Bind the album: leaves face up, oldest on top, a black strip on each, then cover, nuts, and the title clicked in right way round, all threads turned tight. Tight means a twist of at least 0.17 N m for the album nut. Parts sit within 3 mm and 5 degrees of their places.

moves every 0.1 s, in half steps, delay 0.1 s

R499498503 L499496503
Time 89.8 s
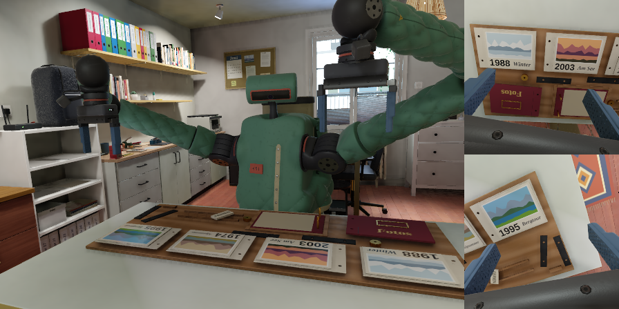C509 R409530466500600500412499548110e369495584 L561516405500600500412500548110e670488463

B496504506
B487513520
B476523536
B469529546
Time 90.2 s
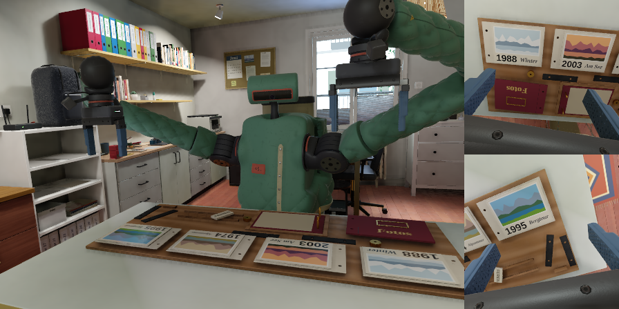C509 R414531463501600501411500545110e373495580 L567516406501600500411501545110e677488467

B468530549
B474524540
B485514523
hold
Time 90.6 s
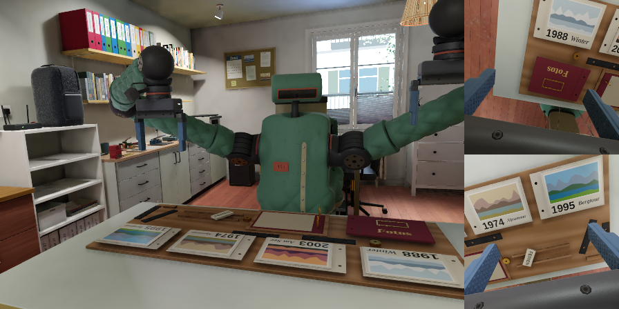C509 R456528452498600500405498532110e393495563 L616516418499600500405499532110e710489491

hold
hold
hold
hold
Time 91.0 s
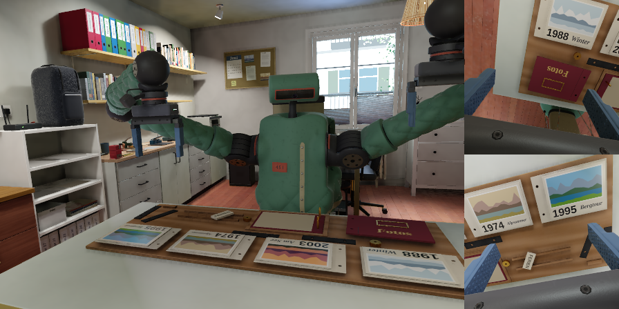C509 R453531451500600501405500532110e395496561 L613517417501600501405500532110e712488493

hold
hold
hold
hold
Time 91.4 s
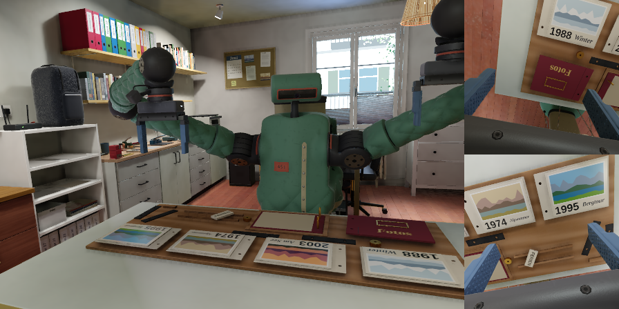C509 R455529451499600500405499532110e396495561 L615516418500600500405500532110e713488493

hold
R516506499500510500493 L489510502500510500493
R532520493499524498478 L474528501499524503478
R549538484498540497500 L453550495499540503500
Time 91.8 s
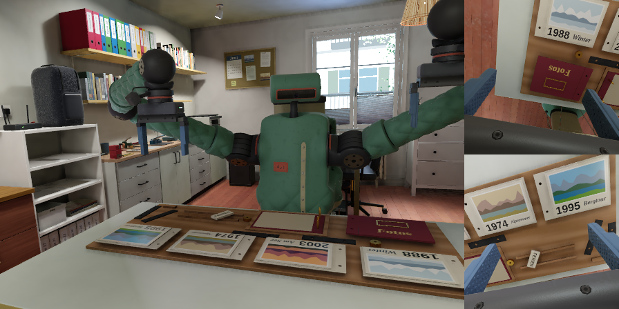C509 R456530451500600500406500535110e396495561 L613517418500600500406500535108e712489493

R562552478499552496464e525498454 L440564492499552503484e468512456
R573558475499558496500e532494447 L431574494501558504500e462512453
R575558476499562496484e535496445 L430576496501562504483e461518449
R576556478501562494500e536500442 L430576496499562506500e459522446
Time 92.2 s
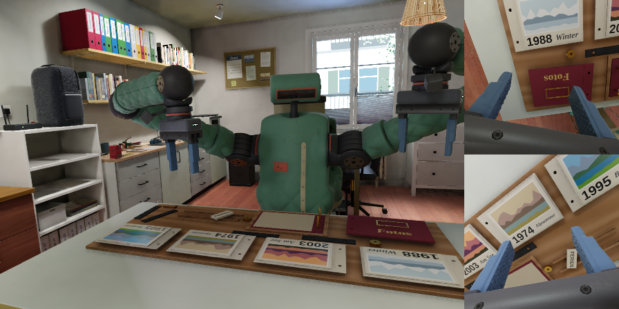C509 R468541446502600500424502565072e400494554 L602531416498600501424498565072e707491486

R578556477501562494483e538500441 L427574496497562507484e456522445
R575558476501562494500e542500441 L429574495497560507500e454524446
R577558475501562494484e544502439 L429576495496562505484e450528444
R577558475501562494500e545504438 L429576495496562505500e448530444
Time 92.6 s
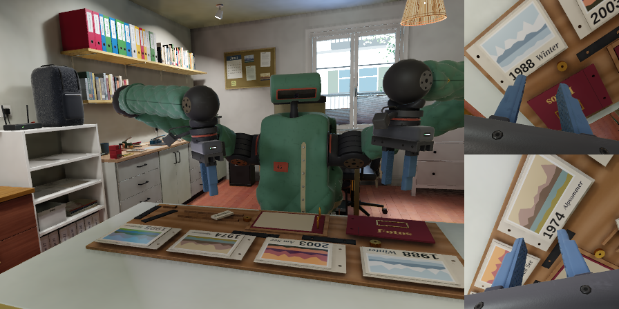C509 R485554440505600499462503592039e408492543 L587548415495600502461496592039e700496476

R575558476501560494486e548504439 L429574495497560507486e447532446
R575558476503560493500e551506439 L429576495497560507500e444534446
R571556477503558493492 L433574494494558506491e447538449
R558560483501548494500 L446574495496546505500e453538455
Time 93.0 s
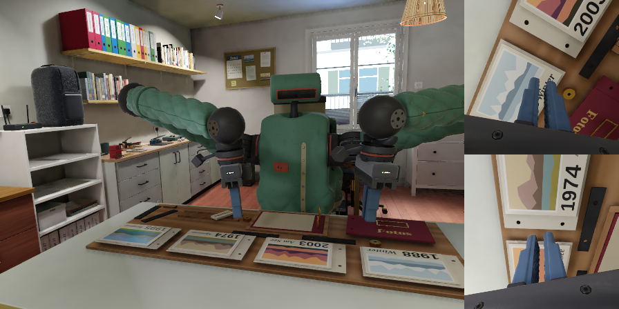C509 R501567433508600498506502600008e417491531 L572565413492600503506497600009e690502466

R538560489501532497500 L463570498498532504500e464536464
R519552497501518497500 L479556502497518502500
R507538500 L492538503
R499518503 L498520504
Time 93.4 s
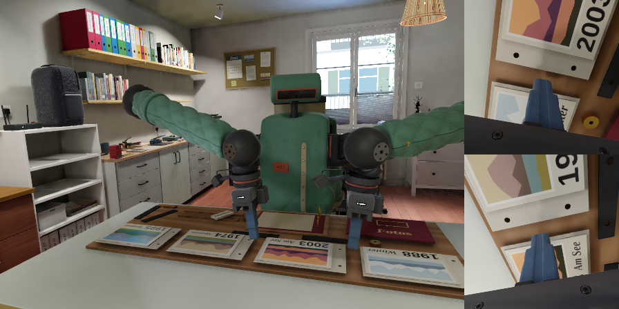C509 R511581430510599497532500595000e423493524 L563581412490599503532500595000e684508460

R499504503
hold
hold
hold
hold
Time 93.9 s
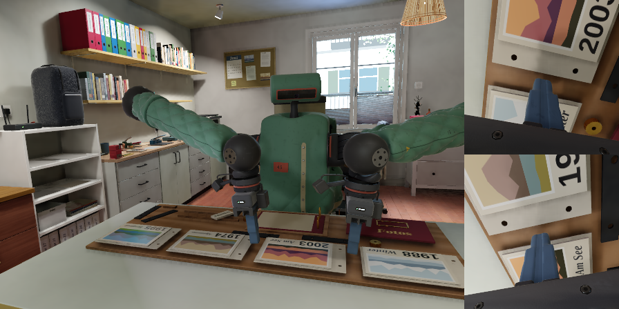C509 R511583430510599497532500595000e423495523 L563583412490599503532500595000e684509460

R498496504
R498494504 L498494504
R498494504
L499494503
hold
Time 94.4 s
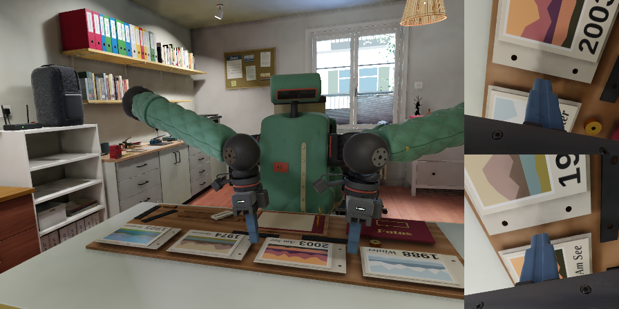C509 R511583430510599497532500595000e423494523 L563583412490599503532500595000e684509460

hold
R498508501 L499506503
R498518501 L501516502
R498522501 L501522502
R499520503 L499520503
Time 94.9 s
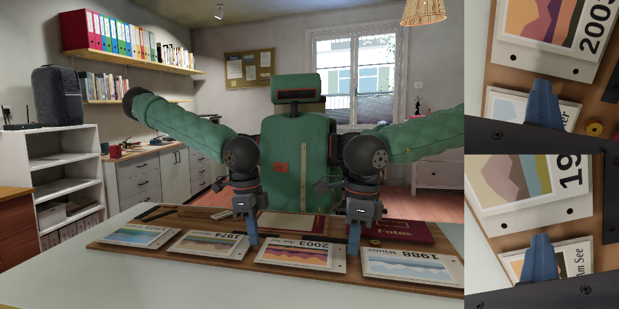C509 R511585430510599497532500595000e423496523 L563584412490599503532500595000e684510459

R501510502 L497510502
R504502502 L493500504
R506496501 L492496506e482498491
R507496500 L492496506
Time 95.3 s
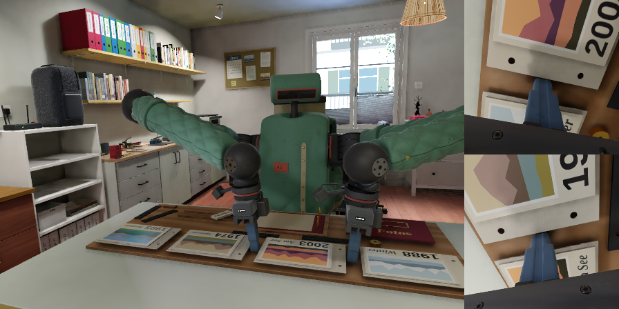C509 R511588430510599497532500595000e423497522 L563588412490599503532500595000e684512459

hold
R501498502
hold
hold
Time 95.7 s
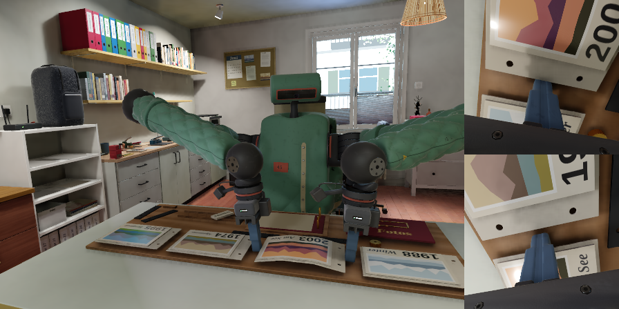C509 R512588429510599497532500595000e424497521 L562588413490599503532500595000e683511459

R499480503 L498480504
R499462503e509490499 L498462504
R499444513 L499444513
R499440527 L499440527e496482505
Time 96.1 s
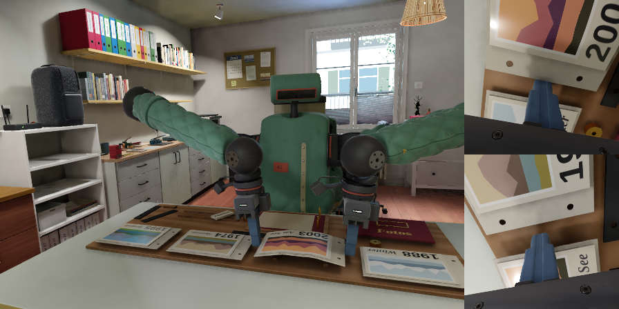C509 R512583429510599497532500595000e424495522 L562583413490599503532500595000e683509459

R499456556 L497454557e504482509
R498474583 L495474583e509488511
R496490599 L495490600e514494510
R496494602 L496496602e510496508
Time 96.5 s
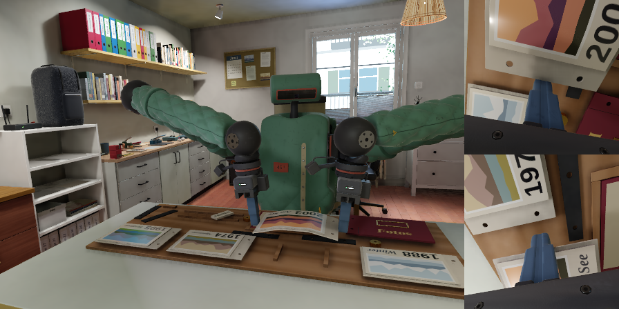C509 R512575443510599496532501595000e420489530 L562575426490599503532501595000e686505463

R497498603 L497498603e510496508
R497498600 L496498602e506494506
R496500602 L496498602e502496503
R497500603 L496498602e498492504
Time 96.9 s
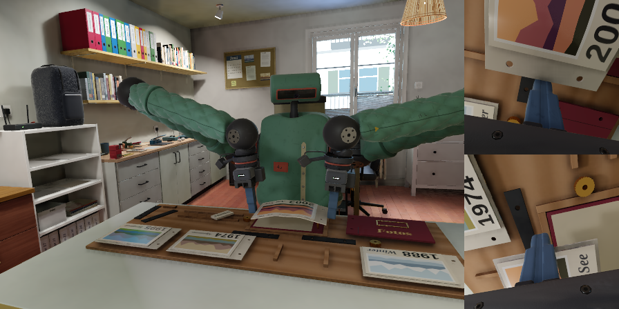C509 R512575464510599496532501595000e413485541 L561575448490599503532501595000e690503466

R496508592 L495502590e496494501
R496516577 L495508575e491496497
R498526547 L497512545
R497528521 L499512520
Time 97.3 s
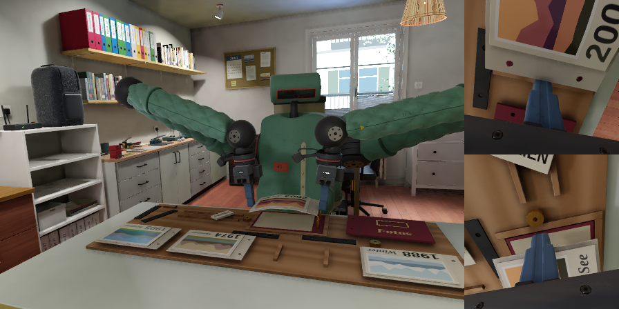C509 R512578482510599496532501595000e407484551 L561577465490599503532501595000e691500467

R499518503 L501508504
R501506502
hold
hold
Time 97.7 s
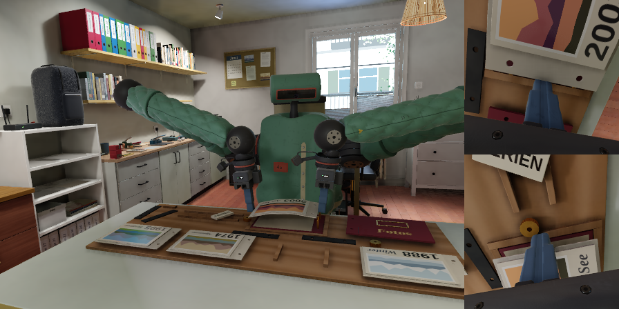C509 R512582483510599497532500595000e406486551 L561579466490599503532500595000e690501467

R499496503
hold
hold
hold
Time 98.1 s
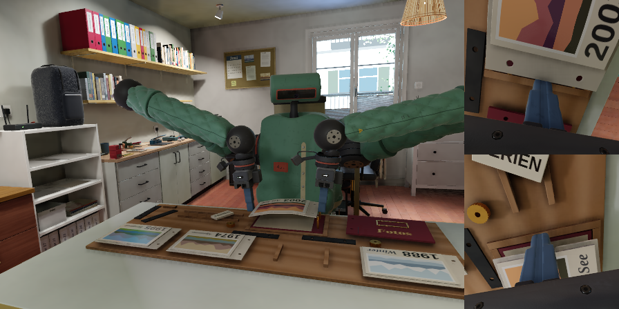C509 R512581483510599497532500595000e406486551 L561578466490599503532500595000e690501467

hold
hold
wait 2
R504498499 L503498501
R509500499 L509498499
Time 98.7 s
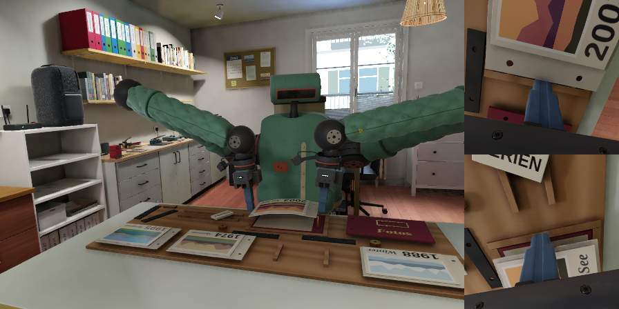C509 R512581483510599497532500595000e406486551 L561578466490599503532500595000e690501467

R512500499 L512500499
R512500499 L512500499
R511500498 L509500499
R507502500 L506500501
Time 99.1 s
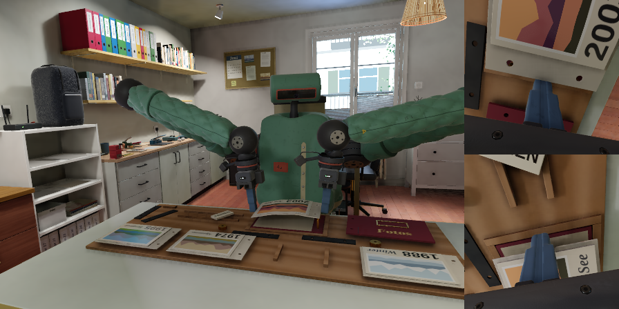C509 R514582482510599497532500595000e408486549 L563579466490599503532500595000e693502468

R503502501 L501502502
R499502503 L499504503
R499504503 L498504501
R499506503 L498504501
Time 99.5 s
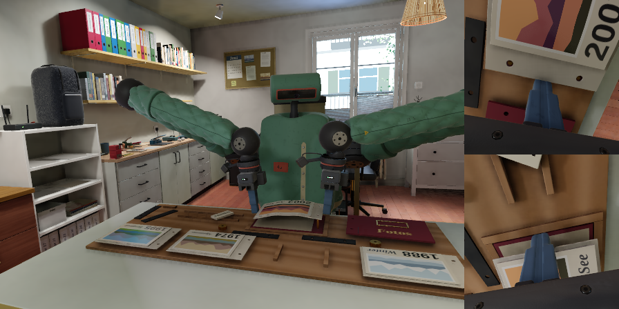C509 R515583482510599497532500595000e409486547 L564580465490599503532500595000e694503468

L499502503
L499500503
hold
hold
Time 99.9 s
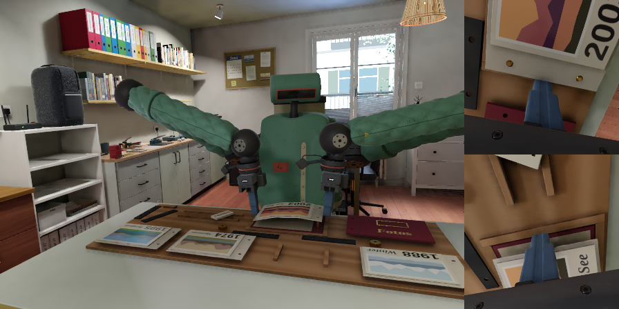C509 R515584482510599497532500595000e409486547 L564581465490599503532500595000e694504468

R498500501 L499504503
R498502501 L499512503
R499504503 L497518502
R499504503 L497518502e489504491
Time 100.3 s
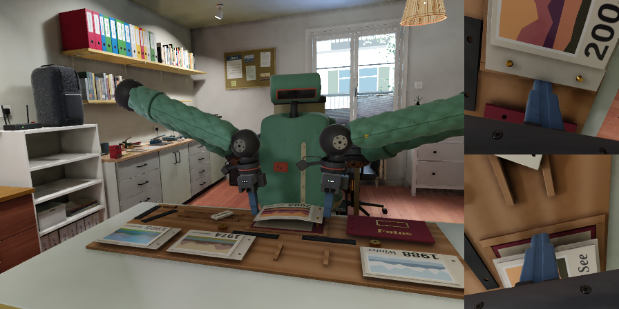C509 R515584482510599497532500595000e409487547 L565583465490599503532500595000e694505467

R499504503 L499518503
R498502504 L499514503
L499508503
hold
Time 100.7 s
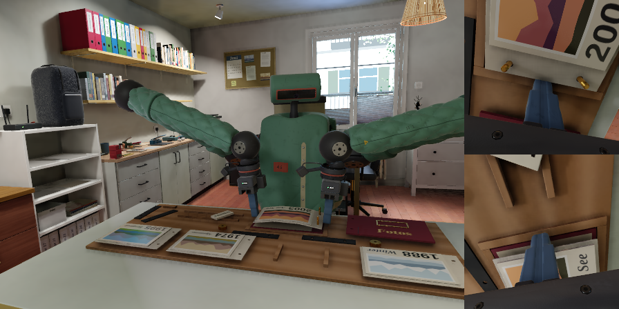C509 R515586482510599497532500595000e408487546 L564587465490599503532500595000e693505467

hold
L498496501
R498498501
R492498503 L501496502
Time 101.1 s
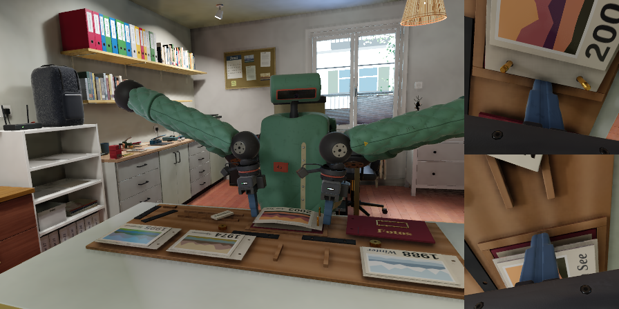C509 R515586482510599497532500595000e408487546 L564587465490599503532500595000e693506467

R489498505e497502502 L506496501
R492496506
hold
hold
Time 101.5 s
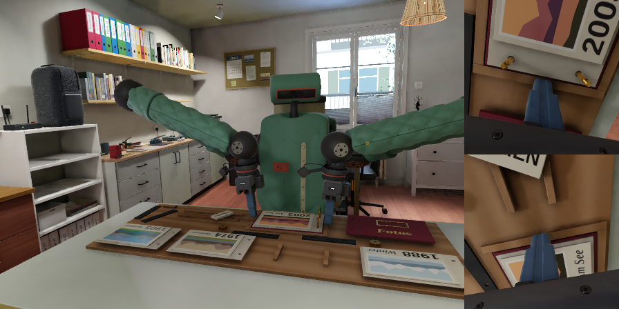C509 R513585483510599497532500595000e408487548 L565587465490599503532500595000e694506467

R498498501
R497494502 L498494501
R497478502 L499480503
R493458504498498501510 L501464502
R466446511499486503507 L515446497
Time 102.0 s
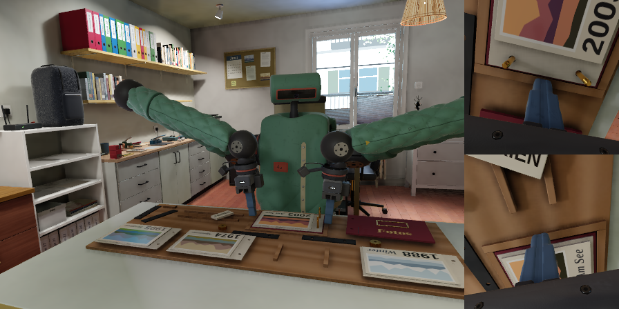C509 R513585482510599497532500595000e407486549 L565587465490599503532500595000e694506467

R435446517498470504510e455516559 L533436492e533492528
R406466522498460504500e441534573 L558452485e554508538
R391486525497454507506e434550578 L579474478e571530544
R389498524499452506500e436558577 L590492473e576546548
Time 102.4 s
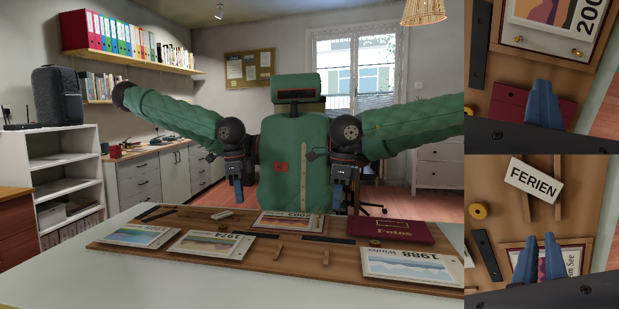C509 R501574485508600497514502599010e399488562 L572575463490599503532501595000e702505474

R389500524499450506512e443558579 L594498471e572548550
R389498524499450506500e450556579 L588500473e563546547
R387498525497450507506e455556581 L581498477
R388498527499452506500e462554576 L561496483
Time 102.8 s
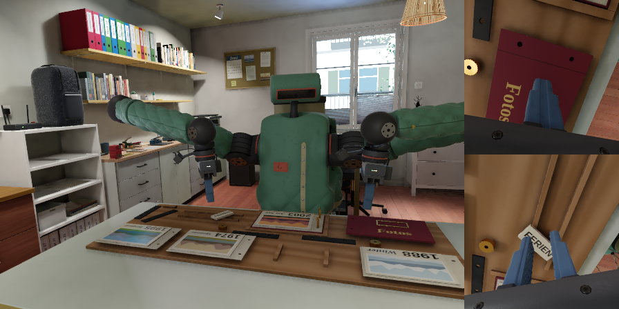C509 R477574491506600498477503597022e386501581 L592574456489599503532500595000e719515485

R387500525500452507506e467554573 L541496489
R389500524500452507500e472556569 L518498495
R390502523500452507504e476552569
R402516522501458504500e483546557
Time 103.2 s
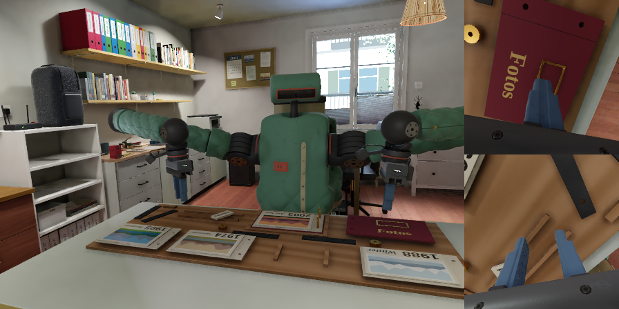C509 R453574497502600499444502583034e379513600 L601574453490599503532500595000e726520491

R423532518501466504500
R455540508501480504500
R483540504501492502500
R498524501 L502498499500498500500
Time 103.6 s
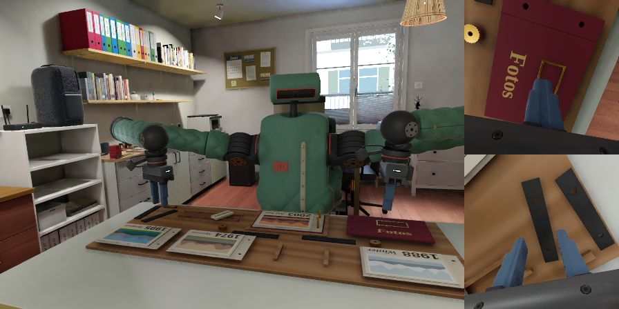C509 R437580500500600500426500567038e376522611 L601574453490599503532500595000e726520491

hold
hold
hold
hold
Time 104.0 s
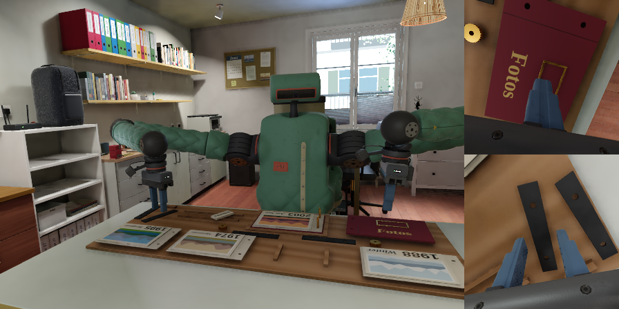C509 R437584500500600500425500566038e375523611 L601574453490599503531500595000e726520491

hold
L502498503
R503498501
hold
hold
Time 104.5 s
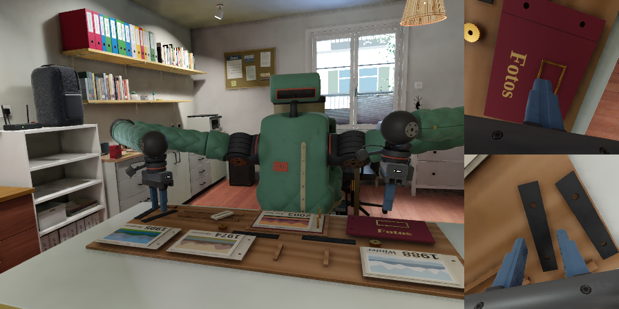C509 R437584500500600500425500566038e375523611 L601574453490599503531500595000e726520491

hold
R501506502
R501516502
R500520500
R500518500
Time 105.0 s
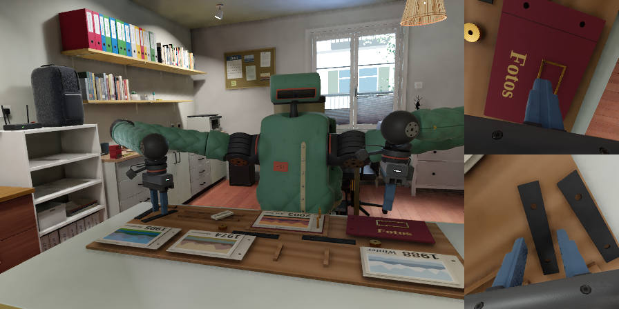C509 R437586500500600500425500566038e375524610 L601574453490599503531500595000e726520491

R501510502
hold
hold
R501496502500500500485
hold
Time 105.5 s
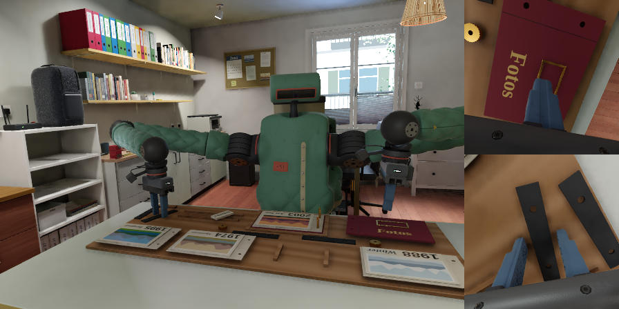C509 R437588500500600500425500566038e375525610 L601574453490599503531500595000e726520491

hold
hold
R499498503500500500497
hold
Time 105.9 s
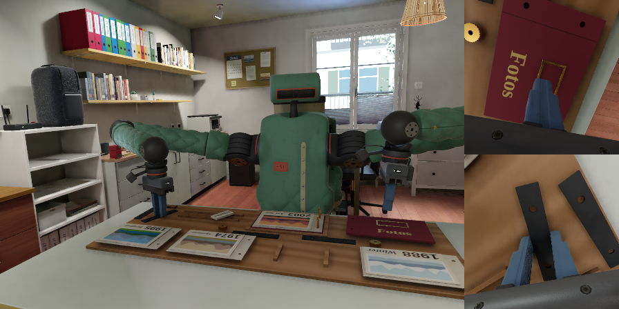C509 R437588500500600500425500566024e375525610 L601574453490599503531500595000e726520491

hold
R501498502498500501496
R501498502498500501509
R501498502500500500500
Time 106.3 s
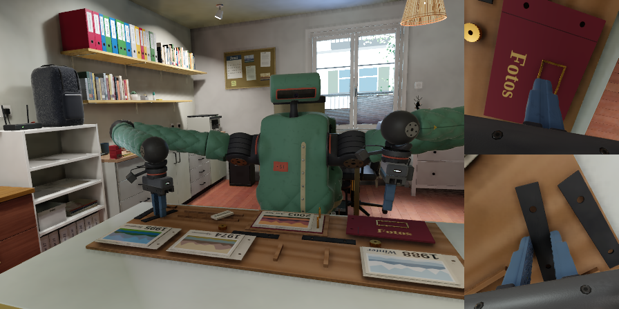C509 R437588500500600500425500566024e375525610 L601574453490599503531500595000e726520491

hold
hold
hold
R501478502
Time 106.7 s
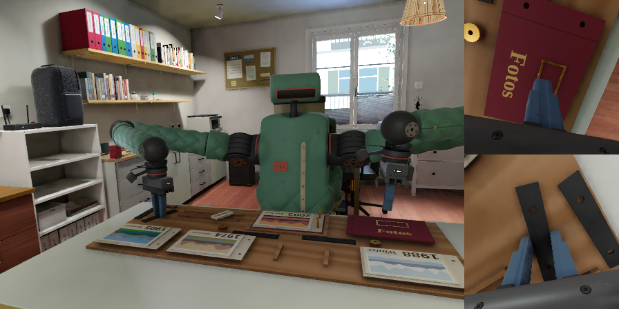C509 R437588500500600500425500566024e375525610 L601574453490599503531500595000e726520491

R503456501e504482492
R519436497500498500500e510464479
R540428492500496500500e513454465 L503498501
R569448485500494500500e518448440
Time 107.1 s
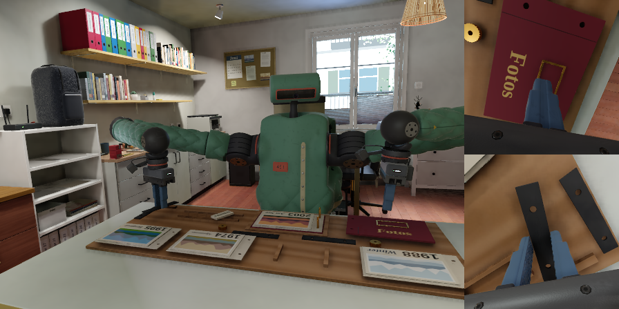C509 R438581500500600500425500566024e376521609 L601574453490599503531500595000e726520491

R594476478500492500500e522448418
R604494476500490500500e528450405
R607498476500490500500e532452401
R605498478499490498500e535456402
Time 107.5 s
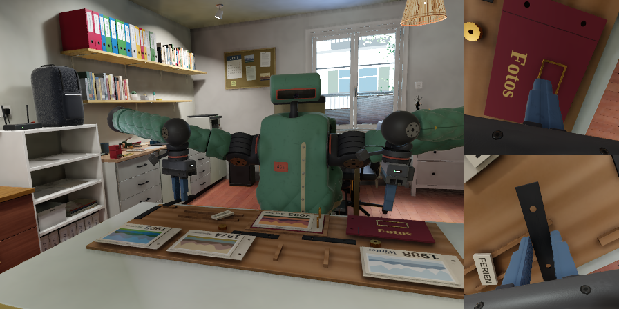C509 R459574494499600500421499561024e380510595 L601575453490599503531500595000e726520491

R605498478499490498500e541456400
R603498477499490498500e546462399
R603498477499490498500e550466399
R604498476500490500500e556466397
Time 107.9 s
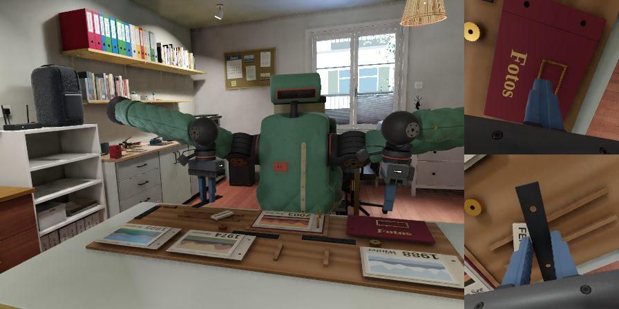C509 R481574488499600500416500555024e388501575 L601574453490599503531500595000e726520491

R600498476500490500500e559472401
R603498477499490498500e564476402
R603496477499490498500e566476405
R603498477499490498500e572480406
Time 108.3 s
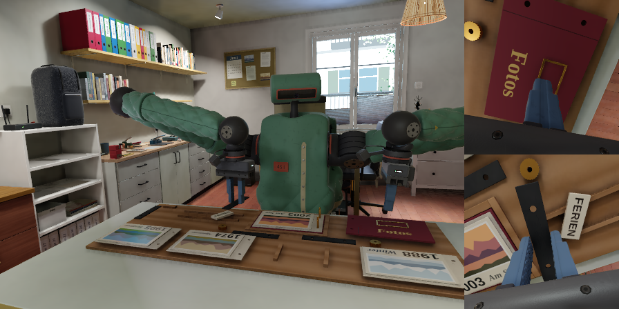C509 R503574482499600500412499548024e400493554 L601574453490599503531500595000e726520491

R603498477499490498500e574486409
R603498477499490498500e582488411
R600498476500490500500e581490417
R603496477499490498500e585494419
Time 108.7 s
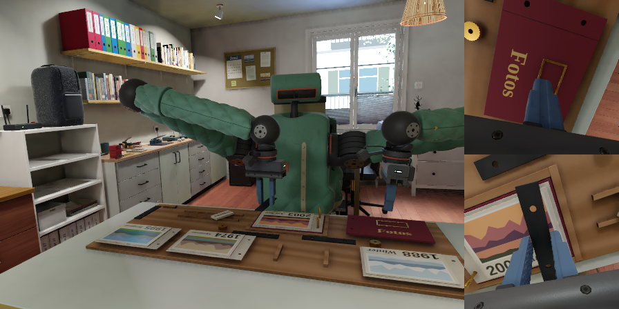C509 R523575477499600500410499543024e416488536 L601575453490599503531500595000e726520491

R603498477499490498500e585498422
R598500478499490498500e584502427
R592500479500490500500e581506434
R568506486500492500500e562510449
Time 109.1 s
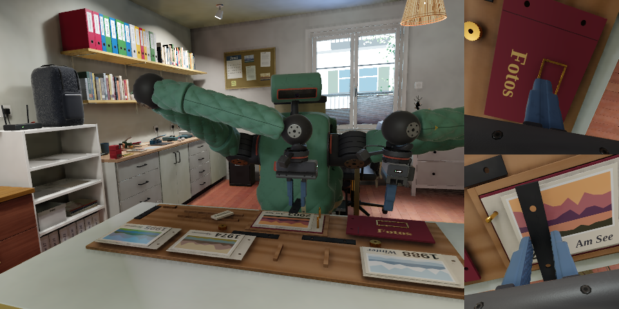C509 R547575470499600500406499535024e433485520 L601574453490599503531500595000e726520491

R540512492e537514466
R516508499e517512482
R501502502499500498500
hold
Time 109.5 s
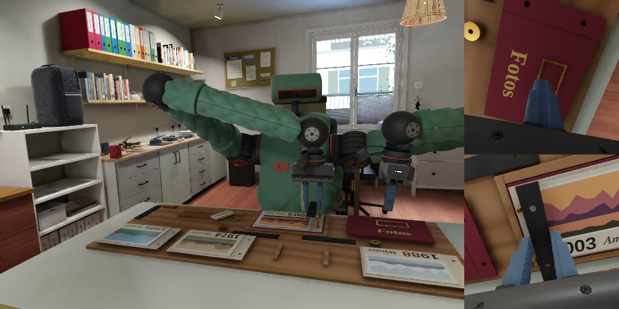C509 R555577468499600500405499532024e443486513 L601575453490599503531500595000e726520491

R499496503
hold
hold
R497498502
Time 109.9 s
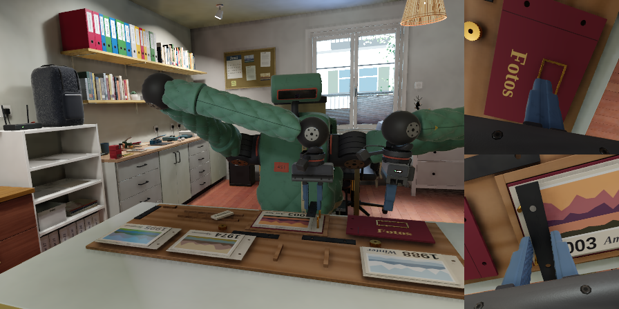C509 R555577468500600500405500532024e443486513 L602574453490599503531500595000e726520491

hold
hold
hold
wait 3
R498496504
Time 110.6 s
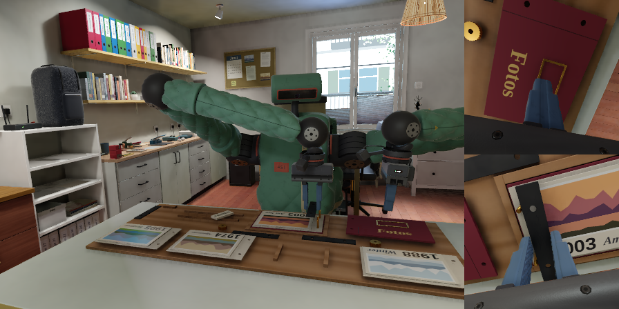C509 R555577468500600500405500532024e442486513 L601574453490599503531500595000e726520491

hold
R499498503
R506498501
R512498499
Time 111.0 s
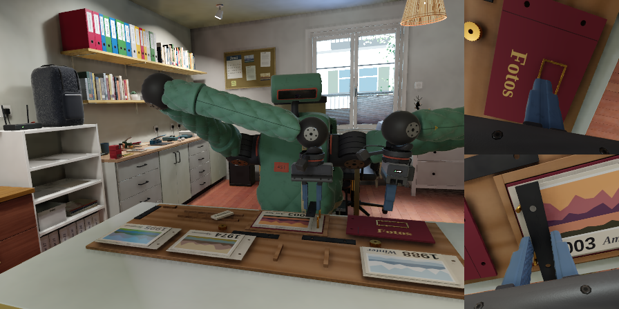C509 R555577468500600500405500532024e442486513 L601574453490599503531500595000e726520491

R513500498
R515500497
R513500498
R509500499
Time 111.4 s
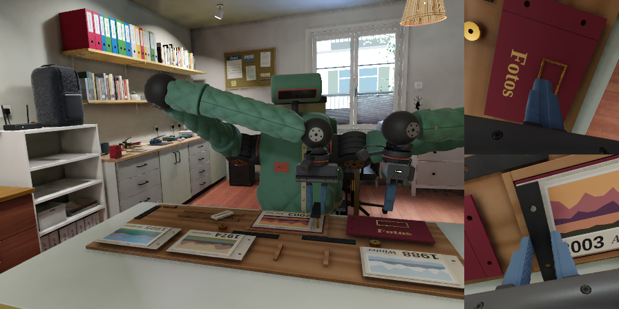C509 R558577467500600500405500532024e445486511 L601575453490599503531500595000e726520491

R504502502
R501502502
R499504503
R499506503
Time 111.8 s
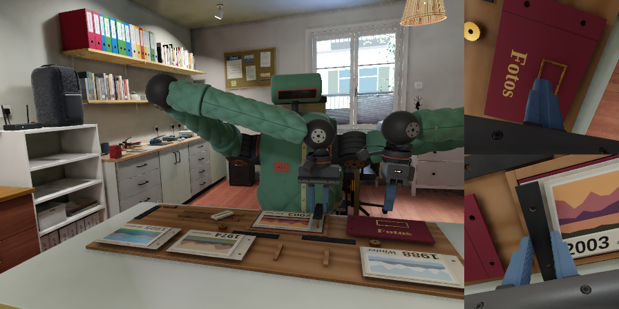C509 R559578467500600500405500532024e446487510 L601574453490599503531500595000e726520491

hold
hold
hold
R497506502
R497514502
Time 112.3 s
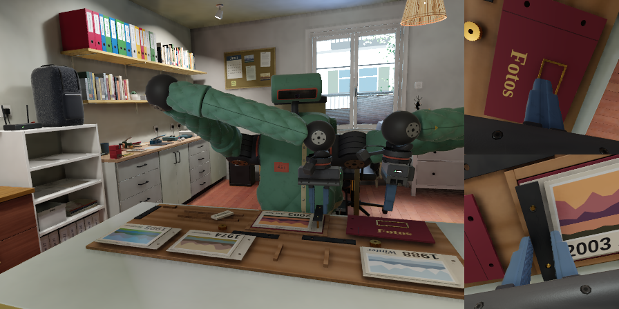C509 R559579467500600500405500532024e446487510 L601574453490599503531500595000e726520491

R498518501e508510487
R499518503
R499518503
R499516503
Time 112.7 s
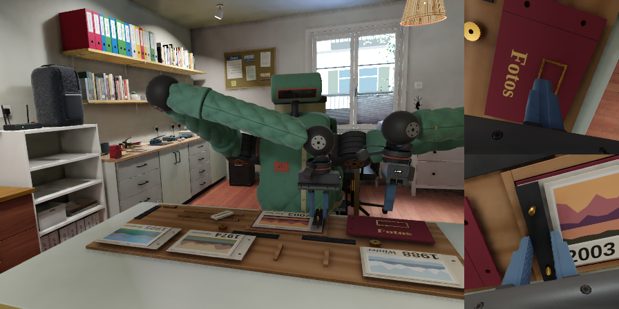C509 R559583467500600500405500532024e447488509 L601574453490599503531500595000e726520491

R499508503
hold
hold
hold
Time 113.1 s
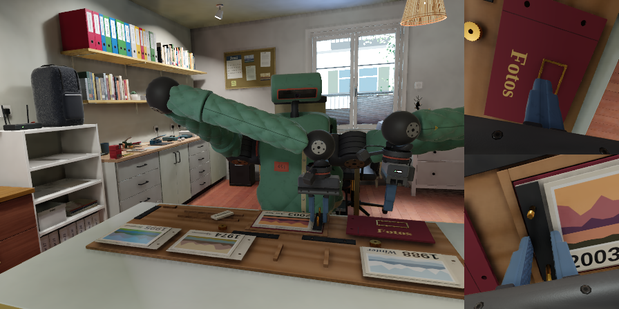C509 R559586467500600500405500532024e447490508 L601575453490599503531500595000e726520491

R498498501500500500510
hold
hold
R499496503
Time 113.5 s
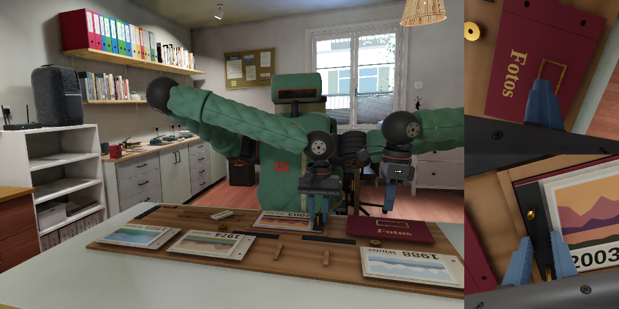C509 R559586467500600500405500532024e447490508 L601574453490599503531500595000e726520491

hold
hold
hold
R497476502 L497496502
R491454501500502500500 L491496501
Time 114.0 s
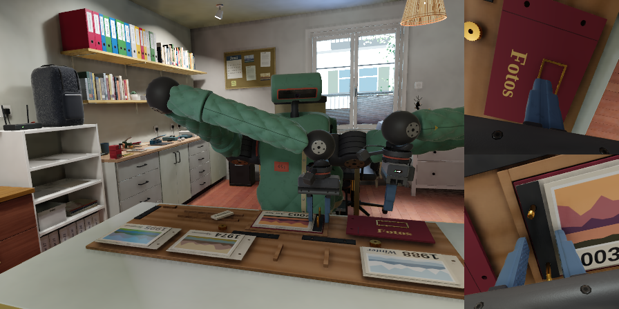C509 R559586467499600500405500532034e447490508 L601574453490599503531500595000e726520491

R462442501500510500500 L465496502
R431448501499520498496e446482546 L435496500
R403466500498528497500e430490557 L410496498
R391486499499532498493e422504557 L397496497
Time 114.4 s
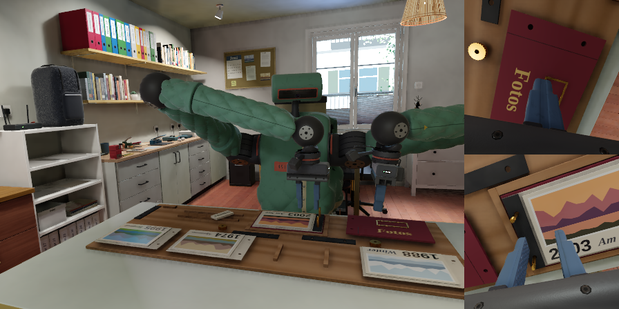C509 R549575467500600499409501542034e440485515 L592574452490599503531500595000e720516486

R388496498501532497500e423514554 L394498496
R388496498501532497497e424516558 L396498495
R389498500499534498500e427518561 L397498497
R389498500500534500500e430520561 L397496497
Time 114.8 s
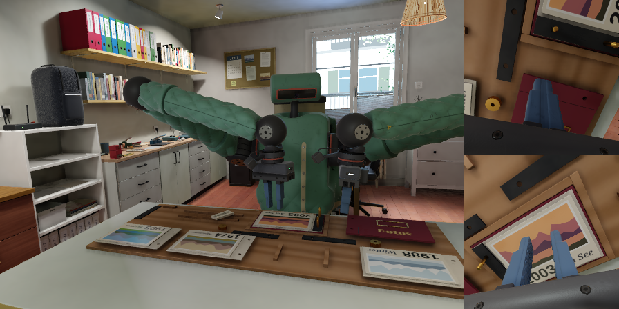C509 R525574466502600499422503562024e422486530 L569575451491599503531500595000e700505472

R385494500502534499500e432522565 L392494497
R385496500501534497495e435524565 L392496497
R386498499501532497500e441526563 L394498496
R387496496499532498497e444526564 L394498496
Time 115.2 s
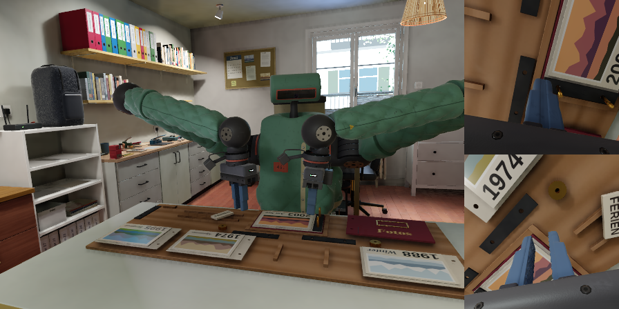C509 R501574467504600499440503580019e407490546 L547574451491599503531500595000e679498462

R388498498499534498500e451530559 L396498495
R389498500502534499497e454530557 L396496495
R389498500502532499500e461530553 L397496497
R390496497501532497500e464528553 L397498497
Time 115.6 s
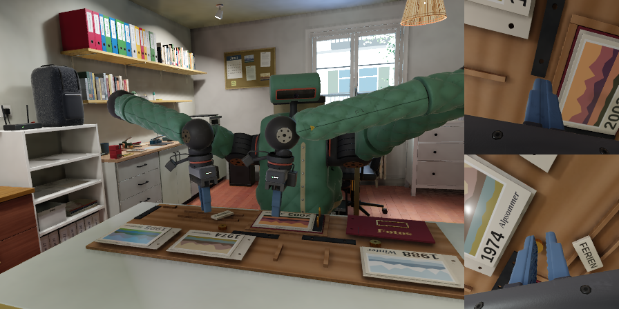C509 R476574466505600498462504592013e396495562 L524574450491600503531500595000e655494455

R388496498501534497500e467530551 L396498495
R391496499502534499496e471528546 L400496495
R390496497502534499500e475528541 L397498494
R390496497502534499500e478526536 L398498496
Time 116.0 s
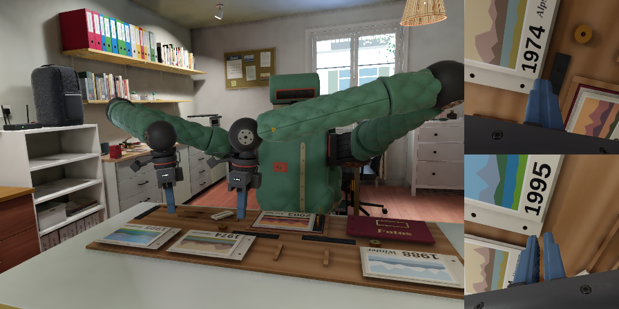C509 R451574466507600497486504599008e388500576 L501574449491600503531500595000e633493451

R391496499502532499500 L398496496
R392494497501532497493e474550529 L400496495e391520496
R392496497502532499500e477552523 L400498495e390520501
R391500499503534498500e483538518 L398500496e390524504
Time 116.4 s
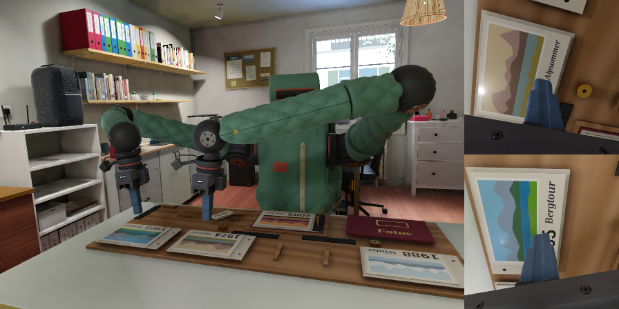C509 R427574466509600497511502599000e382508586 L478574448491600503531500595000e611495451

R402510498502530499500e491524511 L408512496e398534503
R420524499502524499500e493522504 L427526496e412540501
R454536500500514500500e496520493 L457534497e441540498
R483536499500506500500 L484536498e465534495
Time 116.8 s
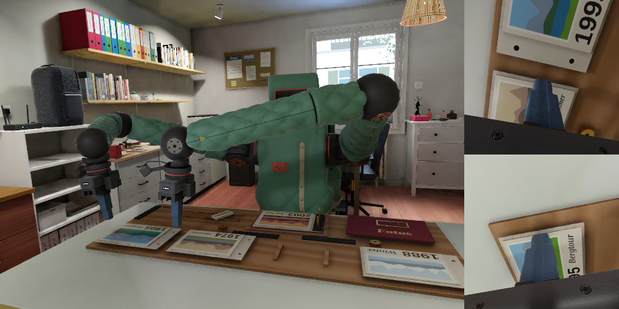C509 R407578466510599497531500595000e379514592 L460579448491600503531500595000e591499452

R501520502 L500524500
R504504502
L504496502500502500500
hold
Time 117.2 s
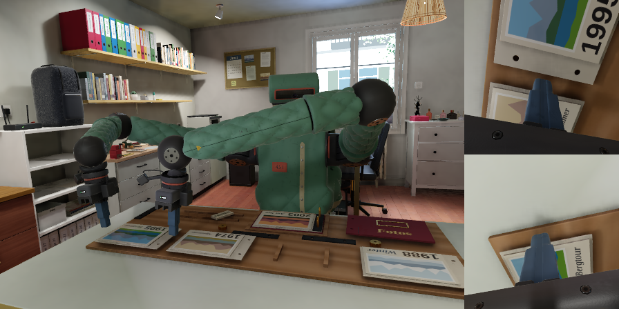C509 R406583466510599496532500595000e379516592 L459583448490599503531500595000e588502452

hold
hold
hold
R504496499
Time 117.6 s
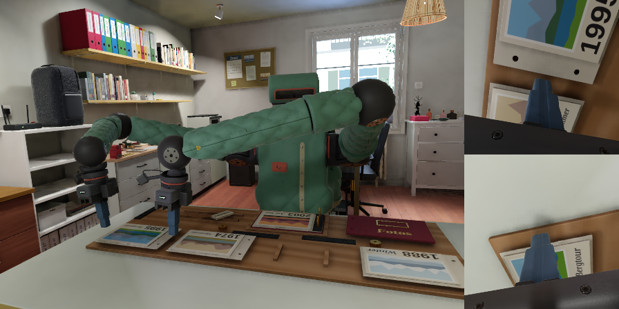C509 R406583466510599496532500595000e379516592 L458583447491599503532500595000e588502452

R507494500 L506496501
hold
R503496501
hold
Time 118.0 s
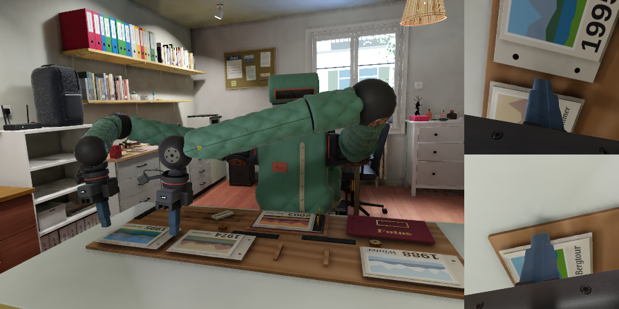C509 R407583465510599496532500595000e379516592 L459583447491599503532500595000e589502452

hold
R504506502 L504506502
R504516502 L504514502
R504520502 L504520502
R503518501 L502518503
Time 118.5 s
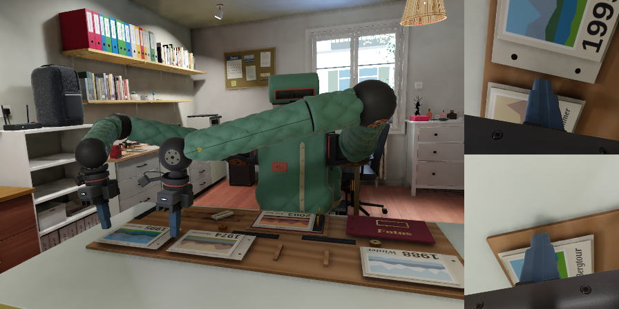C509 R407585465510599497532500595000e379516592 L459585447491599503532500595000e589503451

R506508501 L499510503
R507500500 L495500503
R509496499 L495496503
R510496501 L496496505
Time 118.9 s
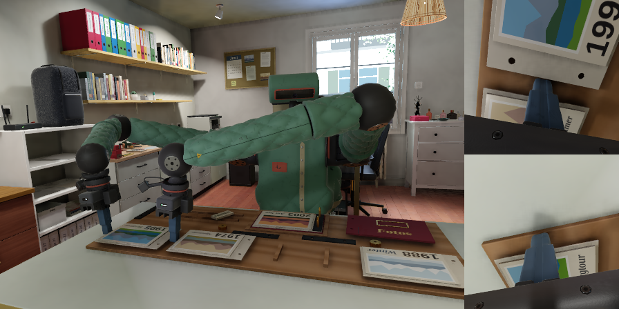C509 R407588465510599496532500595000e379517591 L458588448491599503532500595000e588504451

Le482508502
hold
hold
hold
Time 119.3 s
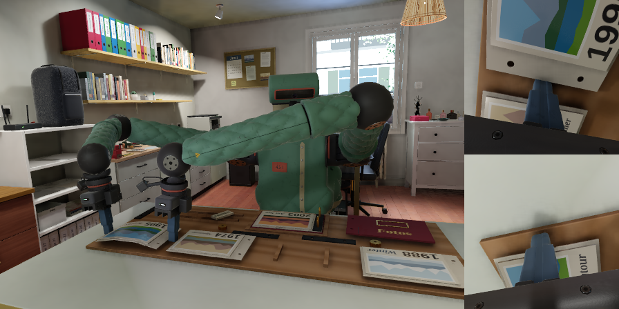C509 R408588465510599496532500595000e379517591 L458588448491600503532500595000e587504452

R503496501
hold
L501496502
L499496503
hold
L501498502
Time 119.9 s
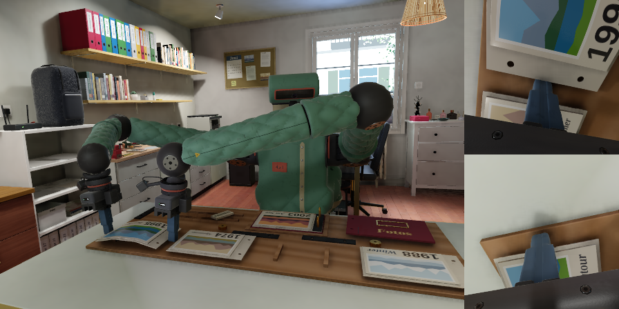C509 R408588465510599497532500595000e379517591 L458588448491600503532500595000e587504452

hold
hold
R503478501 L501478502
R506458501 L504458502
R518440505e508480490 L515440504e506484506
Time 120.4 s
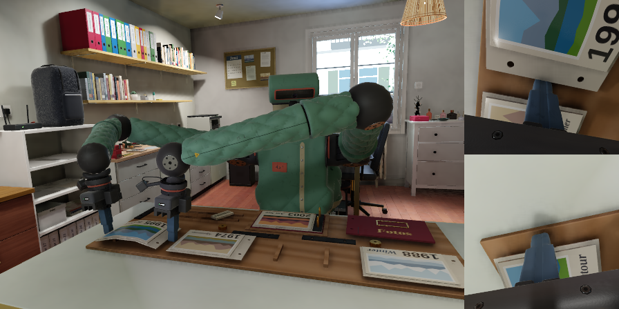C509 R408588465510599497532500595000e379517591 L457588448491600503532500595000e587503452

R534436508 L534438508e522478504
R564454513 L565454514e551480497
R592478518 L592480518e573488490
R606494518 L604494519e586494488
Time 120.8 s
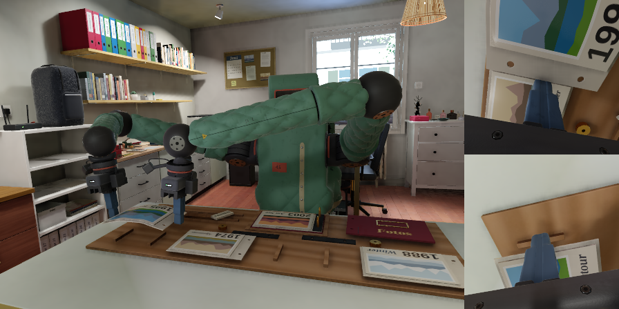C509 R413576466510599496532500595000e380512591 L462576449490599503532500595000e595497452

R610496520 L610498520e590496490
R607498522 L608498521e590498495
R605498524 L607498522e590500498
R607498522 L607498522e589502500
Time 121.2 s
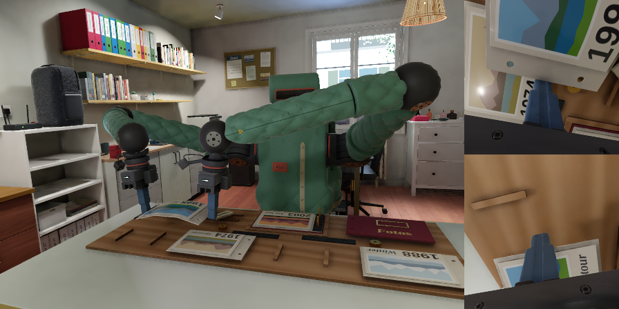C509 R438575470509599496532501595000e382508588 L487575453490599503532500595000e617493451

R608496521 L608498521e594502504
R607496520 L607498522e593506505
R608498521 L608500521e595510509
R607498522 L607498520e595510513
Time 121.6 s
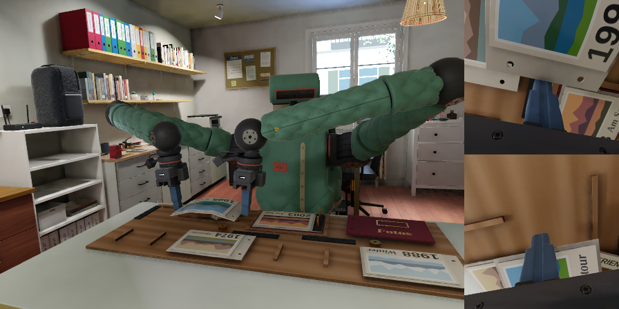C509 R460575474509599496532501595000e386502580 L510575457490599503532500595000e638492453

R607498522 L608498521e599514518
R605496521 L607498522500500500500e597516522
R608496521 L609498523e600520527
R609496523 L609498523e602524530
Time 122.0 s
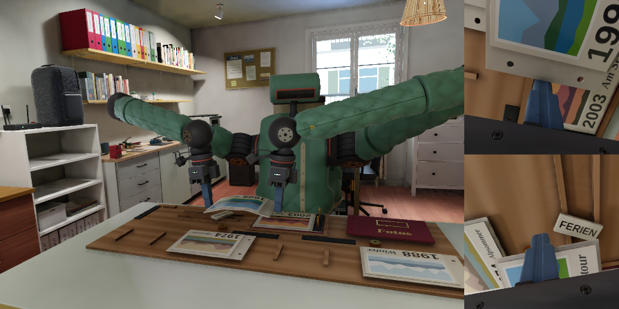C509 R483575478509599496532501595000e392496569 L532575461490599503532501595000e661493457

R605498521 L607500522e600528534
R597506519 L597502519e593530534
R583516516 L585508515e578532530
R551526512 L553512510
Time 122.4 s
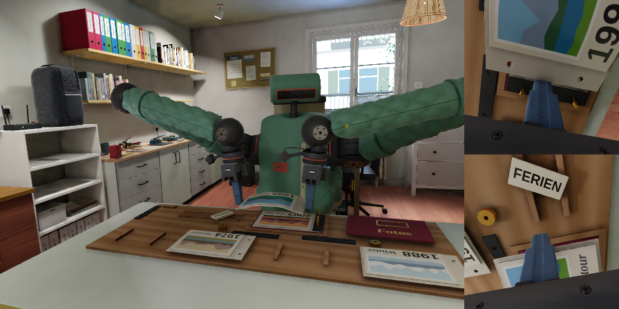C509 R505576481509599496532501595000e402488556 L554575465490599503532501595000e684497465

R519528507 L522514507
R498518504 L502510503
L497502502
R499498503
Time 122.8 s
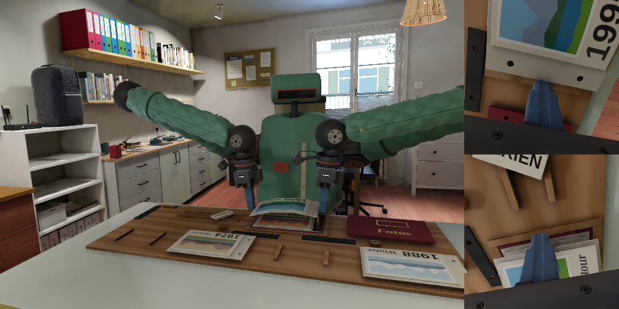C509 R512581483510599496532500595000e406488550 L561578466490599503532500595000e691500467

hold
hold
hold
R497498502 L497498502
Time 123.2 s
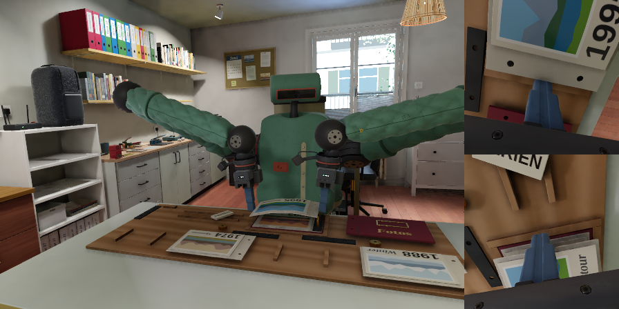C509 R512581483510599496532500595000e406488550 L562578466490599503532500595000e691500468

R495500503 L495498503
hold
hold
hold
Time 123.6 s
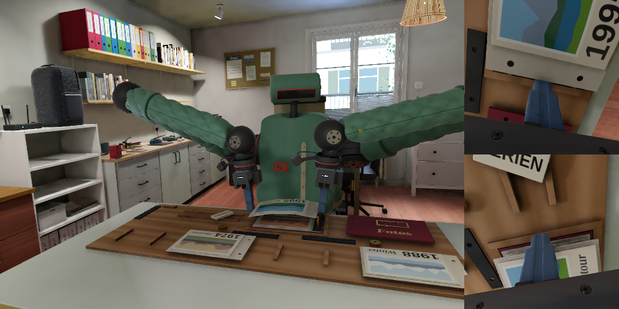C509 R511582483510599496532500595000e405488550 L561579466490599503532500595000e690500467

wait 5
R504498502 L503498501
R509498499 L509498499
R512500497 L511498498
R512500497 L511500498
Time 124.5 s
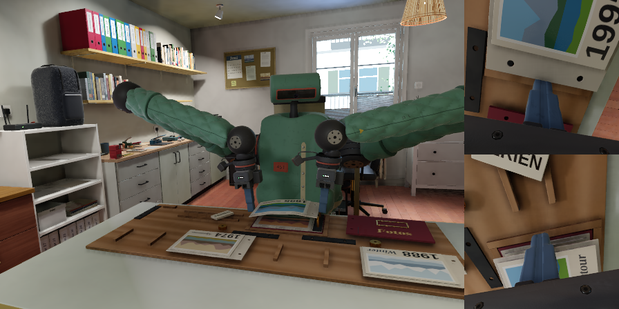C509 R512582483510599496532500595000e406488549 L562579466490599503532500595000e691501468

R509500499 L509502499
R507500500 L507502500
R504502502 L504502502
R501504502 L499502503
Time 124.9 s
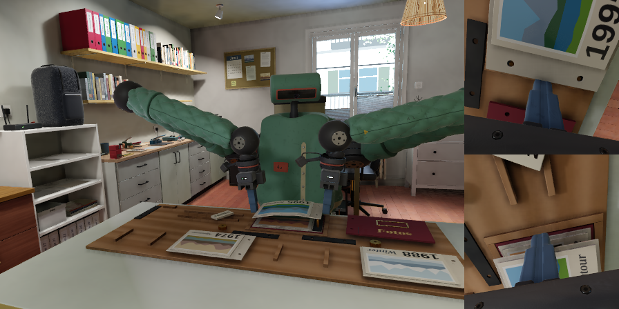C509 R514582482510599496532500595000e407488547 L564579465490599503532500595000e693502468

R498506501 L497504502
R498506501 L498504501
R499502503 L499502503
L499500503
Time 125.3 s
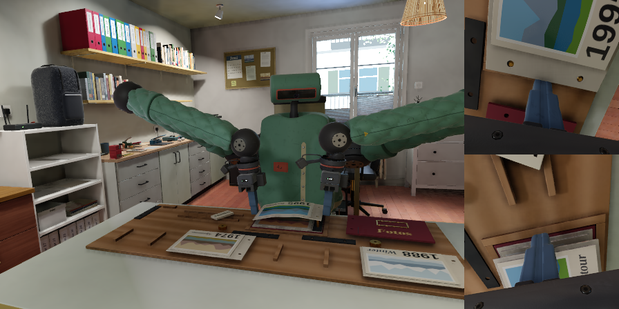C509 R514584482510599496532500595000e407489546 L564581465490599503532500595000e693503468

hold
hold
R498500501 L499506503
R498504501 L499518503e492506491
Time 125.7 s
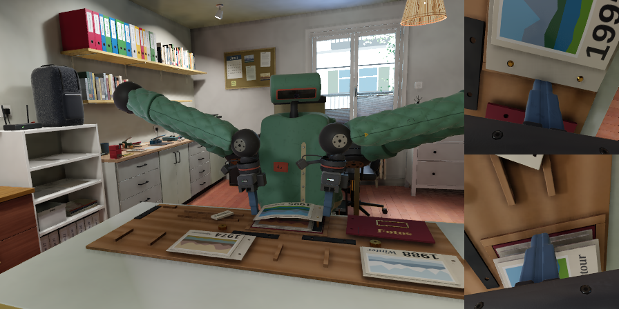C509 R515584482510599496532500595000e407489546 L564581465490599503532500595000e693503468

R498506504 L499522503
R498504504 L497518502
L497510502
hold
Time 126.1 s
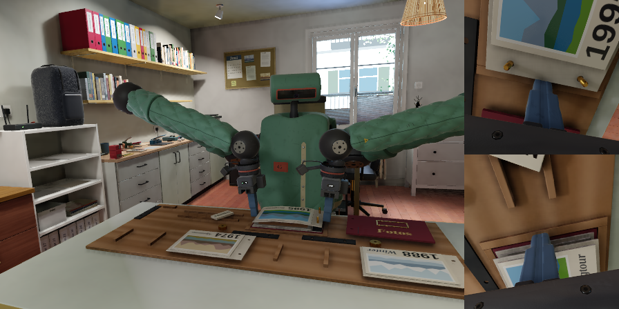C509 R514585482510599496532500595000e407489546 L564586465490599503532500595000e693504467

L499498503
hold
hold
R493498504 L503496501
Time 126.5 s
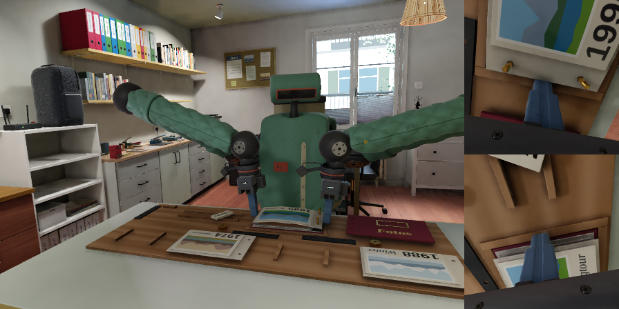C509 R514585482510599496532500595000e407489546 L564586465490599503532500595000e693505467

R489498505 L506496501
R491498504 L504496502
L501496502
hold
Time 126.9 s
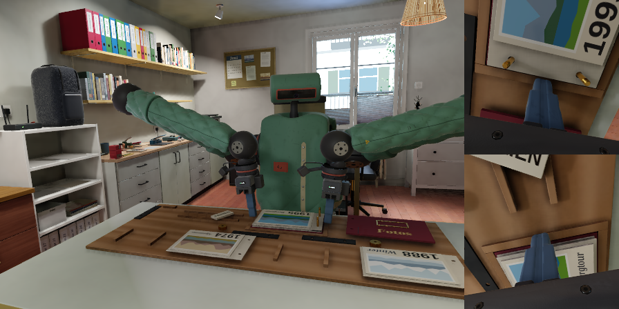C509 R513585482510599496532500595000e406490547 L565586465490599503532500595000e694505467

R499498503
R499494503 L499494503
R498478504e504494502 L499482503
R493462504500498500510e499490513 L503466501
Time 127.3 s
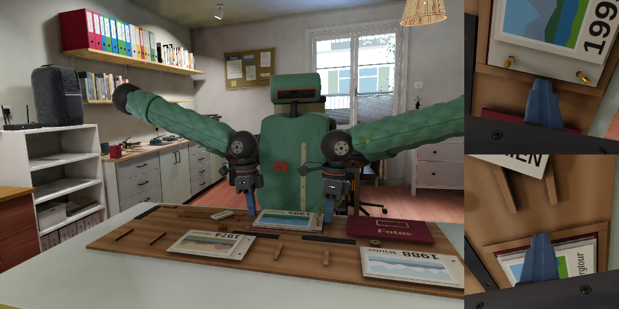C509 R513585482510599496532500595000e406490547 L565586465490599503532500595000e694505467

R472446512498486501506e482498534 L517446496
R446446520499472503507e461512553 L535440491
R420462525498460504500e445532566 L559458484
R406486529496454505500e437548571 L579482478
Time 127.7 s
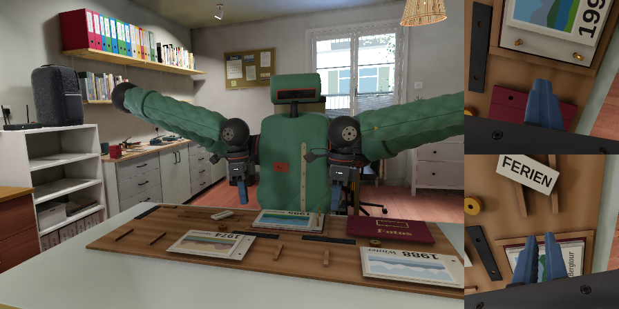C509 R505575485509600497518501598010e402488556 L571575463490599503532501595000e699503472

R400498531496450505500e437558576 L590494473
R400500531498450504507e444554578 L589496471
R397500533499450506500e448558581 L586498474
R397498533499448506504e454556582 L579498478
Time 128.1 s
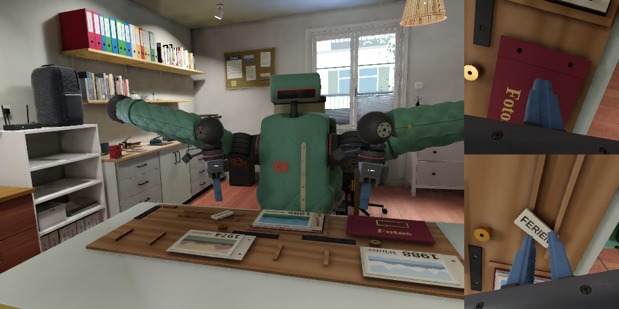C509 R487574491507600497486504599017e389499574 L587574457490599503532500595000e716512483

R399498532499448506500e460554580 L559498484
R396498531498448504505e465554584 L540498488
R396498531498450504500e471552582 L518498495
R399500532499450506504
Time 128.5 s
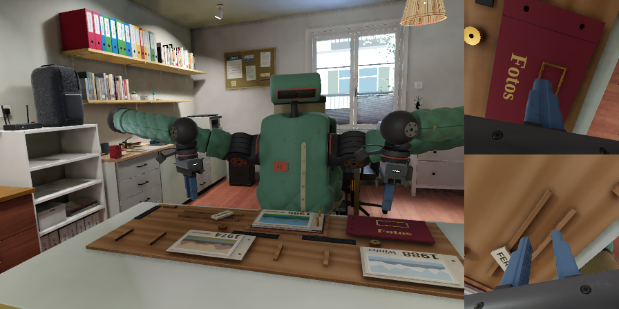C509 R462574499505600498446504584026e380511595 L601574453489599503532500595000e726520491

R397498530499448506500 L500496500
R399498532499448506505
R399498532499448506500e489548570
R403502531501450504503e493542562
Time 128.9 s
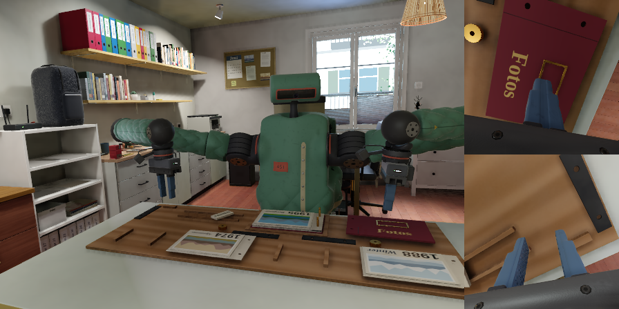C509 R441574506502600499419503558035e375524613 L601574453490599503532500595000e726520491

R419516526501458504500e496538548
R438534520501468504500
R463540510501482504500
R486536504501494502500 L501498502
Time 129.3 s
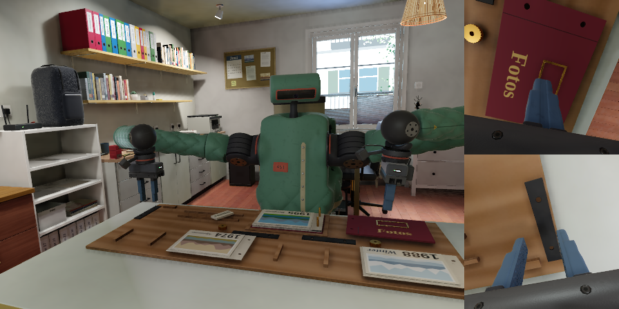C509 R426578511501600500406501535038e375533626 L601574453490599503532500595000e726520491

R501520502
R503504501
R503496501
hold
hold
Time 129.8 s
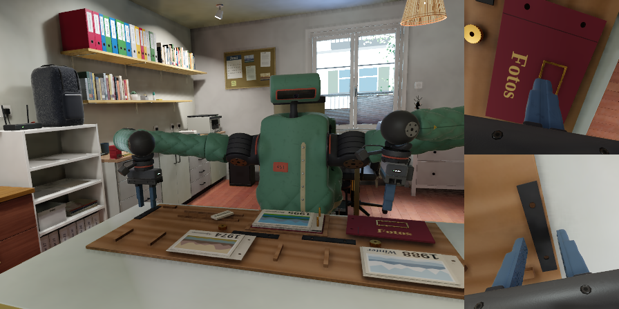C509 R424584511500600500405500532038e374535627 L601574453490599503532500595000e726520491

hold
L504498502
R503496501 L506498501
hold
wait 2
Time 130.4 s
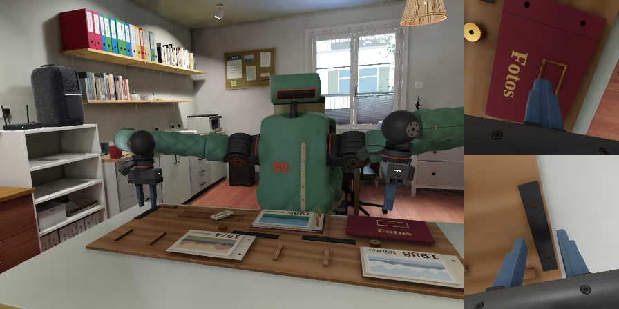C509 R424584511500600500405500532038e374535627 L601574453490599503532500595000e726520491

R503508501
R503516501
R501520502
R501518502
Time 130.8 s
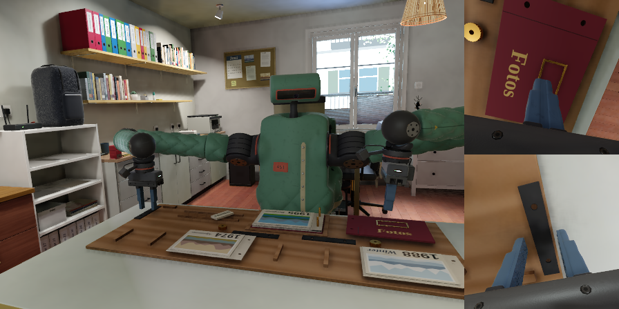C509 R424586511500600500405500532038e374535626 L601574453490599503532500595000e726520491

R502512503
hold
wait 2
R500496500500500500485
hold
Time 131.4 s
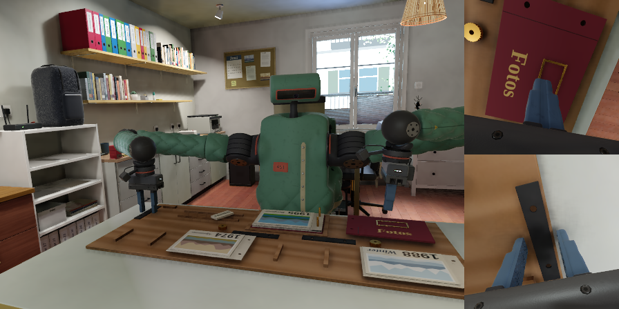C509 R424589511500600500405500532038e374536627 L601574453490599503532500595000e726520491

hold
hold
R501498502498500501497
hold
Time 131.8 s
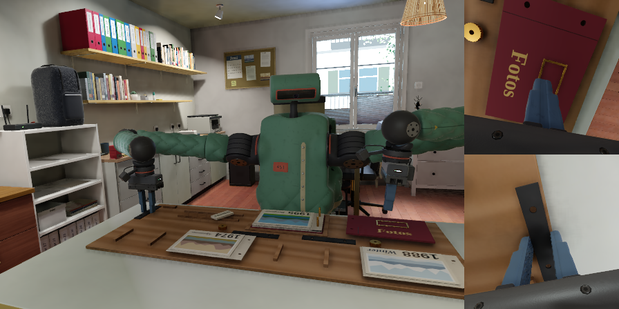C509 R424588511500600500405500532024e374536626 L601574453490599503532500595000e726520491

R501498502500500500496
R501498502500500500509
hold
hold
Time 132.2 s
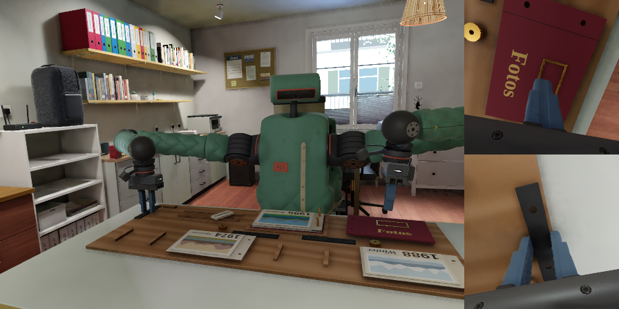C509 R424588511500600500405500532024e374536627 L601574453490599503532500595000e726520491

hold
hold
R501478502
R506456501
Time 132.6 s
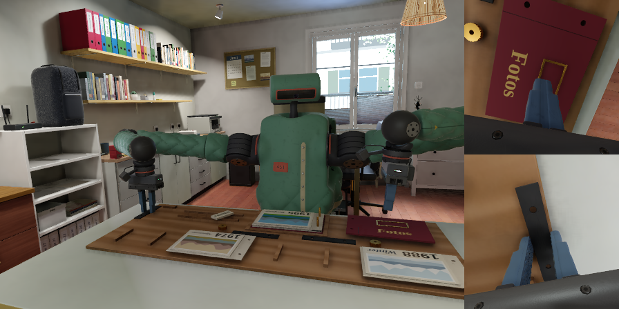C509 R424588511500600500405500532024e374536627 L601574453490599503532500595000e726520491

R521434496e502466474
R544426490e504450459
R573448480e505444436
R595476473e510442414
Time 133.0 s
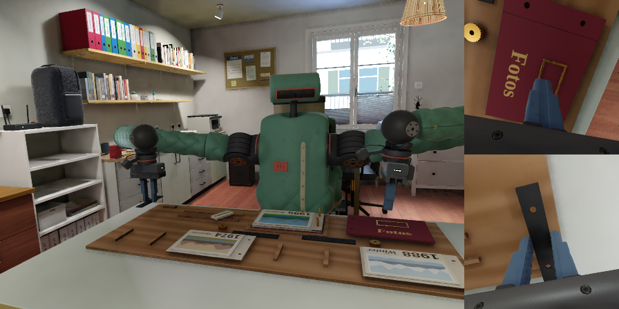C509 R428577509500600500405500533024e375531623 L601574453490599503532500595000e726520491

R607494469e514442402
R607498469e516444402 L501498502
R605498470e523444401
R604498471e529446396
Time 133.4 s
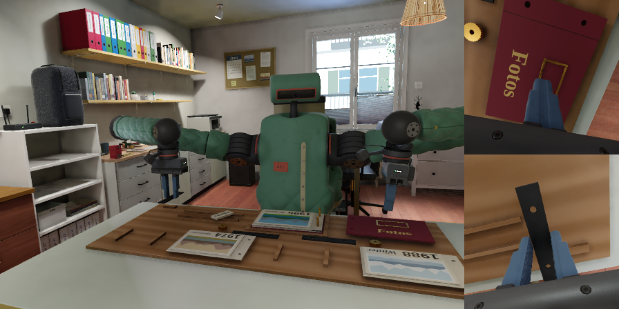C509 R447574503499600500405499533024e377519605 L601574452490599503532500595000e726520491

R606498472e532450394
R605496470e539452392
R605496470e546452392
R605498470e550456392
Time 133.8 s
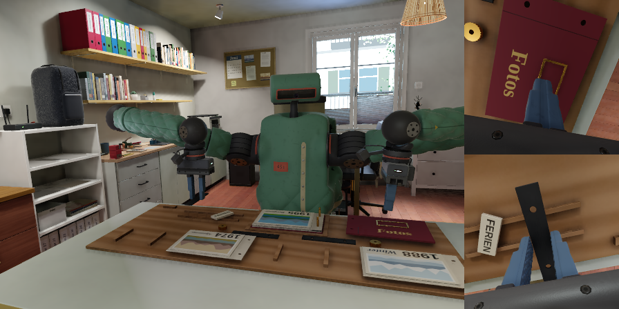C509 R472574495499600500405499533024e383507584 L601574453490599503532500595000e726520491

R605498470e555462391
R604498471e560466395
R605498470e565468396
R601498471e569472401
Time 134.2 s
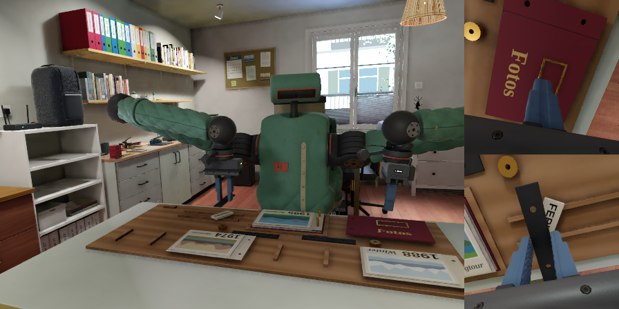C509 R495574488499600500405499533024e395497561 L602574453490599503532500595000e726520491

R603496470e573478401
R604498471e578480404
R602498473e580482411
R604496471e584484413
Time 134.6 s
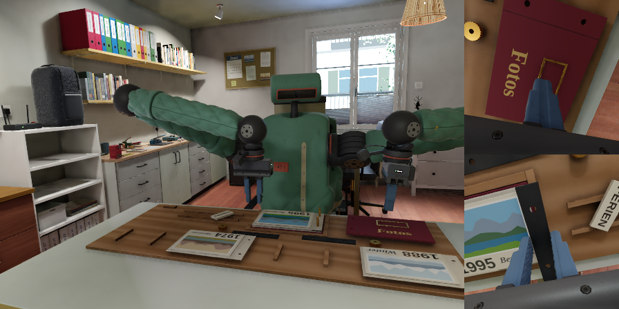C509 R517574481499600500405499533024e410491541 L602574453490599503532500595000e726520491

R603496470e586490416
R604500471e589494421
R599498472e589496428
R593500474e585500433
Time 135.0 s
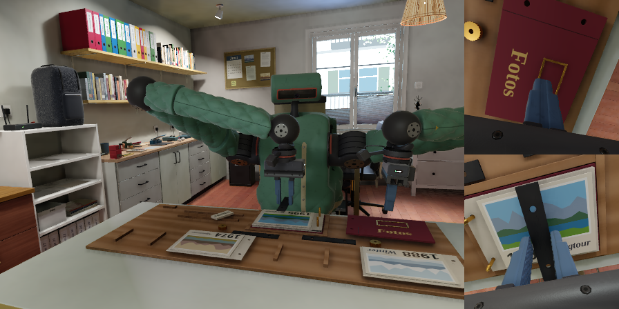C509 R539574473499600500405499532024e428487524 L602574453490599503532500595000e726520491

R569506480e564508448
R541512489e539514464
R518508498e520512479
Re509508489
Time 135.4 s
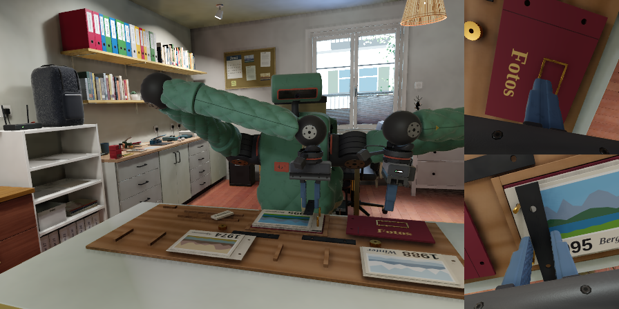C509 R554576468499600500405499533024e442486514 L602574453490599503532500595000e726520491

hold
hold
hold
R498498501
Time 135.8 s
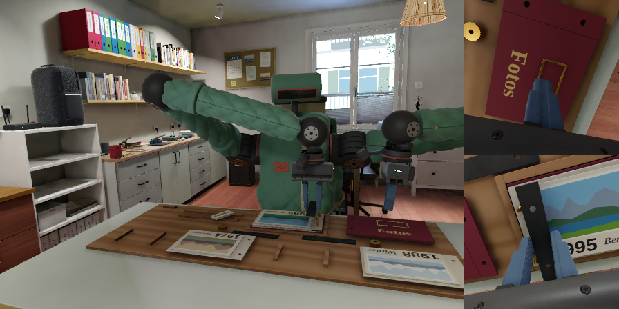C509 R555576468500600500405500532024e442486513 L602574453490599503532500595000e726520491

R497498502
R495498503
hold
hold
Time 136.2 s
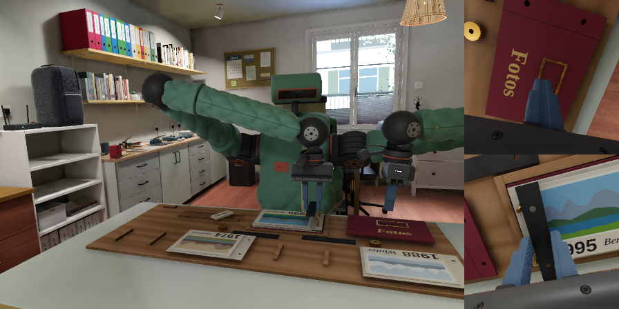C509 R555577468500600500405500532024e442486513 L602574453490599503532500595000e726520491

R498498501
hold
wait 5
R506498501
R512500499
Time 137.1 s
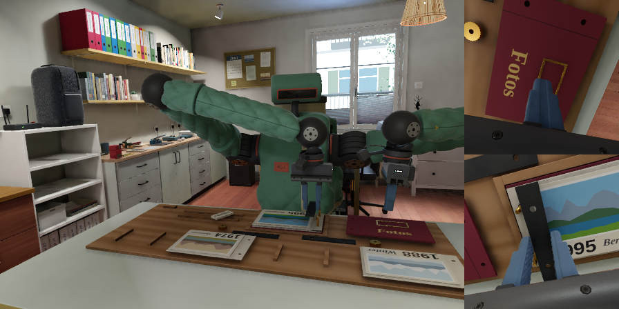C509 R554577468499600500405500532024e442486513 L602574453490599503532500595000e726520491

R516500499
R516500499
R513500498
R511502498
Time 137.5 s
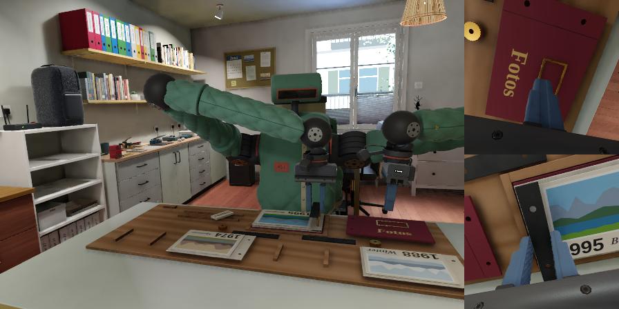C509 R558577467499600500405500532024e445487511 L602574453490599503532500595000e726520491

R504502499
R501504502
R498504504
R498504504
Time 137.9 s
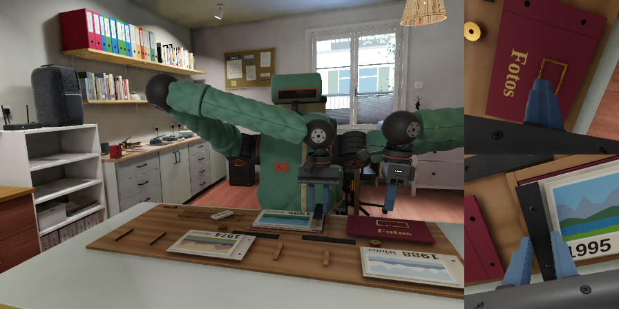C509 R559578467499600500405500533024e446487510 L602574453490599503532500595000e726520491

R499502503
hold
hold
hold
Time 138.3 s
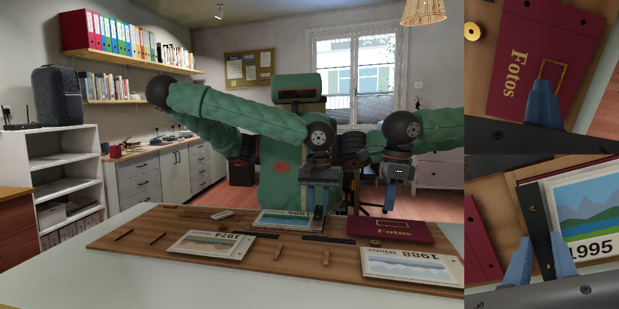C509 R559580467499600500405500532024e446488510 L602574453490599503532500595000e726520491

hold
hold
hold
R498496504
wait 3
R499508503e509506492
R499518503
R501522502
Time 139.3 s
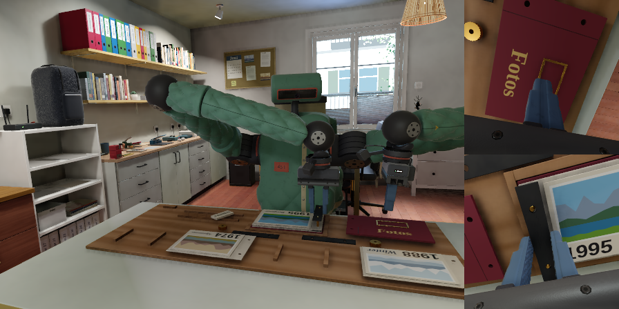C509 R559580467499600500405500532024e446487510 L602574453490599503532500595000e726520491

R499520503
R499510503
hold
hold
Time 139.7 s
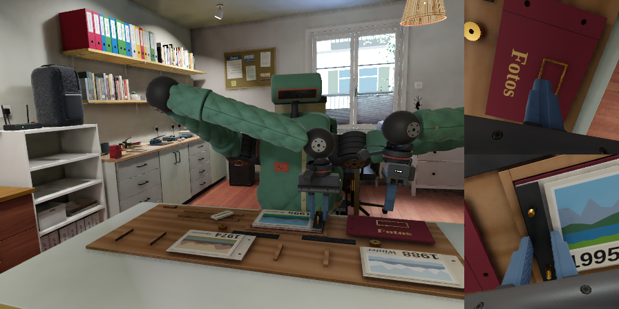C509 R559585467499600500405500532024e447489508 L602574452490599503532500595000e726520491

hold
R498498501500500500510
hold
hold
hold
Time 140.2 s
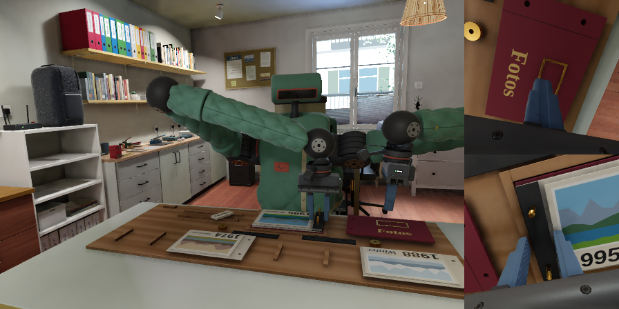C509 R559585467499600500405500532034e447489508 L602574453490599503532500595000e726520491

hold
hold
R498480501
R499460496500504500496 L501496494
R503448472499524498500e511482505 L507496471
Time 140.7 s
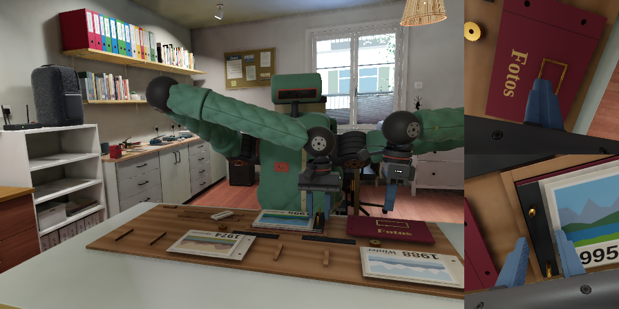C509 R559582467499600500406500533034e447489509 L602574452490599503532500595000e726520491

R505452446499546496489e522480500 L514498442
R508470425499564496500e531488489 L523498420
R508488411501574494494e540498480 L526498406
R508496408500576493500 L526498403
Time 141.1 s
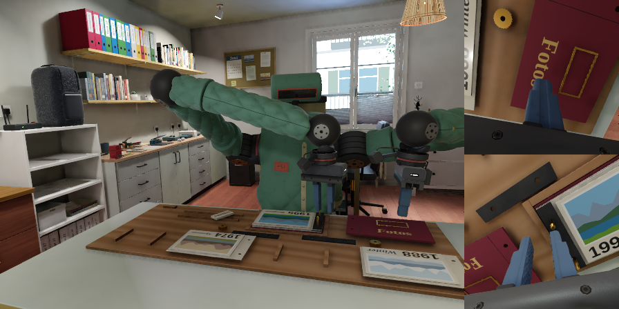C509 R560574456501600499420501560023e450484510 L605574441490599503532500595000e725520490

R508496408500576493494 L525496404e475494473
R508494411501576494500 L523494405e475488473
R508496411501576494496 L525494404e473494470
R508496408501578494500 L526496403e468494466
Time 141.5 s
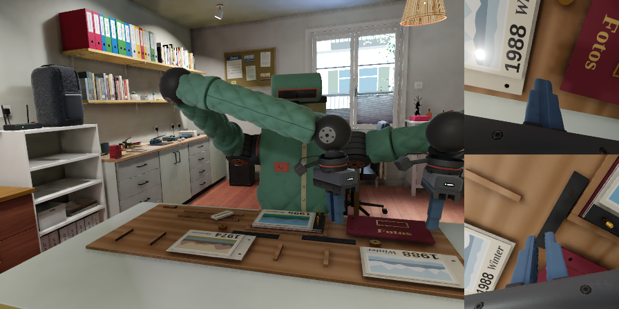C509 R562574433506600499471503596004e458483506 L610574417490599504532500595000e722519486

R508500408503576493495 L526500403e464492464
R508514422503566493500 L522512418
R505530439501552494500 L517528436
R502538467501530497500 L509534463
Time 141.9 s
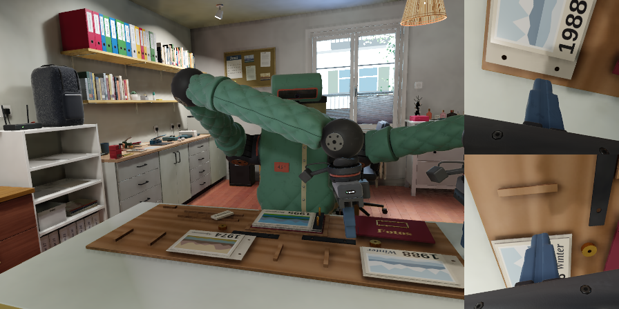C509 R564577415509600497523500597000e469485501 L616577397490599504532500595000e716518480

R501534490499512498500 L502532489
R498518501 L499518503
R498502504 L498502504
hold
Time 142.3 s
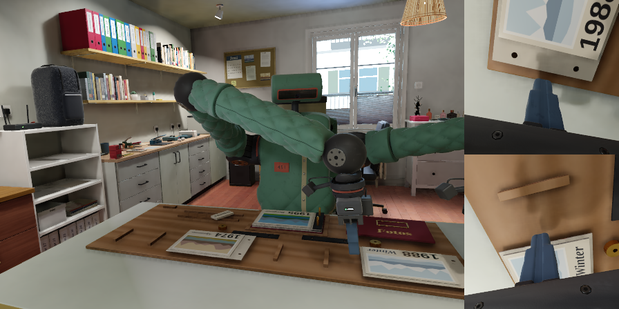C509 R564583411510599496533500595000e471488498 L617583394490599503532500595000e715520478

hold
hold
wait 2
R499496503 L497494502
hold
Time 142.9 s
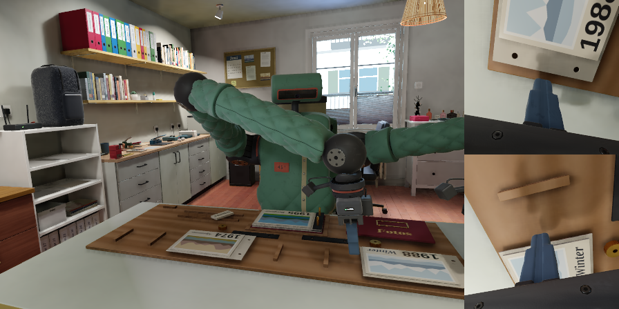C509 R564583411510599496532500595000e471488498 L616583394490599503532500595000e715520478

L498496504
hold
hold
R499506503 L499506503
R499516503 L499516503
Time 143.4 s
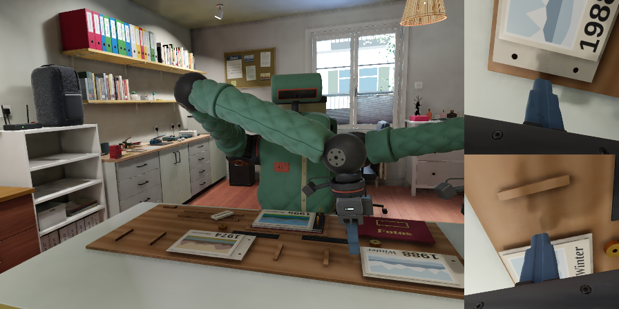C509 R564583411510599496532500595000e471488498 L616583394490599503532500595000e715520478

R498522501e515524483 L499522503
R498520501 L498518504
R501508502 L496508505e488498489
R504500502 L493498504
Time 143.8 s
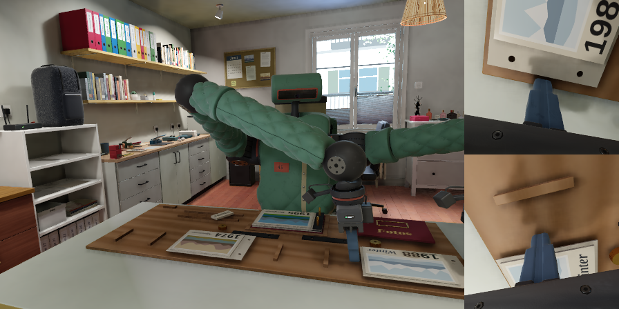C509 R564587411510599496532500595000e472490497 L616587394490599503532500595000e715522478

R506496501 L492494506
R506496501 L492496506
hold
R503498501
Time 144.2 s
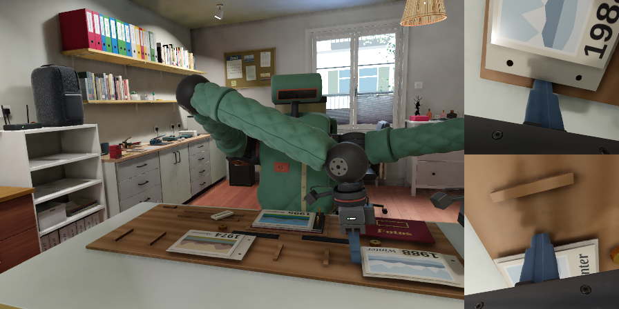C509 R565588411510599496532500595000e473490497 L615588394490599503532500595000e714521478

R501498502
hold
R499492503 L498494504
R499478503 L498478504
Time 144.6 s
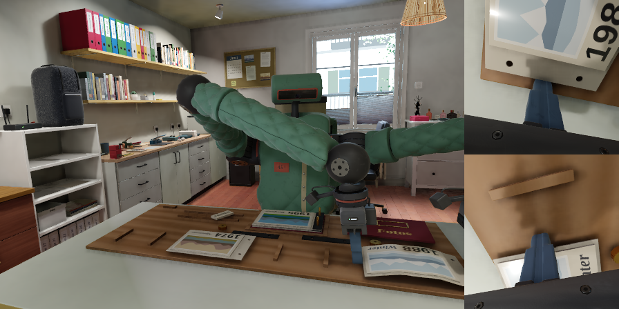C509 R565588411510599496532500595000e473490496 L615588394490599503532500595000e714521478

R498462504 L498460504
R492446513 L491444511
R482438524 L482440524
R462454547e468476524 L462454547e489482495
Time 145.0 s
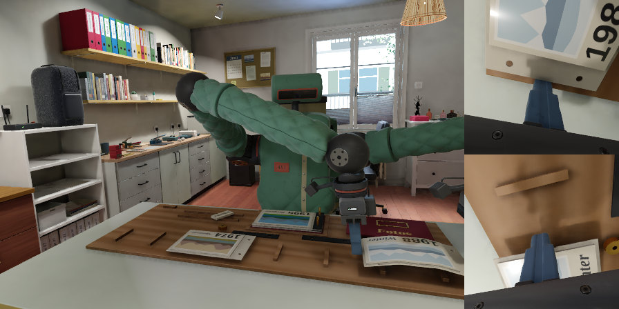C509 R565581412510599496532500595000e472487498 L614581395490599503532500595000e714519478

R446476570e449474532 L446476570e489482495
R436490581e438480537 L435490582e487488492
R436496584e435486539 L436496584e486492490
R436498584e436488541 L438498583e484492487
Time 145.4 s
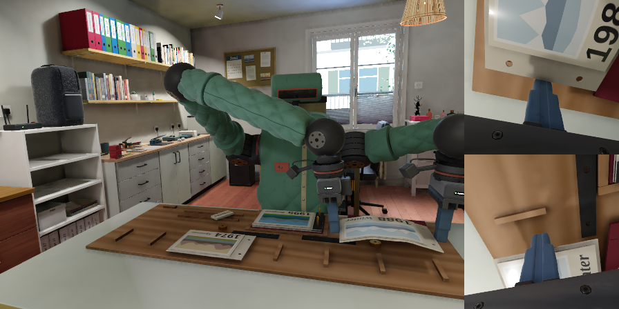C509 R555575425510599496532501595000e460479508 L604575408490599503532501595000e713515479

R436498584e435488543 L436498584e481490486
R436498584e436490545 L436496584e476486482
R434498585e436492548 L434496585e472484480
R433498586e435494551 L434496585e468482478
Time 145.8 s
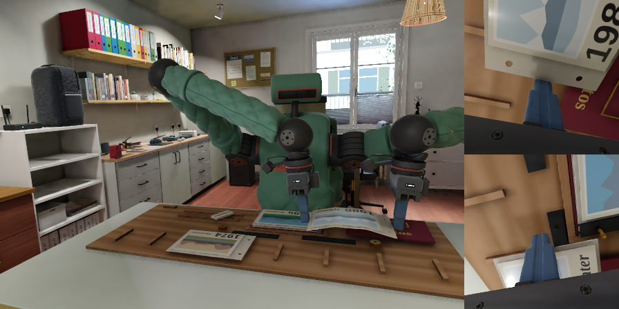C509 R542575442510599496532501595000e445474520 L591575426490599503532500595000e711512478

R433498586e437496554 L434498585e464480476
R434498585e437500557 L434496585e459478475
R436498584e440502557 L436496584e456478474
R436498584e439504560 L438498583e452476475
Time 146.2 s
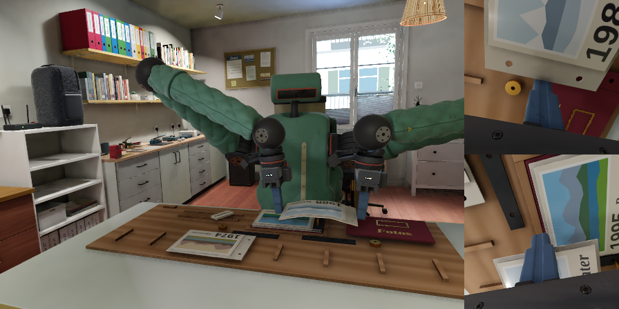C509 R528575460510599496532501595000e431470535 L578575444490599503532501595000e704507474

R438500583e440508562 L436498581e447474471
R442508575e445514554 L442502575e447478471
R451516564e454518543 L453506563e452484475
R469526540e474520515 L472512538e468494481
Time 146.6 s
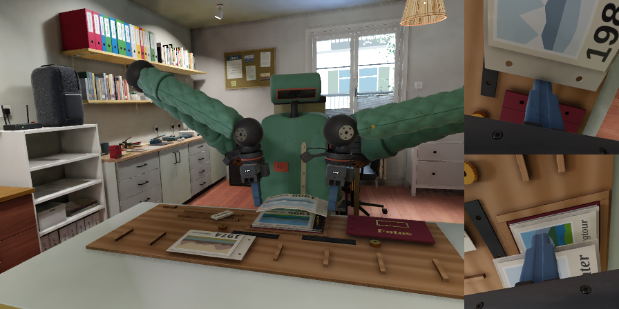C509 R516576478510599496532501595000e418470551 L565576461490599503532501595000e694501469

R487528516e490518492 L488514515
R497518502e499512484 L498508504
Re501510487
R501498504
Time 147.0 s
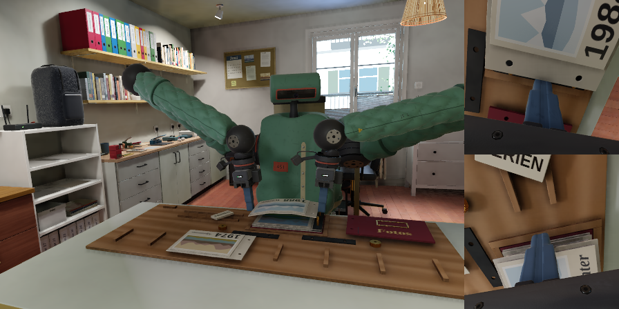C509 R511581483510599496532500595000e415473553 L561578466490599503532500595000e690499467

R501496504500498500500
hold
hold
hold
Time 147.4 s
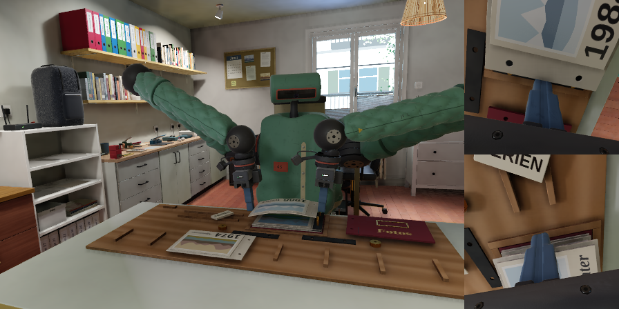C509 R511581483510599496532500595000e415473553 L561578466490599503532500595000e690499467

hold
hold
R501498502
hold
hold
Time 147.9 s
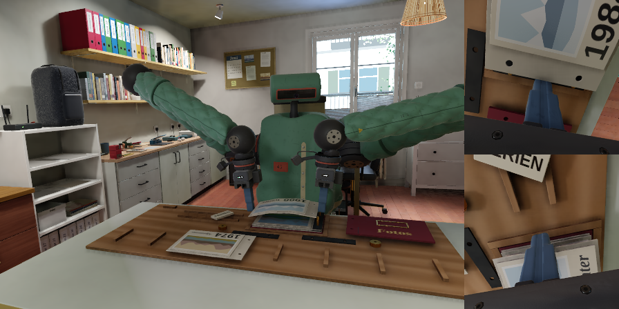C509 R512581483510599497531500595000e415473553 L561578466490599503532500595000e690499467

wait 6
R503498501 L504498502
R507500500 L510498501
R512500499 L512500499
R512500499 L511502498
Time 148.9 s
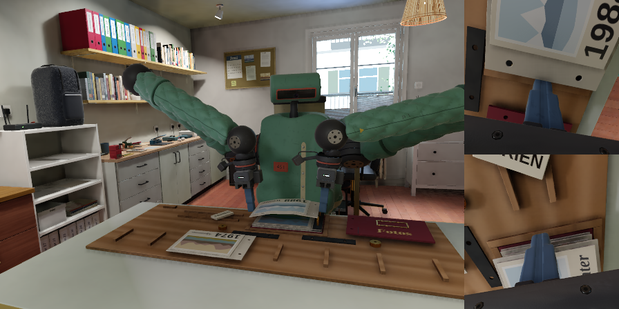C509 R512582482510599497531500595000e415473552 L562578466490599503532500595000e691500468

R510502501 L507502500
R507502500 L506500501
R503502501 L504502502
R501502502 L501502502
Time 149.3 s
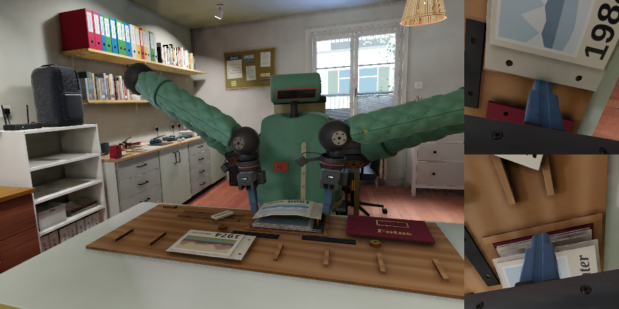C509 R514582482510599497531500595000e417472550 L564579465490599503532500595000e693501469

R499504503 L499504503
R499506503 L497506502
hold
hold
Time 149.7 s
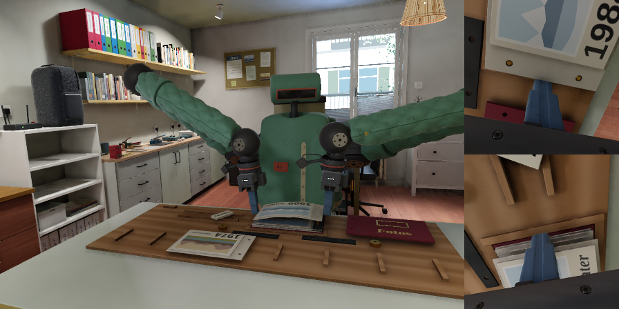C509 R515584482510599497531500595000e417473549 L564581465490599503532500595000e693502468

L499496503
hold
hold
R498500501 L499506503
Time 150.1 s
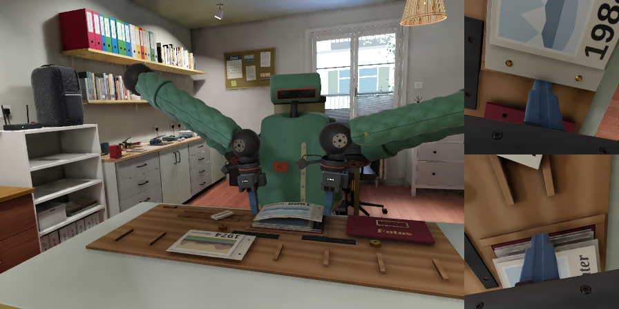C509 R515584482510599497531500595000e417473549 L564581465490599503532500595000e693502468

R497504502 L499514503
L498516501
R499502503 L497514502
R499502503
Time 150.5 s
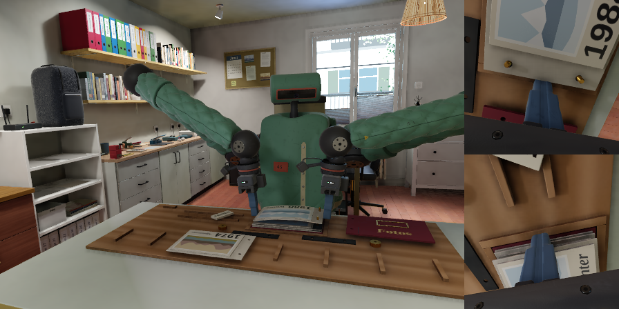C509 R515585482510599497531500595000e417473549 L565583465490599503532500595000e693504468

L499500503
hold
hold
hold
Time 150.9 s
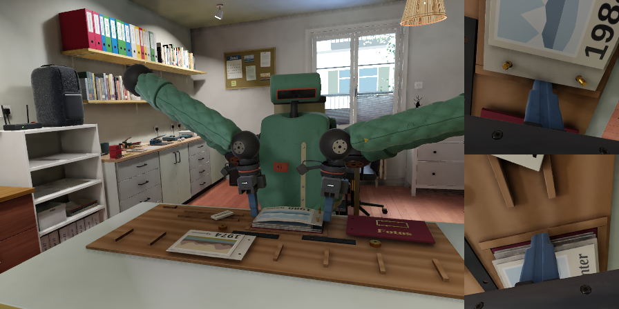C509 R515585482510599497531500595000e417474549 L565585465490599503532500595000e693504467

R493496504e499504498 L501496502
R487496506e495504503 L504496499e500500500
hold
R495496503 L501496502
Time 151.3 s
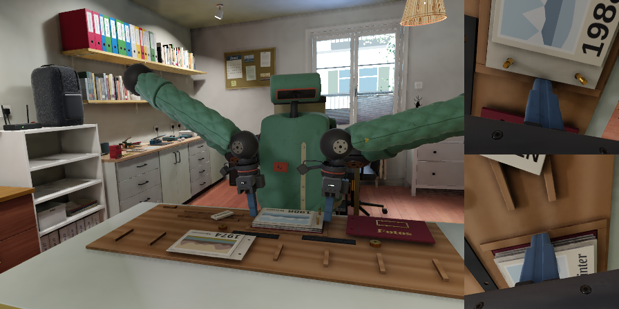C509 R513585482510599497531500595000e416473550 L565585465490599503532500595000e694504468

hold
hold
R498478501 L501478502
R499458496500500500510 L507456500
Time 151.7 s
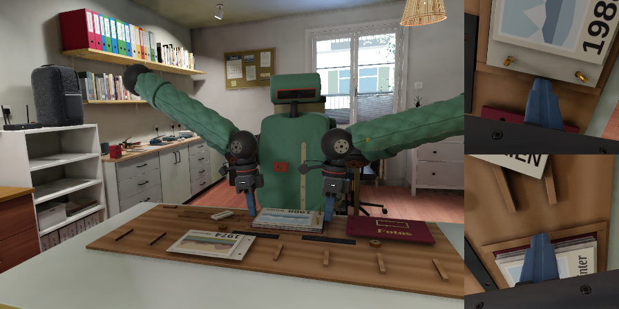C509 R513585482510599497531500595000e416473550 L565585465490599503532500595000e694504468

R500444468502500503509 L534446494
R499450438502502506519e531492467 L567452482e562514543
R502468410502502511500e547496444 L594470471e582532554
R503492400502500511517e553506428 L603488470e583548555
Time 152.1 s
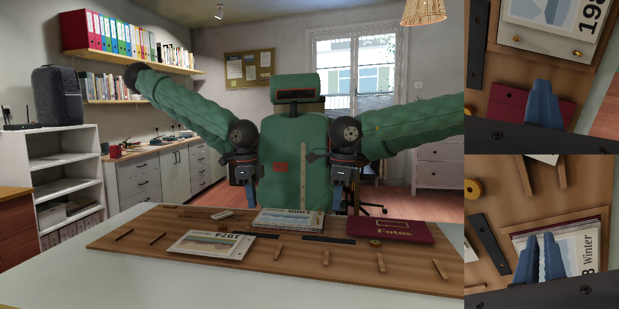C509 R513576475508600498532500595010e418471550 L573575463490599503532500595000e703504474

R500518406504500509500e550518423 L604498469e581558556
R496534426503500508500e541524429 L598498470e573554555
R497542459 L575496479
R497536488 L548494489
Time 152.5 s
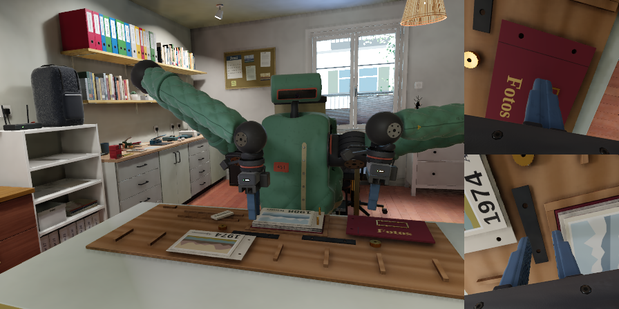C509 R512578456501600501532499595027e428473536 L595575455489599503532500595000e721516487

R497522502 L524496496
R498508504
hold
hold
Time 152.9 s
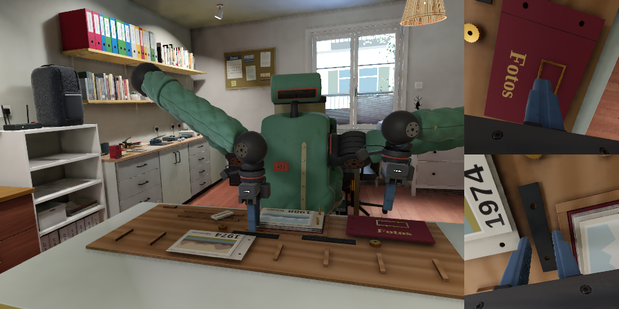C509 R512584454500600500532499595027e428475533 L601574453490599503532500595000e726520491

R500506500
R500516500
R498520501
R499518503
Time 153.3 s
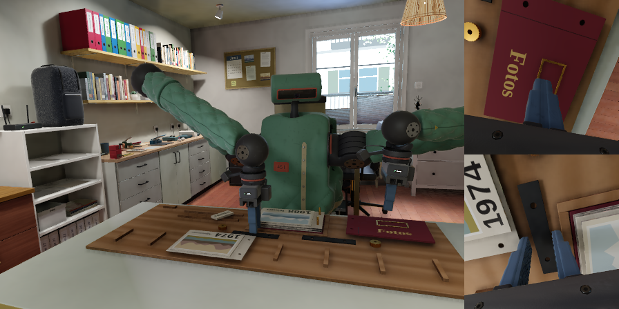C509 R513585454500600500532500595027e429476532 L602574453490599503532500595000e726520491

R499508503
hold
hold
hold
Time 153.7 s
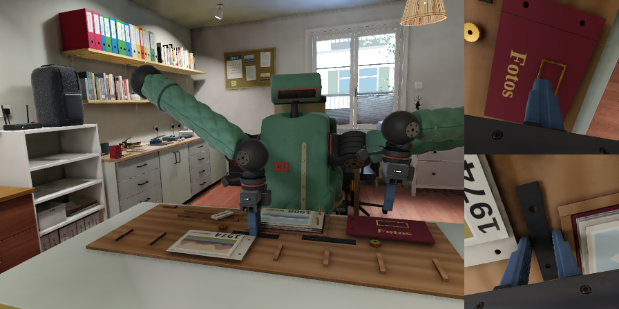C509 R512588454500600500532500595027e429477531 L601574453490599503532500595000e726520491

R498498501498500501496
hold
R499498503500500500500
R498498504500500500497
hold
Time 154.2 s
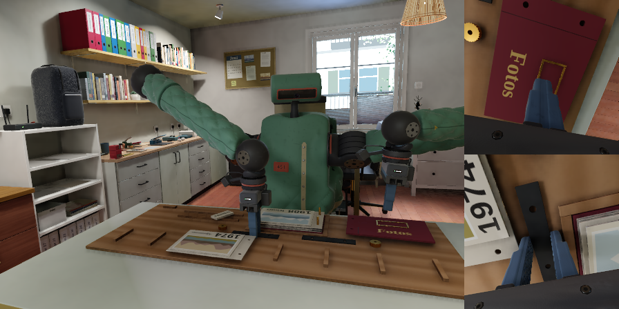C509 R512589454500600500532500595024e429477531 L601574453490599503532500595000e726520491

hold
R498498501500500500496
R498498501500500500509
hold
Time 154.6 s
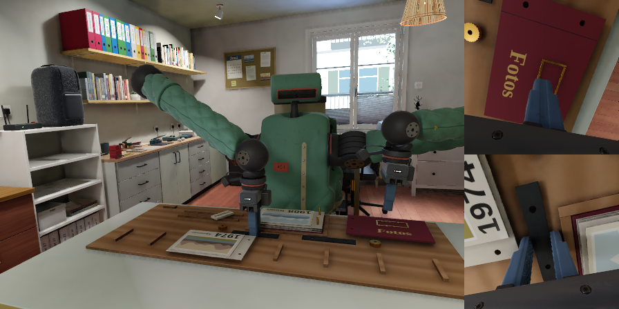C509 R512589454500600500532500595024e429477531 L601574453490599503532500595000e726520491

R499498503
hold
hold
hold
R499476503e504496499
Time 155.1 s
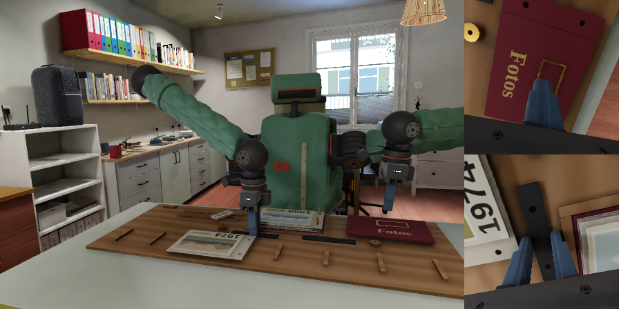C509 R512589454500600500532500595024e429477531 L601574453490599503532500595000e726520491

R502454503500498500500e504490507
R518434509500480500500e504488507
R536428517500460500500e507494500
R557448524500438500500e511506481
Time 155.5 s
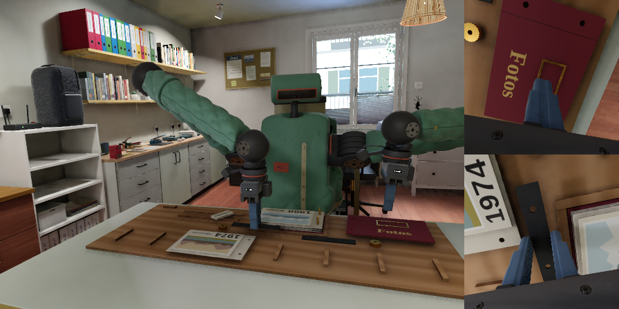C509 R514581454500600500527500596024e429474534 L601574453490599503532500595000e726520491

R575478529500420500500e518522462
R581496530502412499500e524530450
R581500530502412499500e526534449
R580498533499414498500e529532449
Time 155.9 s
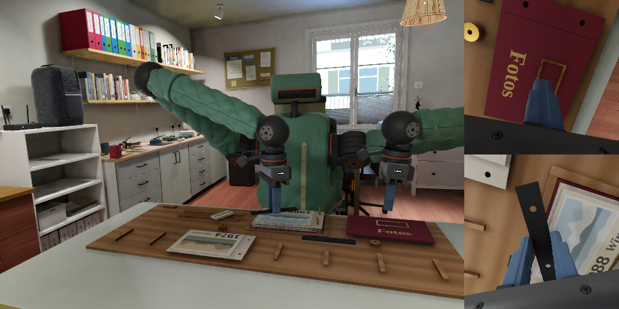C509 R529574459499600500472500596024e433475529 L601575453490599503532500595000e726520491

R578498534499414498500e530534448
R577498533499414498500e535534448
R573502530500420500500e538534448
R556508523500440500500e532530457
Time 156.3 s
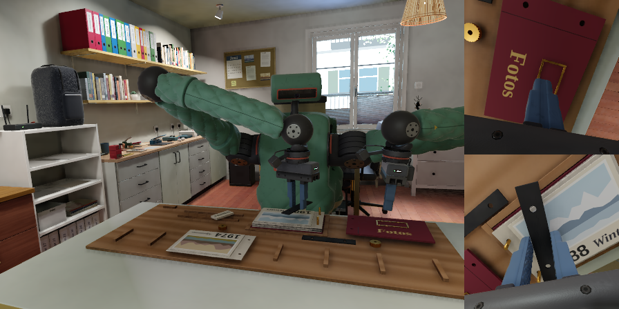C509 R546574465500600500420500561024e438480520 L601574453490599503532500595000e726519491

R533512514500462500500
R516508509502482499500
hold
R498498504499500498500
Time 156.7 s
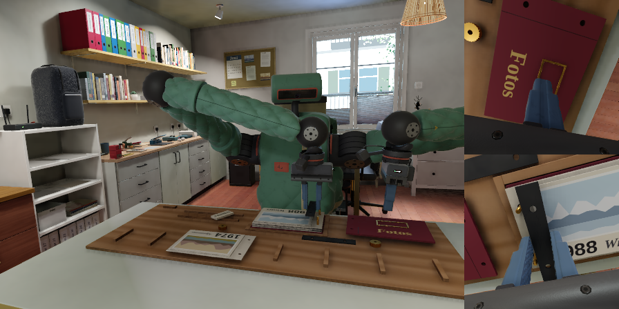C509 R555577468499600500405499533024e443484514 L601574453490599503532500595000e726520491

hold
hold
hold
hold
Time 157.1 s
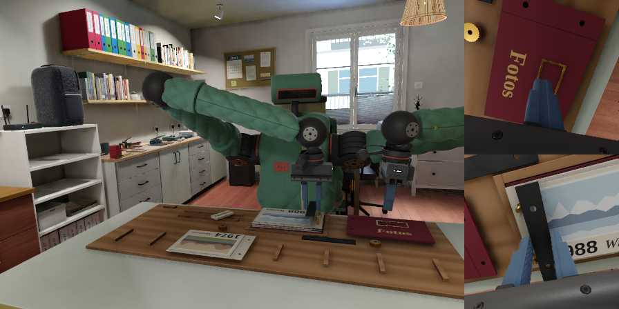C509 R555577468500600500405500532024e442485514 L601574453490599503532500595000e726520491

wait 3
R504498499
R513498498
R518500498
R515502497
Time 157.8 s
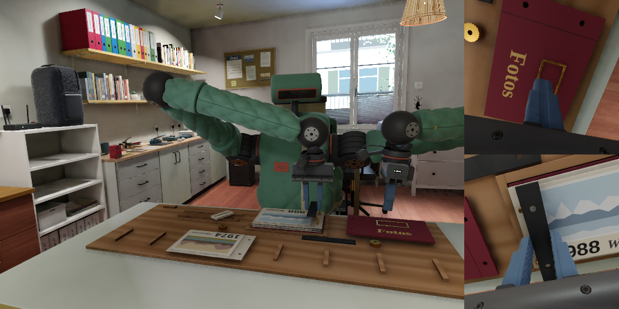C509 R555577468500600500405500532024e444485513 L601574453490599503532500595000e726520491

R512502499
R509502499
R504502499
R501502502
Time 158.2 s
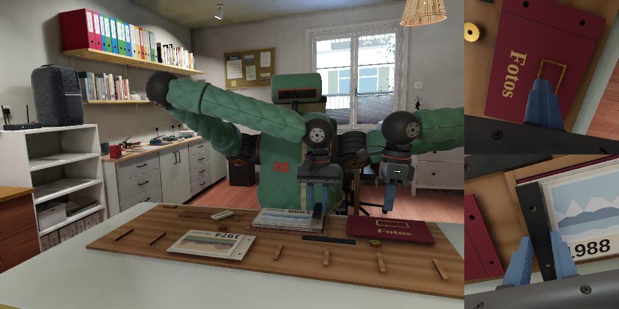C509 R559578467500600500405500532024e446485511 L601574453490599503532500595000e726520491

R499504503
R498506504
hold
R499500503
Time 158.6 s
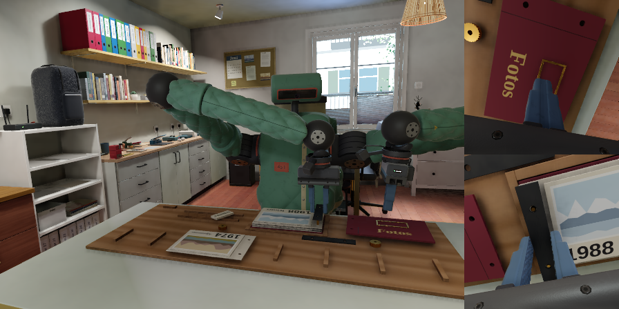C509 R559579467500600500405500532024e447486511 L601574453490599503532500595000e726520491

hold
hold
R499504503
R499512503e508510490
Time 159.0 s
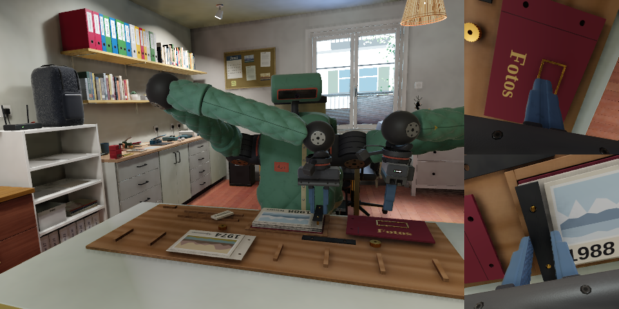C509 R559580467500600500405500532024e447486510 L601574453490599503532500595000e726520491

R498516501e507510488
R498512501
R498506504
hold
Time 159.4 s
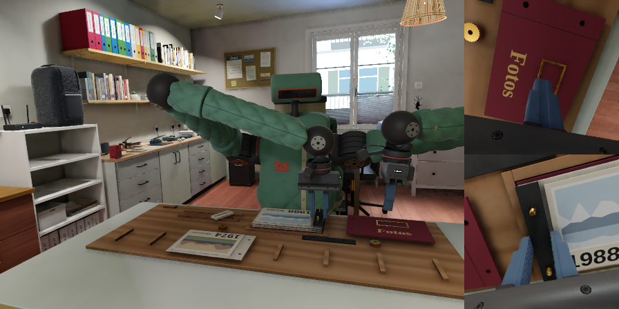C509 R559583467500600500405500532024e447487509 L601574453490599503532500595000e726519491

hold
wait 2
R499498503500498500510
hold
R498498501500500500500
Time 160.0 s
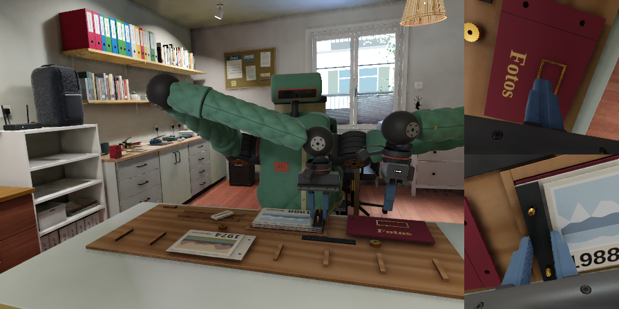C509 R559583467500600500405500532024e447487509 L601574453490599503532500595000e726519491

hold
hold
R499496503
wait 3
R497478502 L497496502
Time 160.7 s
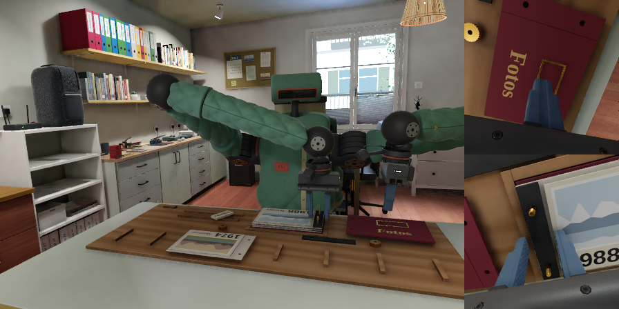C509 R559583467500600500405500532034e447487509 L601574453490599503532500595000e726519491

R488458501500504500497 L490496499
R458452495499520498500 L461496492
R423462486499534498500e447490543 L431496484e439460445
R400478480499542496496e437494550 L409496479e421450433
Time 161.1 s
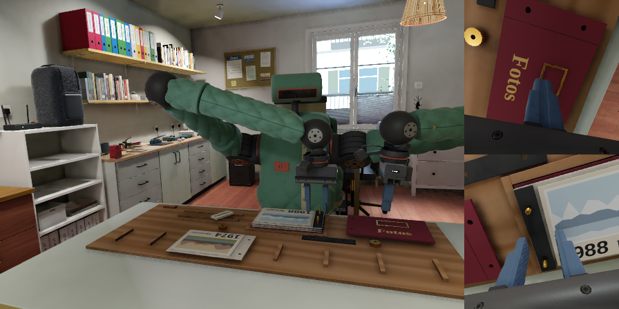C509 R556577466500600500407500538031e443485513 L598574452490599503532500595000e723517488

R392490479499548496492e432502550 L402496476e413454431
R393498480501548497500e435510546 L402498476e409462433
R395498479501548497496e439512546 L406498474e407468437
R395496479501548497500e440512547 L405496477e404472439
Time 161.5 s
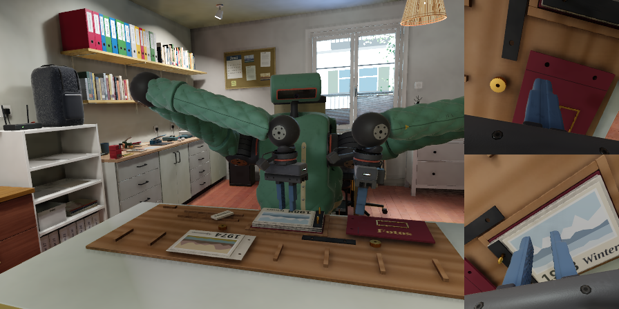C509 R533575462503600499425503566023e428484526 L578574447490599503532500595000e705507475

R390496480501550497496e441514549 L402496476e401476441
R391498481501548497500e446516546 L402496476e401480446
R390496480501550497496e451518545 L401498475e398484448
R392496479502548496500e456518542 L402498476e398488453
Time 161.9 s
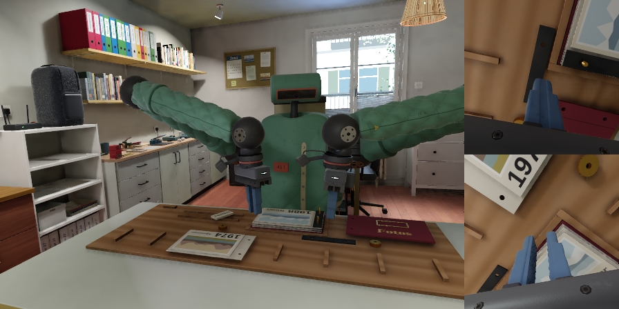C509 R510574458505600498454504589015e415485539 L557574442490599503532500595000e685500464

R395498479502548496500e459520539 L405496477e399494457
R395498479502548496500e462520537 L405496477e398496460
R392496479502548496496e466520535 L402496476e395500462
R392496479503548498500 L404496475e397504465
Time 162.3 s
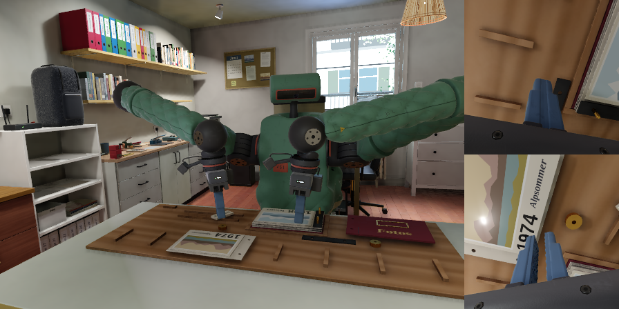C509 R487575453508600498489503599011e406488550 L536574436490599503532500595000e664497456

R395500479503548498495 L407500476e397508468
R407512483503542498500e470536516 L415512477e405516472
R425526485502534499500e465560505 L433528482e420524474
R457536490500522500500e476556492 L462536490e448528480
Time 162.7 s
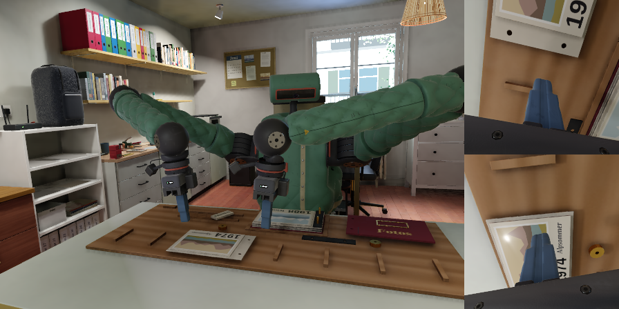C509 R464576449510599497523500597000e399492558 L516576431491599503532500595000e644497451

R483538497e490536485 L485538496e472528483
R503520501 L503522501e488522489
R507504503500500500500
R504496502
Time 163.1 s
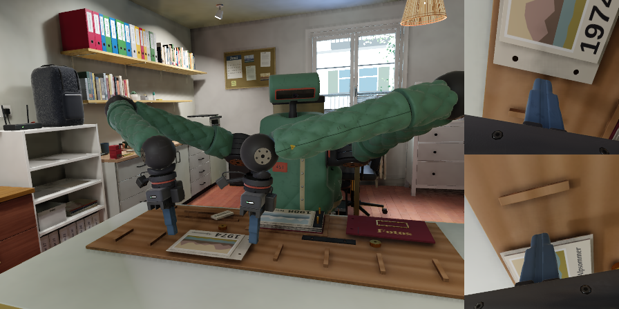C509 R458583447510599497532500595000e395499559 L510583430490599503532500595000e638500449

hold
hold
hold
R506496501 L504498499
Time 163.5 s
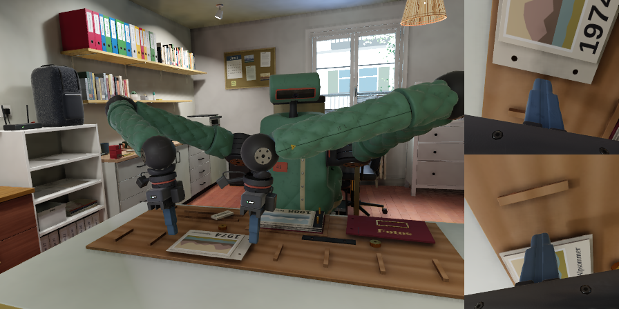C509 R458583448510599497532500595000e395499559 L510583430490599503532500595000e638500449

R506494501 L507498500
hold
R503496501
hold
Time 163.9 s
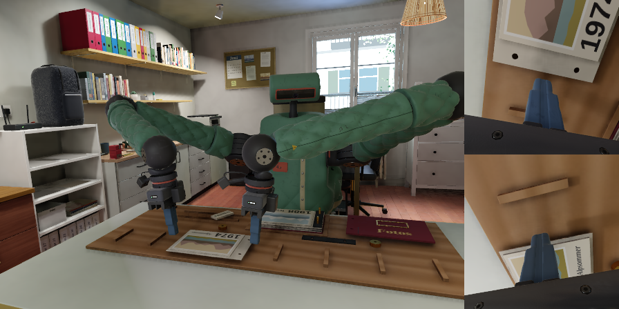C509 R459583447510599497532500595000e395499559 L511583430490599503532500595000e639500449

hold
R503506501 L501506502
R503516501 L502516503
R501522502 L502522503
R502518503 L503518501
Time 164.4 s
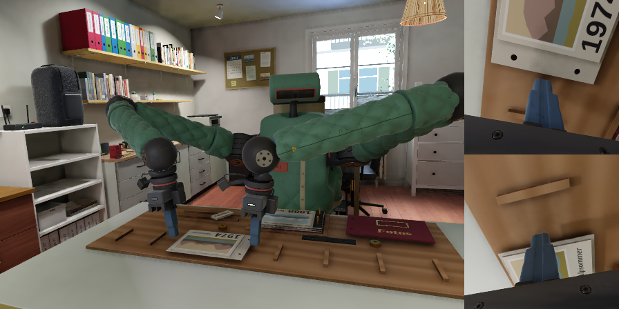C509 R459585447510599497532500595000e395500558 L511585430490599503532500595000e638501448

R504510502 L501510502
R507500500 L498500504
R509496499 L495496503
R510496501 L495496503
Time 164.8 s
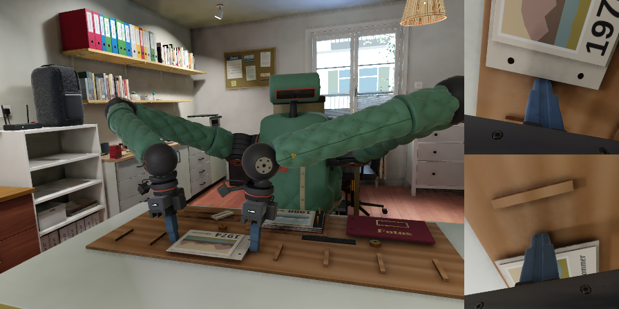C509 R459588447510599497532500595000e395501557 L511588430490599503532500595000e638502448

R507498500
hold
hold
L501496502
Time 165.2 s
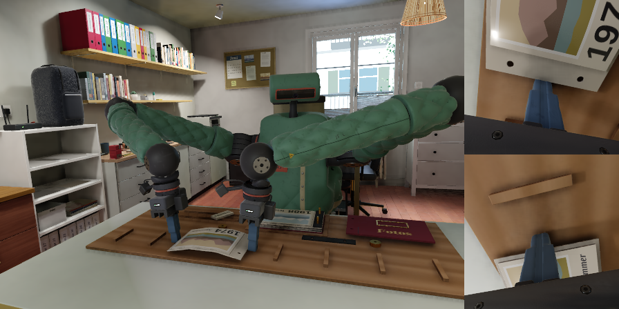C509 R460588447510599497532500595000e395501556 L510588430490599503532500595000e637503447

hold
hold
hold
R502496503 L501496502
hold
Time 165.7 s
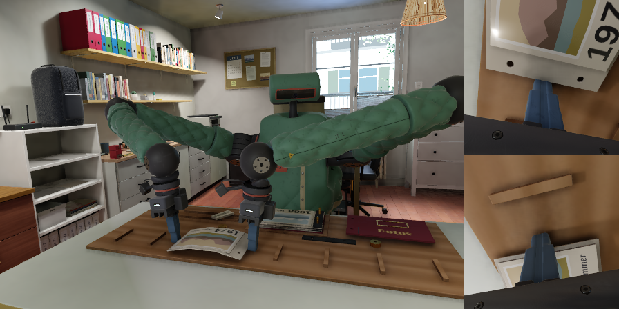C509 R460588447510599497532500595000e395501556 L509588430490599503532500595000e637502447

hold
hold
R503476501 L501478502e491496501
R504456502e508486494 L503458505e494488506
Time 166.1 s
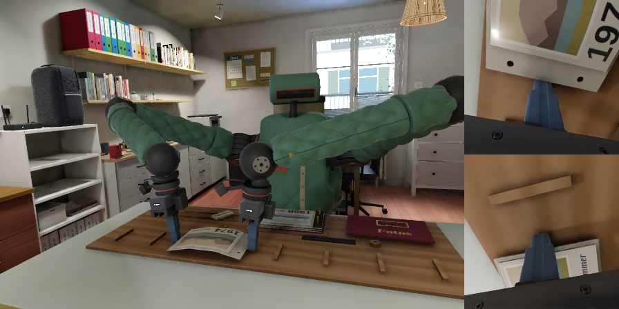C509 R460588447510599497532500595000e395501557 L509588430490599503532500595000e637502447

R515440512e512478499 L516440513e508484509
R533438524e512478499 L533438524e527484511
R561456541e511480498 L556456540e549488513
R581478556e512482492 L578482556e570496515
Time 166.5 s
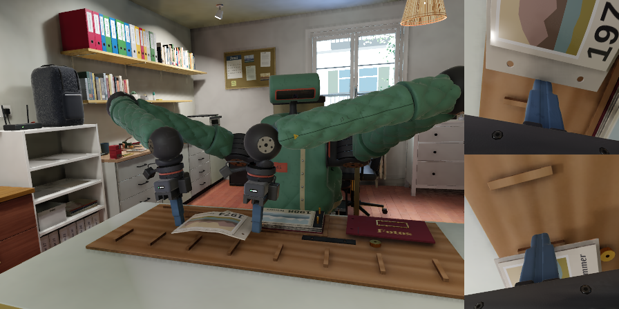C509 R463578449510599497532500595000e396496559 L512577433490599503532500595000e641497451

R590494562500498500500e514484488 L590496562e580502519
R592498566e517484486 L593498567e585504523
R589498565e519482482 L591498567e582506525
R589498565e523480477 L591498567e583510526
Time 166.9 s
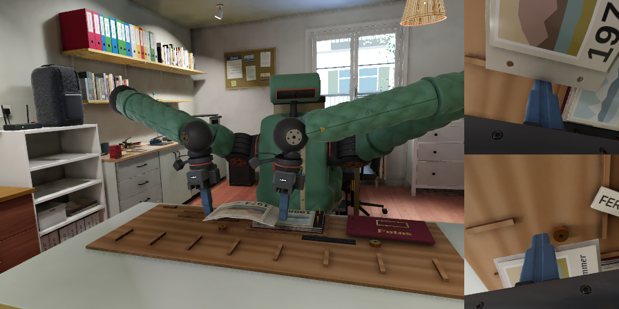C509 R481575462510599496532501595000e399490560 L530575445490599503532501595000e659494456

R591496564e527478472 L591498564e583512531
R591498564e530478470 L591500564e582516532
R587502562e531480467 L587502562e580520533
R576510555e531484467 L577506557e571522530
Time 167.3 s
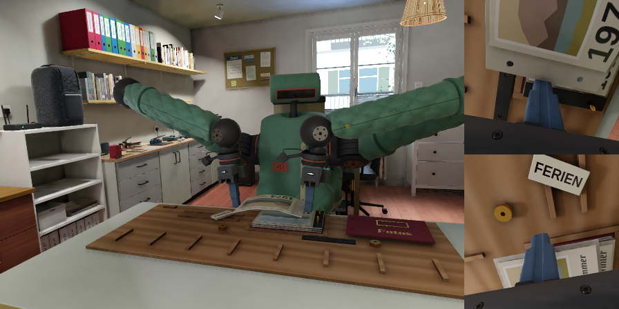C509 R503575477510599496532501595000e404484557 L552575460490599503532501595000e679496463

R547522538 L549512537
R519528518 L522516519
R502520506 L502512506
R497506502
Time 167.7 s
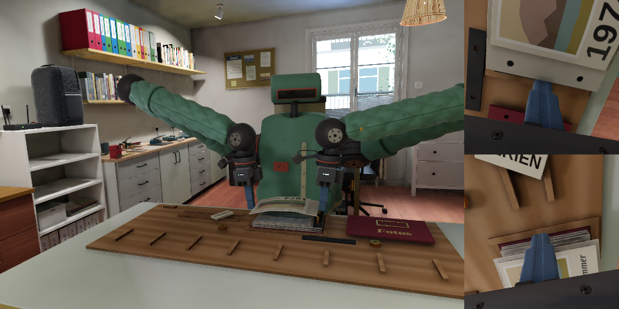C509 R512580483510599496532500595000e409482552 L562578466490599503532501595000e690499468

hold
L502496503
hold
hold
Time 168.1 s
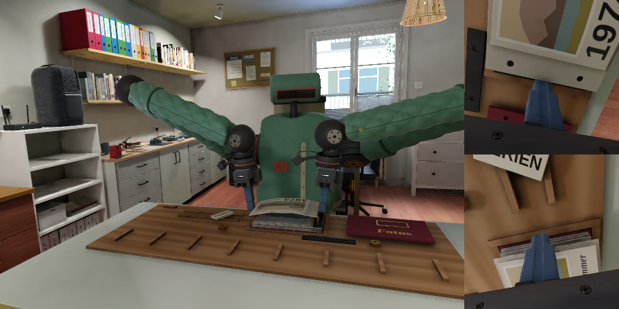C509 R512581483510599496532500595000e408482552 L561578466490599503532500595000e691499468

R498500501 L497498502
R497500502
R497498502 L497498502
hold
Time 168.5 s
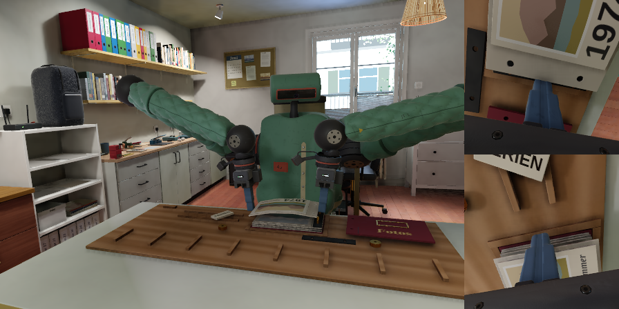C509 R512581483510599497532500595000e408482552 L561578466490599503532500595000e690499468

hold
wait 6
R504498499 L503498501
R509500499 L509500499
R512500499 L512500499
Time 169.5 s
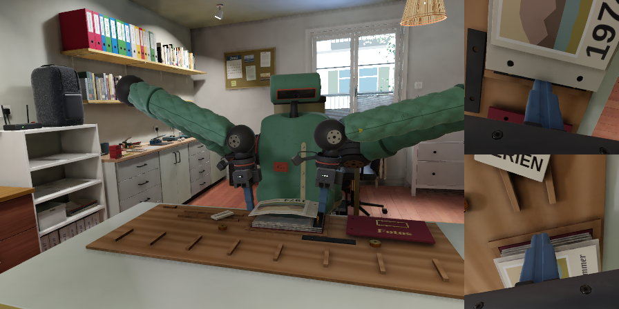C509 R512581483510599497532500595000e408482551 L561579466490599503532500595000e690499468

R512500499 L512500499
R511500498 L507500500
R506502498 L504502499
R503502501 L503502501
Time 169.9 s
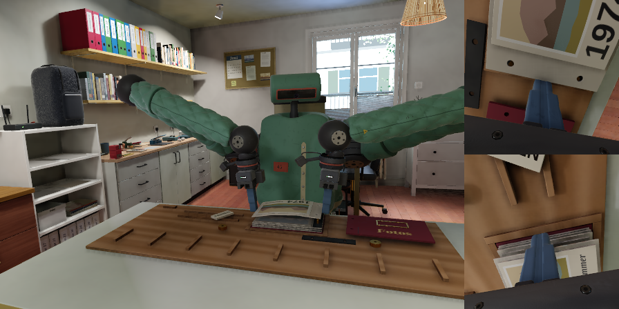C509 R514581482510599497532500595000e410482549 L564579465490599503532500595000e693501469

R501504502 L501502502
R501504502 L499504503
R499506503 L499506503
hold
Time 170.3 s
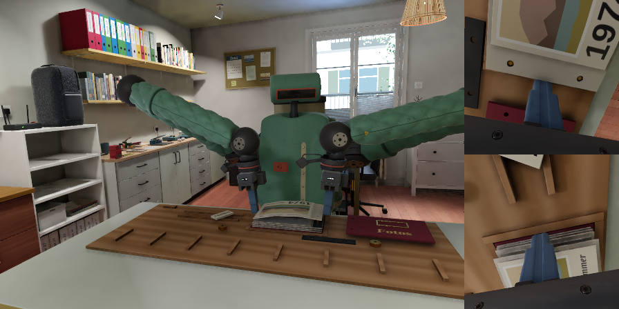C509 R515583482510599497532500595000e411483548 L564580465490599503532500595000e693502469

hold
L497496502
hold
hold
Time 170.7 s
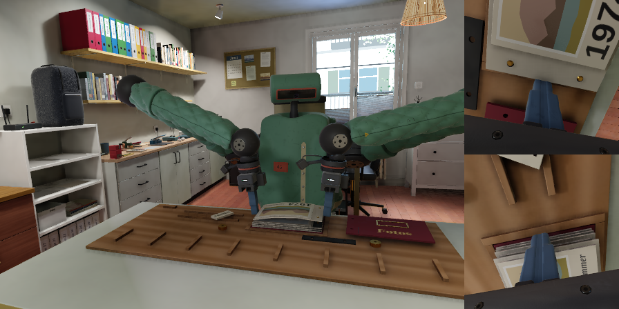C509 R515583482510599497532500595000e410483548 L564581465490599503532500595000e693502468

hold
L499502503
R498500501 L499508503e491502494
L499510503
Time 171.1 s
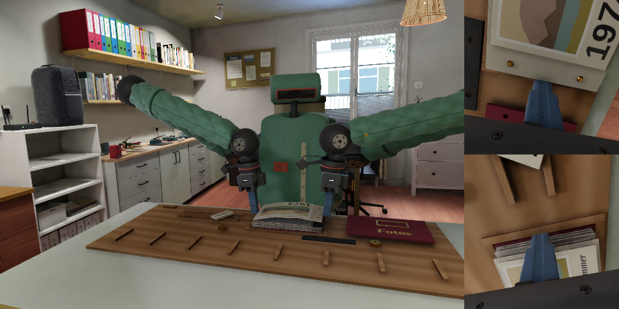C509 R515583482510599497532500595000e410483548 L564582465490599503532500595000e693502468

R498500504 L499508503
L499504503
R499498503
hold
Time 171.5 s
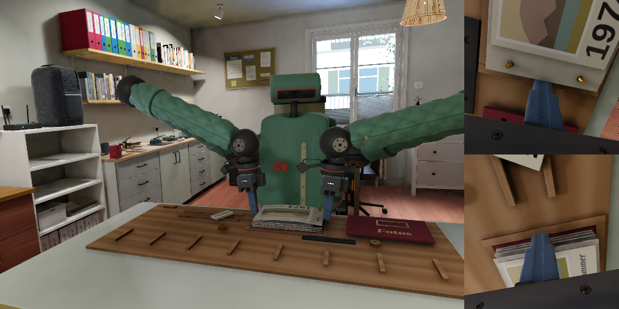C509 R514584482510599497532500595000e410483548 L564584465490599503532500595000e693502468

hold
hold
R493498504 L501498502
R487498506e495504503 L504496499
R489496505
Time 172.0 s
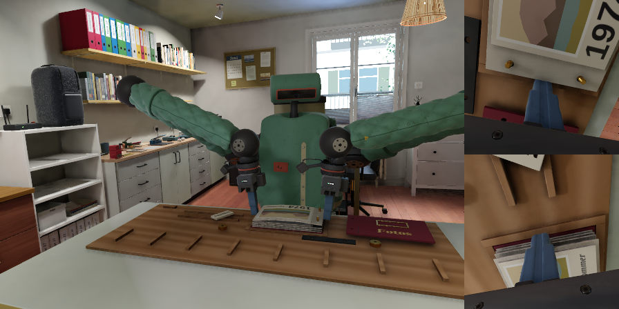C509 R514584482510599497532500595000e410483548 L565584465490599503532500595000e693502468

L501496502
hold
hold
R499484503 L498480501
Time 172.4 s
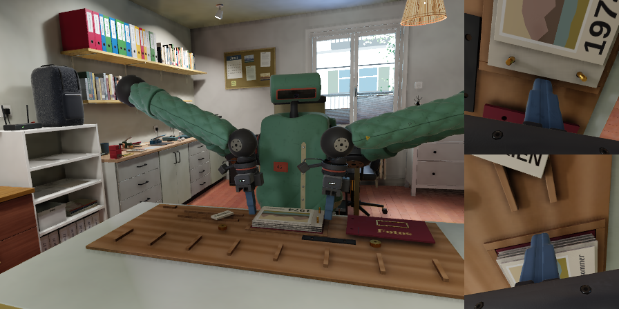C509 R513584482510599496532500595000e409483549 L565584465490599503532500595000e694503468

R495468503 L499464496500500500512
R484454508 L495454472499500496500
R472452512 L493456442497500492529e470478491
R463466513 L489470418496500491500e460480483
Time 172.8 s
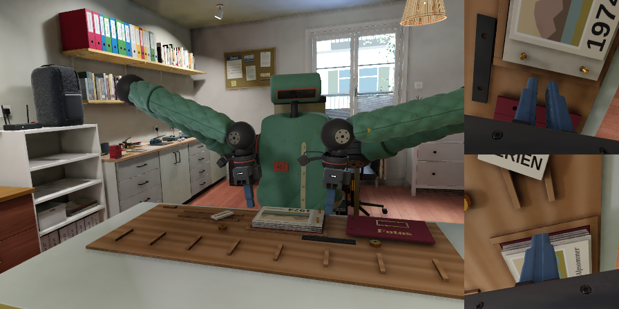C509 R511577483510599496532500595000e408482553 L565577460492600503532500595023e694501469

R467486512 L488492410497500488508e453490473
R480498506 L490518420498500489500e454506468
R494498502 L494538441497502492500e463514470
L499542469e474518476
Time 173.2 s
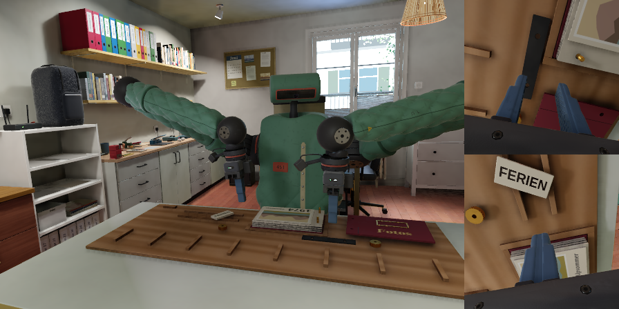C509 R505575485510599497532500595000e404483560 L562577443499600501532499595037e686498465

L499536491497500499500
L500518500
L499504503
hold
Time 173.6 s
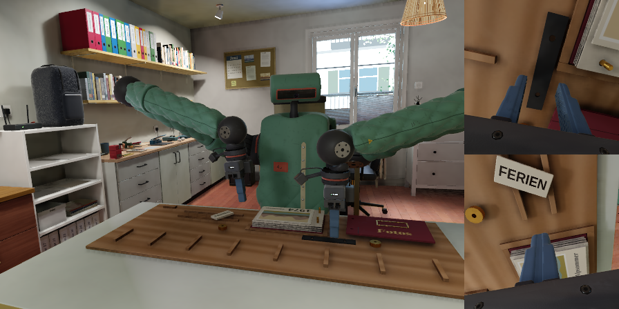C509 R505574485510599496532500595000e404483560 L562584440500600500532500595037e683501463

hold
L501506502
L501516502
L501520502
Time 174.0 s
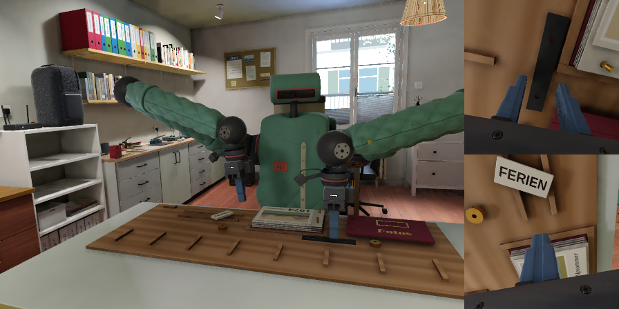C509 R505574485510599497532500595000e404483560 L562585440500600500532500595037e683501463

L499518503
L499510503
hold
hold
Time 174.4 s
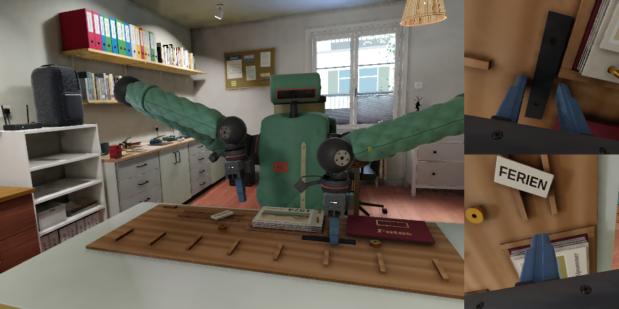C509 R505574485510599497532500595000e404483560 L562589440500600500532500595037e683503462

hold
hold
L501498502500500500486
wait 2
L499496503500500500497
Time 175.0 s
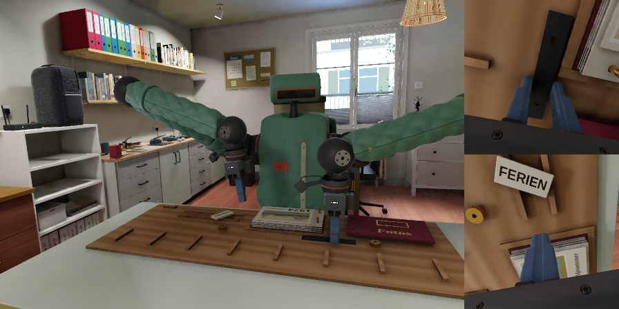C509 R505574485510599497532500595000e404483560 L562589440500600500532500595024e683503462

hold
hold
L498498501500500500508
hold
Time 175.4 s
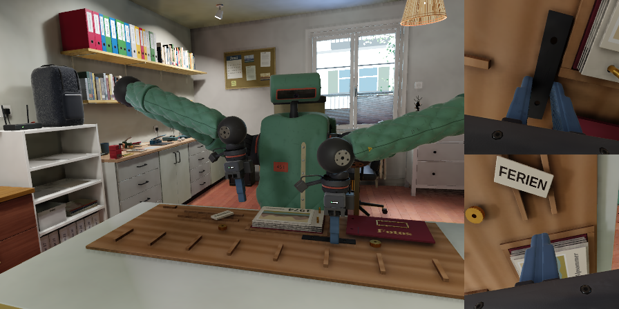C509 R505574485510599497532500595000e404483560 L562589440500600500532500595024e683503462

hold
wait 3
L501476502e493492500
L501454504500502500500e496484505
L499432513500520500500e498480508
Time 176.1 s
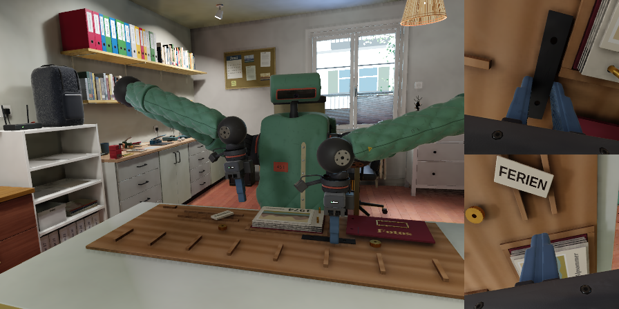C509 R505574485510599497532500595000e404483560 L562587440500600500532500595024e683502462

L500426522500542500500e501484509
L501450533500562500500e502498503
L501478540500580500500e501514494
L498496544500588500500e501522490
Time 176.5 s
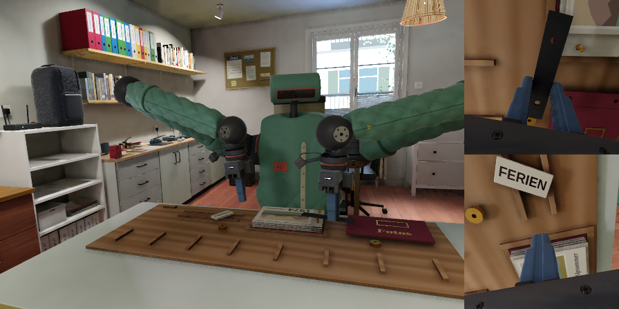C509 R505574485510599496532500595000e404483560 L562575444500600500557500582024e685499465

L500500543500588500500e501522490
L500498543500586500500e502520492
L499496542500586500500e499520491
L500498543500584500500e496520491
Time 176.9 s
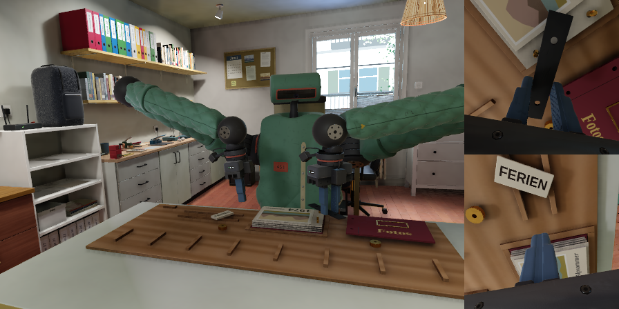C509 R505574485510599497532500595000e404483560 L562574453500600500595500531024e687502464

L498500540500578500500e498518489
L500508532500560500500e495518489
L499514520500538500500e495518489
L499510510500518500500
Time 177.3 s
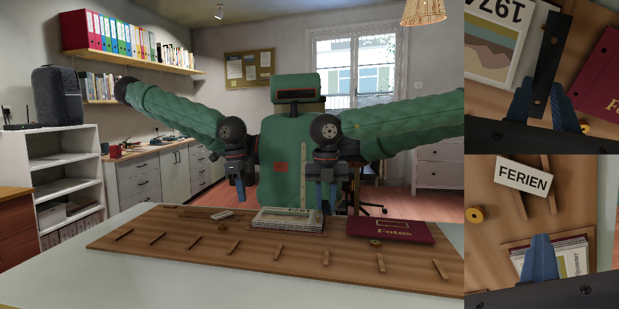C509 R505574485510599496532500595000e404483560 L562575460500600500597500476024e687505463

L501502504500506500500
hold
hold
hold
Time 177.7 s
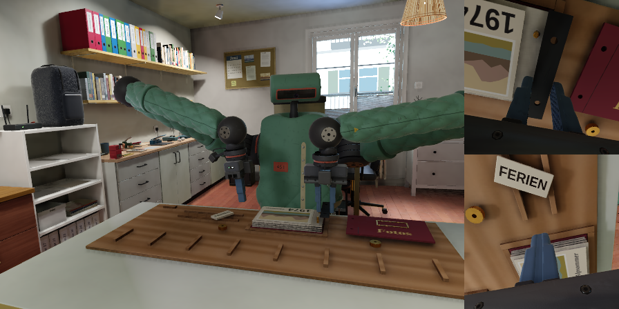C509 R505574485510599497532500595000e404483560 L563577462500600500595500468024e687506463

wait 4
L493498504
L486498504
L483498507
L483500507
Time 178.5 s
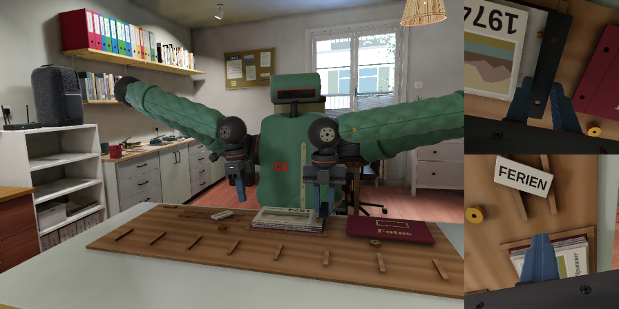C509 R505574485510599497532500595000e404483560 L561577462500600500595500468024e686506462

L486502507
L489502505
L493502504
L497502502
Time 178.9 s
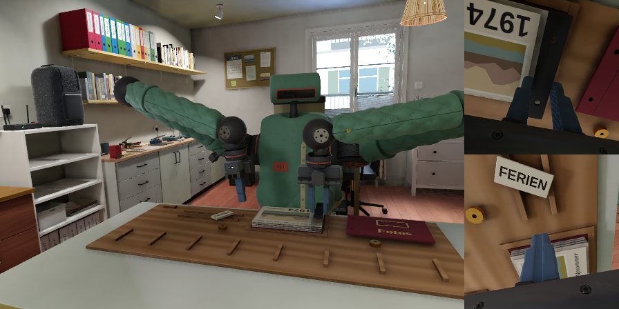C509 R505574485510599497532500595000e404483560 L558578463500600500595500468024e683506460

L501504502
L501506502
hold
hold
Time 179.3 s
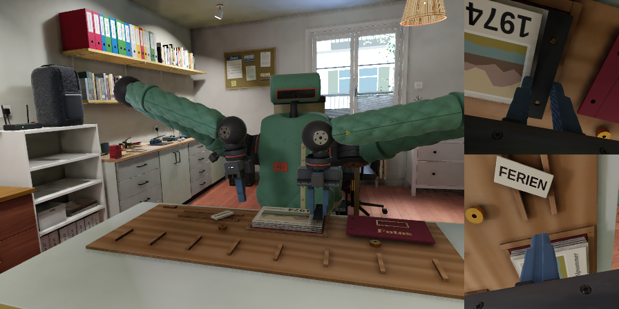C509 R505574485510599497532500595000e404483560 L558579463500600500595500468024e683506460

hold
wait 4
L501496504
L502496506500502500500
hold
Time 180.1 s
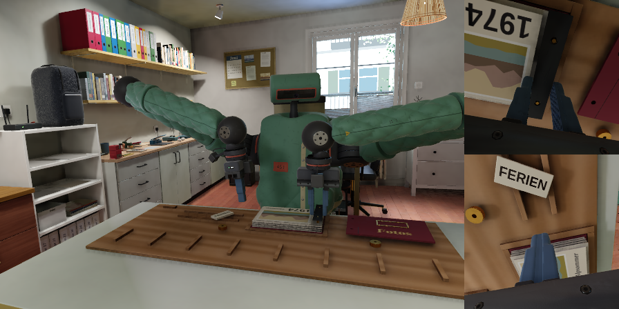C509 R505574485510599497532500595000e404483560 L558579463500600500595500468024e683506460

hold
hold
L501504502
L501508502e492504496
L499510503e494504494
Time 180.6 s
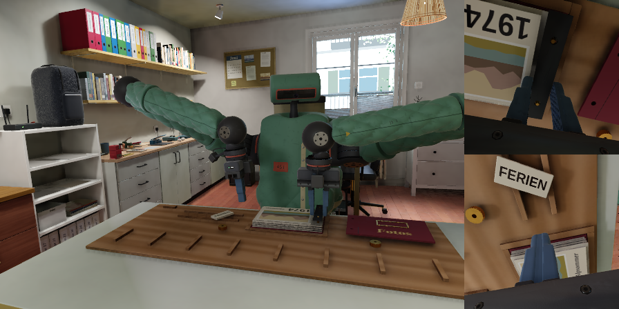C509 R505574485510599496532500595000e404483560 L558580463500600500594500467024e683507460

L499508503e494504494
Le496508493
L501500502
hold
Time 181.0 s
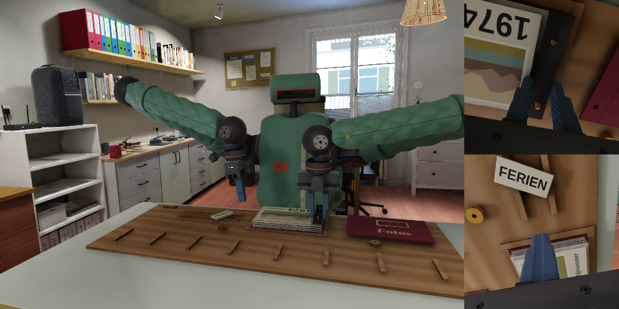C509 R505574485510599497532500595000e404483560 L558582463500600500594500467024e682507460

hold
L499498503500500500510
hold
hold
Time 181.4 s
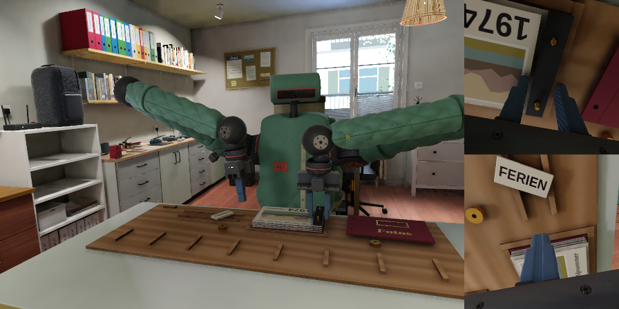C509 R505574485510599497532500595000e404483560 L558582463500600500594500467034e683507460

hold
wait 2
L501478502500498500500
L506460501500490500506
L521458498500464500500e517482518
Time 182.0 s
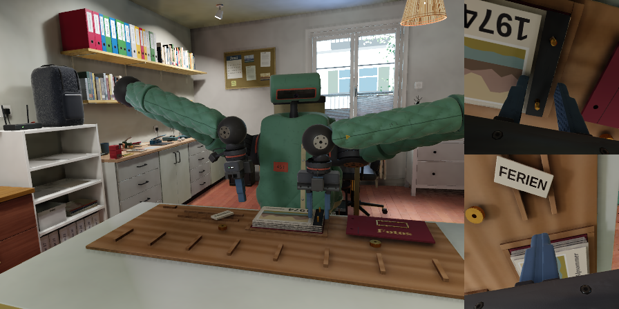C509 R505574485510599497532500595000e404483560 L558581463500600500595500468034e683507460

L534468497500436500512e528484524
L543482495500422500500e537492526
R501498502 L544492494500418500505e536498524
L545498492500414500500e536500524
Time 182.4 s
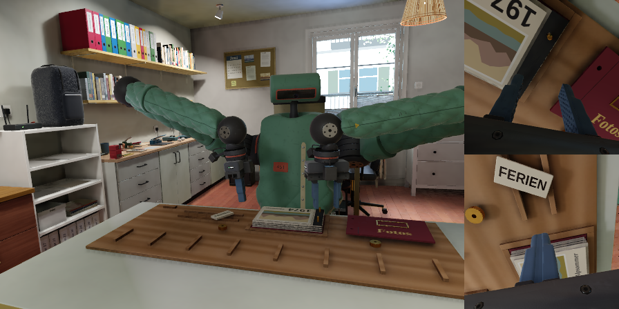C509 R505574485510599496532500595000e404483560 L564574462500600500600500507046e689503465

L543498493499418498506e534502523
L544498494499418498500e532504522
L543496495500416500506e533504524
L543496495500416500500e533504524
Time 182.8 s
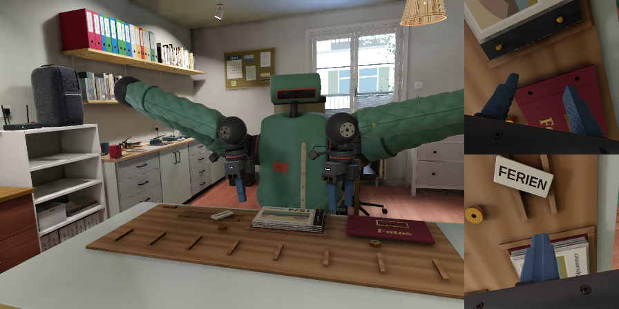C509 R505574485510599497532500595000e404483560 L574574460500600500577500564057e699503472

L544496494500416500506e531506525
L543498493500418500500e528506524
L543498493500418500505e528508524
L543496495501416497500e527506523
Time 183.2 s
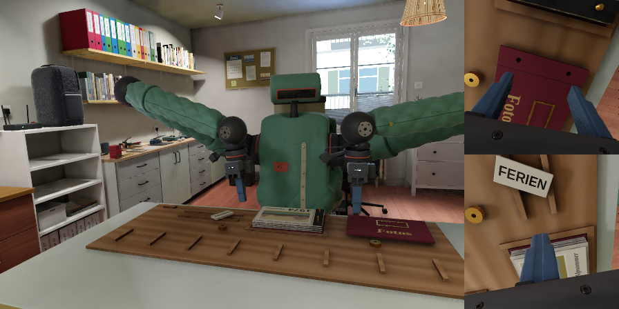C509 R506574485510599497532500595000e404483560 L584574458499600500524500597069e707504478

L543496495501416497506e530508523
L543498495500416500500e528512524
L543498495500418500506e531514525
L544496494500418500500e528528520
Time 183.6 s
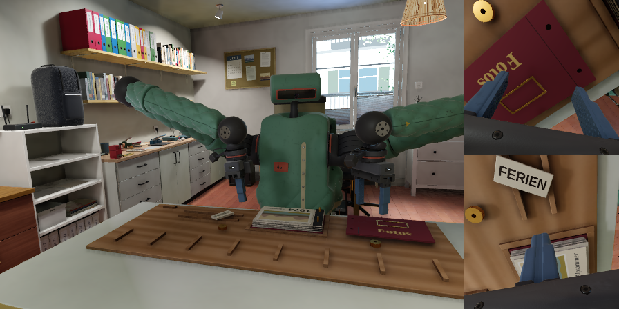C509 R506574485510599497532500595000e404483560 L593574456500600500463500593080e715506485

L542498494499418498505e528542513
L540512495499420498500e525540512
L535524495500430500500e522528514
L522532497500456500500
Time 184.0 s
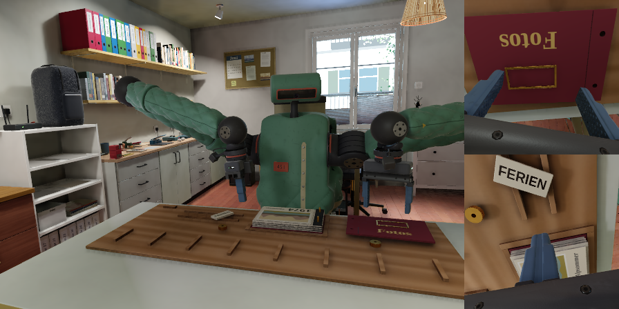C509 R506574485510599497532500595000e404483560 L602576455500600500417500555091e723514490

L508534502500482500500
L499520503
hold
L499496503500500500500
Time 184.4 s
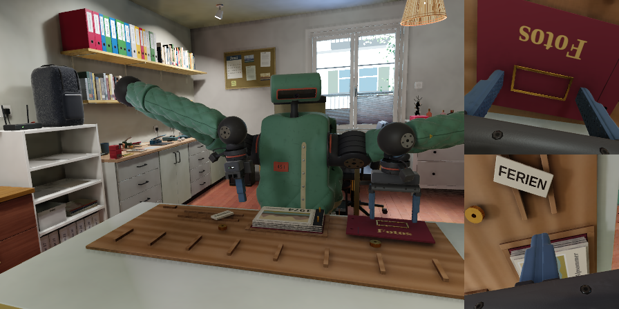C509 R505574485510599497532500595000e403483560 L606582454500600500407500537091e726517491

L499496503
L499498503
L498504501
L498510504e495514489
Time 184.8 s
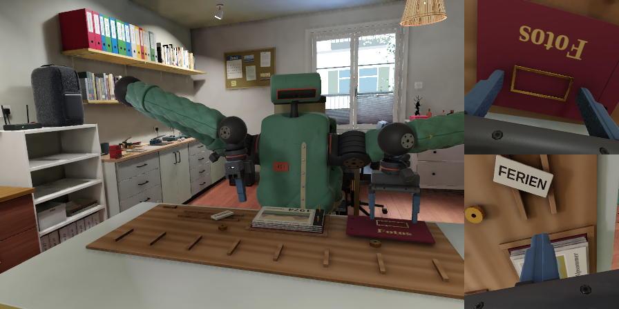C509 R506574485510599497532500595000e404483560 L606582454500600500407500537091e726517491

L498512504e493520486
L499512503e497520488
L499506503
L499500503500498500500
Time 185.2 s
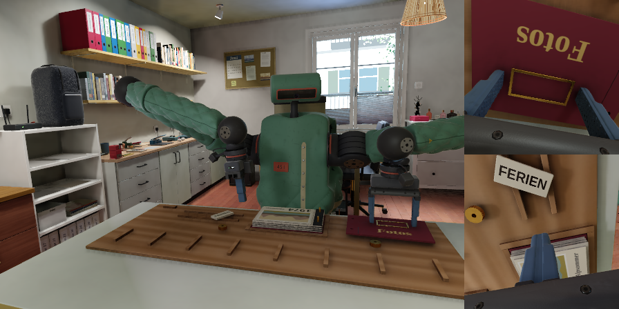C509 R506574485510599497532500595000e404483560 L605585454500600500407500537091e726521490

hold
hold
L499498503500500500483
hold
hold
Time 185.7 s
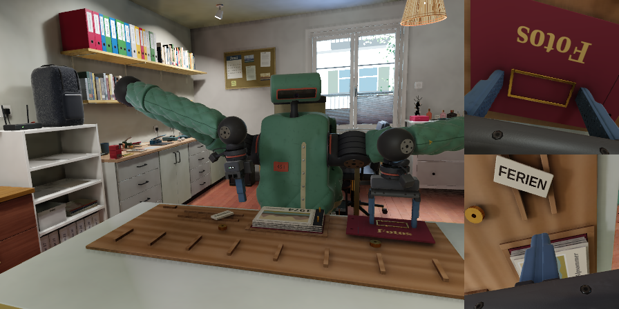C509 R505574485510599497532500595000e404483560 L605586454500600500407500536091e726521490

hold
L498498501
hold
L498498501500500500496
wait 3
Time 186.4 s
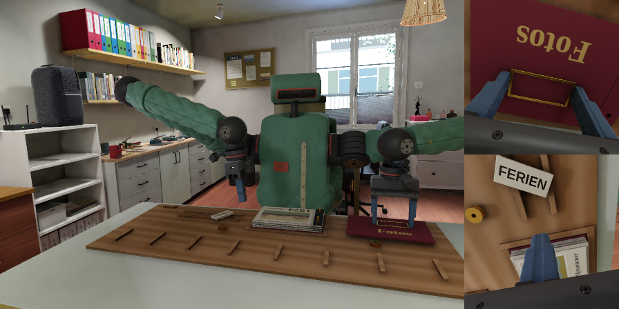C509 R506574485510599497532500595000e404483560 L605586454500600500407500536077e726521490

R481498508 L499478503
R460498515 L496456505500504500500
R435496525e462524552 L481436508497522499500
R415496531e453532570 L463428510497542499500
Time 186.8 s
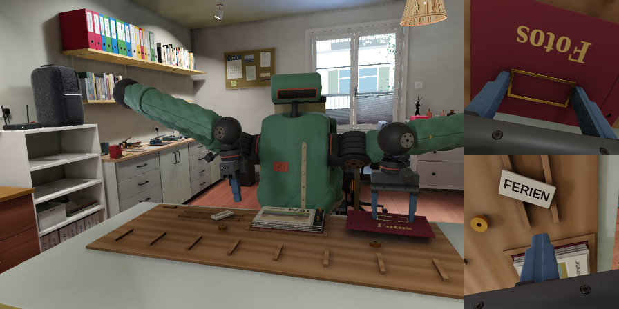C509 R500574486510599497532500595000e401485563 L605580454500600500408500539077e726520490

R404498533e449542578 L447450514500562500500
R409500530e452544573 L435480515502576499500
R428498522 L431496515500584500500
R452498515 L432498517500586500500e439472449
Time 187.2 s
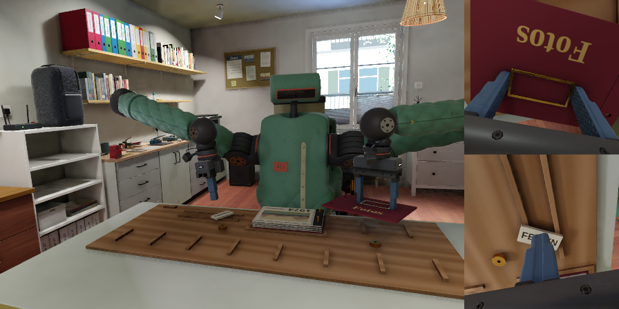C509 R481574493511599496532500595000e390493581 L593572457501600500437500578077e718513484

R478498510 L433498518501586502500e438476450
L432496517501586502500e435480450
L433496516498584501500e435488450
L432498517498586501500e432490449
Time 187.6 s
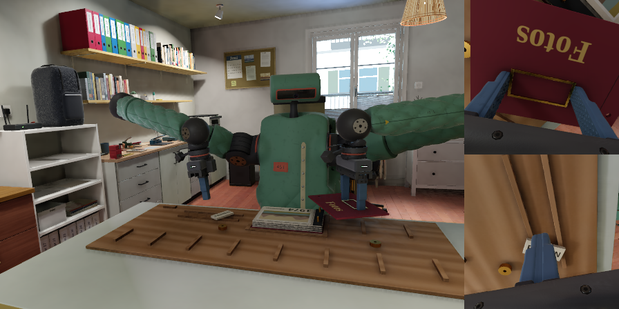C509 R477574494510599496532500595000e387496587 L579572460500600500495500600077e705507475

L432498517500584500500e432490452
L432496517500584500500e430494453
L435496517501584502500e429502456
L435496517501584502500e431502457
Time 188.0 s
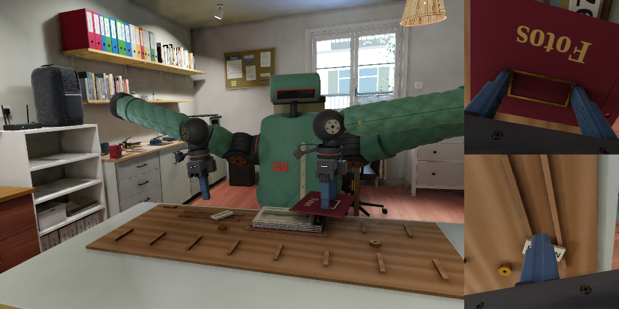C509 R477574494510599497532500595000e387496587 L564572464501600500555500583077e691505466

L435498517500584500500e431504457
L433496516498584501500e427506460
L432498517500586500500e427510460
L435498517501584502500e428514464
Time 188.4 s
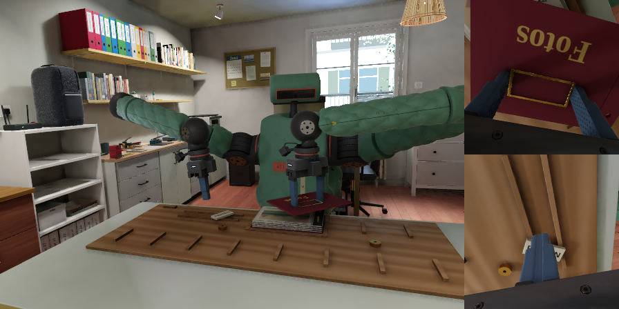C509 R477574494510599497532500595000e387496587 L549572467500600500594500535077e676504458

L436500516501582502500e426518465
L442502515498576501500e433518468
L460512512498554501500e450520476
L478520507500530500500e469522482
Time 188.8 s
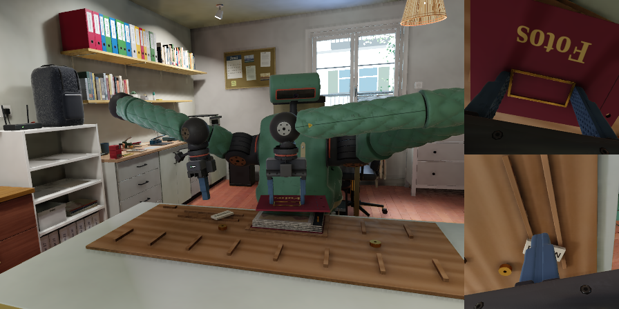C509 R477574494510599497532500595000e387496587 L536573471500600499597500477077e661506451

L492514503501514502500e486518490
hold
hold
hold
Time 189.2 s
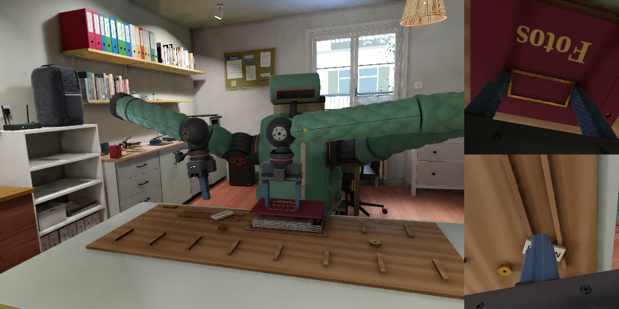C509 R477574494510599497532500595000e387496587 L534576471500600500595500468077e658509449

hold
hold
L503498501
R506496501 L504498499
hold
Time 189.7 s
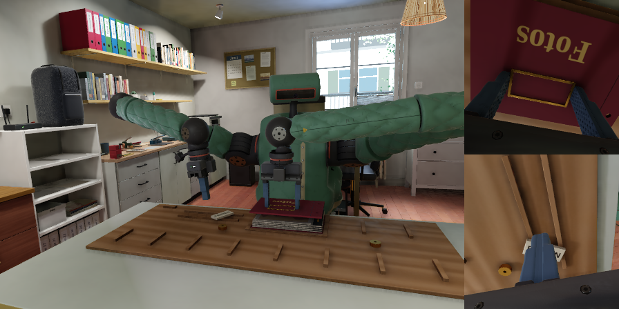C509 R477574494510599497532500595000e387496587 L534576471500600500595500468077e658509449

hold
hold
L501500502499500498500
L503502501497500499500
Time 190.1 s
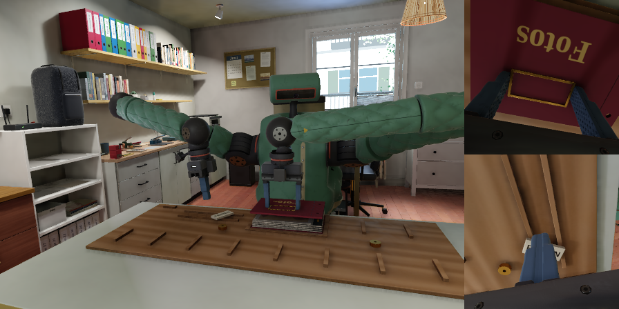C509 R477574494510599497532500595000e387496587 L534576471500600500595500468077e658509449

L503504501
L504504502
L502504503
L501506502
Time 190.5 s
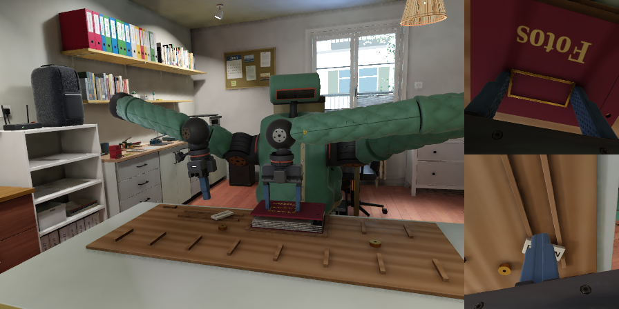C509 R477574494510599497532500595000e387496587 L534578471500600499595500468077e658509449

hold
hold
hold
L503502501
L503506501
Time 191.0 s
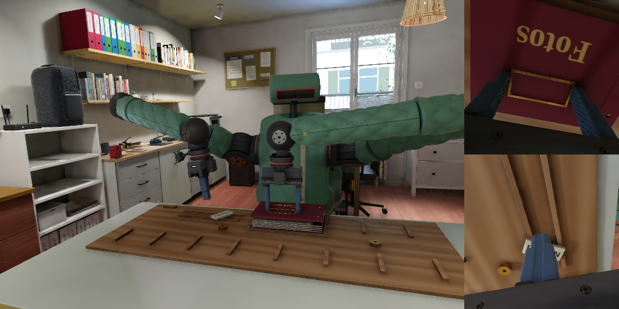C509 R477574494510599497532500595000e387496587 L534579471500600499595500468077e657510449

L503510501
L501508502
hold
hold
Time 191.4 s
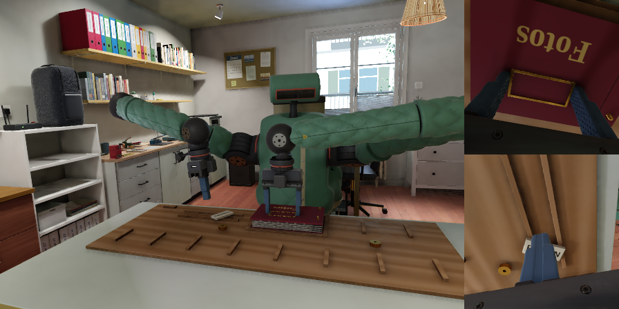C509 R477574494510599497532500595000e387496587 L534581471500600499595500468077e657511448

hold
L503498501500498500510
L503498501500498500509
hold
hold
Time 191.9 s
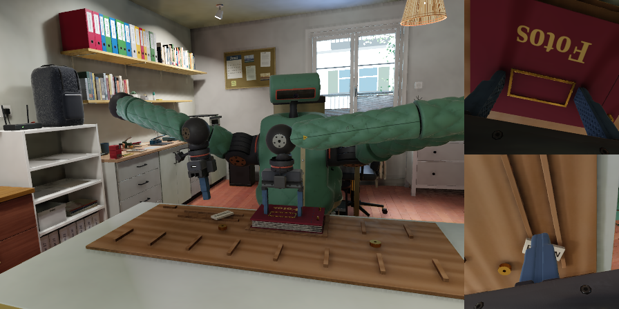C509 R477574494510599497532500595000e387496587 L534581471500600499595500469087e657511448

hold
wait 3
L506480498
L514464493500500500492
L538462474500496500500e542494515
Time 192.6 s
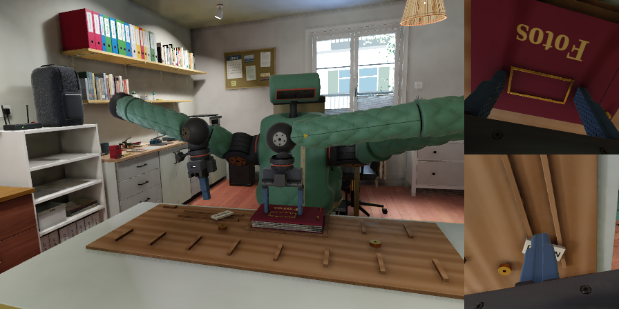C509 R477574494510599497532500595000e387496587 L535579470500600499595500469086e658511449

L564474452500490500483e568504522
L580486439500488500500e582518525
L586494435500488500492e583526526
L585498436500488500500e577526528
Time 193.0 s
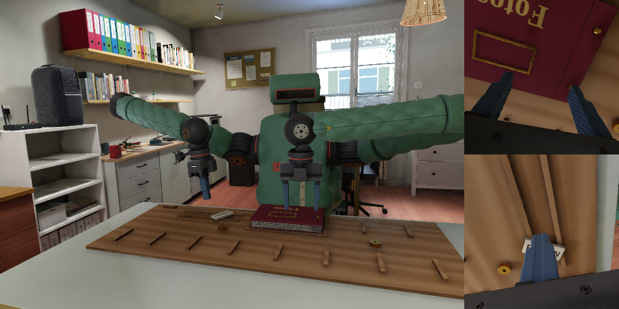C509 R477574494510599496532500595000e387496587 L548574460500600499597500475061e671511453

L585496436500488500492e575528529
L585498436500488500500e569528531
R501498502 L583498437500488500491e563530530
L585498436500488500500e556528530
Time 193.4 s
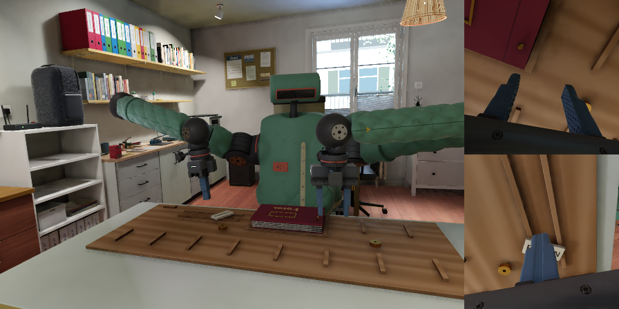C509 R477574494510599496532500595000e387496587 L566574445500600500599500484045e689516460

L579500438500488500495e549524527
L570518446499490498500e538526520
L554534459499492498500e528528513
L532542476e511526502
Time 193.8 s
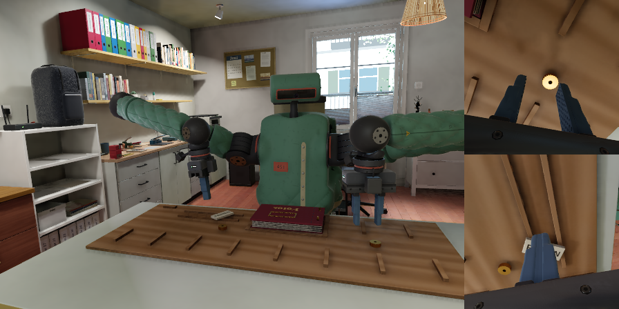C509 R477574494510599496532500595000e387496587 L581577432500600500600500492039e702521467

L510536493e502518496
L501520502
L499504503
hold
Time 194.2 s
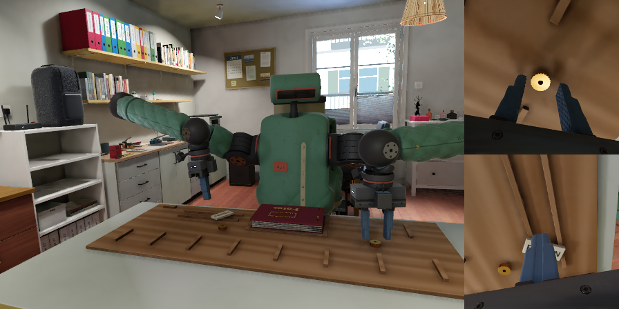C509 R477574494510599497532500595000e387496587 L584584430500600500600500493039e704525468

hold
hold
hold
L499498503
L498498504
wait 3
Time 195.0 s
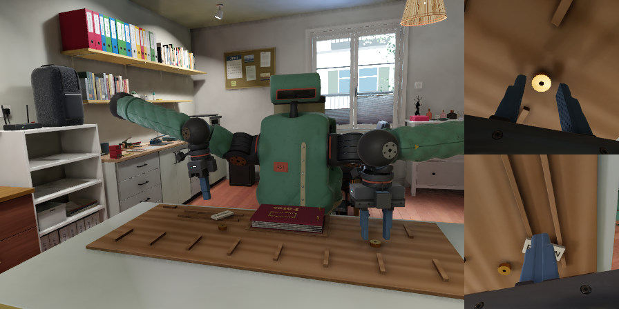C509 R477574494510599497532500595000e387496587 L584584430500600500600500493039e704525468

L500504500
L500514500
L501518502
L501514502
L501508502
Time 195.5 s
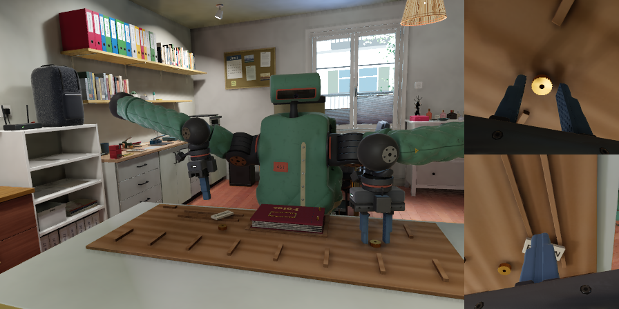C509 R477574494510599497532500595000e387496587 L584587430500600500600500493039e704526468

L499502503
hold
hold
L501496502500500500480
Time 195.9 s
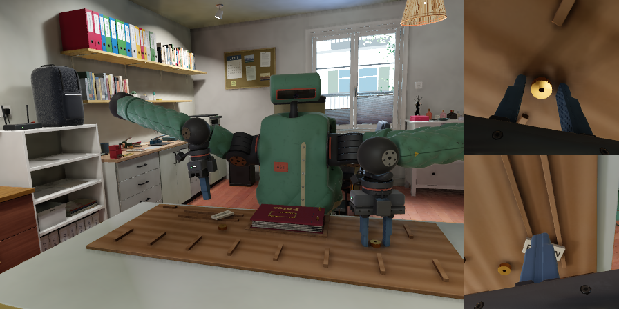C509 R477574494510599497532500595000e387496587 L583588430500600500600500493039e704527467

hold
hold
hold
L498498501500500500494
hold
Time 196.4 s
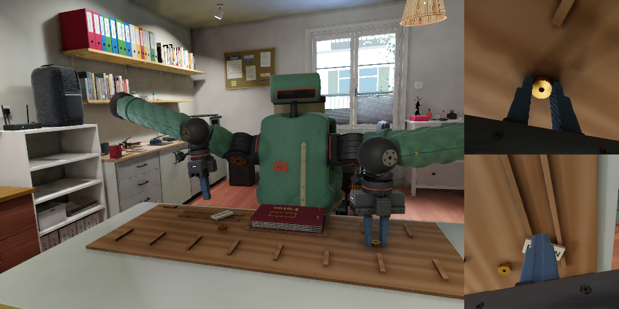C509 R477574494510599497532500595000e387496587 L584588430500600500600500493023e704527468

hold
hold
L501478502
L499456503500498500500
L499428506500490500500e491468501
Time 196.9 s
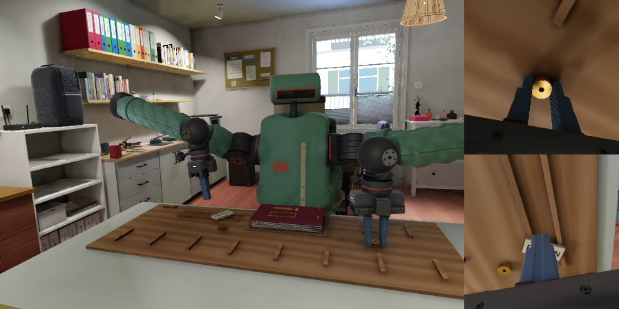C509 R477574494510599497532500595000e387496587 L583587430500600500600500493022e704526468

L494414509500476500500
L487432513500450500500
L482466517500428500500
L481490518500418500500e479480490
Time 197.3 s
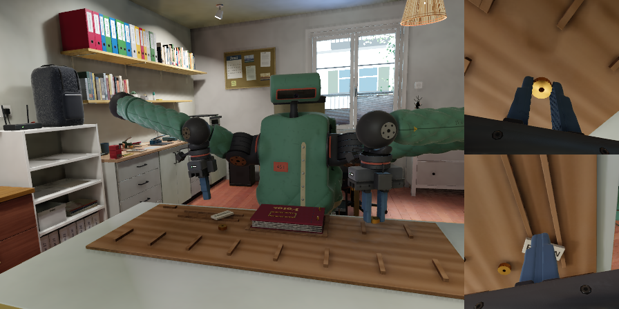C509 R477574494510599496532500595000e387496587 L582572432500600500599500513022e703520468

L482496519500416500500e480478492
L483496521500418500500e483482492
L481496522500418500500e479484490
L480496521500416500500e479484490
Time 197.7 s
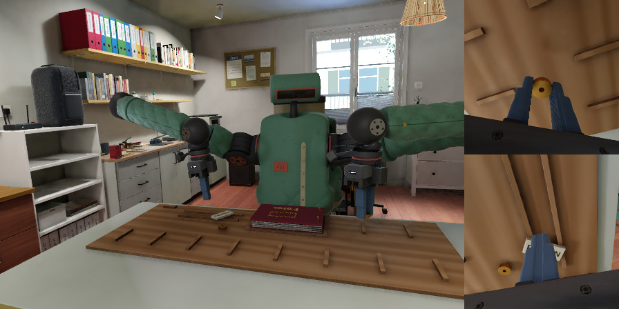C509 R477574494510599497532500595000e387496587 L578571435500600500574500568022e700515468

L482498519500416500500e479484490
L482496519500416500500e480482492
L482496519500416500500e479484490
L482498519500416500500e477482491
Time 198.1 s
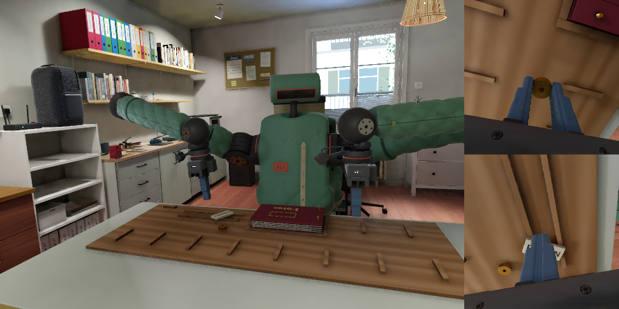C509 R477574494510599497532500595000e387496587 L574571439500600500520500598022e697511467

L482496519501416502500e478480493
L480496521501418502500e478480493
L483496521500418500500e476478492
L482496519500414500500e474476493
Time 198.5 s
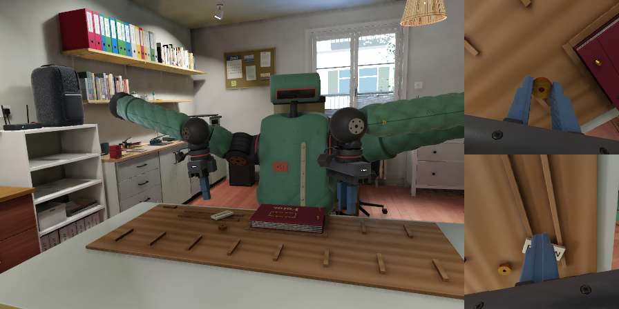C509 R477574494510599497532500595000e387496587 L570571443500600500460500592022e694506467

L482496519500414500500e475476495
L483498521500416500500e475478495
L480496521500418500500e475476495
L482496519500416500500e473472496
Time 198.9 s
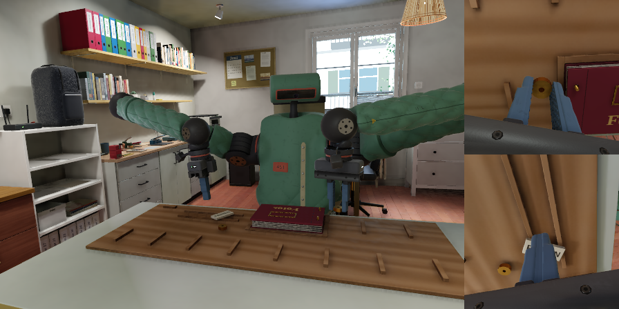C509 R477574494510599497532500595000e387496587 L566571447500600500414500551022e690501467

L482496519500418500500
L483496521500414500500
L485498520500416500500e473472499
L482496519498416501500e469466501
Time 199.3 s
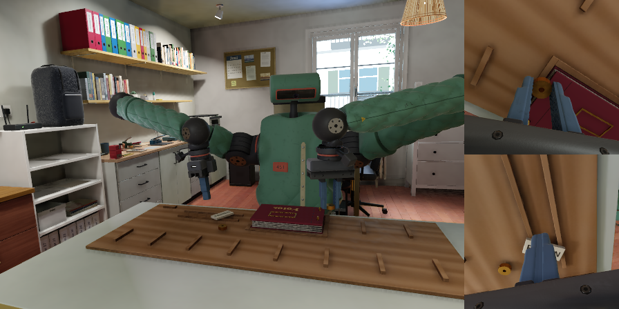C509 R477574494510599497532500595000e387496587 L562571451500600500400500490022e685495467

L482496519498418501500e469468501
L482496519500418500500e468470500
L486496519500424500500e471472500
L488496515500440500500e476478500
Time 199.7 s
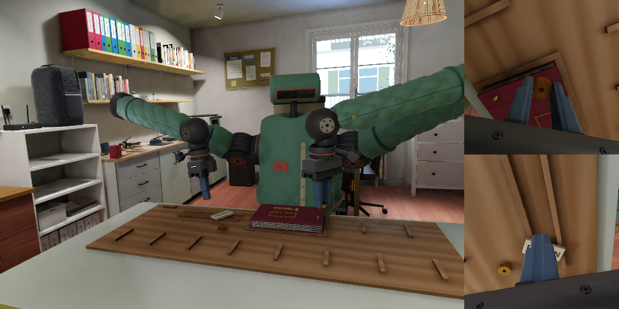C509 R477574494510599497532500595000e387496587 L558571455500600500424500435022e680487469

L492498510500460500500e480486499
L496498505501480502500
L499496503498492501500
hold
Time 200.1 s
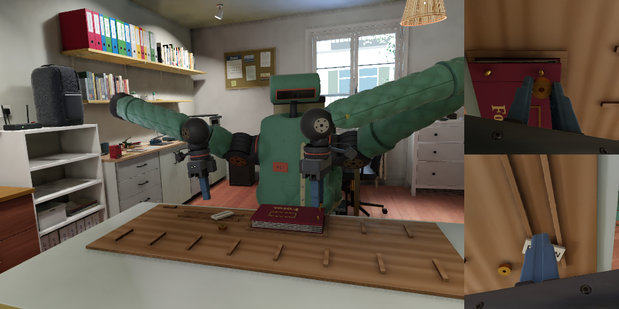C509 R477574494510599497532500595000e387496587 L556571457500600500448500414022e677483470

L504498502500500500500
hold
hold
hold
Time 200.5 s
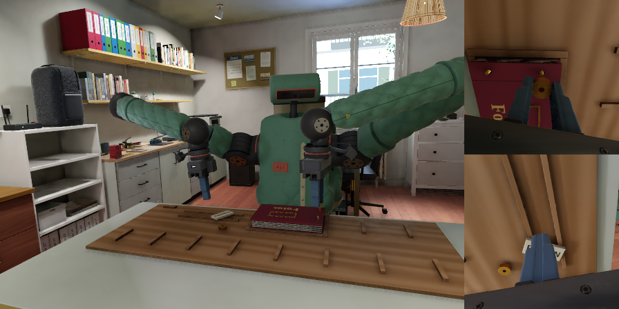C509 R477574494510599497532500595000e387496587 L556571457500600500449500414022e677482470

L501496502
hold
L501498502500498500500
L503510501500486500500
L504520502500472500500
L504526502500466500500
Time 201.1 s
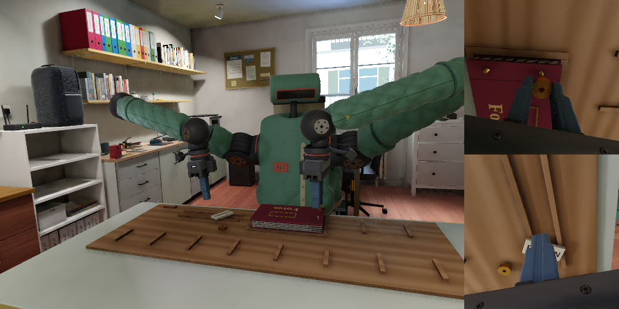C509 R477574494510599497532500595000e387496587 L556572457500600500455500411022e677482470

L503526501500466500500
L501520502500478500500
L501514502e487502492
L501512502498498501500e490502492
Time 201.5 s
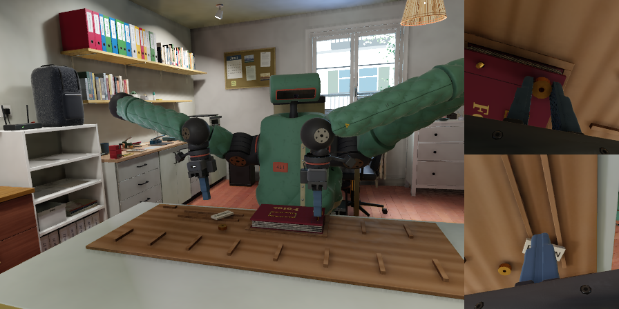C509 R477574494510599497532500595000e387496587 L556577457500600500473500404022e675482469

L503510501
hold
hold
L501500502500548500500
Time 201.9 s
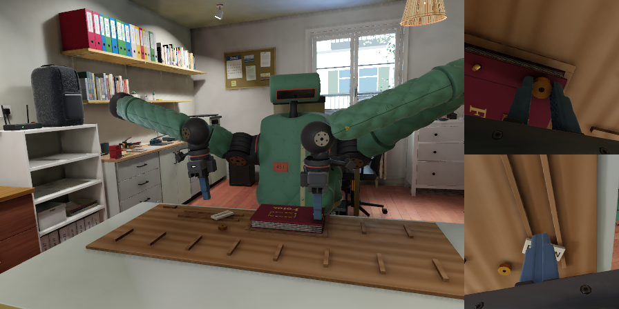C509 R477574494510599496532500595000e387496587 L556579457500600500474500403022e675482469

L501500502500594500500e507540478
L503500501500616500500e509544477
L503500501500614500500e507542478
L503500501500614500500e507542478
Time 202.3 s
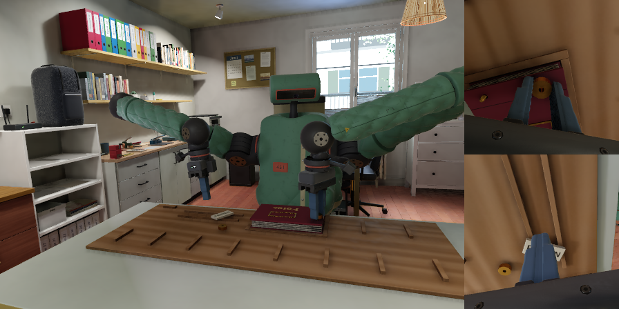C509 R477574494510599497532500595000e387496587 L556579457500600500421500439022e677488466

L501500502500616500500e503540479
L501500502500616500500
L501500502500616500500e502538482
L501500502500616500500
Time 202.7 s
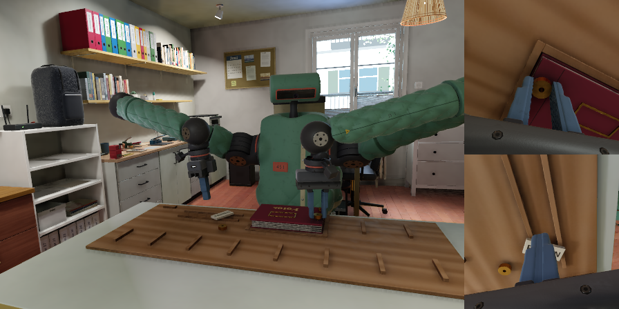C509 R477574494510599497532500595000e387496587 L556579457500600500402500520022e679496463

L501500502500614500500e499534484
L501500502500618500500
L501500502500618500500e497532485
L501500502500616500500
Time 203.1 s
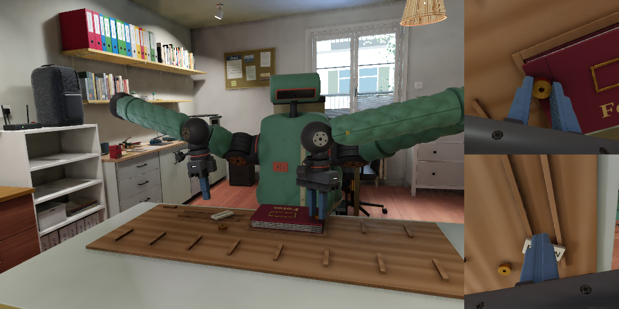C509 R477574494510599496532500595000e387496587 L556579457500600500450500587022e680502461

L501500502500614500500e496530486
L501500502500614500500
L502500503500616500500e498526489
L502500503500614500500
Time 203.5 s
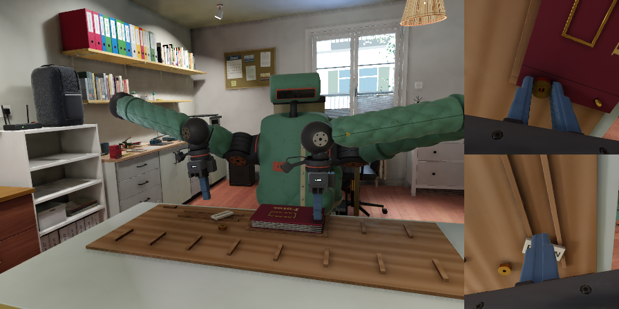C509 R477574494510599497532500595000e387496587 L556579457500600500531500595022e681508459

L502500503500614500500e495528489
L502500503500610500500
L502500503500608500500e495526489
L502500503500608500500
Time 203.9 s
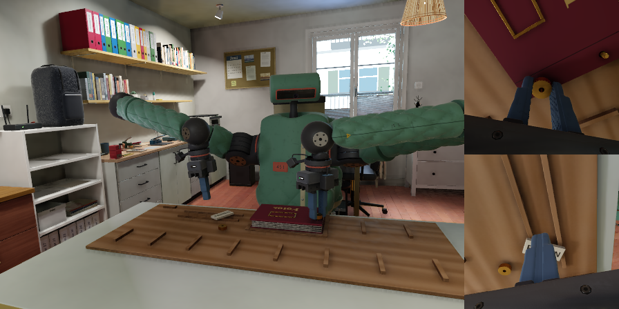C509 R477574494510599497532500595000e387496587 L556579457500600500591500541022e682513457

L502500503500610500500e493524490
L502500503500610500500
L502500503500610500500e494524492
L502500503500612500500
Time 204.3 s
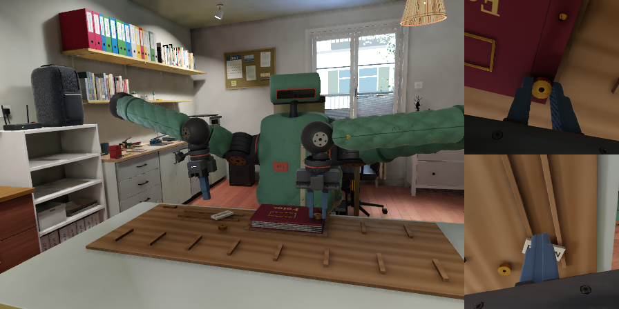C509 R477574494510599497532500595000e387496587 L556579458500600500592500461022e682518456

L501500502500610500500e494520492
L501500502500608500500
L501500502498596501511
L501500502500558500500e496516493
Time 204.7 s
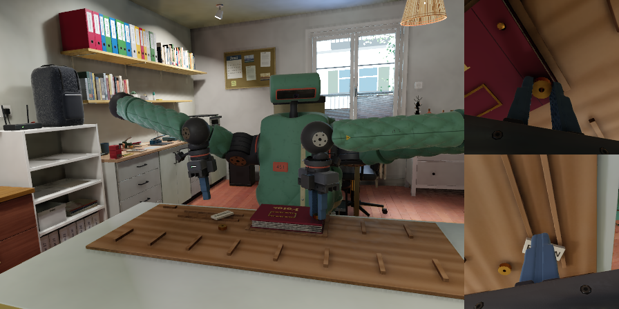C509 R477574494510599496532500595000e387496587 L556579458500600500537500407022e682521455

hold
L501498502
hold
hold
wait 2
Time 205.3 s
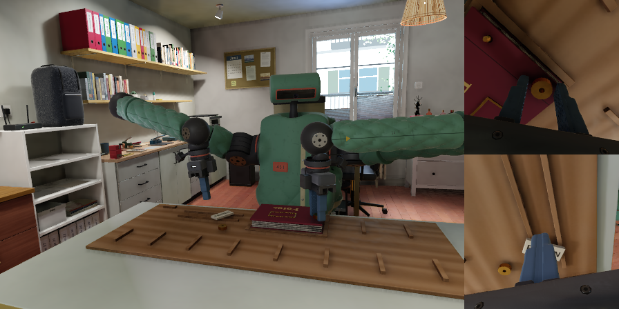C509 R477574494510599497532500595000e387496587 L556580458500600500521500402033e682523454

L504498502
hold
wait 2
L501498502498454501500
L500498500498406501500e496488501
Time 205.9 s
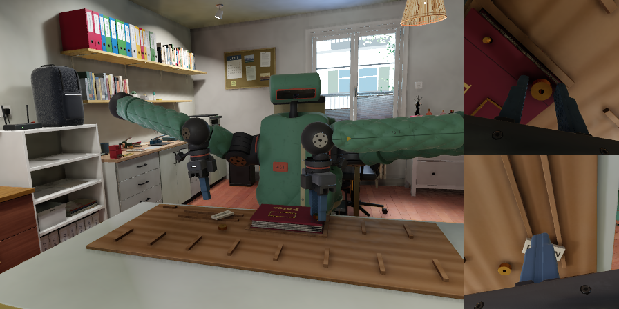C509 R477574494510599497532500595000e387496587 L556580458500600500522500402033e682523455

L500496500500390500500
L501496502500386500500e494480502
L501498502500384500500
L501496502500384500500e497482502
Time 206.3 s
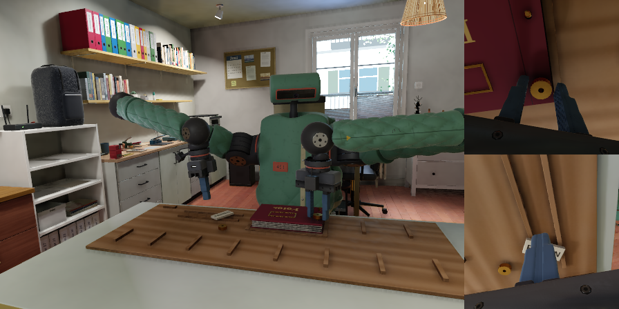C509 R477574494510599497532500595000e387496587 L556580457500600500582500443033e682519455

L501498502500384500500
L501496502500384500500e495480503
L501498502500386500500
L501498502500388500500e492480503
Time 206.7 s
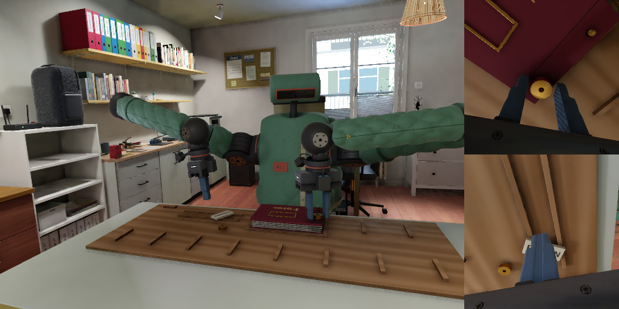C509 R477574494510599497532500595000e387496587 L556580457500600500599500514033e682515457

L501498502500386500500
L501496502500386500500e492480503
L501498502500388500500
L501498502500384500500e491476504
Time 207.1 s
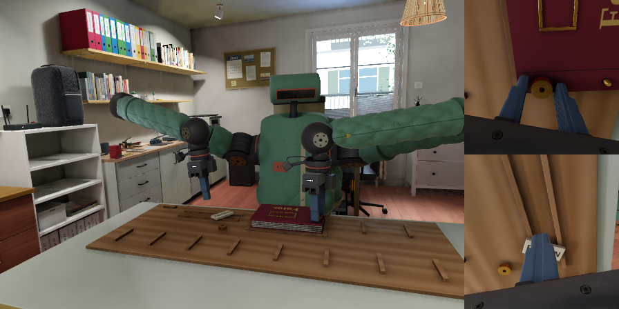C509 R477574494510599497532500595000e387496587 L556580457500600500548500588033e681510458

L503498501500386500500
L501496502500388500500e491478504
L501496502500386500500
L501496502500386500500e489476505
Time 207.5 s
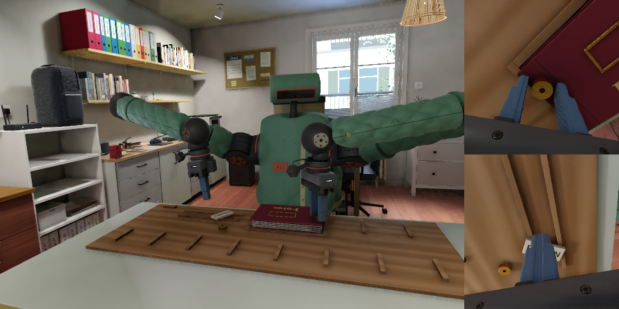C509 R477574494510599497532500595000e387496587 L556580457500600500465500594033e681505460

L501498502500386500500
L504498502500384500500e487472506
L501498502500384500500
L501496502500386500500e486470507
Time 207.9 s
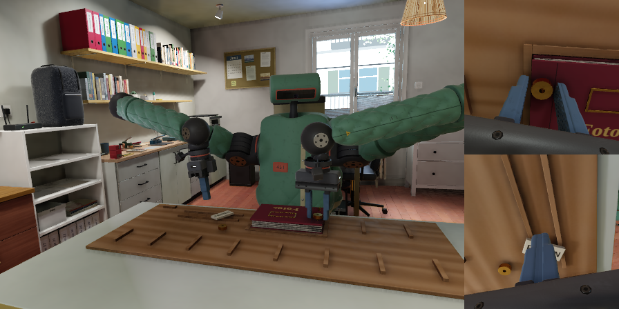C509 R477574494510599497532500595000e387496587 L556580457500600500407500537033e680499462

L503498501500386500500
L501496502498384501500e487470509
L502498503500386500500
L501498502500388500500e482466509
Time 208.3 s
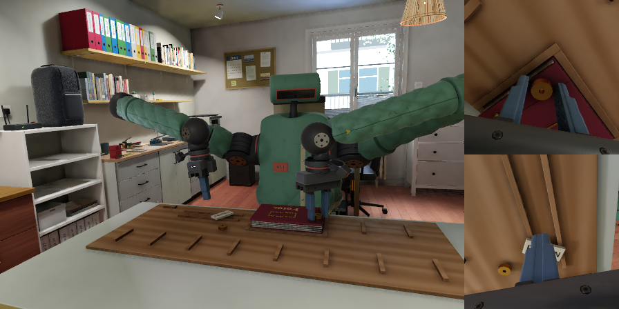C509 R477574494510599497532500595000e387496587 L556580457500600500406500465033e678492465

L503498501500388500485
L501496502500420500500
L501498502500464500500
hold
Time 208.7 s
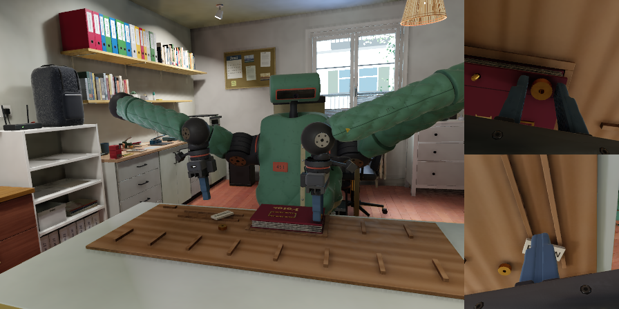C509 R477574494510599497532500595000e387496587 L556580457500600500465500406025e676485467

hold
hold
L503498501498548501494e498516489
L503498501498594501500
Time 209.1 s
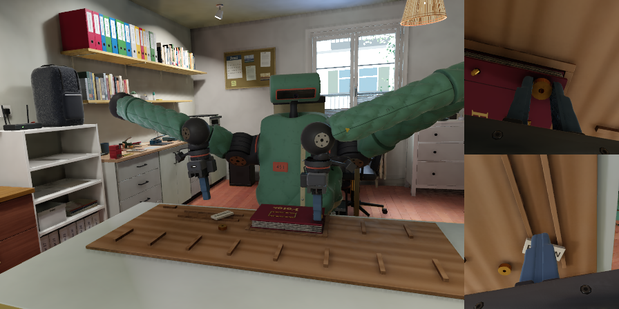C509 R477574494510599497532500595000e387496587 L556580457500600500468500405023e676485468

L503498501500612500500e505540479
L503498501500612500500
L501498502498614501500e505538482
L502498503500616500500
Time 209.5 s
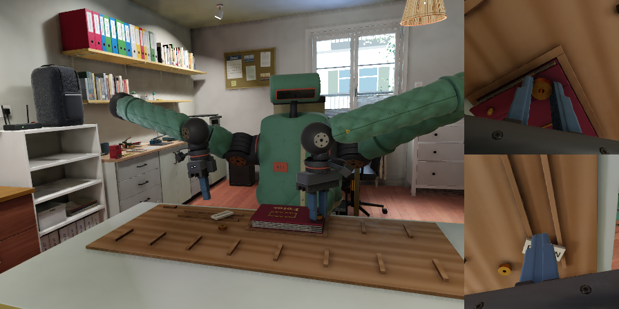C509 R477574494510599497532500595000e387496587 L556580457500600500408500462023e678492465

L502498503500616500500e502536482
L501498502500612500500
L501498502500614500500e502534484
L501498502501614502500
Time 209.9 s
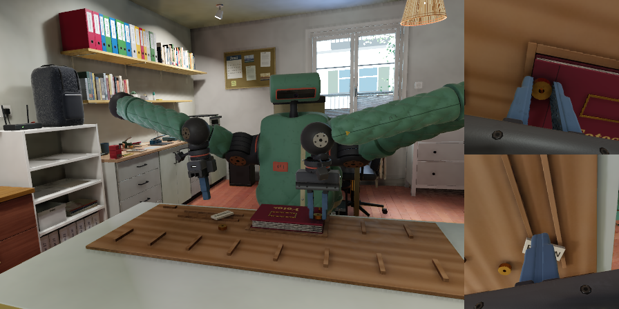C509 R477574494510599496532500595000e387496587 L556580457501600500406501535023e679499462

L501498502500614500500e500532486
L501498502500614500500
L501498502500616500500e501528487
L503498501500616500500
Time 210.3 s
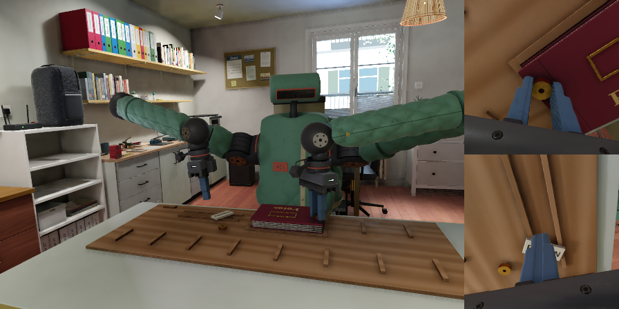C509 R477574494510599496532500595000e387496587 L556580457500600500473500596023e681505460

L503498501500614500500e499530488
L501498502500614500500e498526489
L501498502500614500500
L501498502500614500500e498526489
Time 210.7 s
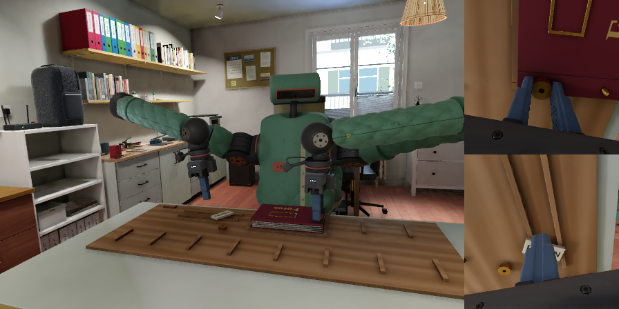C509 R477574494510599497532500595000e387496587 L556580457500600500554500584023e681510458

L501498502500614500500
L501498502500616500500e495526489
L501498502500614500500
L501498502500612500500e494522492
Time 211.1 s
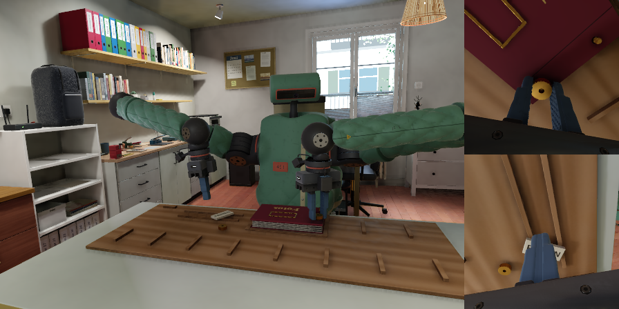C509 R477574494510599497532500595000e387496587 L556580457500600500599500516023e682515457

L501498502500616500500
L501498502500614500500e496526491
L501498502499614498500
L502498503499614498500e494518492
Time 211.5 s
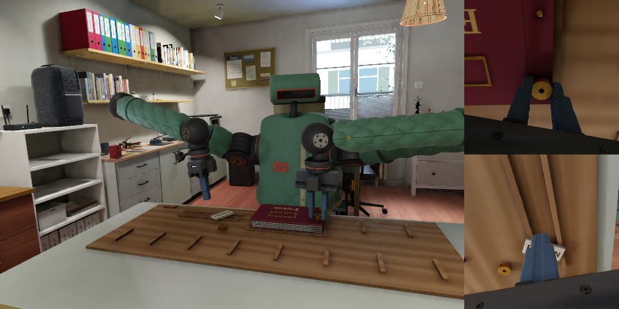C509 R477574494510599497532500595000e387496587 L556580457500600500583500445023e682520455

L501498502500612500510
L501498502500580500500
L503498501500536500500
hold
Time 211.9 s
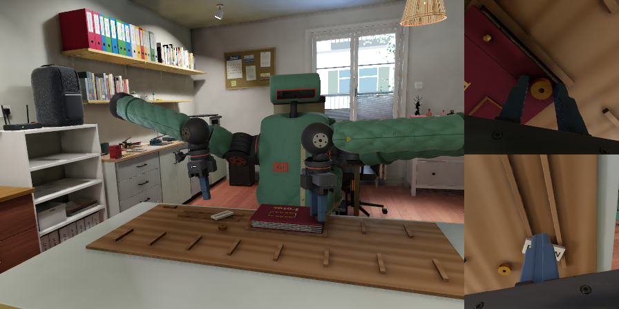C509 R477574494510599497532500595000e387496587 L556580457500600500521500402033e682524454

hold
hold
L501496502498452501500e493490500
L501496502500406500500
L499496503500386500500e494480502
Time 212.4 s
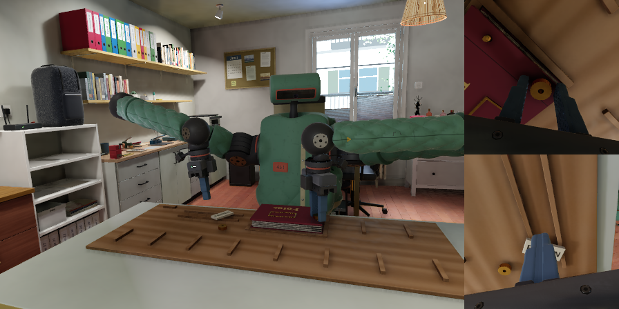C509 R477574494510599497532500595000e387496587 L556580457500600500532500405033e682523455

L501498502500386500500
L501498502499388498500e496482501
L501498502500386500500
L501498502500384500500e494480502
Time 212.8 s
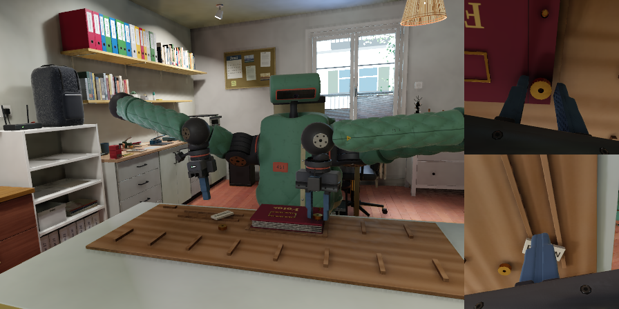C509 R477574494510599497532500595000e387496587 L556580457500600500592500460033e682519456

L501498502500386500500
L501496502500386500500e492480503
L501498502500386500500
L501496502500384500500e492480503
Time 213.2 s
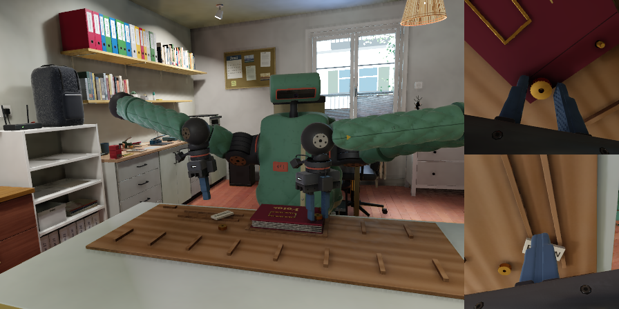C509 R477574494510599497532500595000e387496587 L556580457500600500591500542033e682514457

L501496502500388500500
L501496502500388500500e492480503
L501498502500386500500
L503498501500386500500e489476505
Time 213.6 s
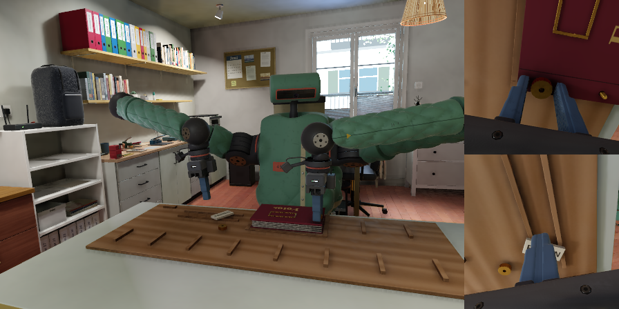C509 R477574494510599497532500595000e387496587 L556580457500600500528500596033e681509458

L502498503500386500500
L502496503500388500500e491478504
L501498502500388500500
L502498499500384500500e489474505
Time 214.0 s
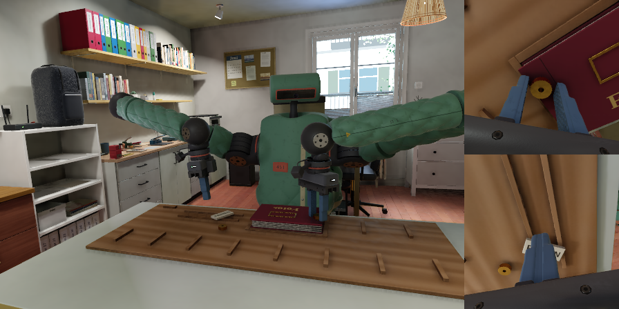C509 R477574494510599497532500595000e387496587 L556580458500600500448500585033e681504460

L503498501500386500500
L501496502500384500500e488470508
L502498503500386500500
L501496502500386500500e486470507
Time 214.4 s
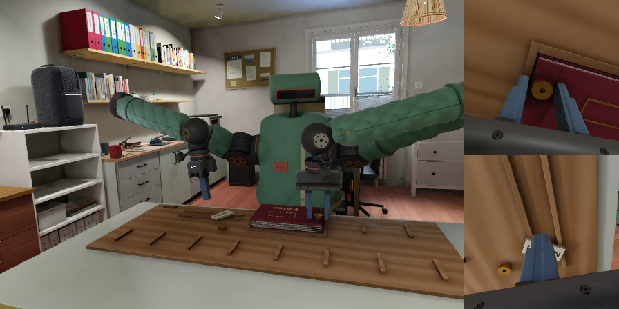C509 R477574494510599497532500595000e387496587 L556580457500600500401500516033e679497462

L501496502498388501500
L501496502500384500500e484468508
L501498502500388500500
L501498502500386500486e481466511
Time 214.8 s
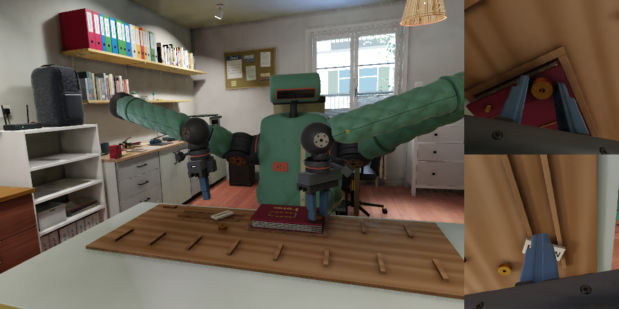C509 R477574494510599497532500595000e387496587 L556580458500600500422500437033e677490465

L501498502498420501500
L503496501500464500500
L503496501500494500500
hold
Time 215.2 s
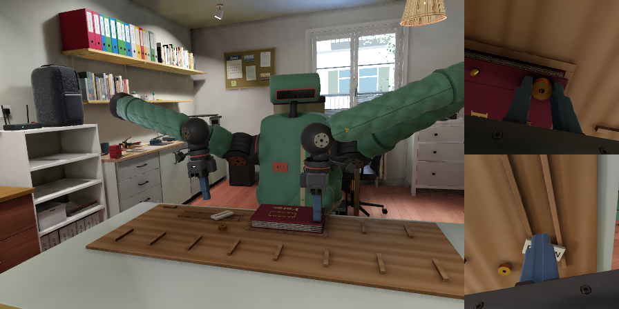C509 R477574494510599497532500595000e387496587 L556580457500600500469500405024e676485468

L501496502500500500493
hold
L501496502500500500504
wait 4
L502498503500548500500
L502498503500594500500e505538479
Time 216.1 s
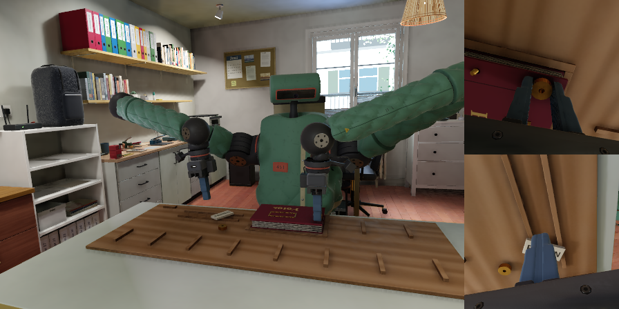C509 R477574494510599497532500595000e387496587 L556580457500600500469500405023e675485468

L503498501500610500500
L503496501500614500500e507538481
L503496501500616500500
L501496502500614500500e503534483
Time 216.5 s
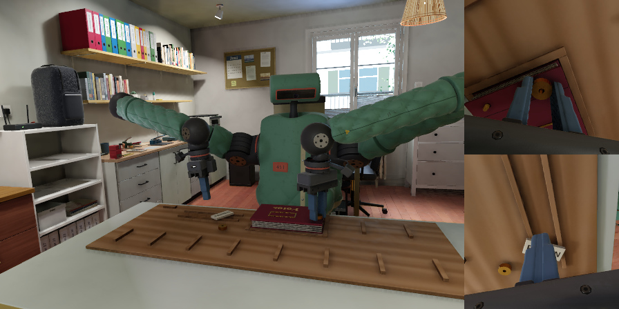C509 R477574494510599497532500595000e387496587 L556580457500600500412500452023e678492464

L502498503500614500500
L501496502500616500500e502532484
L501498502500616500500
L501496502500612500500e500532486
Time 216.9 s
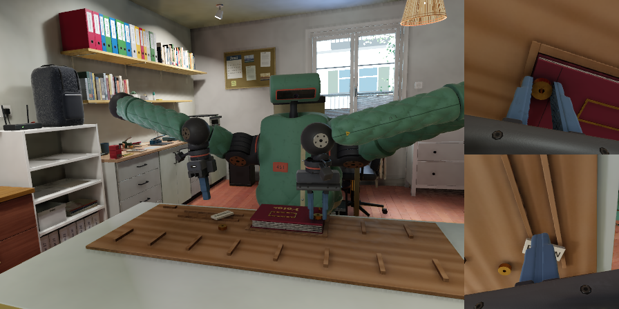C509 R477574494510599497532500595000e387496587 L556580457500600500403500524023e680499462

L502498503501614502500
L501496502500614500500e498528487
L501496502500616500500
L501498502500614500500e499528488
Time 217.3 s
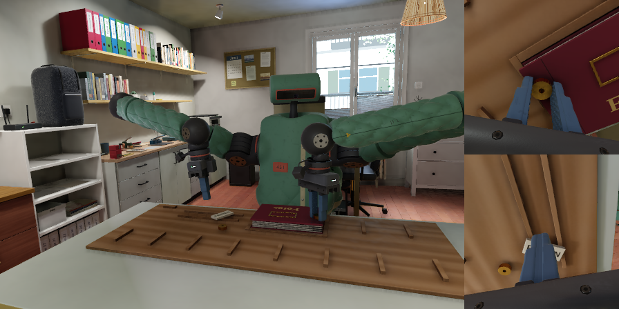C509 R477574494510599497532500595000e387496587 L556580457500600500463500593023e681505460

L501498502501612502500
L501496502500612500500e495526489
L501496502500616500500
L501496502500616500500e498526489
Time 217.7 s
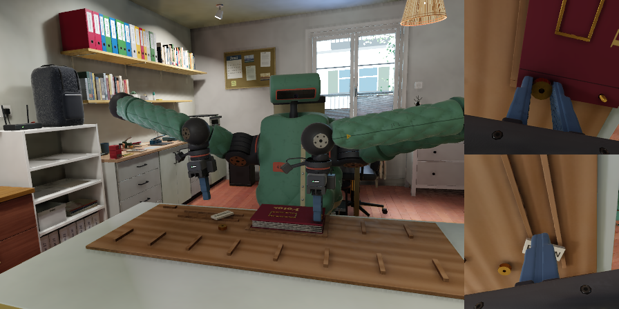C509 R477574494510599497532500595000e387496587 L556580457500600500544500590023e681511458

L501498502500616500500
L501496502500614500500e496524491
L501498502500616500500
L501496502500616500500e496522491
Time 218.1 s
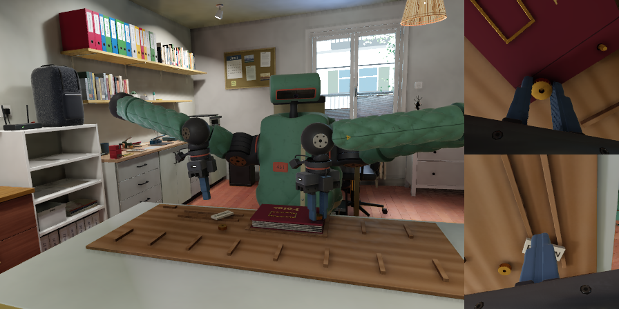C509 R477574494510599497532500595000e387496587 L556580457500600500596500526023e682516457

L502498503500614500500
L502496503500616500500e494522492
L501498502500612500500
L501496502500614500500e494520492
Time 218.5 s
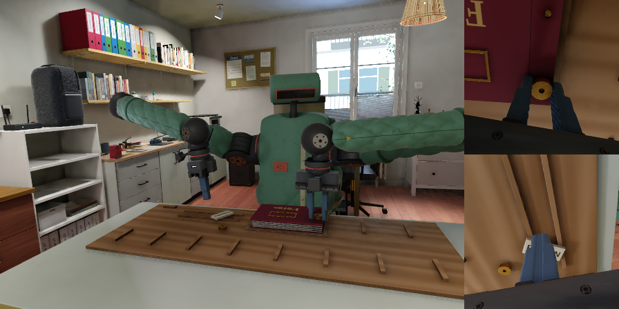C509 R477574494510599497532500595000e387496587 L556580458500600500583500445023e682520455

L501496502500614500510
L501496502500582500500
L501498502500536500500
hold
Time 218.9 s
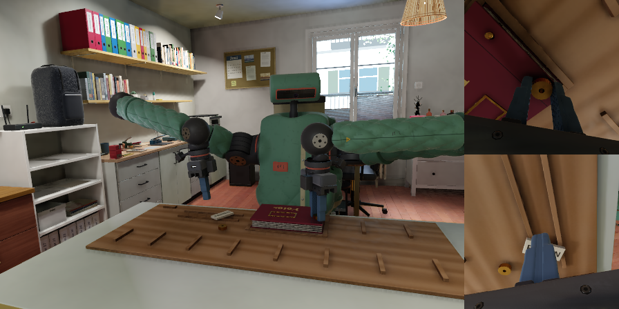C509 R477574494510599497532500595000e387496587 L556580457500600500523500403033e682524454

hold
hold
L501498502500452500500e500492500
L501498502500406500500
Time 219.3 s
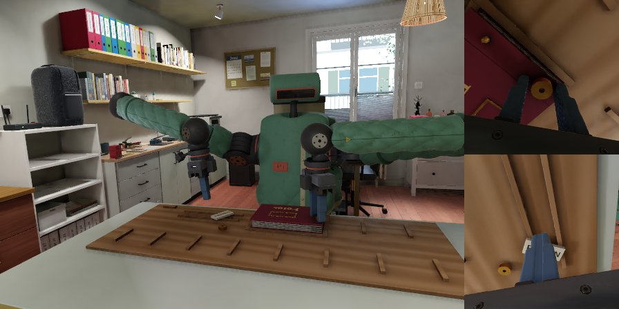C509 R477574494510599497532500595000e387496587 L556580457500600500523500403033e682524454

L501496502500386500500e497482502
L501496502498388501500
L503496501498386501500e495482503
L503496501500386500500
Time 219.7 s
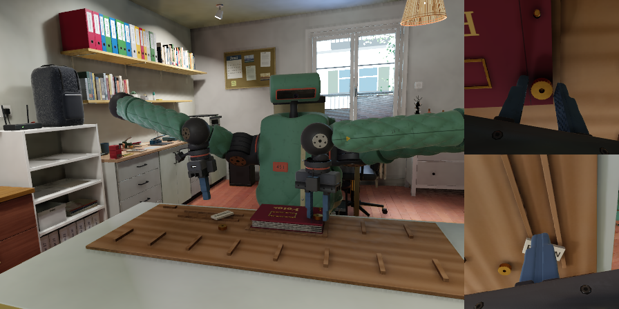C509 R477574494510599497532500595000e387496587 L556580458500600500587500452033e682520455

L501498502500386500500e494482502
L501498502500386500500
L501496502500386500500e492480503
L501498502500386500500
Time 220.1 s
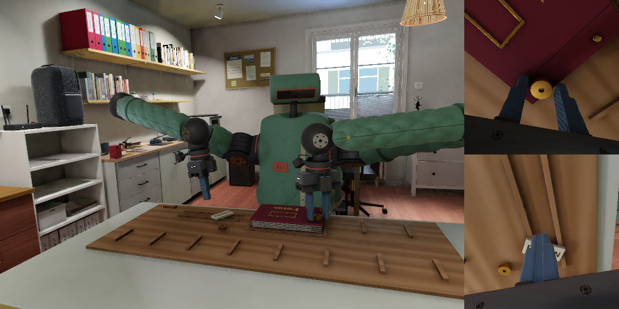C509 R477574494510599497532500595000e387496587 L556580457500600500594500533033e682516456

L501496502500388500500e492480503
L501498502500386500500
L501498502500386500500e492478503
L501498502500388500500
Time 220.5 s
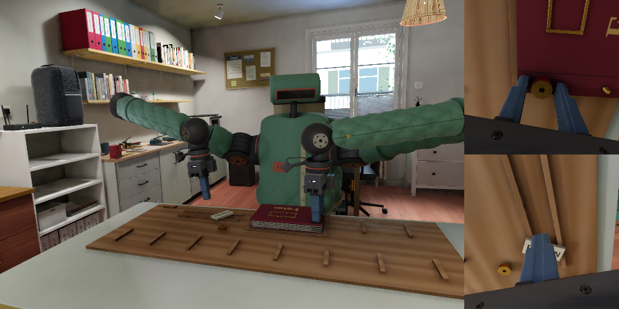C509 R477574494510599497532500595000e387496587 L556580457500600500538500593033e681511458

L501496502500386500500e491476504
L501498502500386500500
L501496502500384500500e491478504
L504496502500386500500
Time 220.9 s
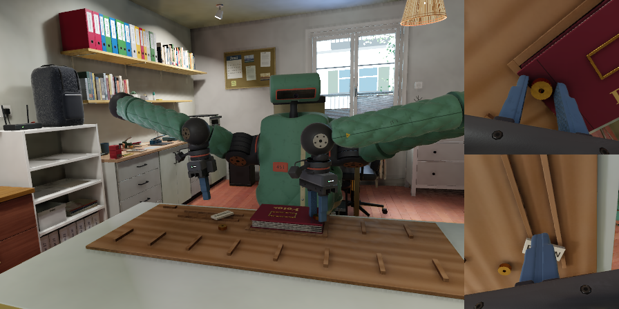C509 R477574494510599497532500595000e387496587 L556580457500600500457500590033e681505459

L503498501500386500500e489476505
L501498502500386500500
L501496502500384500500e487472506
L501498502498386501500
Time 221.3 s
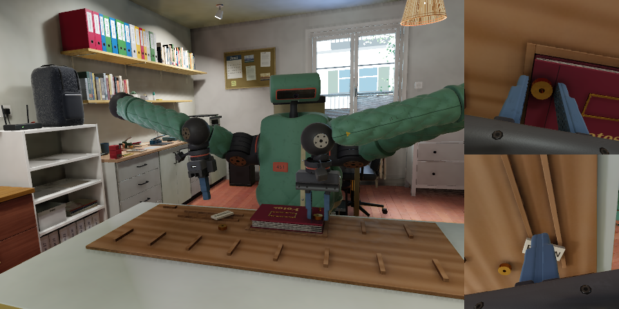C509 R477574494510599497532500595000e387496587 L556580457500600500404500527033e680500461

L501498502498386501500e486470507
L501498502500384500500
L503496501500386500500e484470508
L501498502500388500500
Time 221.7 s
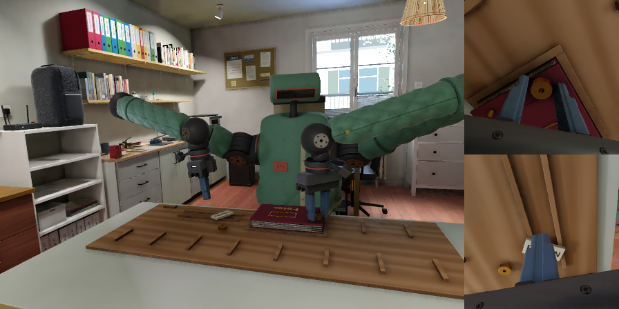C509 R477574494510599497532500595000e387496587 L556580457500600500416500446033e678493464

L502496503500388500485e483466511
L502498503500420500500
L501496502500464500500
hold
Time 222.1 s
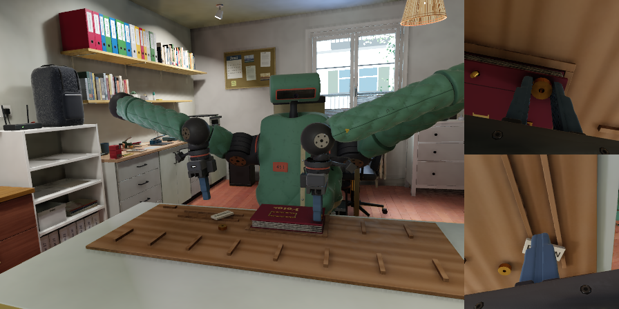C509 R477574494510599497532500595000e387496587 L556580457500600500465500406024e676486467

hold
L503498501498500501492
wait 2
L501498502500548500500
L501498502500594500500e504536481
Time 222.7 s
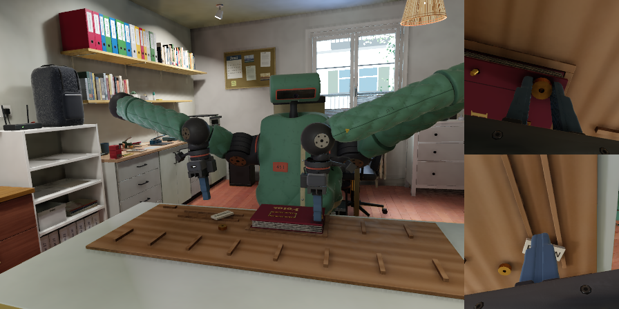C509 R477574494510599497532500595000e387496587 L556580457500600500469500405024e676485467

L501498502500614500500
L501498502500614500500e504536481
L503498501500616500500
L501498502500616500500e505538482
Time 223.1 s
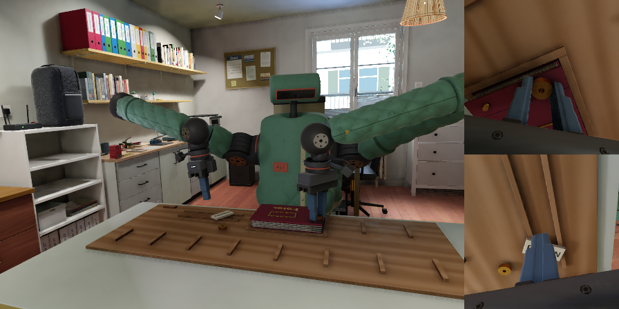C509 R477574494510599497532500595000e387496587 L556580457500600500412500452024e678493464

L502498503500616500500e503536483
L501498502500616500500
L503498501500614500500e502534484
L501498502500614500500
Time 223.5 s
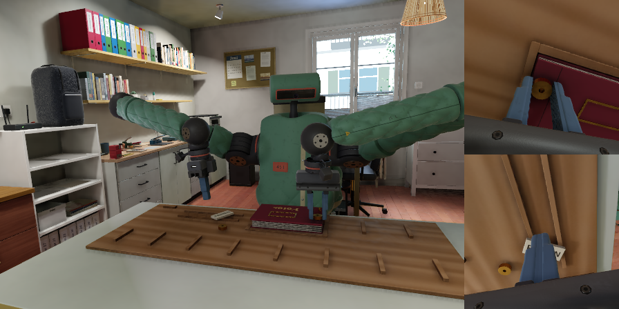C509 R477574494510599496532500595000e387496587 L556580457500600500406500535024e680500461

L501498502500616500500e498530487
L501498502500614500500
L501498502500614500500e497528488
L502498503500614500500
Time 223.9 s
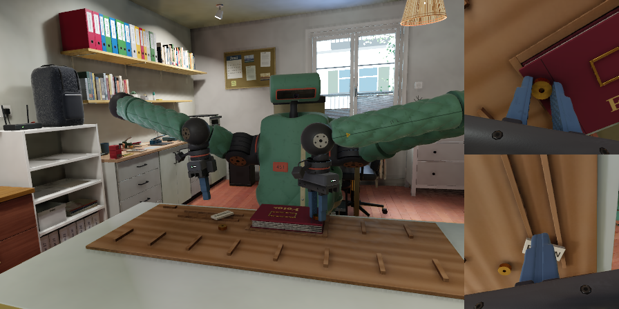C509 R477574494510599497532500595000e387496587 L556580457500600500463500593024e681506459

L502498503500614500500e498526489
L501498502500614500500
L501498502500616500500e497528488
L501498502500612500500
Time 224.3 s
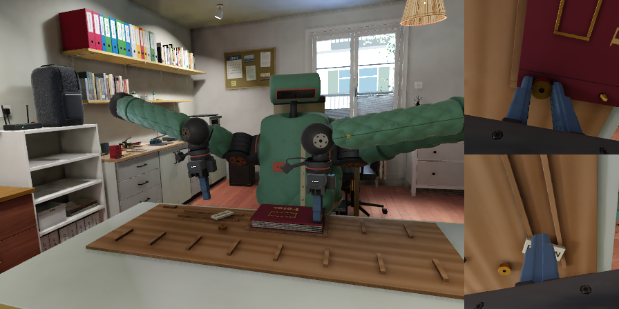C509 R477574494510599497532500595000e387496587 L556580457500600500546500589024e682511458

L501498502500616500500e496522491
L501498502500616500500
L501498502500616500500e496524491
L501498502500612500500
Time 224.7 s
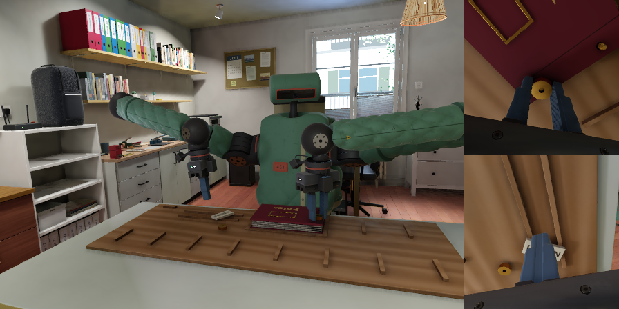C509 R477574494510599497532500595000e387496587 L556580457500600500597500525024e682516456

L501498502500614500500e496524491
L501498502500614500500
L501498502500614500500e497522492
L503498501498616501500
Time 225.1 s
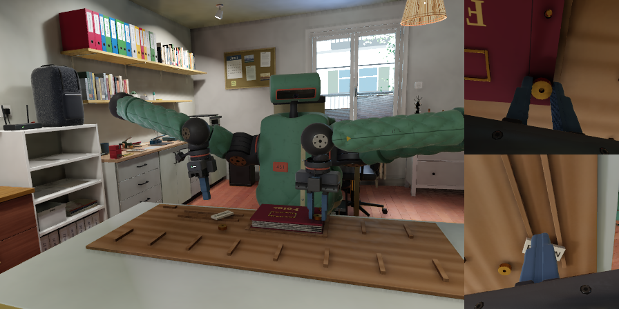C509 R477574494510599497532500595000e387496587 L556580457500600500584500445024e682520455

L501498502498612501500e496520493
L501498502500582500500
L501498502500538500500
hold
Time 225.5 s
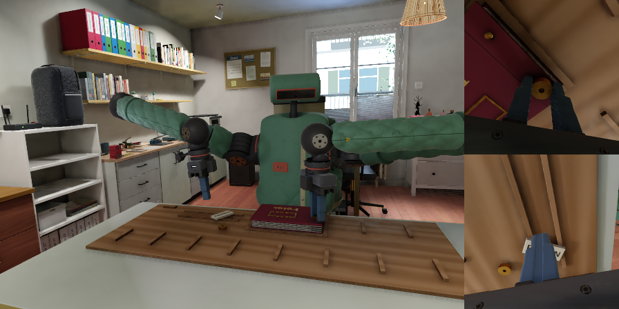C509 R477574494510599496532500595000e387496587 L556580457500600500523500403024e682523454

hold
L501498502498498501510
hold
L501498502500500500500
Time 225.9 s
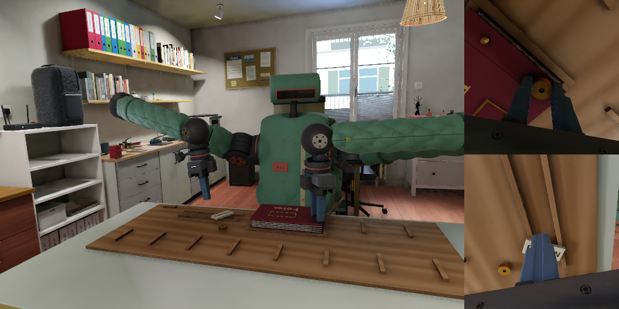C509 R477574494510599497532500595000e387496587 L556580457500600500520500402024e682524454

hold
L501498502498498501500
L503498501498466501500
L504496502500422500500e496490501
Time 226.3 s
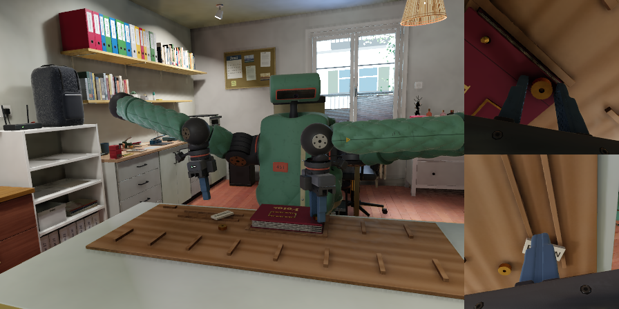C509 R477574494510599497532500595000e387496587 L556581457500600500522500403034e682524454

L501496502500392500500
L499496503500386500500e496484501
L501500502500384500500
L503498501500388500500e494484502
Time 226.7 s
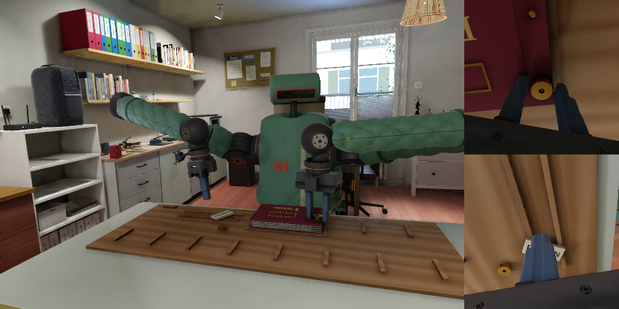C509 R477574494510599497532500595000e387496587 L556581458500600500584500446034e682521455

L501496502500386500500
L501496502500384500500e494482502
L501498502500386500500
L501498502500388500500e492480503
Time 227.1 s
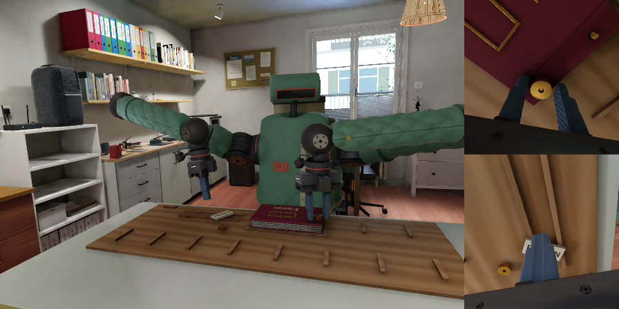C509 R477574494510599497532500595000e387496587 L556581457500600500599500517034e682516456

L501498502500384500500
L501496502500386500500e492480503
L501498502500386500500
L501496502500386500500e491478504
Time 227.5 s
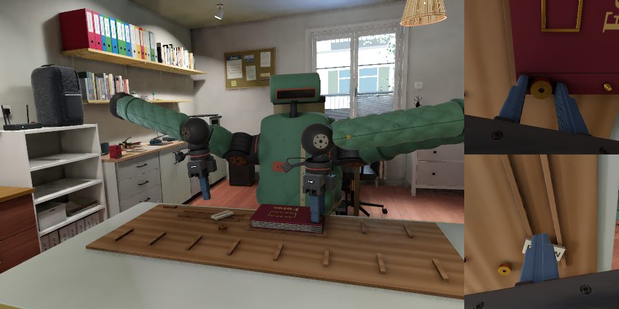C509 R477574494510599497532500595000e387496587 L556581457500600500544500590034e682512458

L501498502500386500500
L501496502500384500500e491476504
L502498503500386500500
L503496501500384500500e489476505
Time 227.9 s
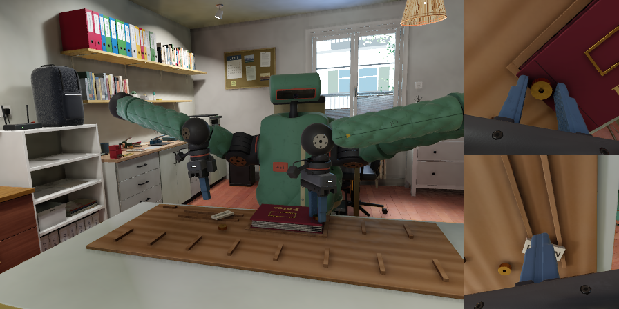C509 R477574494510599497532500595000e387496587 L556580457500600500463500593034e681506459

L503498501500384500500
L501496502500384500500e489474505
L502498503500386500500
L501496502500386500500e487474506
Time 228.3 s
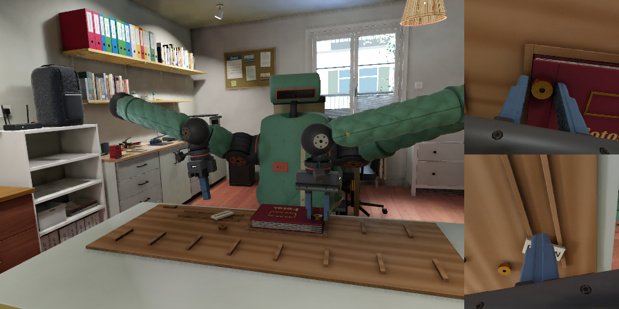C509 R477574494510599497532500595000e387496587 L556580457500600500406500533034e680500461

L501498502500386500500
L501498502500386500500e486470507
L501498502498386501500
L503496501498384501500e485466510
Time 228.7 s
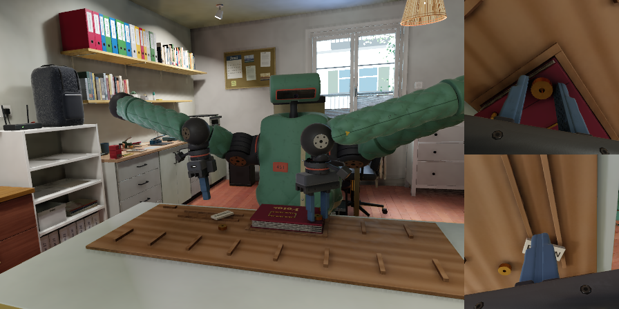C509 R477574494510599497532500595000e387496587 L556581458500600500408500461034e678494464

L503498501500386500500
L501496502500408500485e483474507
L501498502500452500500
hold
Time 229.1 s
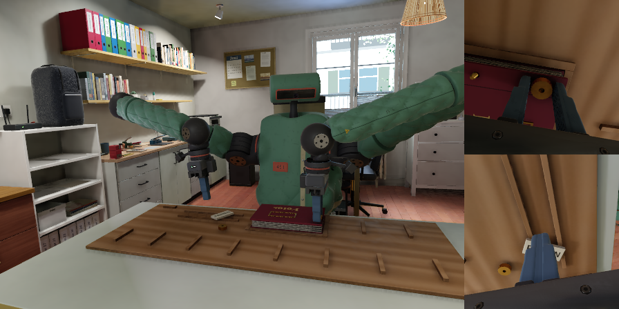C509 R477574494510599497532500595000e387496587 L556580457500600500467500406024e676487467

hold
hold
L501498502500500500493
L501498502500500500504
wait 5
L501498502500548500500
L501498502500594500500e507536481
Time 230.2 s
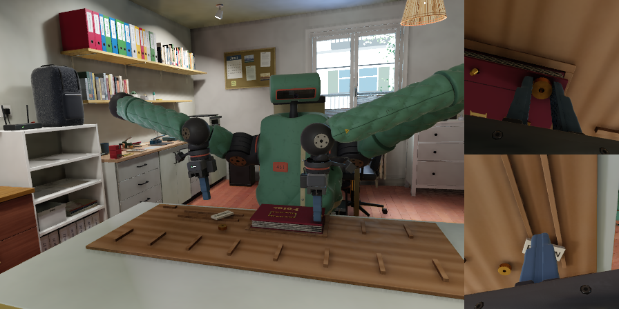C509 R477574494510599497532500595000e387496587 L556580457500600500469500405023e676486467

L504498502500612500500
L503498501500612500500e507538481
L503498501500614500500
L501498502500614500500e502536482
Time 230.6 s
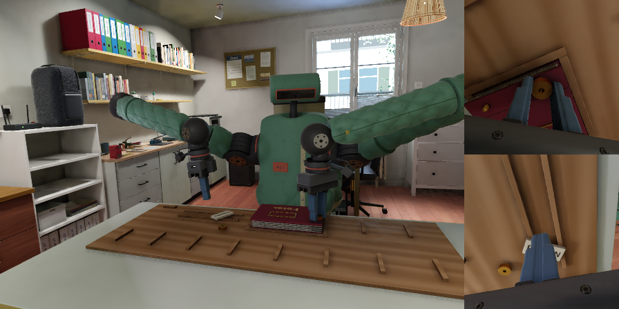C509 R477574494510599497532500595000e387496587 L556580457500600500412500452023e678493464

L501498502500614500500
L501498502500614500500e500532486
L502498503500614500500
L502498503500612500500e498530487
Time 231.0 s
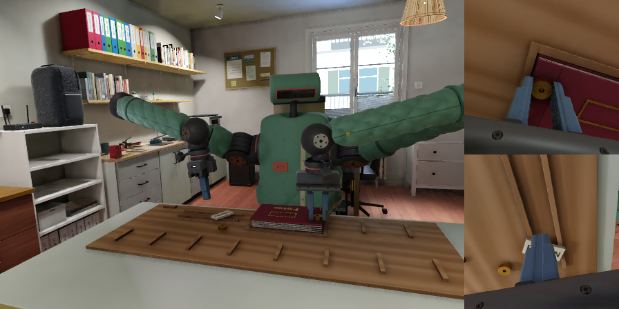C509 R477574494510599497532500595000e387496587 L556581457500600500406500535023e680500461

L501498502500614500500
L501498502500614500500e498530487
L501498502500614500500
L501498502500614500500e497528488
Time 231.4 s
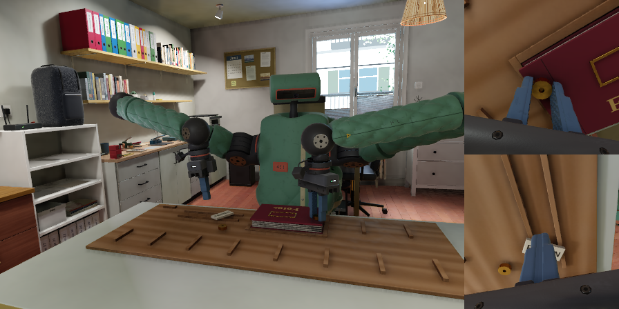C509 R477574494510599497532500595000e387496587 L556581457500600500463500593023e681506459

L501498502500614500500
L501498502500614500500e495526489
L501498502500614500500
L501498502500616500500e495526489
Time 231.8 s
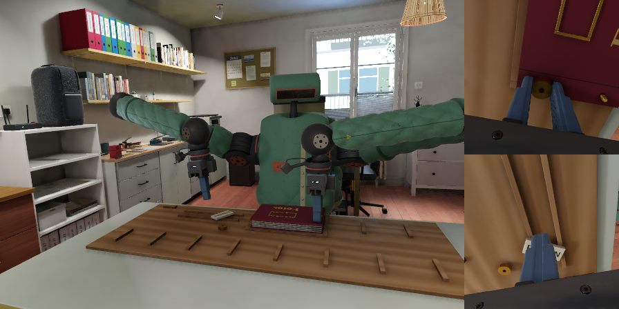C509 R477574494510599497532500595000e387496587 L556581457500600500545500589023e682511458

L501498502500616500500
L501498502500616500500e498526489
L501498502500616500500e499522491
L501498502498614501500
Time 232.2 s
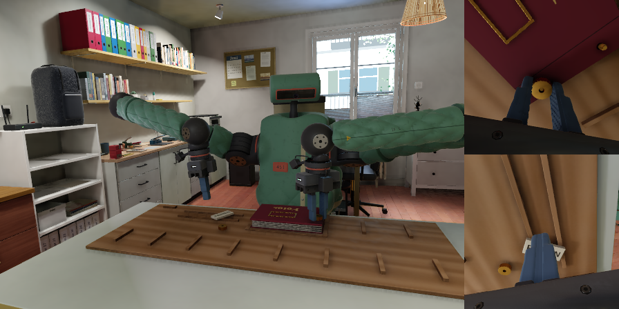C509 R477574494510599497532500595000e387496587 L556581457500600500597500525023e682516456

L501498502498614501500e497524492
L501498502498614501500
L501498502498614501500e497522492
L501498502500612500500
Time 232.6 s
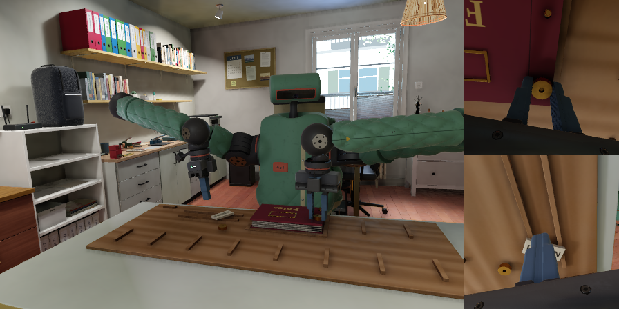C509 R477574494510599497532500595000e387496587 L556581457500600500583500444023e682521455

L501498502500610500500e497522492
L501498502500582500500
L501498502500538500500
hold
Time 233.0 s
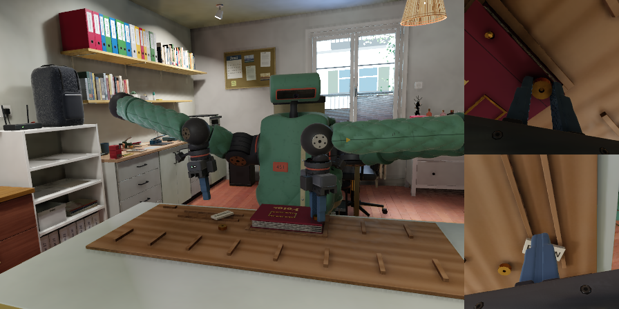C509 R477574494510599497532500595000e387496587 L556581457500600500528500404023e682524454

hold
L502498503500500500510
hold
hold
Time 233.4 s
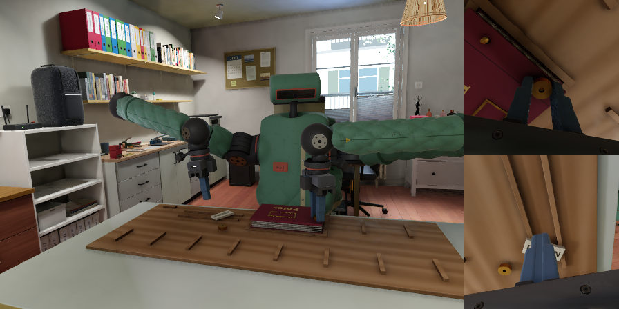C509 R477574494510599497532500595000e387496587 L556581457500600500519500402028e682524454

hold
L503498501500490500500
L503498501498448501500e498492501
L501498502498408501500
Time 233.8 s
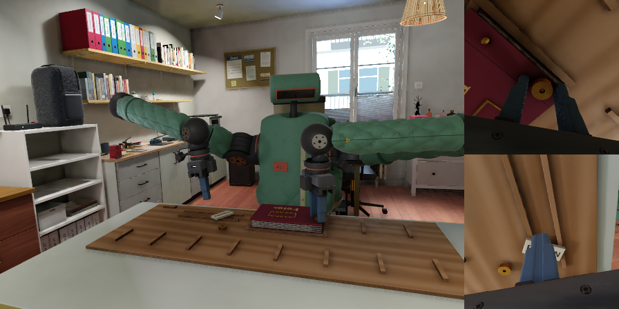C509 R477574494510599497532500595000e387496587 L556581458500600500522500402033e682524454

L501496502500388500500e496484501
L501496502500388500500
L501496502500386500500e494484502
L501498502500386500500
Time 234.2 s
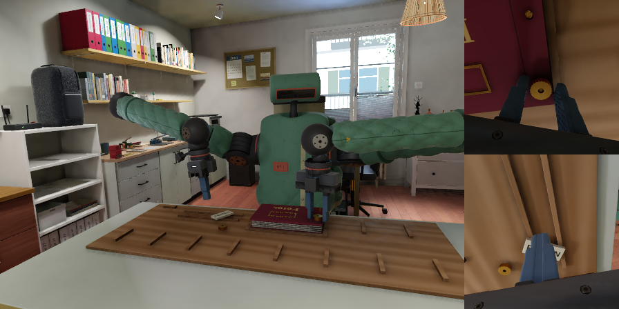C509 R477574494510599496532500595000e387496587 L556581457500600500583500444033e682520455

L501496502498386501500e497484502
L501498502498386501500e494482502
L501496502500386500500e494480502
L501498502500386500500
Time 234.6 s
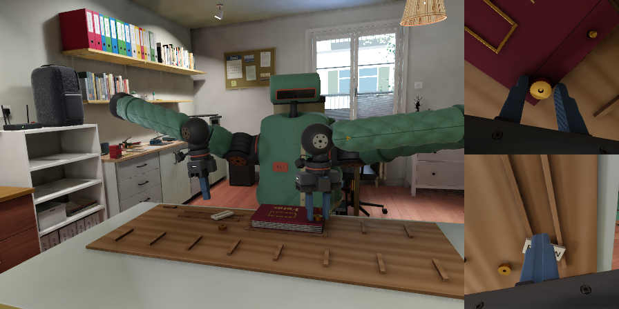C509 R477574494510599497532500595000e387496587 L556581457500600499597500524033e682516456

L501498502500386500500e491484501
L501498502500386500500e492478503
L501496502500386500500
L501496502500386500500e492480503
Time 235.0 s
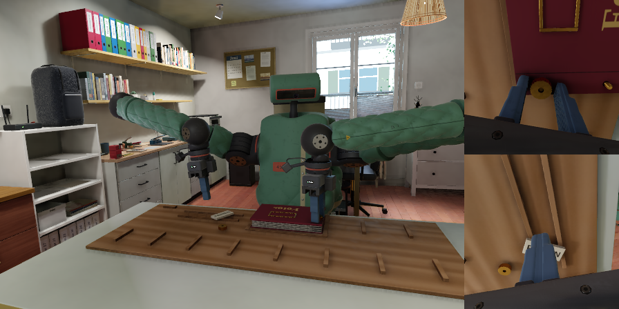C509 R477574494510599497532500595000e387496587 L556581457500600500546500589033e681511458

L501498502500388500500
L501496502498386501500e493478504
L501498502500386500500e493476504
L503498501501384502500
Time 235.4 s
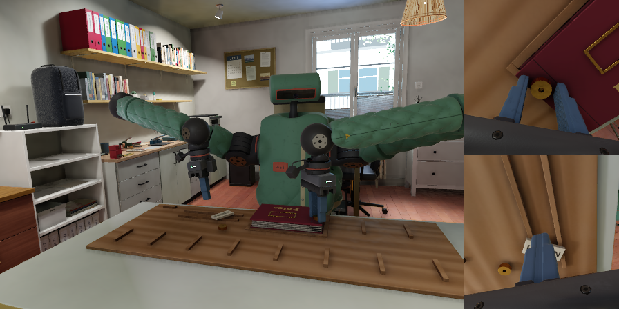C509 R477574494510599497532500595000e387496587 L556581457500600500465500594033e681506459

L503498501500384500500e491478504
L501496502500386500500
L501496502500386500500e487472506
L501498502498386501500
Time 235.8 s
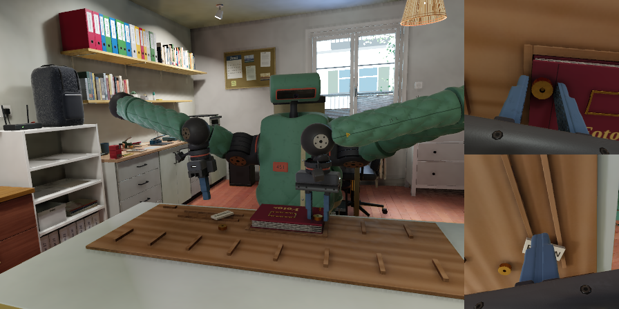C509 R477574494510599497532500595000e387496587 L556581457500600500411500545033e680501461

L501498502498386501500e487472506
L501498502500386500500
L501496502500386500500e486470507
L501498502500384500500e482468509
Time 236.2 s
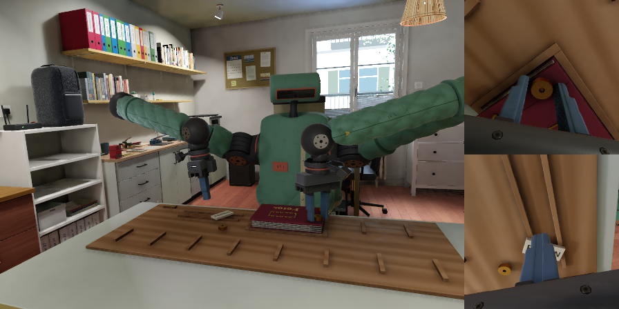C509 R477574494510599496532500595000e387496587 L556581457500600500411500454033e678494463

L502498503500390500485
L503496501500424500500e486480504
L503496501498470501500
hold
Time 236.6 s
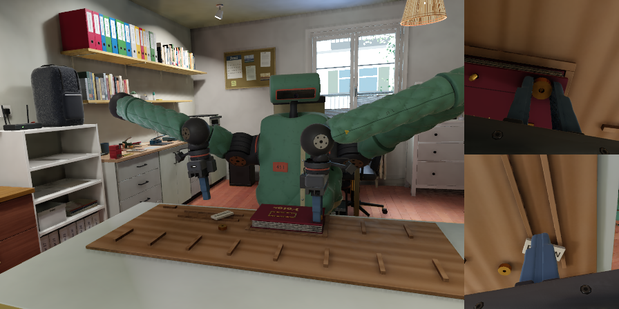C509 R477574494510599497532500595000e387496587 L556581457501600500465500406022e676487466

hold
L501498502501500502495
hold
L501496502
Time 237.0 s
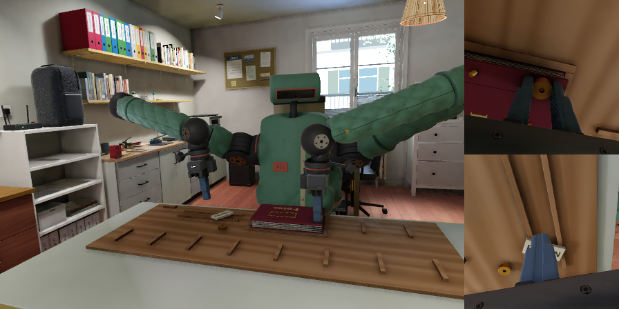C509 R477574494510599497532500595000e387496587 L556581457500600500468500405022e676487466

hold
L501496502498504501500
L501496502498538501500
L501498502500582500500e503532483
L503498501500608500500
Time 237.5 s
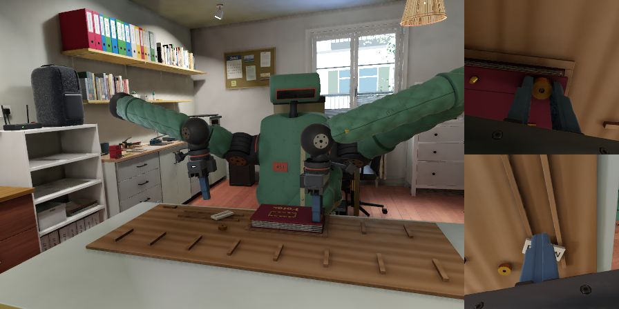C509 R477574494510599496532500595000e387496587 L556581458500600500451500413022e676488466

L501496502500614500500e507538481
L502496503501594502500
L502496503501566502500
L501496502501546502500e499516491
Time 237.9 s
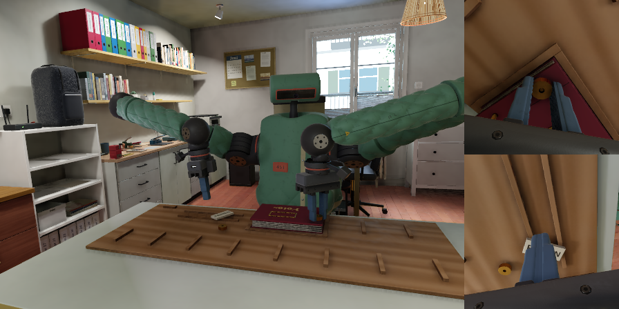C509 R477574494510599497532500595000e387496587 L556581457500600500405500468022e678495463

L501496502501538502500
L501496502500538500500
L502496503501540502500
L501496502501538502500
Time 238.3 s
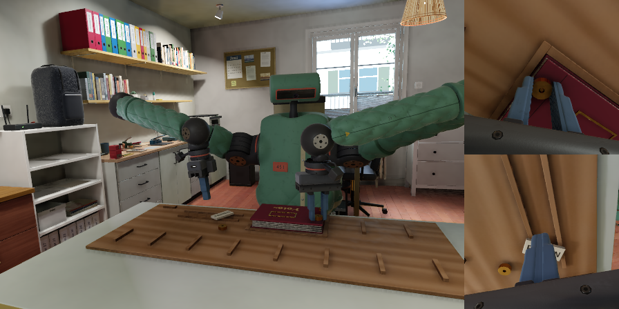C509 R477574494510599497532500595000e387496587 L556581457500600499400500497022e679497462

L501496502500538500500e497512492
L501498502500488500500
hold
hold
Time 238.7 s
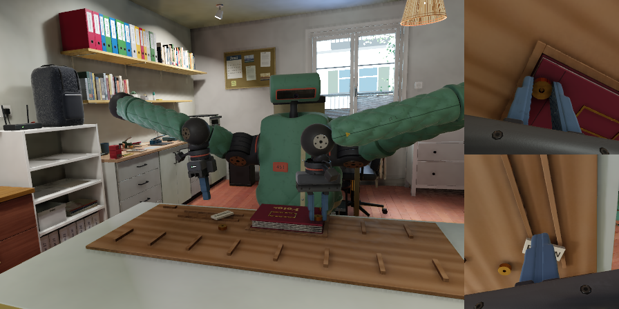C509 R477574494510599497532500595000e387496587 L556581457500600500400500503022e679499462

hold
hold
L503496501500516500500
L503496501500530500500
L501498502500524500500
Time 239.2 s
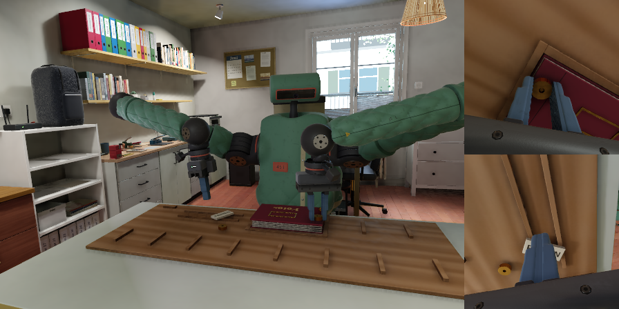C509 R477574494510599497532500595000e387496587 L556581457500600500400500506022e679499462

hold
hold
L501496502500502500514
hold
hold
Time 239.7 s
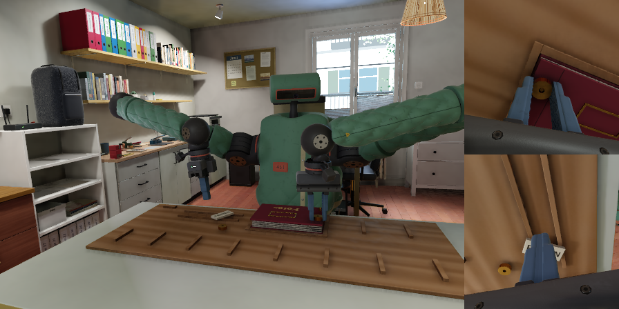C509 R477574494510599497532500595000e387496587 L556581457500600500401500516022e680500461

hold
hold
hold
R510498486499496503510 L506482501
R518498466501492504518 L513468498e513492508
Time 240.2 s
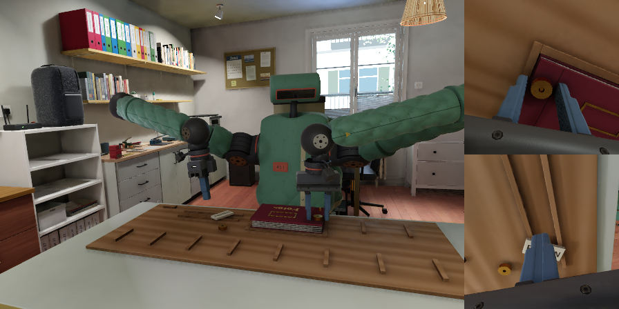C509 R477574494510599497532500595000e387496587 L556581457500600500401500517036e680500461

R530496444502486506500 L543466488e538500520
R538496427500480507531 L570474479e563516530
R546498414499476510500 L590484473e581530538
R544500415501478509508 L595494473e578538537
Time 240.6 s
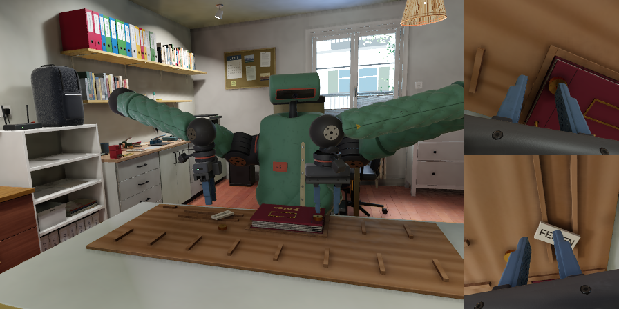C509 R482574483507600498522500598031e394491573 L564575455500600500401500517036e688500466

R536518428501482509500 L595498473e577540540
R526534446499486506500 L592498472e574540542
R513542472499492503500 L592496472e571542544
R503536491 L593496474e566544545
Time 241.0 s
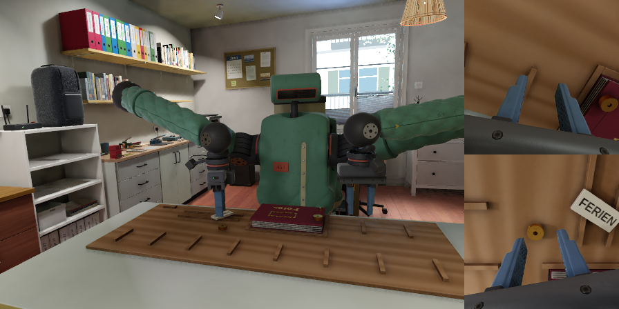C509 R490579467500600500508500600039e404488554 L584575448500600500401500517036e706508476

R498520501 L589496474e561542544
L580496475e549536537
L563498482e535530527
L541498489e517516515
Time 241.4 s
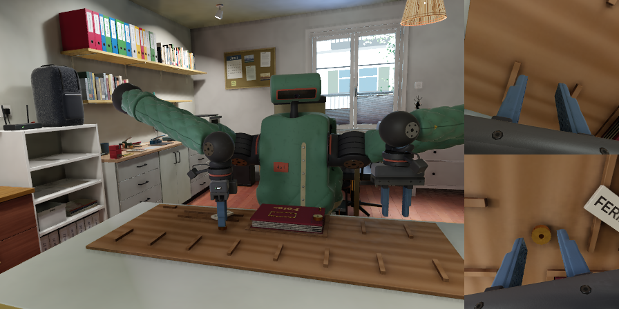C509 R490584466500600500507500600039e404490550 L603574441499600500401499517036e721517486

L518498495
hold
L498496501
hold
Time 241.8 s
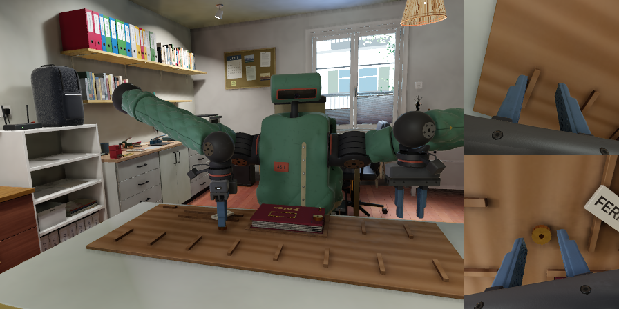C509 R490584466500600500507500600039e404490550 L609575439500600500401500517036e725519489

hold
hold
R498498504 L498496504
R495498503 L495496503
L495496503
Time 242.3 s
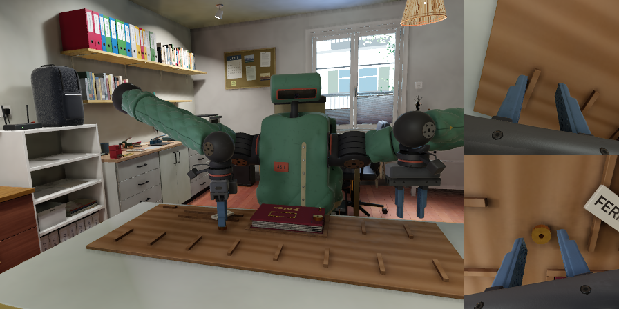C509 R490584466500600500507500600039e404490551 L609575439500600500401500517036e725519489

hold
hold
hold
R499506503
R499514503
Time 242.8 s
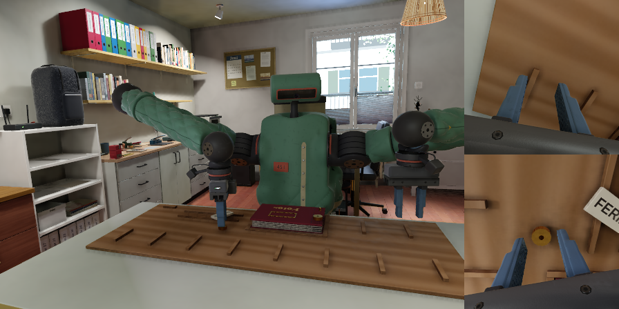C509 R490584466500600500507500600039e404490551 L608575439500600500401500517036e724519489

R499518503
R498516501
R498508501
hold
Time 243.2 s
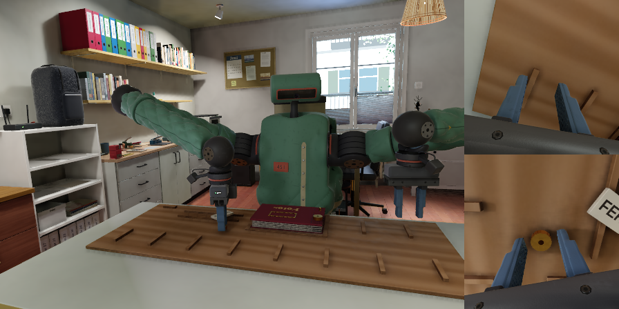C509 R490587466500600500507500600039e404491549 L608575439500600500401500517036e724519489

R499498503
hold
R499498503500500500479
hold
hold
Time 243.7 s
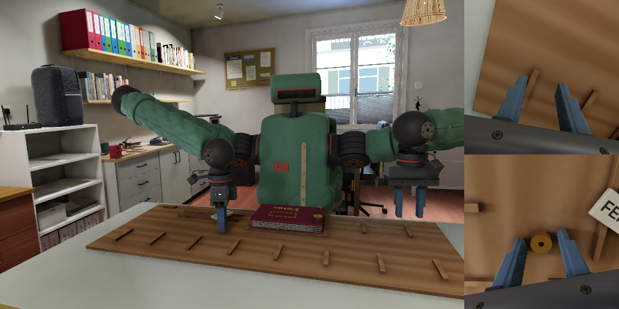C509 R490588466500600500507500600028e404492549 L608575440500600500401500517036e724519489

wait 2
R497496502500500500493
hold
R499498503
R499498503500500500504
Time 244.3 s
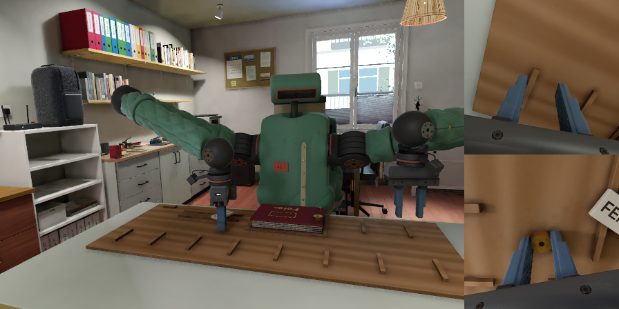C509 R490588466500600500507500600024e404492549 L608575440500600500401500517036e724519489

R499494503
R499476503
R501456502499498498500e505486504
R509428503499488498500e510476508
R524414508500474500500e516474502
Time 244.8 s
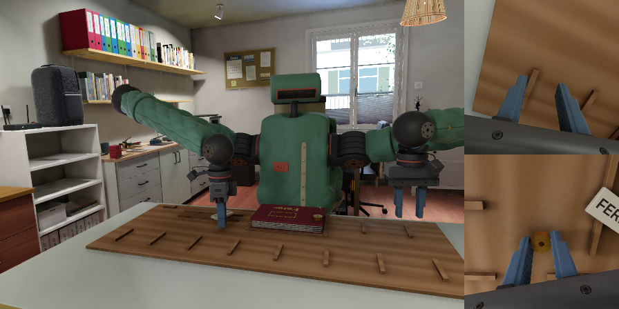C509 R490585466500600500507500600024e404490551 L608575439500600500401500517036e724519489

R551436512498448501500e523488477
R575472515500426500500e528504452
R585492515500416500500e534512439
R586496517500416500500e535516438
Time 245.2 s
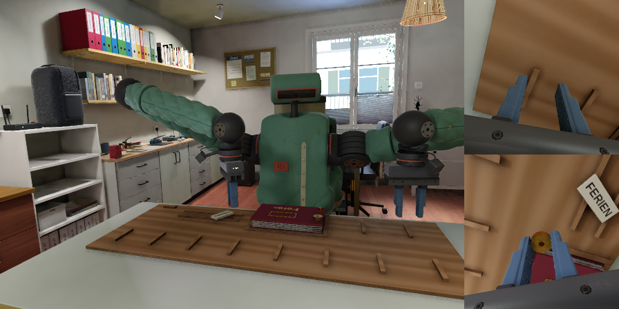C509 R501571467500600500471500596024e408486548 L608574440500600500401500517036e724519489

R587496519500414500500e537518437
R586498517499414498500e539520436
R587496519499414498500e542522433
R586496517500416500500e545520434
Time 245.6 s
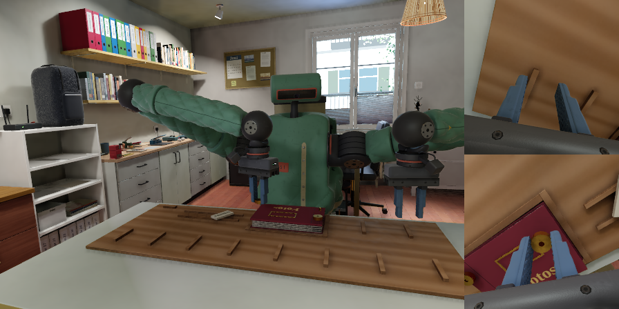C509 R519571470500600500419500559024e415488536 L608575439500600500401500517036e724519489

R589498518500412500500e551522432
R586498517500414500500e550524435
R584498518500414500500e553526436
R583496516499416498500e557526438
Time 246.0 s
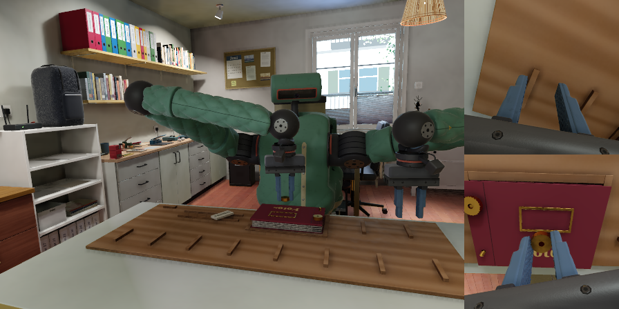C509 R536571472500600500400500507024e425491523 L608575439500600500401500517036e724519489

R583496516499418498500e558528439
R580494516500420500500e559530441
R562496514500438500500e548526453
R540498509500458500500e532520469
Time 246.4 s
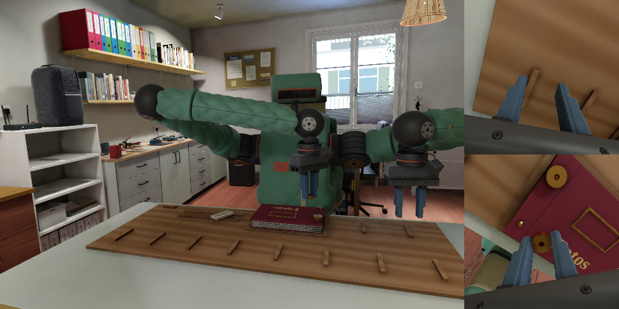C509 R557570475500600500419500441024e437495511 L608575440500600500401500517036e724519489

R519498507499478498500
hold
hold
hold
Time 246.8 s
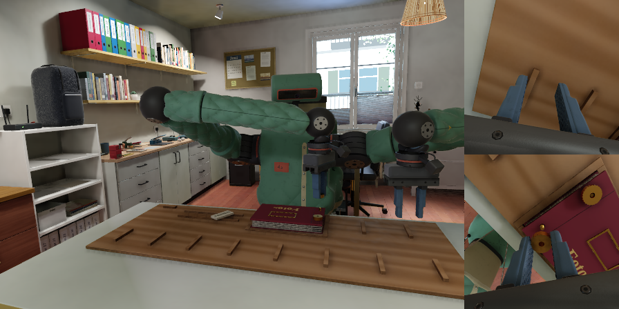C509 R562571476500600499432500426024e441497508 L608575440500600500401500517036e724519489

hold
R499496503
hold
hold
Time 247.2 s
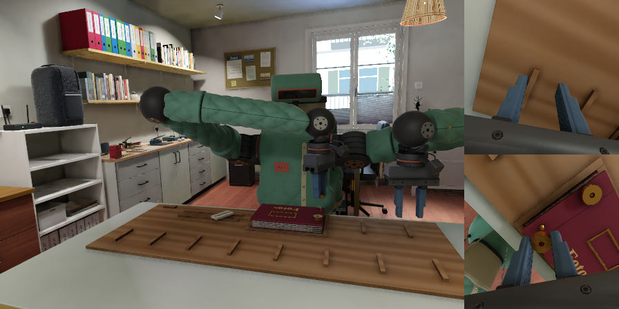C509 R562570476500600499432500427024e441497507 L608575439500600500401500517036e724519489

hold
R498510501500484500500
R500522500500466500500
R500528500500458500500e501540480
R498526501500462500500e502532484
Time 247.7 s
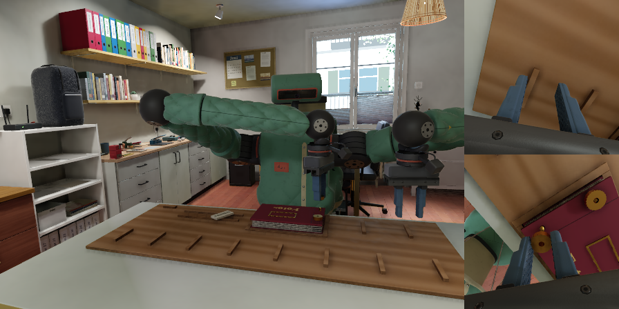C509 R562573476500600500442500419024e441500506 L608575440500600500401500517036e724519489

R499520503500476500500
R499514503
R499510503
R499508503
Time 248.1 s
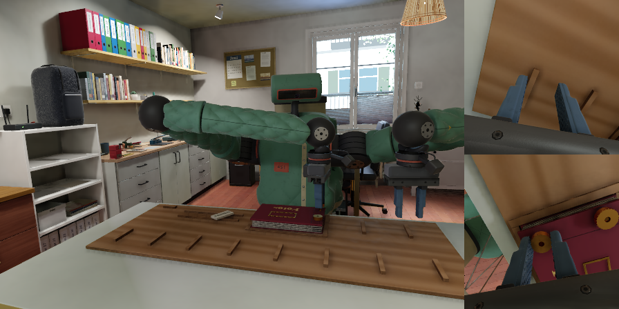C509 R562578476500600500457500410024e441504504 L608575439500600500401500517036e724519489

R498504501
hold
hold
R498500501500546500500
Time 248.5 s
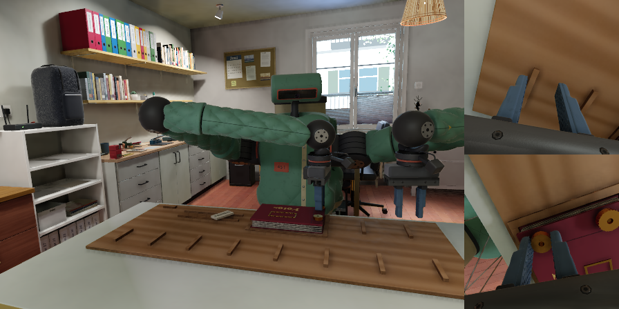C509 R562579476500600500457500410024e441505504 L608575440500600500401500517036e724519489

R499500503500594500500e511470505
R499500503500614500500
R499500503500616500500e517458510
R499500503502616499500
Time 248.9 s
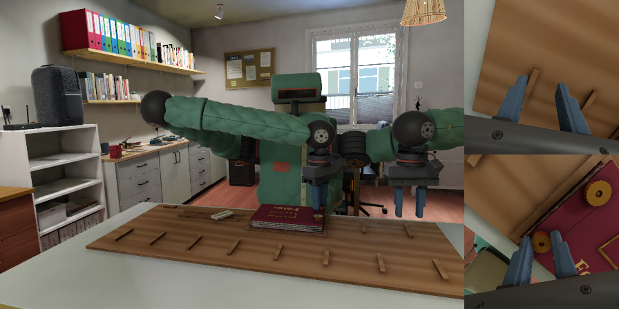C509 R562579476500600500417500444024e442499505 L608575440500600500401500517036e724519489

R499500503502616499500e521456513
R498500501502616499500
R498500501502614499500e524454515
R498500501500618500500
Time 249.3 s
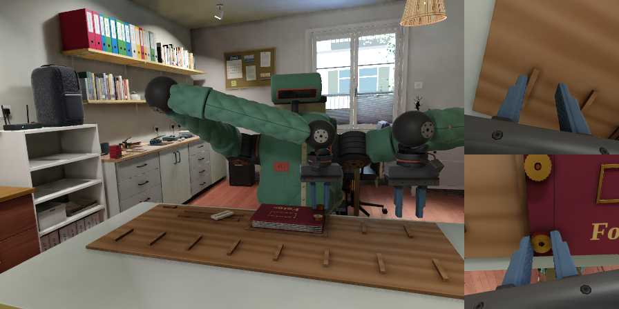C509 R563579476500600500401500515024e446488509 L608575440500600500401500517036e724519489

R499500503500620500500e531450518
R498500501500622500500e535446520
R498500501500620500500
R498500501500618500500e543444522
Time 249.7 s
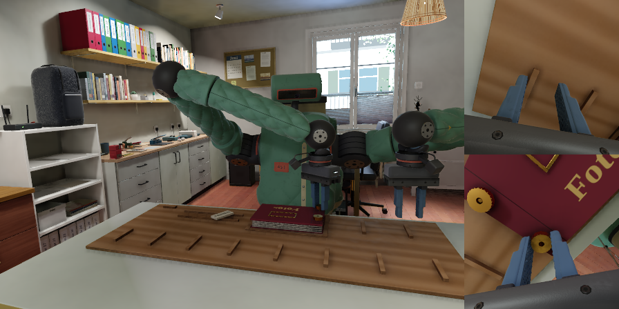C509 R563579476500600500448500585024e453475515 L608575439500600500401500517036e724519489

R498500501500620500500e553438525
R498500501500620500500
R499500503500618500500e563442530
R499500503502618499500e571440534
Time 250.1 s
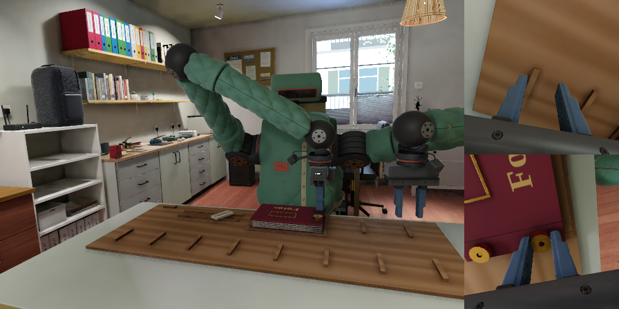C509 R563579476500600500544500590024e463461521 L608575440500600500401500517036e724519489

R499500503502620499500
R498500504500622500500
R498500504502620499500e588448535
R498500504502618499500
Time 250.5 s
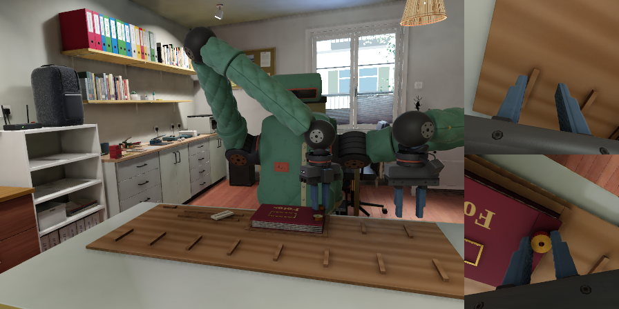C509 R563579476500600500597500523024e478447531 L608575440500600500401500517036e724519489

R498500504502620499500
R498500504502622499500
R498500501500620500500
R498500501500618500500
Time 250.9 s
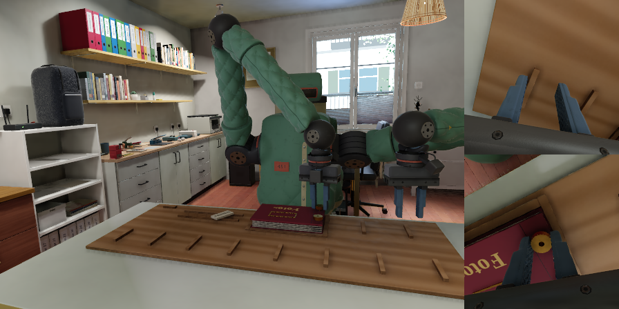C509 R562579476500600500579500439024e499436542 L608575440500600500401500517036e724519489

R498500501500620500510
R498500501500588500500
R498500501500540500500
hold
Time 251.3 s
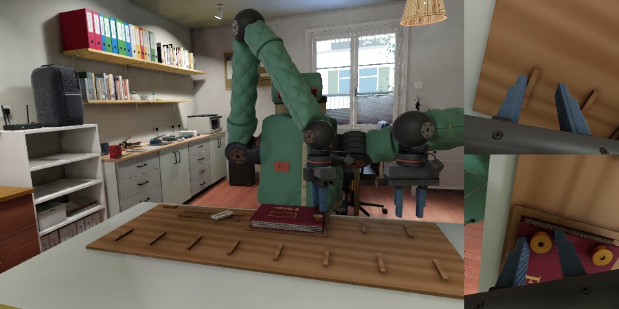C509 R562580476500600500512500401034e519431550 L608575440500600500401500517036e724519488

R498498504500500500500
hold
hold
R499496503500492500500
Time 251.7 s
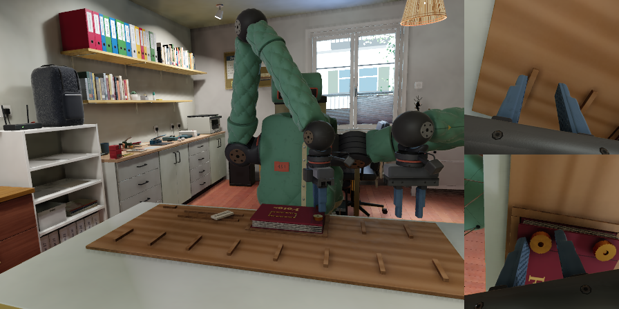C509 R562580476500600500507500400034e520431551 L608575439500600500401500517036e724519488

R499498503500456500500e419524448
R499498503500416500500e343548410
R496498501500394500500e339562408
R496498501499390498500 L496498501500500500500
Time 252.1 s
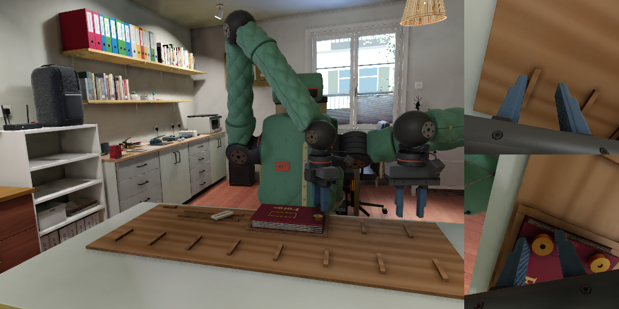C509 R563580476500600500538500407034e503435543 L609575440500600500401500517036e723519488

R502496503499388498500 L503496505
R505496504498388501500
R502498503498390501500
R497498502500390500500e426568444
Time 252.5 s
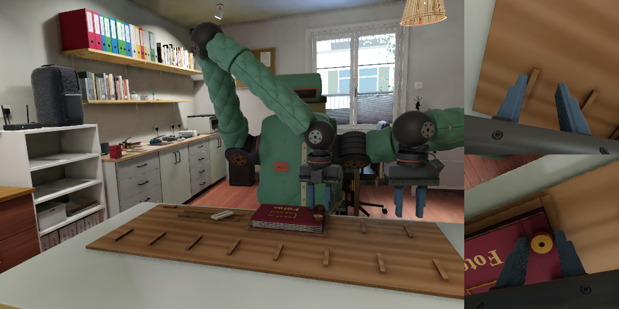C509 R563580476500600500594500466034e480446532 L608574440500600500401500517036e724519489

R496498501500388500500 L496498501
R497498502499390498500
R501498504500388500500e443574451
R501498504500388500500e454570456
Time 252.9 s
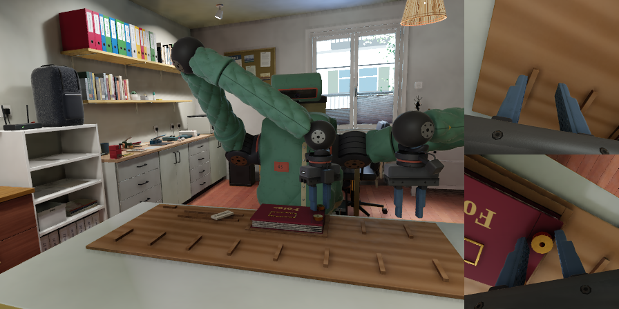C509 R562580476500600500589500545034e464460523 L608575439500600500401500517036e724519489

R501498502500390500500
R499498503500388500500e459574460
R498498501499388498500e464570464
R499498503499388498500
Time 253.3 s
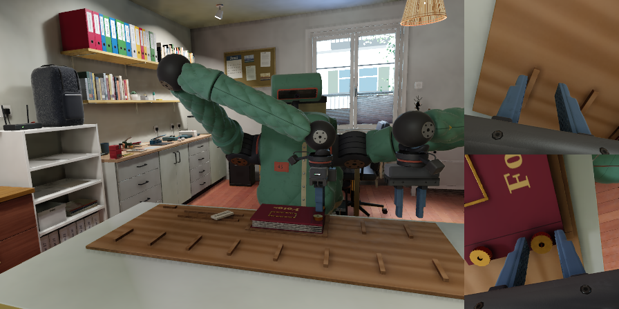C509 R563580476500600500528500596034e454473516 L608575440500600500401500517036e724519489

R498498504500388500500e475566466
R498498504500388500500
R499498503500388500500e481562472
R499498503500388500500
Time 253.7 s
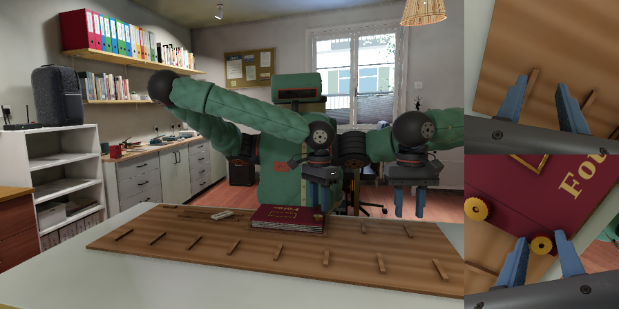C509 R562580476500600500448500585034e447486510 L608575439500600500401500517036e724519489

R499496503498388501500e489556476
R499498503500388500500
R499498503500390500500e491552479
R498498501499394498485
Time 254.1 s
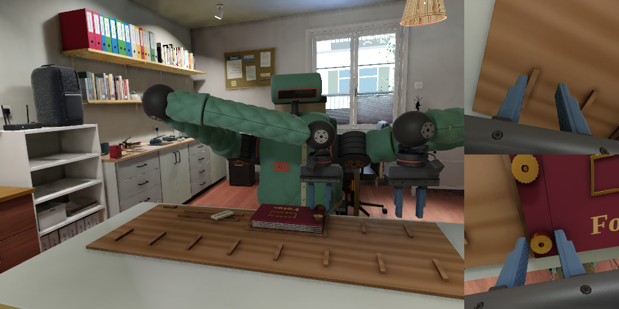C509 R562580476500600500402500518034e443497506 L608575440500600500401500517036e724519489

R499498503499428498500
R499498503500472500500
hold
hold
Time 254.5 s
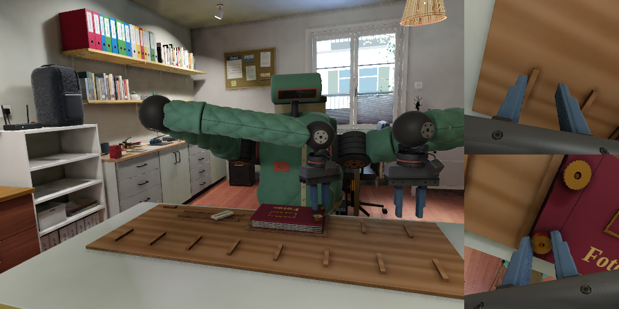C509 R562580476501600500405501467024e441504504 L608575439500600500401500517036e724519489

hold
R499498503500546500493e511482502
R499498503500592500500
R499498503501610502500e518458509
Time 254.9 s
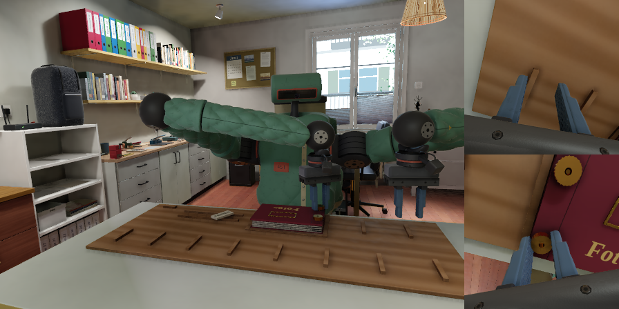C509 R562580476501600500401501489024e442502505 L608575439500600500401500517036e724519489

R499498503501614502500
R499498503501612502500e521458510
R499498503500614500500
R499498503502612499500e525454512
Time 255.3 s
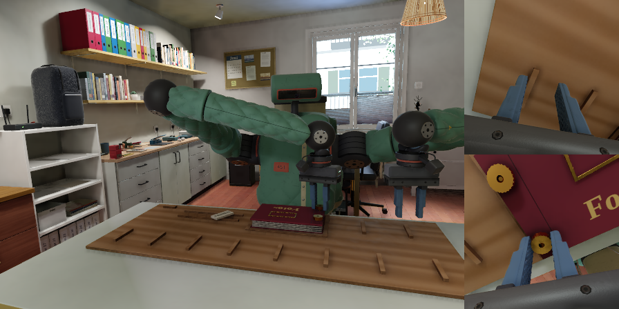C509 R563580476500600499425501566024e445491508 L608575439500600500401500517036e724519489

R499498503503612501500
R499498503503614501500e532450515
R499498503502610499500
R499498503502612499500e537452519
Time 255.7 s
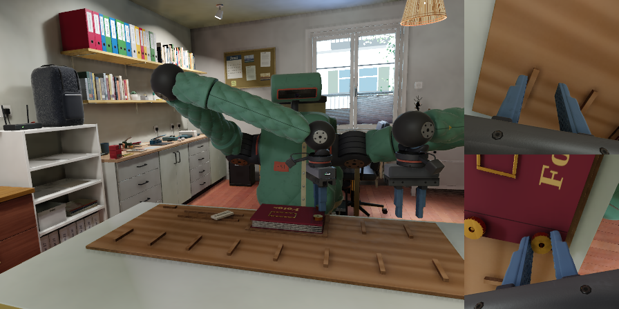C509 R562580476500600499499501600024e450479513 L608575440500600500401500517036e724519489

R499498503502610499500
R499498503502610499500e543450522
R499498503502610499500
R499498503502614499500e553446525
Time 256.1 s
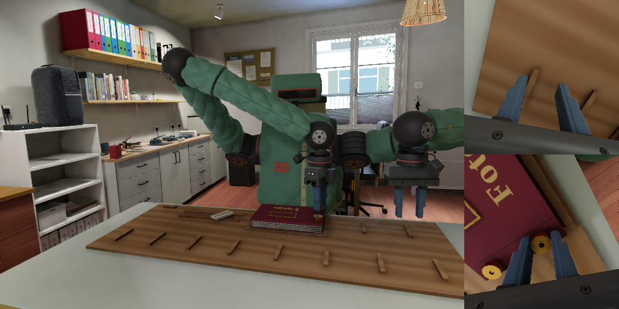C509 R562580476500600499572501569024e459466519 L608575440500600500401500517036e724519489

R499498503502612499500
R499498503502612499500e562448528
R499498503501612497500
R499498503501610497500
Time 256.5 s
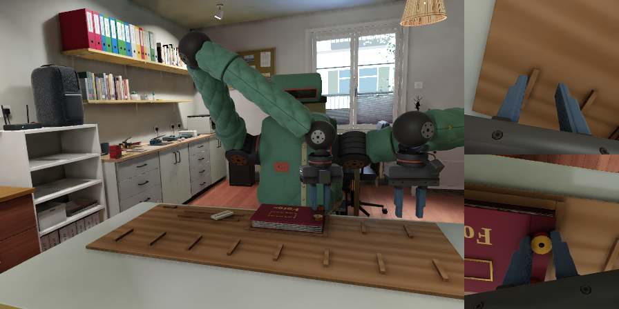C509 R562580476499600500600501493024e472453527 L608575440500600500401500517036e724519489

R499498503501612497500e580454533
R499498503501610497500
R499498503499610498500
R498498501499614498500
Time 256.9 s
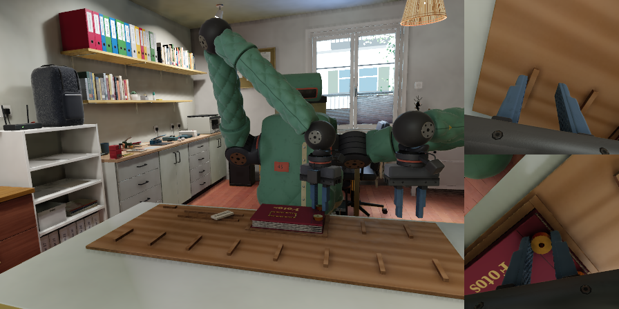C509 R562580476500600500563500422024e489441536 L608575440500600500401500517036e724519489

R498498501500604500510
R498498501500566500500
R498498501498524501500
hold
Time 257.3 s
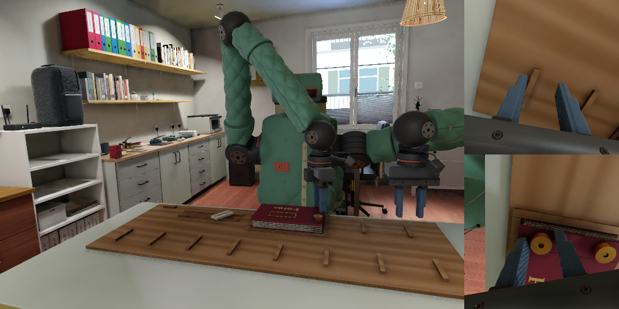C509 R563580476500600500507500400034e505434544 L608575440500600500401500517036e724519489

hold
hold
hold
R499496503500452500500
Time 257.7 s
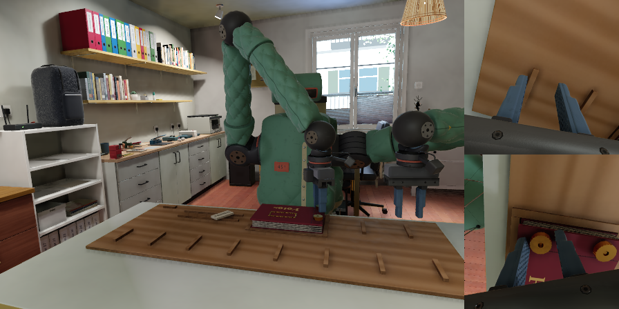C509 R562580476500600500507500400034e506434544 L608575439500600500401500517036e724519489

R499496503500404500500
R497498502499384498500
R497498502499384498500
R499498503500384500500
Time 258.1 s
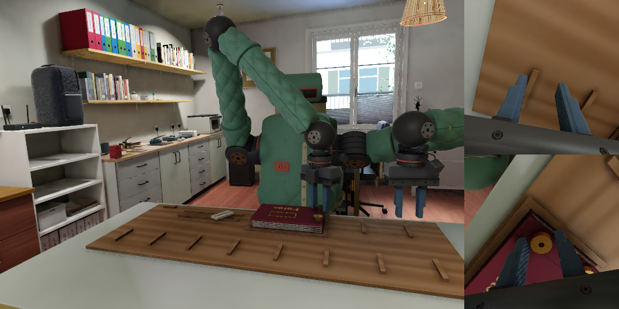C509 R562580476500600500567500426034e492439538 L608575439500600500401500517036e724519489

R502498503500384500500
R502498503500384500500
R499498503499384498500e427574445
R497498502499384498500
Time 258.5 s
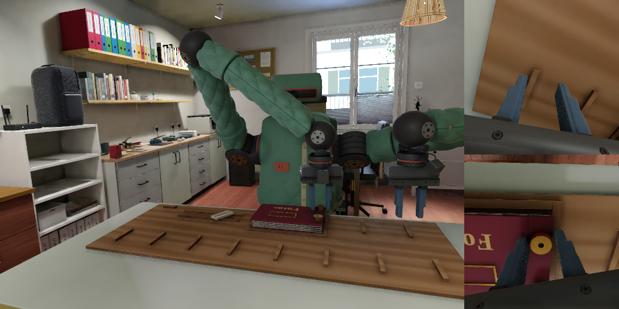C509 R563580476500600500600500503034e473452527 L608575439500600500401500517036e724519489

R498496504500384500500
R499498503500386500500e449574452
R499498503500382500500
R499498503499382498500e461572459
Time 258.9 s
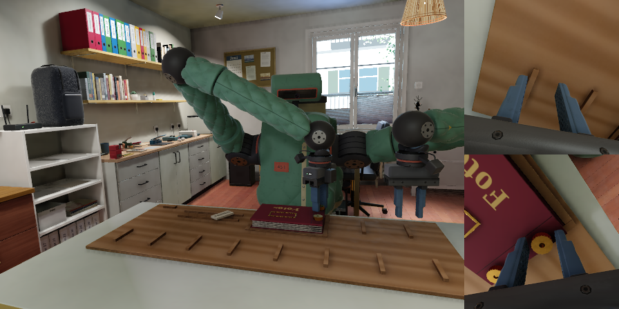C509 R562580476500600500564500577034e459466519 L608575439500600500401500517036e724519489

R499498503499382498500
R499498503500384500500
R499498503500384500500e475570466
R498498501500384500500
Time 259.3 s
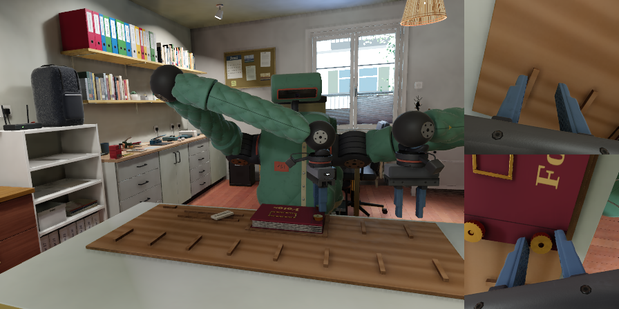C509 R563580476500600500482500598034e450480512 L608575440500600500401500517036e724519489

R499498503497382499500e482562473
R499498503499384498500
R499496503500382500500e483562475
R498498501500382500500e490556478
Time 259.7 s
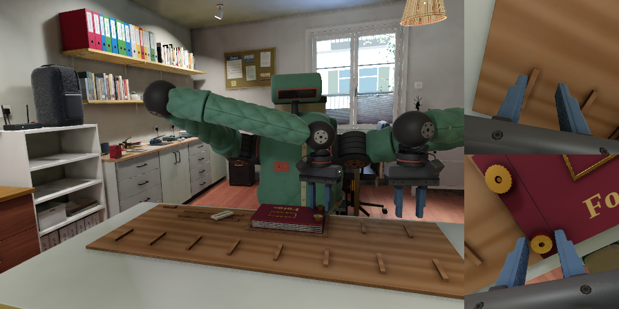C509 R563580476500600500414500550034e445492508 L608575440500600500401500517036e724519489

R499498503498382501500
R499498503498384501500e491554479
R499498503500392500485
R498498504500432500500
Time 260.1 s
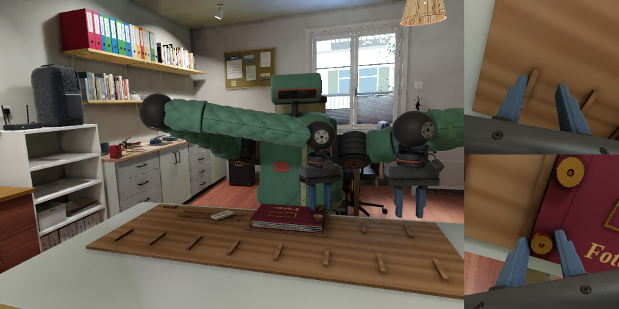C509 R563580476500600500405500468034e442503504 L608575439500600500401500517036e724519489

R499498503500472500500
hold
hold
R499498503500500500493
R499498503500500500504
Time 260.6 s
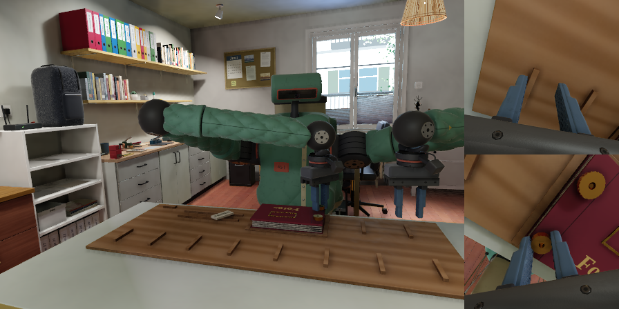C509 R563580476500600500414500448024e441507503 L608575439500600500401500517036e724519489

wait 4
R499498503500548500500e507482503
R498498501500596500500
R499498503500616500500e514458510
R499498503500618500500
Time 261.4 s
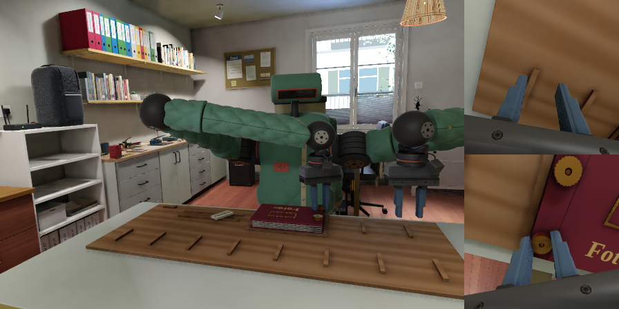C509 R563580476500600500401500490024e442503504 L608575440500600500401500517036e724519489

R499498503500618500500e518456512
R498498501500618500500
R498498501500620500500e522452514
R498498501502618499500
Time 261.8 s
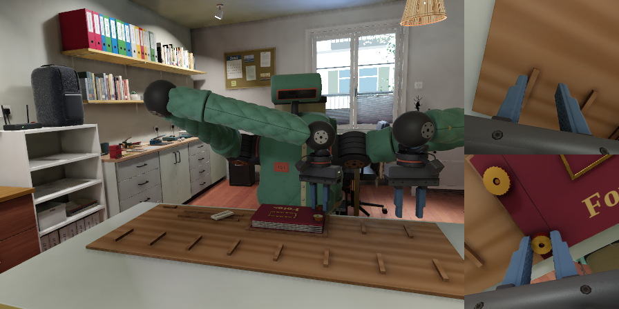C509 R563580476500600500428500569024e445492508 L608575440500600500401500517036e724519489

R499498503502618499500e527448515
R499498503500616500500
R499498503501616502500e536448517
R499498503503618501500e539448519
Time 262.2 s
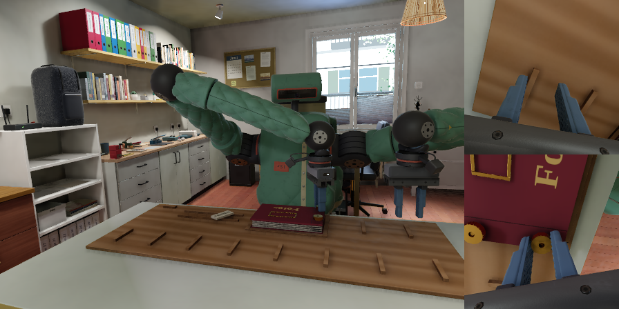C509 R563580476500600499506501600024e450479513 L608575439500600500401500517036e724519489

R499498503502618499500
R499498503502616499500e546446522
R499498503502614499500
R499498503502616499500e559444528
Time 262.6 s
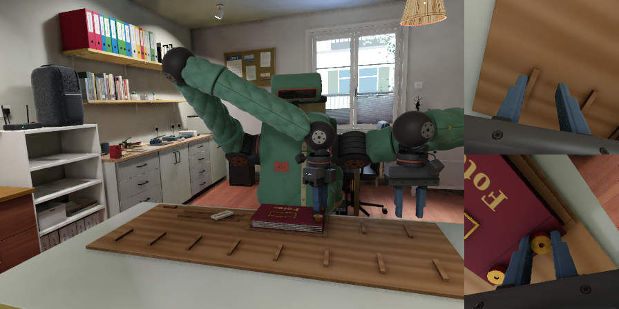C509 R562580476500600499580500560024e459466519 L608575440500600500401500517036e724519489

R499498503502618499500
R499498503500616500500
R499498503500614500500
R498498501500616500500e583448534
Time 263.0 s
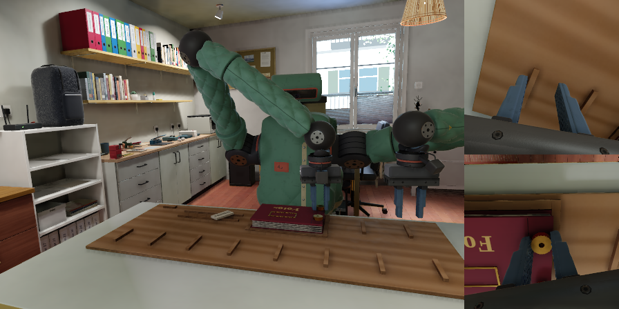C509 R563580476500600500598500479023e472452527 L608575440500600500401500517036e724519489

R498498501500616500500
R498498501500616500500
R499498503500614500500
R498498501500610500510
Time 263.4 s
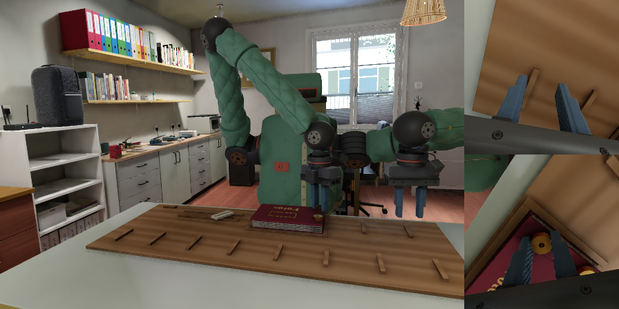C509 R563580476501600500547500412023e490440537 L608575440500600500401500517036e724519489

R498498501501568502500
hold
hold
hold
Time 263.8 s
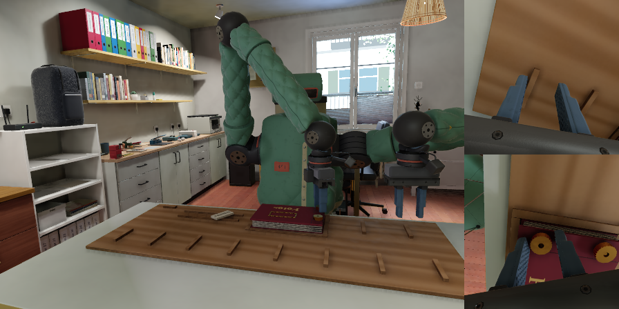C509 R563580476500600500507500400033e503435543 L608575439500600500401500517036e724519489

hold
hold
hold
hold
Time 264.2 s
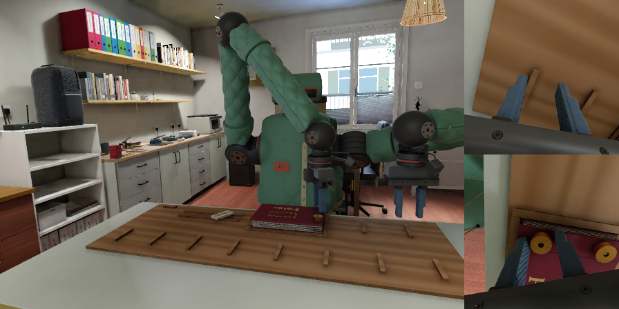C509 R562580476500600500508500400033e503435543 L608575440500600500401500517036e724519489

R498498504499452498500
R498498504499404498500
R497498502500384500500
R498498501500382500500
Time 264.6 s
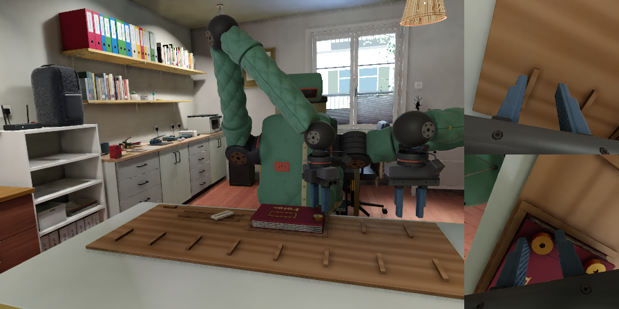C509 R562580476500600500550500414033e494438539 L608575440500600500401500517036e724519489

R501498502500382500500
R499498503497384499500e423566443
R499496503497384499500
R499496503500382500500
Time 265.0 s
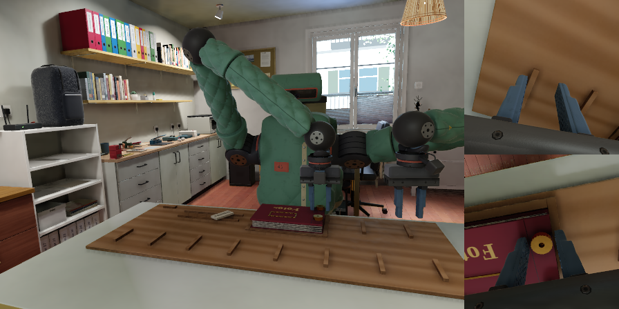C509 R562580476500600500599500483033e475450529 L608575439500600500401500517036e724519489

R499498503500384500500e438578447
R499498503500386500500
R499498503500384500500e451574456
R499498503499382498500
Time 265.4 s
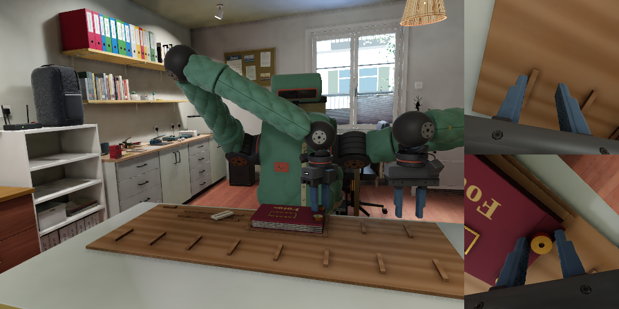C509 R563580476500600500577500563033e461464520 L608575439500600500401500517036e724519489

R499498503499382498500e459574460
R498498504500384500500
R499498503500382500500e472568466
R498498501500382500500
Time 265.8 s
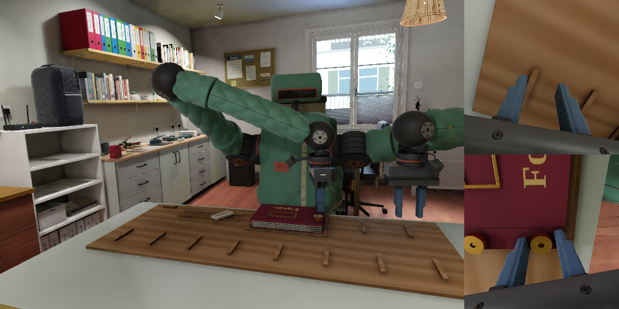C509 R562580476500600500501500600033e451478513 L608575440500600500401500517036e724519489

R499496503500382500500e478564471
R499498503500384500500
R499498503499384498500e483560475
R499498503499384498500
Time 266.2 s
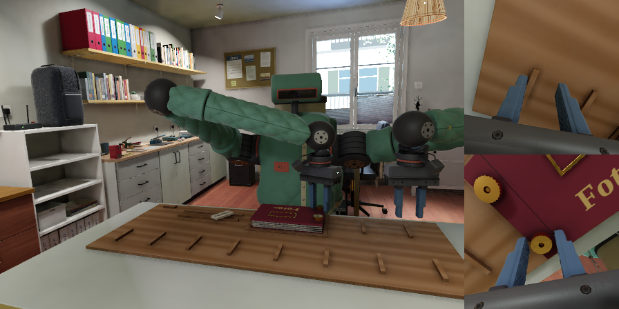C509 R562580476500600500424500565033e445491508 L608575440500600500401500517036e724519489

R499498503498386501500e490554478
R499498503498386501500
R499498503500388500500e495550482
R499498503500392500485
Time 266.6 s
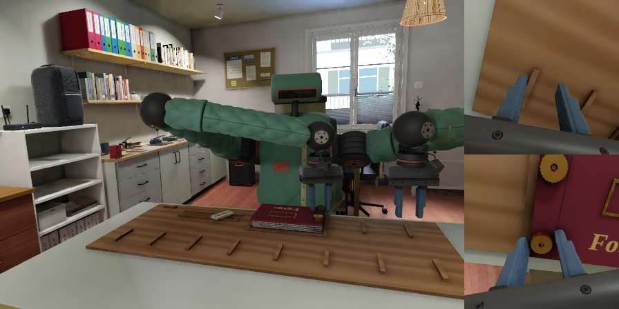C509 R563580476500600500401500486033e442502505 L608575439500600500401500517036e724519489

R498498501500426500500
R498498501500468500500
hold
hold
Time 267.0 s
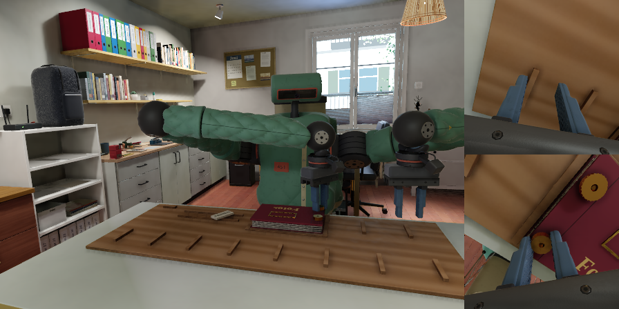C509 R562580476500600500416500445024e440508503 L608575439500600500401500517036e724519489

R499498503500502500493
R499498503500502500504
hold
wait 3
R499498503500546500500e508484502
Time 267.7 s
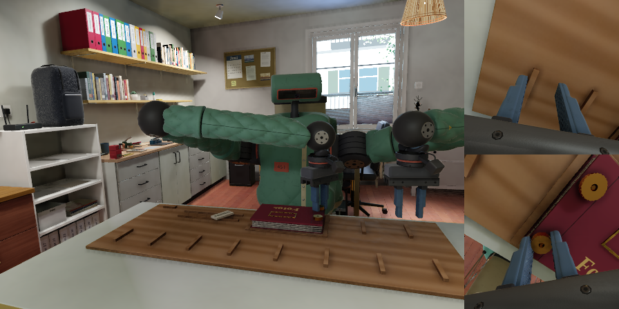C509 R562580476500600500416500446024e440508503 L608575439500600500401500517036e724519489

R499498503500592500500
R499498503500612500500e513462508
R499498503500616500500
R499498503500616500500e517458510
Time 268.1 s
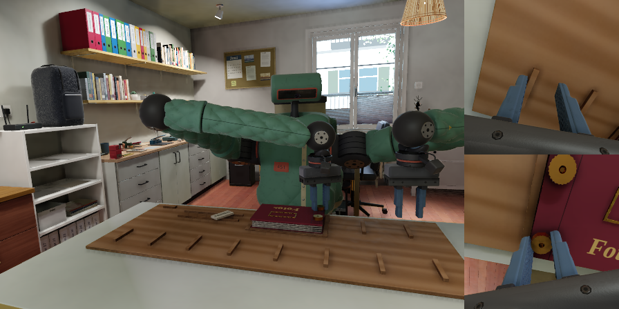C509 R562580476500600500400500497024e442501505 L608575440500600500401500517036e724519489

R498498504500616500500
R498498504500618500500e521454513
R498498504502616499500e524452515
R499498503502616499500
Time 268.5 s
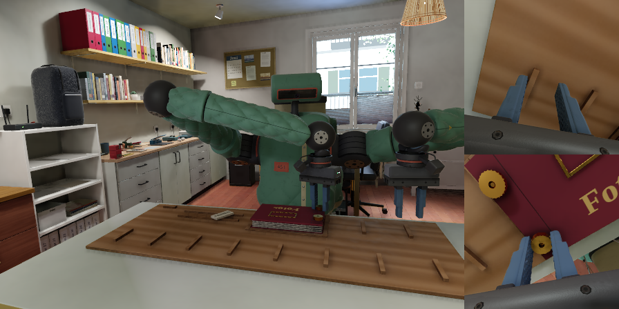C509 R563580476500600500433500574024e445491508 L608575439500600500401500517036e724519489

R499498503500618500500e529452514
R499498503500618500500
R499498503500620500500e537446519
R498498504502620499500e542442523
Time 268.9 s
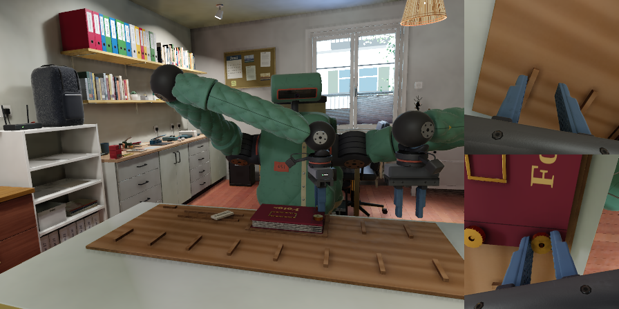C509 R563580476500600500512500599024e451479513 L608575440500600500401500517036e724519489

R498498504502618499500
R498498504503618501500e550444524
R498498501503616501500
R498498501502618499500
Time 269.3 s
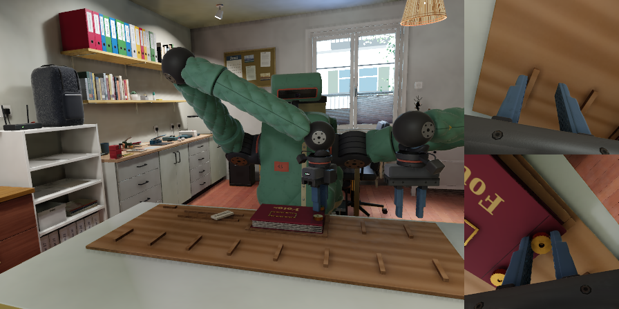C509 R563580476500600499584500555024e460464520 L608575440500600500401500517036e724519489

R498498501502618499500e568444529
R499498503502616499500
R499498503500616500500
R499498503500618500500
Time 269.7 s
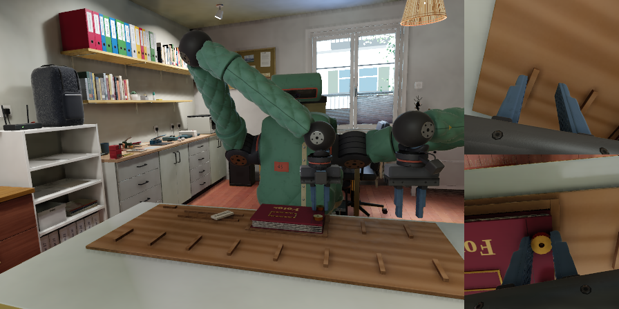C509 R562580476500600500596500472024e474450528 L608575440500600500401500517036e724519489

R499498503500614500500
R499498503500616500500
R498498501500614500510
R498498501500574500500
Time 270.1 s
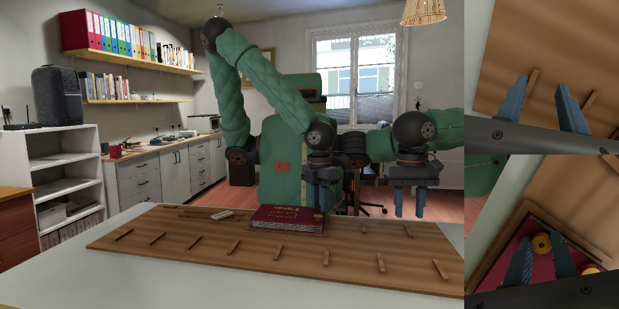C509 R563580476500600500540500409024e493439538 L608575439500600500401500517036e724519489

R498498501501528502500
hold
hold
R498496504
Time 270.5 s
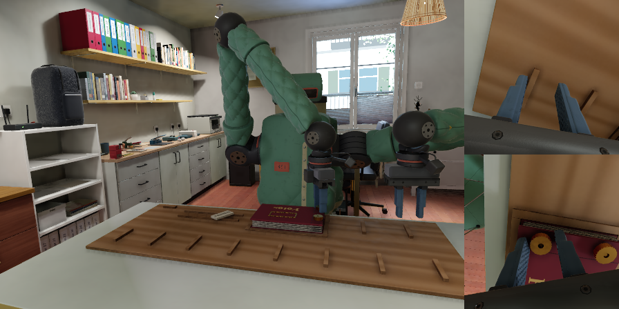C509 R563581476500600500508500400034e501436542 L608575439500600500401500517036e724519489

hold
hold
hold
R499498503499452498500
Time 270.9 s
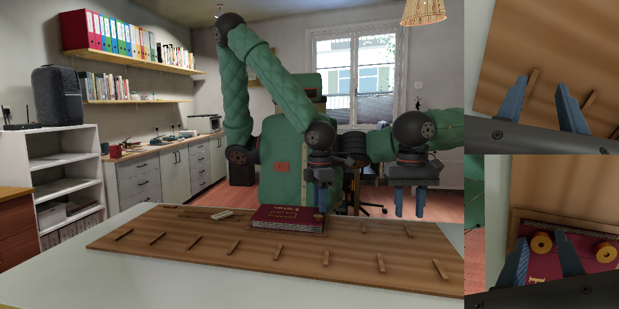C509 R562580476500600500508500400034e501436542 L608575440500600500401500517036e724519489

R499498503499404498500
R497498502500382500500
R497498502498380501500
R499498503499384498500
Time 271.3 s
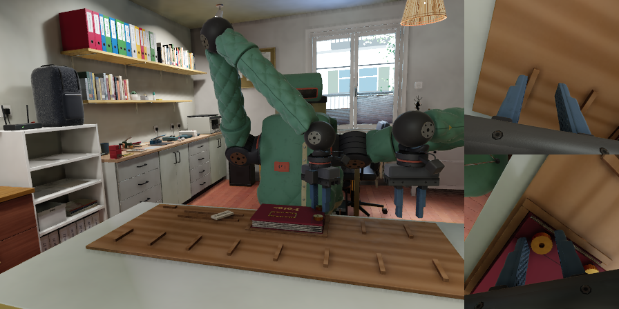C509 R562580476500600500561500421034e487442535 L608575439500600500401500517036e724519489

R502496503500384500500e422570441
R499496503500382500500
R499498503500384500500
R498500501499384498500e441574451
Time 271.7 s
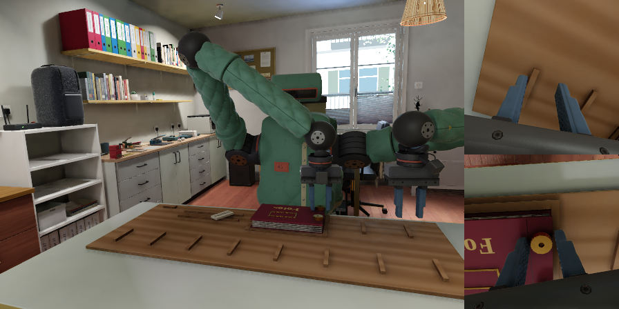C509 R563580476500600500599500485034e469455525 L608575439500600500401500517036e724519489

R498498501499384498500
R499498503500382500500
R499498503500382500500e458576458
R499498503499382498500
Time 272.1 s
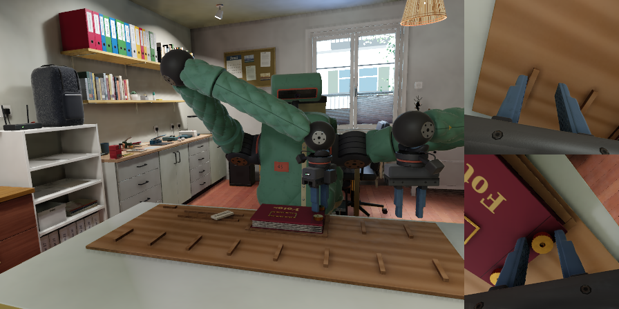C509 R562580476500600500576500565034e456470517 L608575440500600500401500517036e724519489

R498498504499380498500e468570466
R498498504500382500500
R499498503498382501500e477564470
R499498503498384501500
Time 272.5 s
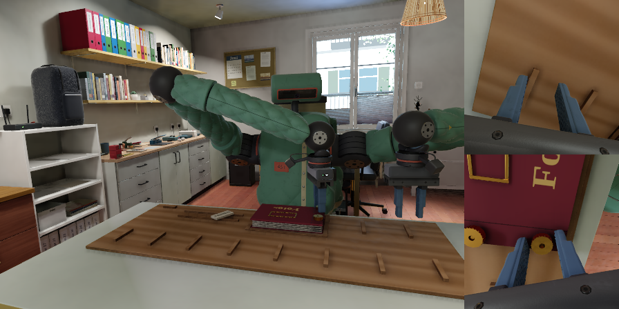C509 R562580476500600500487500599034e448483511 L608575440500600500401500517036e724519489

R499498503500382500500e482562473
R499498503500384500500
R498498501500388500500e487556477
R499498503500390500500
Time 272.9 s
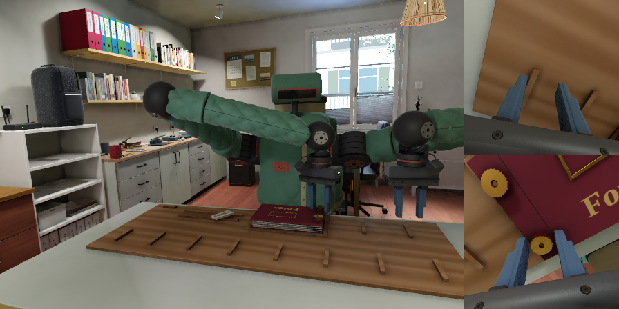C509 R562580476500600500416500555034e444495507 L608575439500600500401500517036e724519489

R499496503499390498500e491552482
R499498503500386500500
R499498503500388500485e498548482
R499498503500420500500
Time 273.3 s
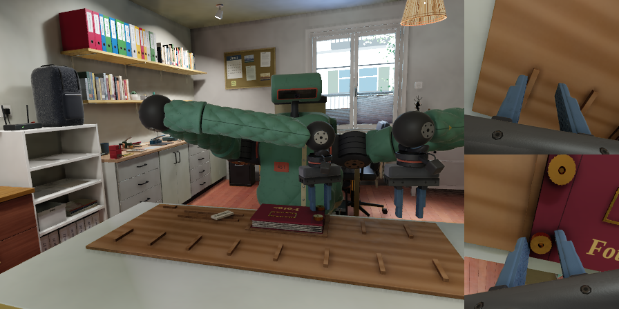C509 R562580476500600500403500476034e441505504 L608575440500600500401500517036e724519489

R497498502500464500500
hold
R499496503
hold
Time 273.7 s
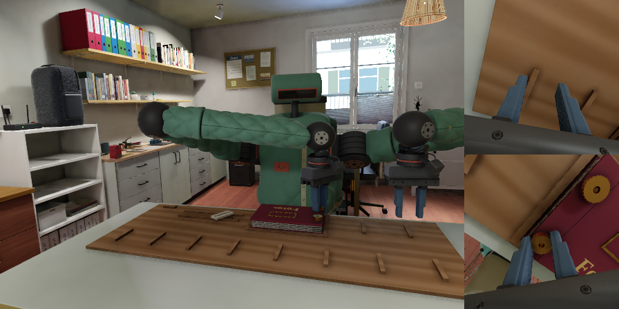C509 R562581476500600500418500443023e440509503 L608575440500600500401500517036e724519489

R499496503498500501494
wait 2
R499498503500546500500
R499498503500594500500e511470505
R499498503500610500500
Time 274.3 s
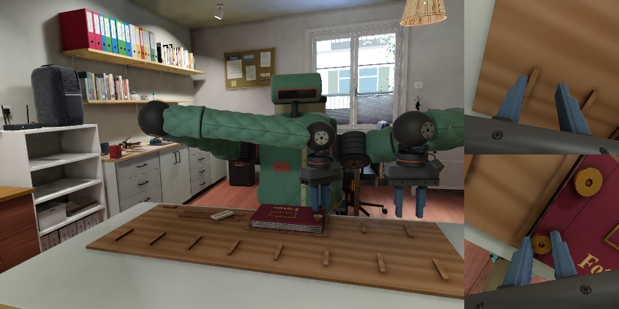C509 R562581476500600500407500463023e440508503 L608575439500600500401500517036e724519489

R499498503500612500500e514460510
R498498501500614500500
R498498501500614500500e517460510
R498498501500612500500
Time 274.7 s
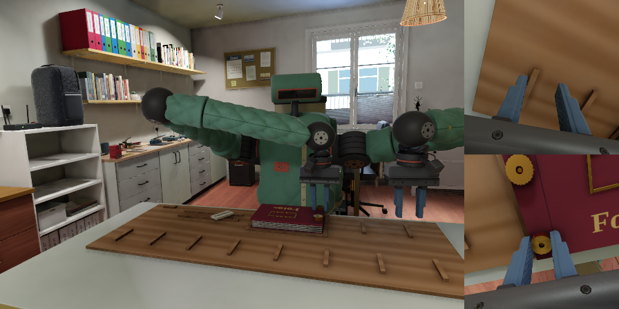C509 R563581476500600500410500543023e443498506 L608575440500600500401500517036e724519489

R498498501500618500500e523454513
R498498501500620500500
R499498503501616502500e529450514
R499498503503620501500
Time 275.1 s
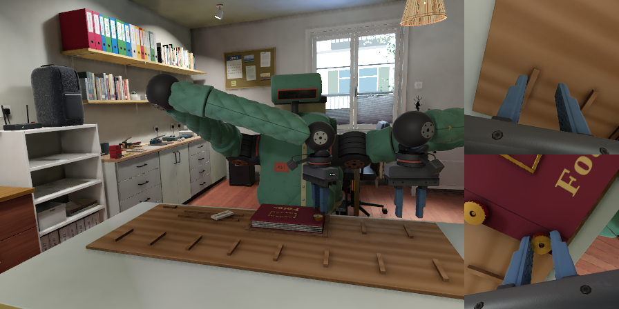C509 R562581476500600499474501597023e447487510 L608575440500600500401500517036e724519489

R499498503502618499500e536446517
R499498503502618499500
R499498503502616499500e541446521
R499498503502620499500
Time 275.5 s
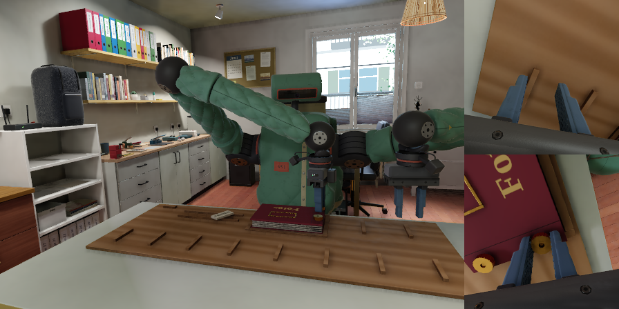C509 R563581476500600499548501588023e454474515 L608575440500600500401500517036e724519489

R499498503502620499500
R499498503502616499500e557444527
R499498503502618499500
R499498503500618500500
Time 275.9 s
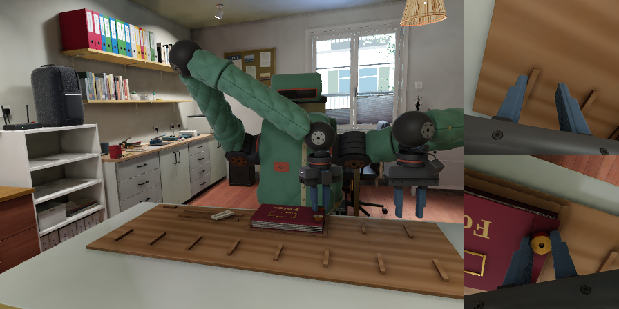C509 R563581476500600500600500509023e464460522 L608575439500600500401500517036e724519489

R499498503500618500500
R498498501500618500500
R498498501501618502500e596446539
R498498501501618502500
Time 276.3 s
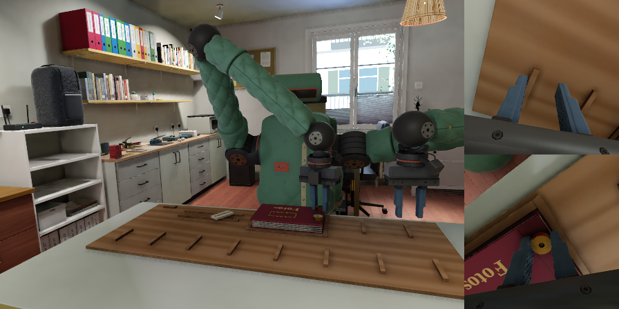C509 R563581476501600500570499429023e480446531 L608575440500600500401500517036e724519489

R499498503501616502500
R498498501501582502500
R498498501501538502500
hold
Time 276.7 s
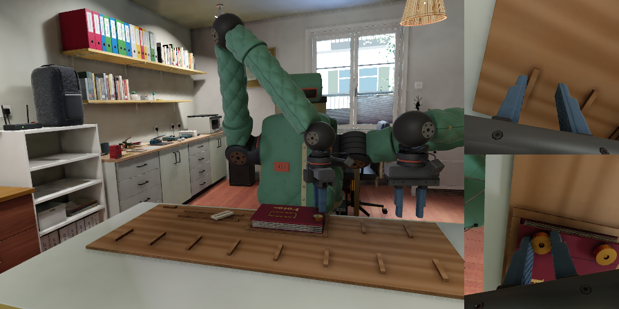C509 R563581476500600500508500400023e499436541 L608575440500600500401500517036e724519489

hold
hold
R499498503500500500500
hold
hold
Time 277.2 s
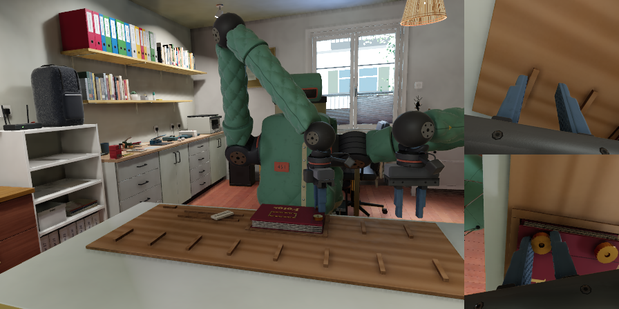C509 R562581476500600500507500400023e500436542 L608575439500600500401500517036e724519489

hold
R499498503500498500511
hold
R499498503500500500500
hold
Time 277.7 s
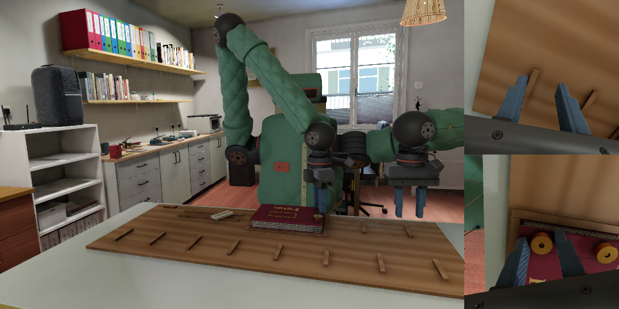C509 R563581476500600500507500400034e500436541 L608575439500600500401500517036e724519489

hold
R498496504500468500500
R498496504500420500500
R497498502500390500500
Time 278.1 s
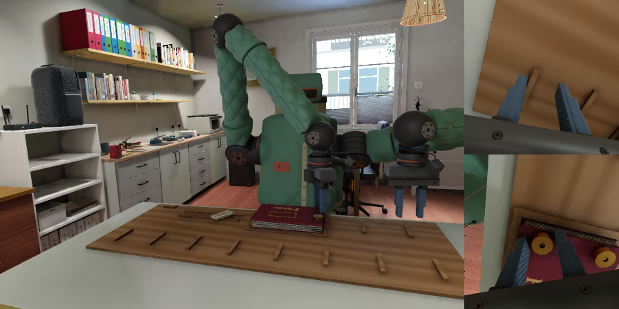C509 R563581476500600500523500403034e498437541 L608575440500600500401500517036e724519489

R497498499500382500500
R498498501500382500500
R501498504499380498500
R501498504499382498500
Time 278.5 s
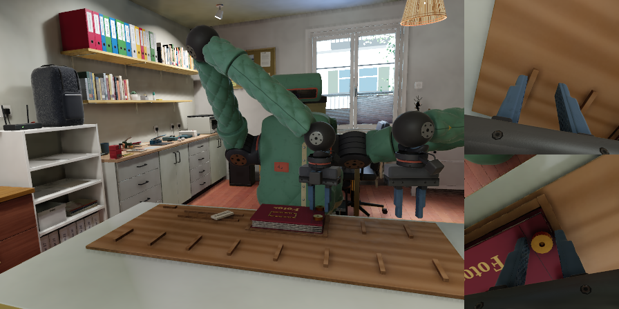C509 R562581476500600500589500455034e478448530 L608575439500600500401500517036e724519489

R499496503497380499500e434574448
R498498501498382501500
R499498503500382500500
R499498503500382500500e450578454
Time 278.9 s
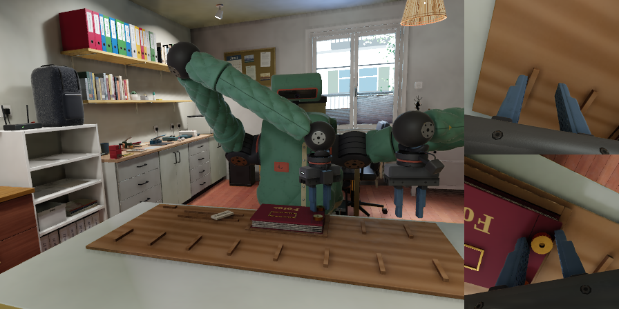C509 R562581476500600500592501540034e463462521 L608575440500600500401500517036e724519489

R498498501500380500500
R499498503500384500500e466570463
R499498503500382500500
R499498503499382498500e472568468
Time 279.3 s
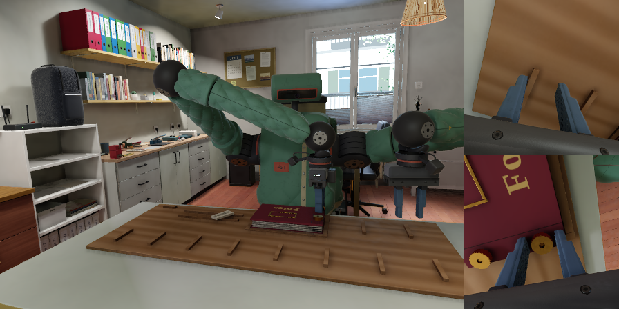C509 R562581476500600500538500592034e452476514 L608575439500600500401500517036e724519489

R499498503500380500500
R498498504500380500500e478566471
R499498503500380500500
R499498503500382500500e483560475
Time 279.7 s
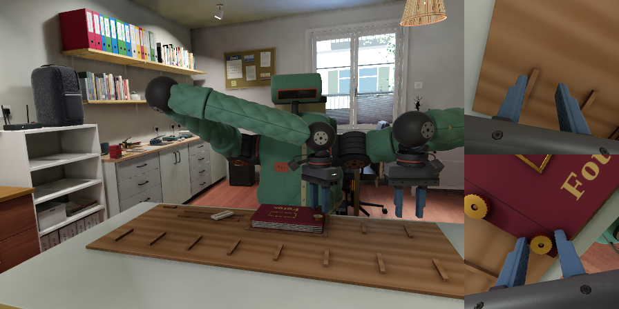C509 R562581476500600500445500583034e446489509 L608575439500600500401500517036e724519489

R499498503500384500500
R499496503499386498500e489552481
R498498501499388498500
R498498501498386501500e491550482
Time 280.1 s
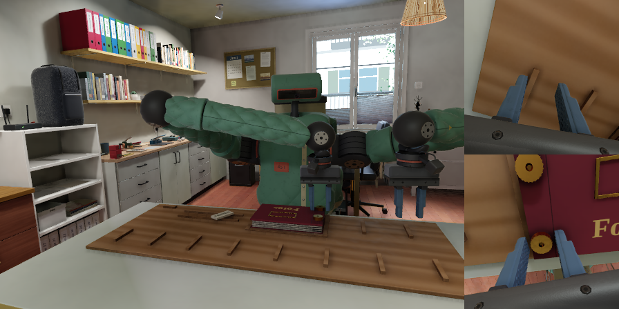C509 R562580476500600500401500513034e442500505 L608575439500600500401500517036e724519489

R499498503498388501500
R499496503500404500485e496540486
R499498503500448500500
hold
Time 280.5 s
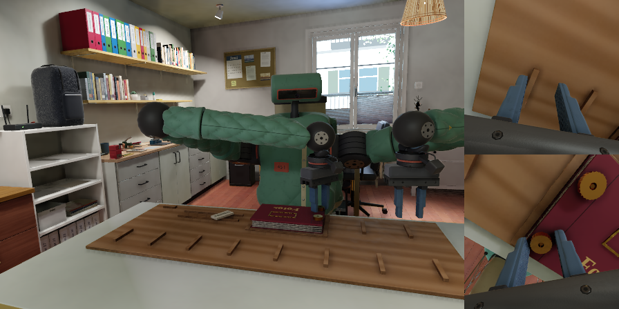C509 R562581476500600500415500448034e440509503 L608575439500600500401500517036e724519489

hold
R499498503500500500500
hold
R499498503500500500492
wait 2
R499498503500546500500
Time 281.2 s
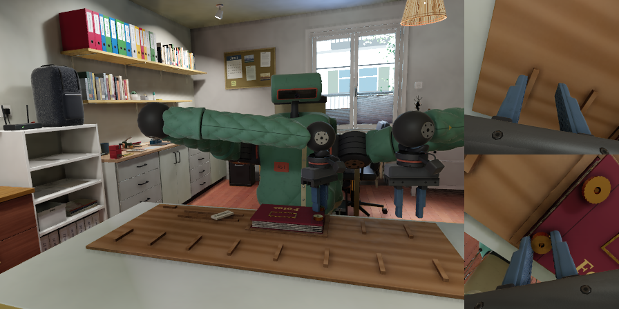C509 R562581476500600500419500441024e440509503 L608575439500600500401500517036e724519489

R499498503500592500500e511474505
R499498503500610500500
R499498503500610500500e513464508
R498498504500612500500
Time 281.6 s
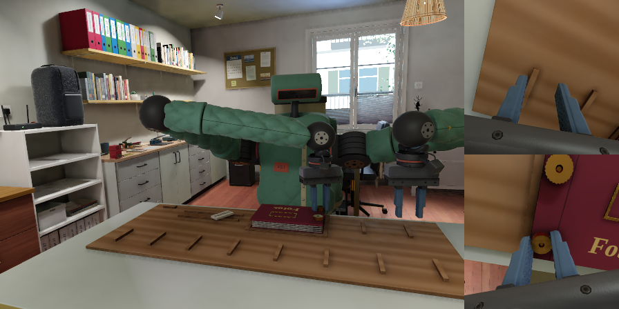C509 R563581476500600500400500501024e441504504 L608575440500600500401500517036e724519489

R498498504502610499500e516462509
R498498501502608499500
R498498501502610499500e519460511
R498498501502612499500
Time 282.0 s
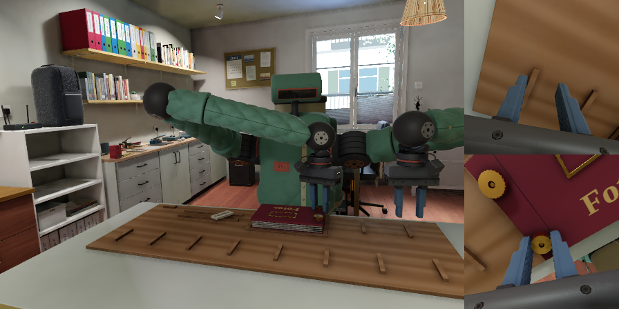C509 R563581476500600500425500566024e444494507 L608575439500600500401500517036e724519489

R498498501500612500500e523458513
R498498501500612500500
R499498503502610499500e529452514
R498498504502612499500
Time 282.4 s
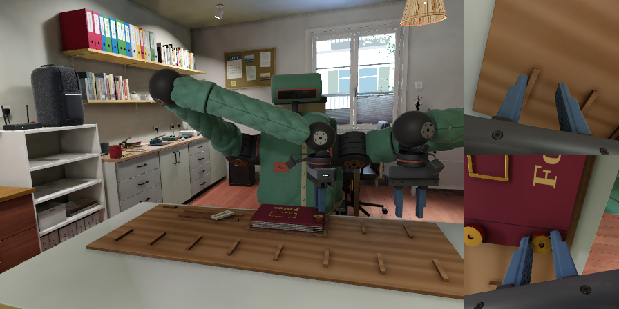C509 R563581476500600499507501600024e449483511 L608575440500600500401500517036e724519489

R498498504502612499500e537450519
R498498504502610499500
R499498503502612499500
R499498503502612499500e548448521
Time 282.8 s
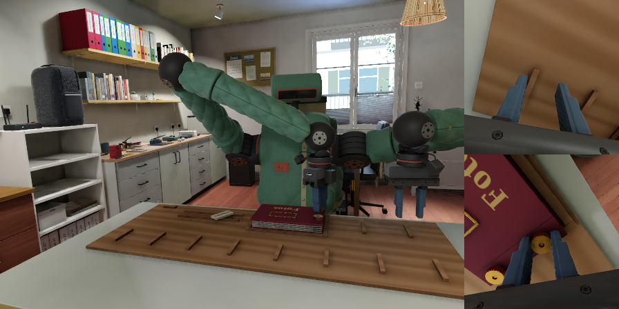C509 R562581476500600499578501563024e456470517 L608575440500600500401500517036e724519489

R499498503502610499500
R499498503502612499500
R498498501502604499500e558452526
R497498502501566497500
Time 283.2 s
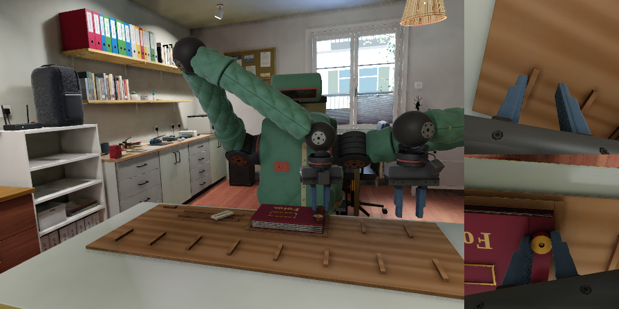C509 R563581476499600500599500487024e467457524 L608575440500600500401500517036e724519489

hold
hold
R498498501499502498500
R499498503
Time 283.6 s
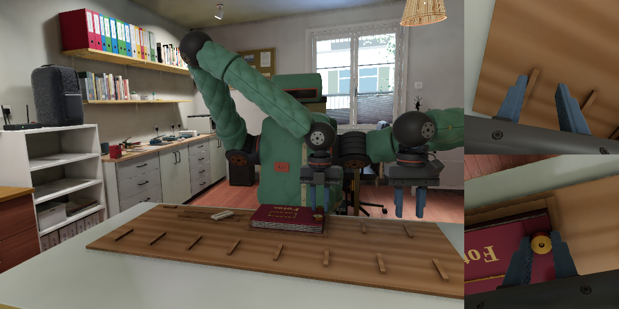C509 R562581476500600500595500468024e472452527 L608575439500600500401500517036e724519489

hold
R499498503499500498513
hold
hold
hold
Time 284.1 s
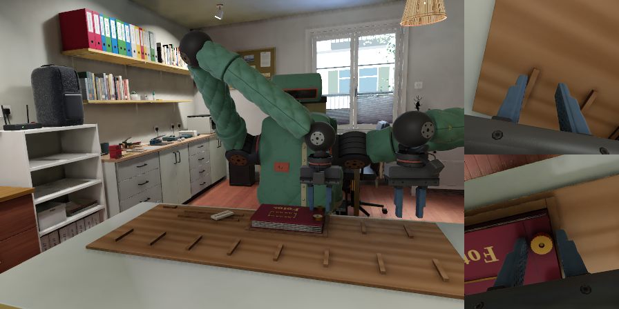C509 R562581476500600500595500468037e472452527 L608575439500600500401500517036e724519489

hold
hold
R495480503500502500500
R486464504500504500500
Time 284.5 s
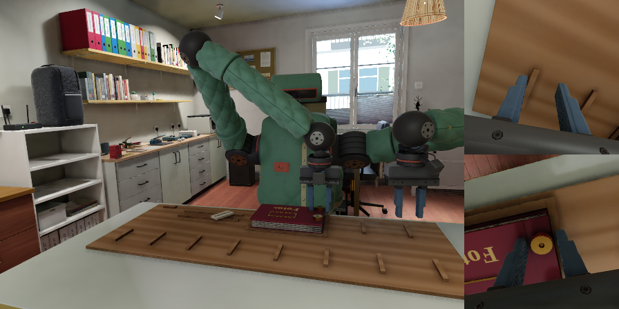C509 R562581476500600500595500468037e472452527 L608575439500600500401500517036e724519489

R455464508500508500500
R423474515500514500503
R404486519500520500500
R397494519500522500500
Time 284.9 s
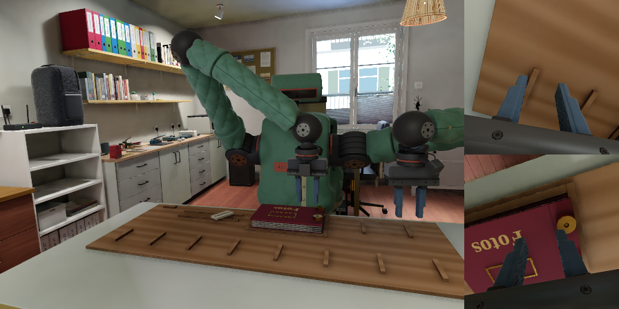C509 R551574478500600500592500460040e464450534 L608575440500600500401500517036e724519489

R396498517500522500500
R399498517500520500500
R399498517501522502500e411530536
R397498519501522502500e386554531
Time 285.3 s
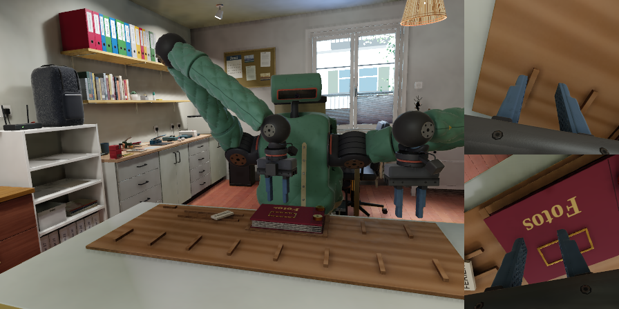C509 R529574482501600499584499446040e448449547 L608575439500600500401500517036e724519489

R393500516500522500503e367580529
R396498517500520500500e369590535
R399498517501520502500e381592539
R401500518501520502500e394588547
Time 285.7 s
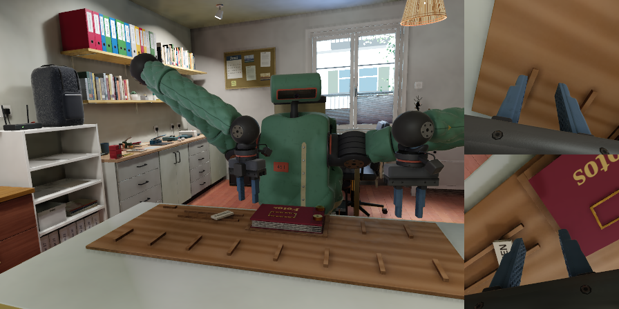C509 R507574485501600500575499433043e421463557 L608575439500600500401500517036e724519489

R412512516501518502500e409588537
R427528513500516500500e430578525
R455536508498510501500e463550506
R484534506e483538485
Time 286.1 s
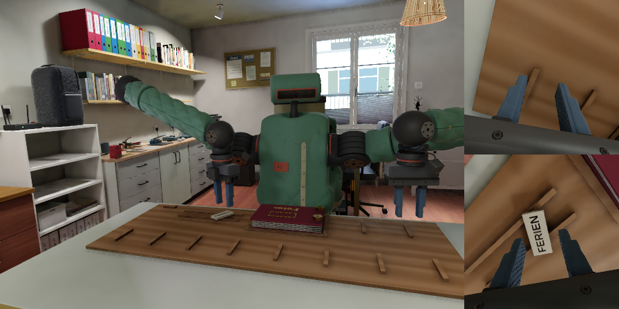C509 R490579488501600500565499424043e401481567 L608574440500600500401500517036e724519489

R499520503e492528481
hold
R498498501500500500500
hold
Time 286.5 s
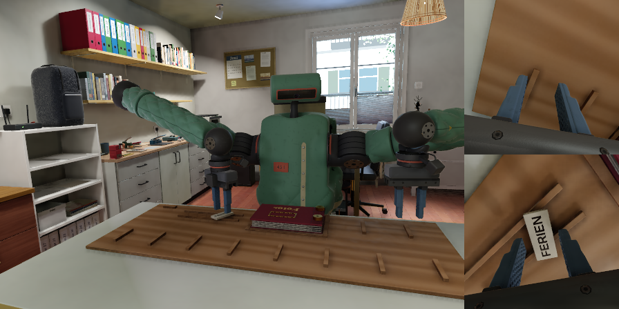C509 R489583489500600500565500424043e398486567 L608575439500600500401500517036e724520489

hold
hold
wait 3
R498504501
R498512501
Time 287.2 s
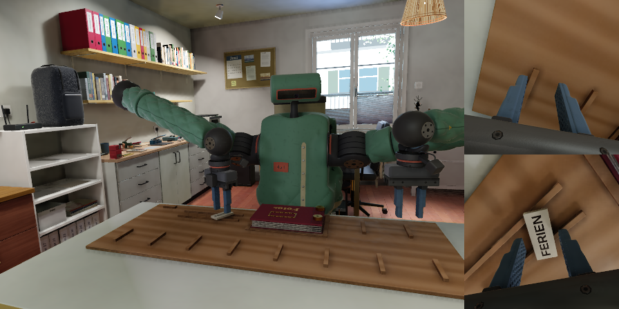C509 R489583489500600500565500424043e398486567 L608575439500600500401500517036e724520489

R498516501
R499512503
R499506503
hold
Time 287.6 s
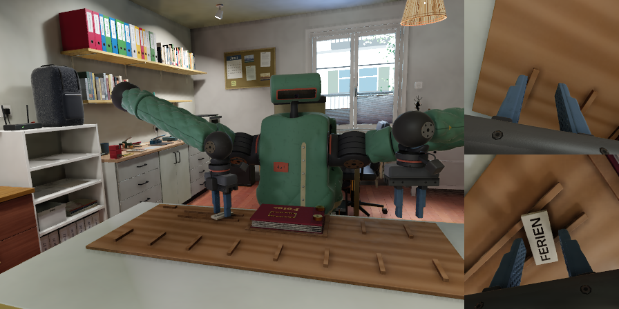C509 R489586488500600500565500424043e398487565 L608575439500600500401500517036e724520489

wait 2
R498498504500500500460
R498498504500500500460
R499498503500500500460
R499498503500500500467
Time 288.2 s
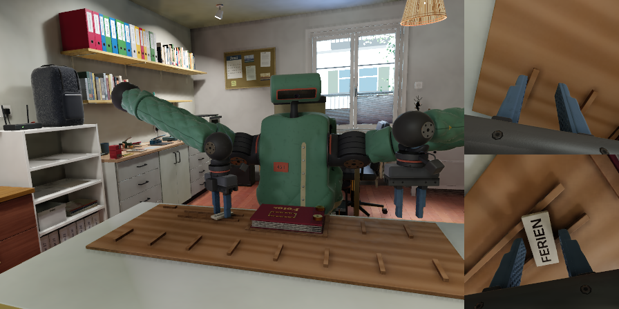C509 R489586488500600500565500424034e398488565 L608575439500600500401500517036e724520489

hold
hold
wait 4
R498478501
R501458502500496500500
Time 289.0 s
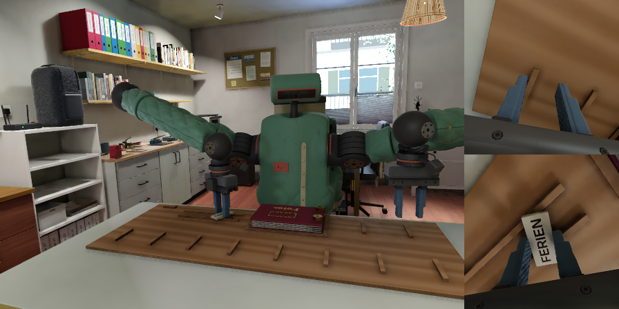C509 R489586489500600500565500424029e398487565 L608575440500600500401500517036e724520489

R515438497500480500500
R529432490500460500500e518482483
R545452482500440500500e525490459
R556482479500424500500e526504439
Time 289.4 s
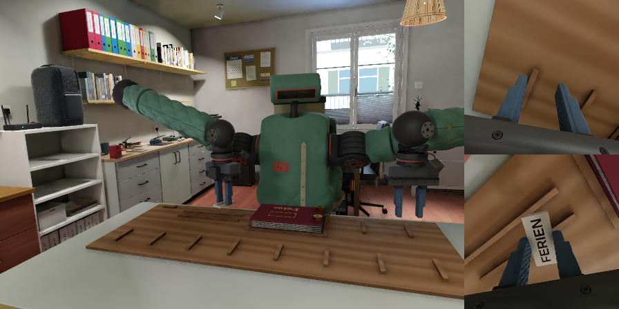C509 R492575487500600500576500435029e400484566 L608574440500600500401500517036e724520489

R561498476499418498500e529514428
R562498478499416498500e529516428
R560498479499416498500e530520429
R560498479499418498500e533522430
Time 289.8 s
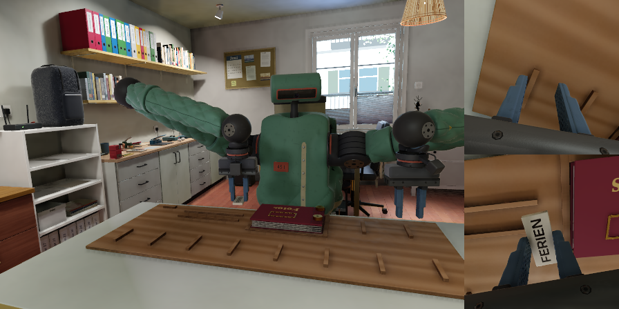C509 R505573482500600500599500487029e406485553 L608575439500600500401500517036e724519489

R560498479499418498500e534524432
R560496479500416500500e535526431
R560498479500416500500e536526432
R560498479499416498500e539528433
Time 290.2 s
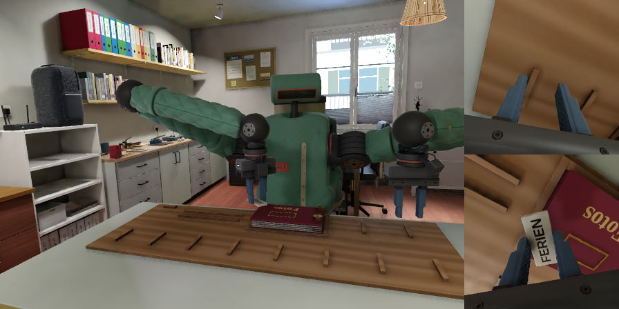C509 R518573476500600500588500547029e412488540 L608575440500600500401500517036e724519489

R560498479499418498500e539530436
R555500482499426498500e538530441
R539508486499446498500
R522512493498466501500
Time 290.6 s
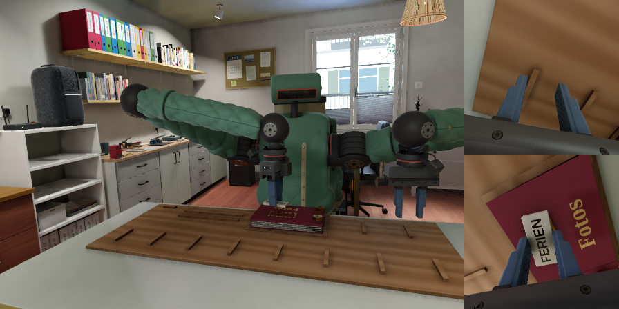C509 R531573471500600500546500589029e420493527 L608575439500600500401500517036e724519489

R509508499500484500500
hold
R499498503499500498500
hold
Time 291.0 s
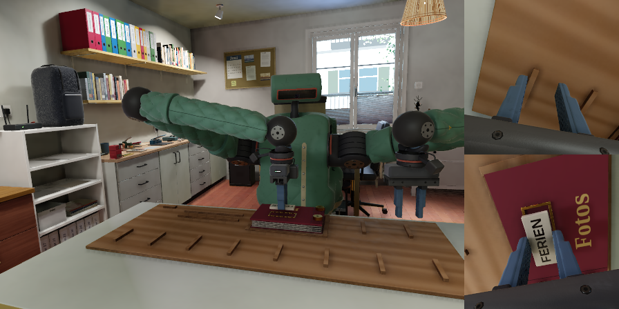C509 R534575470500600500532500595029e422496523 L608575440500600500401500517036e724519489

hold
hold
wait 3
R498506504
R498514504500502500500
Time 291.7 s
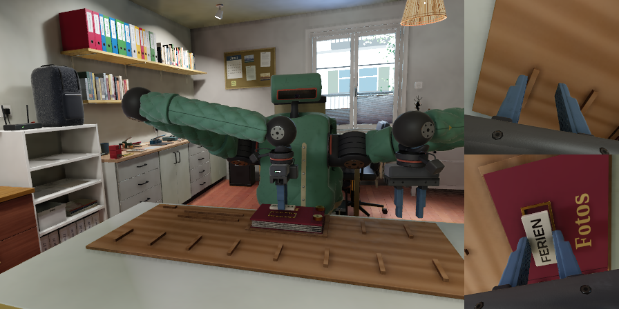C509 R534575470500600500532500595029e422496524 L608575439500600500401500517036e724519489

R497516502
R498514501
R499510503
R501508504
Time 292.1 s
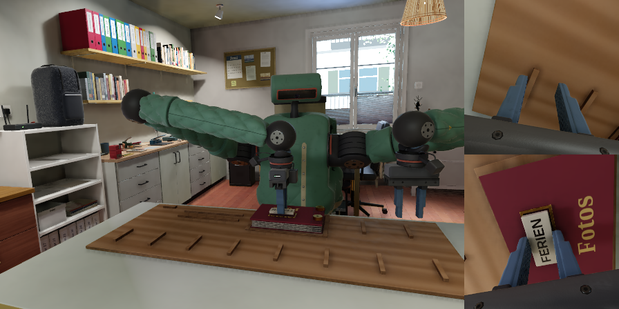C509 R533578470500600500533500594029e422498523 L608575439500600500401500517036e724519489

R499506503
R499508503
R499514503
R499516503
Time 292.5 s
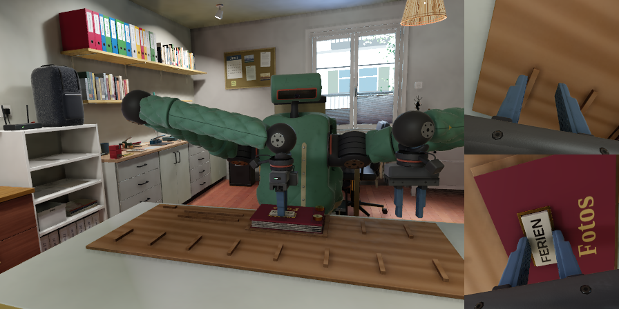C509 R534580470500600500533500594029e422498522 L608575440500600500401500517036e724519489

R499516503
hold
hold
R499508503
R499500503499500498514
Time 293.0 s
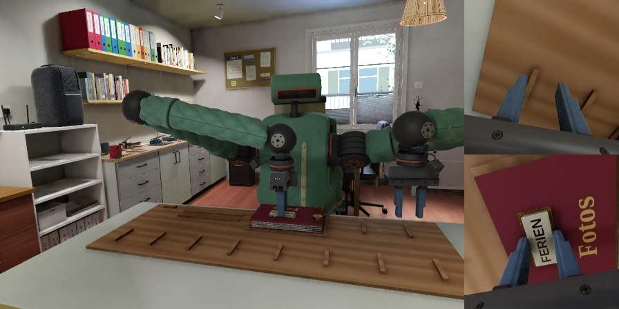C509 R534580470500600500533500594029e422498522 L608575440500600500401500517036e724519489

R499498503
hold
hold
R499494503500500500500
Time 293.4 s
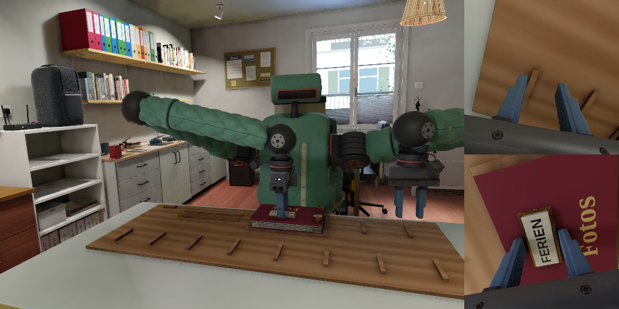C509 R534581470500600500533500594043e422499522 L608575439500600500401500517036e724520489

hold
hold
hold
R496482505e503494501
R490462507e497488509
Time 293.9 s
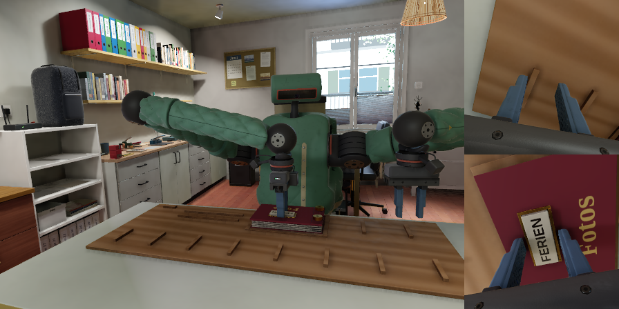C509 R534580470500600500533500594043e422498522 L608575439500600500401500517036e724519489

R471448517e478486529
R447446528e457492548
R426452537e443498562
R416462544e435506572
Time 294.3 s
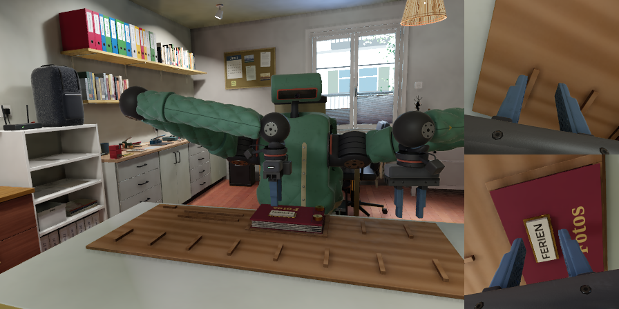C509 R530573472500600500533500594043e417494530 L608575439500600500401500517036e724519489

R415468545e438510573
R416468544e440512576
R416468544e443516577
R426472540e450518569
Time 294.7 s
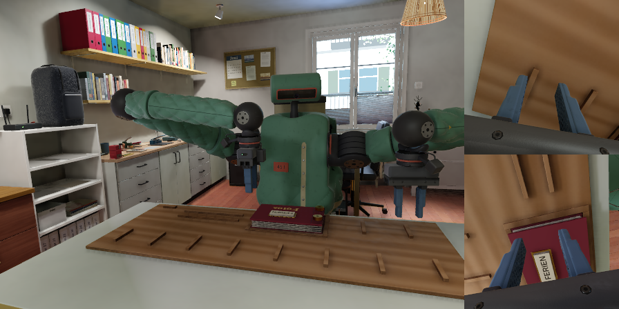C509 R510564482500600500533500594043e403495548 L608574439500600500401500517036e724519489

R441476530
R458484521
R481492511
hold
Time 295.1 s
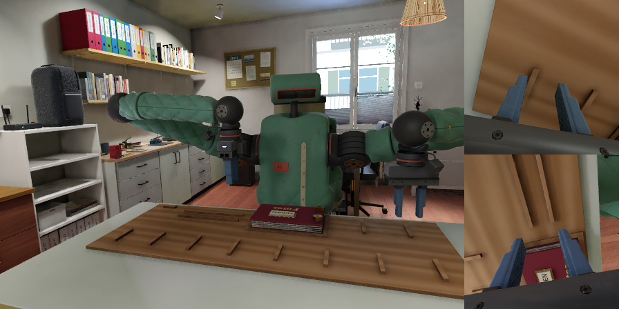C509 R497559489500600500533500594043e394498561 L608574440500600500401500517036e724519489

hold
hold
hold
hold
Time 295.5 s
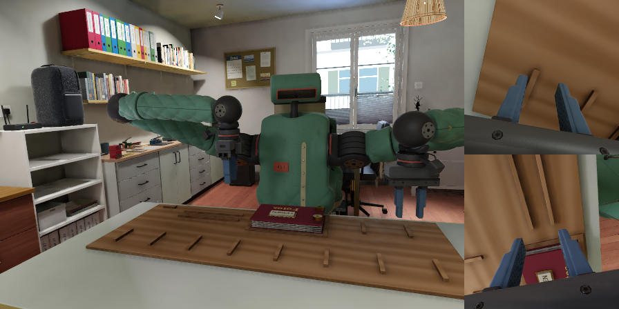C509 R497559489500600500533500594043e394498562 L608575439500600500401500517036e724520489

R498496504
hold
R498498504
hold
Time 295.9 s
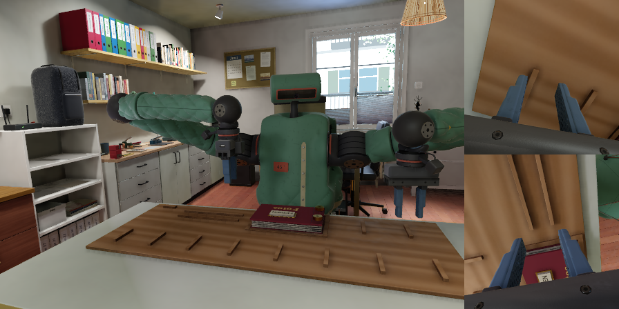C509 R497559489500600500533500594043e394498562 L608575440500600500401500517036e724519489

hold
hold
hold
hold
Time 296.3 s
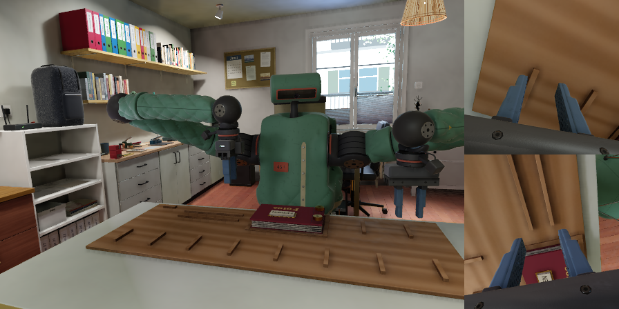C509 R497559489500600500533500594043e394498562 L608575440500600500401500517036e724519489

hold
hold
hold
hold
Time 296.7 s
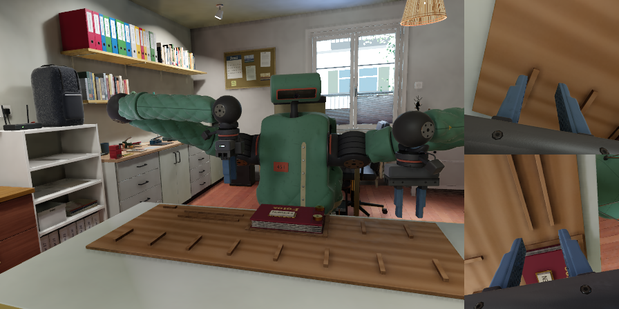C509 R497559489500600500533500594043e394498562 L608575440500600500401500517036e724519489

done
